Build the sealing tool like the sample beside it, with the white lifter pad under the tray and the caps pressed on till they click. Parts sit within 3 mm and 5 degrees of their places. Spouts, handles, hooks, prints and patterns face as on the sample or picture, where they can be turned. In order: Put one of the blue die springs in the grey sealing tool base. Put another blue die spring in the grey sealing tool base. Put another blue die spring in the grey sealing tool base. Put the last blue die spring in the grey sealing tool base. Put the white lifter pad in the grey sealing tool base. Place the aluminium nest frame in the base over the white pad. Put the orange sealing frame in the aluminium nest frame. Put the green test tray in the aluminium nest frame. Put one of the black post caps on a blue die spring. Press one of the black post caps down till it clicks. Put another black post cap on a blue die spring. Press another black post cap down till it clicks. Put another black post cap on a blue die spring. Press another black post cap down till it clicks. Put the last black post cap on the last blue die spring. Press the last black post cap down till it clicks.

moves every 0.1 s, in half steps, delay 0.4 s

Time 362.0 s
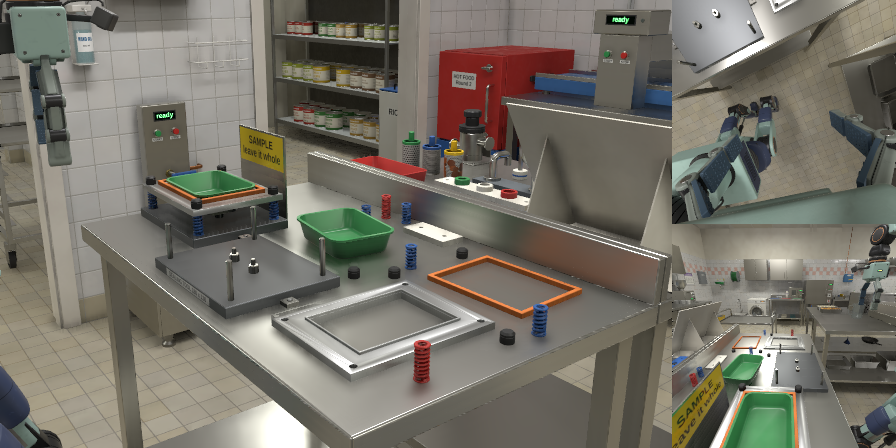C518 R408550480501600500545500411138e334460523

hold
B500499500
B501497501
B502493502
B502490502
B503487503
B504483504
B505480505
B505478505
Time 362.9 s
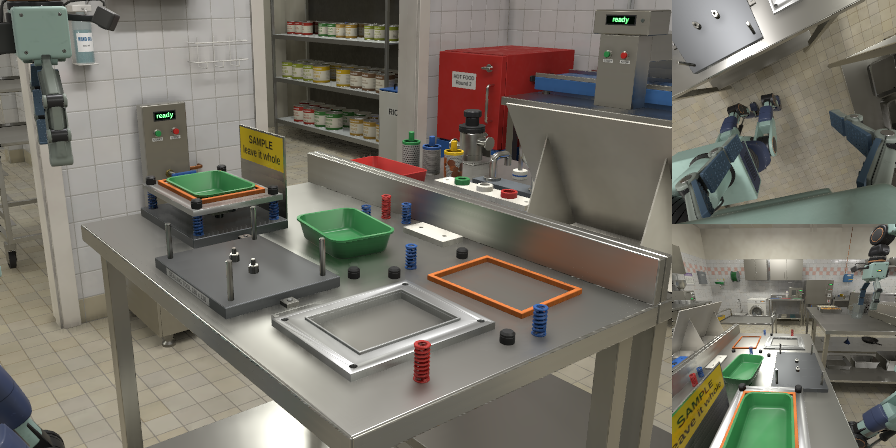C518 R409550479501600500545500411138e336460521

B506475505
B506472506
B507470507
B507468508
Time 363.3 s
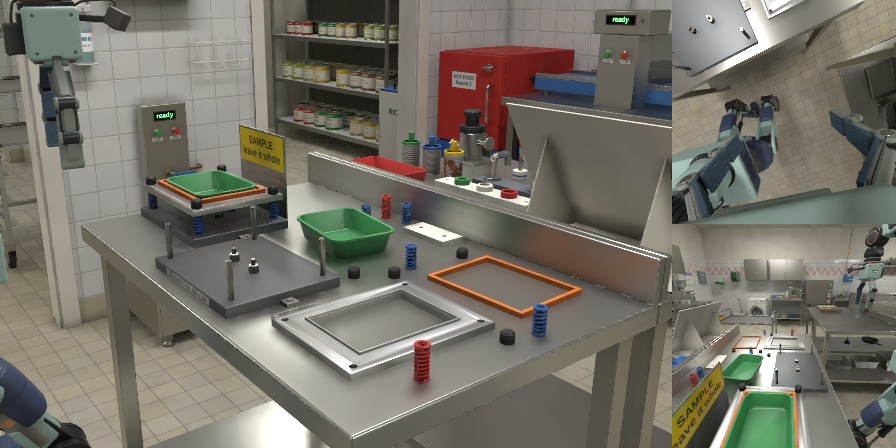C518 R415550474501600500546500411138e341460515

B508466508
B509464508
B509464508
B509463509
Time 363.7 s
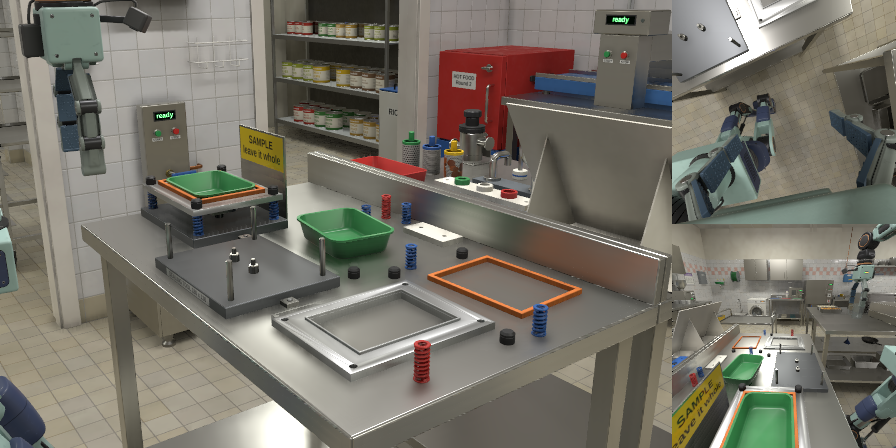C518 R424550465501600500548500412138e350460505

B509462509
B509462509
B509461509
B509461509
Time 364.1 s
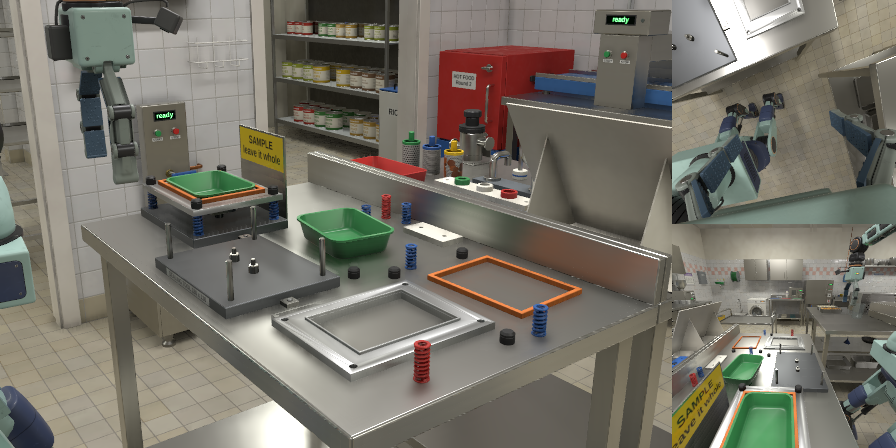C518 R436550456501600500550500414138e361460493

B509461509
B509462509
B509463509
B508465508
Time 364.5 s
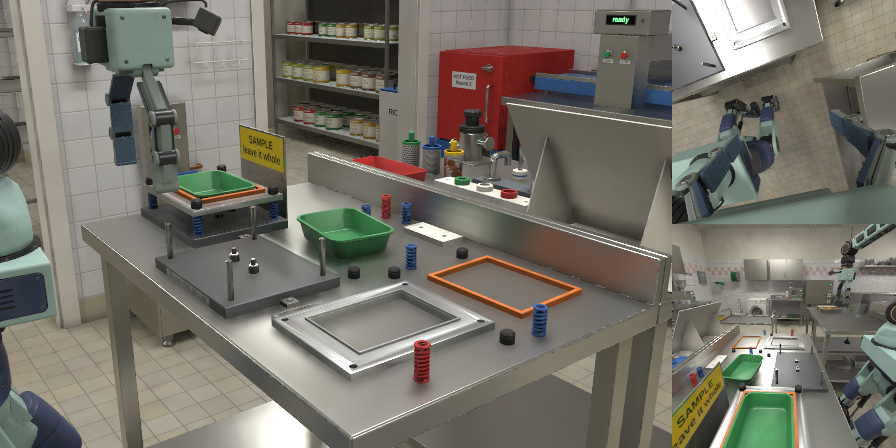C518 R449550445501600500553500415138e373460480

B508466508
B508467508
B507470507
B506472506
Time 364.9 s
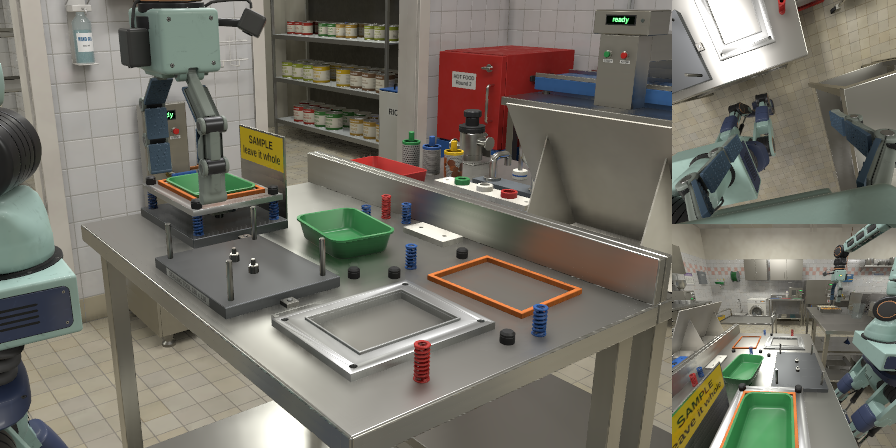C518 R462550435501600500555500416138e385460468

B506474506
B506477505
B505479505
B504482504
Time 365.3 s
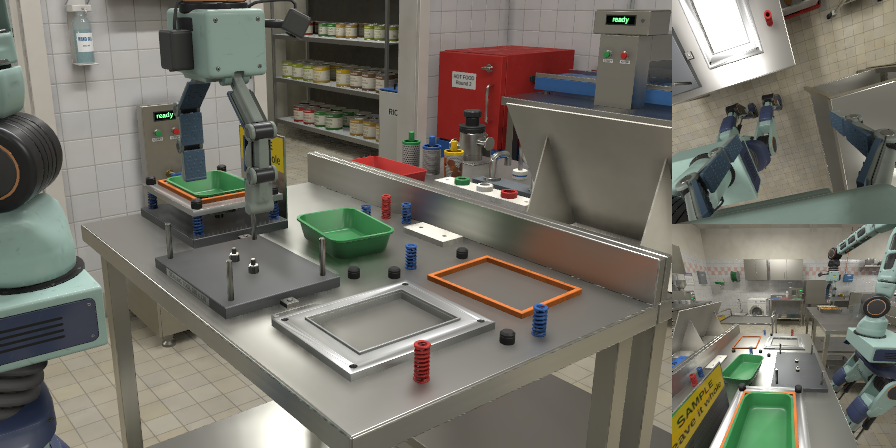C518 R473550427501600500557500418138e395460459

B503486503
B502489503
B502492502
B501495501
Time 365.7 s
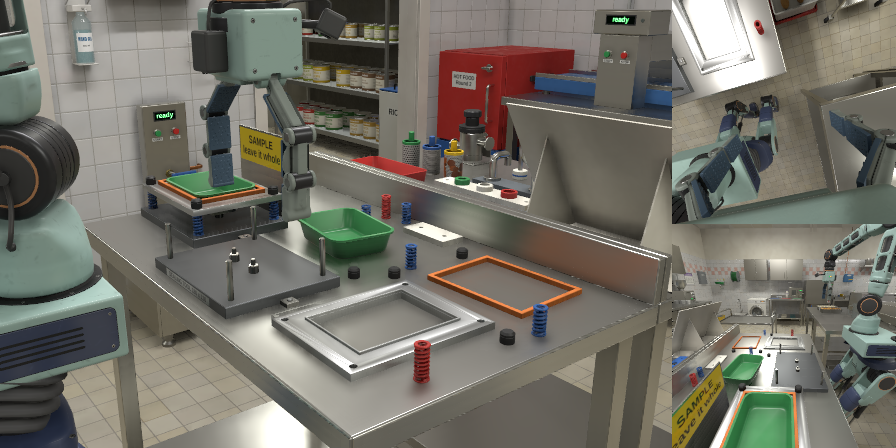C518 R481550421501600500558500419138e402460452

hold
hold
hold
hold
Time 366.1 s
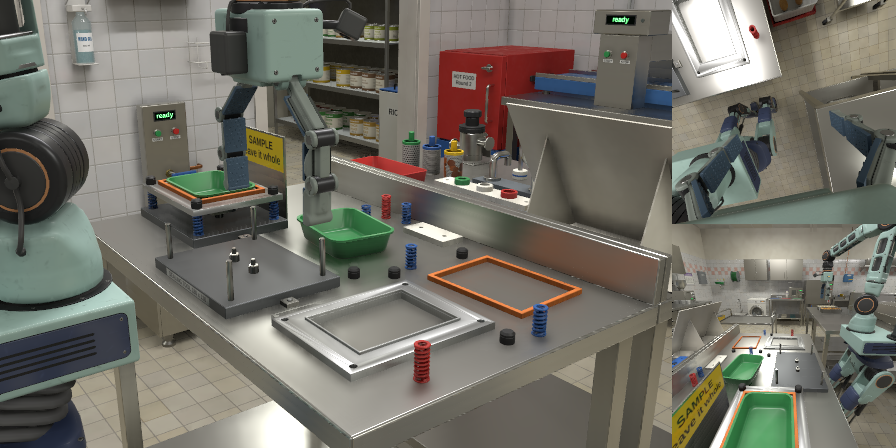C518 R484550419501600500559500419138e405460450

R512506509500500500460
R524514521500498498460
R544524536502496498460
R558532547502494498460
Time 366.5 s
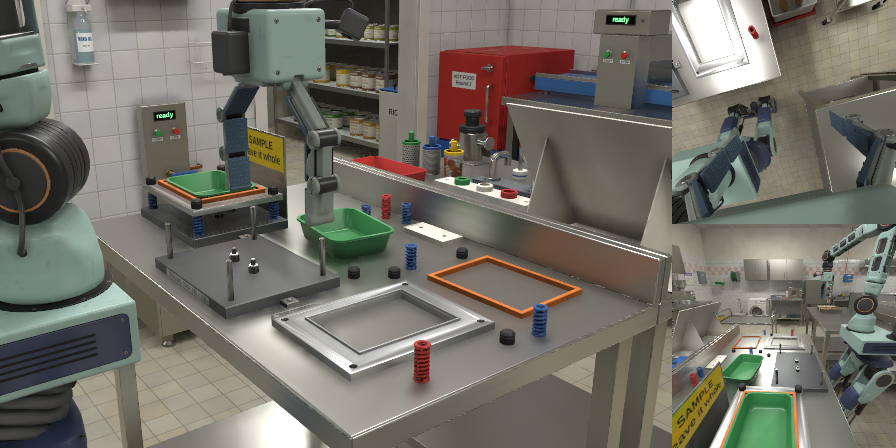C518 R484550419501600500559500419138e405460450

R572538556503494496460
R577540563503494496460
R577540563503494496460
R578542565503494495470
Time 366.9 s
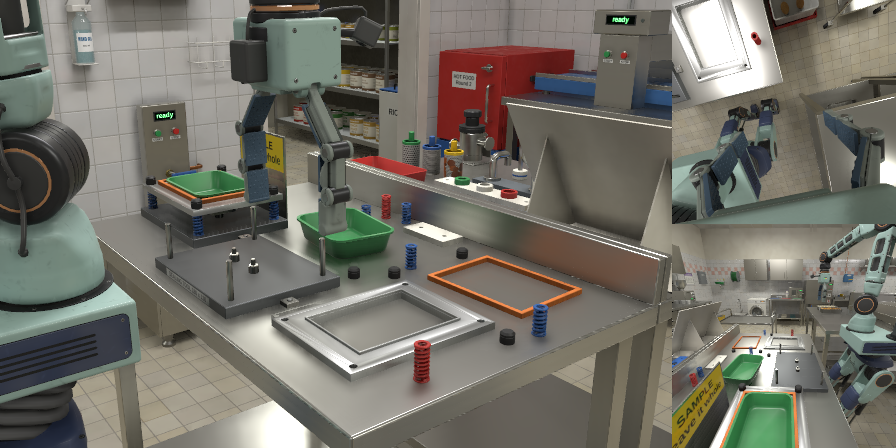C518 R491553424502600501560500420111e412460450

R580542566503494495500
R579540563503494495500
R579542563505492495500
R579542563505492495500
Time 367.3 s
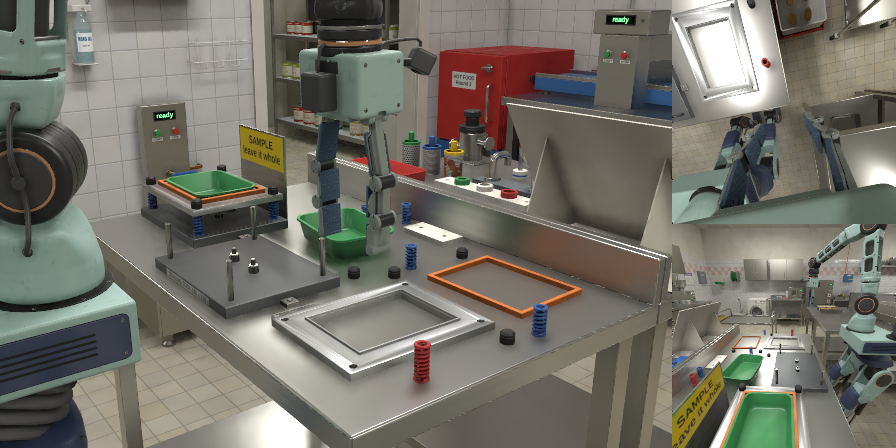C518 R508562438503600503564501423053e428461454

R579542563503494495500
R579540563503494495500
R581540564503494495500
R581542564503494495500
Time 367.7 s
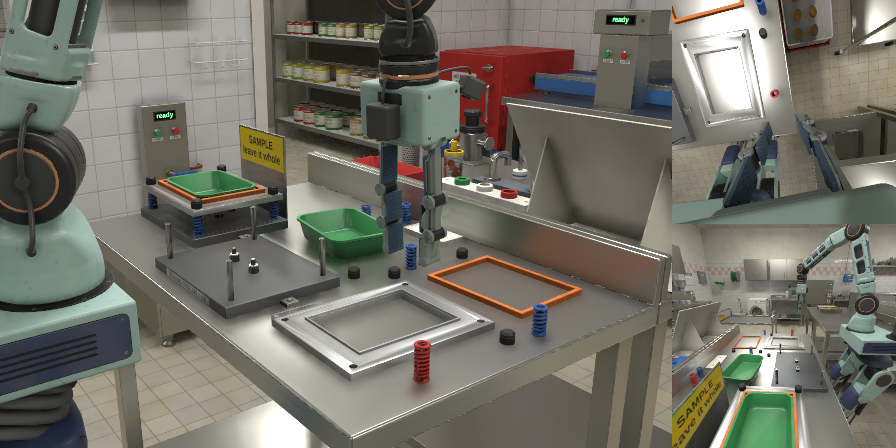C518 R525571452505600506568501427044e445466458

R579542563503494495500
R579540563503494495500
R581542564503492495500
R581542564503492495500
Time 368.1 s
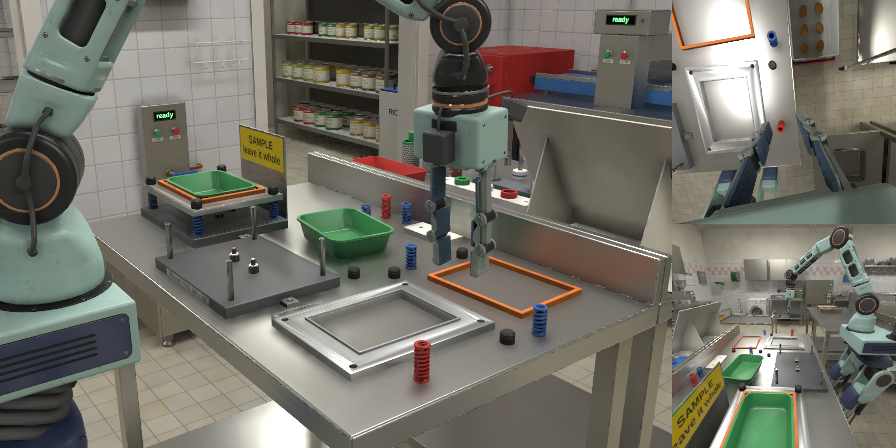C518 R542580466507599508571501430045e460474464

R574538558503494495500
R565532552503496495500
R551524539503496495500
R535516526
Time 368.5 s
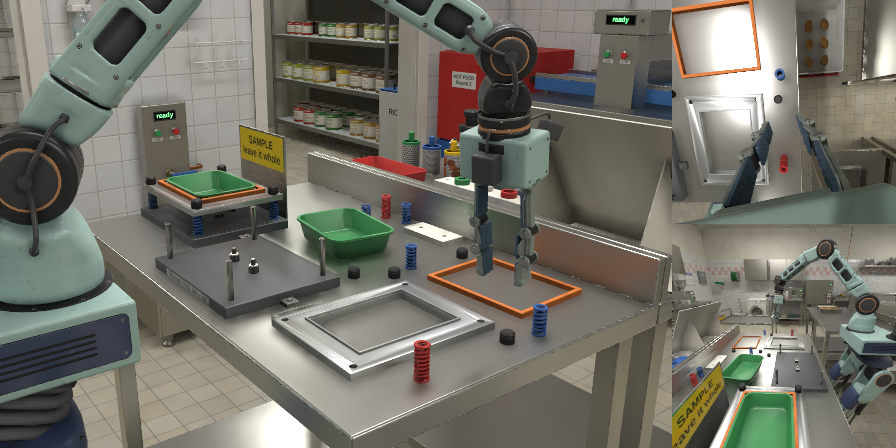C518 R559589481509599511575501434044e474487469

R518506510
R505502503
hold
hold
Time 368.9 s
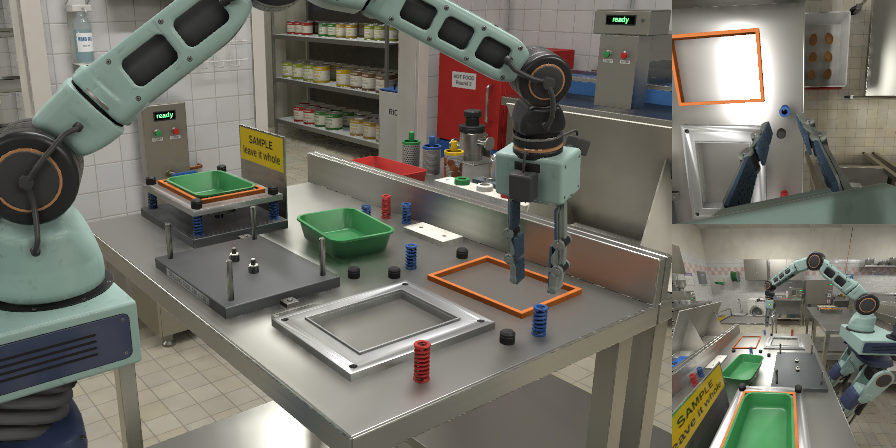C518 R571596491510599513577500437044e483498472

R500512500
R500530500502500500500
R500548500
R502556502
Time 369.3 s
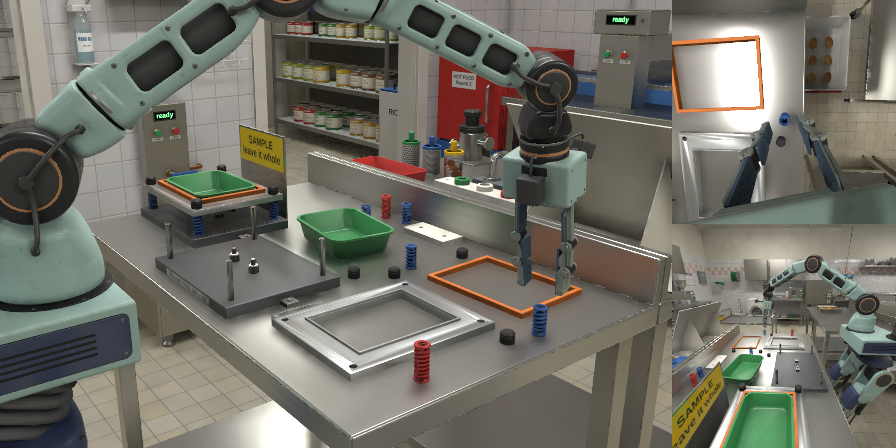C518 R572596492511599513577500437045e483498472

R500550502500498498500
R500534500
R500516498
R500506500
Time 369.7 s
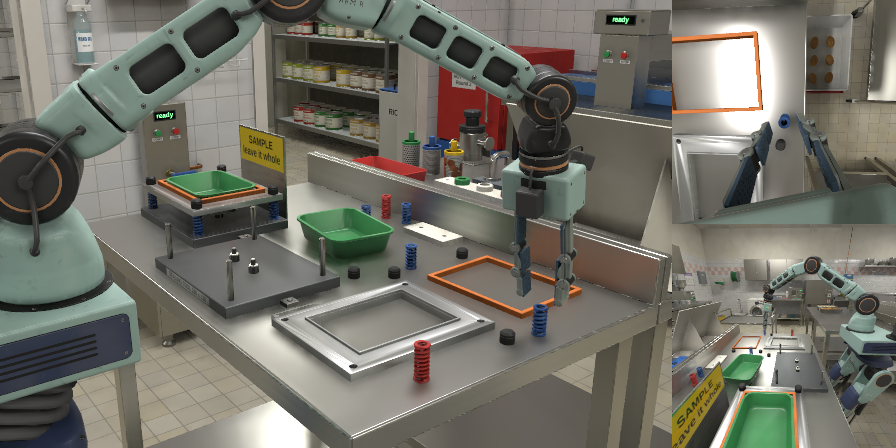C518 R573604492511598514577501437044e486502472

hold
hold
R500498500500500500465
hold
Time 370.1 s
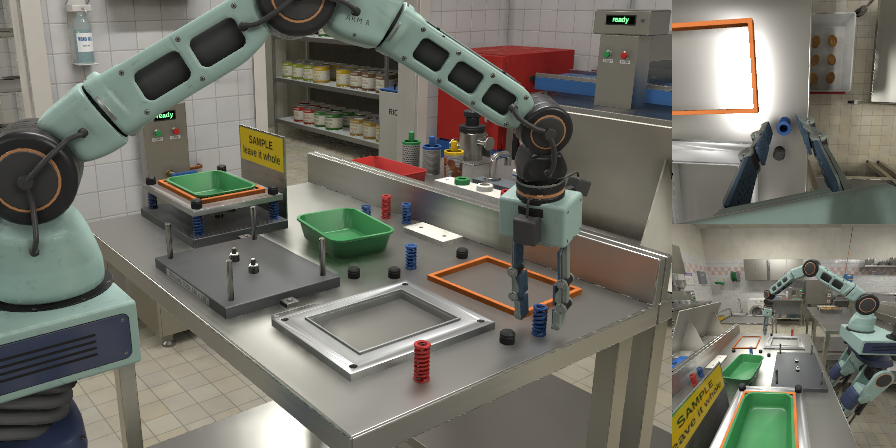C518 R573610492512598514578500437044e487504472

hold
hold
hold
hold
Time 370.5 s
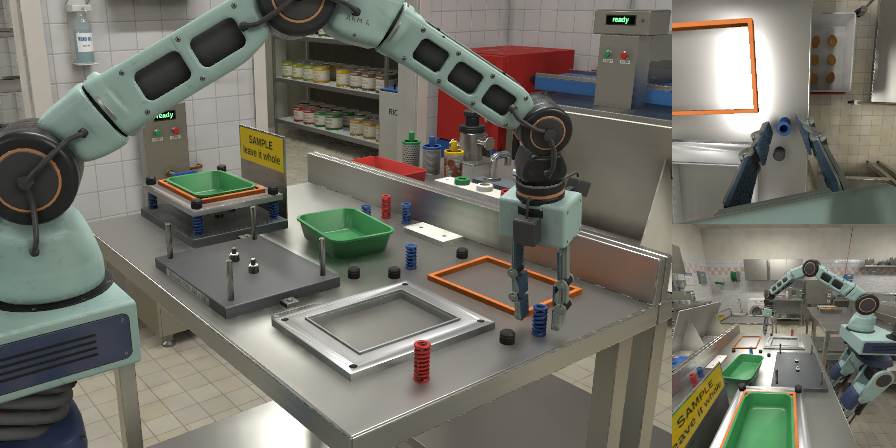C518 R573610492512598514578500437036e487503472

R500498500
R500486502
R495472505
R475458513
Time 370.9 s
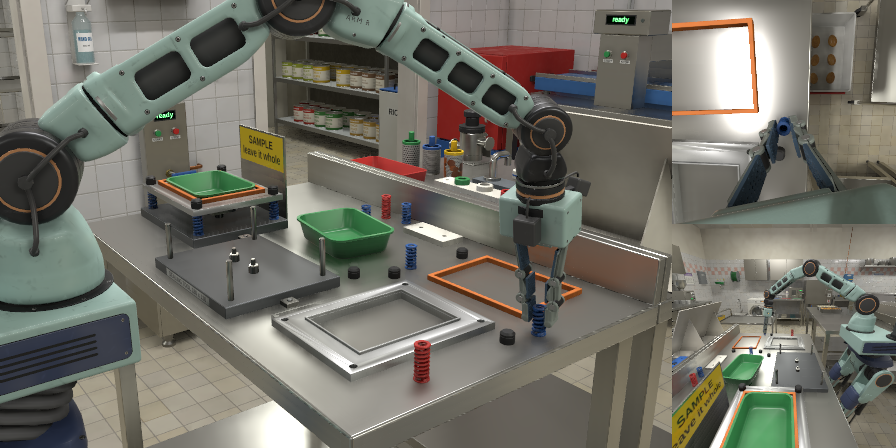C518 R573610492512598514578500437020e487503472

R454452525
R432456541
R418468548
R414476551
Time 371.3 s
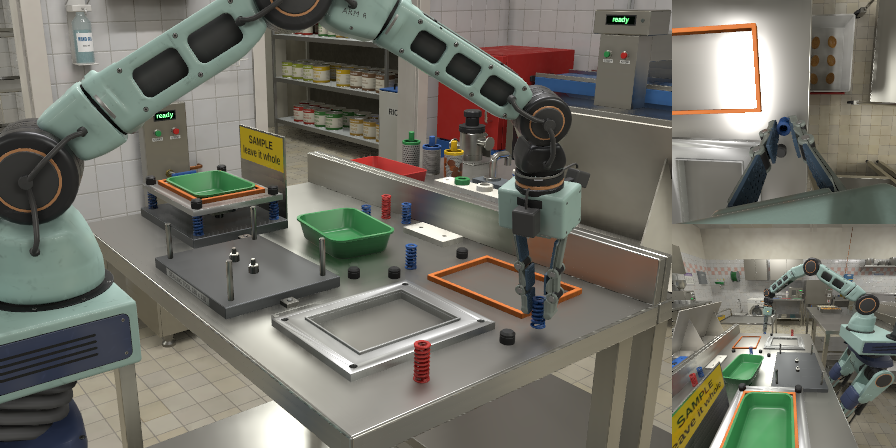C518 R570605494512598514578500437020e484499473

R414474551e438450524
R412474551
R414474551
R414476551
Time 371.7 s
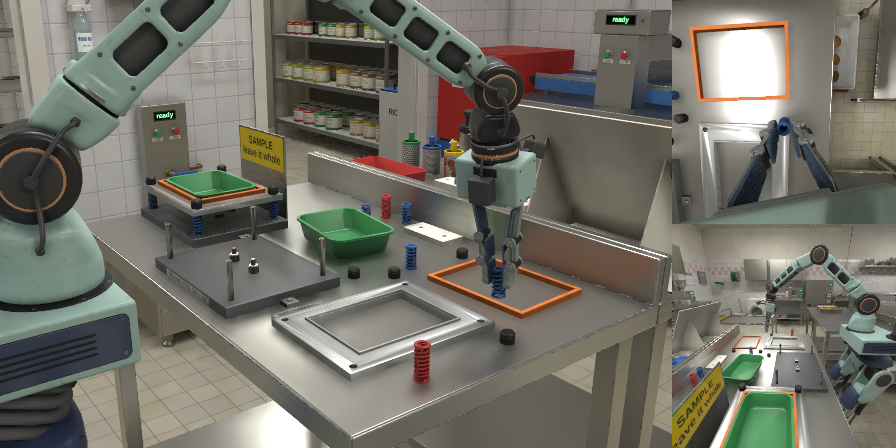C518 R554597503512598514578499437020e471486476

R416474552
R416474552
R416474552
R414476551
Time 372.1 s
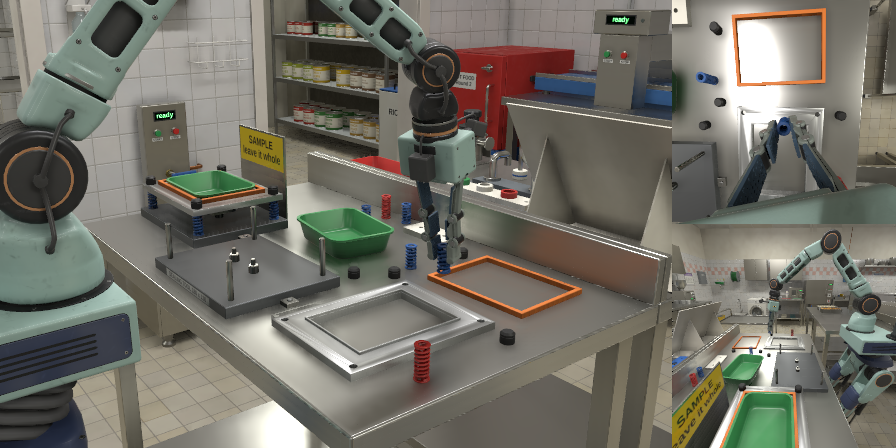C518 R534592514512598514578500437020e457476480

R414476551
R414474551
R416476552
R421486547
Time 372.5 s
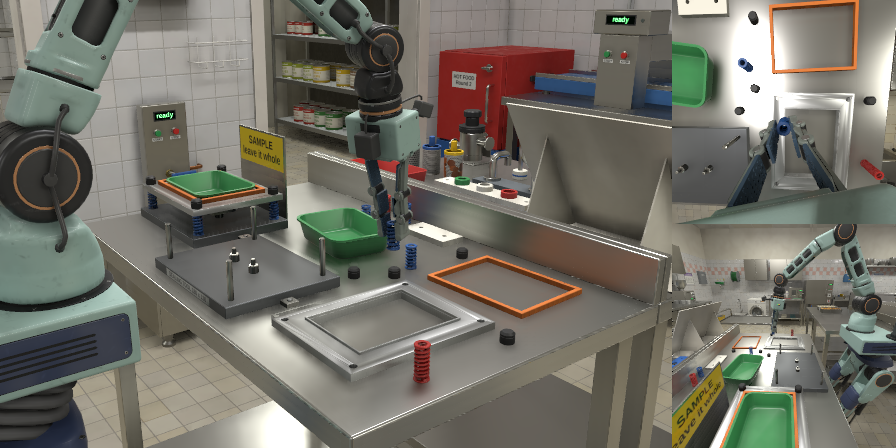C518 R516586525512598514578500437020e444470480

R432500541
R460516524
R483526511
R495518503
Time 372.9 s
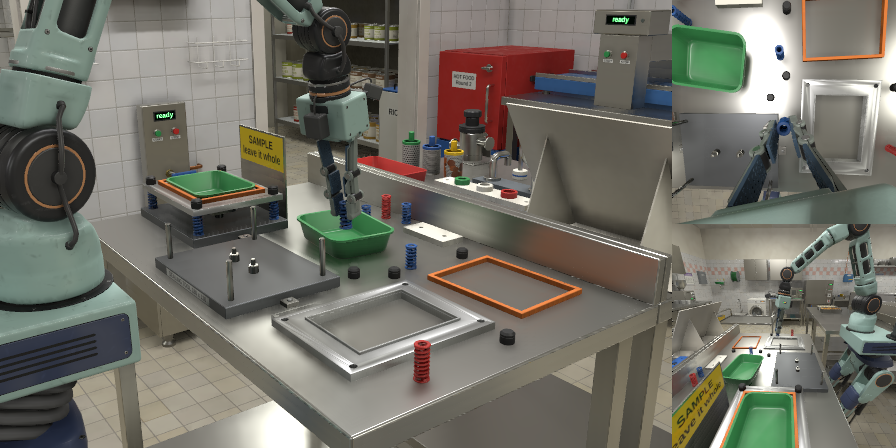C518 R497582536512598514578500437020e433466479

R500506500
hold
hold
R502508500
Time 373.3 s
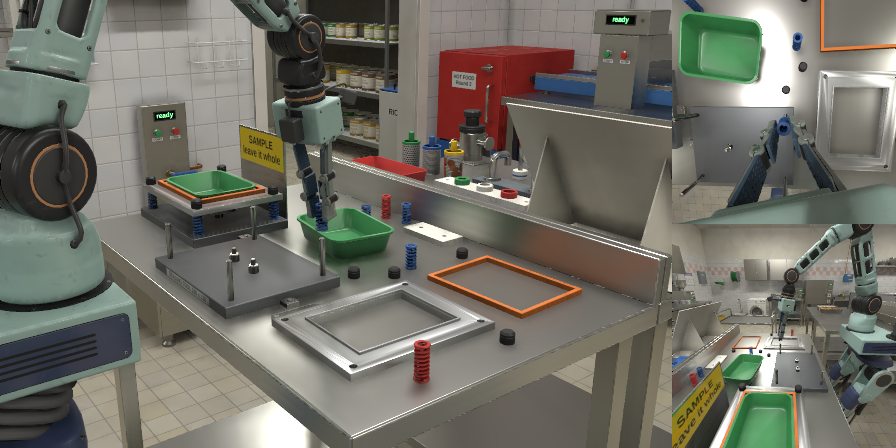C518 R492586540511598514578500437020e432466481

R502516500502500502500
R500520500
R500522500
R500530500
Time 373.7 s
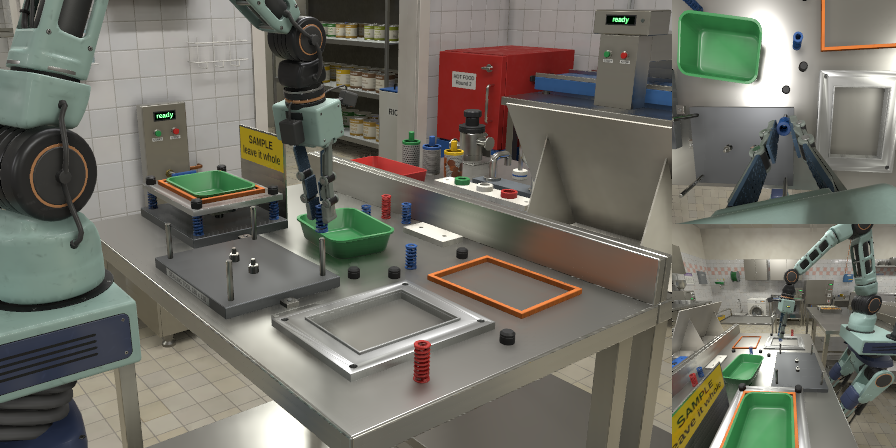C518 R492586539511598514578500437020e433466481

R500544498
R500556498
R500560500
R500550500
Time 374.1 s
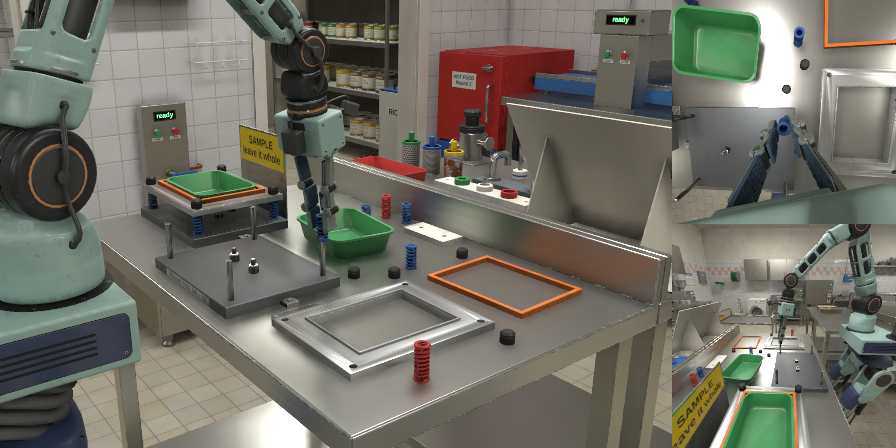C518 R492592540510598515578502437020e436468483

R500532500
R500514498
hold
R500500500
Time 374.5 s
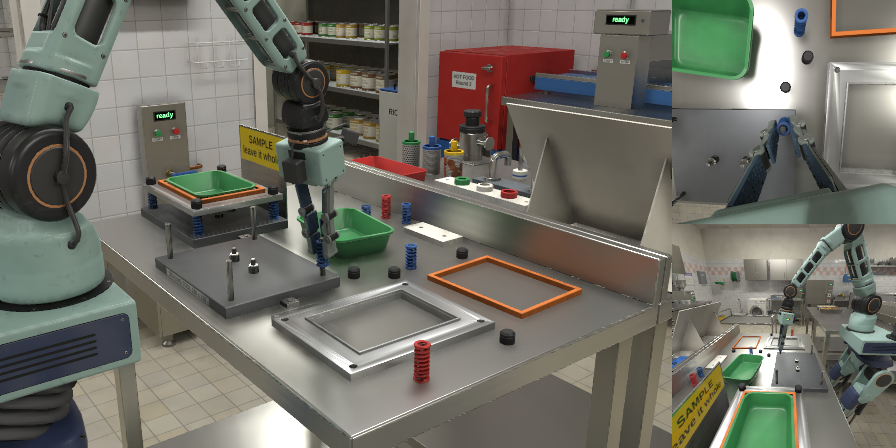C518 R492604540510598515578502437020e441472489

hold
R500500500500500500520
hold
hold
hold
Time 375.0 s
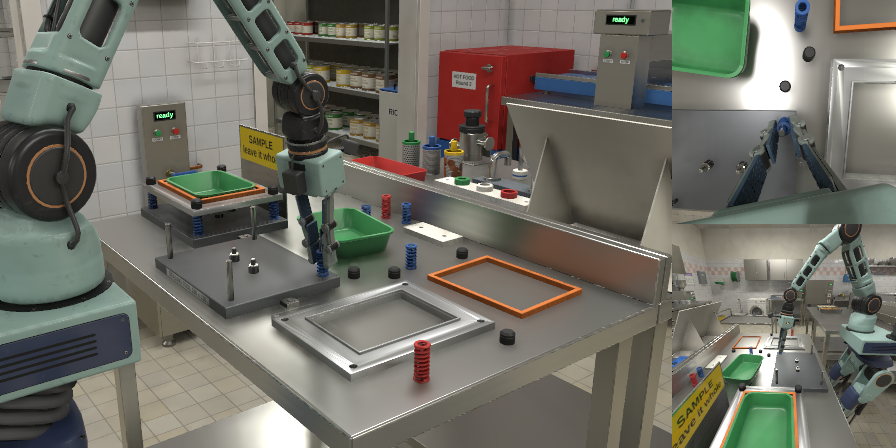C518 R492606540510598515578502437020e442472489

hold
hold
R502486500500500500504
R503470505
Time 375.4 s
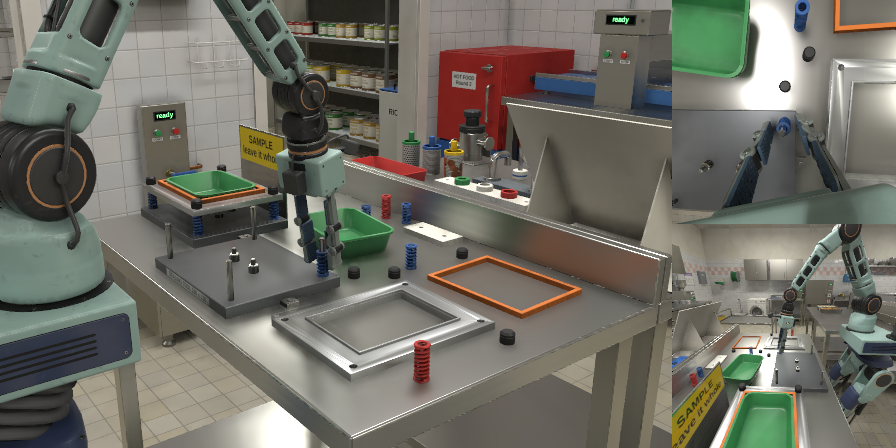C518 R492606540510598515578502437040e442472489

R513454517
R526448532498500502500
R546466555495500503500
R559492572492500507500
R566510575491500506500
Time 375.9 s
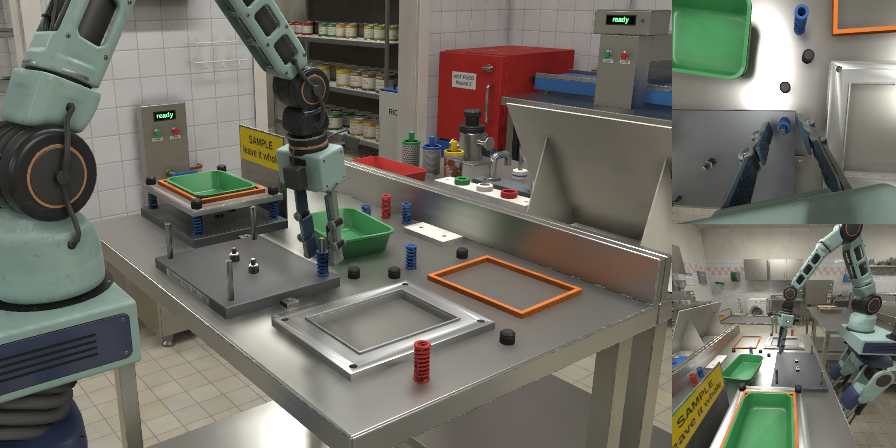C518 R493601540510598515578502437044e440471488

R572514568491500506500
R581514554493500505500
R589516535493500505500
R589514513495500505500
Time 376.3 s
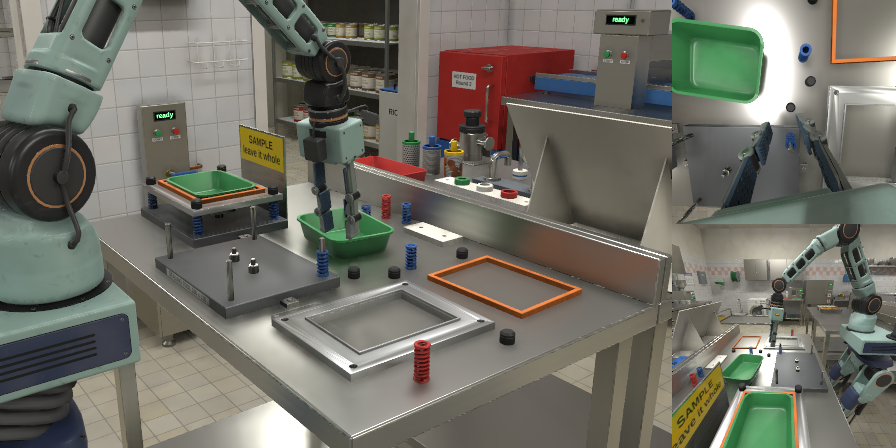C518 R503595553507599511578502437044e447479498

R581510494495500503500
R560504488
R539502488498500500500
R518500493
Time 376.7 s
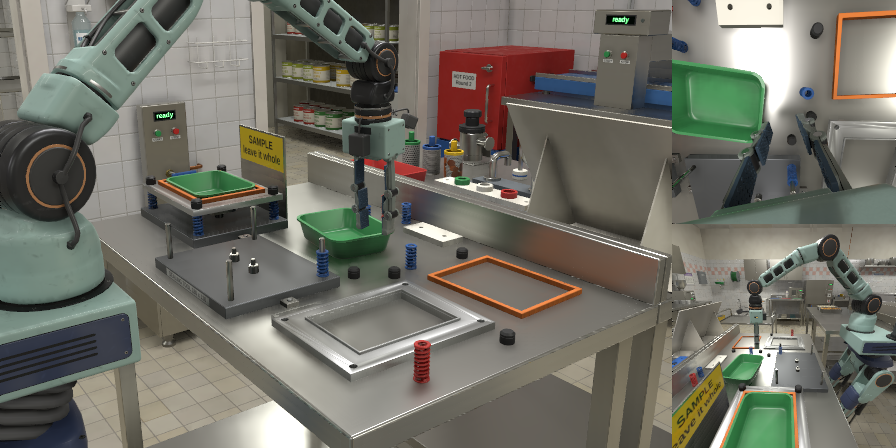C518 R520599563501600503578501437044e461497507

hold
hold
hold
R500500500
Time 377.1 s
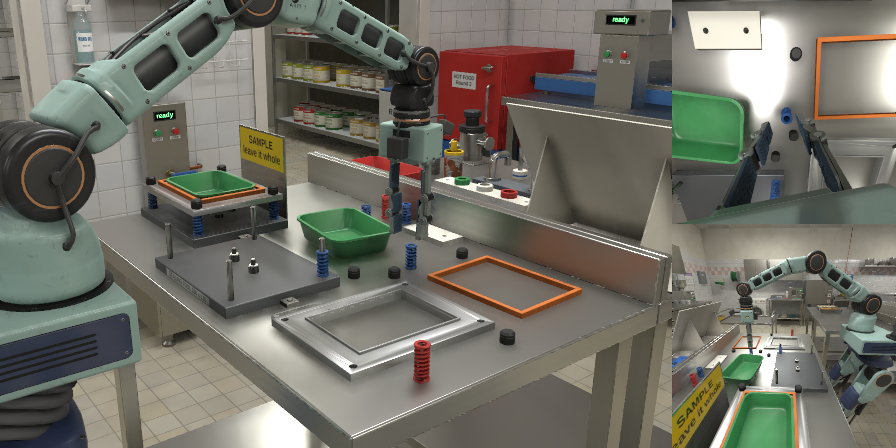C518 R532600561500600501578501437044e467504508

R500502500
R500510500
R500522500
R500536500
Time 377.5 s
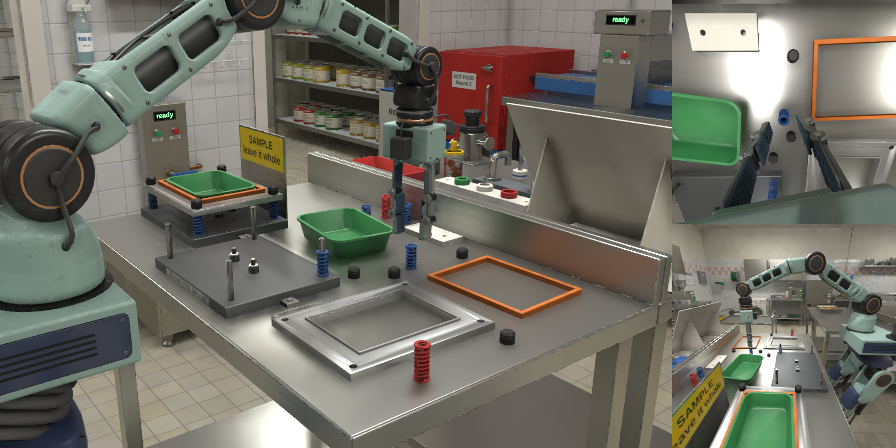C518 R532600560500600501578500437044e467503508

R500542500
R500538500
R500526500
R500514500
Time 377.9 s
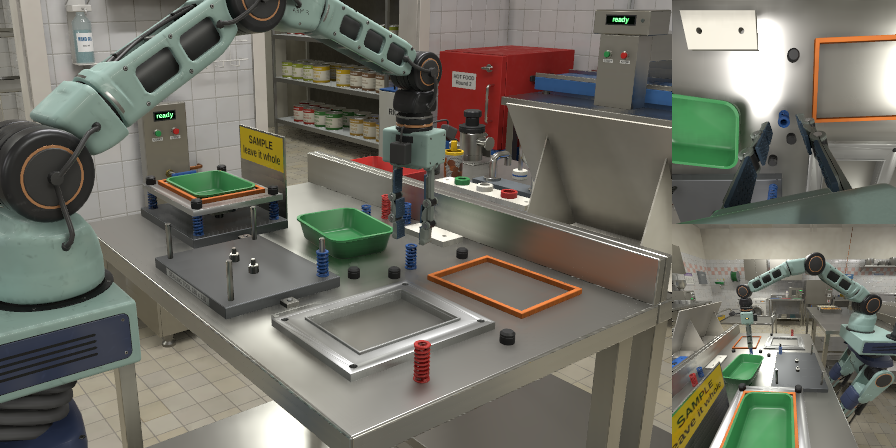C518 R532604561500600501578500437044e468505509

Re497504505
hold
hold
R500498500500500500466
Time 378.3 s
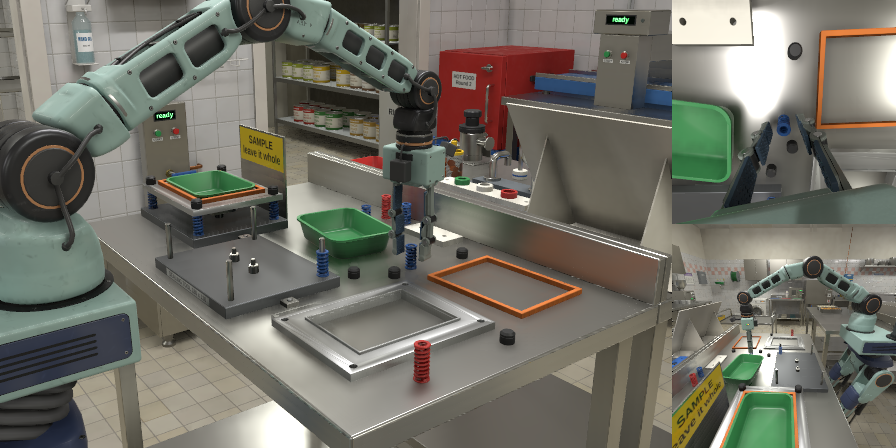C518 R532610561500600501578500437044e469508509

hold
hold
hold
hold
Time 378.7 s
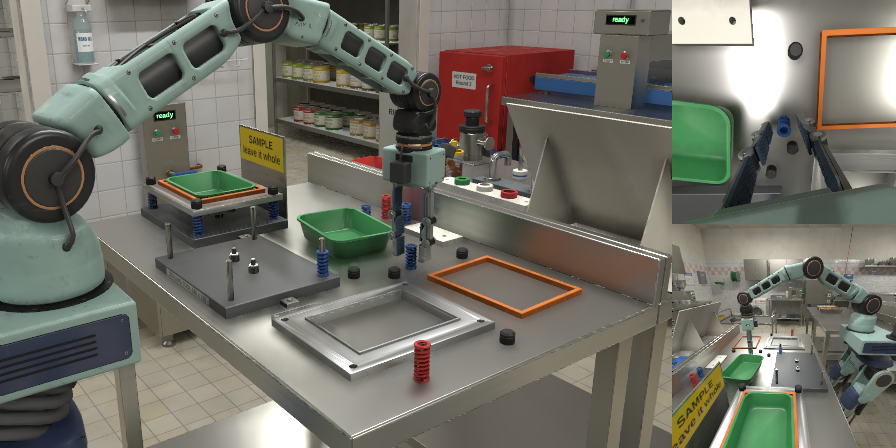C518 R532610561500600501578500437043e468508510

hold
R500498500
R498484500
R494466501
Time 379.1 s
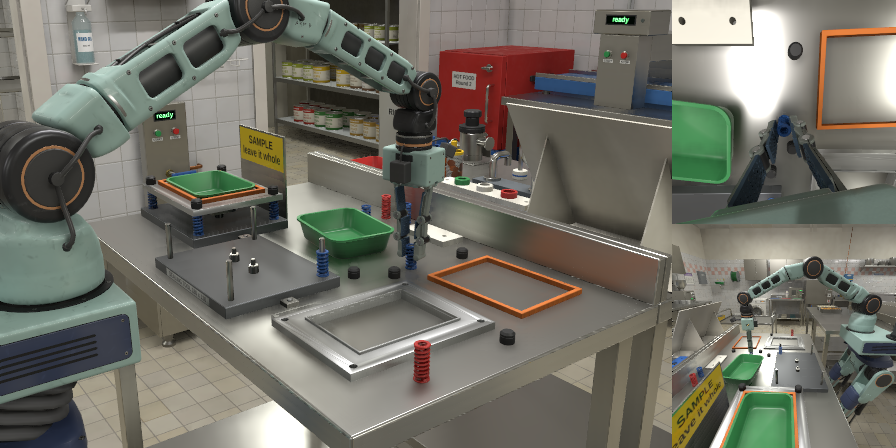C518 R532610561500600501578500437021e468508510

R477446501
R455434501
R426442501
R405462503
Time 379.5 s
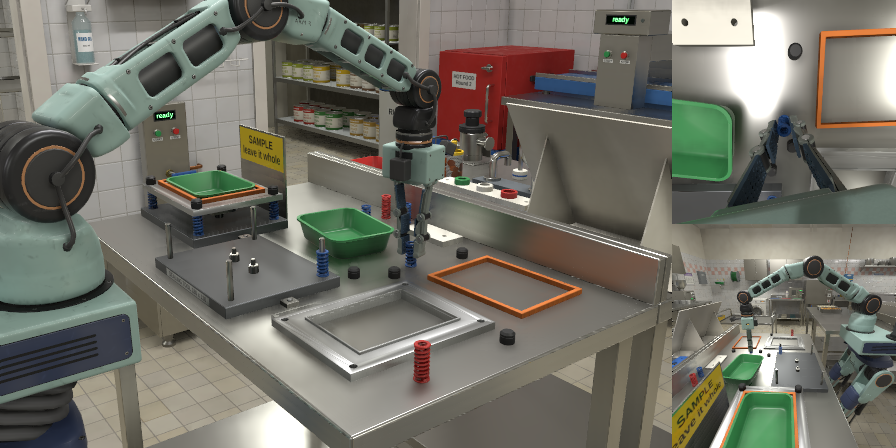C518 R532607561500600501578500437021e467506509

R395476505
R393480502
R394482500
R391482502
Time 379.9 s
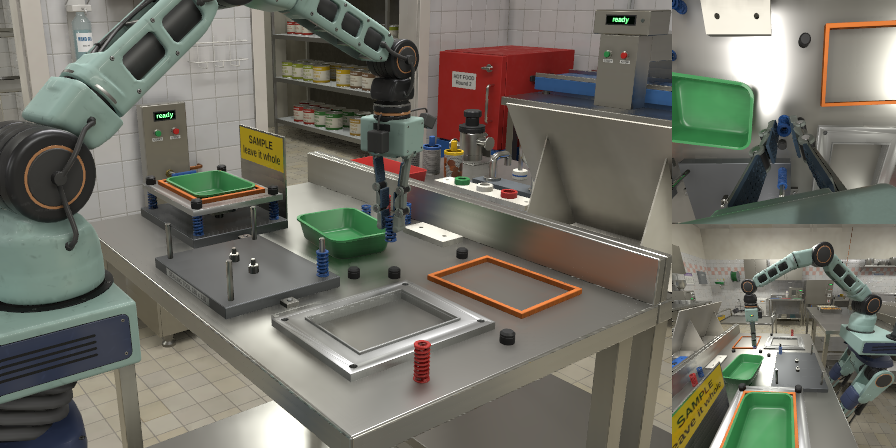C518 R517595561501600501578500437021e456492506

R393482504
R391482504
R391480502
R391480502
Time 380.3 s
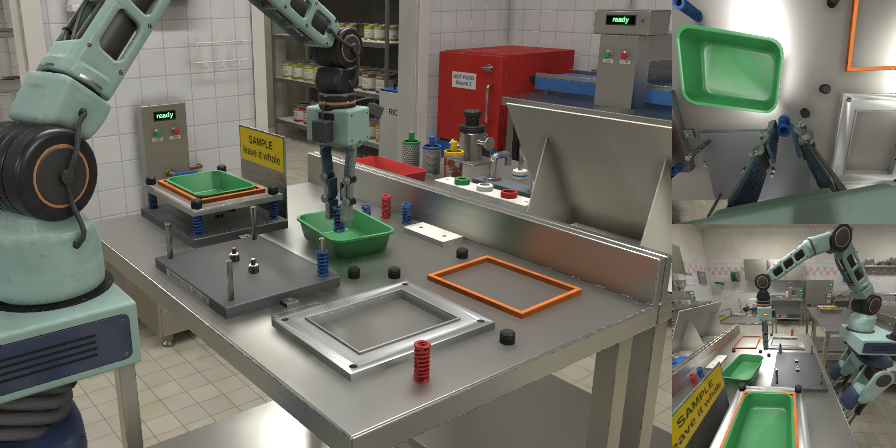C518 R493591561501600501578500437021e442480502

R391482502
R393482502
R393482502
R391482504
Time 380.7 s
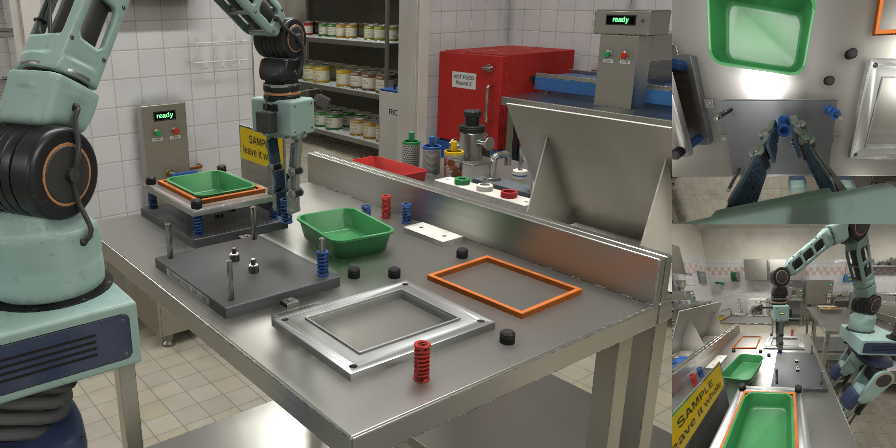C518 R470587561501600501578500437021e430473497

R393482504
R395484503
R402492502
R414504502
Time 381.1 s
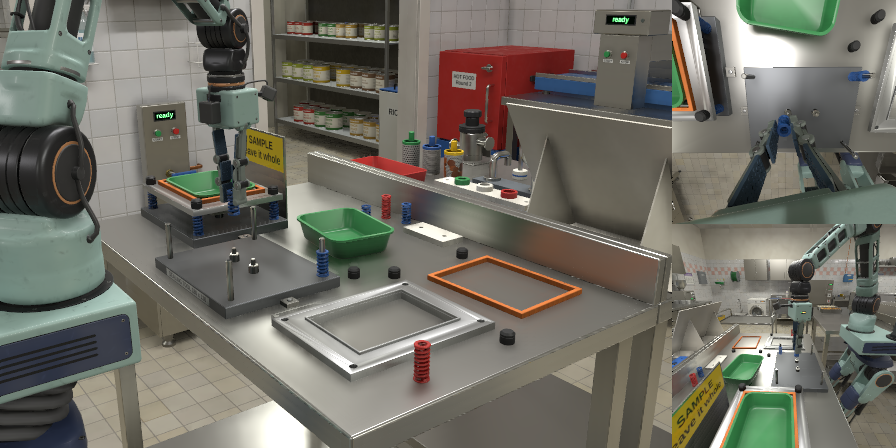C518 R446584562501600501578500437021e421468491

R447520501
R477528501
R496520501
hold
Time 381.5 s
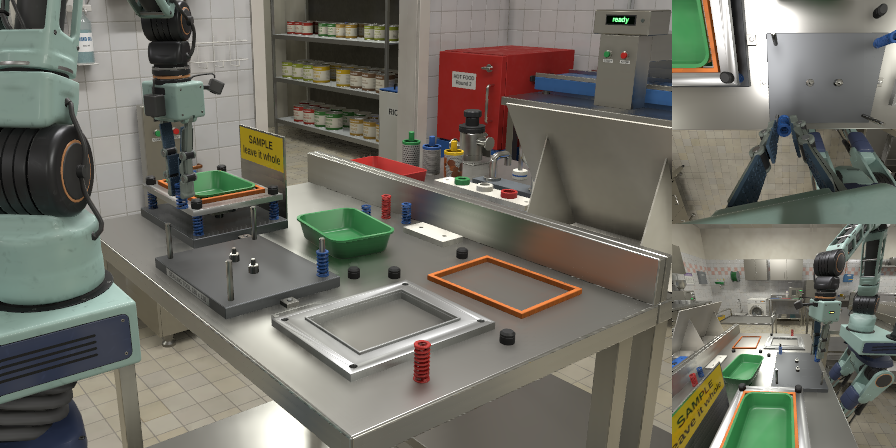C518 R425582562500600501578500437021e415466488

hold
hold
R502508500502500500500
R502516500504500501500
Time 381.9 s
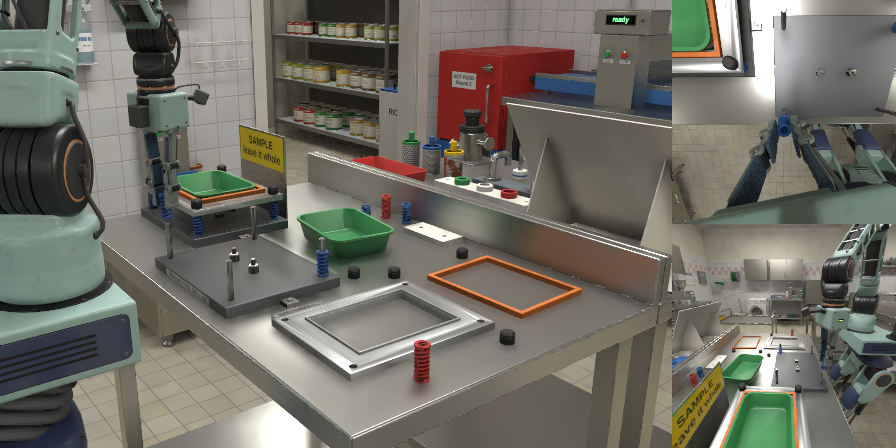C518 R422586562500600500578500437021e414467490

R502520500
R502520500
R500532500
R500546500
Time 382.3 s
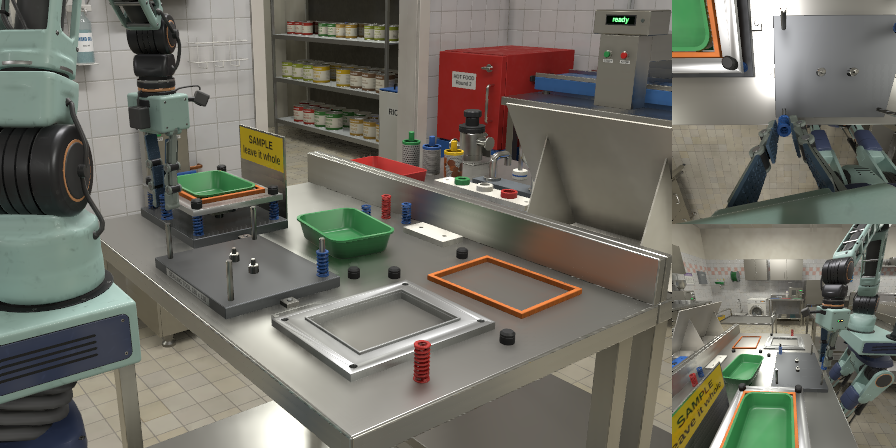C518 R422588562499600502578502437021e414467490

R500556500
R500560500e498518536
R500548498e496516530
R502532498
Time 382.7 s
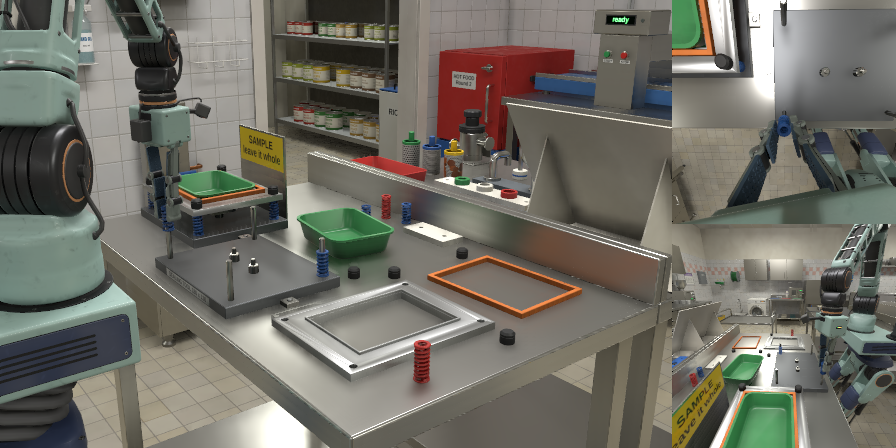C518 R422595562499600502578502437021e415469494

R502514500
hold
hold
R502500498500500500519
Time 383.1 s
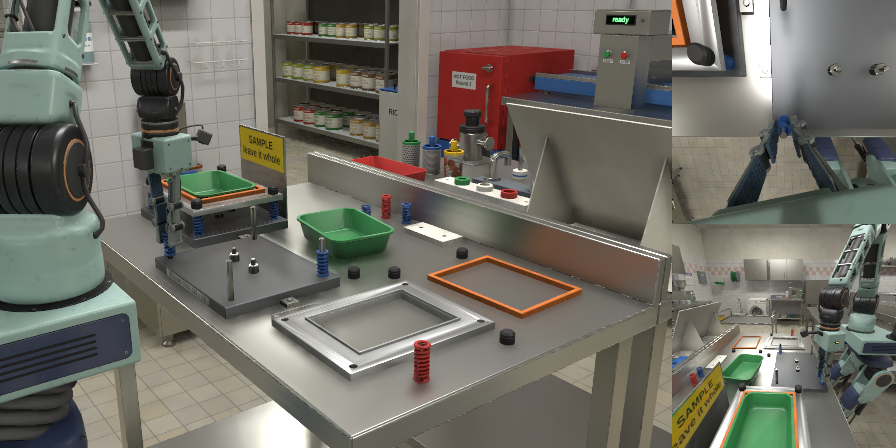C518 R422605562499600502578502437021e415473501

hold
hold
hold
R498500502
hold
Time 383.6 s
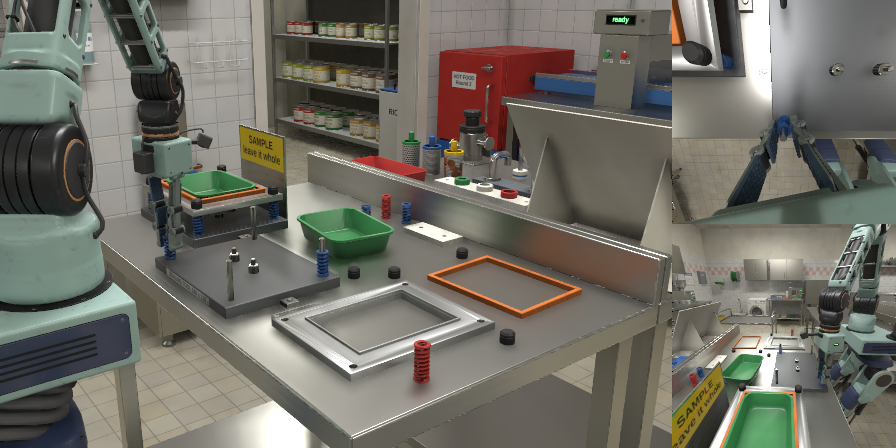C518 R422606562499600502577502437023e415473501

hold
hold
R500486500500500500504
R500468500
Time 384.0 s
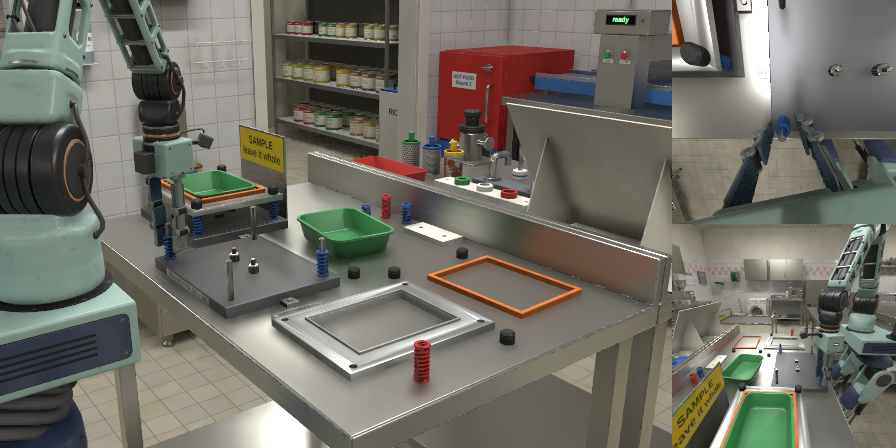C518 R422606562499600502577502437040e415473501

R504442503
R509424508
R525418517500502498500
R545420530503502496500
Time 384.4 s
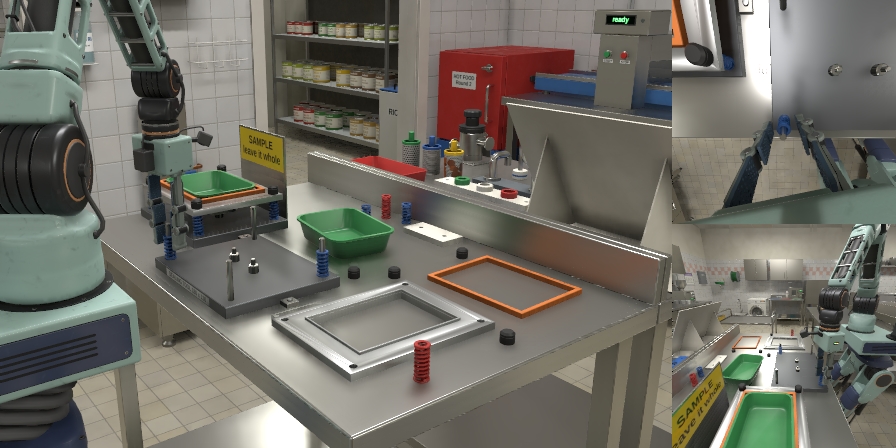C518 R422603562499600502578502437044e415472499

R563436542506504493500
R579454551508508489500
R584476556508508489500
R586488559510506490500
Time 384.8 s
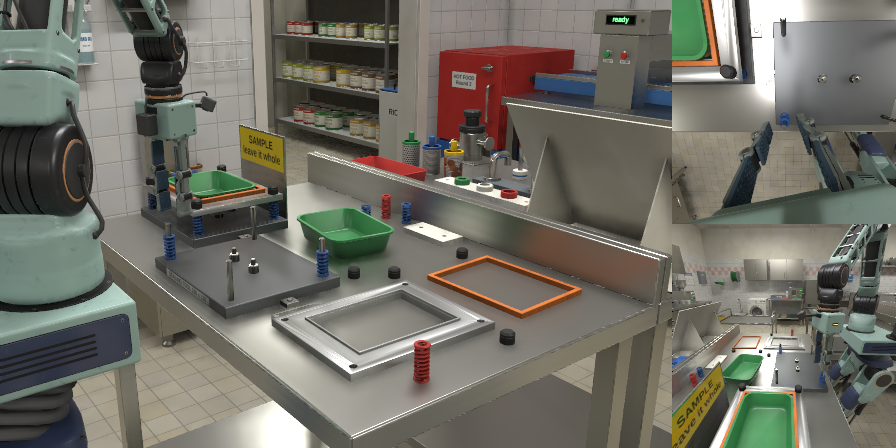C518 R427585566501600504577502436044e415468491

R588500559511508488500
R588508557511508488500
R586518559511506488500
R584526556511506488500
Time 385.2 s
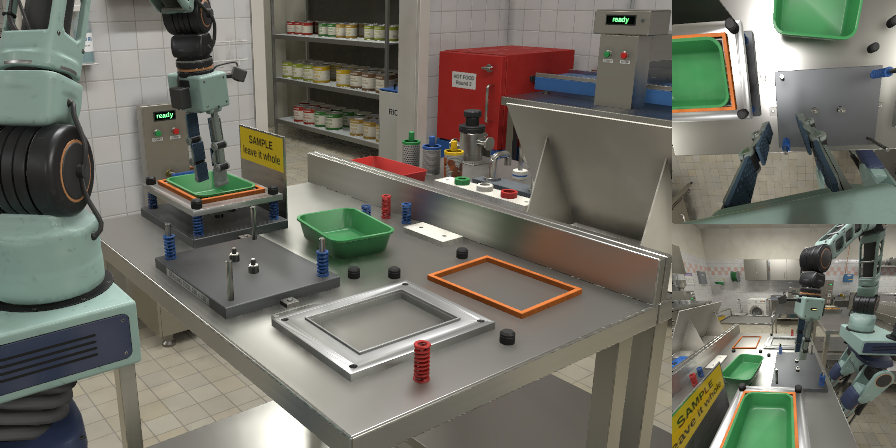C518 R445578578508599510574501432044e418470496

R584530556511508488500
R582532556513508488500
R585532555513508488500
R585532555511506488500
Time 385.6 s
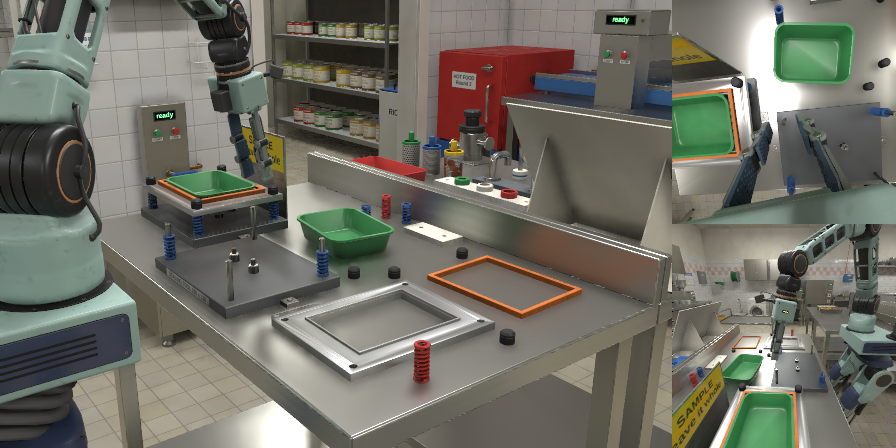C518 R464581591517597516570500428044e423477506

R582534556511506488500
R582534558511506488500
R584534558511508488500
R584532556511508488500
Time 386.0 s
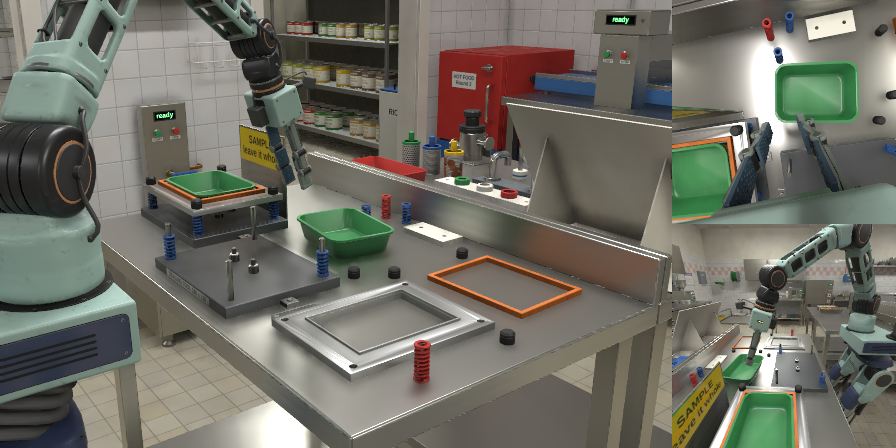C518 R482588603526594522565500424044e429487516

R577530553511506488500
R568528547510504490500
R552522535508504491500
R534514523507504495500
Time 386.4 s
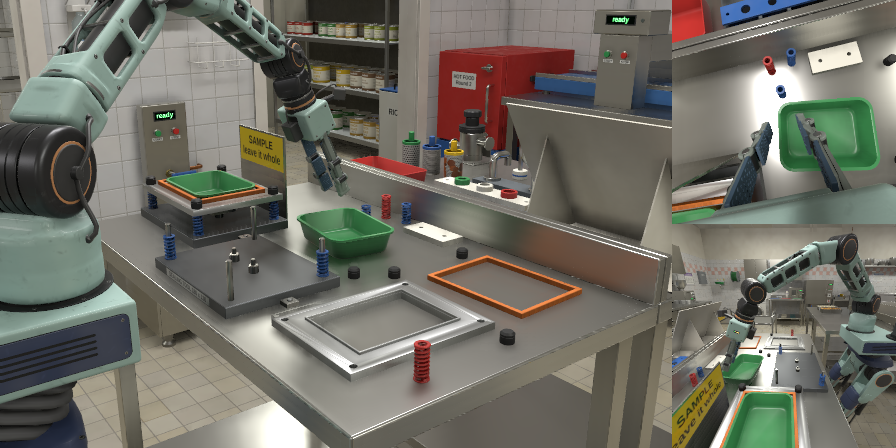C518 R500595615534590526561500421044e436501526

R516504513
R505502505502500498500
hold
R498500500
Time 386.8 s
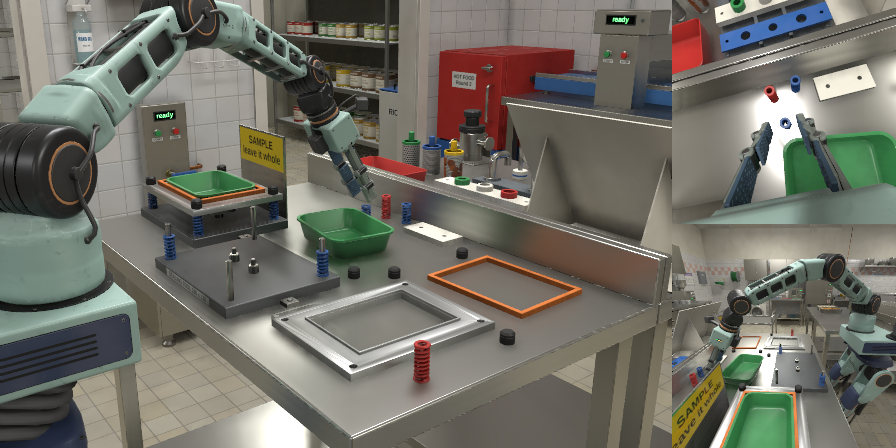C518 R512600623540587529558501419044e441513531

R498500500
R500510500
R500522500
R502536500
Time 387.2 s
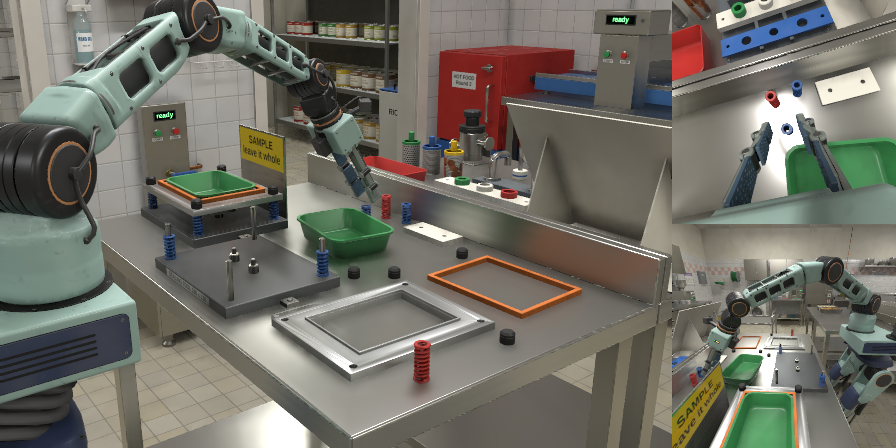C518 R513600624541586530558501419044e442513531

R500542498
R500538498
R500526500
R500514500
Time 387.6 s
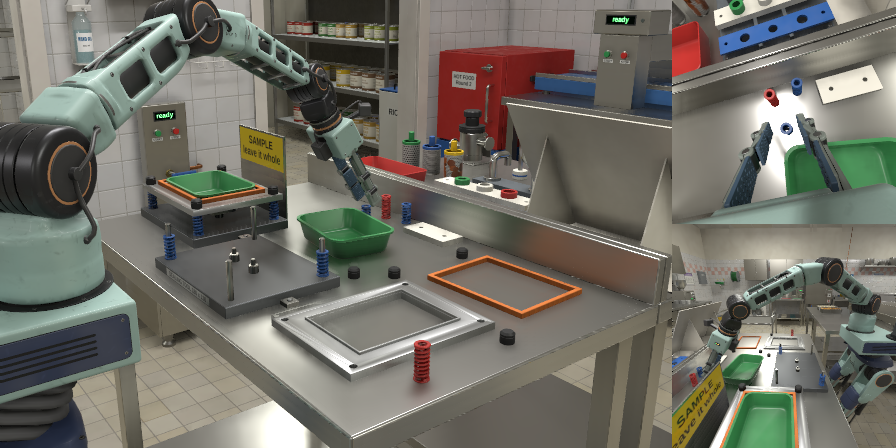C518 R513604624541586530558501419044e442515532

hold
hold
hold
R500498500500500500466
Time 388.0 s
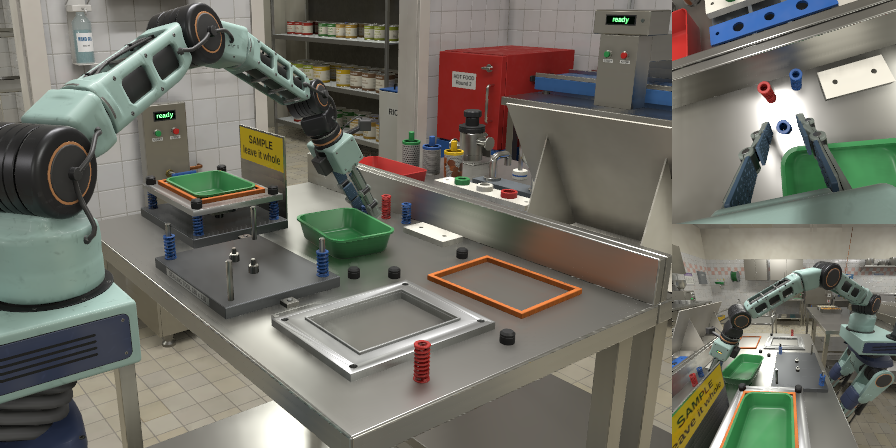C518 R513611624541586530558501419044e442518533

hold
hold
hold
hold
hold
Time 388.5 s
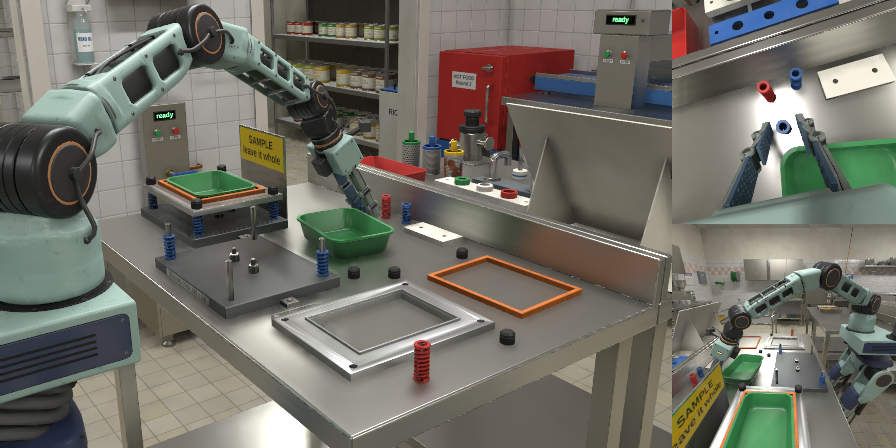C518 R513610623541586530558501419033e442518533

hold
hold
R500494500
R500480502
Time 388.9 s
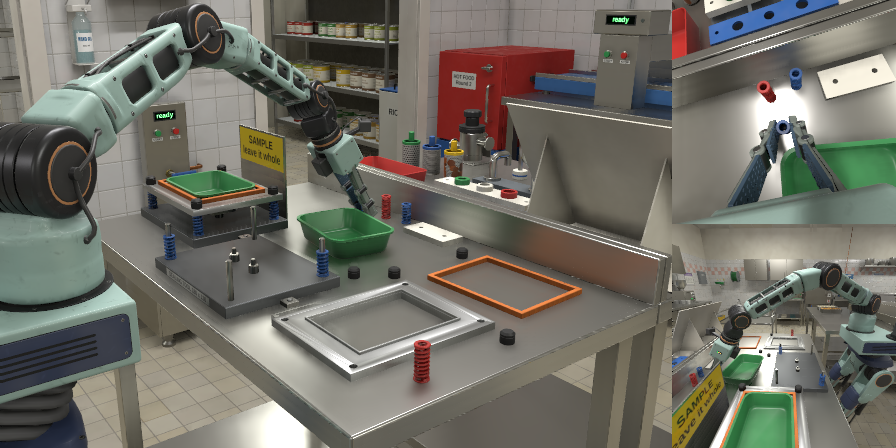C518 R513610623541586530558501419019e442518533

R498458500
R496436499
R489418494
R479412485
R461416473
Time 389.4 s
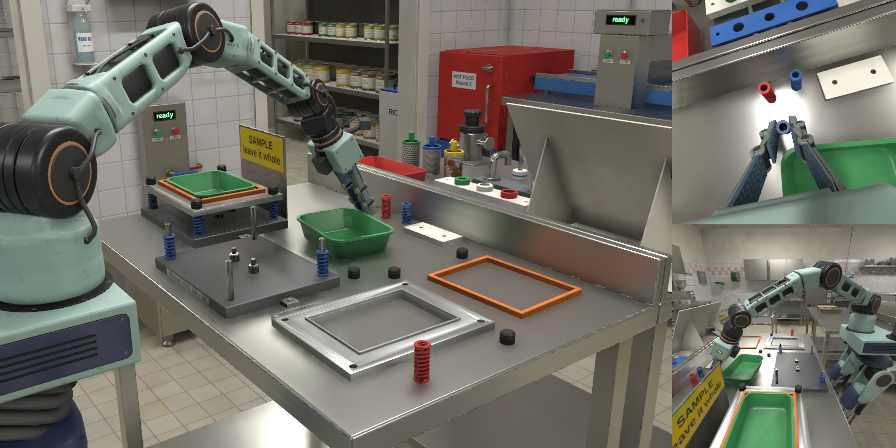C518 R513607624541586530558501419019e442516532

R440432463
R426452454
R421474449
R417488446
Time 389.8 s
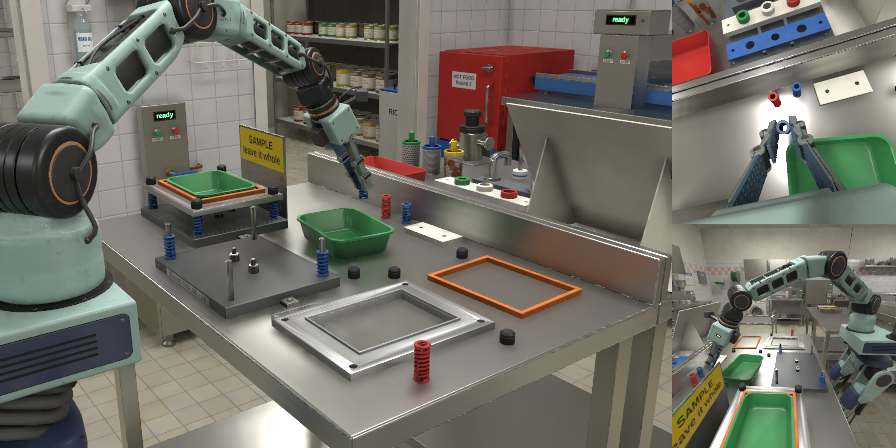C518 R509590621541586531558501419019e437503527

R415494445
R413496445
R413498445
R413498445
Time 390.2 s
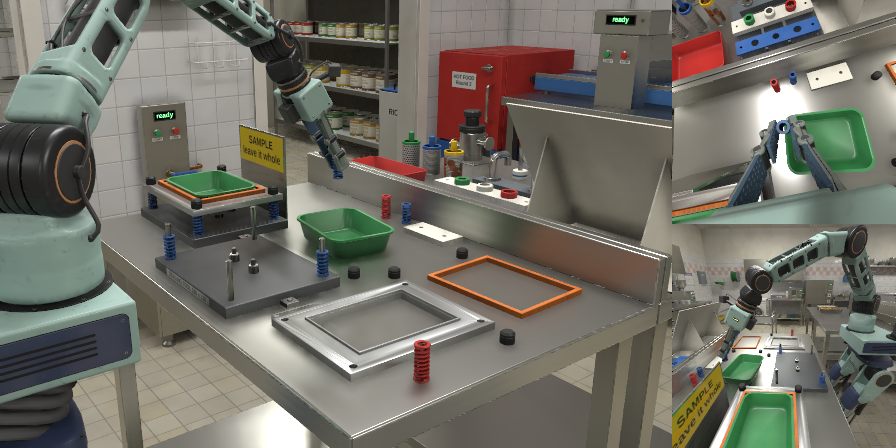C518 R493581611541586531558501419019e424487517

R415496445
R421504449
R430514455
R449524469
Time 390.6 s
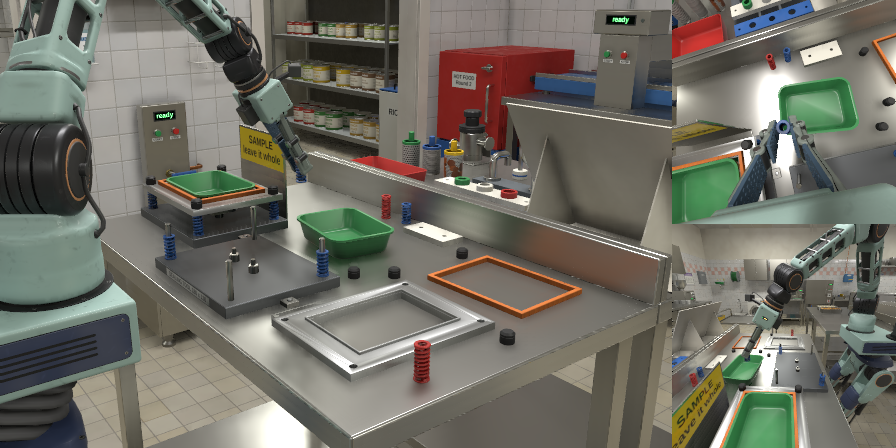C518 R474580599541586531558501419019e412477507

R475528484
R491526494
R498514500
hold
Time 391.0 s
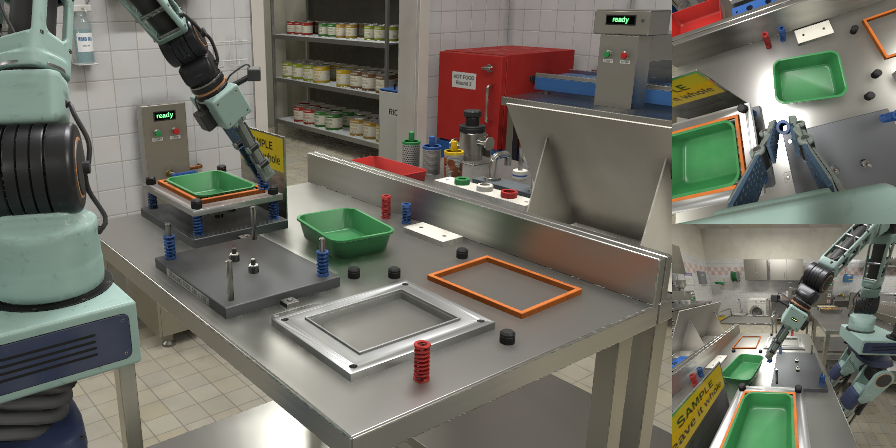C518 R458582588541586531558501419019e403472500

hold
R502504500500500502500
R502510502501500504500
R502514502501500504500
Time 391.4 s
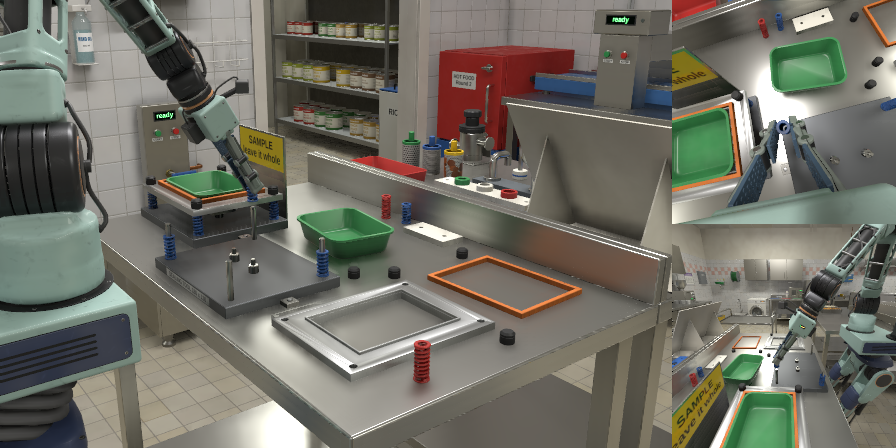C518 R456586587541586530558501419019e402473501

R502516500
R500518500
R498524500
R500538500
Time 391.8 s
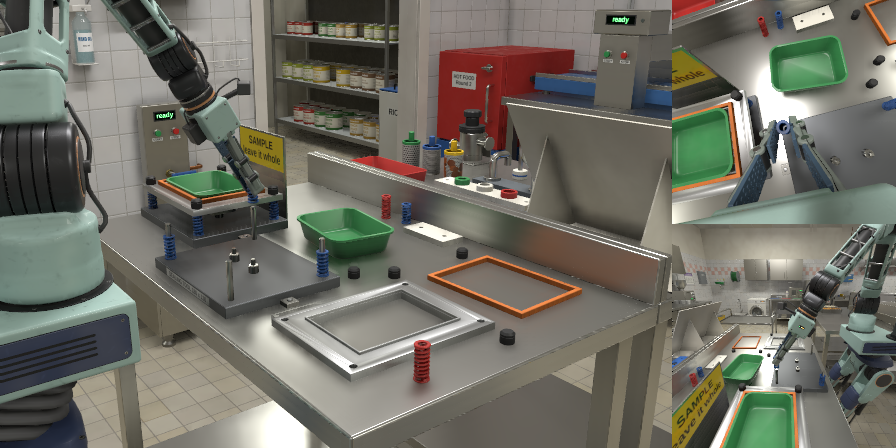C518 R456588587539587530558502419019e404474502

R500550500
R500554500
R500550500
R500538498
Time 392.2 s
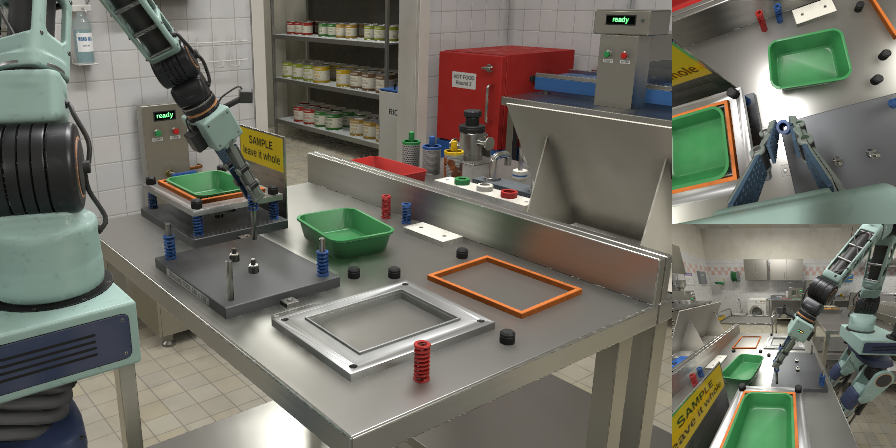C518 R457593587539587530558503419019e403476505

R500524498
R500510498
R500502500
hold
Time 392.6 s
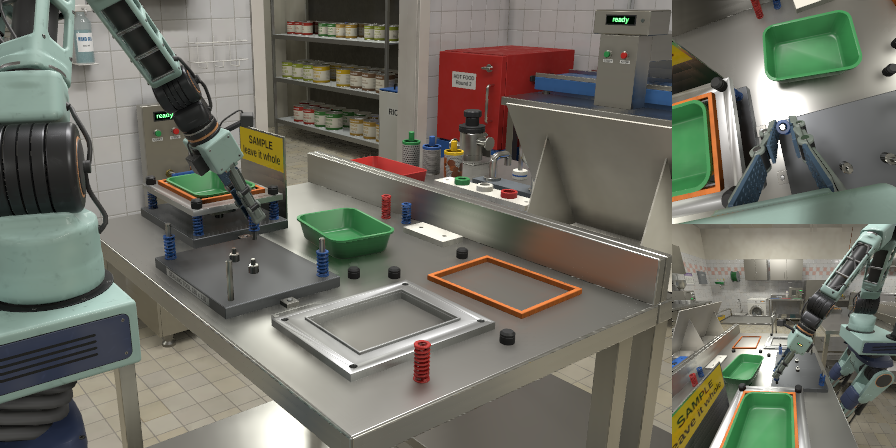C518 R457604587539587530558502419019e401481512

hold
R500500500500500500520
hold
hold
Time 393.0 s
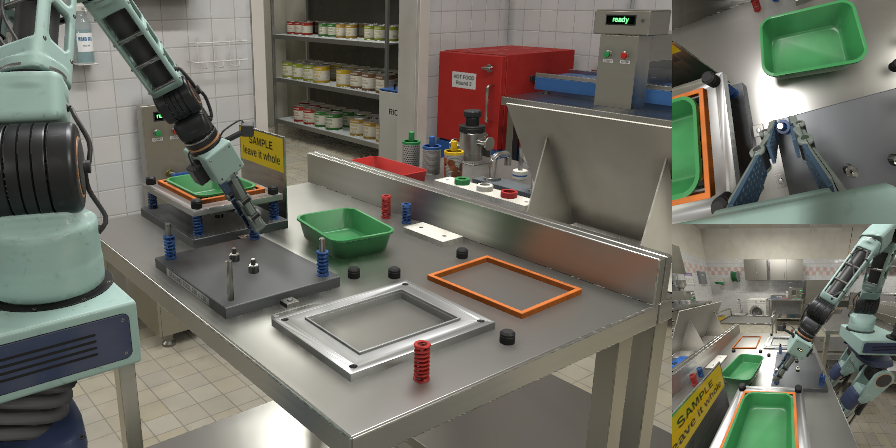C518 R457606587539587530558503419019e401482513

hold
hold
hold
hold
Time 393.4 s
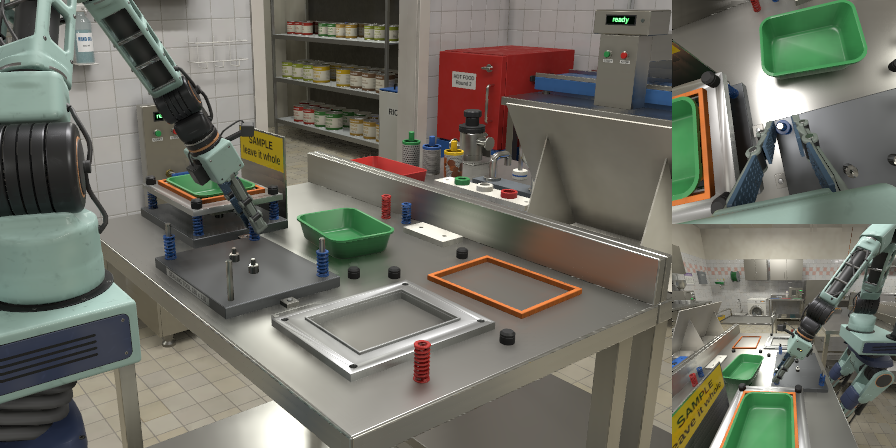C518 R457606587539587530558503419040e401482513

hold
R500486500
R502468500
R505444503
R515428507
R535424518500496498500
R555430528503494496500
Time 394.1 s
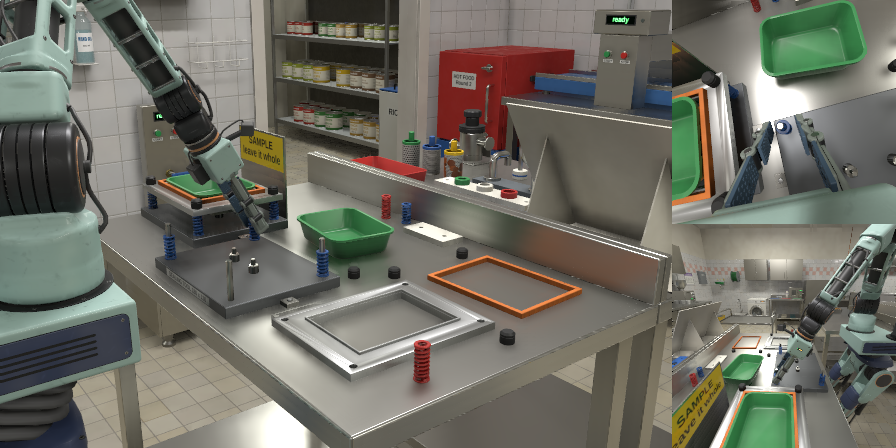C518 R457604587539587530558502419040e402480511

R574446536503492496500
R584464540503492496500
R593480544505492495500
R593494544505492495500
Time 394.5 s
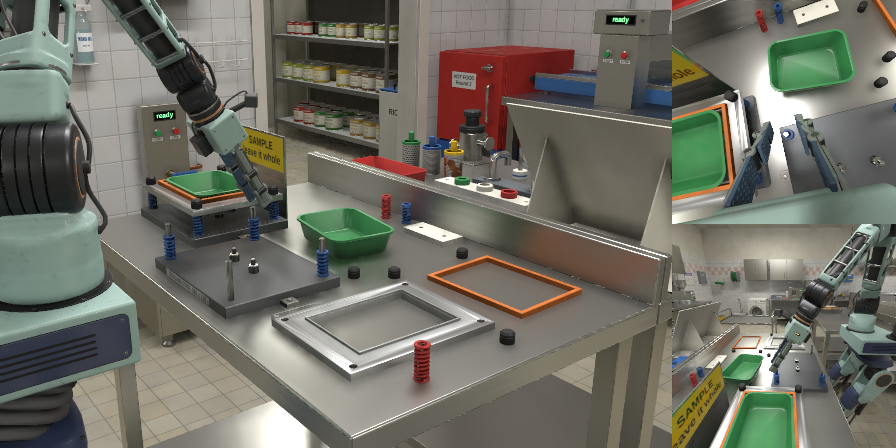C518 R462589590539587531560502420040e408475504

R591510544505490495500
R591522546506490493500
R589530543506490493500
R587534543506490493500
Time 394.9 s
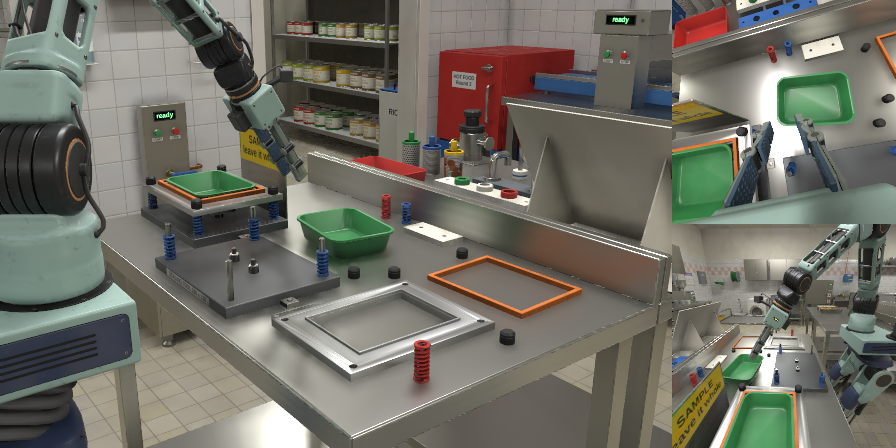C518 R480582599540585536564503423040e420478508

R587534543505492495500
R587534543505492495500
R587534543506490493500
R587534543506490493500
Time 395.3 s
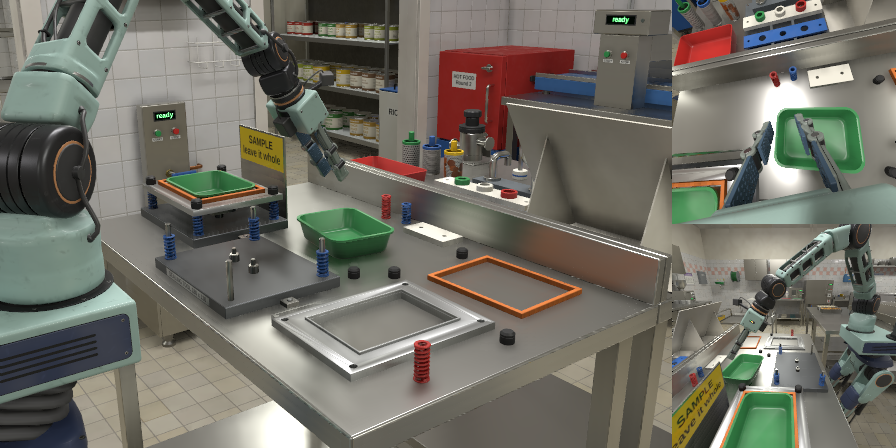C518 R500586608540582541570502428040e434488515

R577530541505492495500
R570528535505494495500
R552522527505494497500
R533514519
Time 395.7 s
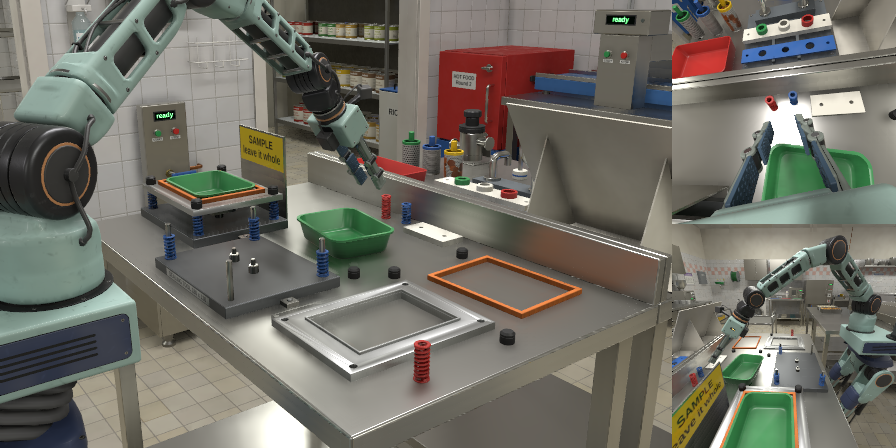C518 R519593618541579546574501433040e450502520

R514506509502498498500
hold
hold
hold
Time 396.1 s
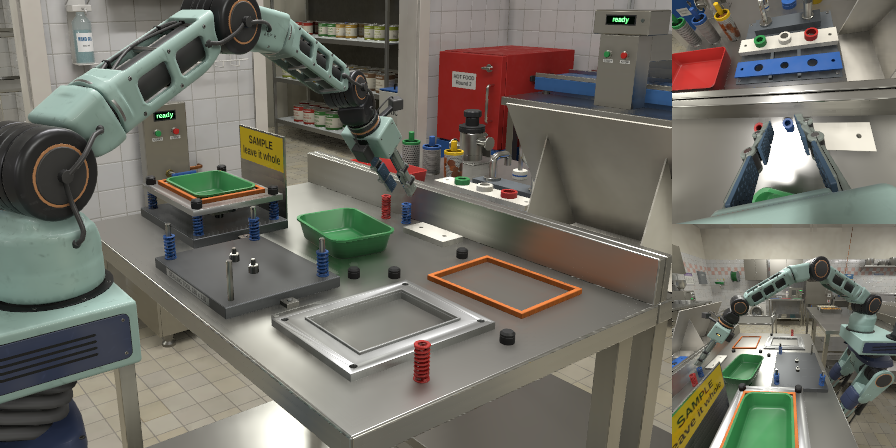C518 R533598624540577549577501436040e459515522

hold
hold
R500510502
R500524502
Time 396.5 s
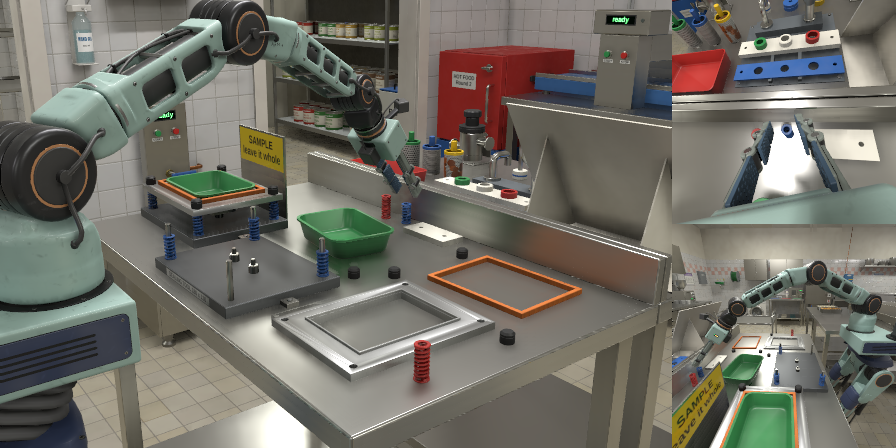C518 R534598625541576550577501437040e460515522

R500538500
R500542500500500498500
R500536500
R500526500
R500512500
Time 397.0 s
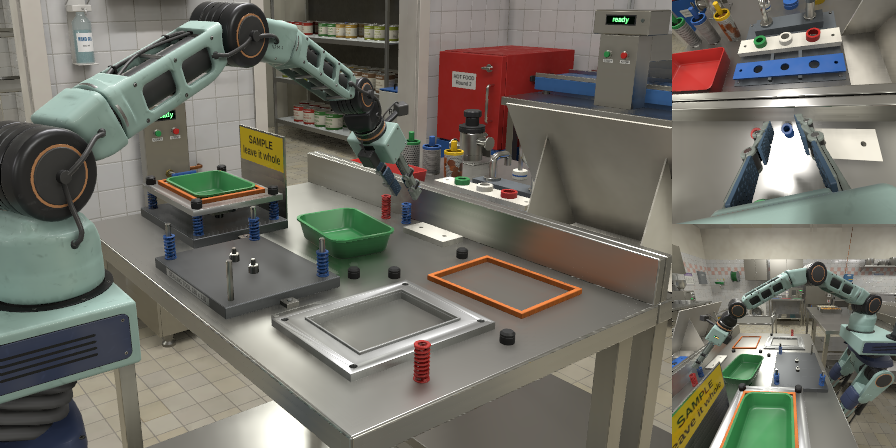C518 R534602625541576550577501437040e460518523

hold
hold
hold
R500500500500500500470
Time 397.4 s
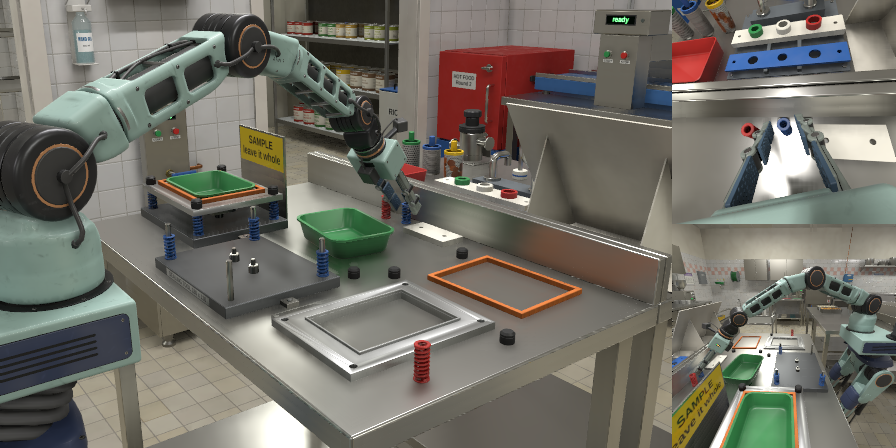C518 R534609625541576550577500437040e460521524

hold
hold
hold
hold
hold
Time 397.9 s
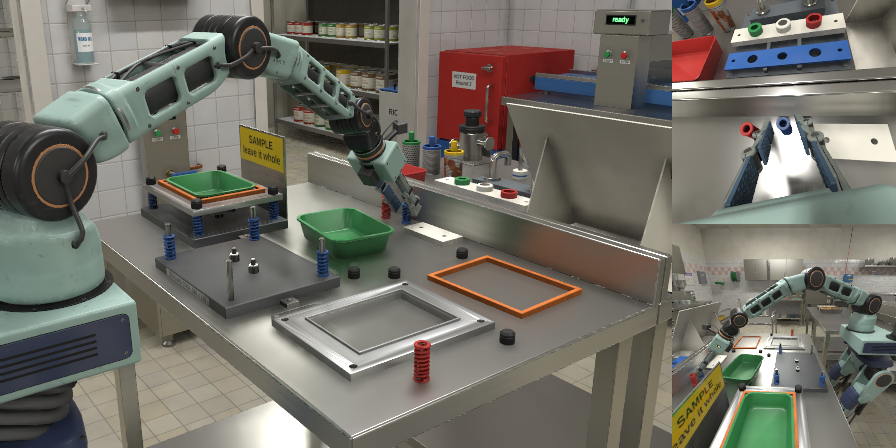C518 R534609625541576550577500437034e460521524

R500498500
R498484500
R497466495
R487444483
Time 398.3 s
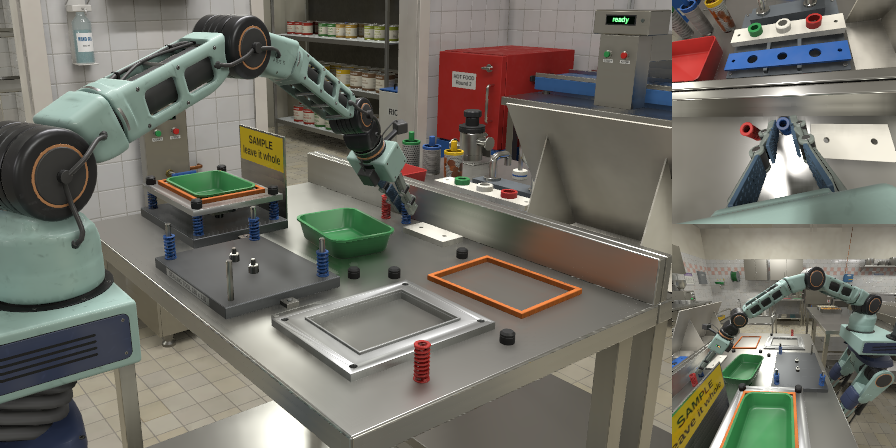C518 R534609625541576550577500437021e460521524

R474434468500504502500
R462442449500518502500
R452460435498536500500
R444470425498542500500
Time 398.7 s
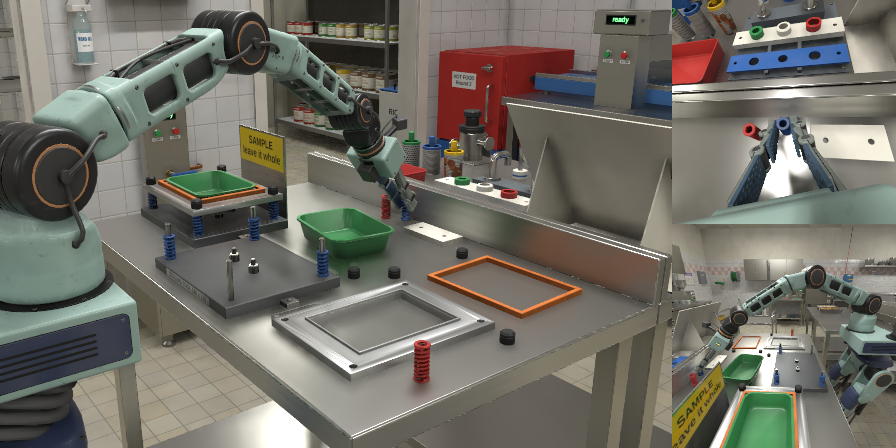C518 R534604625541576550577500437021e459515522

R440472418498540500500
R441474412498538500500
R439474410498538500500
R438474414498538500500
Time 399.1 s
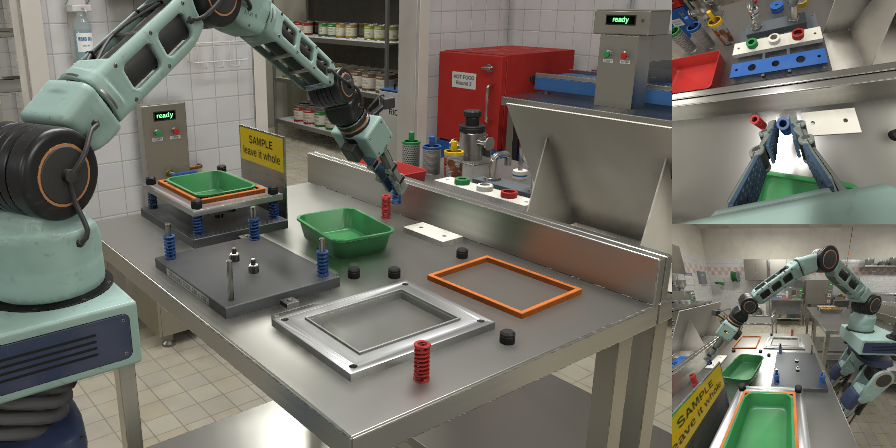C518 R524594613549576543566501425021e440497522

R437474411498540500500
R436474413498540500500
R436476413498538500500
R436476413498538500500
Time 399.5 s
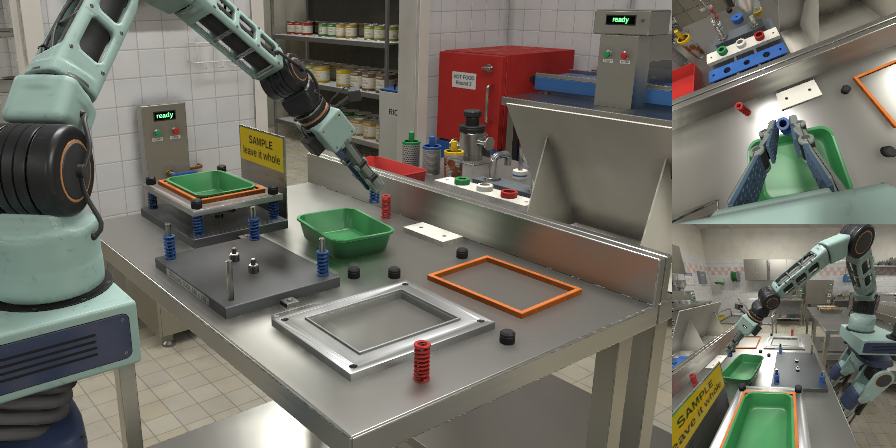C518 R511588594558576529543501410021e416489520

R436478413498540500500
R434482413498546500500
R434486413498548500500
R433490410498544498500
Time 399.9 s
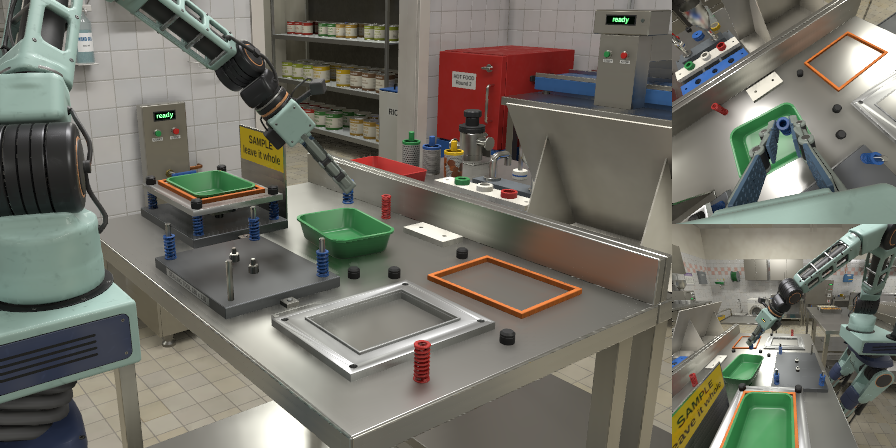C518 R497583575563577512517501401021e396485515

R433494410498538498500
R434500413498534500500
R434506413498532502500
R433512412498534500500
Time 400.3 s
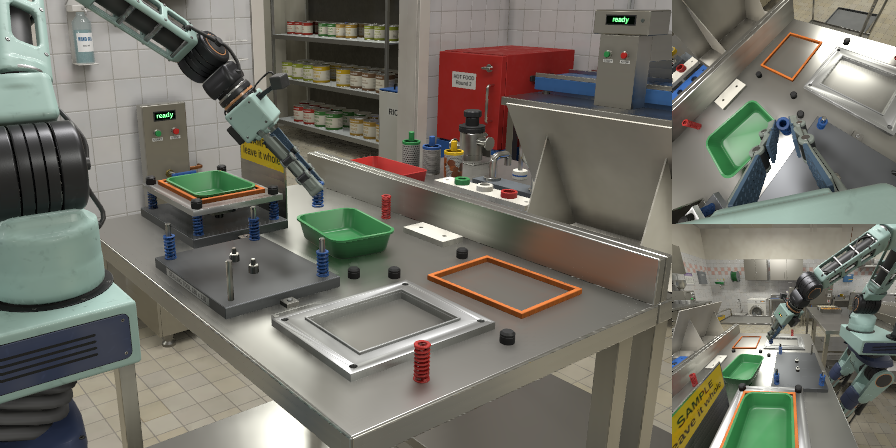C518 R483580556563577491484501401021e381484508

R433516412498534500500
R439518420498534500500
R446518427498532500500
R459514444498524500500
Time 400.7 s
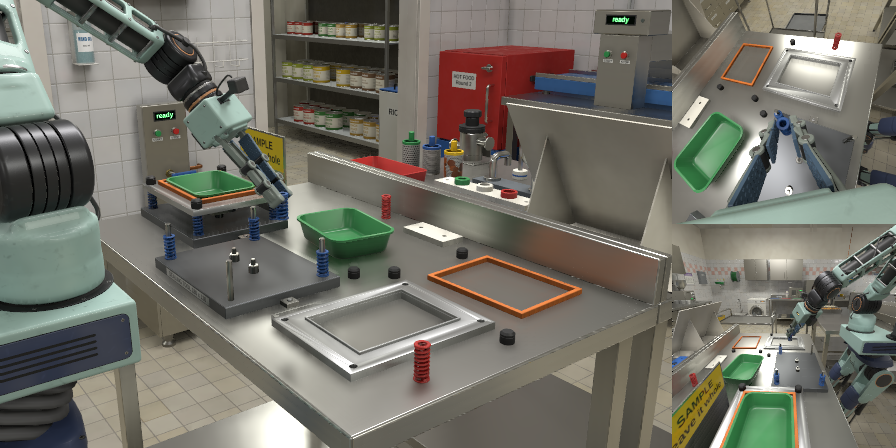C518 R469581536559577476461501408021e372483500

R473508464500516500500e496496489
R487504483e506492493
R495502495500504502500
hold
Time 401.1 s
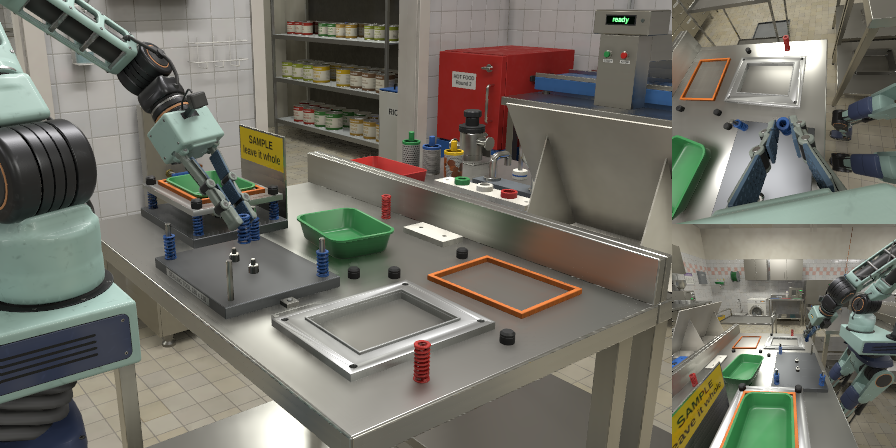C518 R456585520552577462441500419021e365484496

hold
R500508500
R498516500500500498500
R498520500
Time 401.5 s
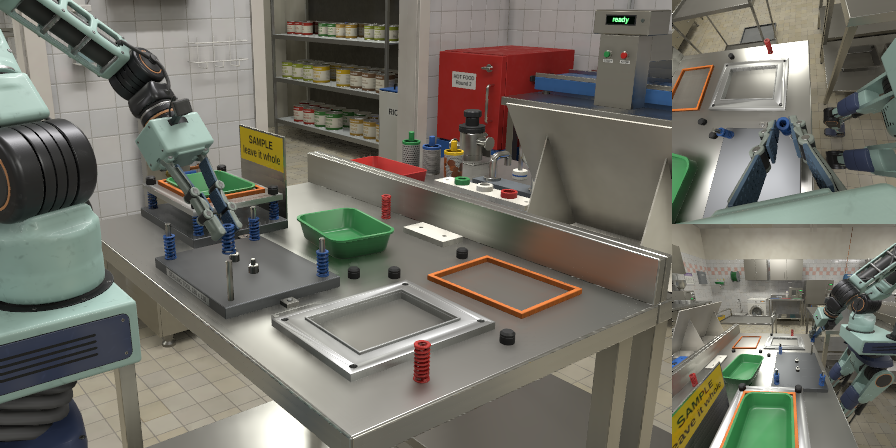C518 R454586516549577459437500423021e366483495

R500522500
R502532500
R500544500
R500554502
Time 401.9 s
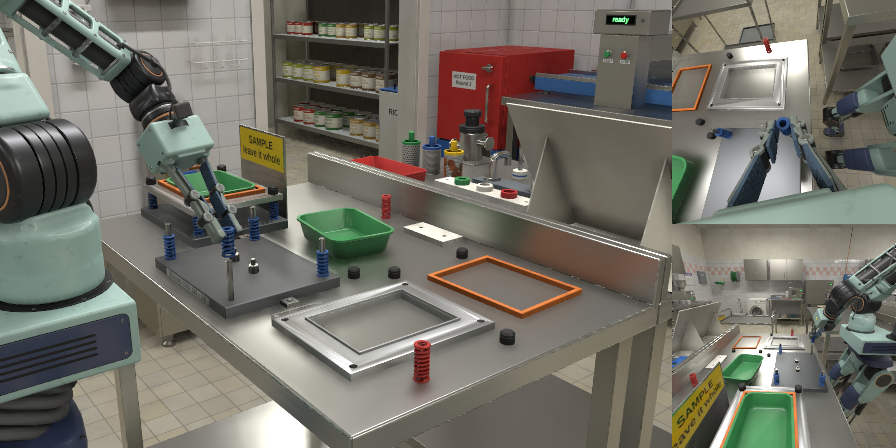C518 R453588516550577459436500423021e365485497

R500560500
R500550500
R500534500
R500516500
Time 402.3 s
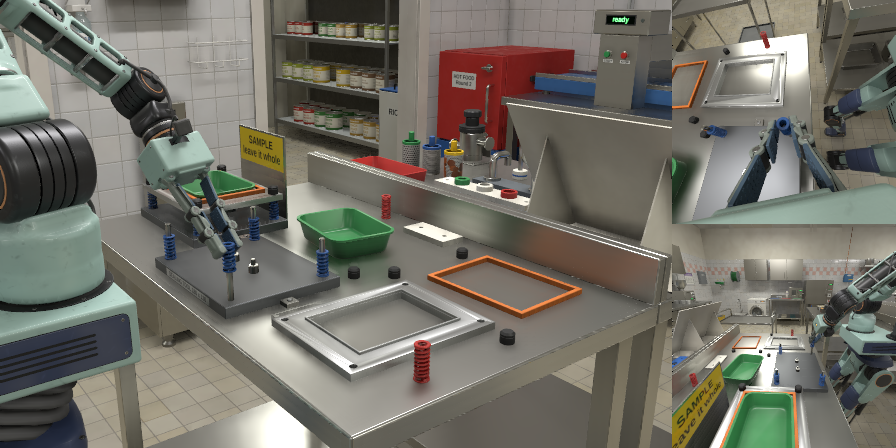C518 R453596516550576459436500423021e365490503

hold
hold
R500500500502500500519
hold
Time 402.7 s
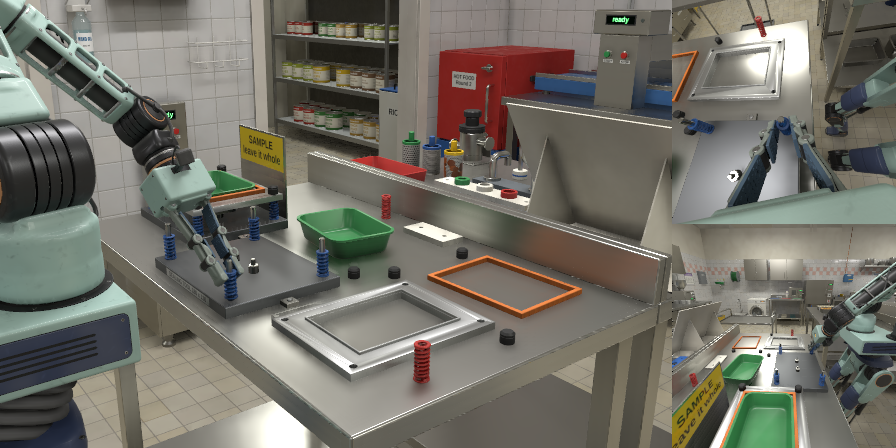C518 R453606516550577459437500423021e364494508

R500500500500500500500
hold
hold
hold
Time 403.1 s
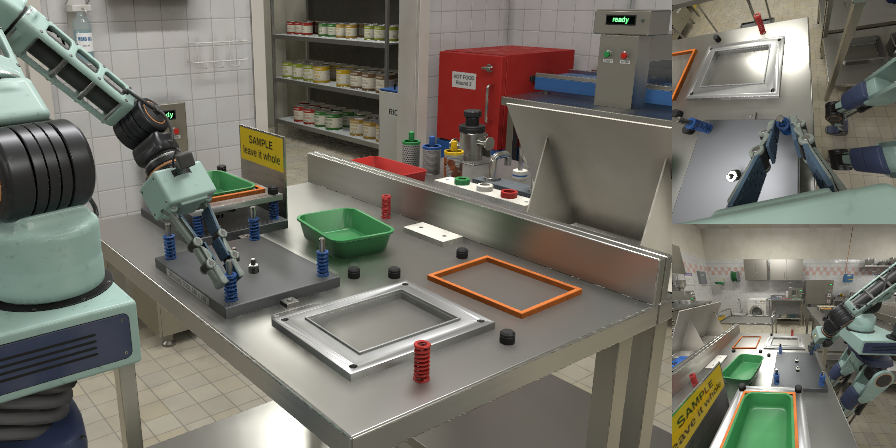C518 R453606516550577460437501423029e365494507

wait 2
R502484502500500500540
R507468506500498500540
R522454521500492502540
R541448537500484502540
R560456555499476504540
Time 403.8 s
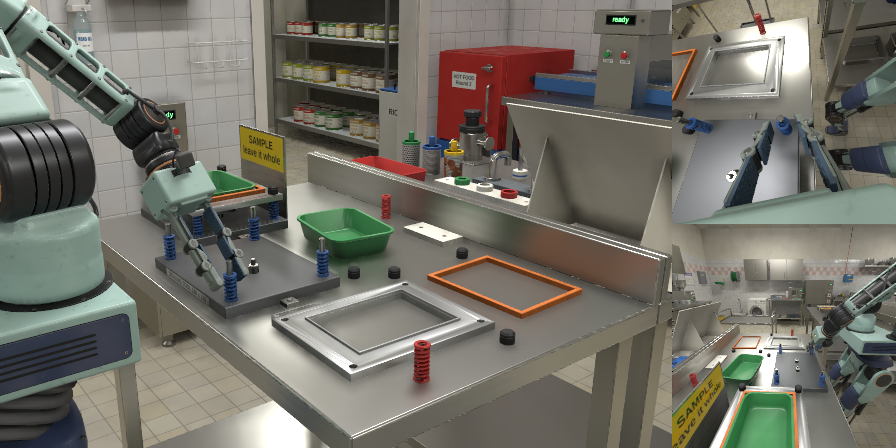C518 R453606516550577460436501423040e365493507

R574468569499470504540
R581478574499468504540
R581482574501470504533
R582490574501472504500
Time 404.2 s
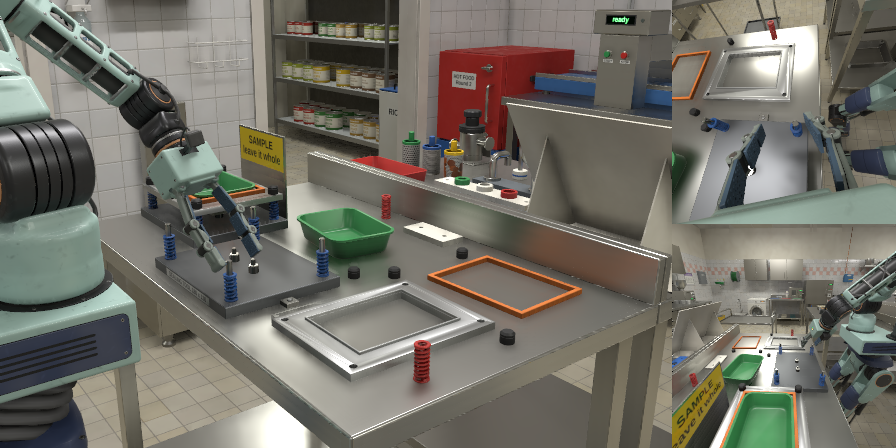C518 R460596522552578464443500418083e370487505

R581498574501472504500
R582506576501466504500
R579512574501462506500
R580520576501462506500
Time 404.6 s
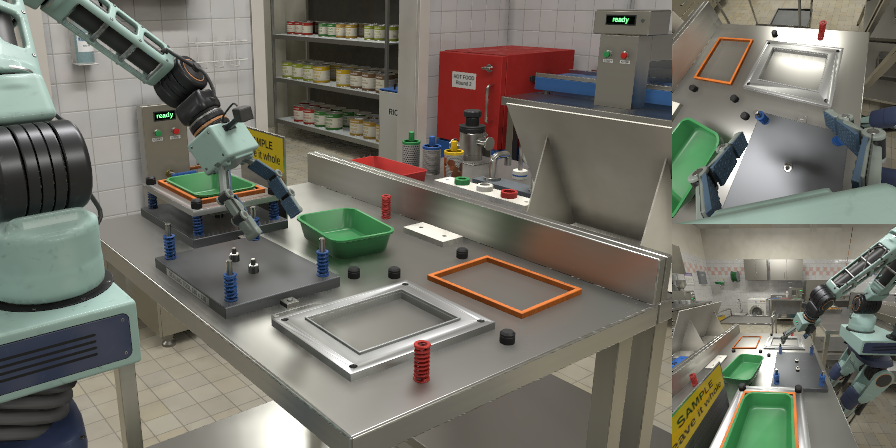C518 R477591538555580476463498407138e383486511

R579524574503464505500
R579528574503466505500
R580528576503466507500
R578528576501466506500
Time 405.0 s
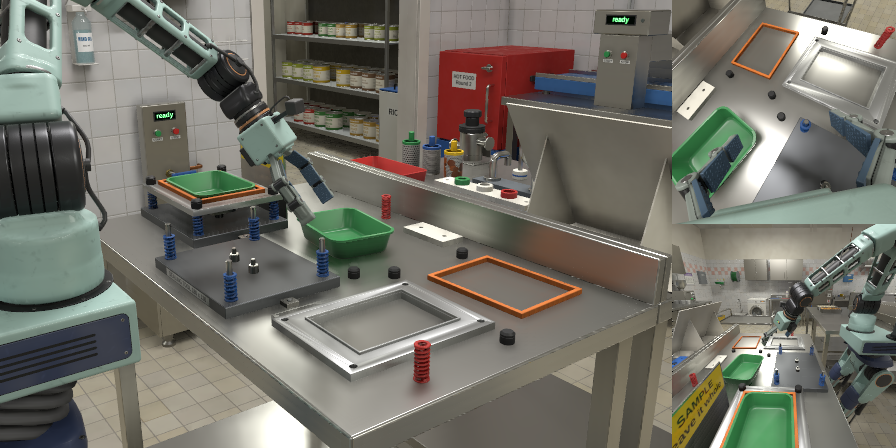C518 R495592555556582490487496401138e400487518

R577528573501468506500
R578528576503468507500
R577528573503468507500
R578530576503466507500
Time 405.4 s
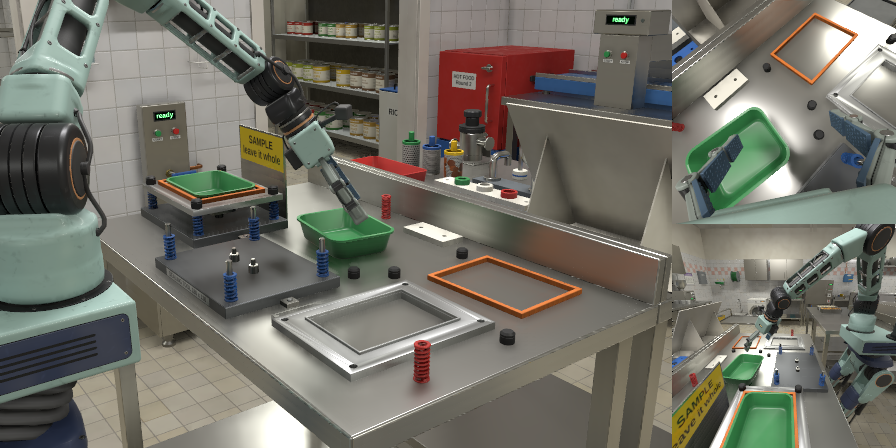C518 R512597571554584504512497401138e420491522

R574530575503468505500
R571528570503470505500
R564524565503472505500
R549520549503478505500
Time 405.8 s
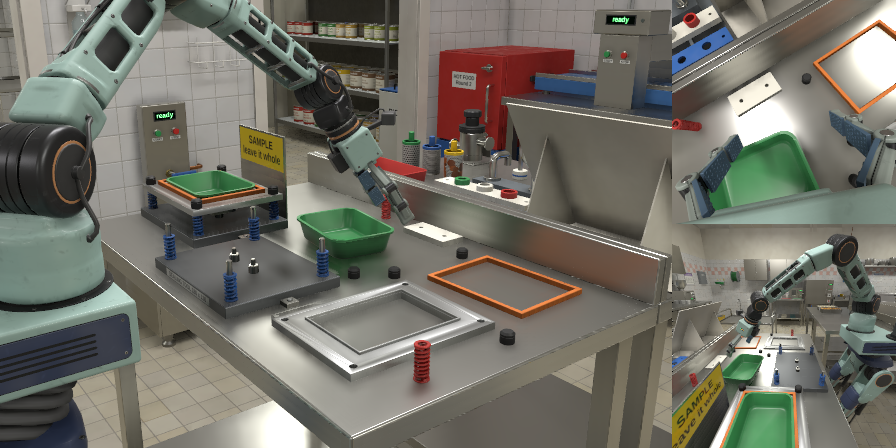C518 R530602587548586515536497407138e444502523

R530514533504486503500
R513508517
R503504507502498500500
hold
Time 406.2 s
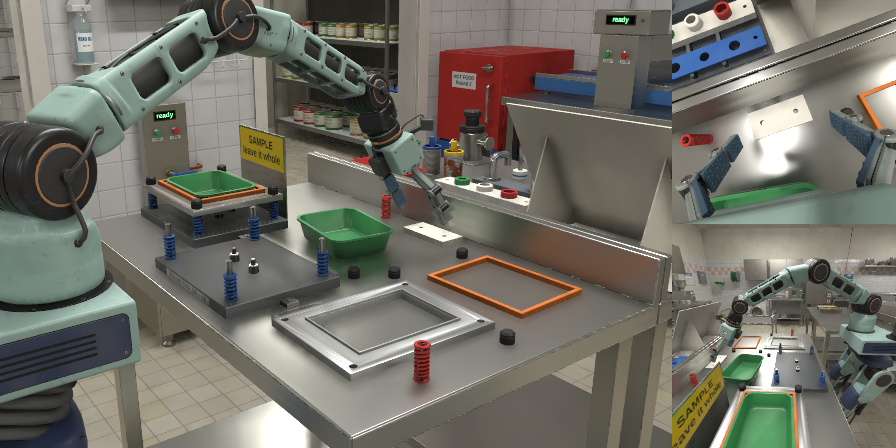C518 R545607601541588525554499416138e461519523

hold
hold
R500500500
R500504500
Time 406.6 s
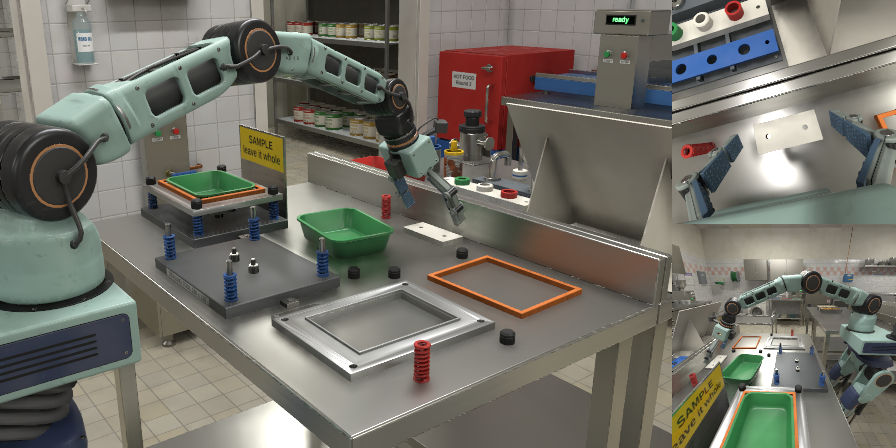C518 R548608604539588528558500419138e464523522

R500514500
R500526500
R500534500
R498534500
R498526500
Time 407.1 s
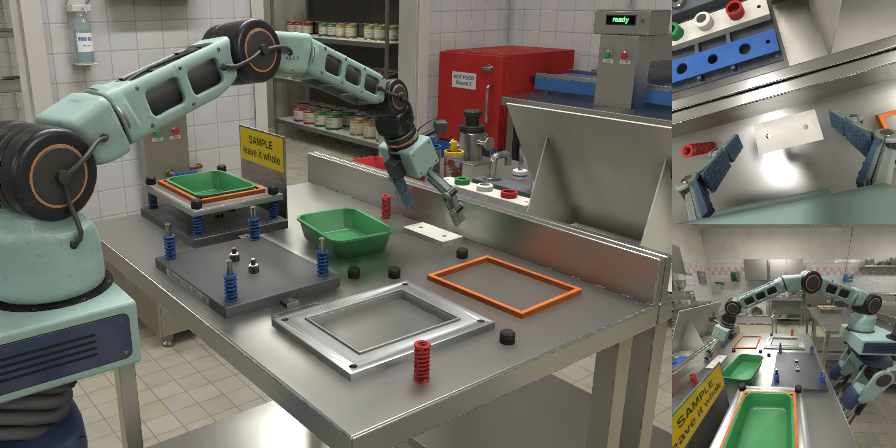C518 R548609604539588528558500419138e464524522

R500516500
R500506500
hold
hold
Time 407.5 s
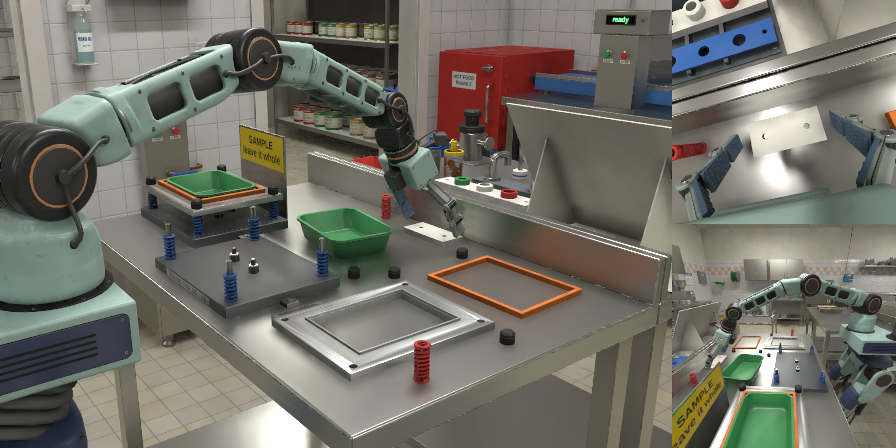C518 R547615604539588528558500419138e464527523

hold
R500500500500500500470
hold
hold
hold
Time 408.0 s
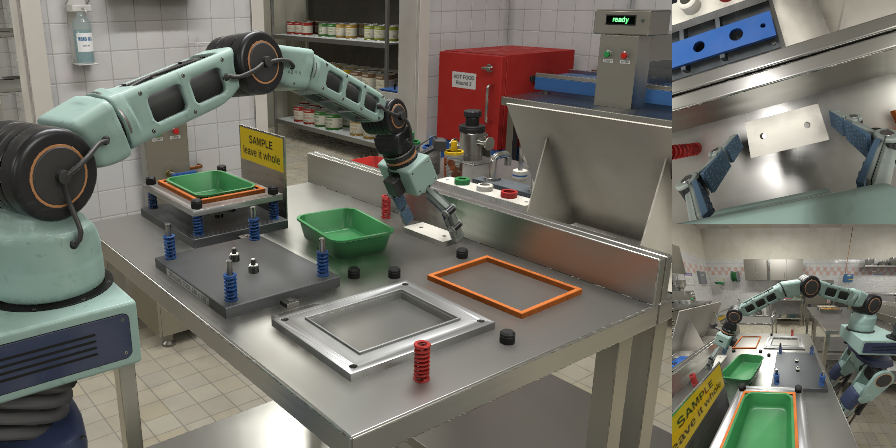C518 R547617604539588528558500419138e465527523

hold
hold
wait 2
R500498500
R500486500
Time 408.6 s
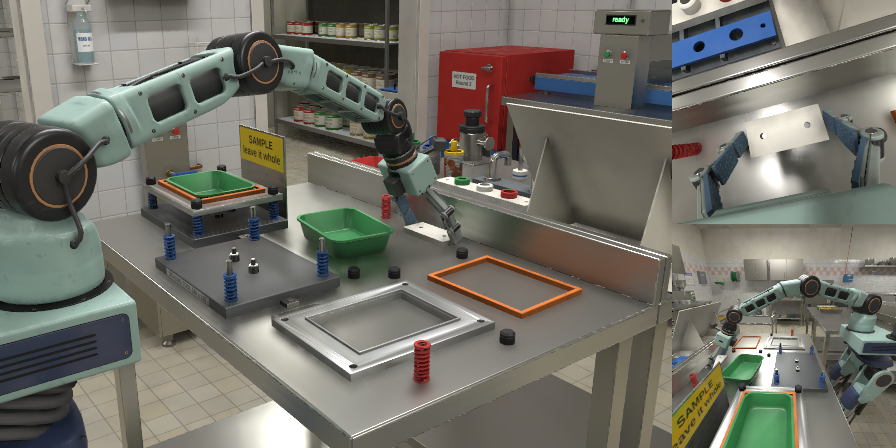C518 R547617604539588528558500419119e464527523

R498468500
R489442494
R474426486
R454424474
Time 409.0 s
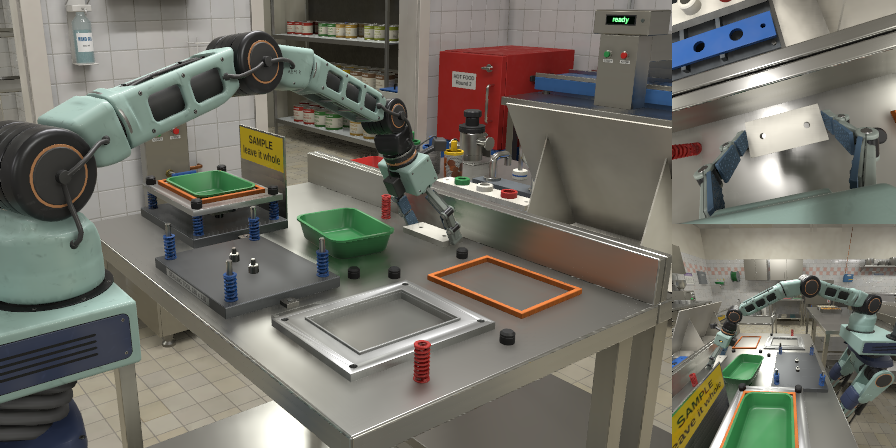C518 R547616604539588528558500419119e464527523

R436436462
R422454455
R413466449
R409478448
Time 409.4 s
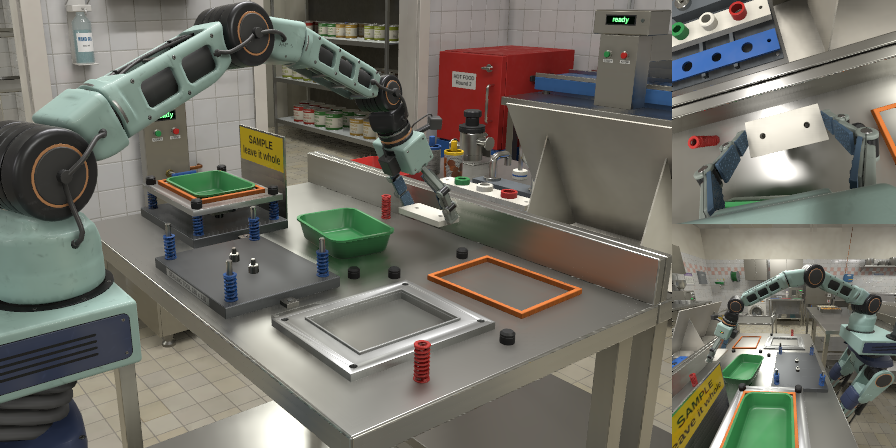C518 R542602601539588529558501419119e459511520

R409482448
R409488448
R409492446
R409498446
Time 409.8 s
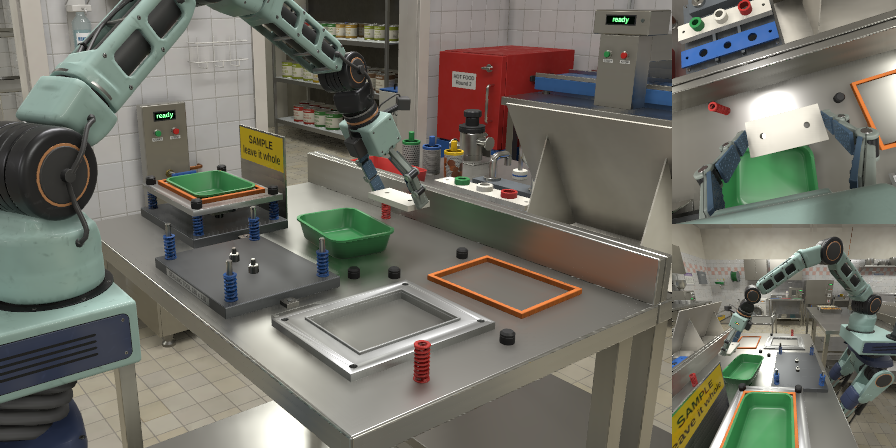C518 R524594590539587529558501419119e445491513

R409502448
R409508448
R409514448
R409520448
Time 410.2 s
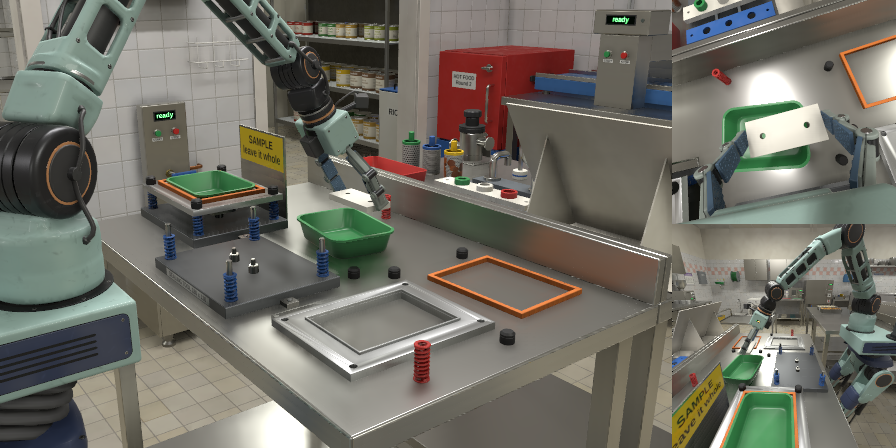C518 R504592579539588529558501419119e432479506

R411522449
R411526449
R412526451
R420524455
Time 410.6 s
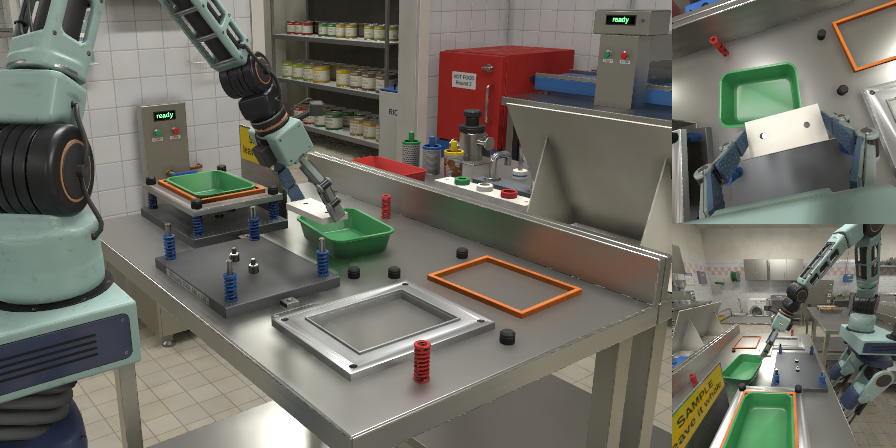C518 R484595567539588529558501419119e418472500

R429522459
R445518468
R465512480
R484506490
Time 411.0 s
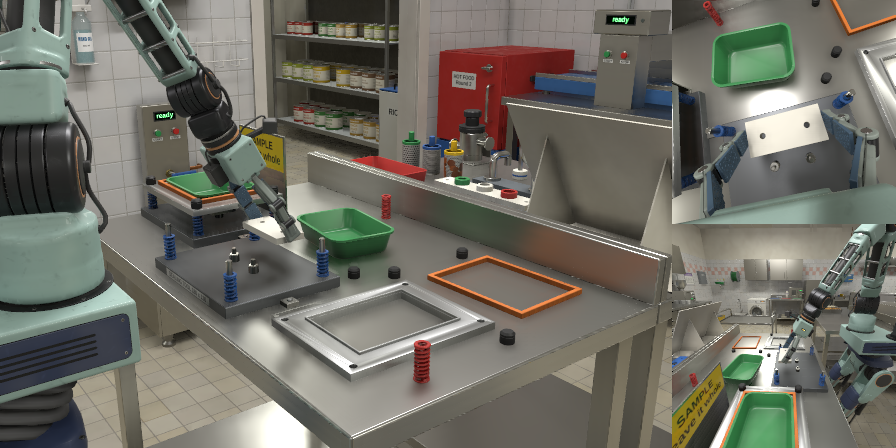C518 R465601556539588528558501419119e403471496

hold
hold
hold
R500506502
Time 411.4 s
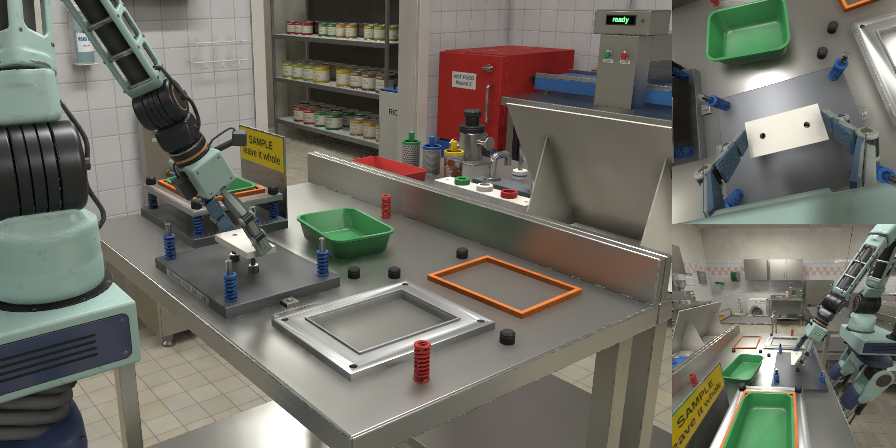C518 R457604551538588528558500419119e395471495

R500514502
R500518500
R500516500
R500516500
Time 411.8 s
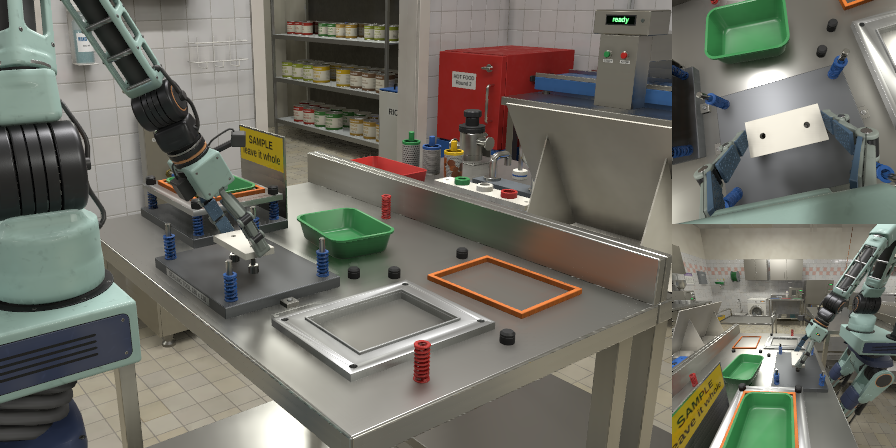C518 R457605551538588528558500419119e396471496

R500516500
hold
hold
hold
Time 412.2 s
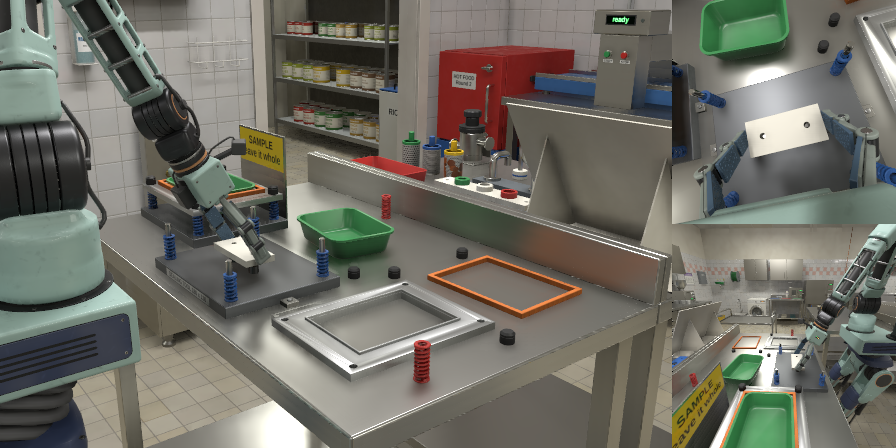C518 R457608551538588528558500418119e395473499

R500502500500500500517
hold
hold
hold
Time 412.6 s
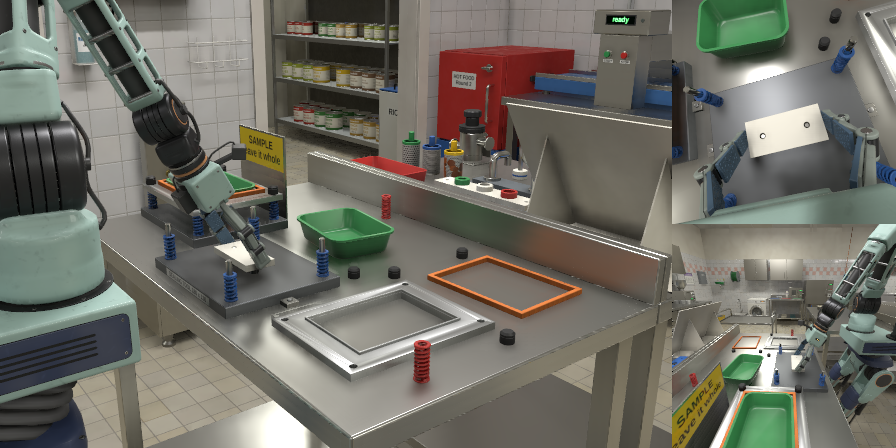C518 R457610551538588528558500419119e395474500

hold
hold
R500484500
R500470500
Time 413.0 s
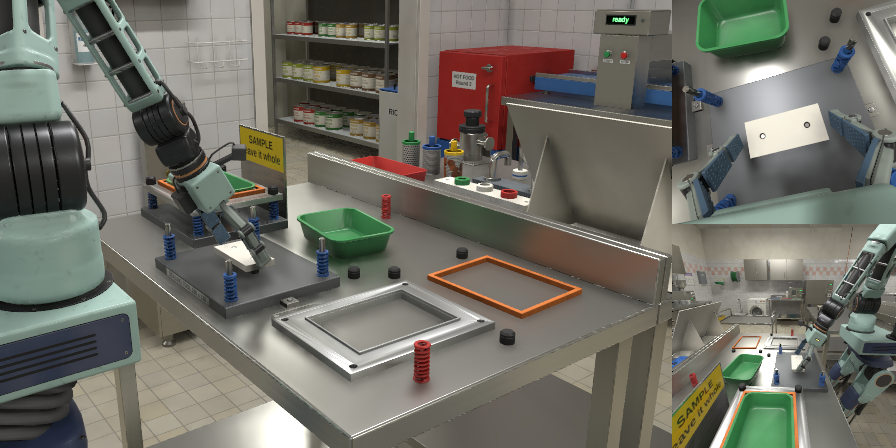C518 R457610551538588528558500419136e395474501

R500464500
R500468500
R500480502
hold
hold
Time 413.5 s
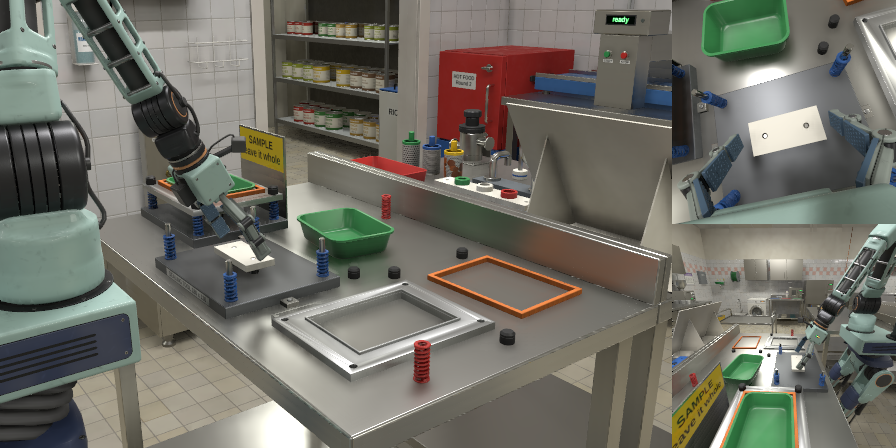C518 R457605551538588528558501419136e396471496

hold
R510496490500500502460
R524492481497500505460
R544488466494500509460
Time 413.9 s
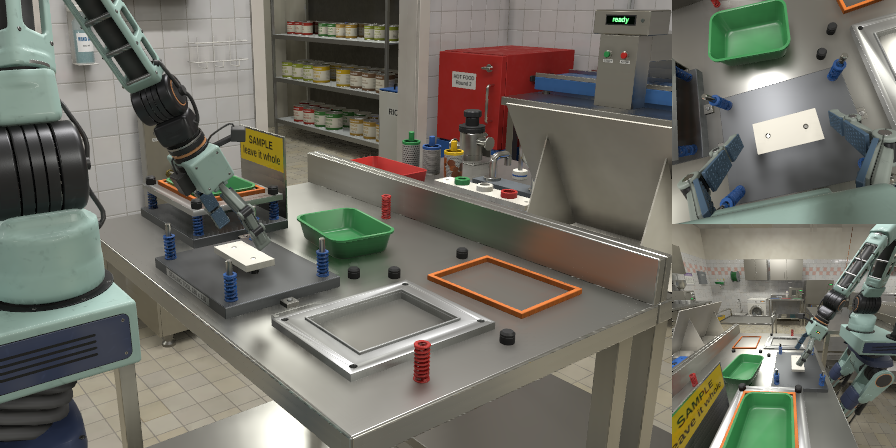C518 R457602552538588528558500419136e396470493

R558482455492500511460
R569476445491500512460e580480451
R576474440491502514460e569486455
R580474439488502516473e558492465
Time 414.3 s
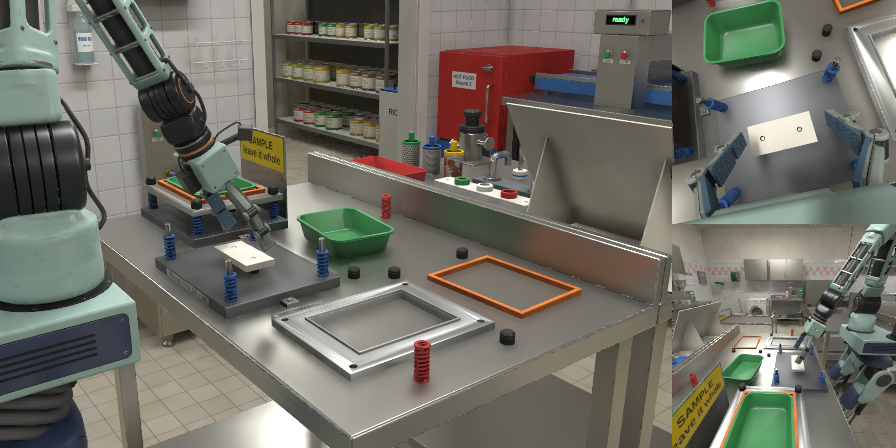C518 R462601547535590526558501419116e404467490

R582474440488500516500e548498477
R580476439489500514500e541502490
R581480437488502516500e542508503
R578502439487502516500
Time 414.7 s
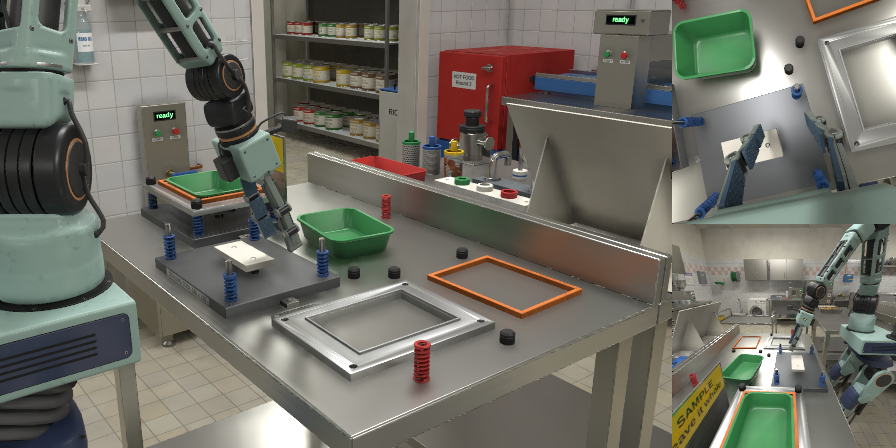C518 R479595535526595519558501418060e419464480

R573528444489500514500
R551556462492500509500
R527570479
R510560492
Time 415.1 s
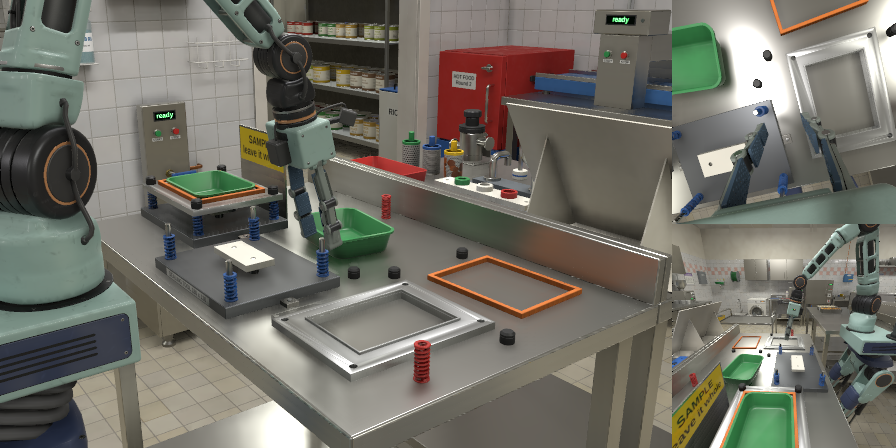C518 R496591522514598511557501418060e429465481

R503542496
R500520498
hold
hold
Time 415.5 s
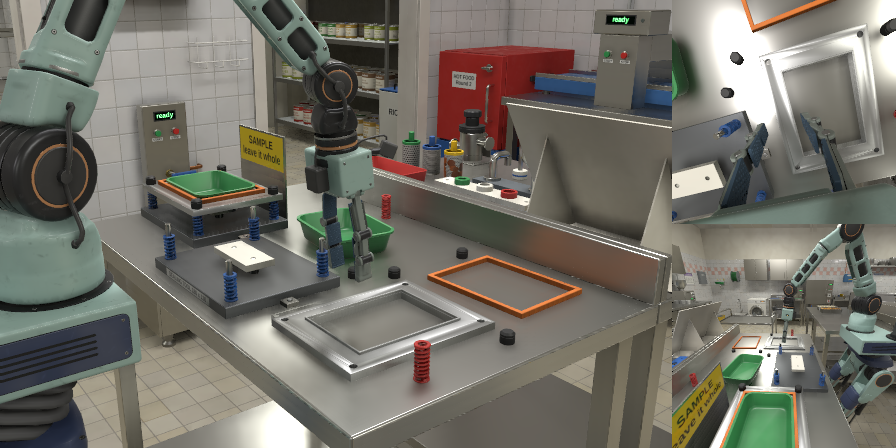C518 R503604517510599507557501418060e441472488

hold
R500508502
R500520502
R500530502502500500500
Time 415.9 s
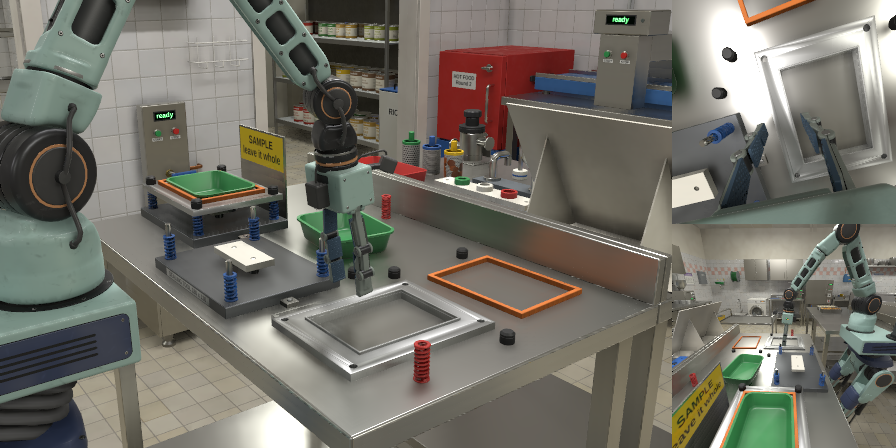C518 R504607516510599507557500418060e442473489

R498534502
R498530500
R500522500
R500510500
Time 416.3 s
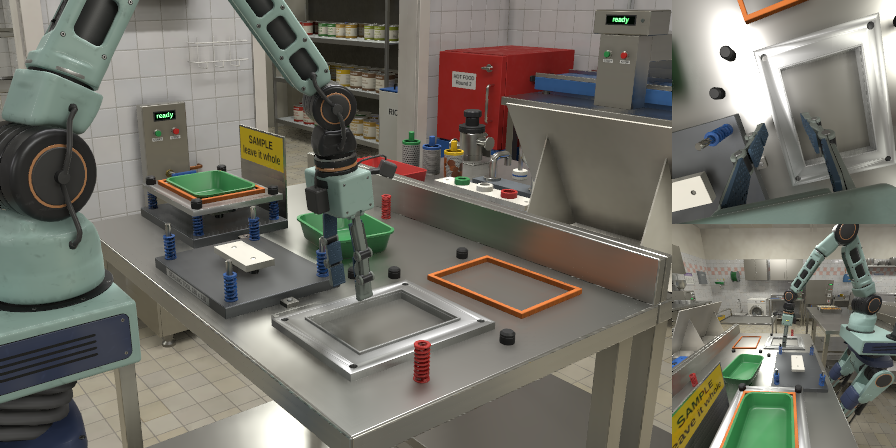C518 R504611517510599508557501418060e444474491

hold
hold
R500500500
R500500500500500500464
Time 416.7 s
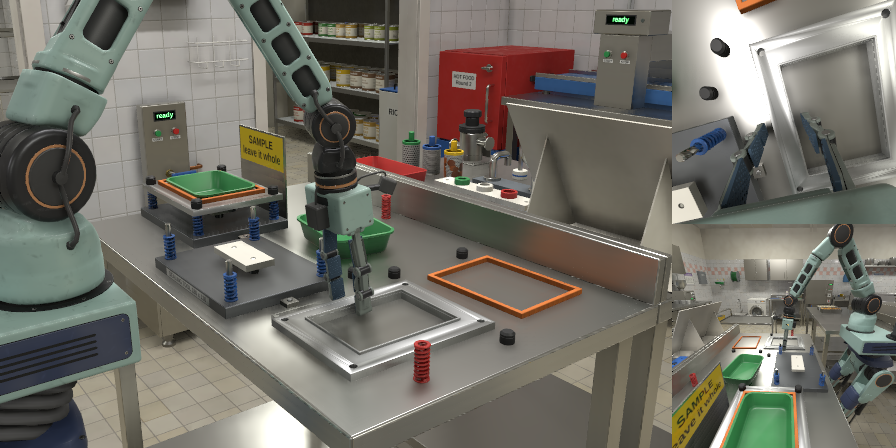C518 R503615517510599508557501418060e447476492

hold
hold
hold
hold
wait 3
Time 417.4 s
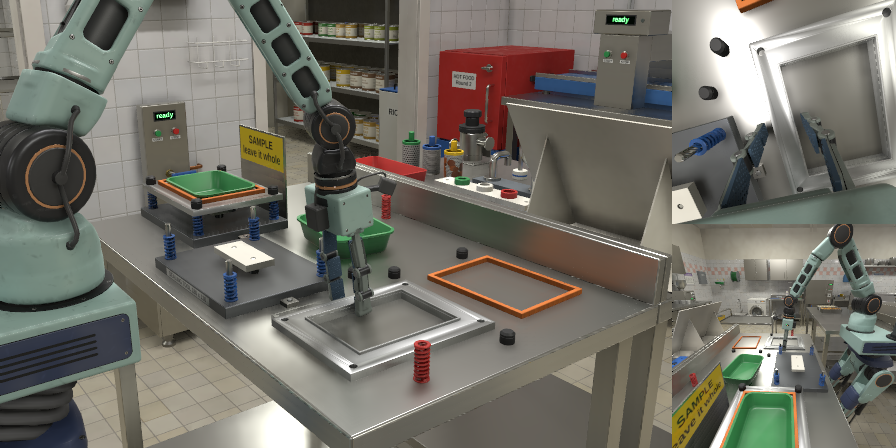C518 R503615517510599508557501418052e447476492

hold
R500492500504500503500
R500482498511500506500
R503464496518500514500
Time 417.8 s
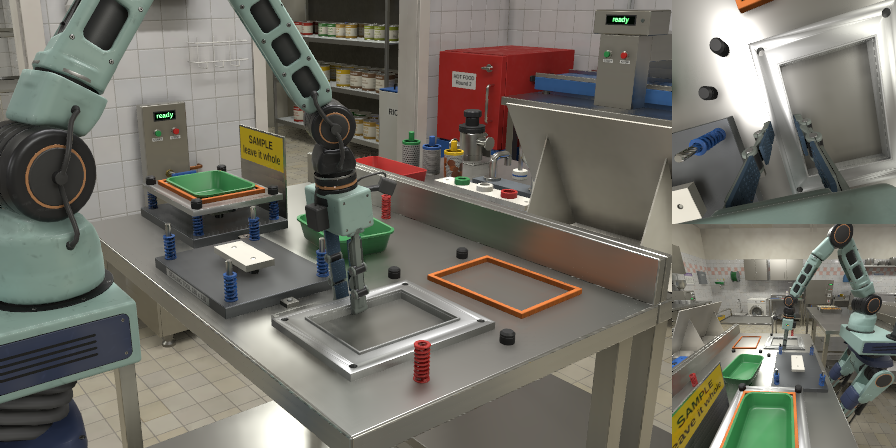C518 R503615517510599508557501418036e447476492

R503452495525500517500
R506444493528502520500
R506438491530502521500
R506438491530502521500
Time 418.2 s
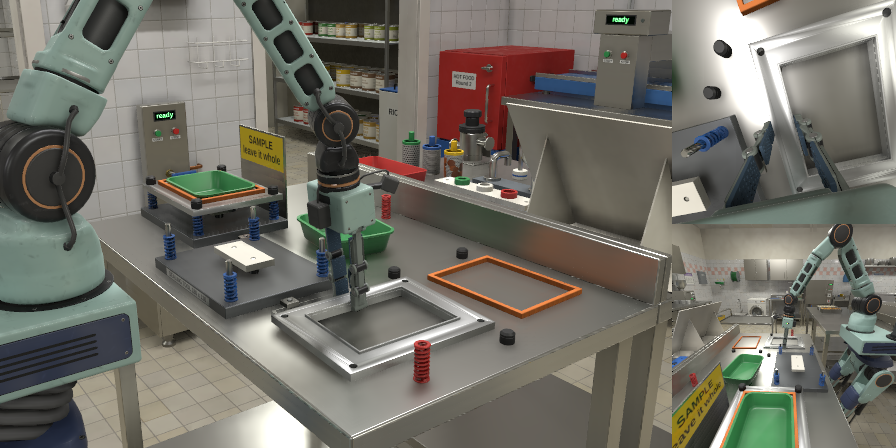C518 R504612517506599515557509419036e449474486

R506440491530502521500
R506446491528502520500e520506472
R506448491528502520500
R506450491530500521500
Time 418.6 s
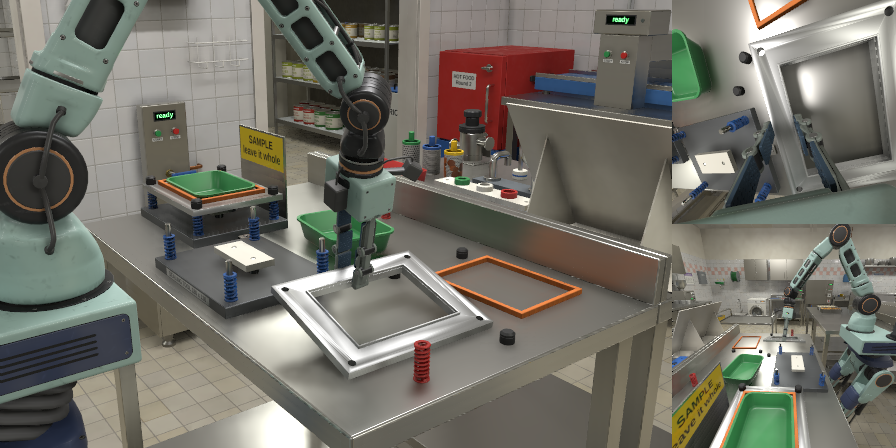C518 R505599515490592537554536424036e454472472

R504450491528500520500
R503436495521500515500
R498418500512500509500
R488420508504492501500
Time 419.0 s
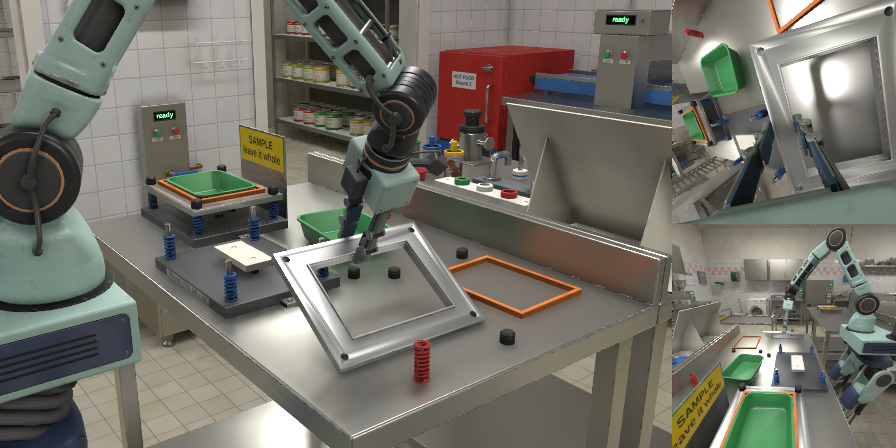C518 R506588513476578557546561435036e459474465

R476438515498482498500
R468458526498470498500
R464474527500464498500
R461478529501464496500
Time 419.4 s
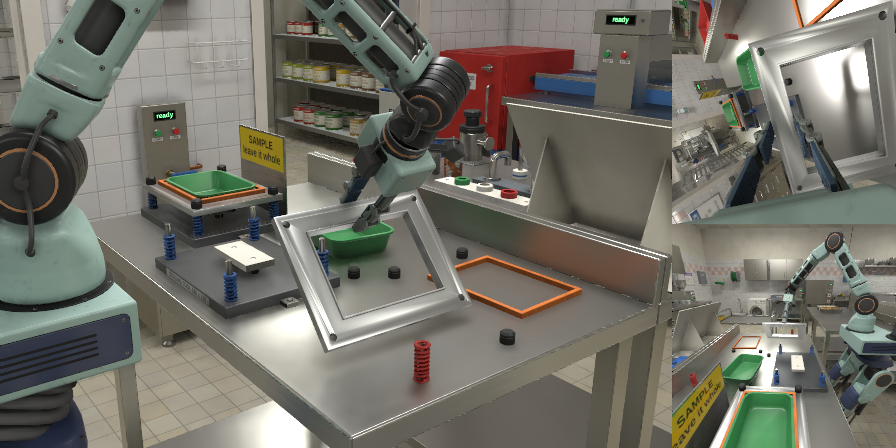C518 R506574512469569565541572444036e458473462

R459480528498464498500
R457478530498464498500
R459478530500464498500
R459476530501464496500
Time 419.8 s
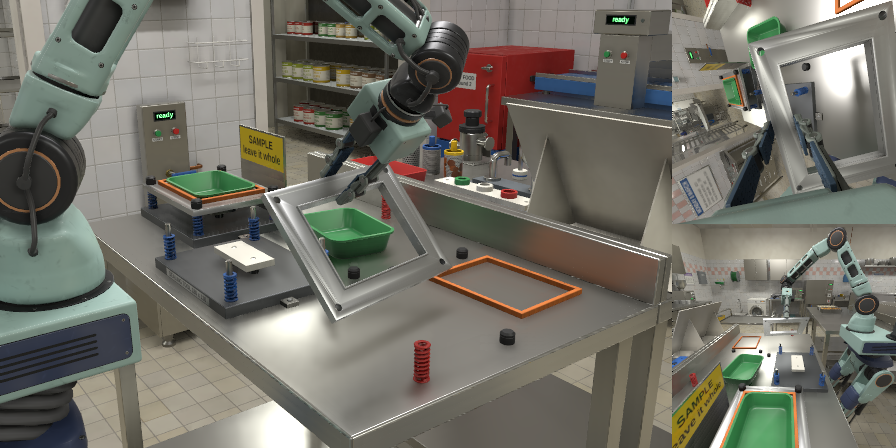C518 R498568518454569555555571456036e457473465

R459478530501464496500
R459478530501464496500
R459478530500464498500
R461478531500464498500
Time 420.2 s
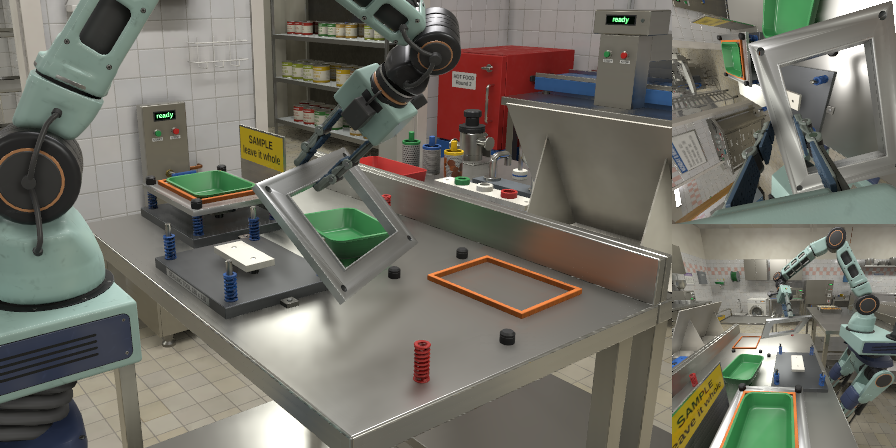C518 R489564525441570540565571473036e458474470

R459478532501464496500
R459478530501464496500
R459476530501464496500
R461478531500464498500
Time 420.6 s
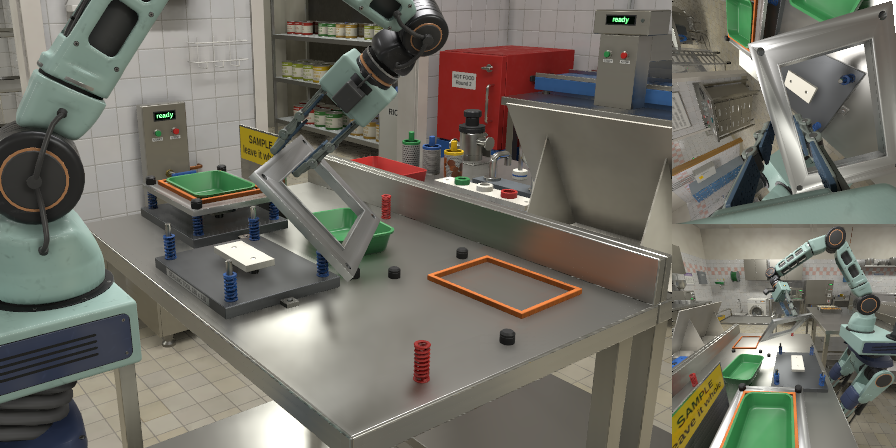C518 R479560532432570521570571492036e458476476

R459478532500464498500
R459478532503464496500
R459476530503464496500
R464480527500464498500
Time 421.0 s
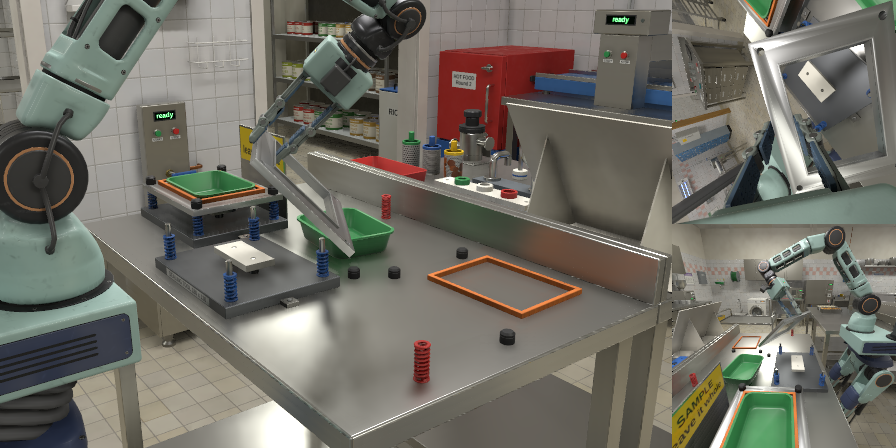C518 R470556538430571501571570512036e458478483

R466484526500464498500
R470492524502470498500
R476500519502478498500
R485514513502488498500
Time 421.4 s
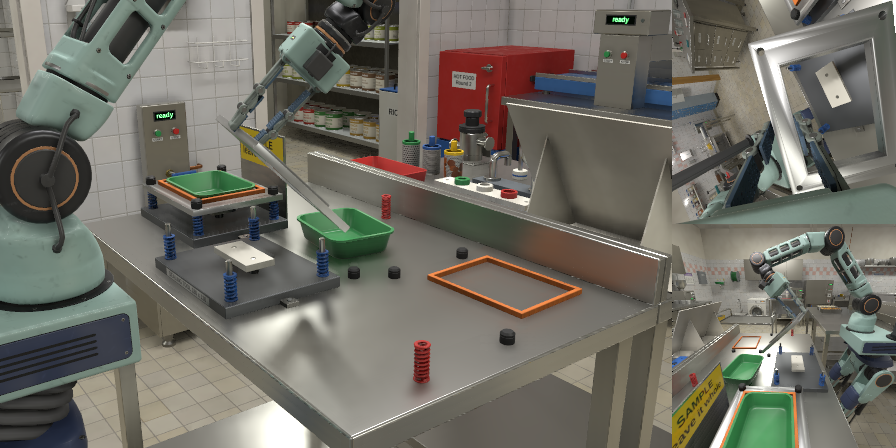C518 R461552545433571481565569531036e456481491

R491522506
R496514501
hold
R502496500
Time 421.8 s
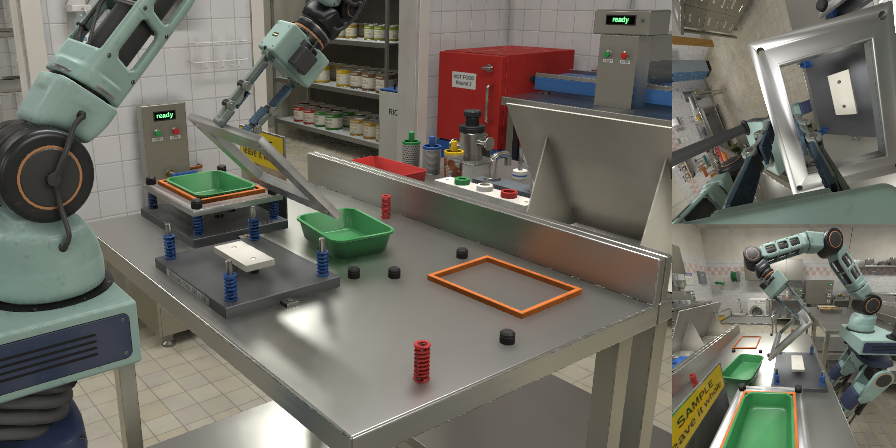C518 R456553549437572469558569543036e456484498

R502494500503500496500
R502496500
R502508500
R504520501500498498500
R502526498
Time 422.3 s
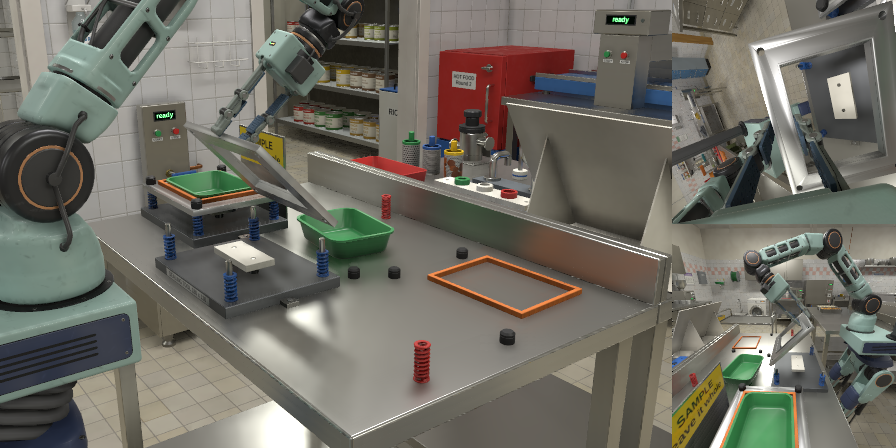C518 R455556550437571470558569543036e456485498

R496524497
R491518494503500496500
R491516492503500495500
R491512492506500491500
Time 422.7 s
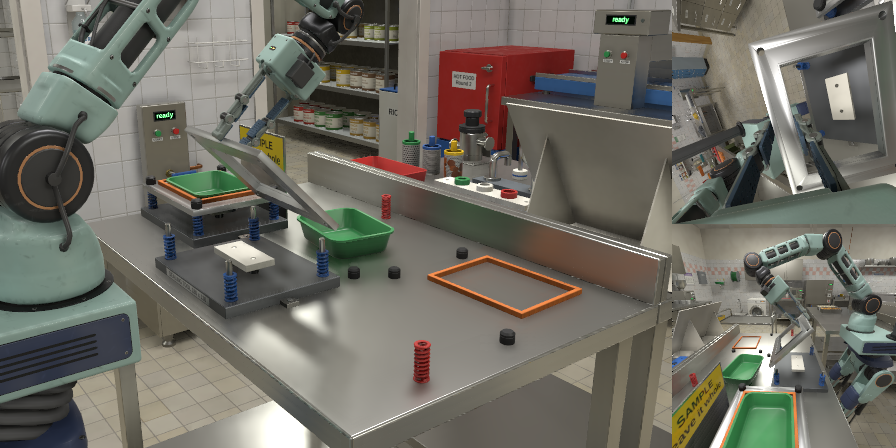C518 R456559550437572469558569543036e457486499

R490512490508500489500
R484514487511500486500
R481518486512500484500
R479520483514500482500
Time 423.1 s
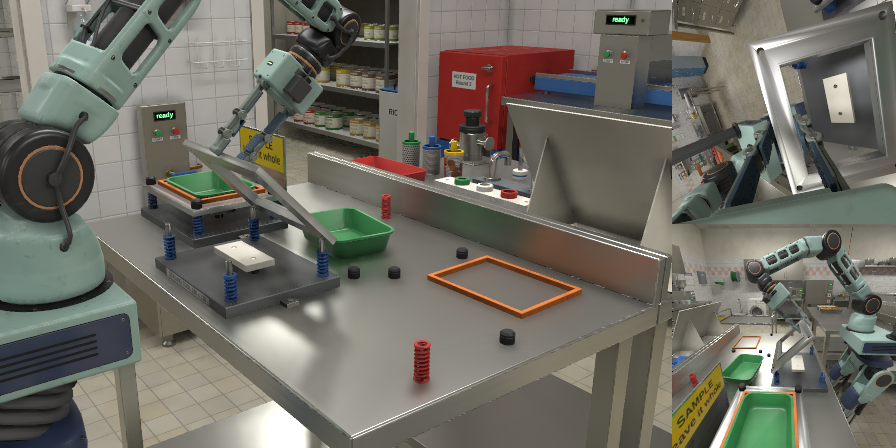C518 R454565549438573470559568543036e456484498

R477522483514500482500
R479522485512500482500
R481524486512500482500
R482526486512500482500
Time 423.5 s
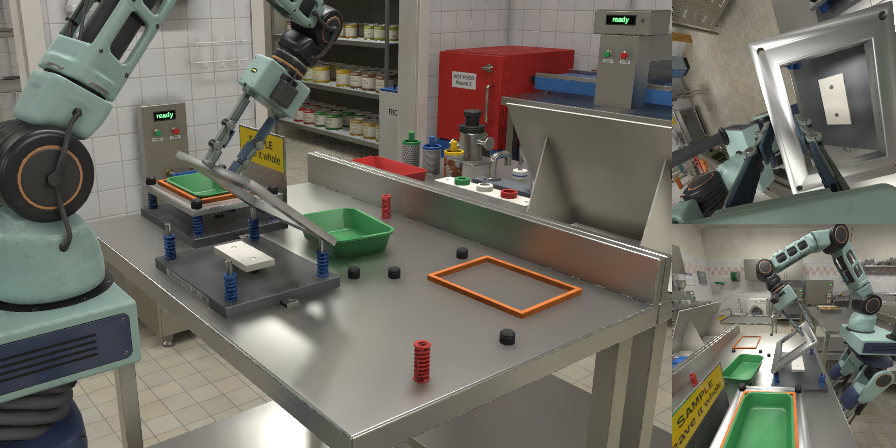C518 R450569546447582476566557549036e448476491

R484528487512500482500
R484530488512500482500
R486530489512500482500
R488530491512500484500
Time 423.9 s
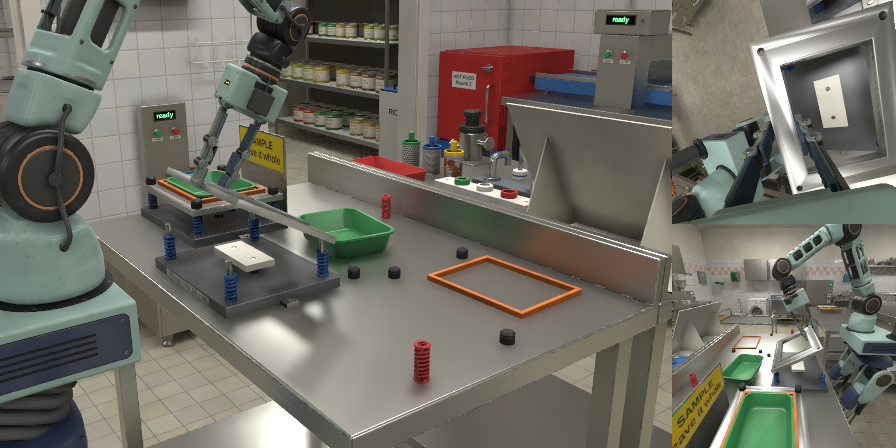C518 R446575543460591486574541554036e439469483

R489526492509500486500
R493524494506500489500
R495520495506500493500
R496520497506500493500
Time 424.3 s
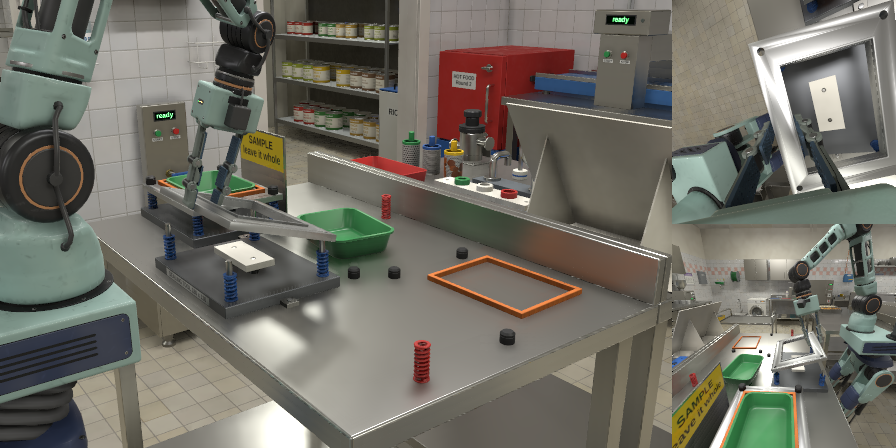C518 R443583540474597496579523557036e431465477

R496520497504500493500
R496520497503500495500
R496522497503500495500
R498524498503500495500
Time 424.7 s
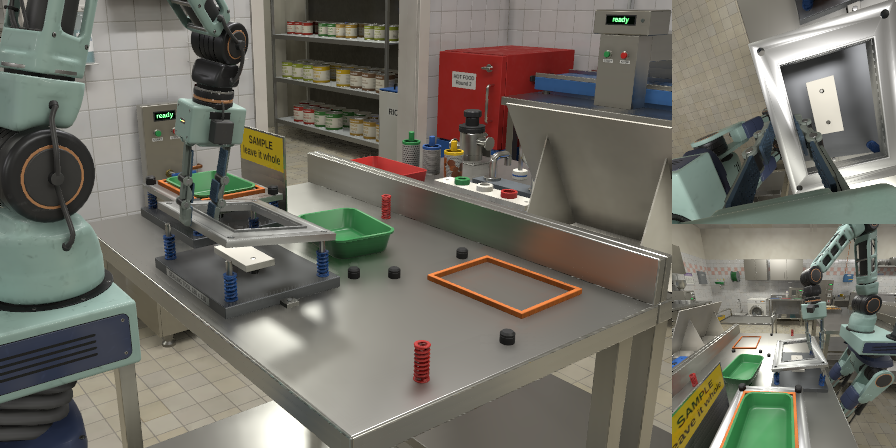C518 R441588539484599504581511558036e427463474

R498524498503500495500
R498530498503500495500
R496540497506500493500
R496540497
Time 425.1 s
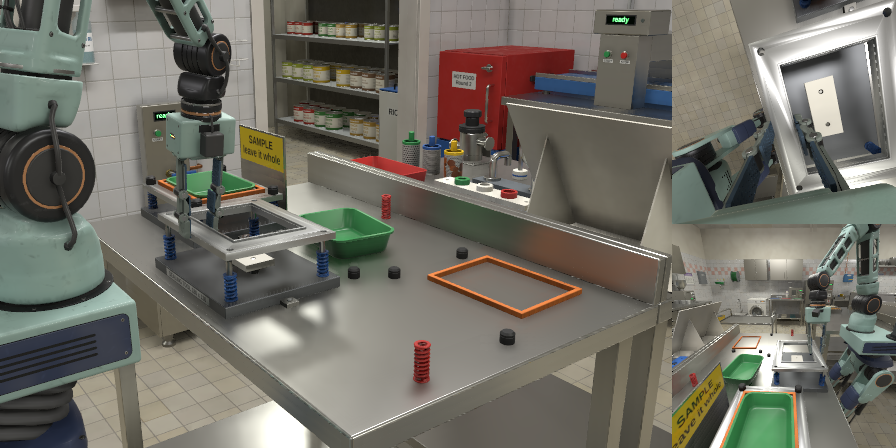C518 R441593539492599509581501558036e425463474

hold
R499524496499500496500
hold
hold
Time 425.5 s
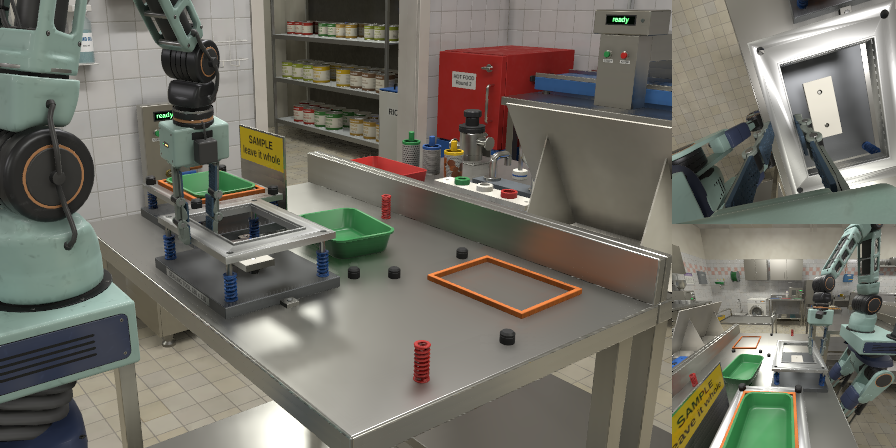C518 R440595539495599513581496558036e425463474

R499516496
R498510498500500498500
R496502497
R496498497
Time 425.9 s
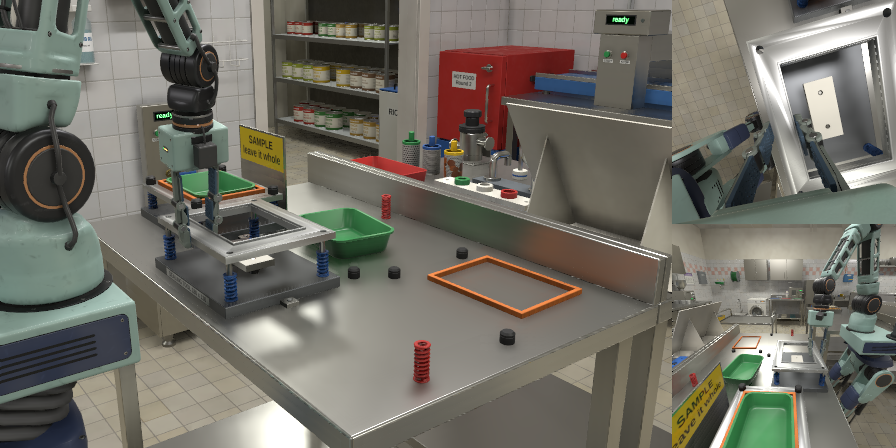C518 R440596539496599513581496558036e425463474

hold
R502498502502500498500
R502500500505500497500
R504500501506500493500
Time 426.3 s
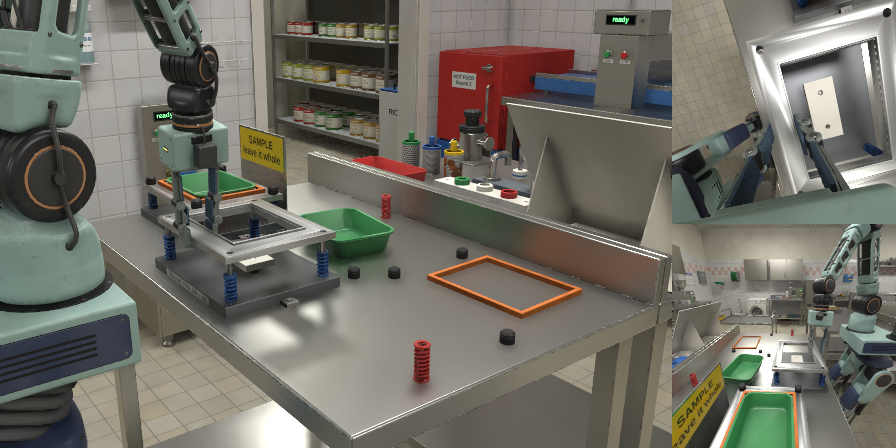C518 R440596539496599513581496558036e424463473

hold
hold
R500494500505500495500
hold
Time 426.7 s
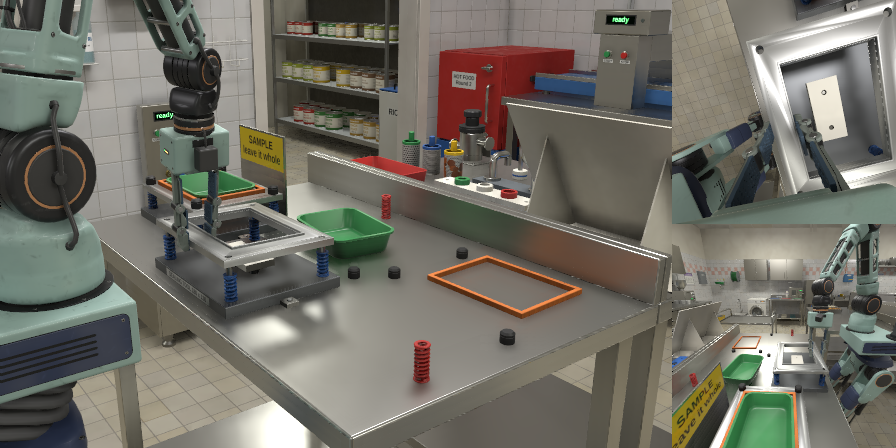C518 R440597539494599512581498558036e426463475

hold
R502500498
R502508498504500493500
R500512498
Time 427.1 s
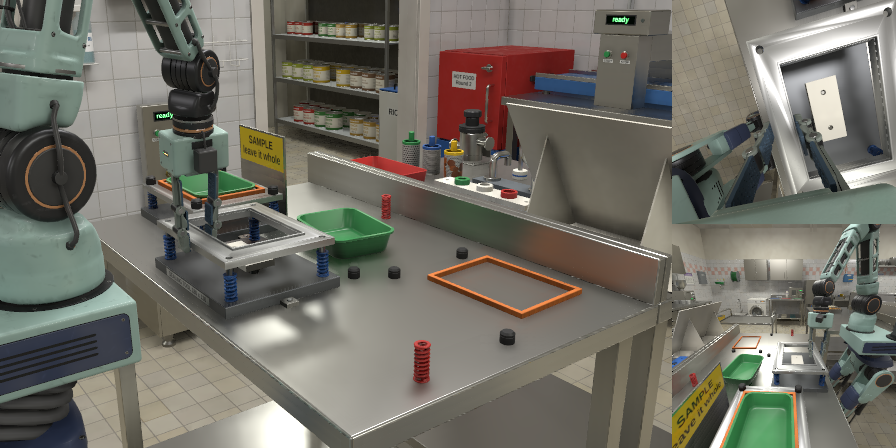C518 R440598539495599513581497558036e425463474

R500512500
hold
hold
R500496498
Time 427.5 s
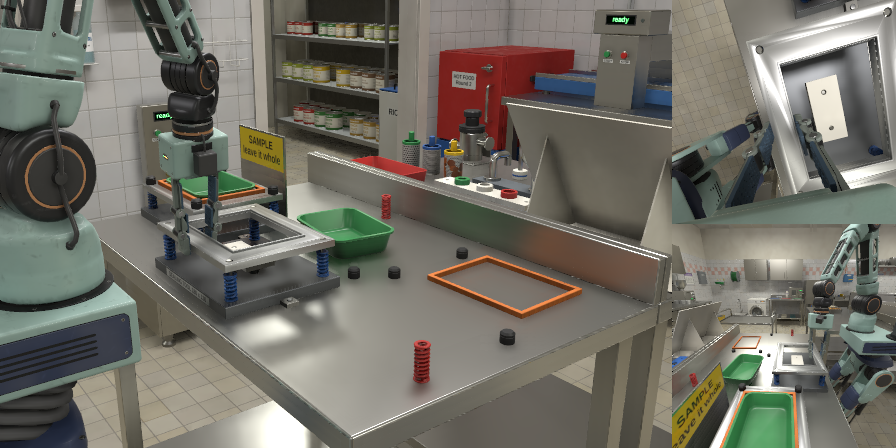C518 R440600539496599513581496558036e426464476

hold
R500500498502500500520
hold
hold
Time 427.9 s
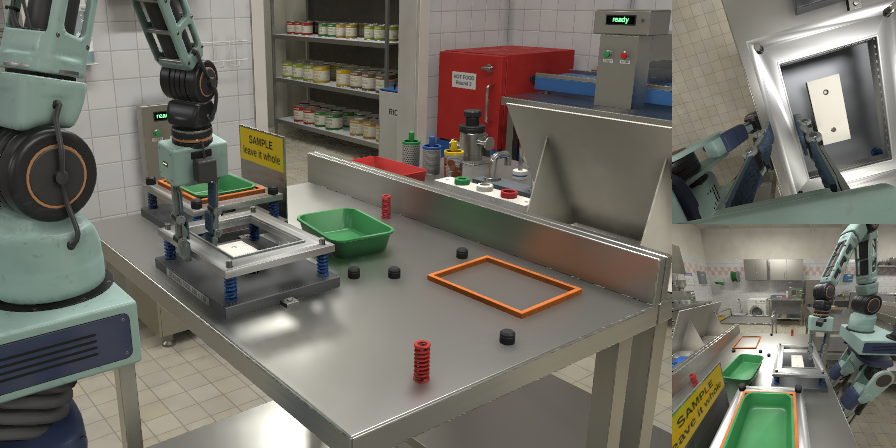C518 R440601539496599513581496558036e427464477

hold
hold
hold
hold
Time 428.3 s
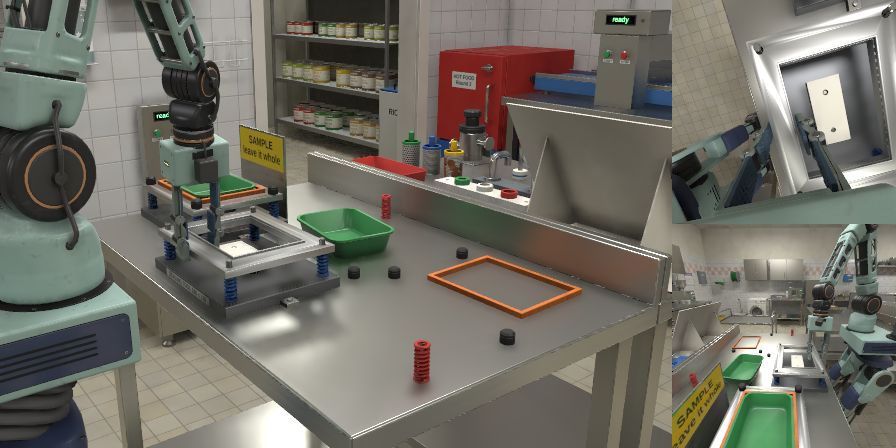C518 R440601539496599514581496558053e428464477

hold
R502486500
R504468501
R515446499
R529432496
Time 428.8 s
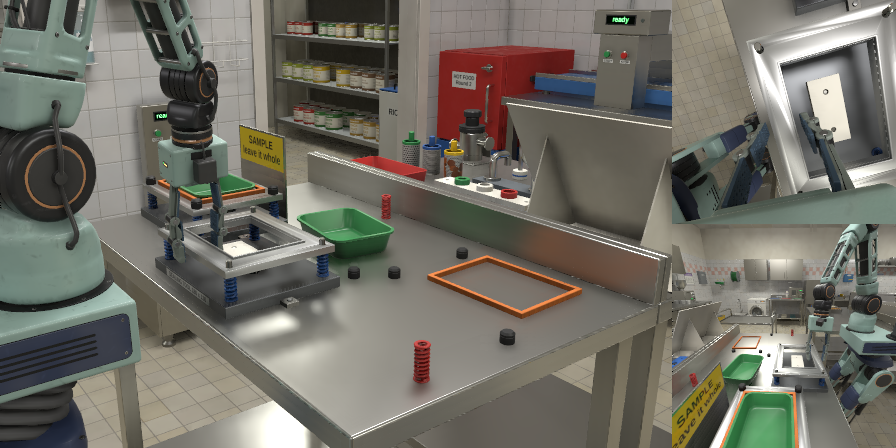C518 R440601539496599514581495558056e427464477

R557436493498500500500
R580452490496500499500
R598472490494498499500
R601488488
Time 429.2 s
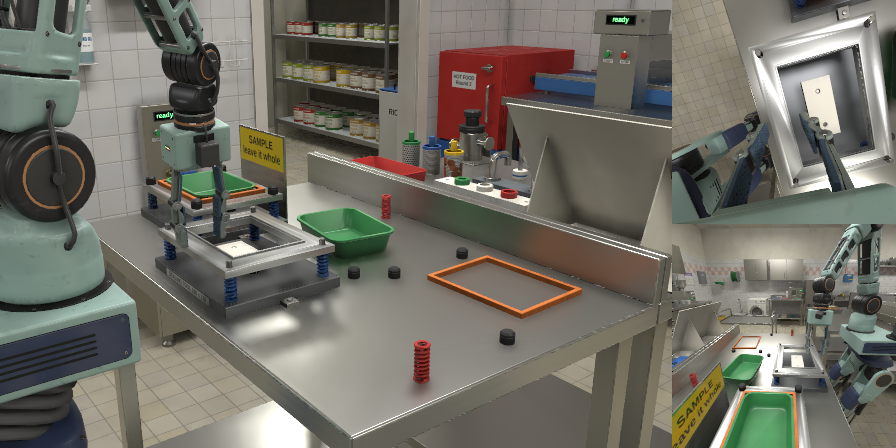C518 R443590538496599514581495558056e422461469

R604496489496500499500
R605500487496500497500
R607504488496500497500
R604508489496500497500e550520527
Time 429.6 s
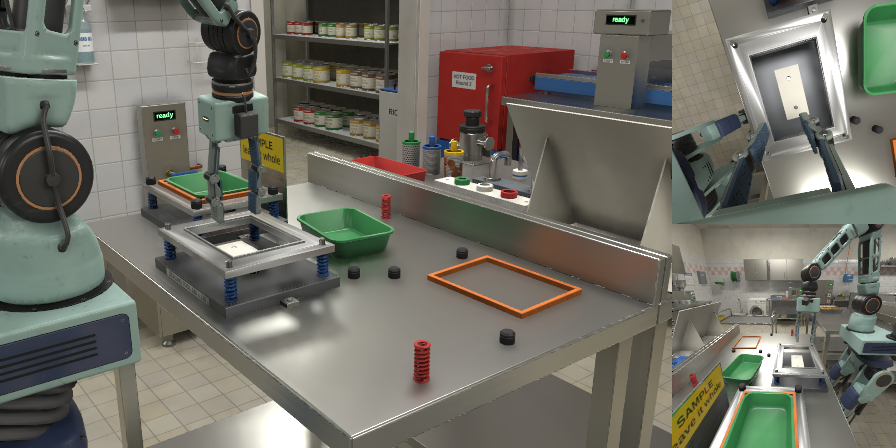C518 R463583536496599511580496559056e427462469

R602512489496498497500
R602516489
R602520489498500498500
R602524489496500497500
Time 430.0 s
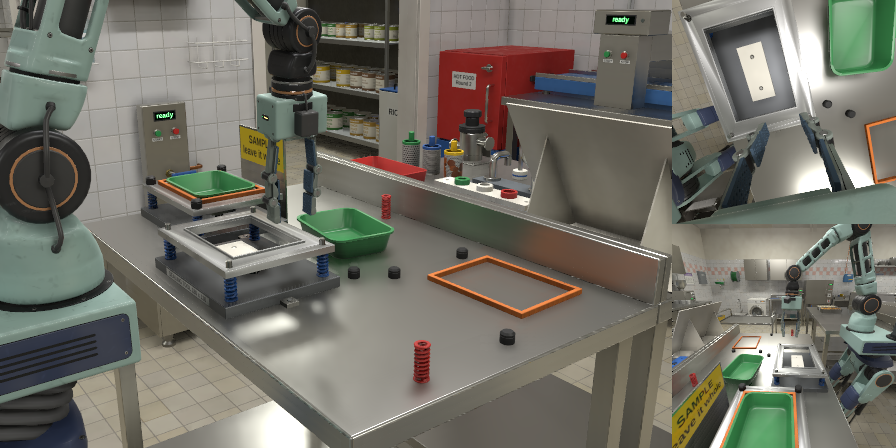C518 R486584534497600508580497559056e438466475

R599528488
R601532488497500495500
R599536488
R596540489496498497500
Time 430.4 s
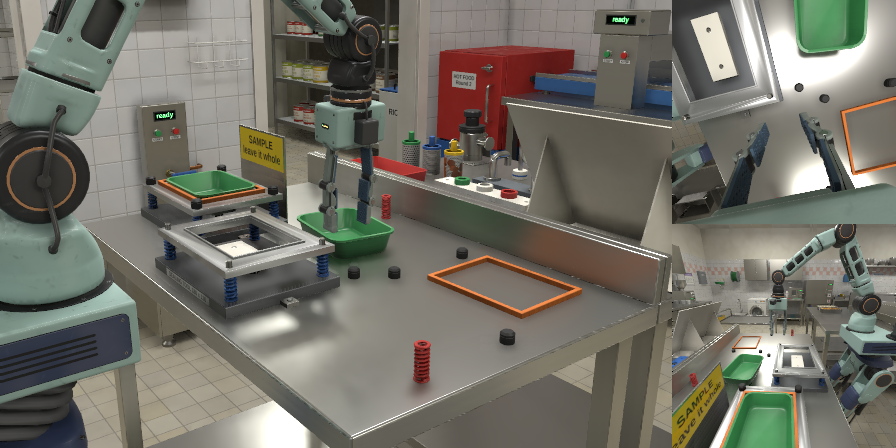C518 R508588531498600506580498560056e452473480

R598540490
R596540491498500498500
R590536490499500496500
R579532492497500495500
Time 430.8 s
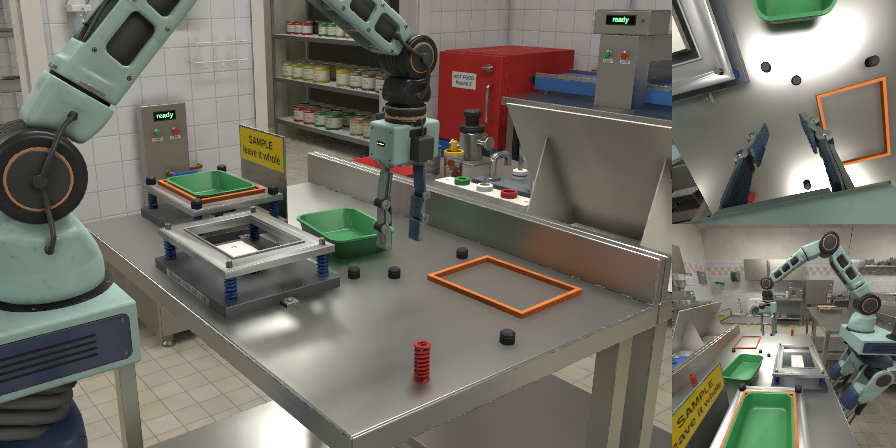C518 R530595529499600504579499561056e466485484

R561524492
R540516496
R518506500
R504502501
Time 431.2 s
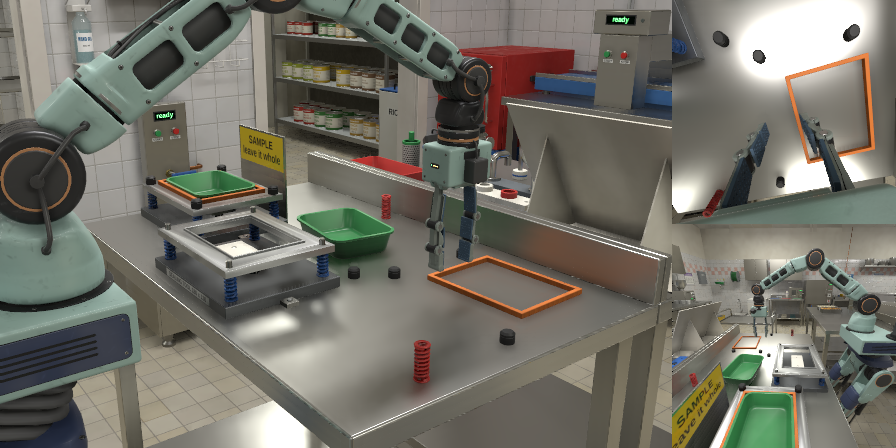C518 R549603527500600501579499561056e479500486

hold
hold
R500508500500498500476
R500520502
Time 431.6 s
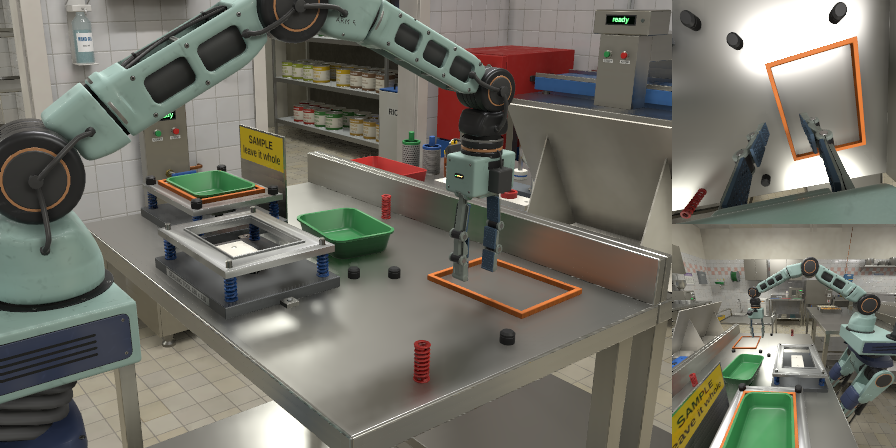C518 R555605526500600501579499561056e482505487

R500530502
R498534500
R498530500
R500522500
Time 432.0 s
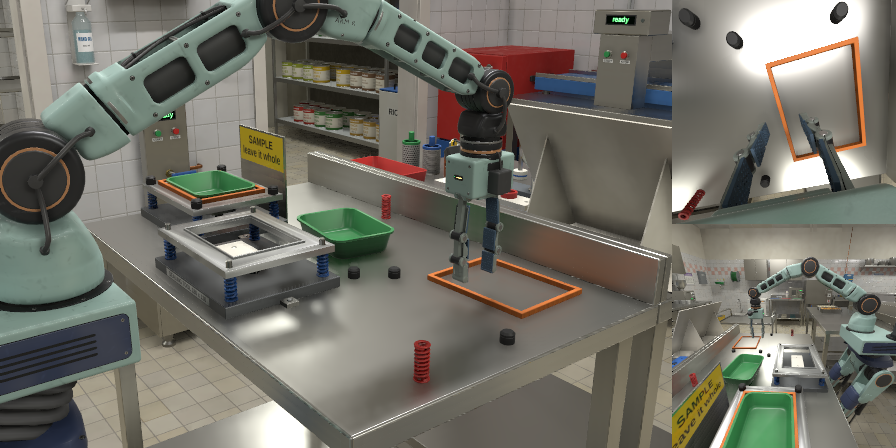C518 R555607526501600501579499562046e483506487

R500512500
R500504500
hold
hold
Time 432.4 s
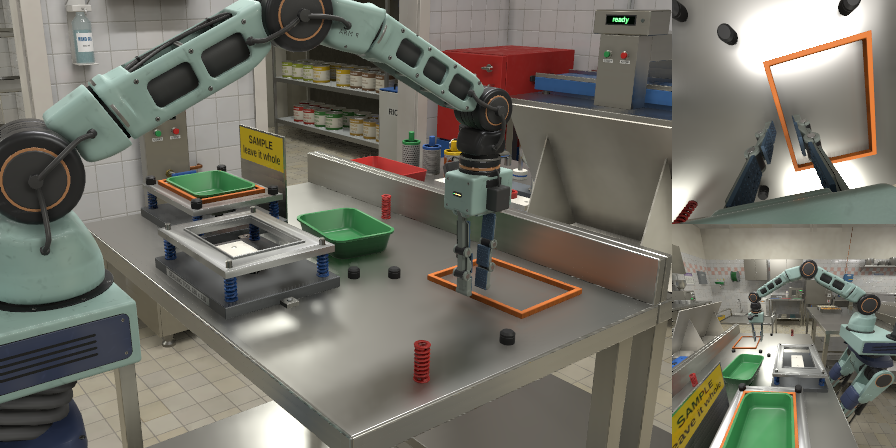C518 R555613527501600501579499562032e484508488

R500500500500500500468
hold
hold
hold
hold
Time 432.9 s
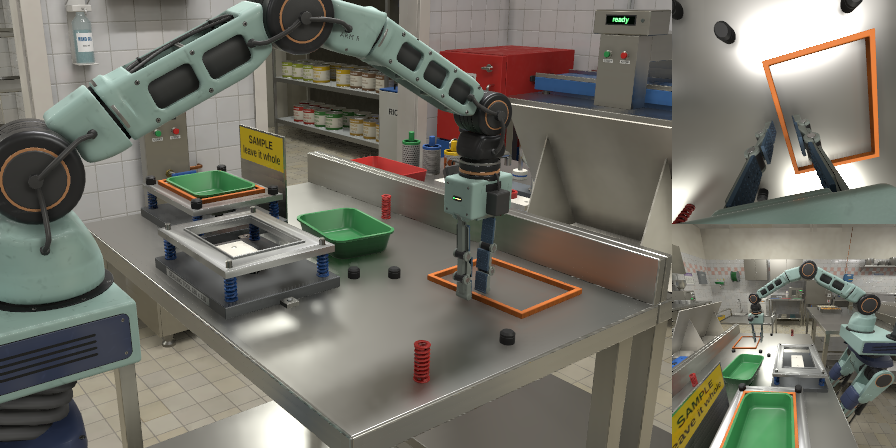C518 R555614527501600501579499562030e484508488

hold
hold
hold
R498492500
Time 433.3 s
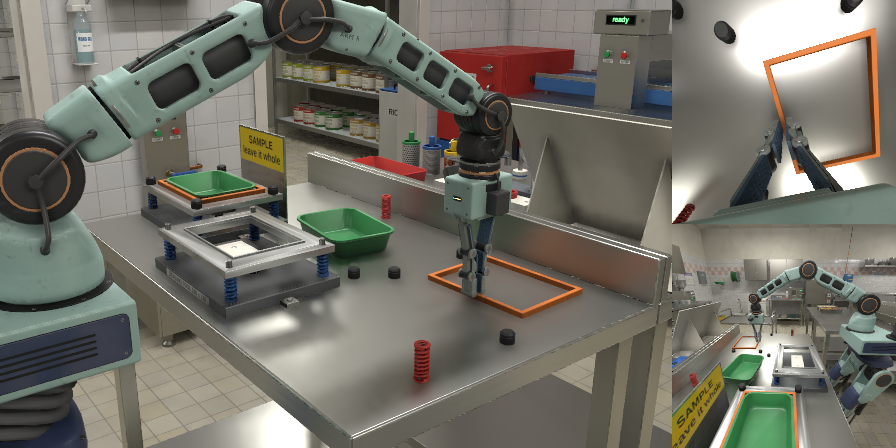C518 R555614526501600501579499562007e484508488

R498478500
R485462503
R464448505
R441444510
R420450512500502500500
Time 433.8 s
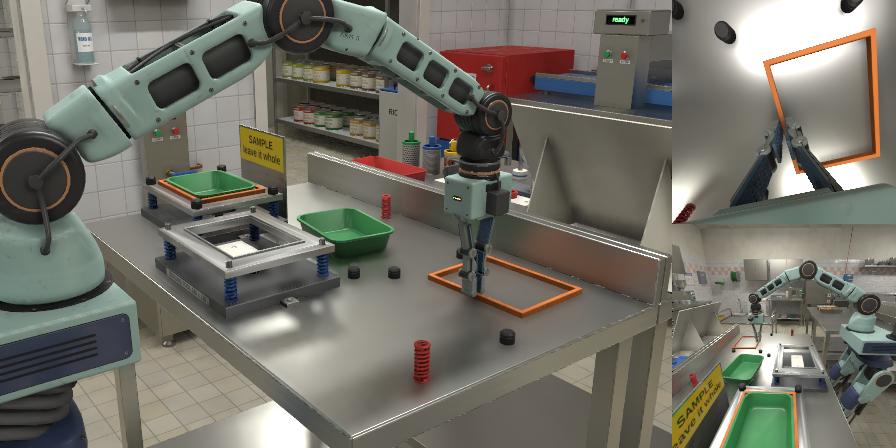C518 R554613526501600501579499562007e484507487

R408456511
R406458511
R406458511e433442496
R405460513e431446496
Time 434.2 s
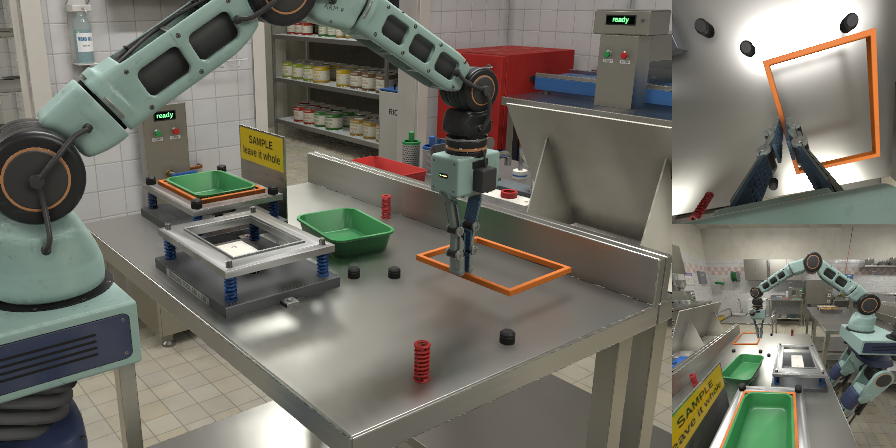C518 R545602528501600501579498562007e474494486

R405462513
R405464513500502502500
R403468512
R401474514
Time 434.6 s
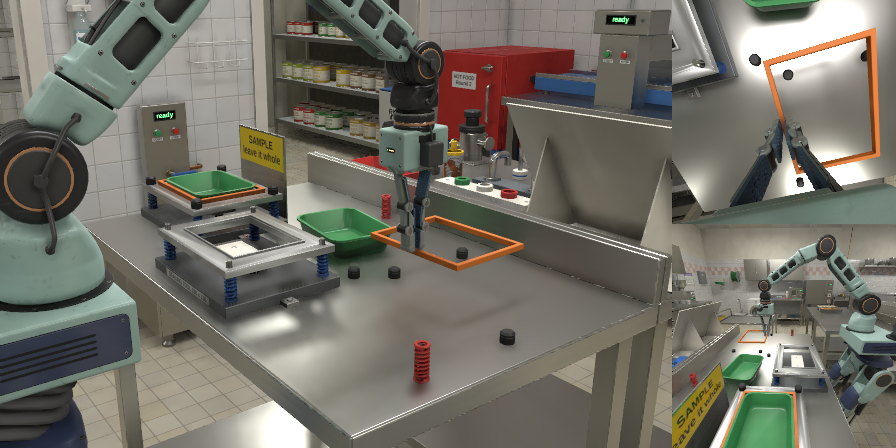C518 R524593530502600502579498561007e459480484

R399480514
R401482514
R399486514
R399490514500502502500
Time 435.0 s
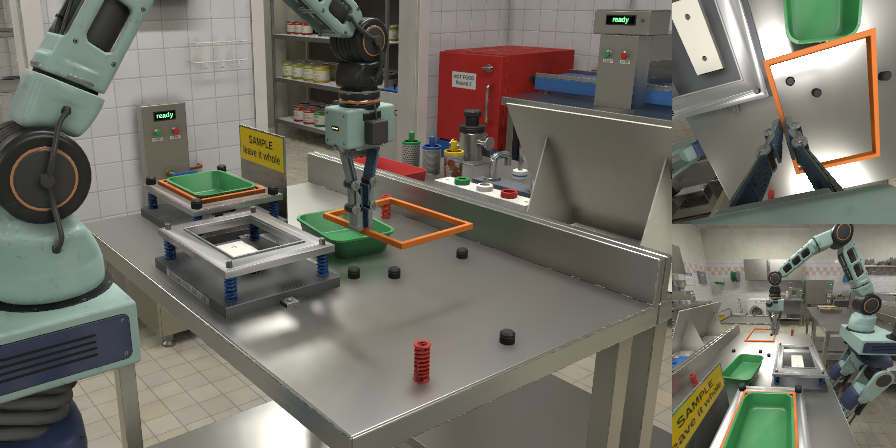C518 R503586533501600502580498560007e445470481

R397494513
R397498513
R397500513
R399500516
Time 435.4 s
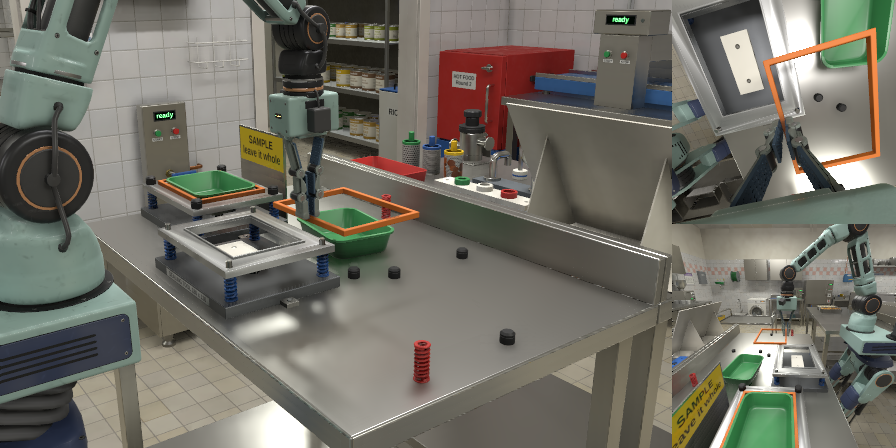C518 R481583535501600502580498560007e433465477

R405506513
R414516511
R439526508
R471530504
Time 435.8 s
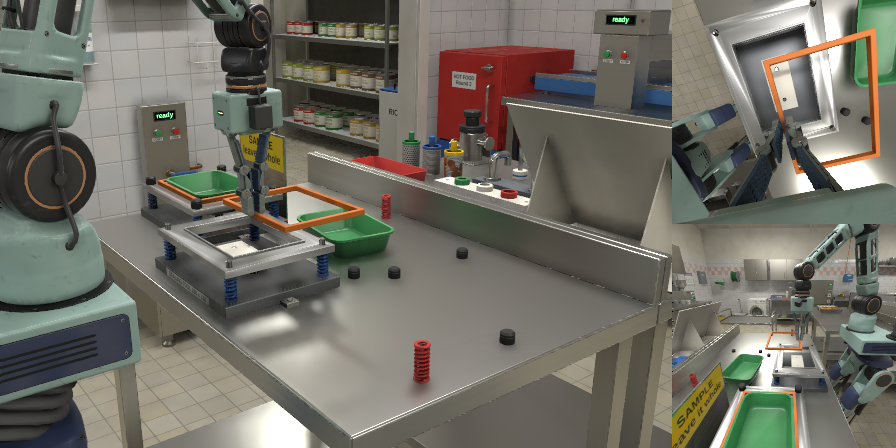C518 R458583538501600501580498559007e424463473

R491524502
R498512502
hold
hold
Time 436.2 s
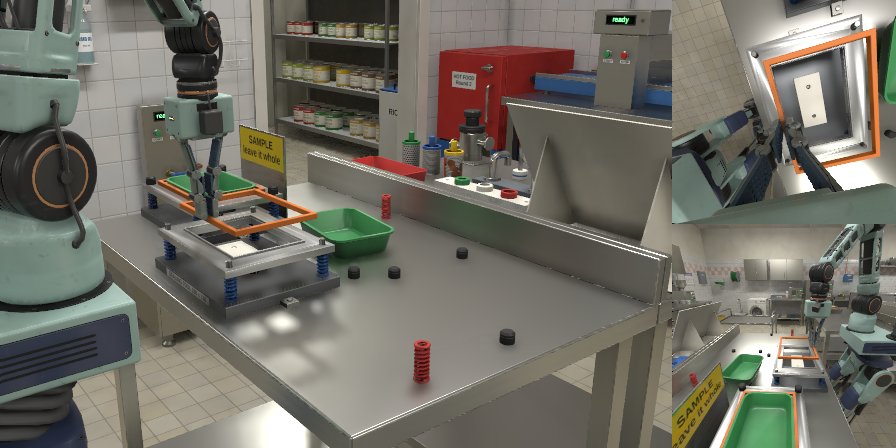C518 R442587540501600501580499559007e422463475

hold
R500508498
R500518498500502498500
R500524500
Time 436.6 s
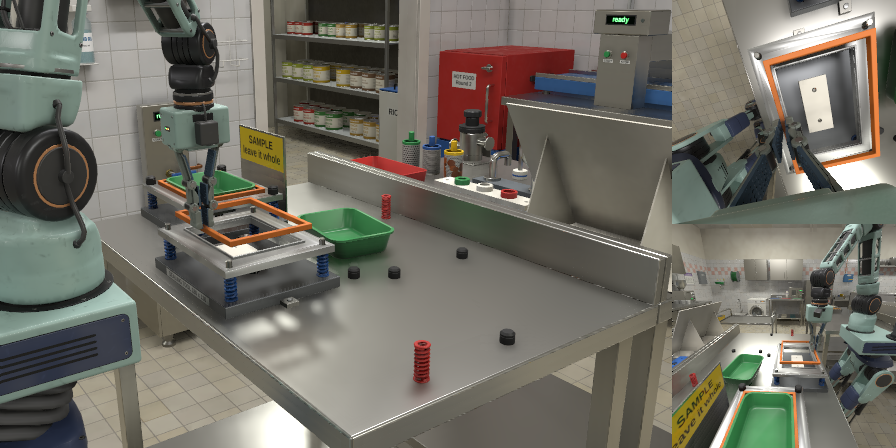C518 R442589540500600501580499559007e423463476

R500522502
R500518500
R502512500
R502506500
R500502500
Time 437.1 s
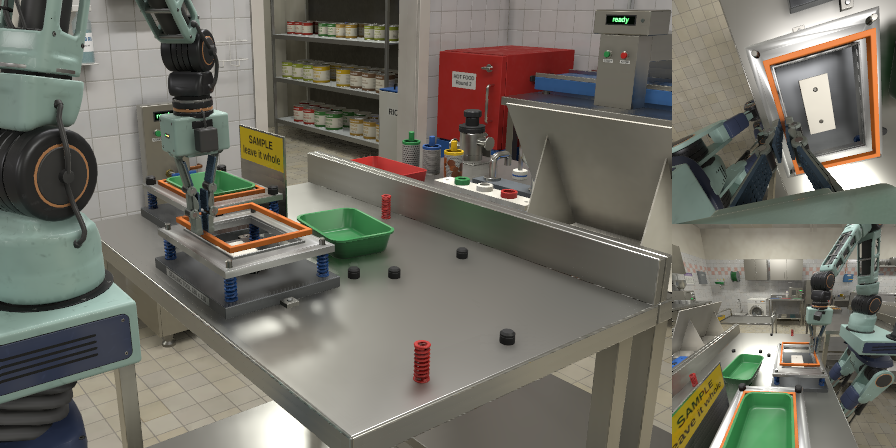C518 R442593540501600501581499559007e424464478

hold
hold
R500500500500500500515
hold
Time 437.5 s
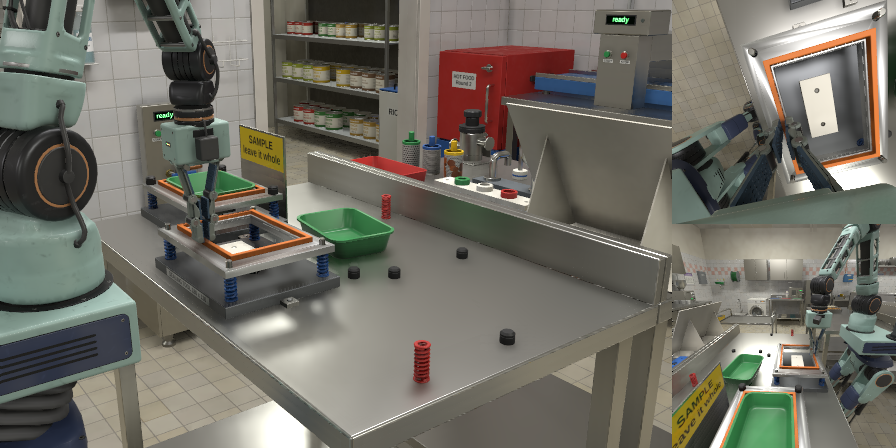C518 R442596541501600501581498559007e425464480

hold
hold
hold
hold
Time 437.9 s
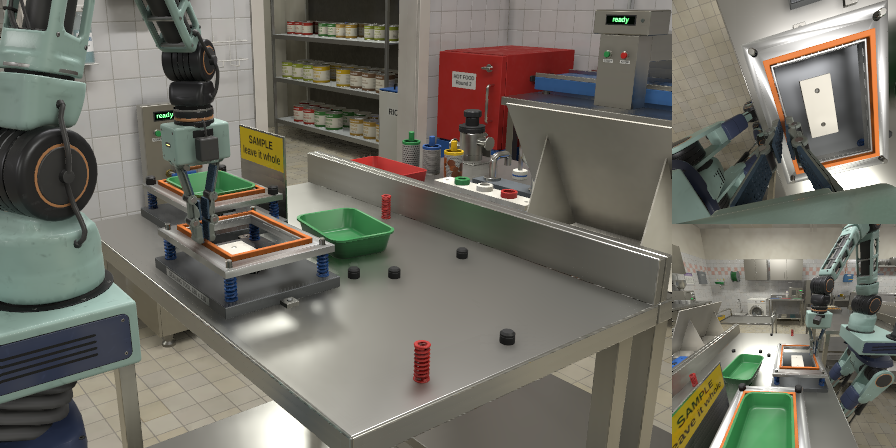C518 R442596541501600501581498559015e425464480

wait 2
R504484503500500500540
R511472508500500500540
R531474527500502500540
R555484548500504500540
R574498565500506502540
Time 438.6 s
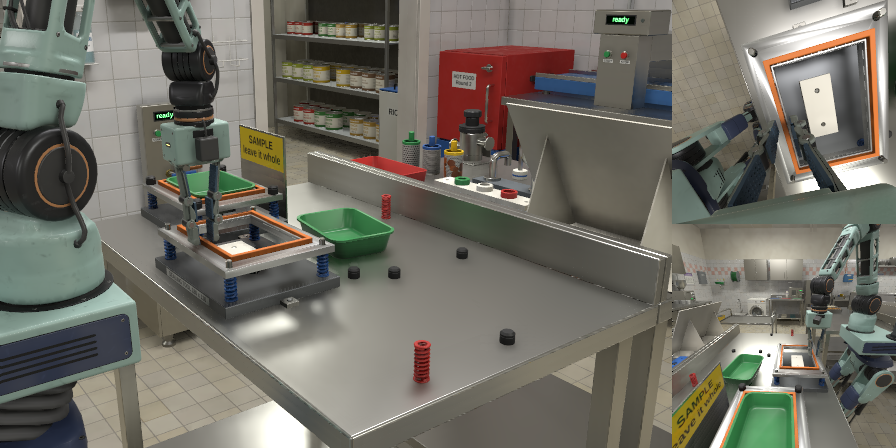C518 R442595540501600501581498559022e425464479

R581506570500506502540
R583510573500506500540
R581510572500506498540
R583510573500506498537
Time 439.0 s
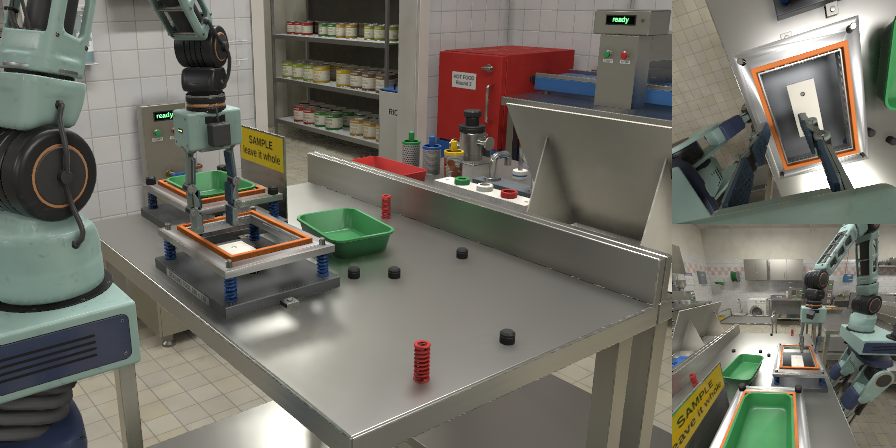C518 R450590548501600501582499557066e430467484

R583510573502506498500
R581510570502504498500
R583510573502504498500
R583510573502506498500
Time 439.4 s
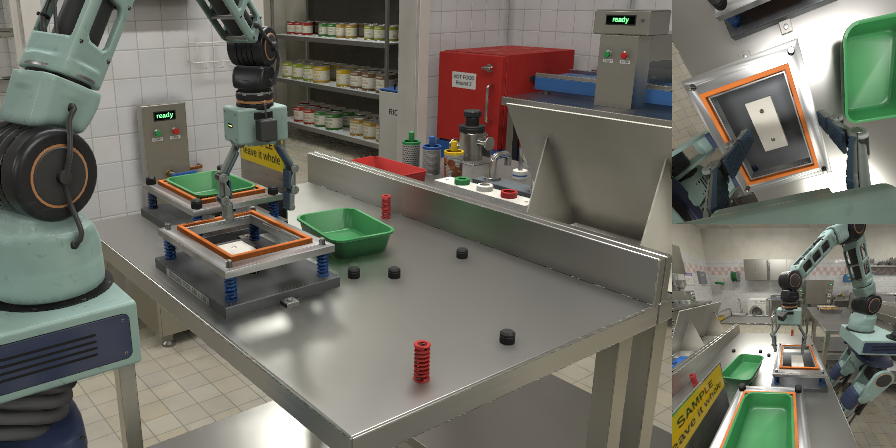C518 R468592564500600500585500553122e441477497

R581512572502506498500
R574518565500506498500
R564526556
R539532537502502498500
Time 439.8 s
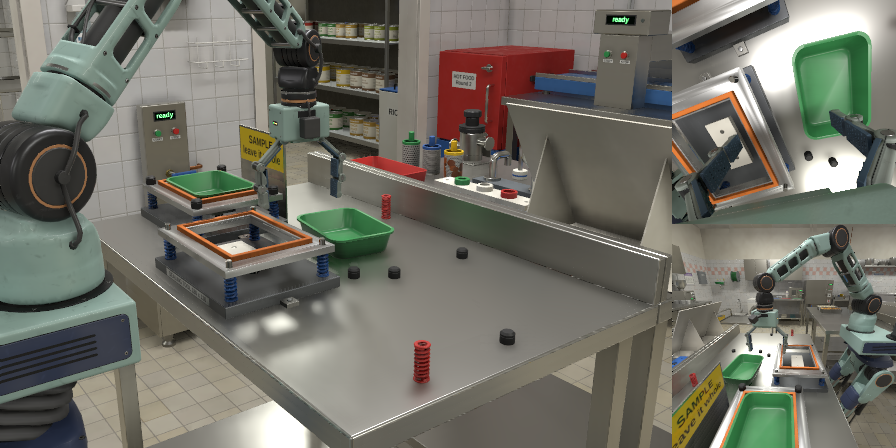C518 R486594580500600501587500550138e452491509

R517532518
R505518505
hold
hold
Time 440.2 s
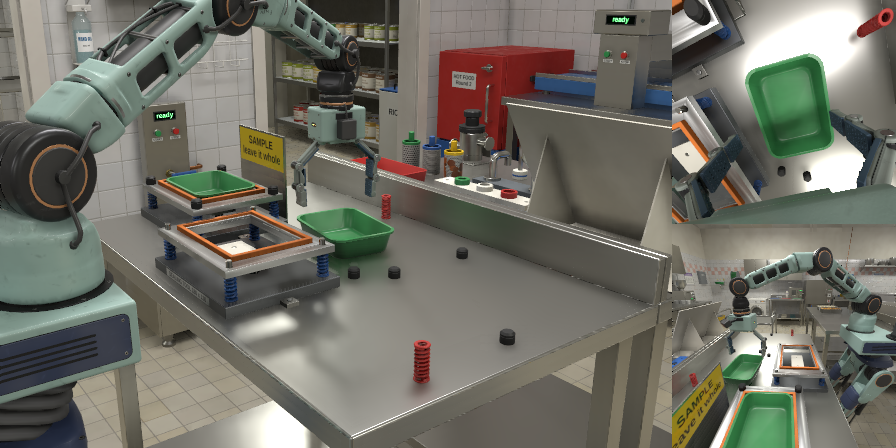C518 R501599592499600500588501547138e459510519

hold
R500516502
R498530502
R498536500
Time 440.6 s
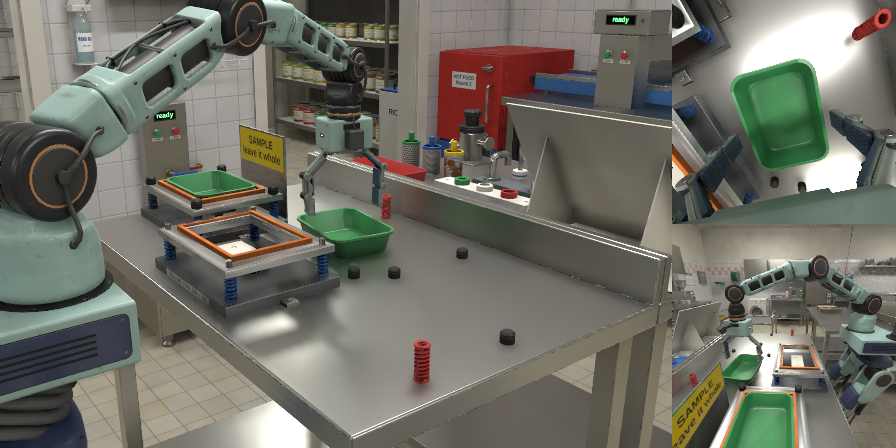C518 R502602594500600501588500547138e459511520

R500532500
R500518500
R500506500
hold
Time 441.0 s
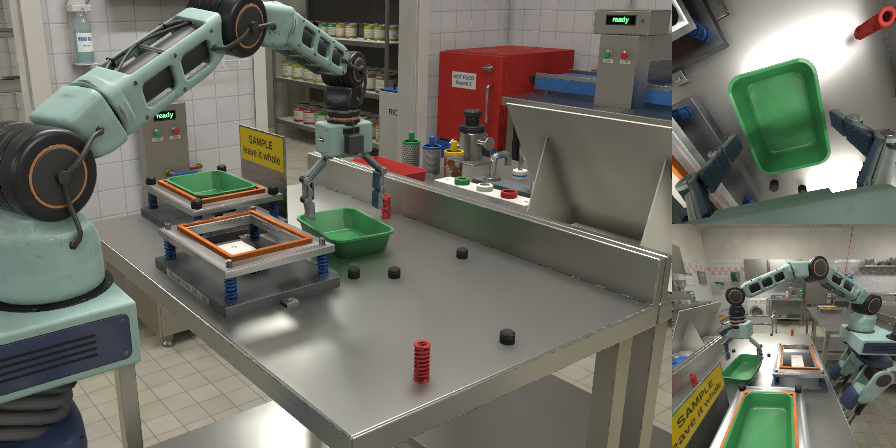C518 R502606594500600501588499547138e460513520

hold
R500500500500502500486
hold
R500500500500500500500
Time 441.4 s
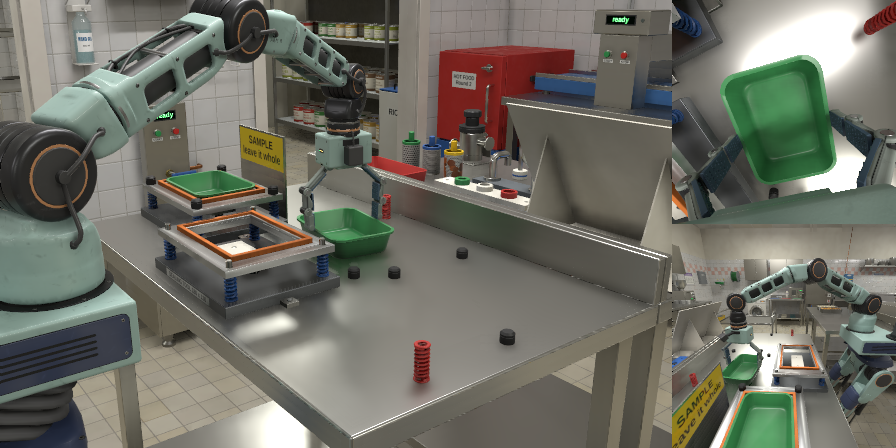C518 R502609594500600501588499547138e460514521

hold
hold
hold
R500502500
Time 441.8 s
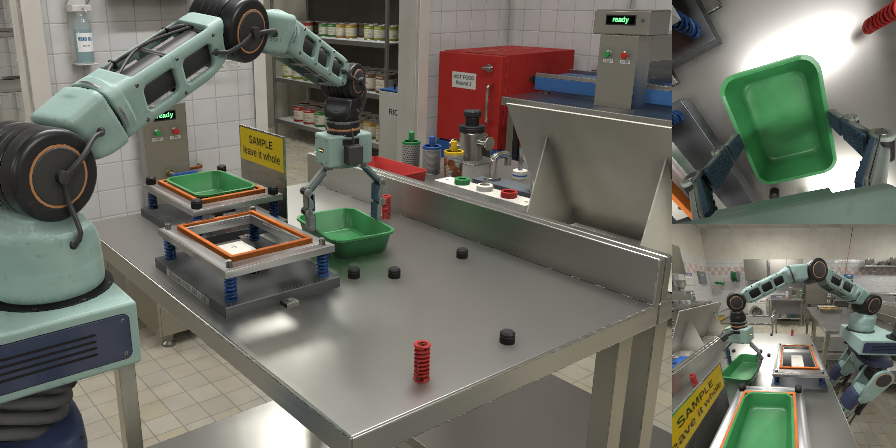C518 R502609594500600501589499546129e460513521

R500490500
R500470500
R498442498
R493422494
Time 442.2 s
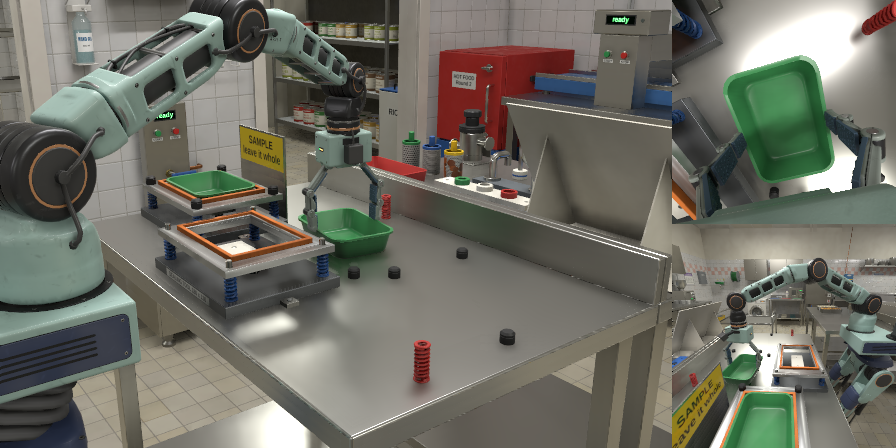C518 R502609594500600501589499546125e460513521

R481412482
R467410471500498500500
R452422455500494500500
R440436445500492500500
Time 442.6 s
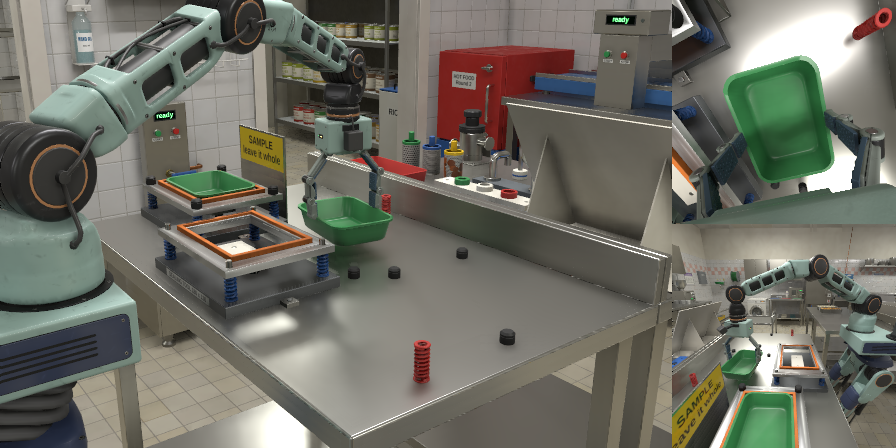C518 R501598593500600501589499546124e459508518

R432452437498494500500
R428468432498494502500
R425484431498492502500
R423496429498492502500
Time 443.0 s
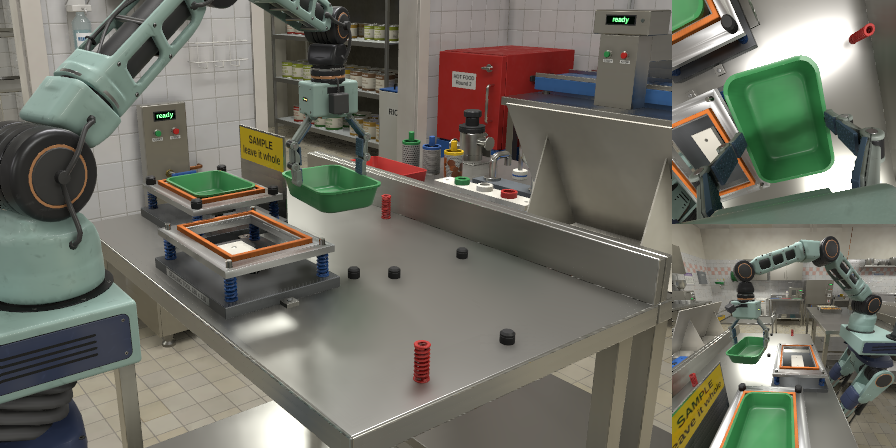C518 R491581584501600502587498549124e451489508

R423510429500494502500
R425522431500494502500
R432528437498494502500
R440528445498494502500
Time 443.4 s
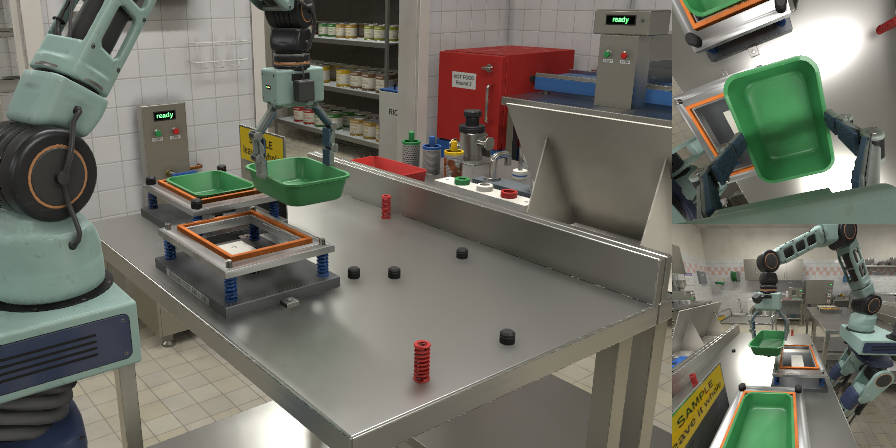C518 R475577569501600502584498554124e441475494

R456522458498496502500
R471514471498496502500
R486506487
R495502497
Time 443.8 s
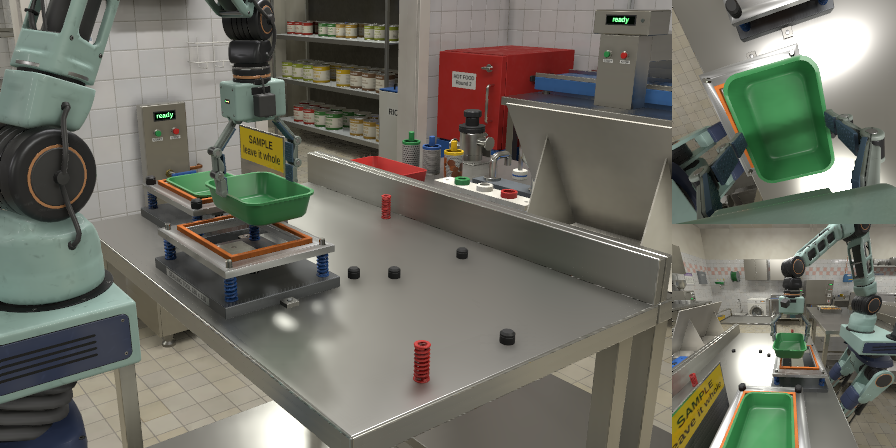C518 R461583555501600502582498557124e433468484

hold
hold
R502516500
R502532500
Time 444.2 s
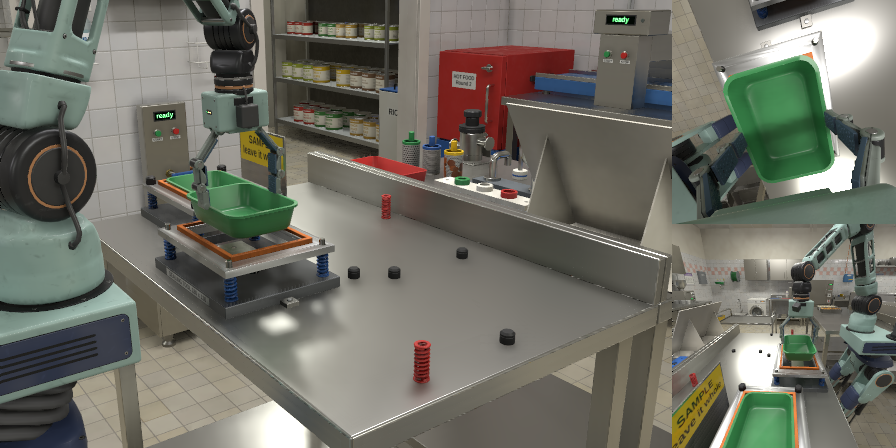C518 R457584551501600501581499559124e431466482

R500546500e507510526
R500552500
R500546500
R502530500500502500500
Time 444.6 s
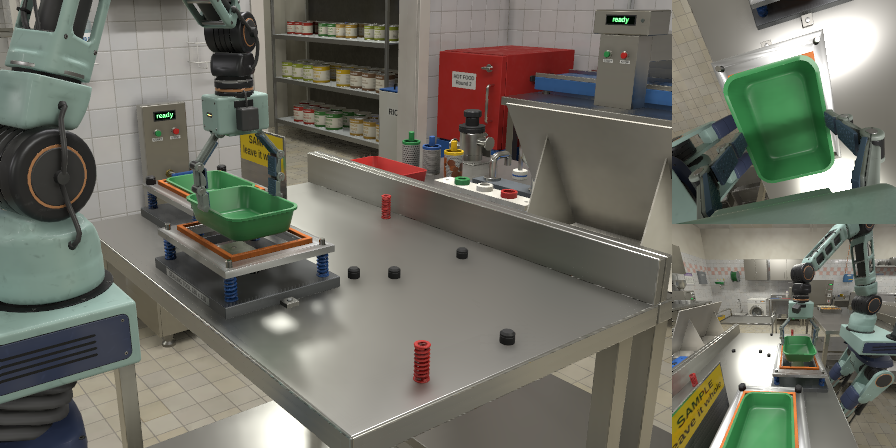C518 R457588551500600501581499559124e432467484

R500514500
hold
hold
hold
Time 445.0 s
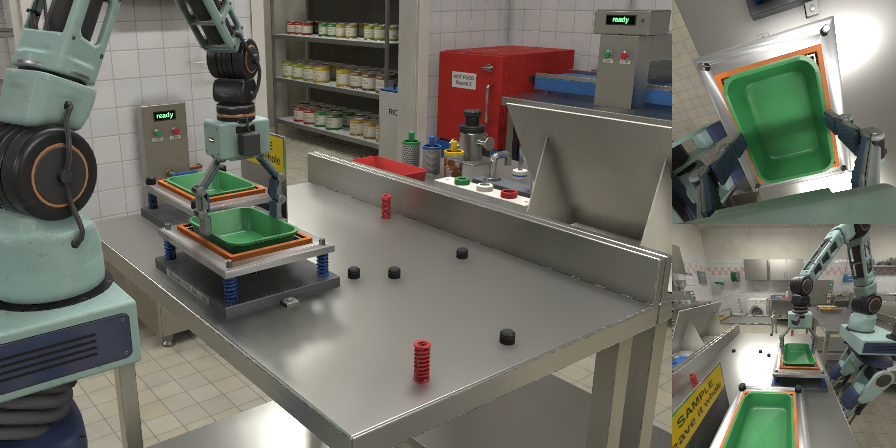C518 R457597551500600501581500558124e434470489

R500500500500500500514
hold
hold
hold
hold
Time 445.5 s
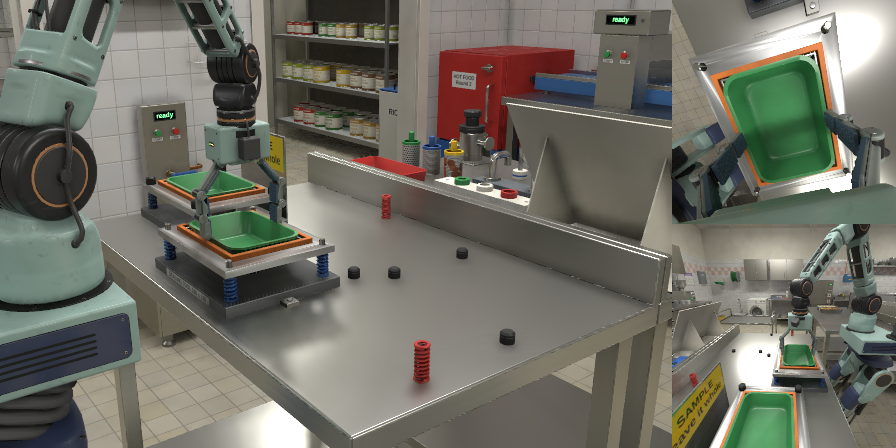C518 R457598551500600501581499558126e434470490

hold
R502488500
R510474500
R533470499
R560476498
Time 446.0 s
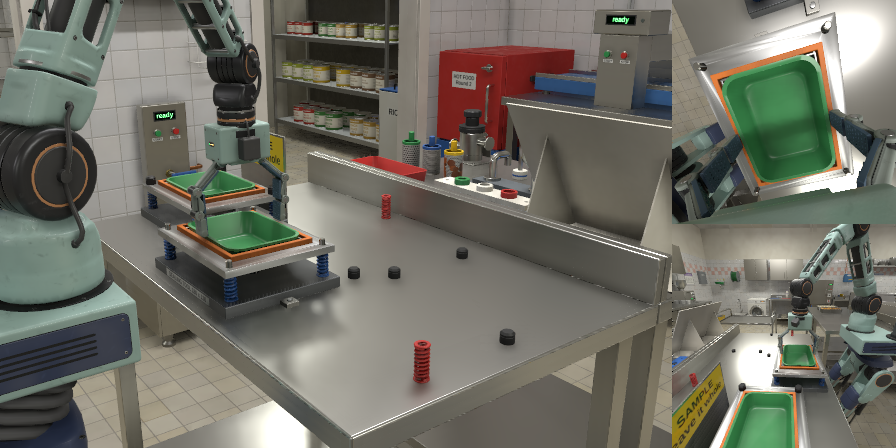C518 R457598551500600501581499558138e434470490

R582488497
R595498497
R601504497
R601504497
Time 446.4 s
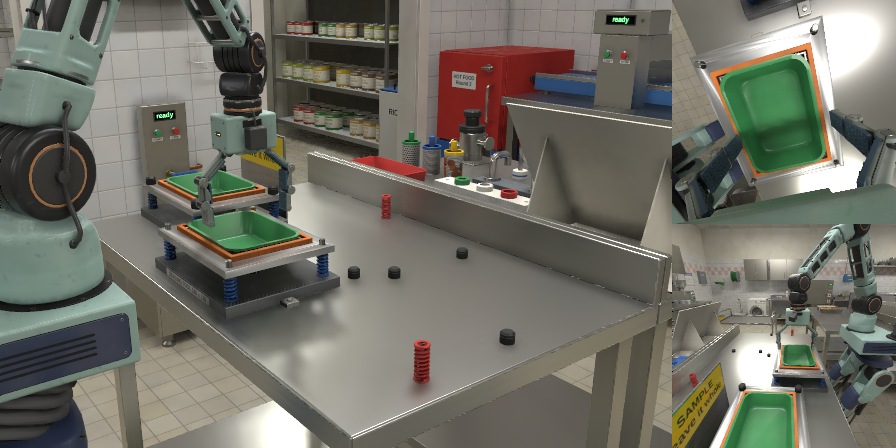C518 R464592551500600501581499558138e435469487

R603502495
R601502497
R599504496
R601506497
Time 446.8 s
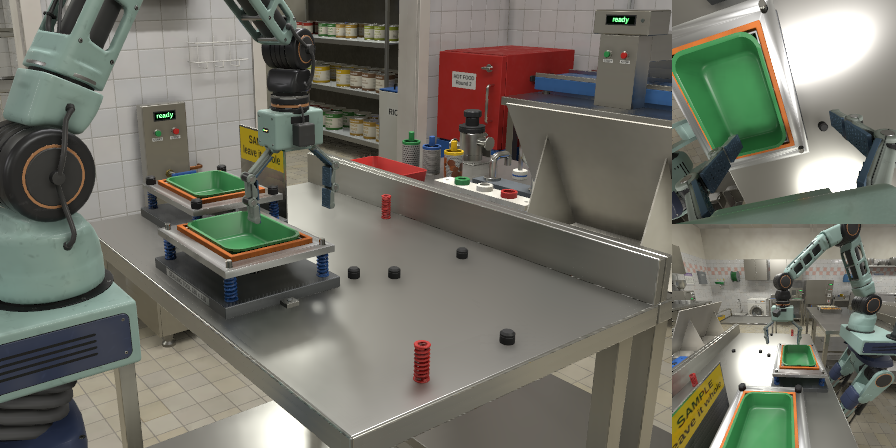C518 R485592551500600500581500558138e445474490

R597510498
R595520497
R572540497
R547556498
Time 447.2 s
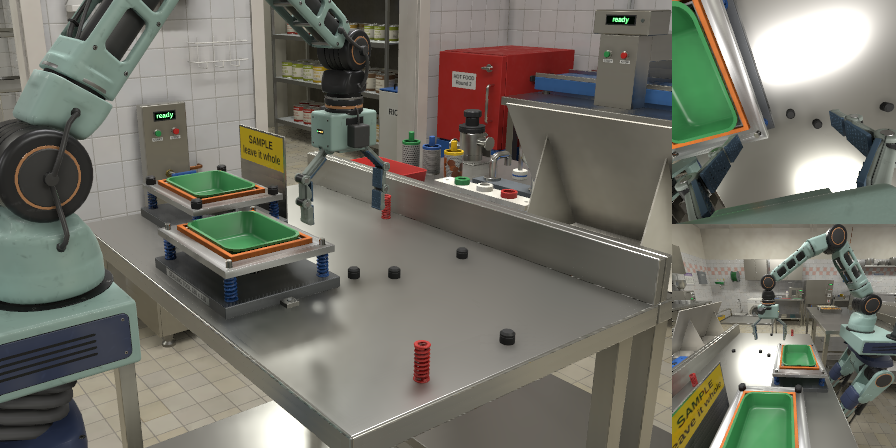C518 R507593550500600500581500558138e457481492

R522550501
R506536501
R500518500
hold
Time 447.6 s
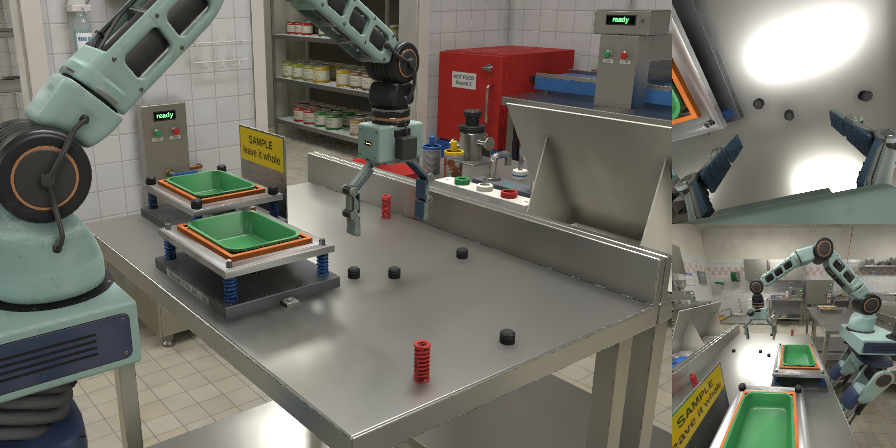C518 R523601549500600500581500558138e467492495

hold
hold
R500510502500500500460
R500520500500500500460
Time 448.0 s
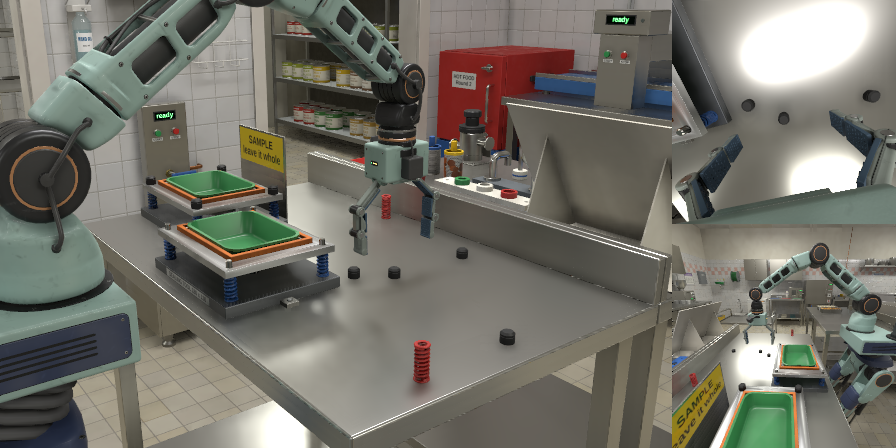C518 R524606549500600500581500558138e469494496

R500530500502500500460
R500534500502500500460
R500532500500500500460
R500522500500500498460
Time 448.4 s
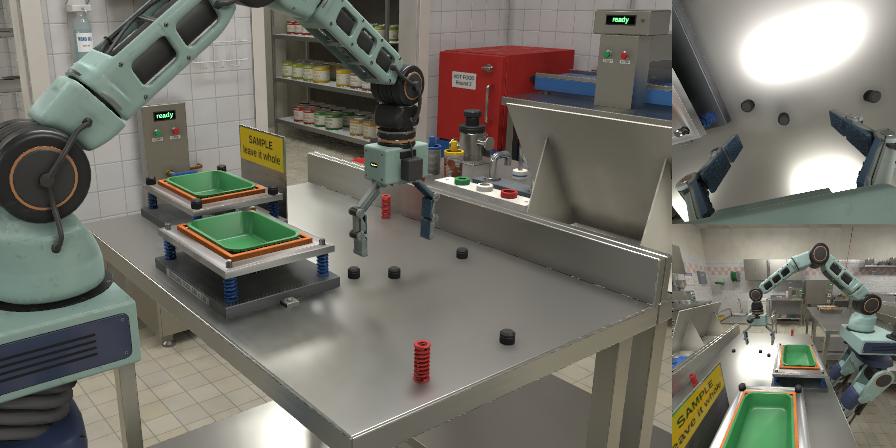C518 R524608550500600500581499558131e469495496

R498510500500500498460
R500504500500500500468
hold
R500500500
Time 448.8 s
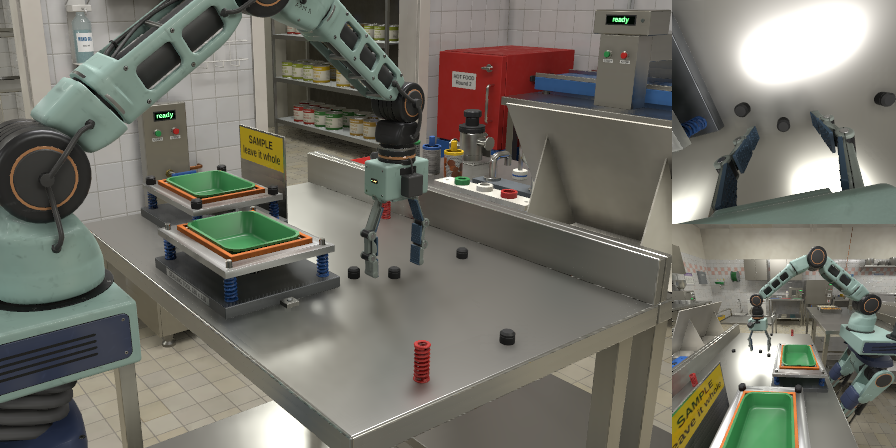C518 R524614550501600501581499558076e471497497

R498498500500500500466
R500500500
hold
hold
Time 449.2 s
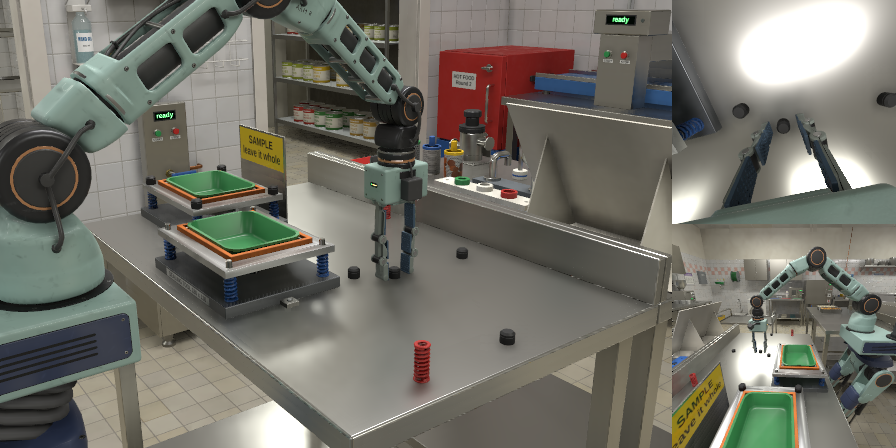C518 R524615550500600501581499558044e471498497

hold
hold
R500498500
R498484500
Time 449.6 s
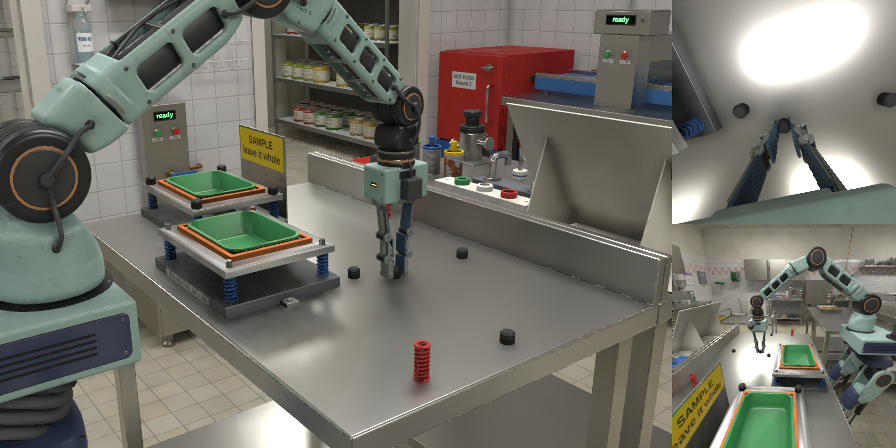C518 R524615550501600501581499558021e471498497

R494468499500498500500
R483448494500492500500
R469432491500484500500
R452424486500476500500
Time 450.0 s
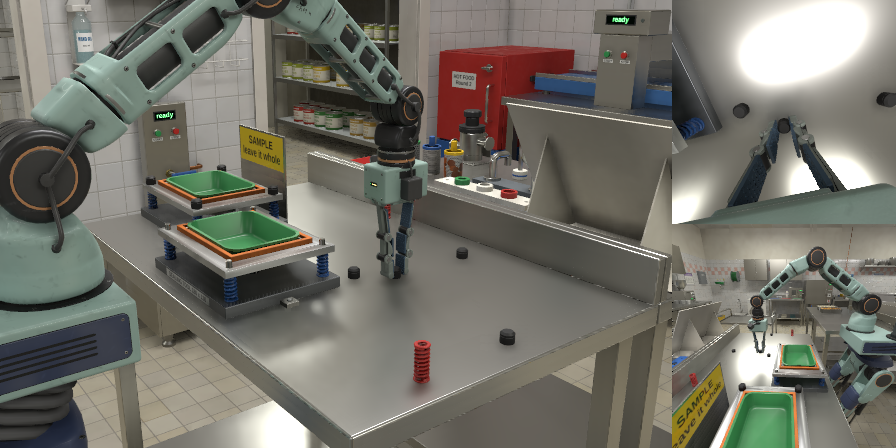C518 R524613550501600501581499558020e471497497

R439424481500468500500
R429428479498462502500
R423438478498458502500
R423468478500462502500
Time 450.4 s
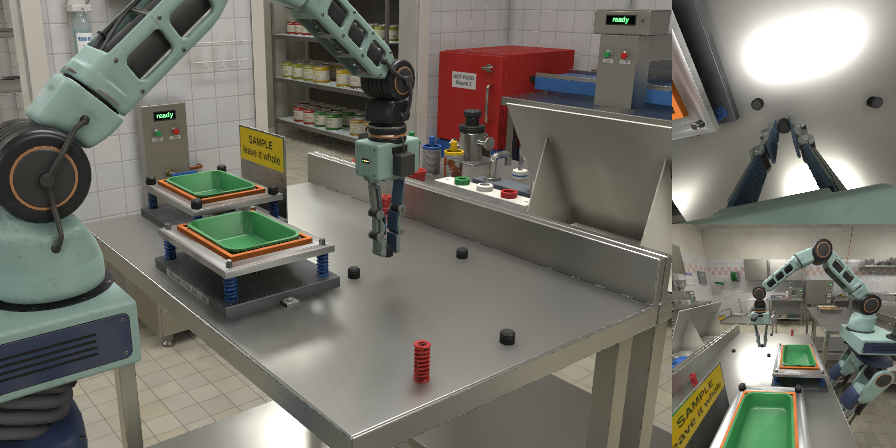C518 R517600548501600502574498567020e464487492

R425492478500470502500
R442510484500478502500
R461516490500486502500
R483512494500494502500
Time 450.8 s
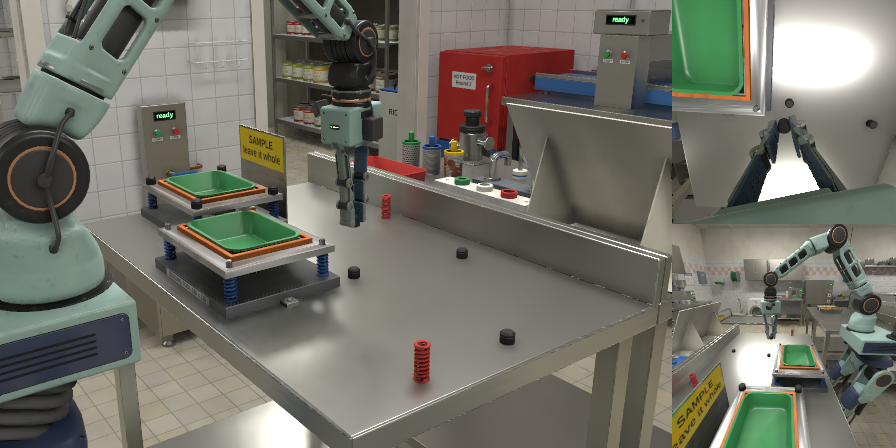C518 R501588543501600502552498586020e452475482

hold
hold
hold
R502508500
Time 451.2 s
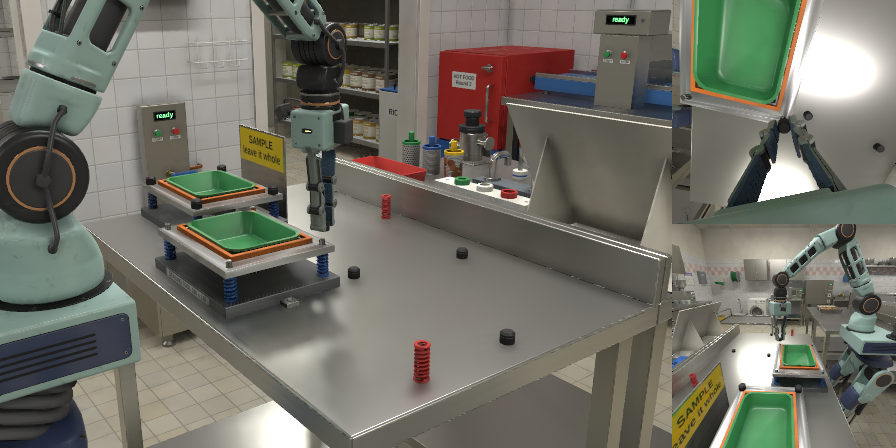C518 R492590540501600502541498591020e449472480

R502514500
R502518500
R500516500
R498518500
R500518500
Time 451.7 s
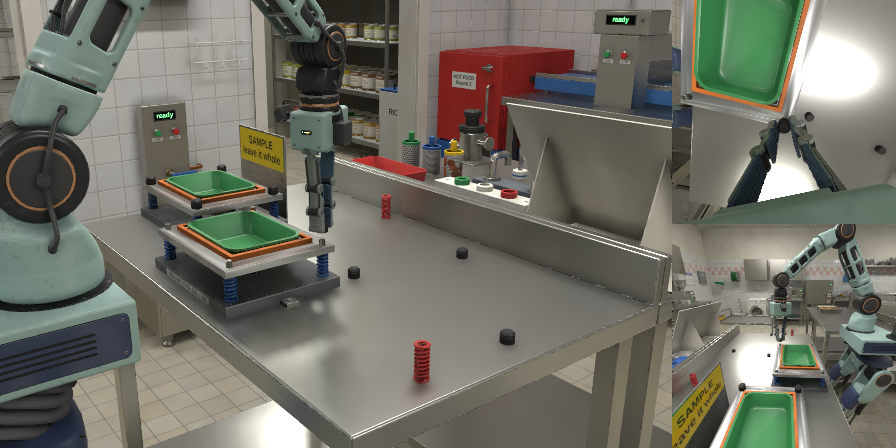C518 R492591540500600502541498591020e450472481

R500520500502500502500
hold
R500502500500500500500
hold
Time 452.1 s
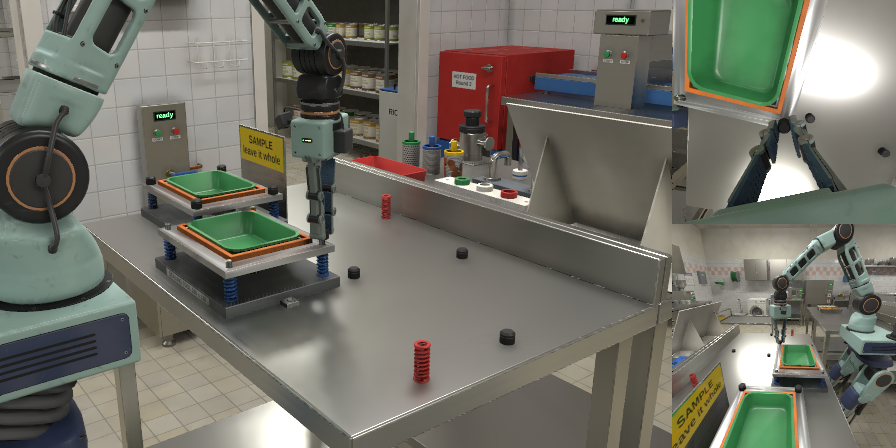C518 R492594540500600502541498591020e451474482

hold
R500502500500500500511
hold
hold
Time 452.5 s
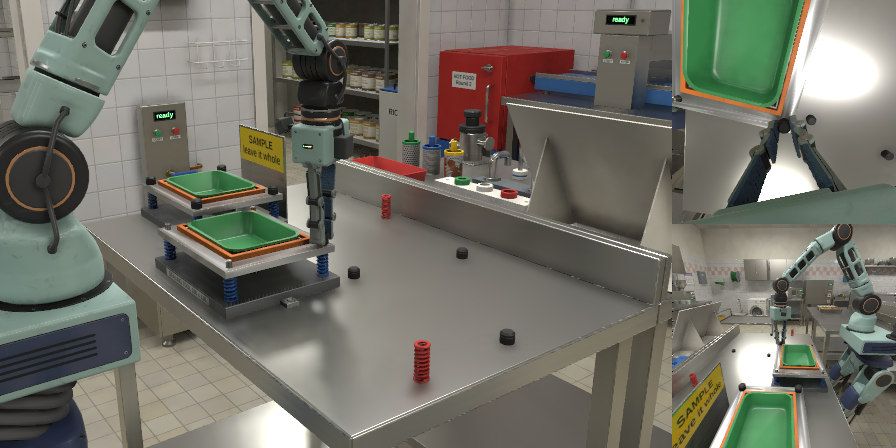C518 R492595540500600502541498591020e451474482

hold
hold
hold
R500498500
R500490500
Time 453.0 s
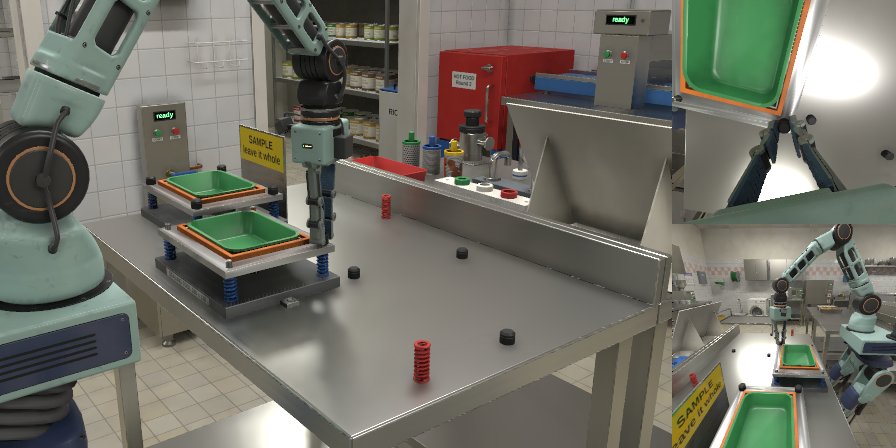C518 R492596540500600502541499591025e451474482

R500480500
R500474500
R500476500
R500486500
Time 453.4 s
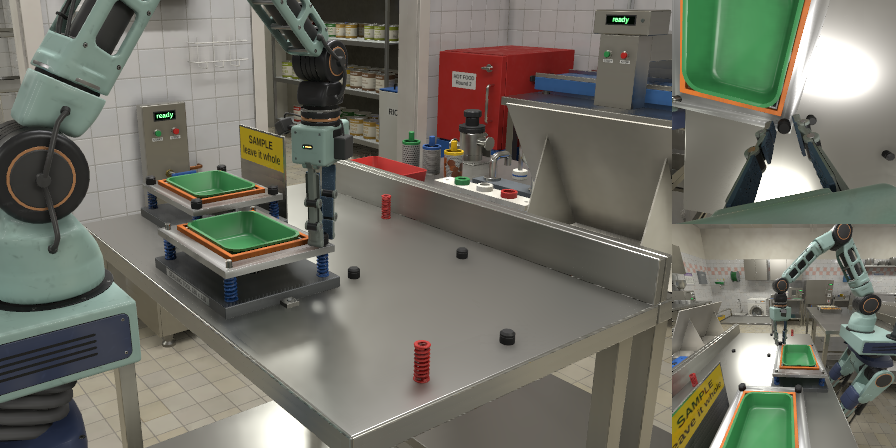C518 R492596540500600502541499591031e451474482

hold
hold
R500500500500500500469
hold
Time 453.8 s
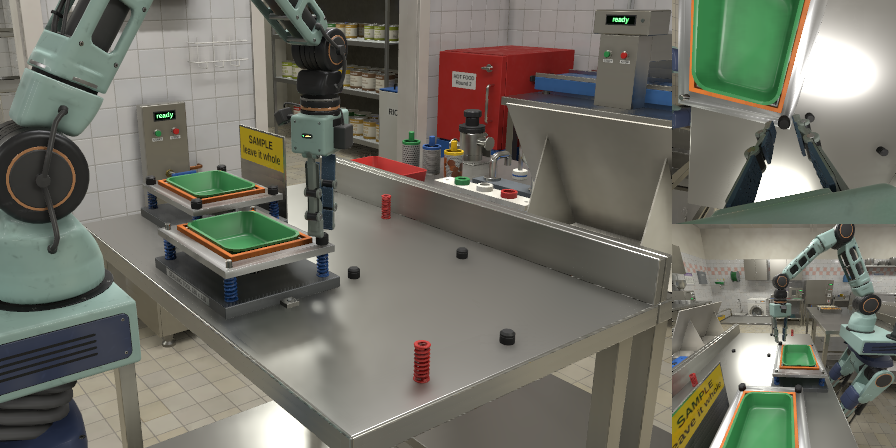C518 R492591540500600502541498591031e449472480

hold
hold
hold
hold
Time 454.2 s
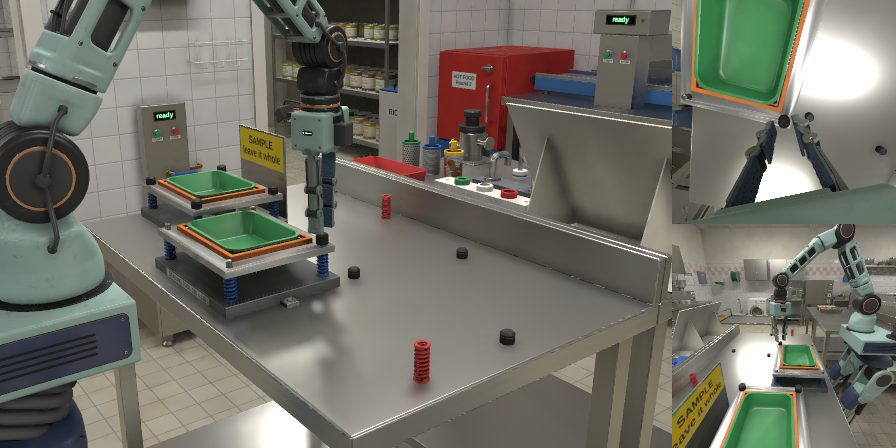C518 R492590540500600502541499591020e449472480

hold
R500508502
R500518502
R500526500
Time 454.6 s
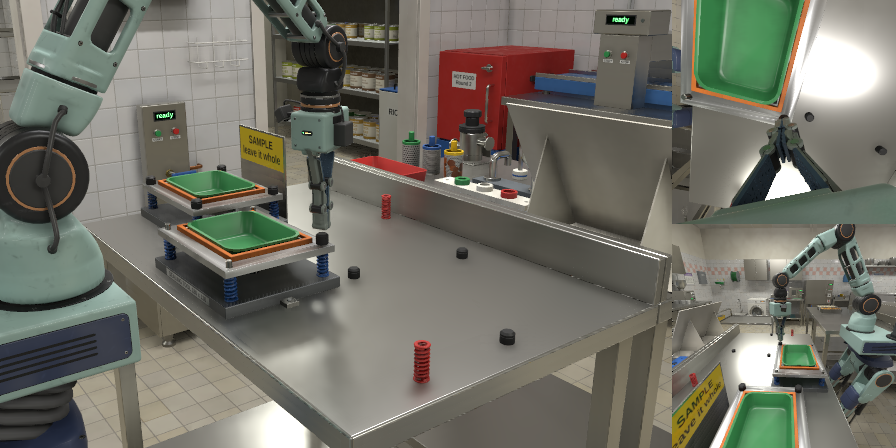C518 R492590540500600502541499591000e449472480

R500526500
R500530500
R500536500500500500500e505510513
R500538500
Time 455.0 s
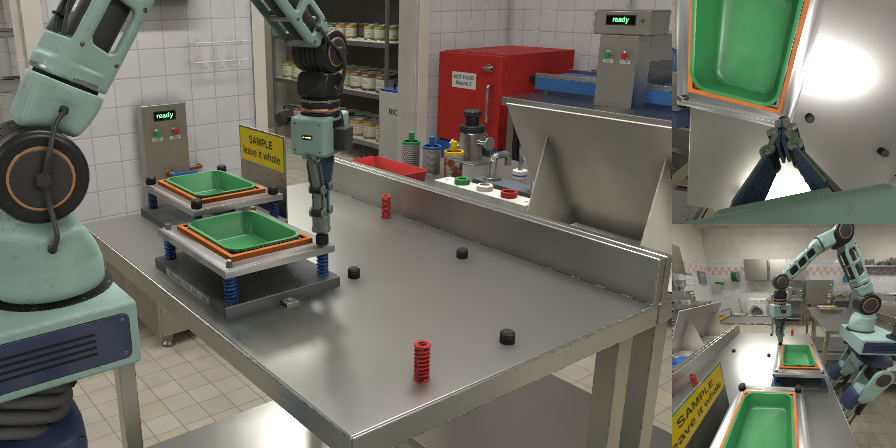C518 R492593540500600502541498591000e450473481

R500536500
R500522500
R500506500
R500490500
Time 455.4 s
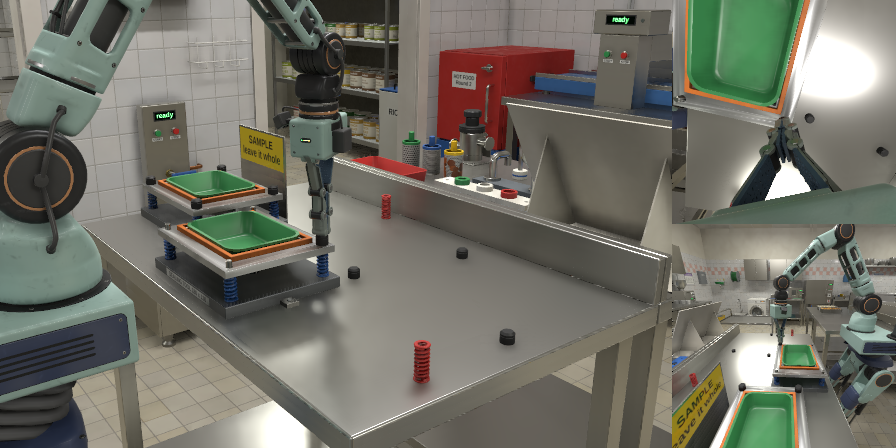C518 R492593540501600503541497591000e450473482

R500476500
R500476500
hold
hold
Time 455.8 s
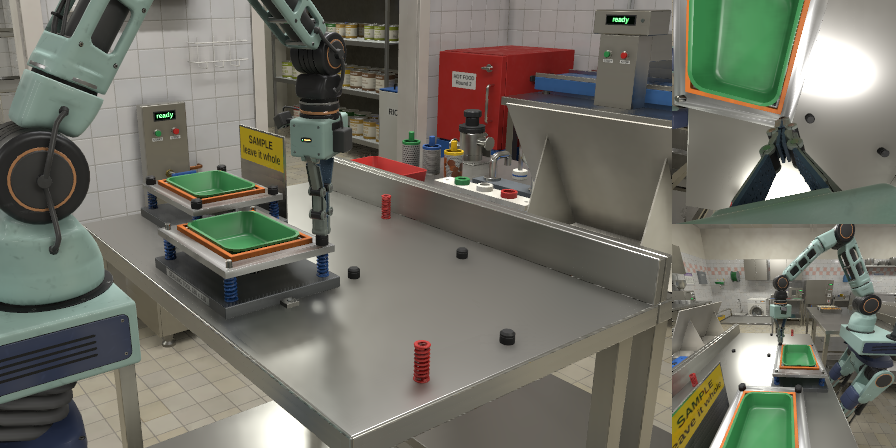C518 R492593540500600502541498591000e449473481

hold
R502484498500500500540
R507472495500500500540
R522468482498506498540
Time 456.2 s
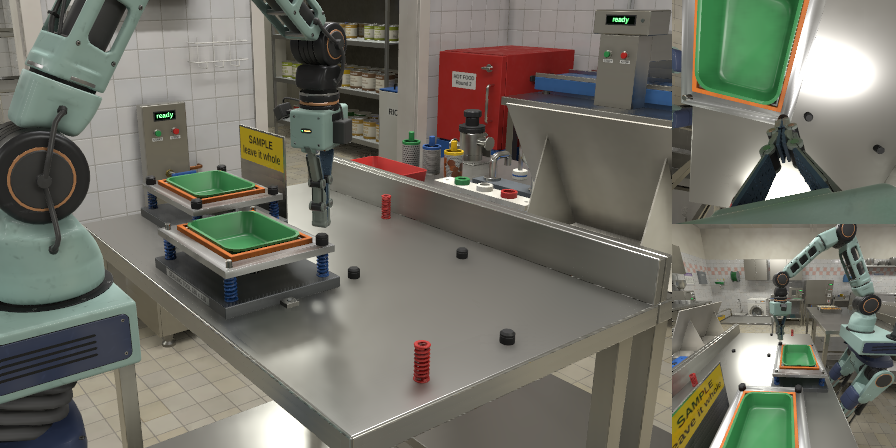C518 R492590540500600502542498591000e448472480

R540476467495514497533
R559498453491520494500
R573518442491524492500
R581528437491528492500
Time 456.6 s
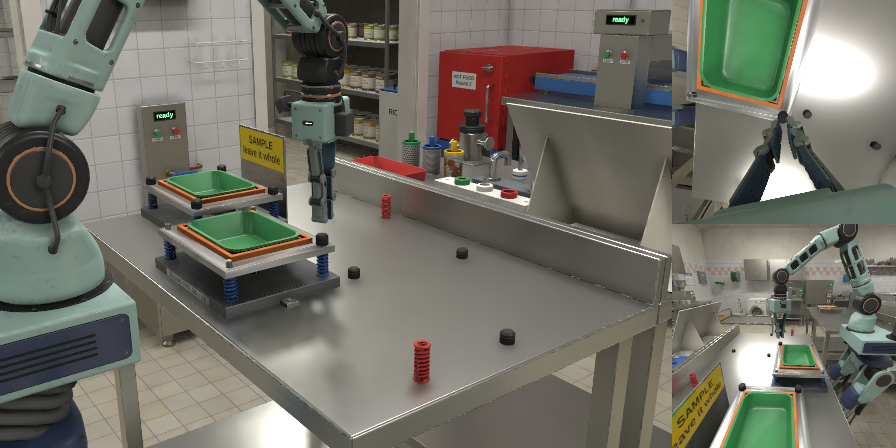C518 R494585538501600502543498590025e447470478

R579530437489528492500
R579530437489526492500
R578530439490526490500
R579528437490526490500
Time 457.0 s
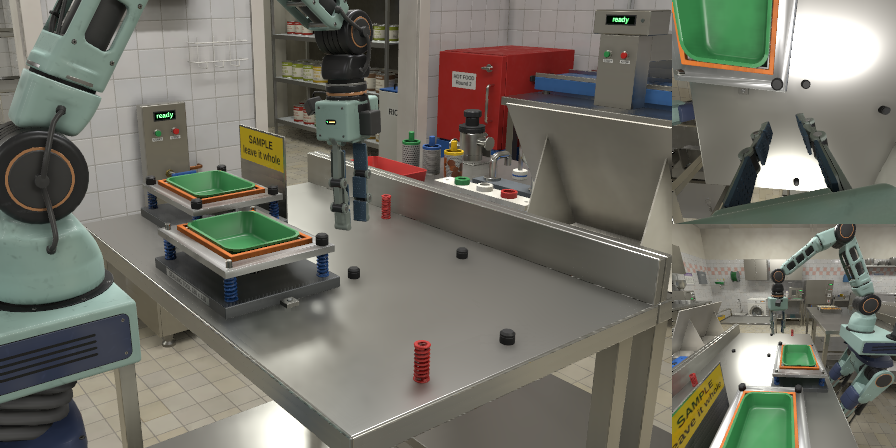C518 R509587527505600495558501581044e451473478

R578528439490526490500
R578530439492526490500
R576530438491524492500
R579528437489526492500
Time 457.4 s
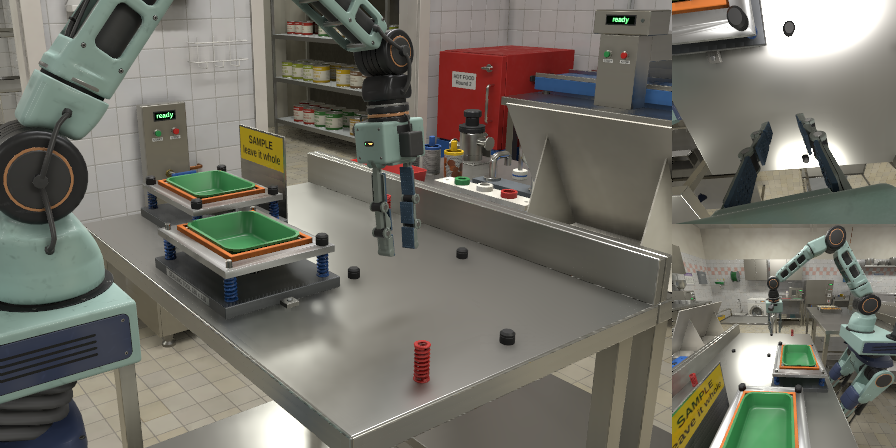C518 R527593513509599486574502568044e459478481

R579528437490526490500
R571528445492524490500
R564524450491520492500
R547518463493514494500
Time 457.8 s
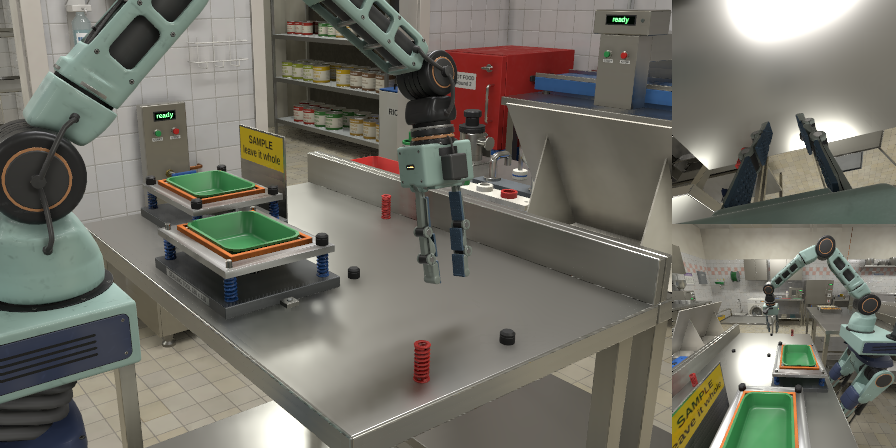C518 R544599500511597477586502551044e469487483

R532510474495510495500
R515504489
hold
hold
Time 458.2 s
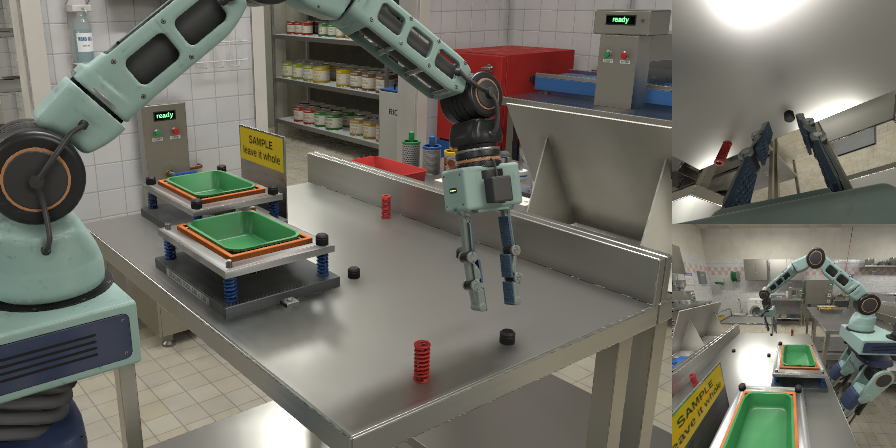C518 R558605489512595470593501537044e477496484

hold
R500510500
R500520500
R500530500
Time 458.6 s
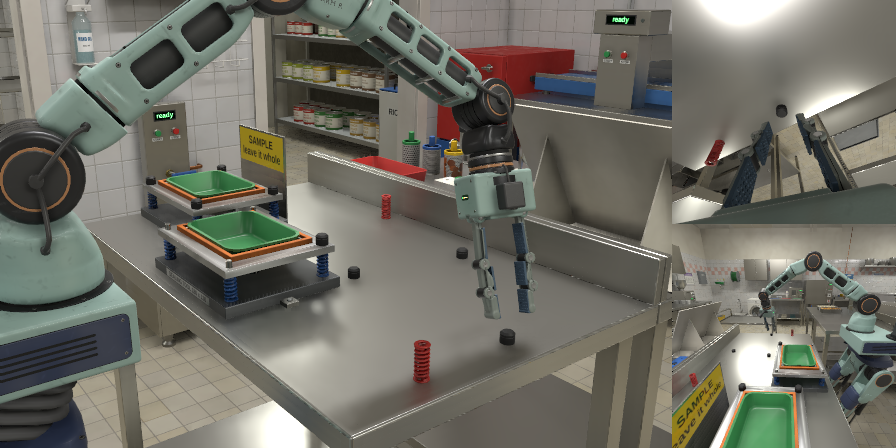C518 R559605488512594468593500536044e478498484

R500536500
R500532500
R500524500
hold
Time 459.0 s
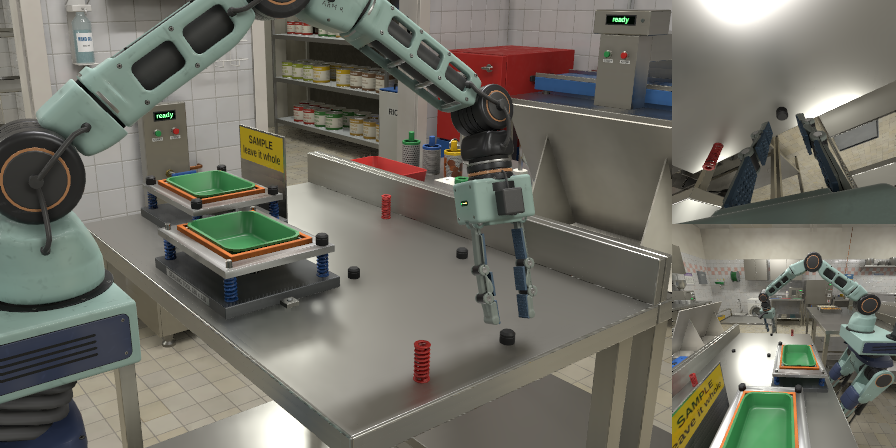C518 R560609488513594468593500536044e480499485

hold
R500500500
hold
R500500500500502500465
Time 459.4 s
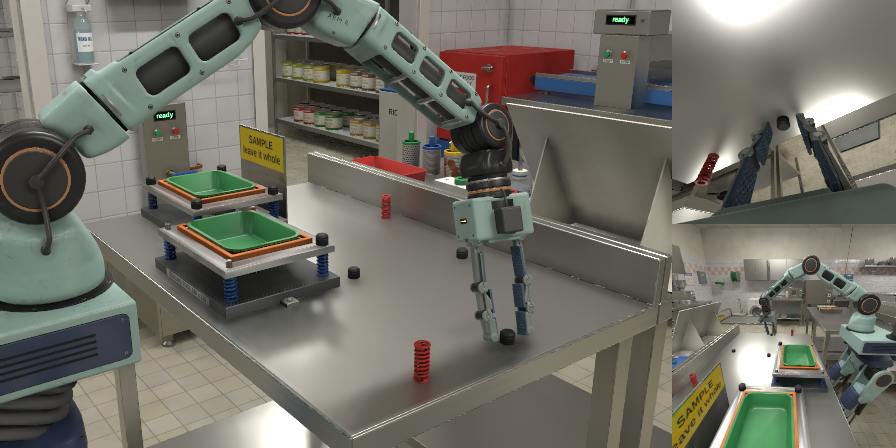C518 R560614487512594468593500536044e481502485

hold
hold
hold
hold
hold
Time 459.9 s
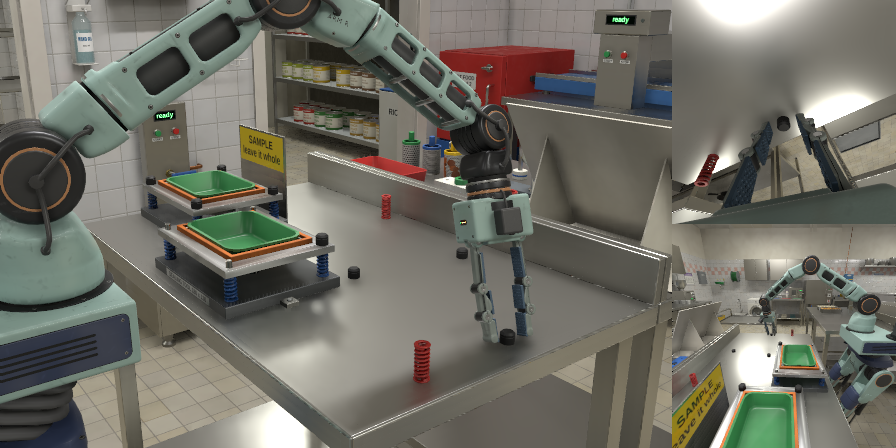C518 R560614487512594468594499535037e481502486

R500498500
R498486502
R491472502
R470458508
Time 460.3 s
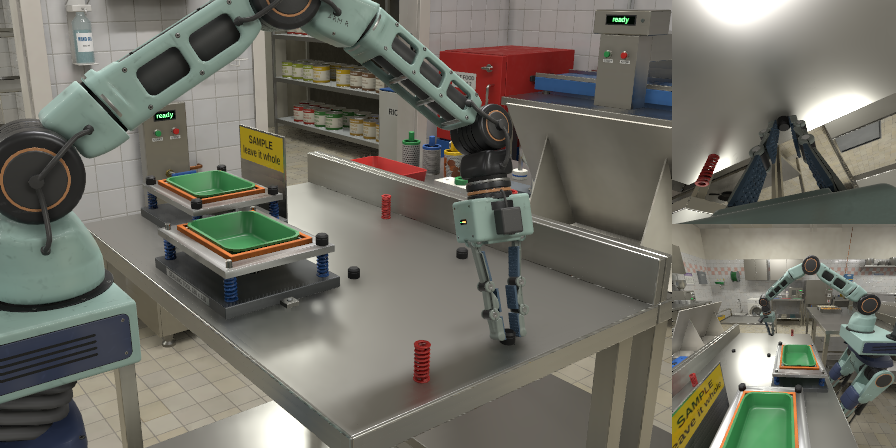C518 R560614488512594468594499535021e481502486

R446454515500504500500
R424460523500506500500
R407472525500508502500
R401476526500508502500
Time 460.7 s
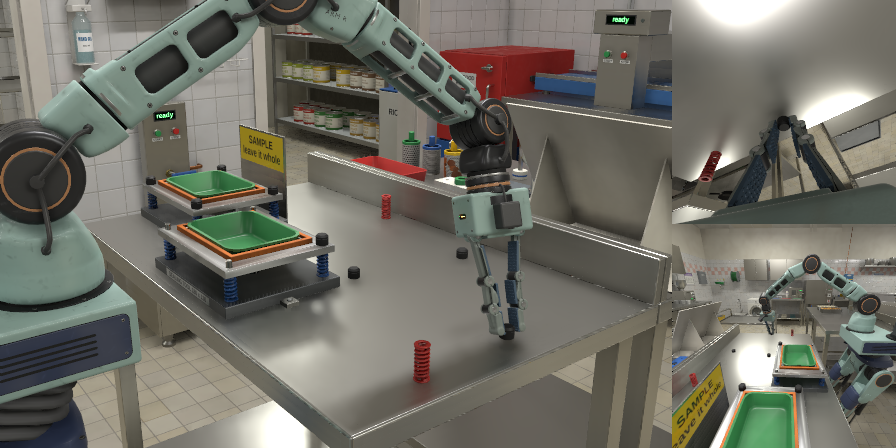C518 R558610488513594468594499535020e478497485

R400476528500508502500
R402478529500508502500
R402480529500508502500
R400478528500508502500
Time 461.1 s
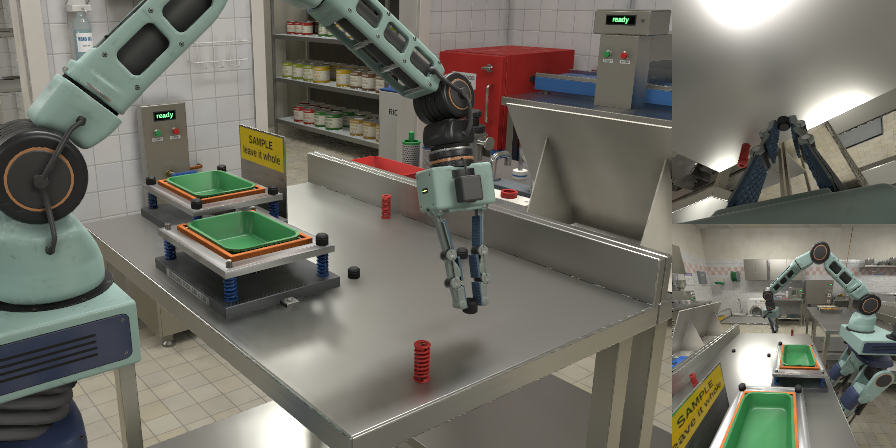C518 R540602493512594468595499531020e465485486

R402478527500508502500
R400478528500508502500
R402478529500508502500
R402478529500508502500
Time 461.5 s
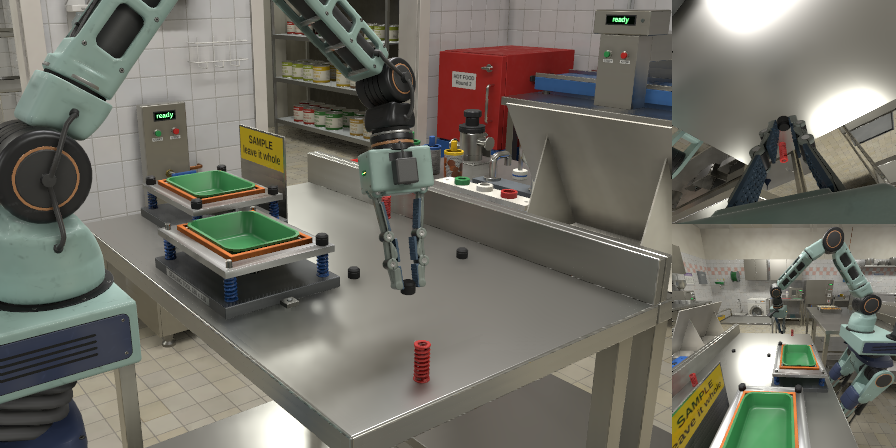C518 R519598499510594468597498526020e452476486

R400478528500508502500
R400476530500508502500
R402478529499506504500
R402478529500508502500
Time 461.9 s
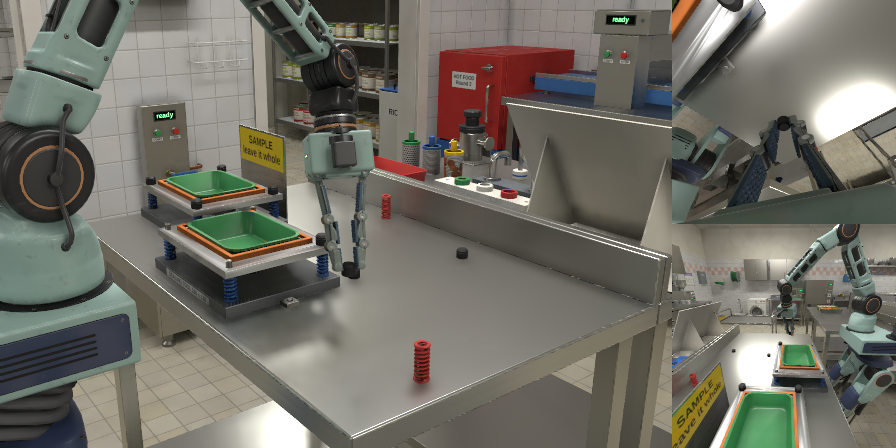C518 R497593504508594467598498520020e440469484

R404480527500508502500
R409488526500508502500
R426502521500506502500
R454518513
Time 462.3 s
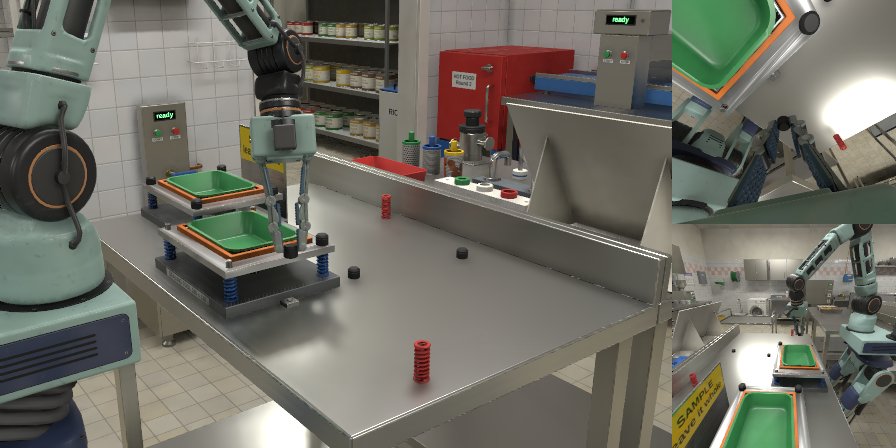C518 R475588510506594467599499515020e430465480

R480526506
R495520503
hold
hold
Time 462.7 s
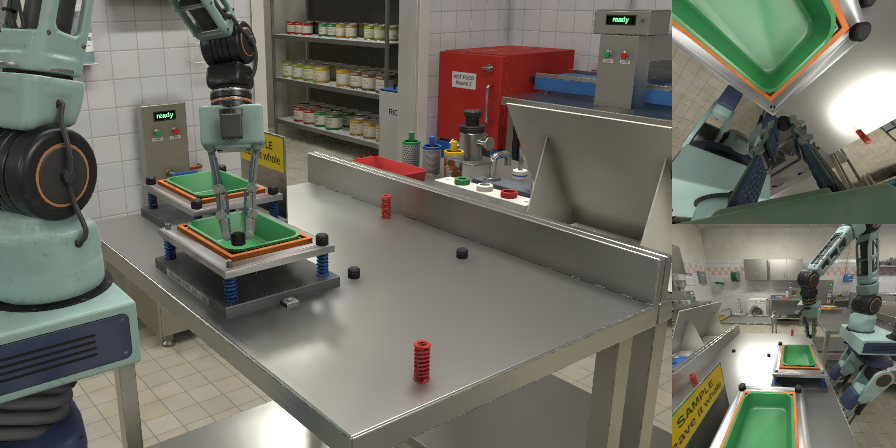C518 R457587515504594466599499511020e425464479

hold
R500508498
R500514498502500500500
R500516500
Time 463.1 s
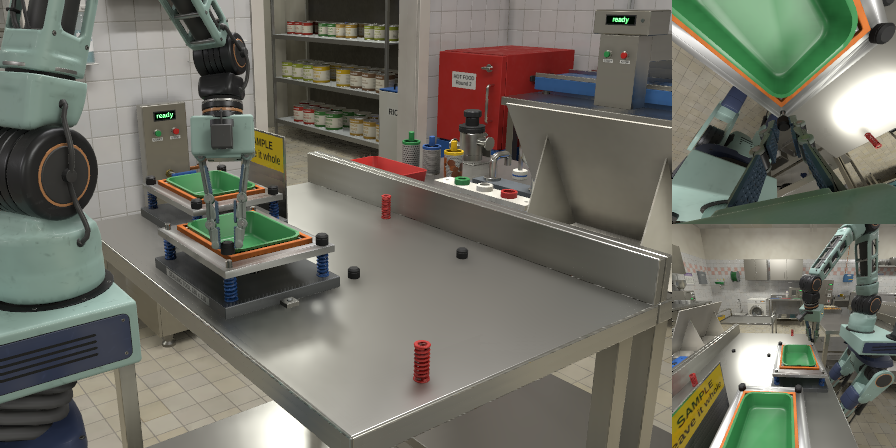C518 R456590516504594466599500510020e426465481

R500516500
R500518500
R502516500
R500512500
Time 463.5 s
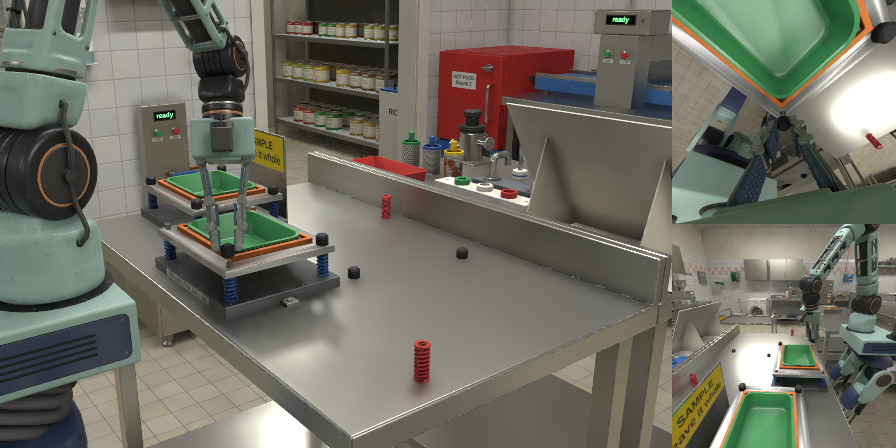C518 R456592515503594467599500510020e427465482

R500504500
hold
hold
R500502500500500500510
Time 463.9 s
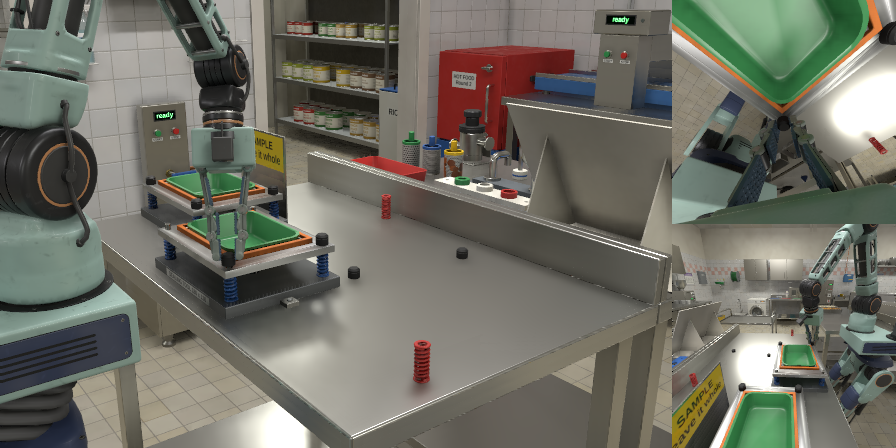C518 R456595515503594467599500510020e428466484

hold
hold
hold
R500492500
R500480500
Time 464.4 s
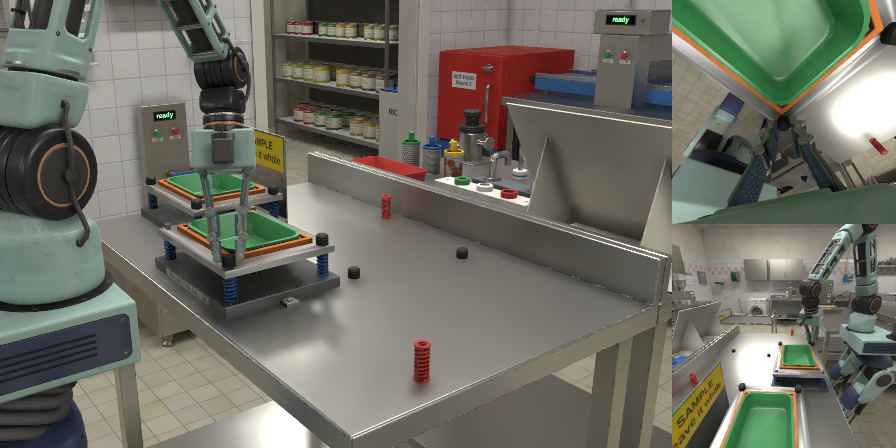C518 R456595515504594467599500510022e428466484

R500474500
R500472502
R500478500
R500490500
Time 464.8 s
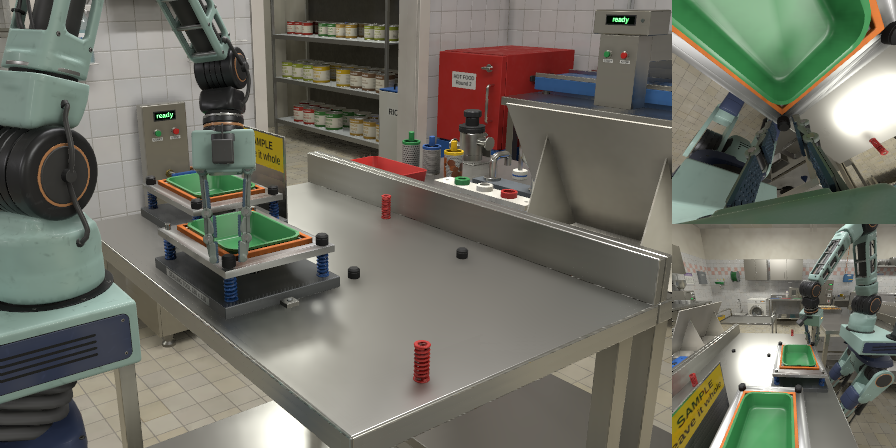C518 R456594515504594467599500510031e427466483

R500498500
hold
hold
R500500500500500500469
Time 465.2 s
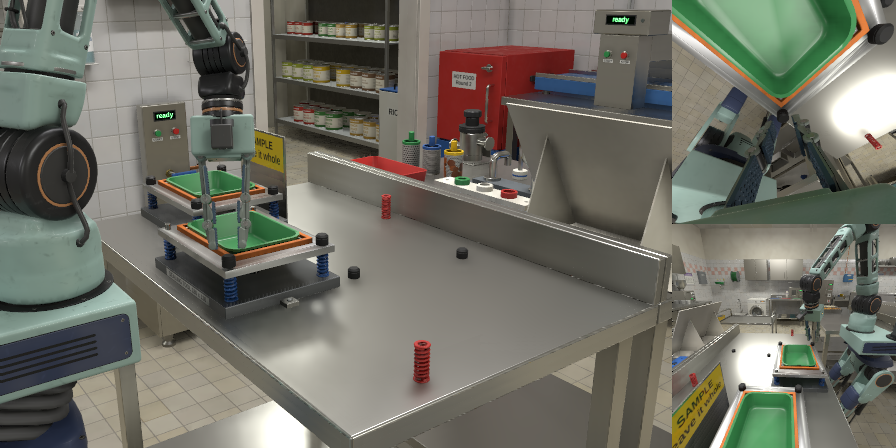C518 R456589515504595468599500511031e426465480

hold
hold
hold
hold
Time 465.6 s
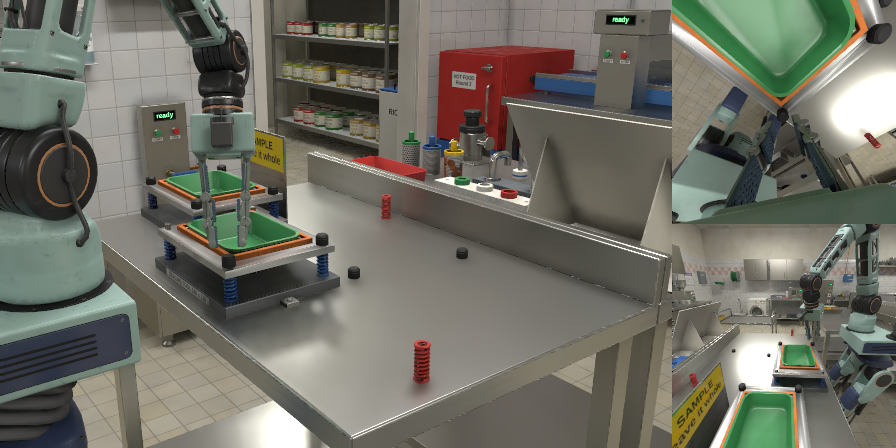C518 R456589516504594467599500510028e426465480

hold
R501506494
R501514488
R501522486
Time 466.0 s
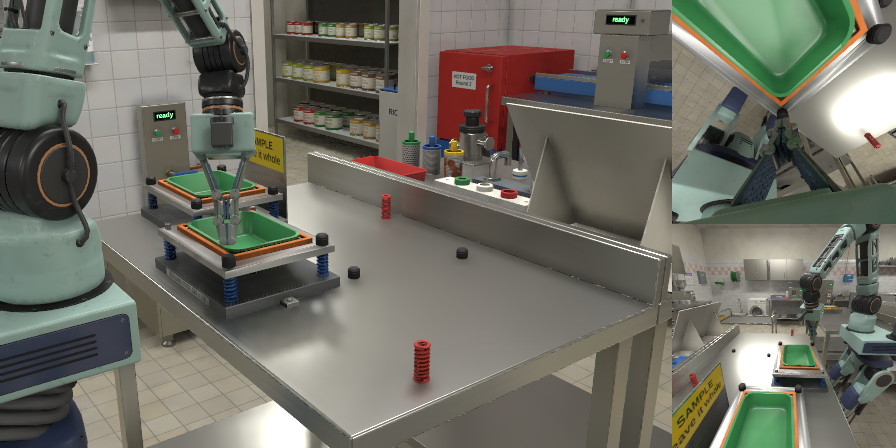C518 R456589516504594467599500510000e426465480

R502526490
R502526492
R502530492
R500536492
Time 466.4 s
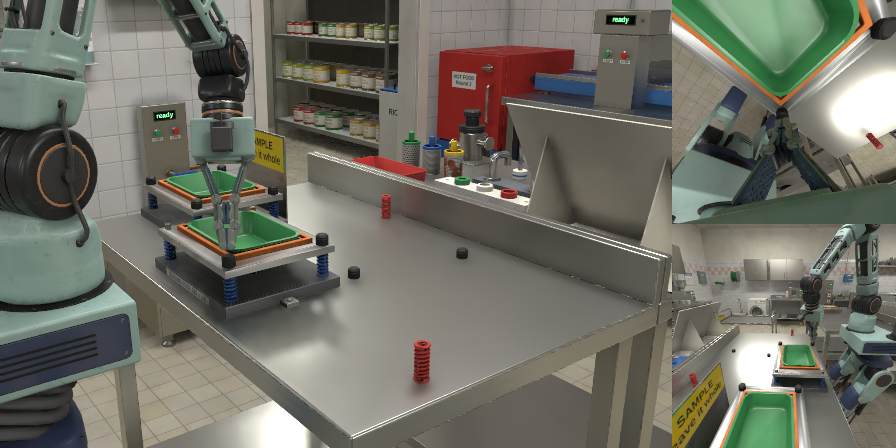C518 R456592514504594467599500510000e426465481

hold
R501528494
R501512496
R500496498
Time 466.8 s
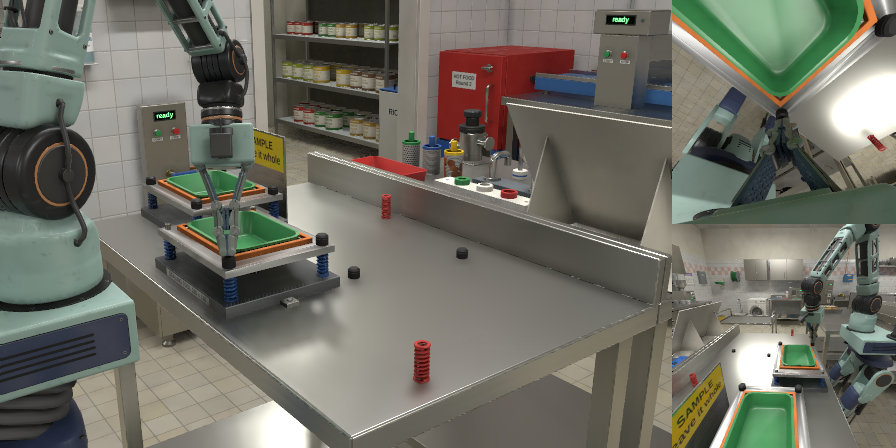C518 R456593513504595468599499510000e426465481

R500480498
R500474500
hold
hold
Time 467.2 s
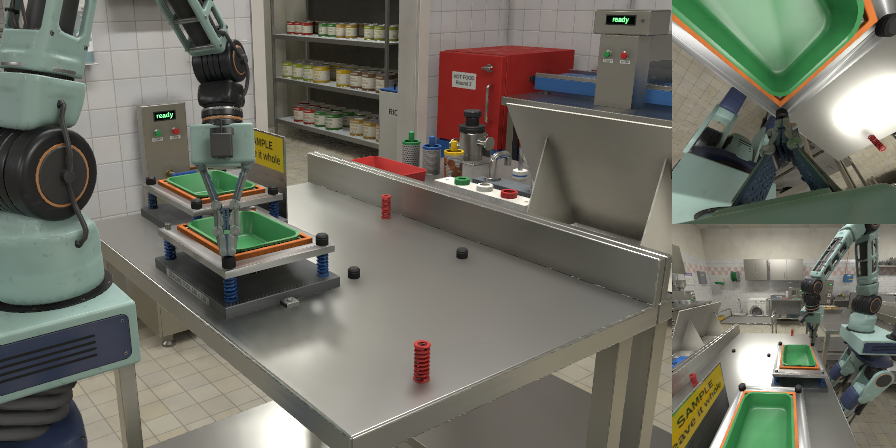C518 R456592513503595468599500510000e426465480

hold
hold
R502484500500500500540
R509468504502500498540
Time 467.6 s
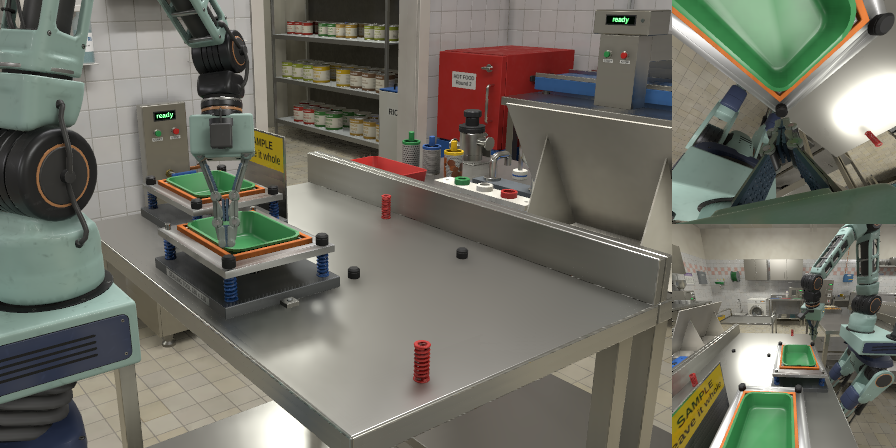C518 R456589513504594467599500510000e425464478

R531460519506504499540
R557462532511508498533
R580476545515512497500
R591492552517514497500
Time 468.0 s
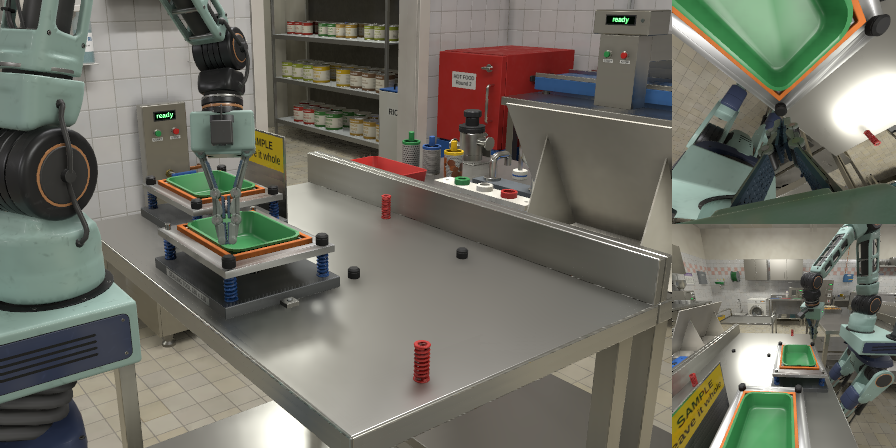C518 R457586514504595468599499511012e424463476

R596502557517514497500e537518536
R596504557519512496500e537520536
R596504557519512496500
R597508555519514496500
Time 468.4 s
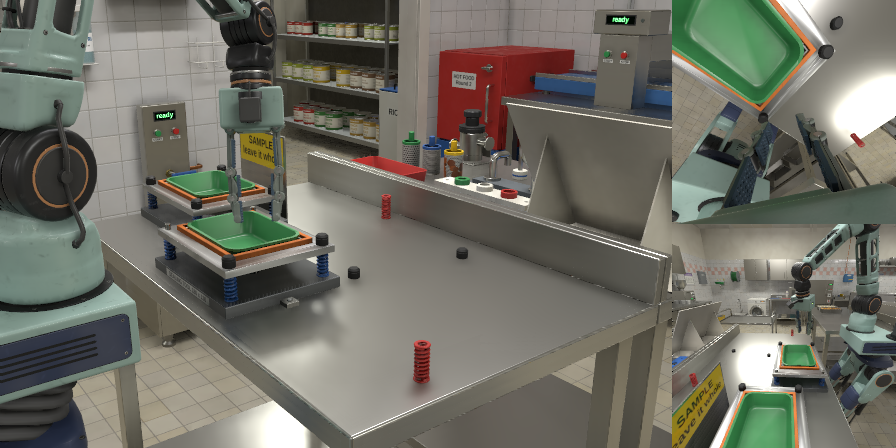C518 R473580523503597478600498502044e429465478

R597514555519514496500
R597518555520512494500
R595522555520514494500
R592526556519514496500
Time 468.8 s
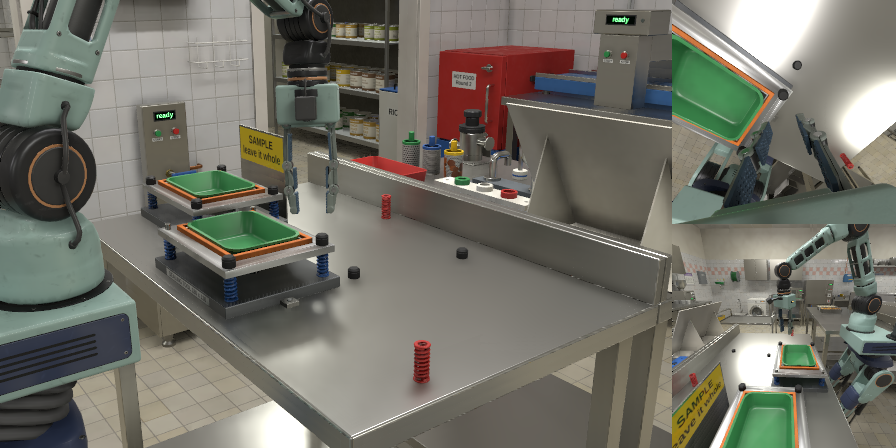C518 R494581535503600490600496492044e439470486

R594532557522514494500
R591536554522514494500
R587538551519514496500
R589544553519512496500
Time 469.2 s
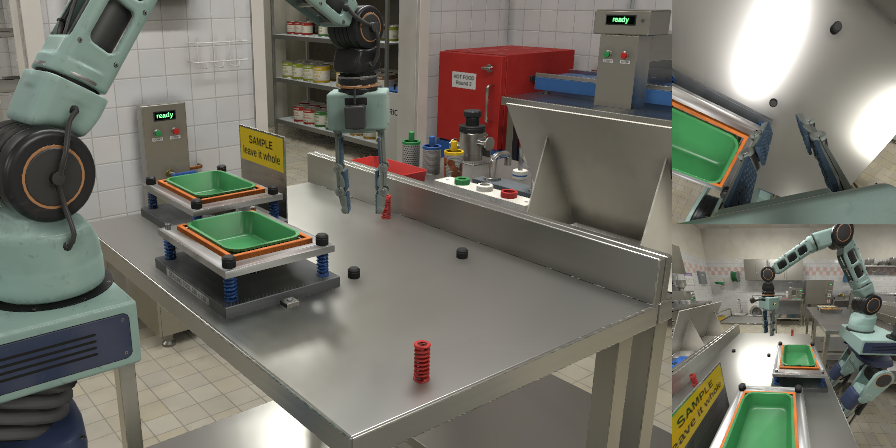C518 R515585547505600504598496481044e451479493

R589546555520512494500
R589544553522514494500
R583542550519514496500
R576540545517512495500
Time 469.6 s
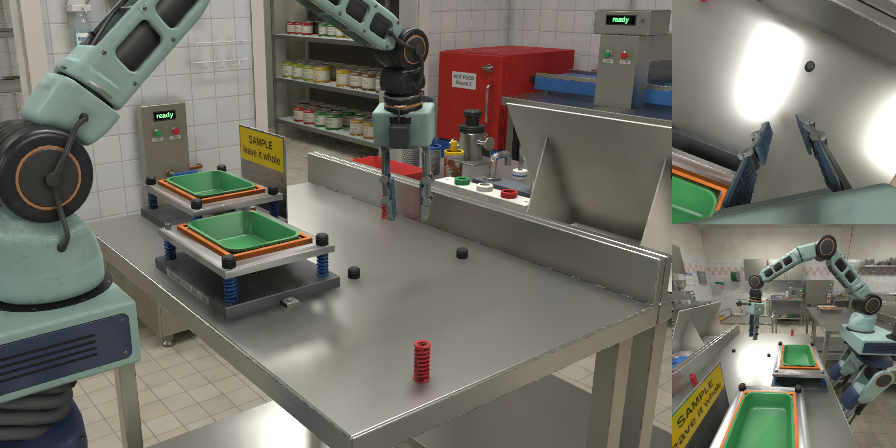C518 R534593559508598517596497471044e465491498

R554530536513508497500
R536518524511506496500
R518508514
R505502505
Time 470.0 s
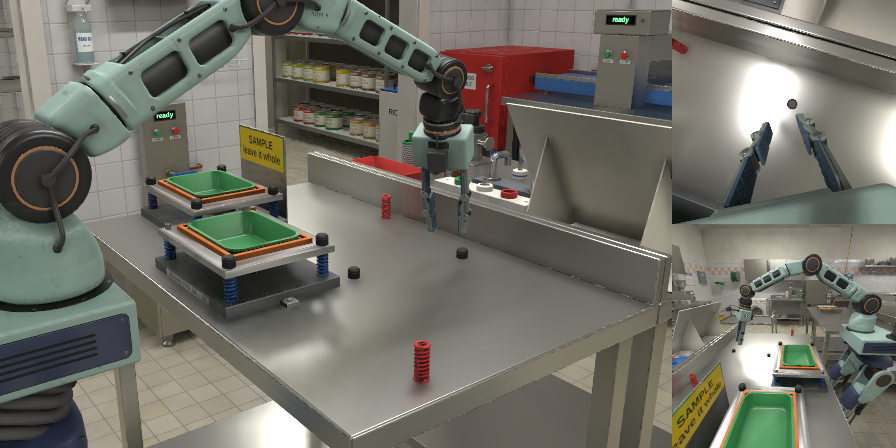C518 R553602569512595528592499462044e476508501

hold
hold
R500510500
R500520500
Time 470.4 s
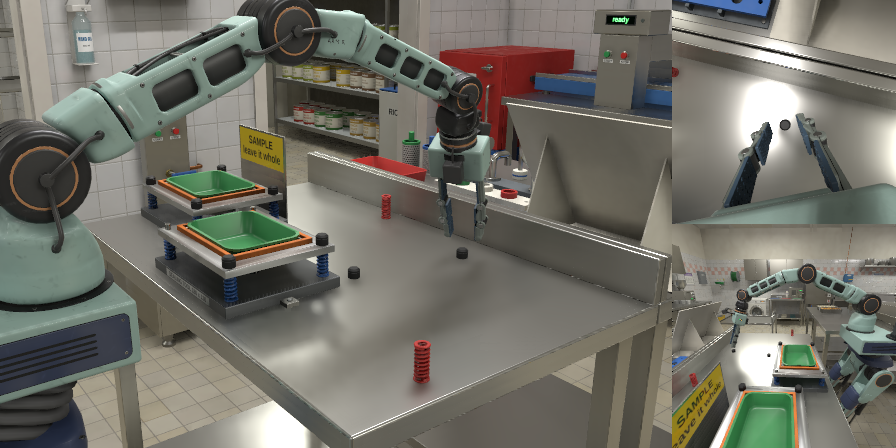C518 R558604573515594532591500459044e479514501

R498532500
R498536502
R500532500
R502522500
R500510500
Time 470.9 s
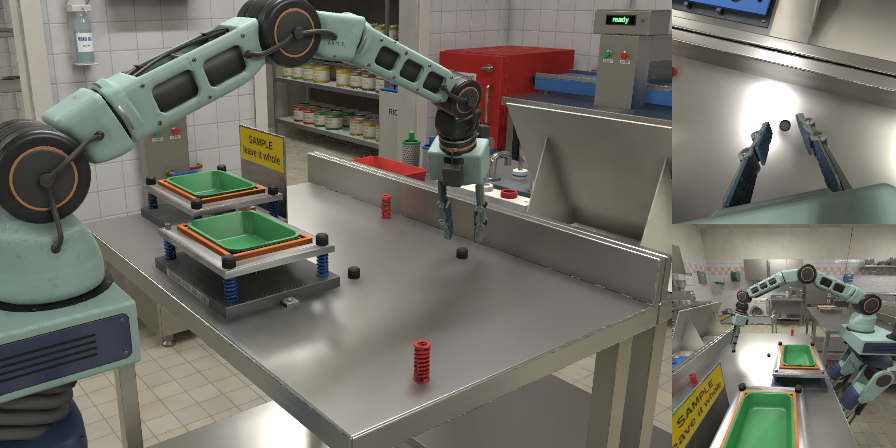C518 R558607573515593532591500459044e480515502

hold
hold
hold
R500500500500500500466
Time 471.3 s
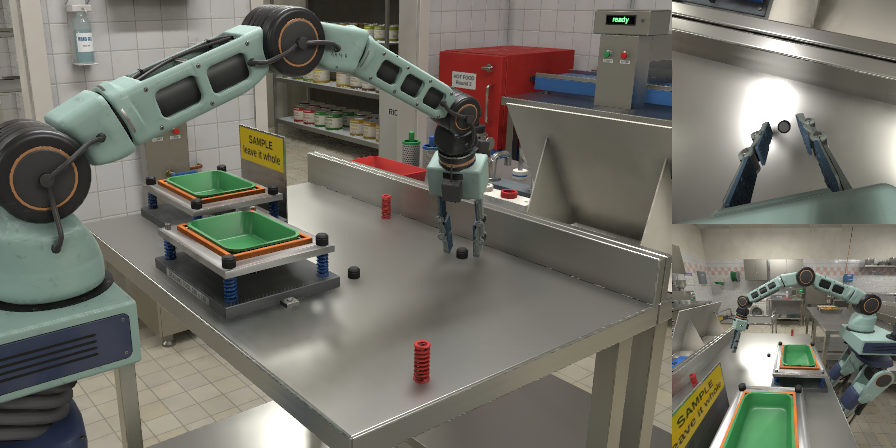C518 R557613573515593532591500459044e481518502

hold
hold
hold
hold
hold
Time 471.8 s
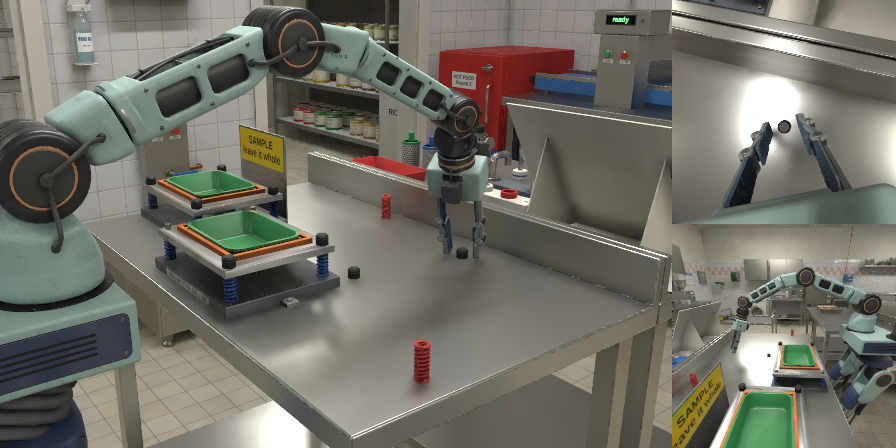C518 R557613573515593532591500459037e481518502

R500498500
R498486500
R492470500
R466456505500498500500
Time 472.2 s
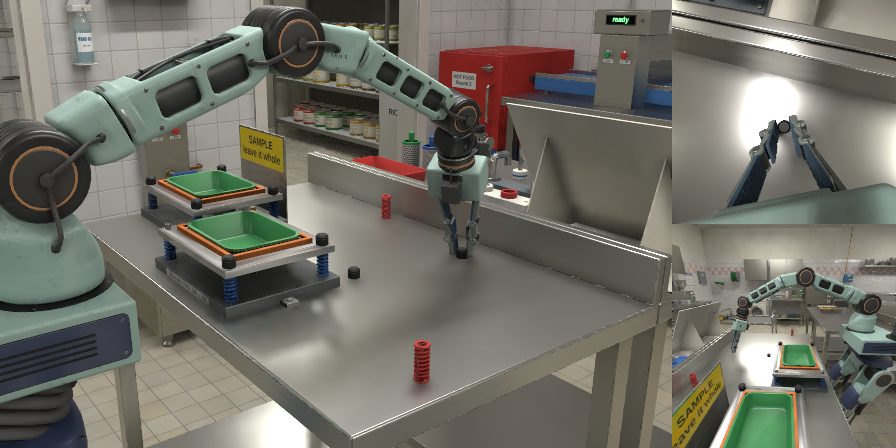C518 R557613573515593532591500459021e481518502

R437452509500496502500
R413458515500494502500
R399470516498492502500
R395476515498490500500
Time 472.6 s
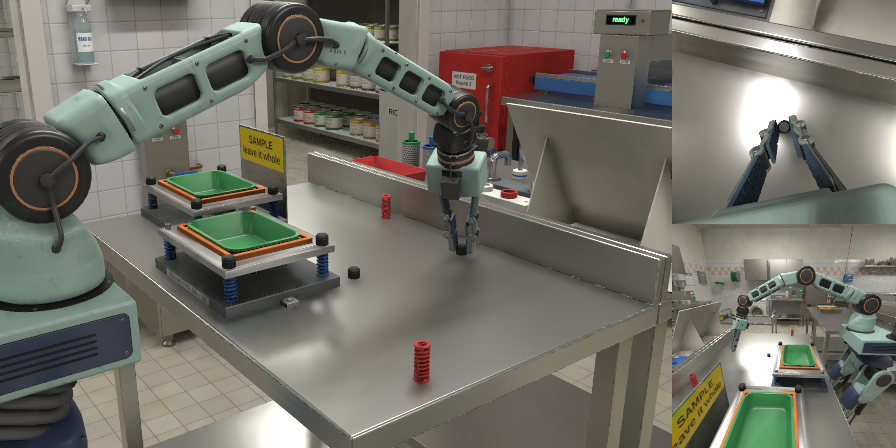C518 R556609573515593533591500459020e478512501

R395474515500492500500
R394474517500492502500
R394476517500492502500e441452500
R394476517500492502500
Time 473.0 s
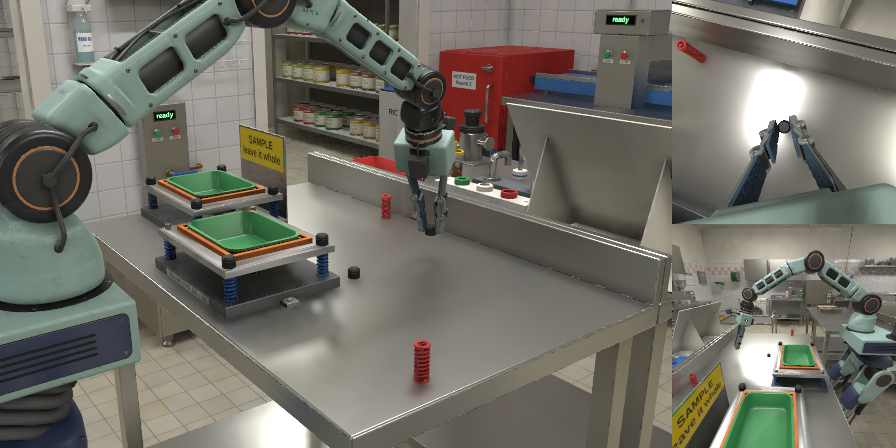C518 R536601576513593533593500464020e467496500

R394474517500490502500
R395474515498490502500
R394476517498492500500
R392476516500492500500
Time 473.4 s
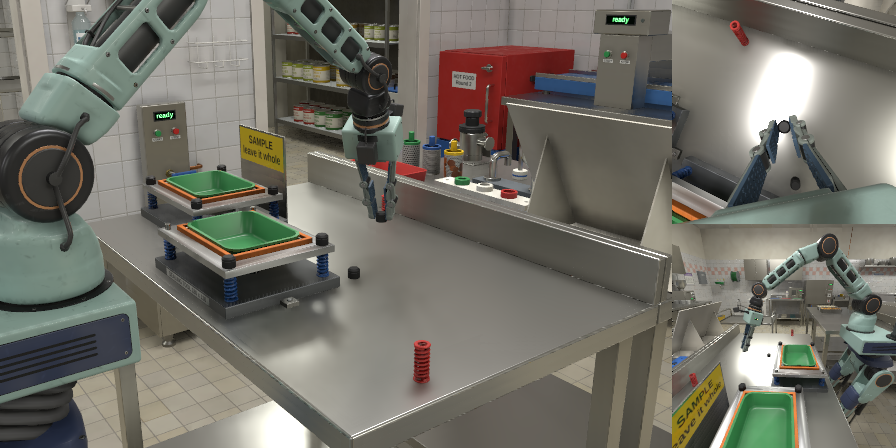C518 R513596579511593534595500469020e454484499

R394474517500492502500
R397474515500492502500
R399478516500492502500
R405486515500492500500
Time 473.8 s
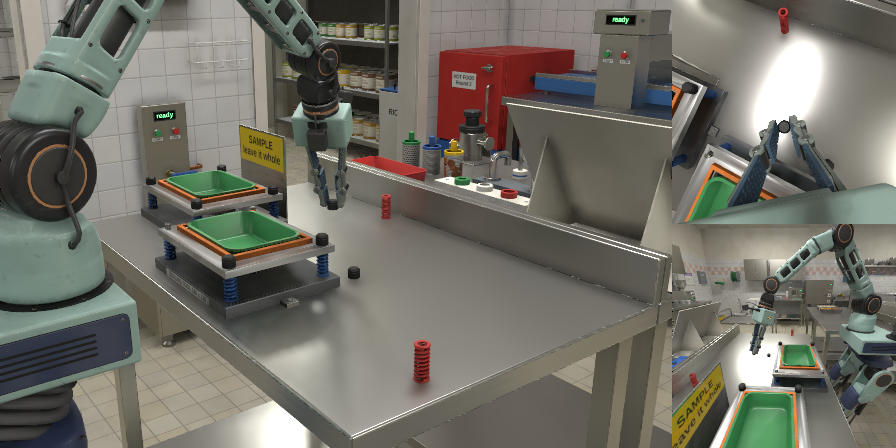C518 R490590582509593534597499476020e441476497

R416498513500492500500
R443516509
R477526503
R496520501
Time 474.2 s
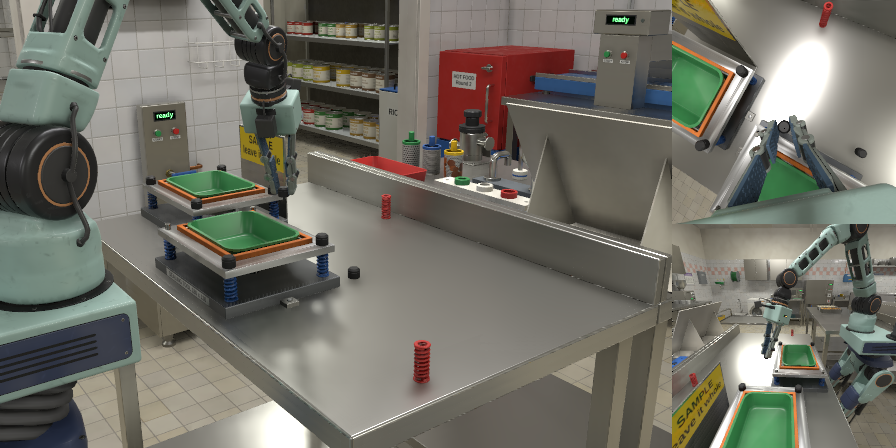C518 R467585585507593535598500481020e431472495

hold
R500500500
hold
hold
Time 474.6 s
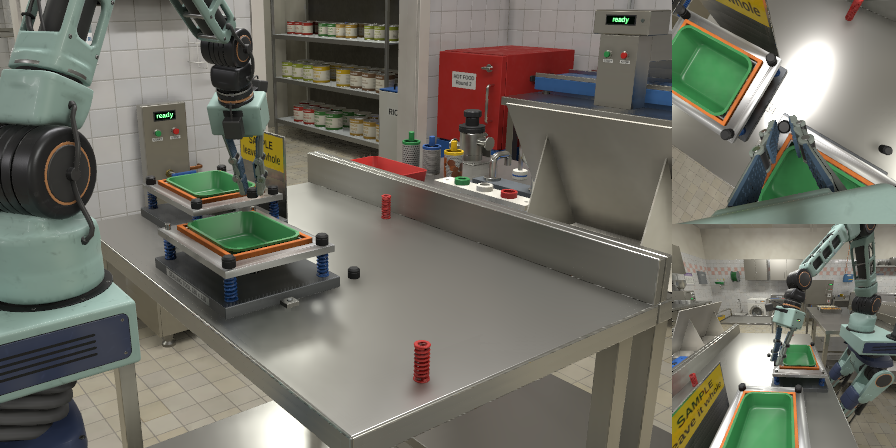C518 R457589587506593535599500484020e429472496

R502506500
R502514500
R500518500
R500516500502500500500
R500516500
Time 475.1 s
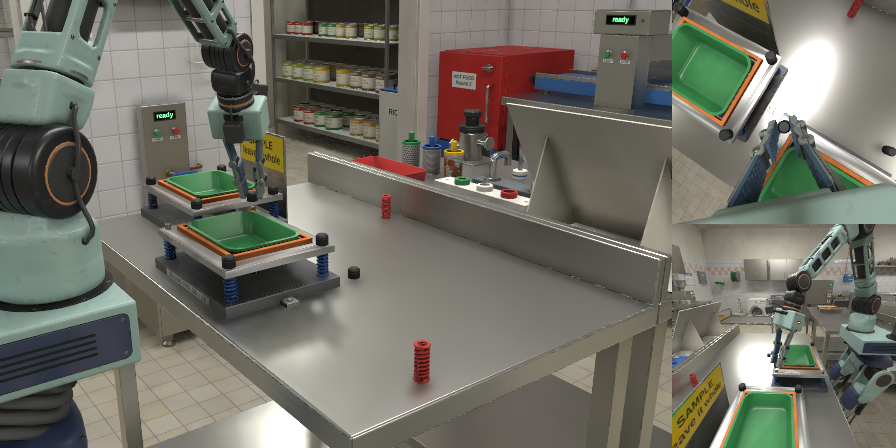C518 R457589587506593535599500484020e429472497

R500518500
R498518500
hold
hold
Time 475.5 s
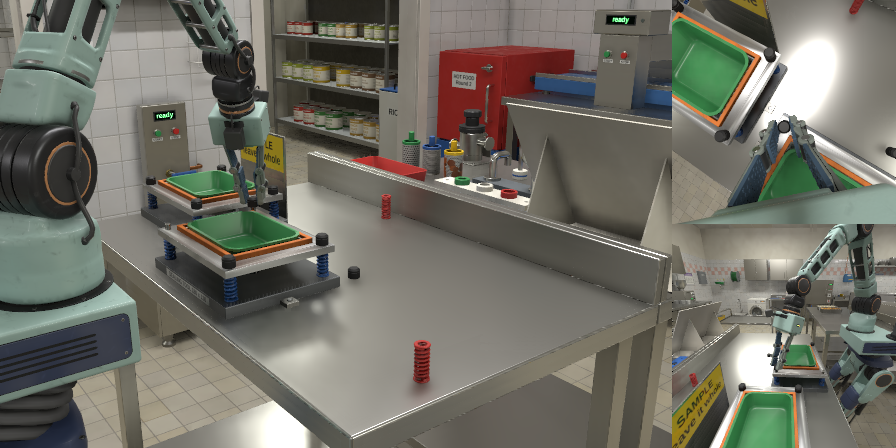C518 R457592587506593536599500484021e430473498

hold
R500500500500500500510
hold
hold
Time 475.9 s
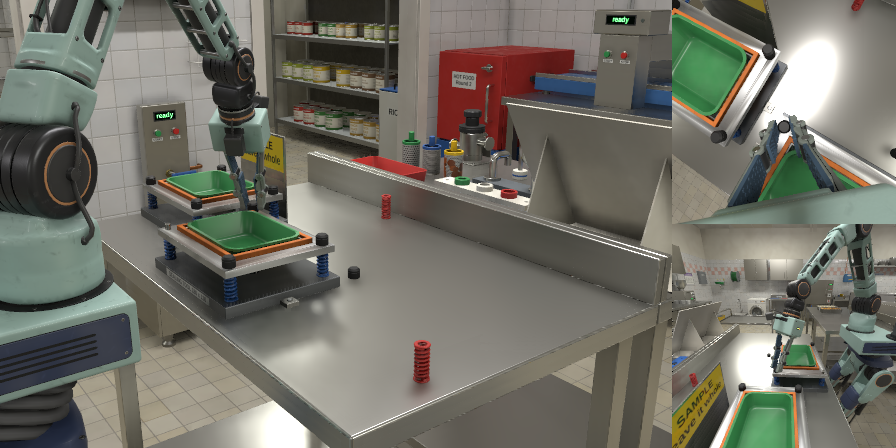C518 R457594587506593536599500484020e430474499

hold
R502494500
R502482500
R500472500
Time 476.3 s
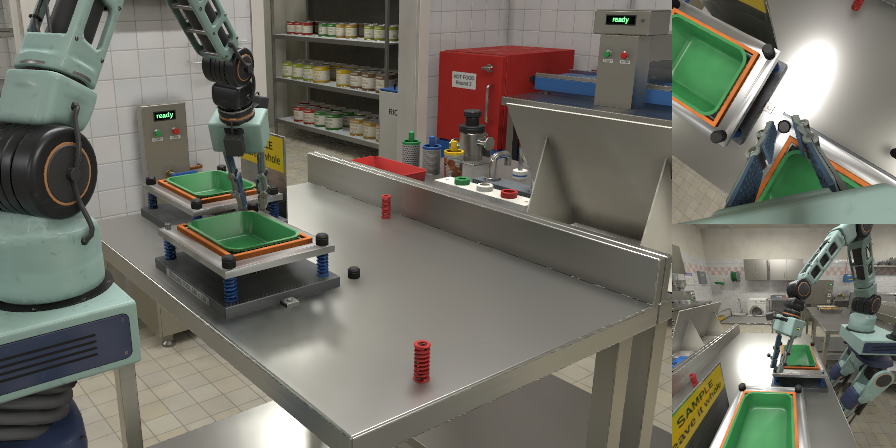C518 R457595587506593536599500484031e430474499

R500470500
R500480500
R500490500
hold
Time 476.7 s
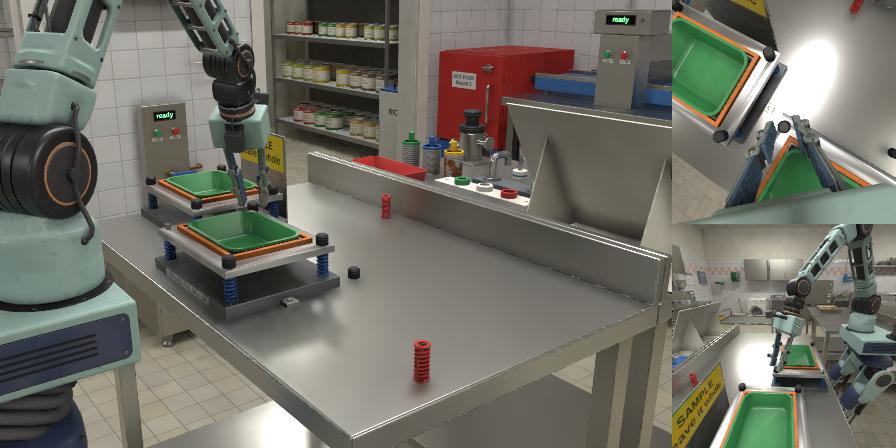C518 R457591587506593536599500484031e430472497

hold
hold
R500502500500500500469
hold
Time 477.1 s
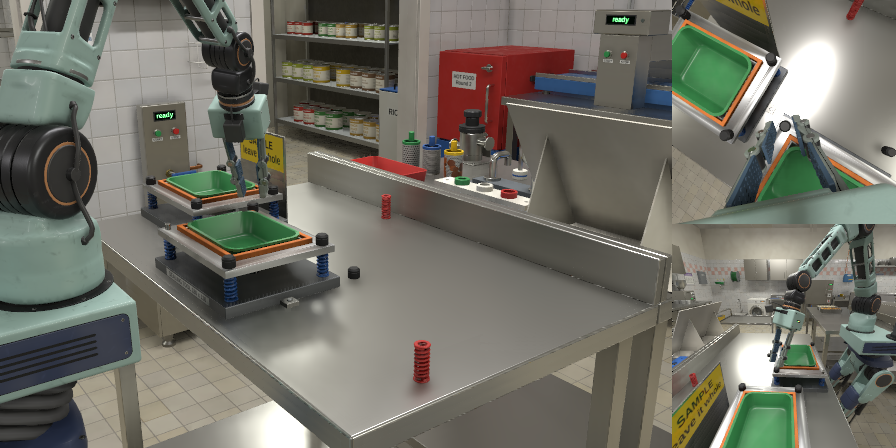C518 R457588587506593536599500484031e429472495

hold
hold
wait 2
R501504504
R501514513
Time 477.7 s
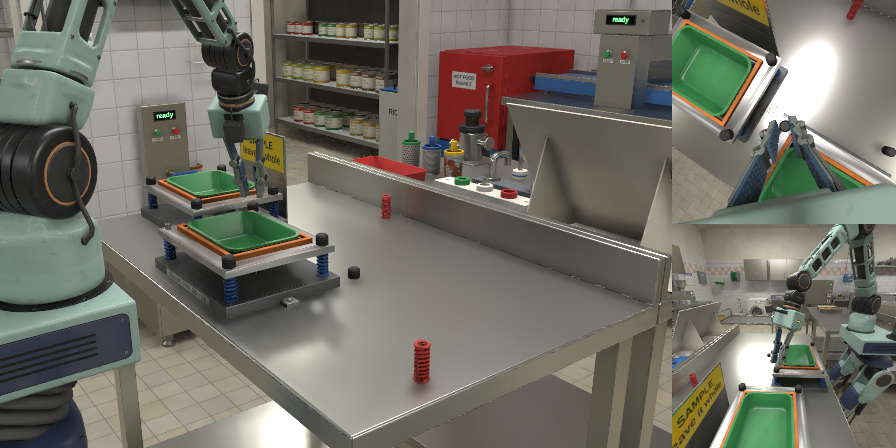C518 R457588587506593536599500484007e429472496

R503522515
R502526511
R501526506
R500530502
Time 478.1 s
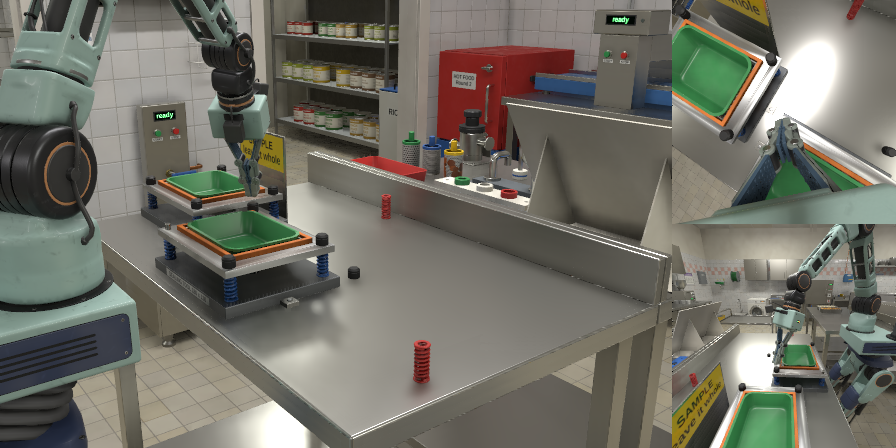C518 R457589587506593536599500484000e429473497

R500536502
hold
R500526502
R500512502
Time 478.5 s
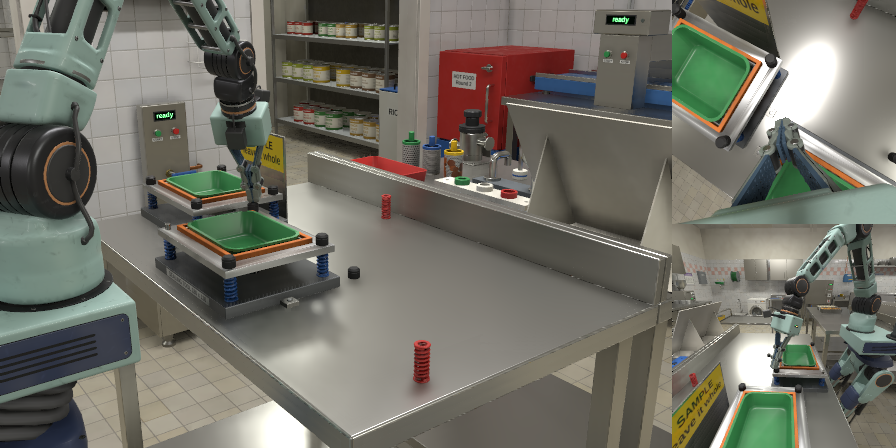C518 R458592590506593537599500484000e430474500

R500496500
R500480500
R500472500
hold
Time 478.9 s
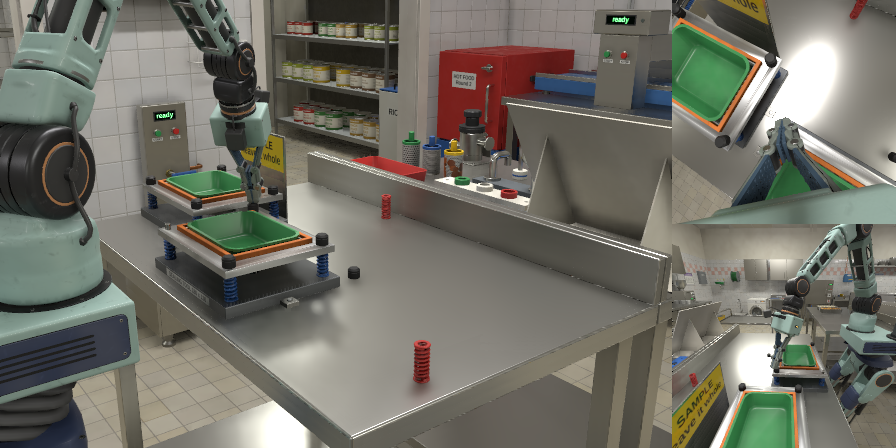C518 R458592589506593537599500484000e430474499

hold
hold
hold
R500486498500500500540
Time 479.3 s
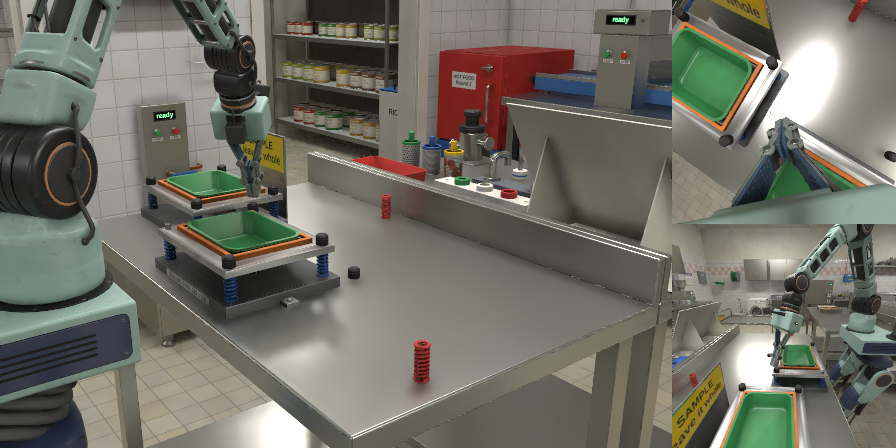C518 R458588589506593536599500484000e429473497

R505472495500502500540
R517466485498508502540
R532474474495514503534
R549496461492528507500
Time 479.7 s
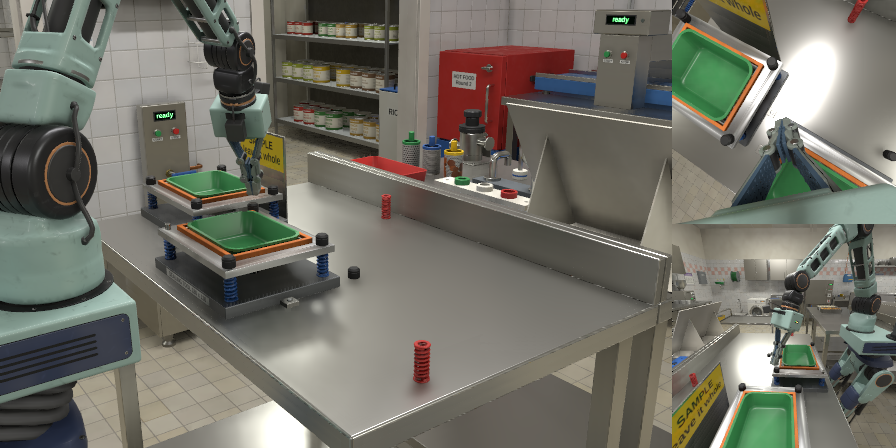C518 R458588589506593536599500484000e429472497

R561516452488542510500
R569528443485548511500
R574530440485548511500
R575532436487548512500
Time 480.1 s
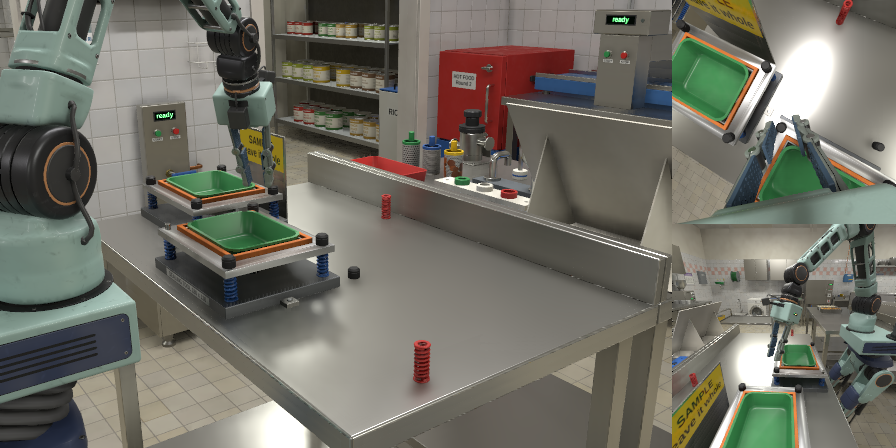C518 R463582585507594534597501476044e429470493

R575532436487546512500
R575532436485546511500
R576530438485546511500e531528527
R572532439488548510500
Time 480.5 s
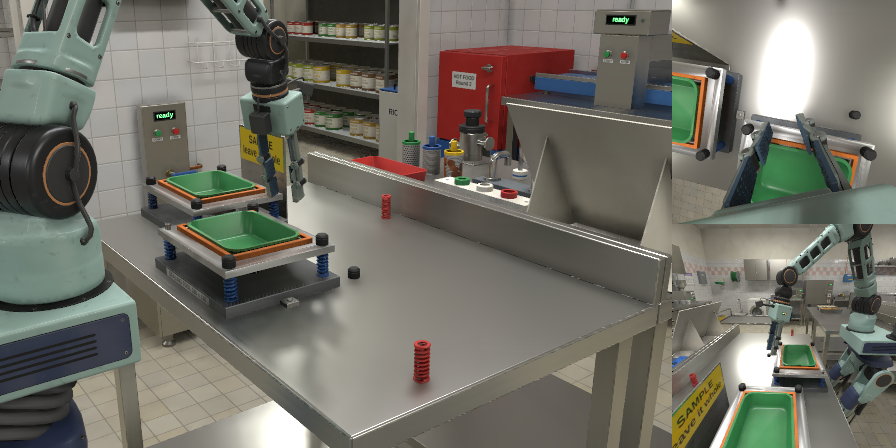C518 R478588573508597521582505443044e433473497

R567532443488546510500
R555534454488534508500
R537538469493524505500
R518536483496512501500
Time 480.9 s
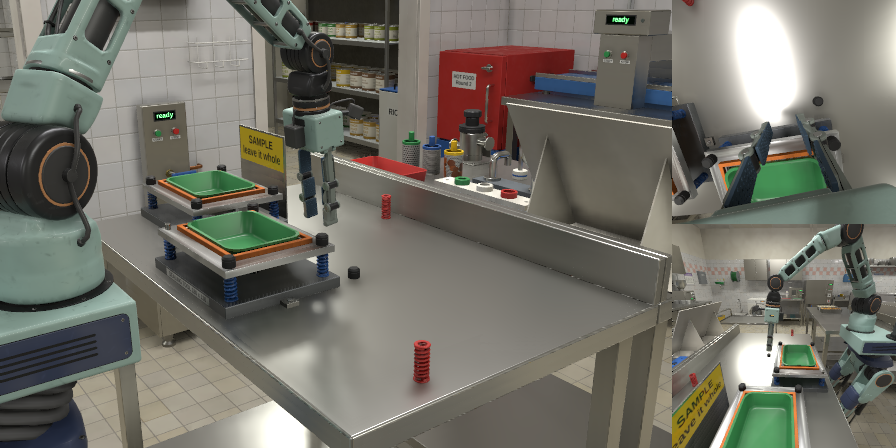C518 R495595559504600509557505418044e441479502

R510530492
R502520498500500500500
R500506500
hold
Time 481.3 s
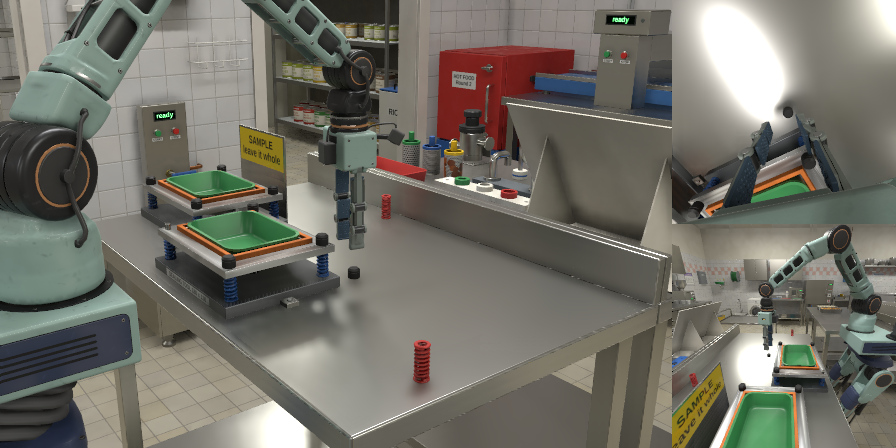C518 R505603551500600501536501407044e447485506

hold
R500510502
R500520502
R500530500
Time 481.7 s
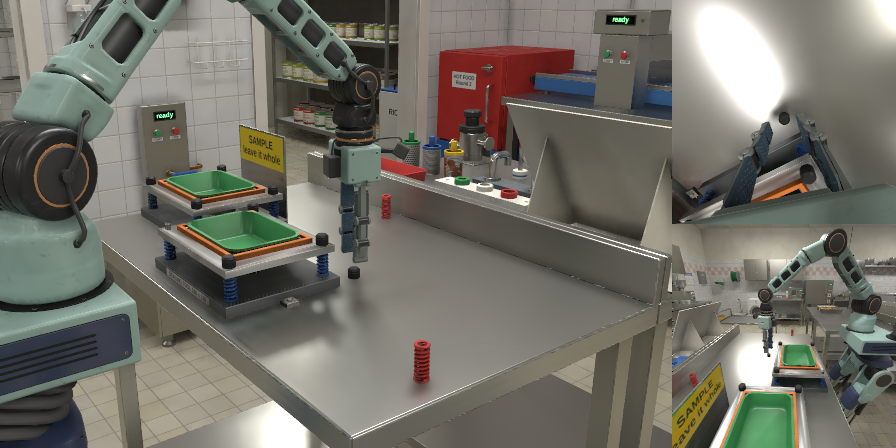C518 R506606550500600501535501406044e448486506

R500534500
R500532500
R500524500
R500512500
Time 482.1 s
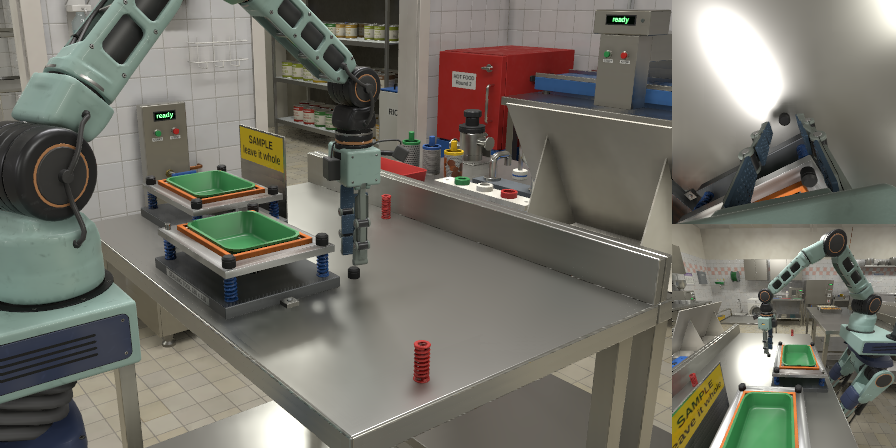C518 R506609550500600501535501406044e449488508

hold
hold
R500500500500500500466
hold
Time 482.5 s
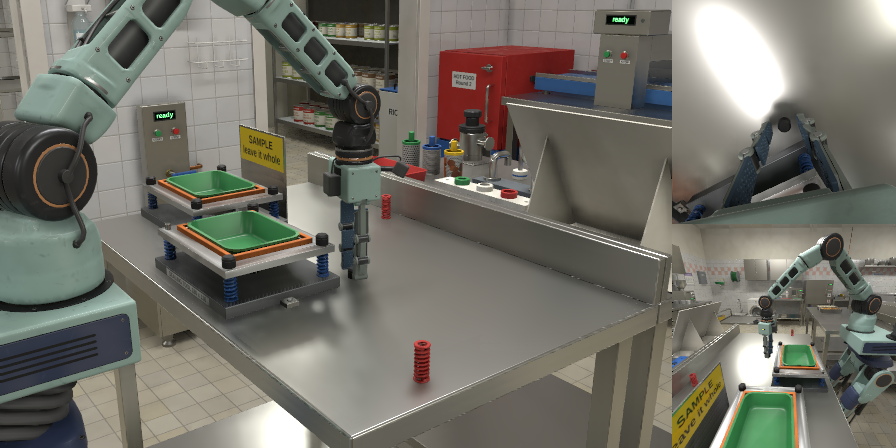C518 R506615550500600501535501406044e451490509

hold
hold
hold
hold
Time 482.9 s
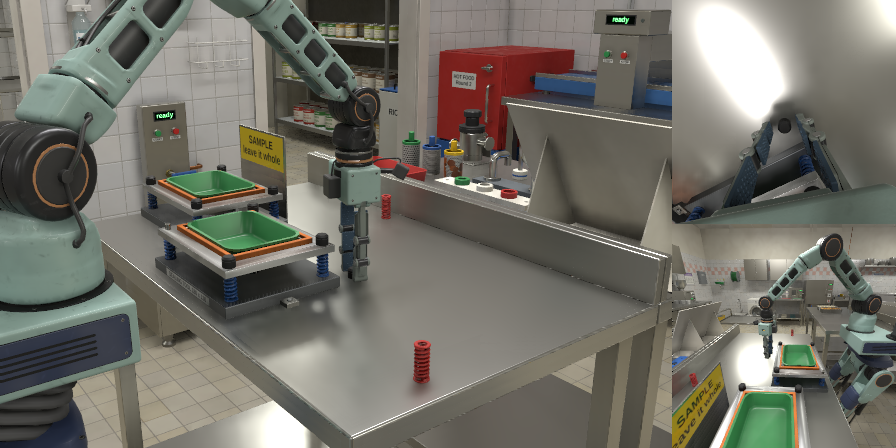C518 R506615550500600501535501406033e451490509

R500496500
R500484502
R497468505
R486450519500504500500
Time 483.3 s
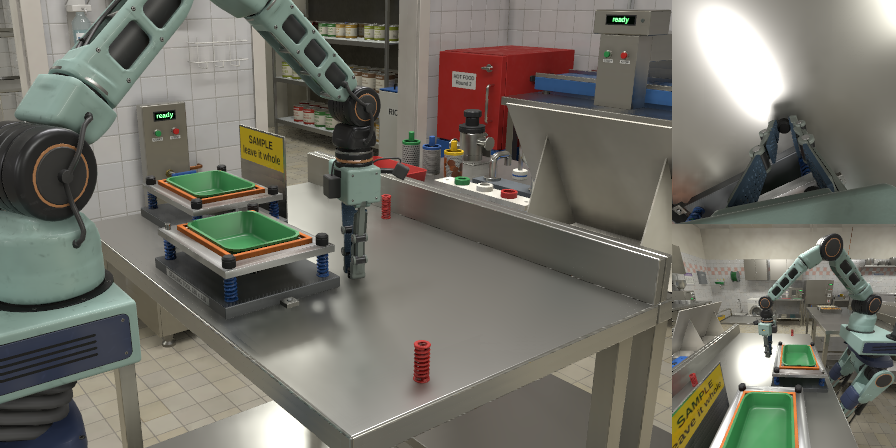C518 R506615550500600501535501406020e451490509

R472436535500508500500
R460432553500512500500
R450436561498514500500
R440442563498516500500
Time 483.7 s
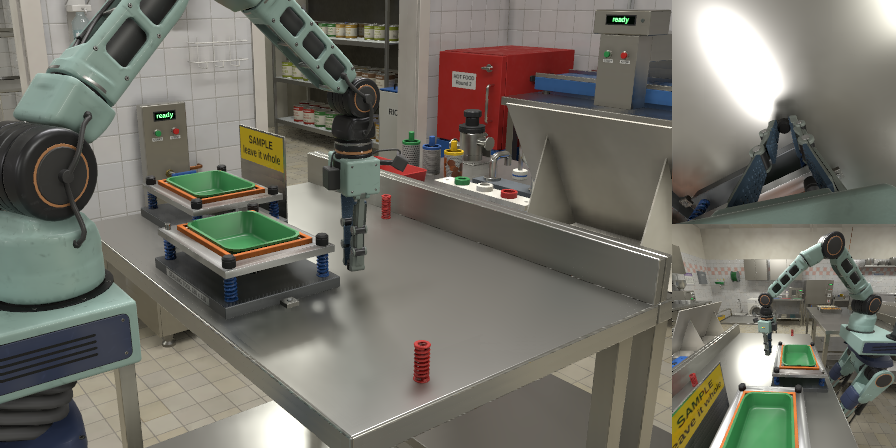C518 R505608552500600501534501406020e448488508

R429448557500516500500
R418454542500516500500
R406464527500518502500
R398478509502518502500
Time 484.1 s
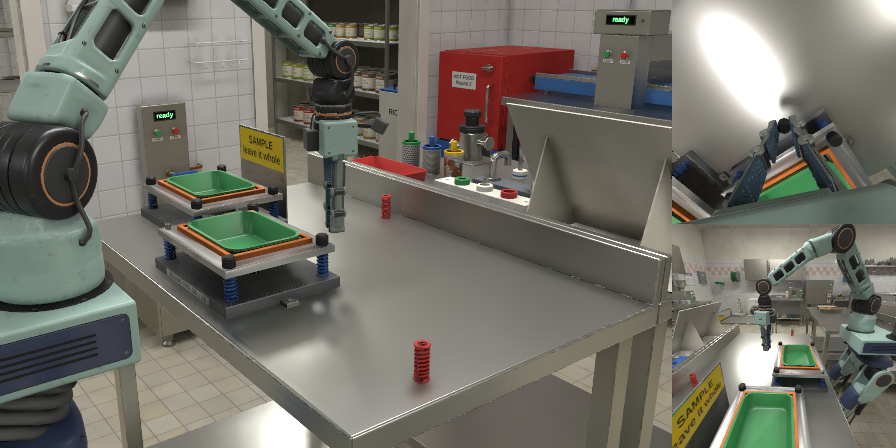C518 R494594564500600501524501403020e439484509

R397488495500518500500
R395494486500516500500
R397496487500516502500
R395496484500516502500
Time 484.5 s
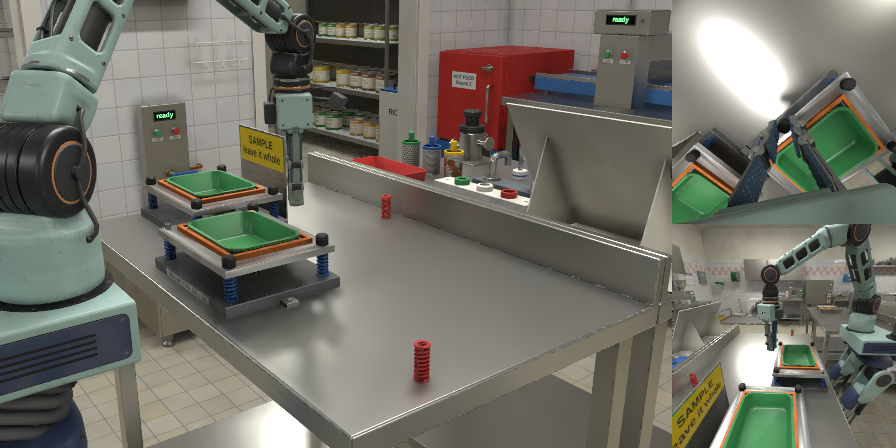C518 R474586570500600501511501401020e427478506

R395494484500516502500
R393496484500516502500
R397498485500514502500
R405506486500514502500
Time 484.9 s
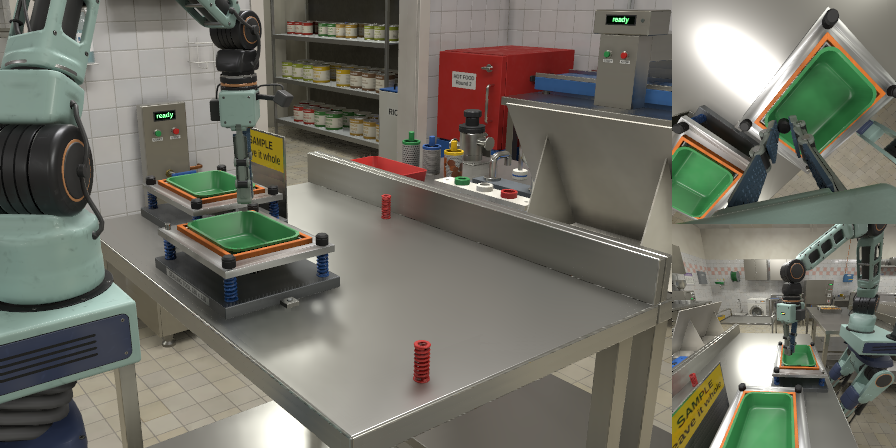C518 R451585567500600501499501400020e416472499

R421516488500512502500
R451526492500508502500
R480528496
R496518499500500500500e489506512
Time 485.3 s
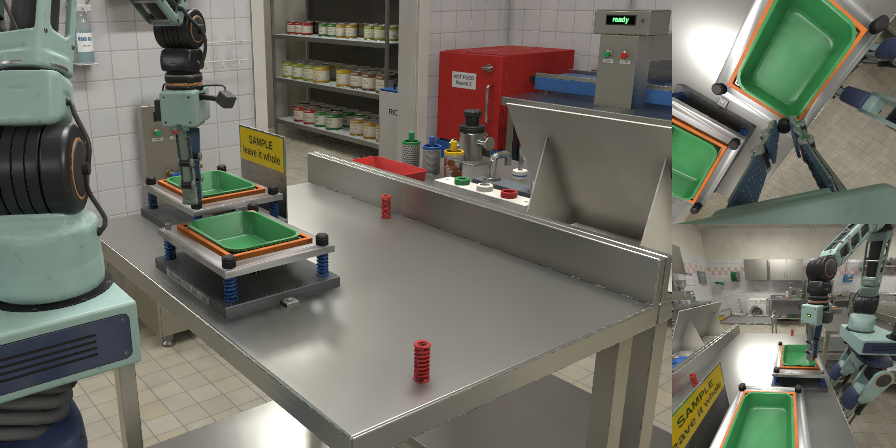C518 R428585563500600501487501401020e409468492

R500508500
hold
hold
R502506500
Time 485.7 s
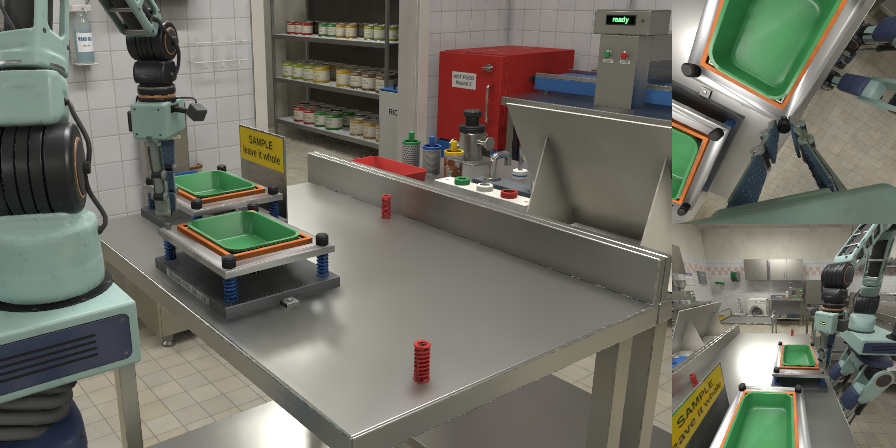C518 R422590562499600501484501401020e406469493

R502514500
R500518500
R500516500500500498500
R500516500
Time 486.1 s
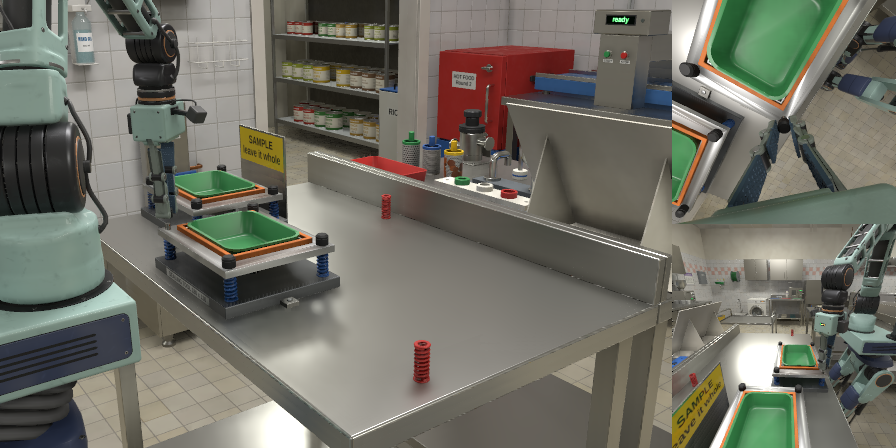C518 R421591562500600501484501401020e405469493

R500518500
R500518500
hold
hold
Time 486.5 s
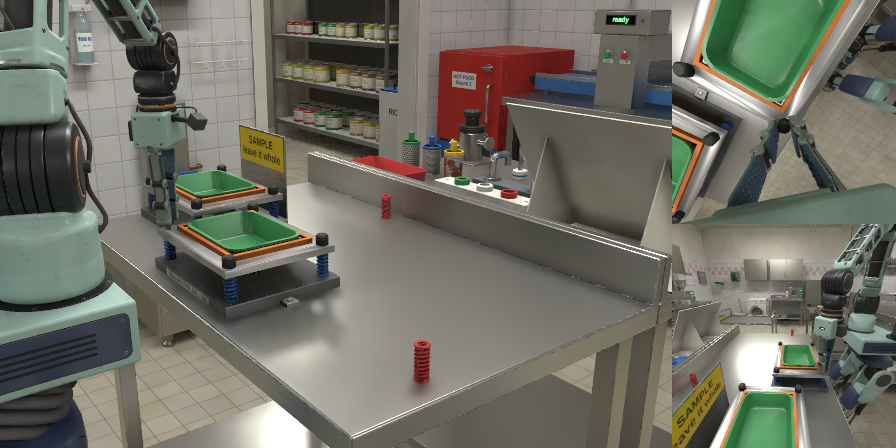C518 R421594562500600501484501401020e405470495

R500502500498500500511
hold
R500502500500500500500
hold
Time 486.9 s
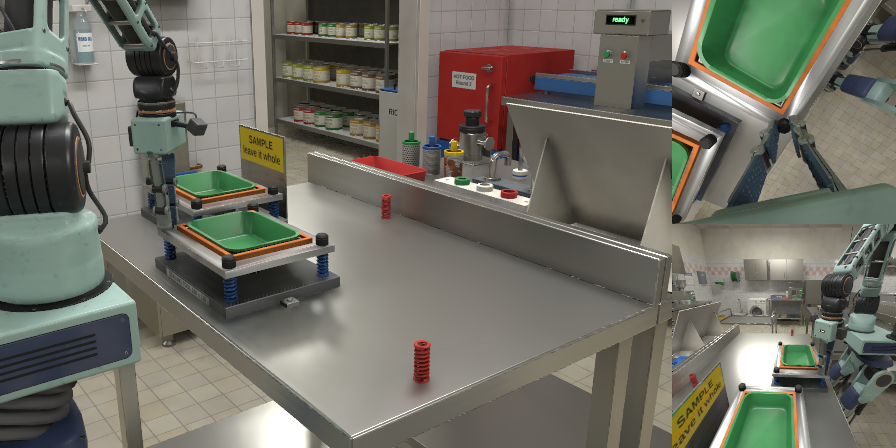C518 R422596562500600501484501401020e405470496

R500498502
R500490502
R500480500
R500474500
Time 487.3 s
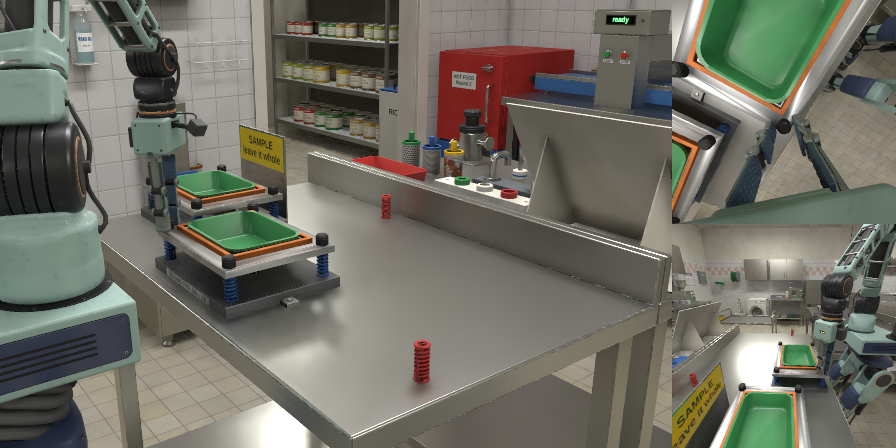C518 R422596562500600501484501401031e405470496

R500476500
R500486500
hold
R500500500
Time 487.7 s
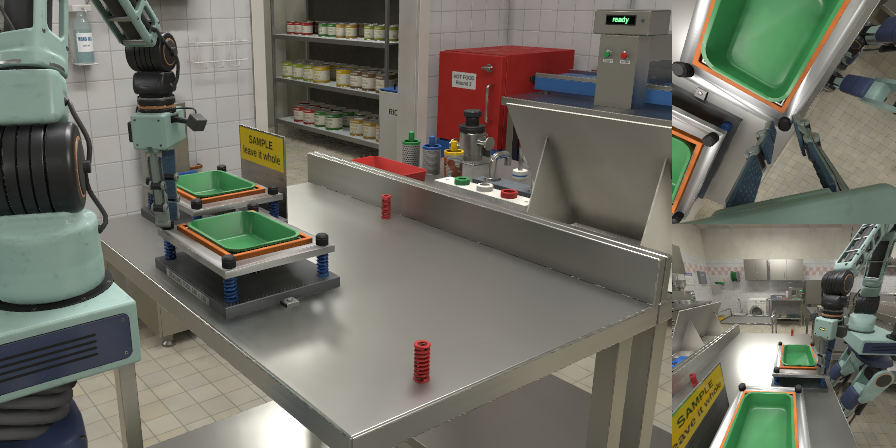C518 R421592562500600501484501401031e405469494

hold
R500500500500500500469
hold
hold
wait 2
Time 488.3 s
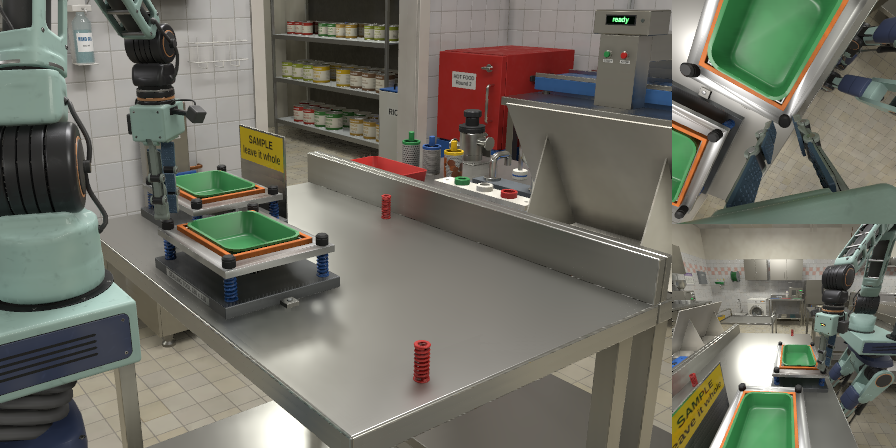C518 R421591562500600501484501401031e405469493

hold
R500502500
R502510500
R502518498
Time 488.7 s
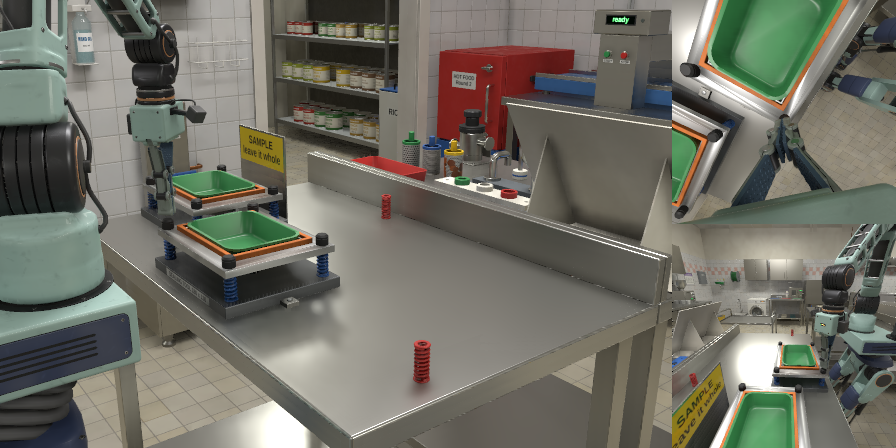C518 R421591562500600501484501401000e405469493

R500522498
R500524500
R500532500
R500538500
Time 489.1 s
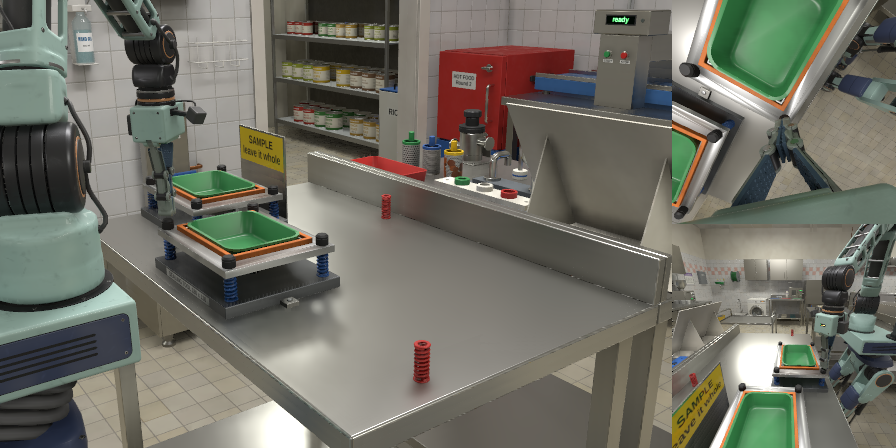C518 R422592562500600501484501401000e405469494

R500538500
R500536500
R501504506500500500500
hold
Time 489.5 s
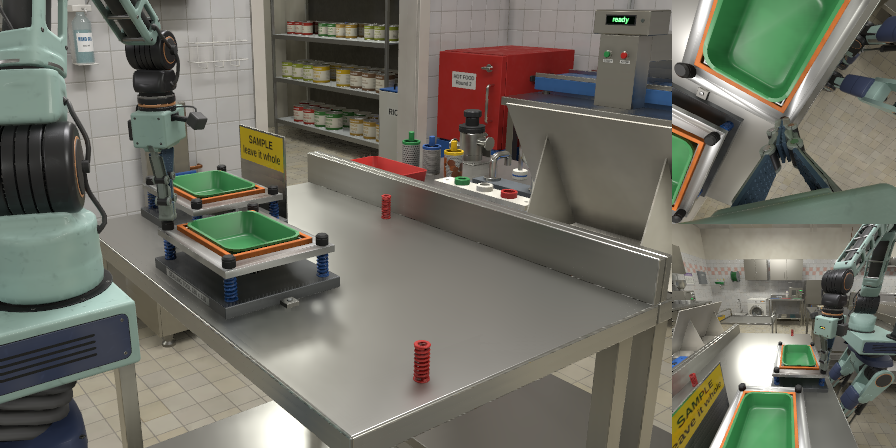C518 R422593562500600502484502401000e405469495

hold
hold
hold
hold
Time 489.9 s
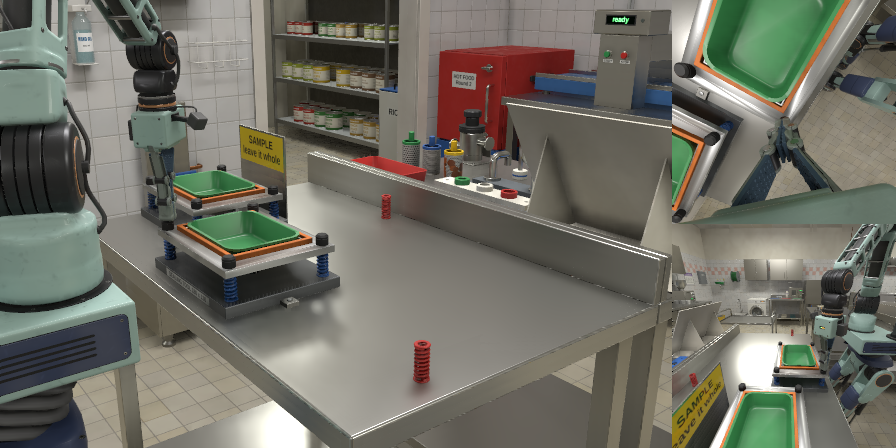C518 R422593563500600502484502401000e406470495

R498502498
R498500498
R500496498498500500540
R500482498498500500540
R507466495500498500540
R517458485500490500540
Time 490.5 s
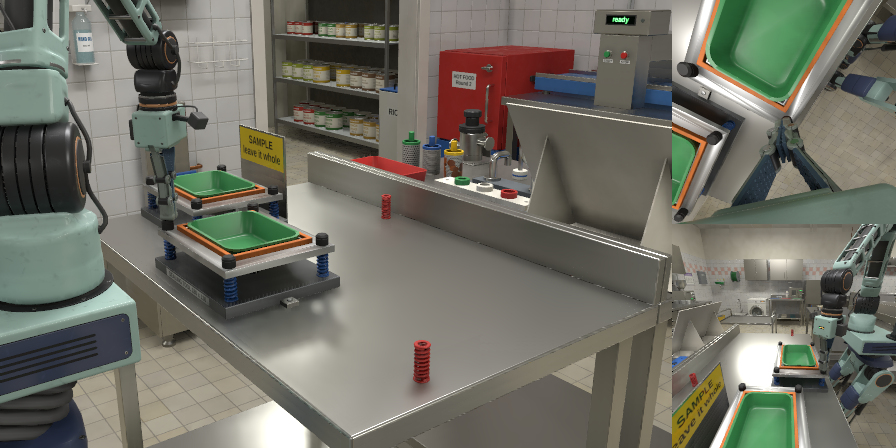C518 R422593563500600502484502401000e406469495

R530458476500482500540
R540466465500474502530
R550474457500466502500
R555474452500462500500
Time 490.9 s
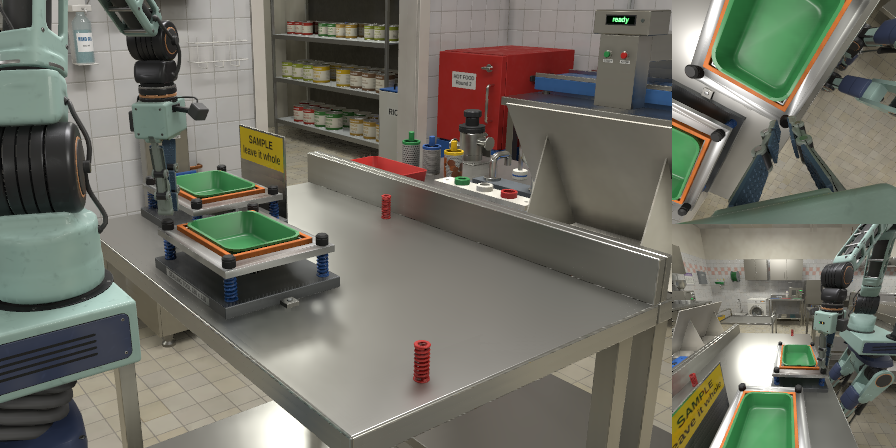C518 R424587561500600502487502401030e407467491

R555474450500462500500
R553478454498466500500
R547482461498470500500
R535486471498478500500
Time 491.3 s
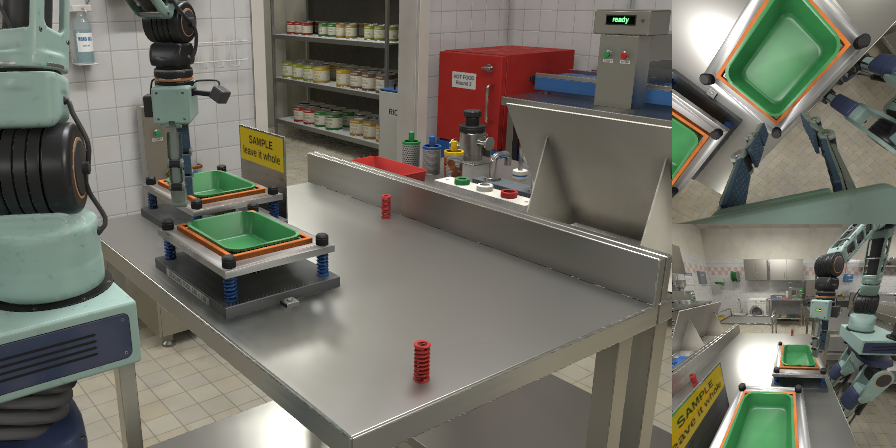C518 R434580553499600502511502401060e412464481

R522490482498486500500
R510496492
hold
R500500500500500500500
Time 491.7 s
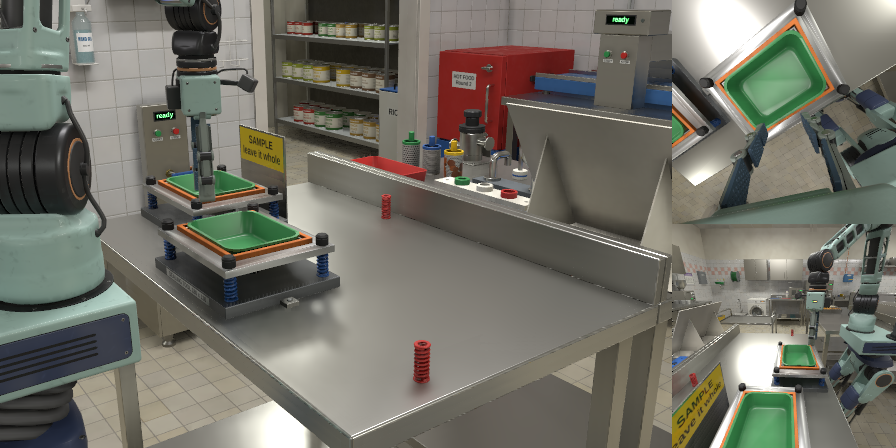C518 R444576544499600502533502406060e414462474

hold
hold
hold
hold
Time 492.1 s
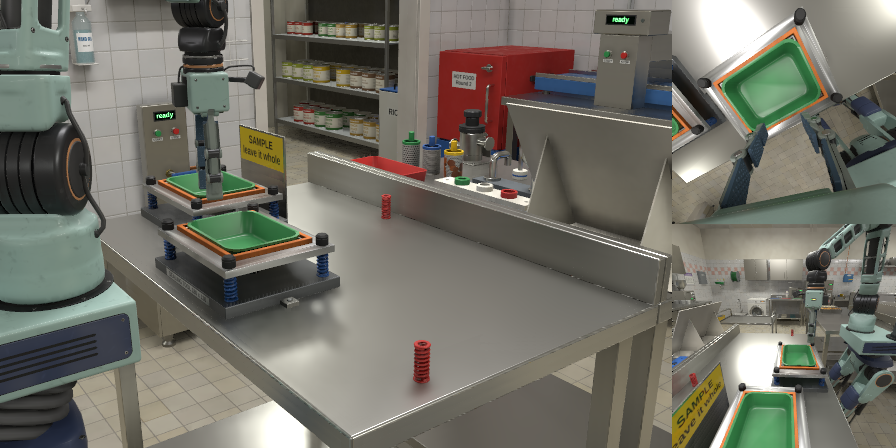C518 R445575543499600501535502406060e415462473

hold
hold
hold
hold
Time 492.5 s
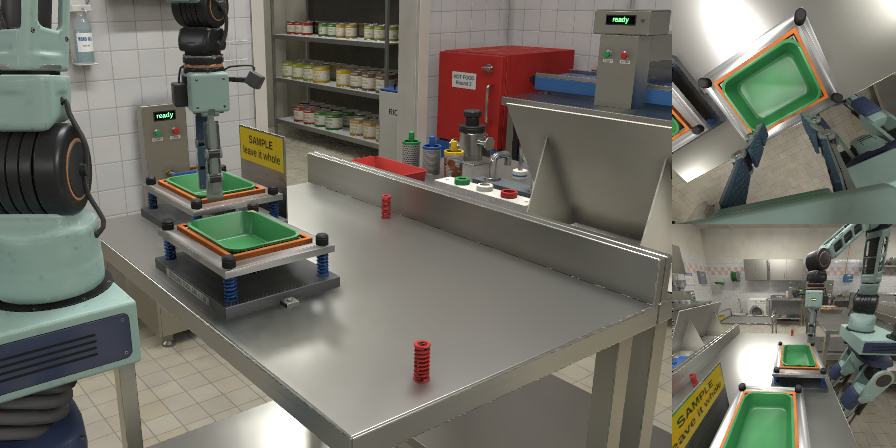C518 R445575543499600501535502406060e415462473

hold
hold
hold
hold
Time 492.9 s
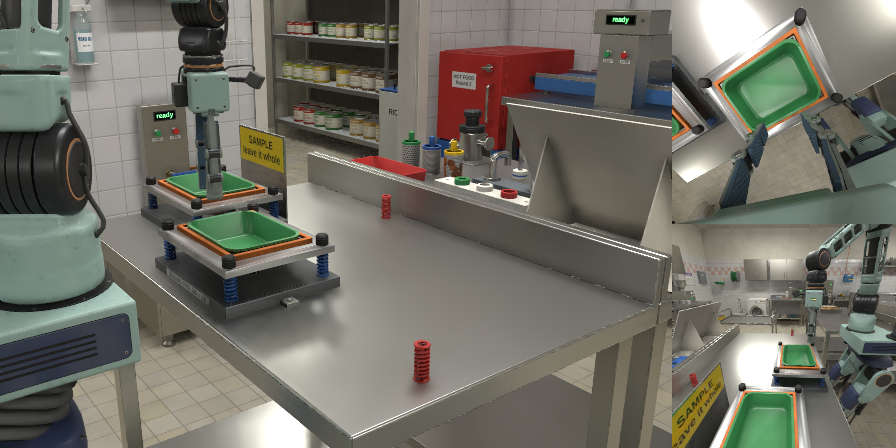C518 R445575543499600501535502406060e415462473

done
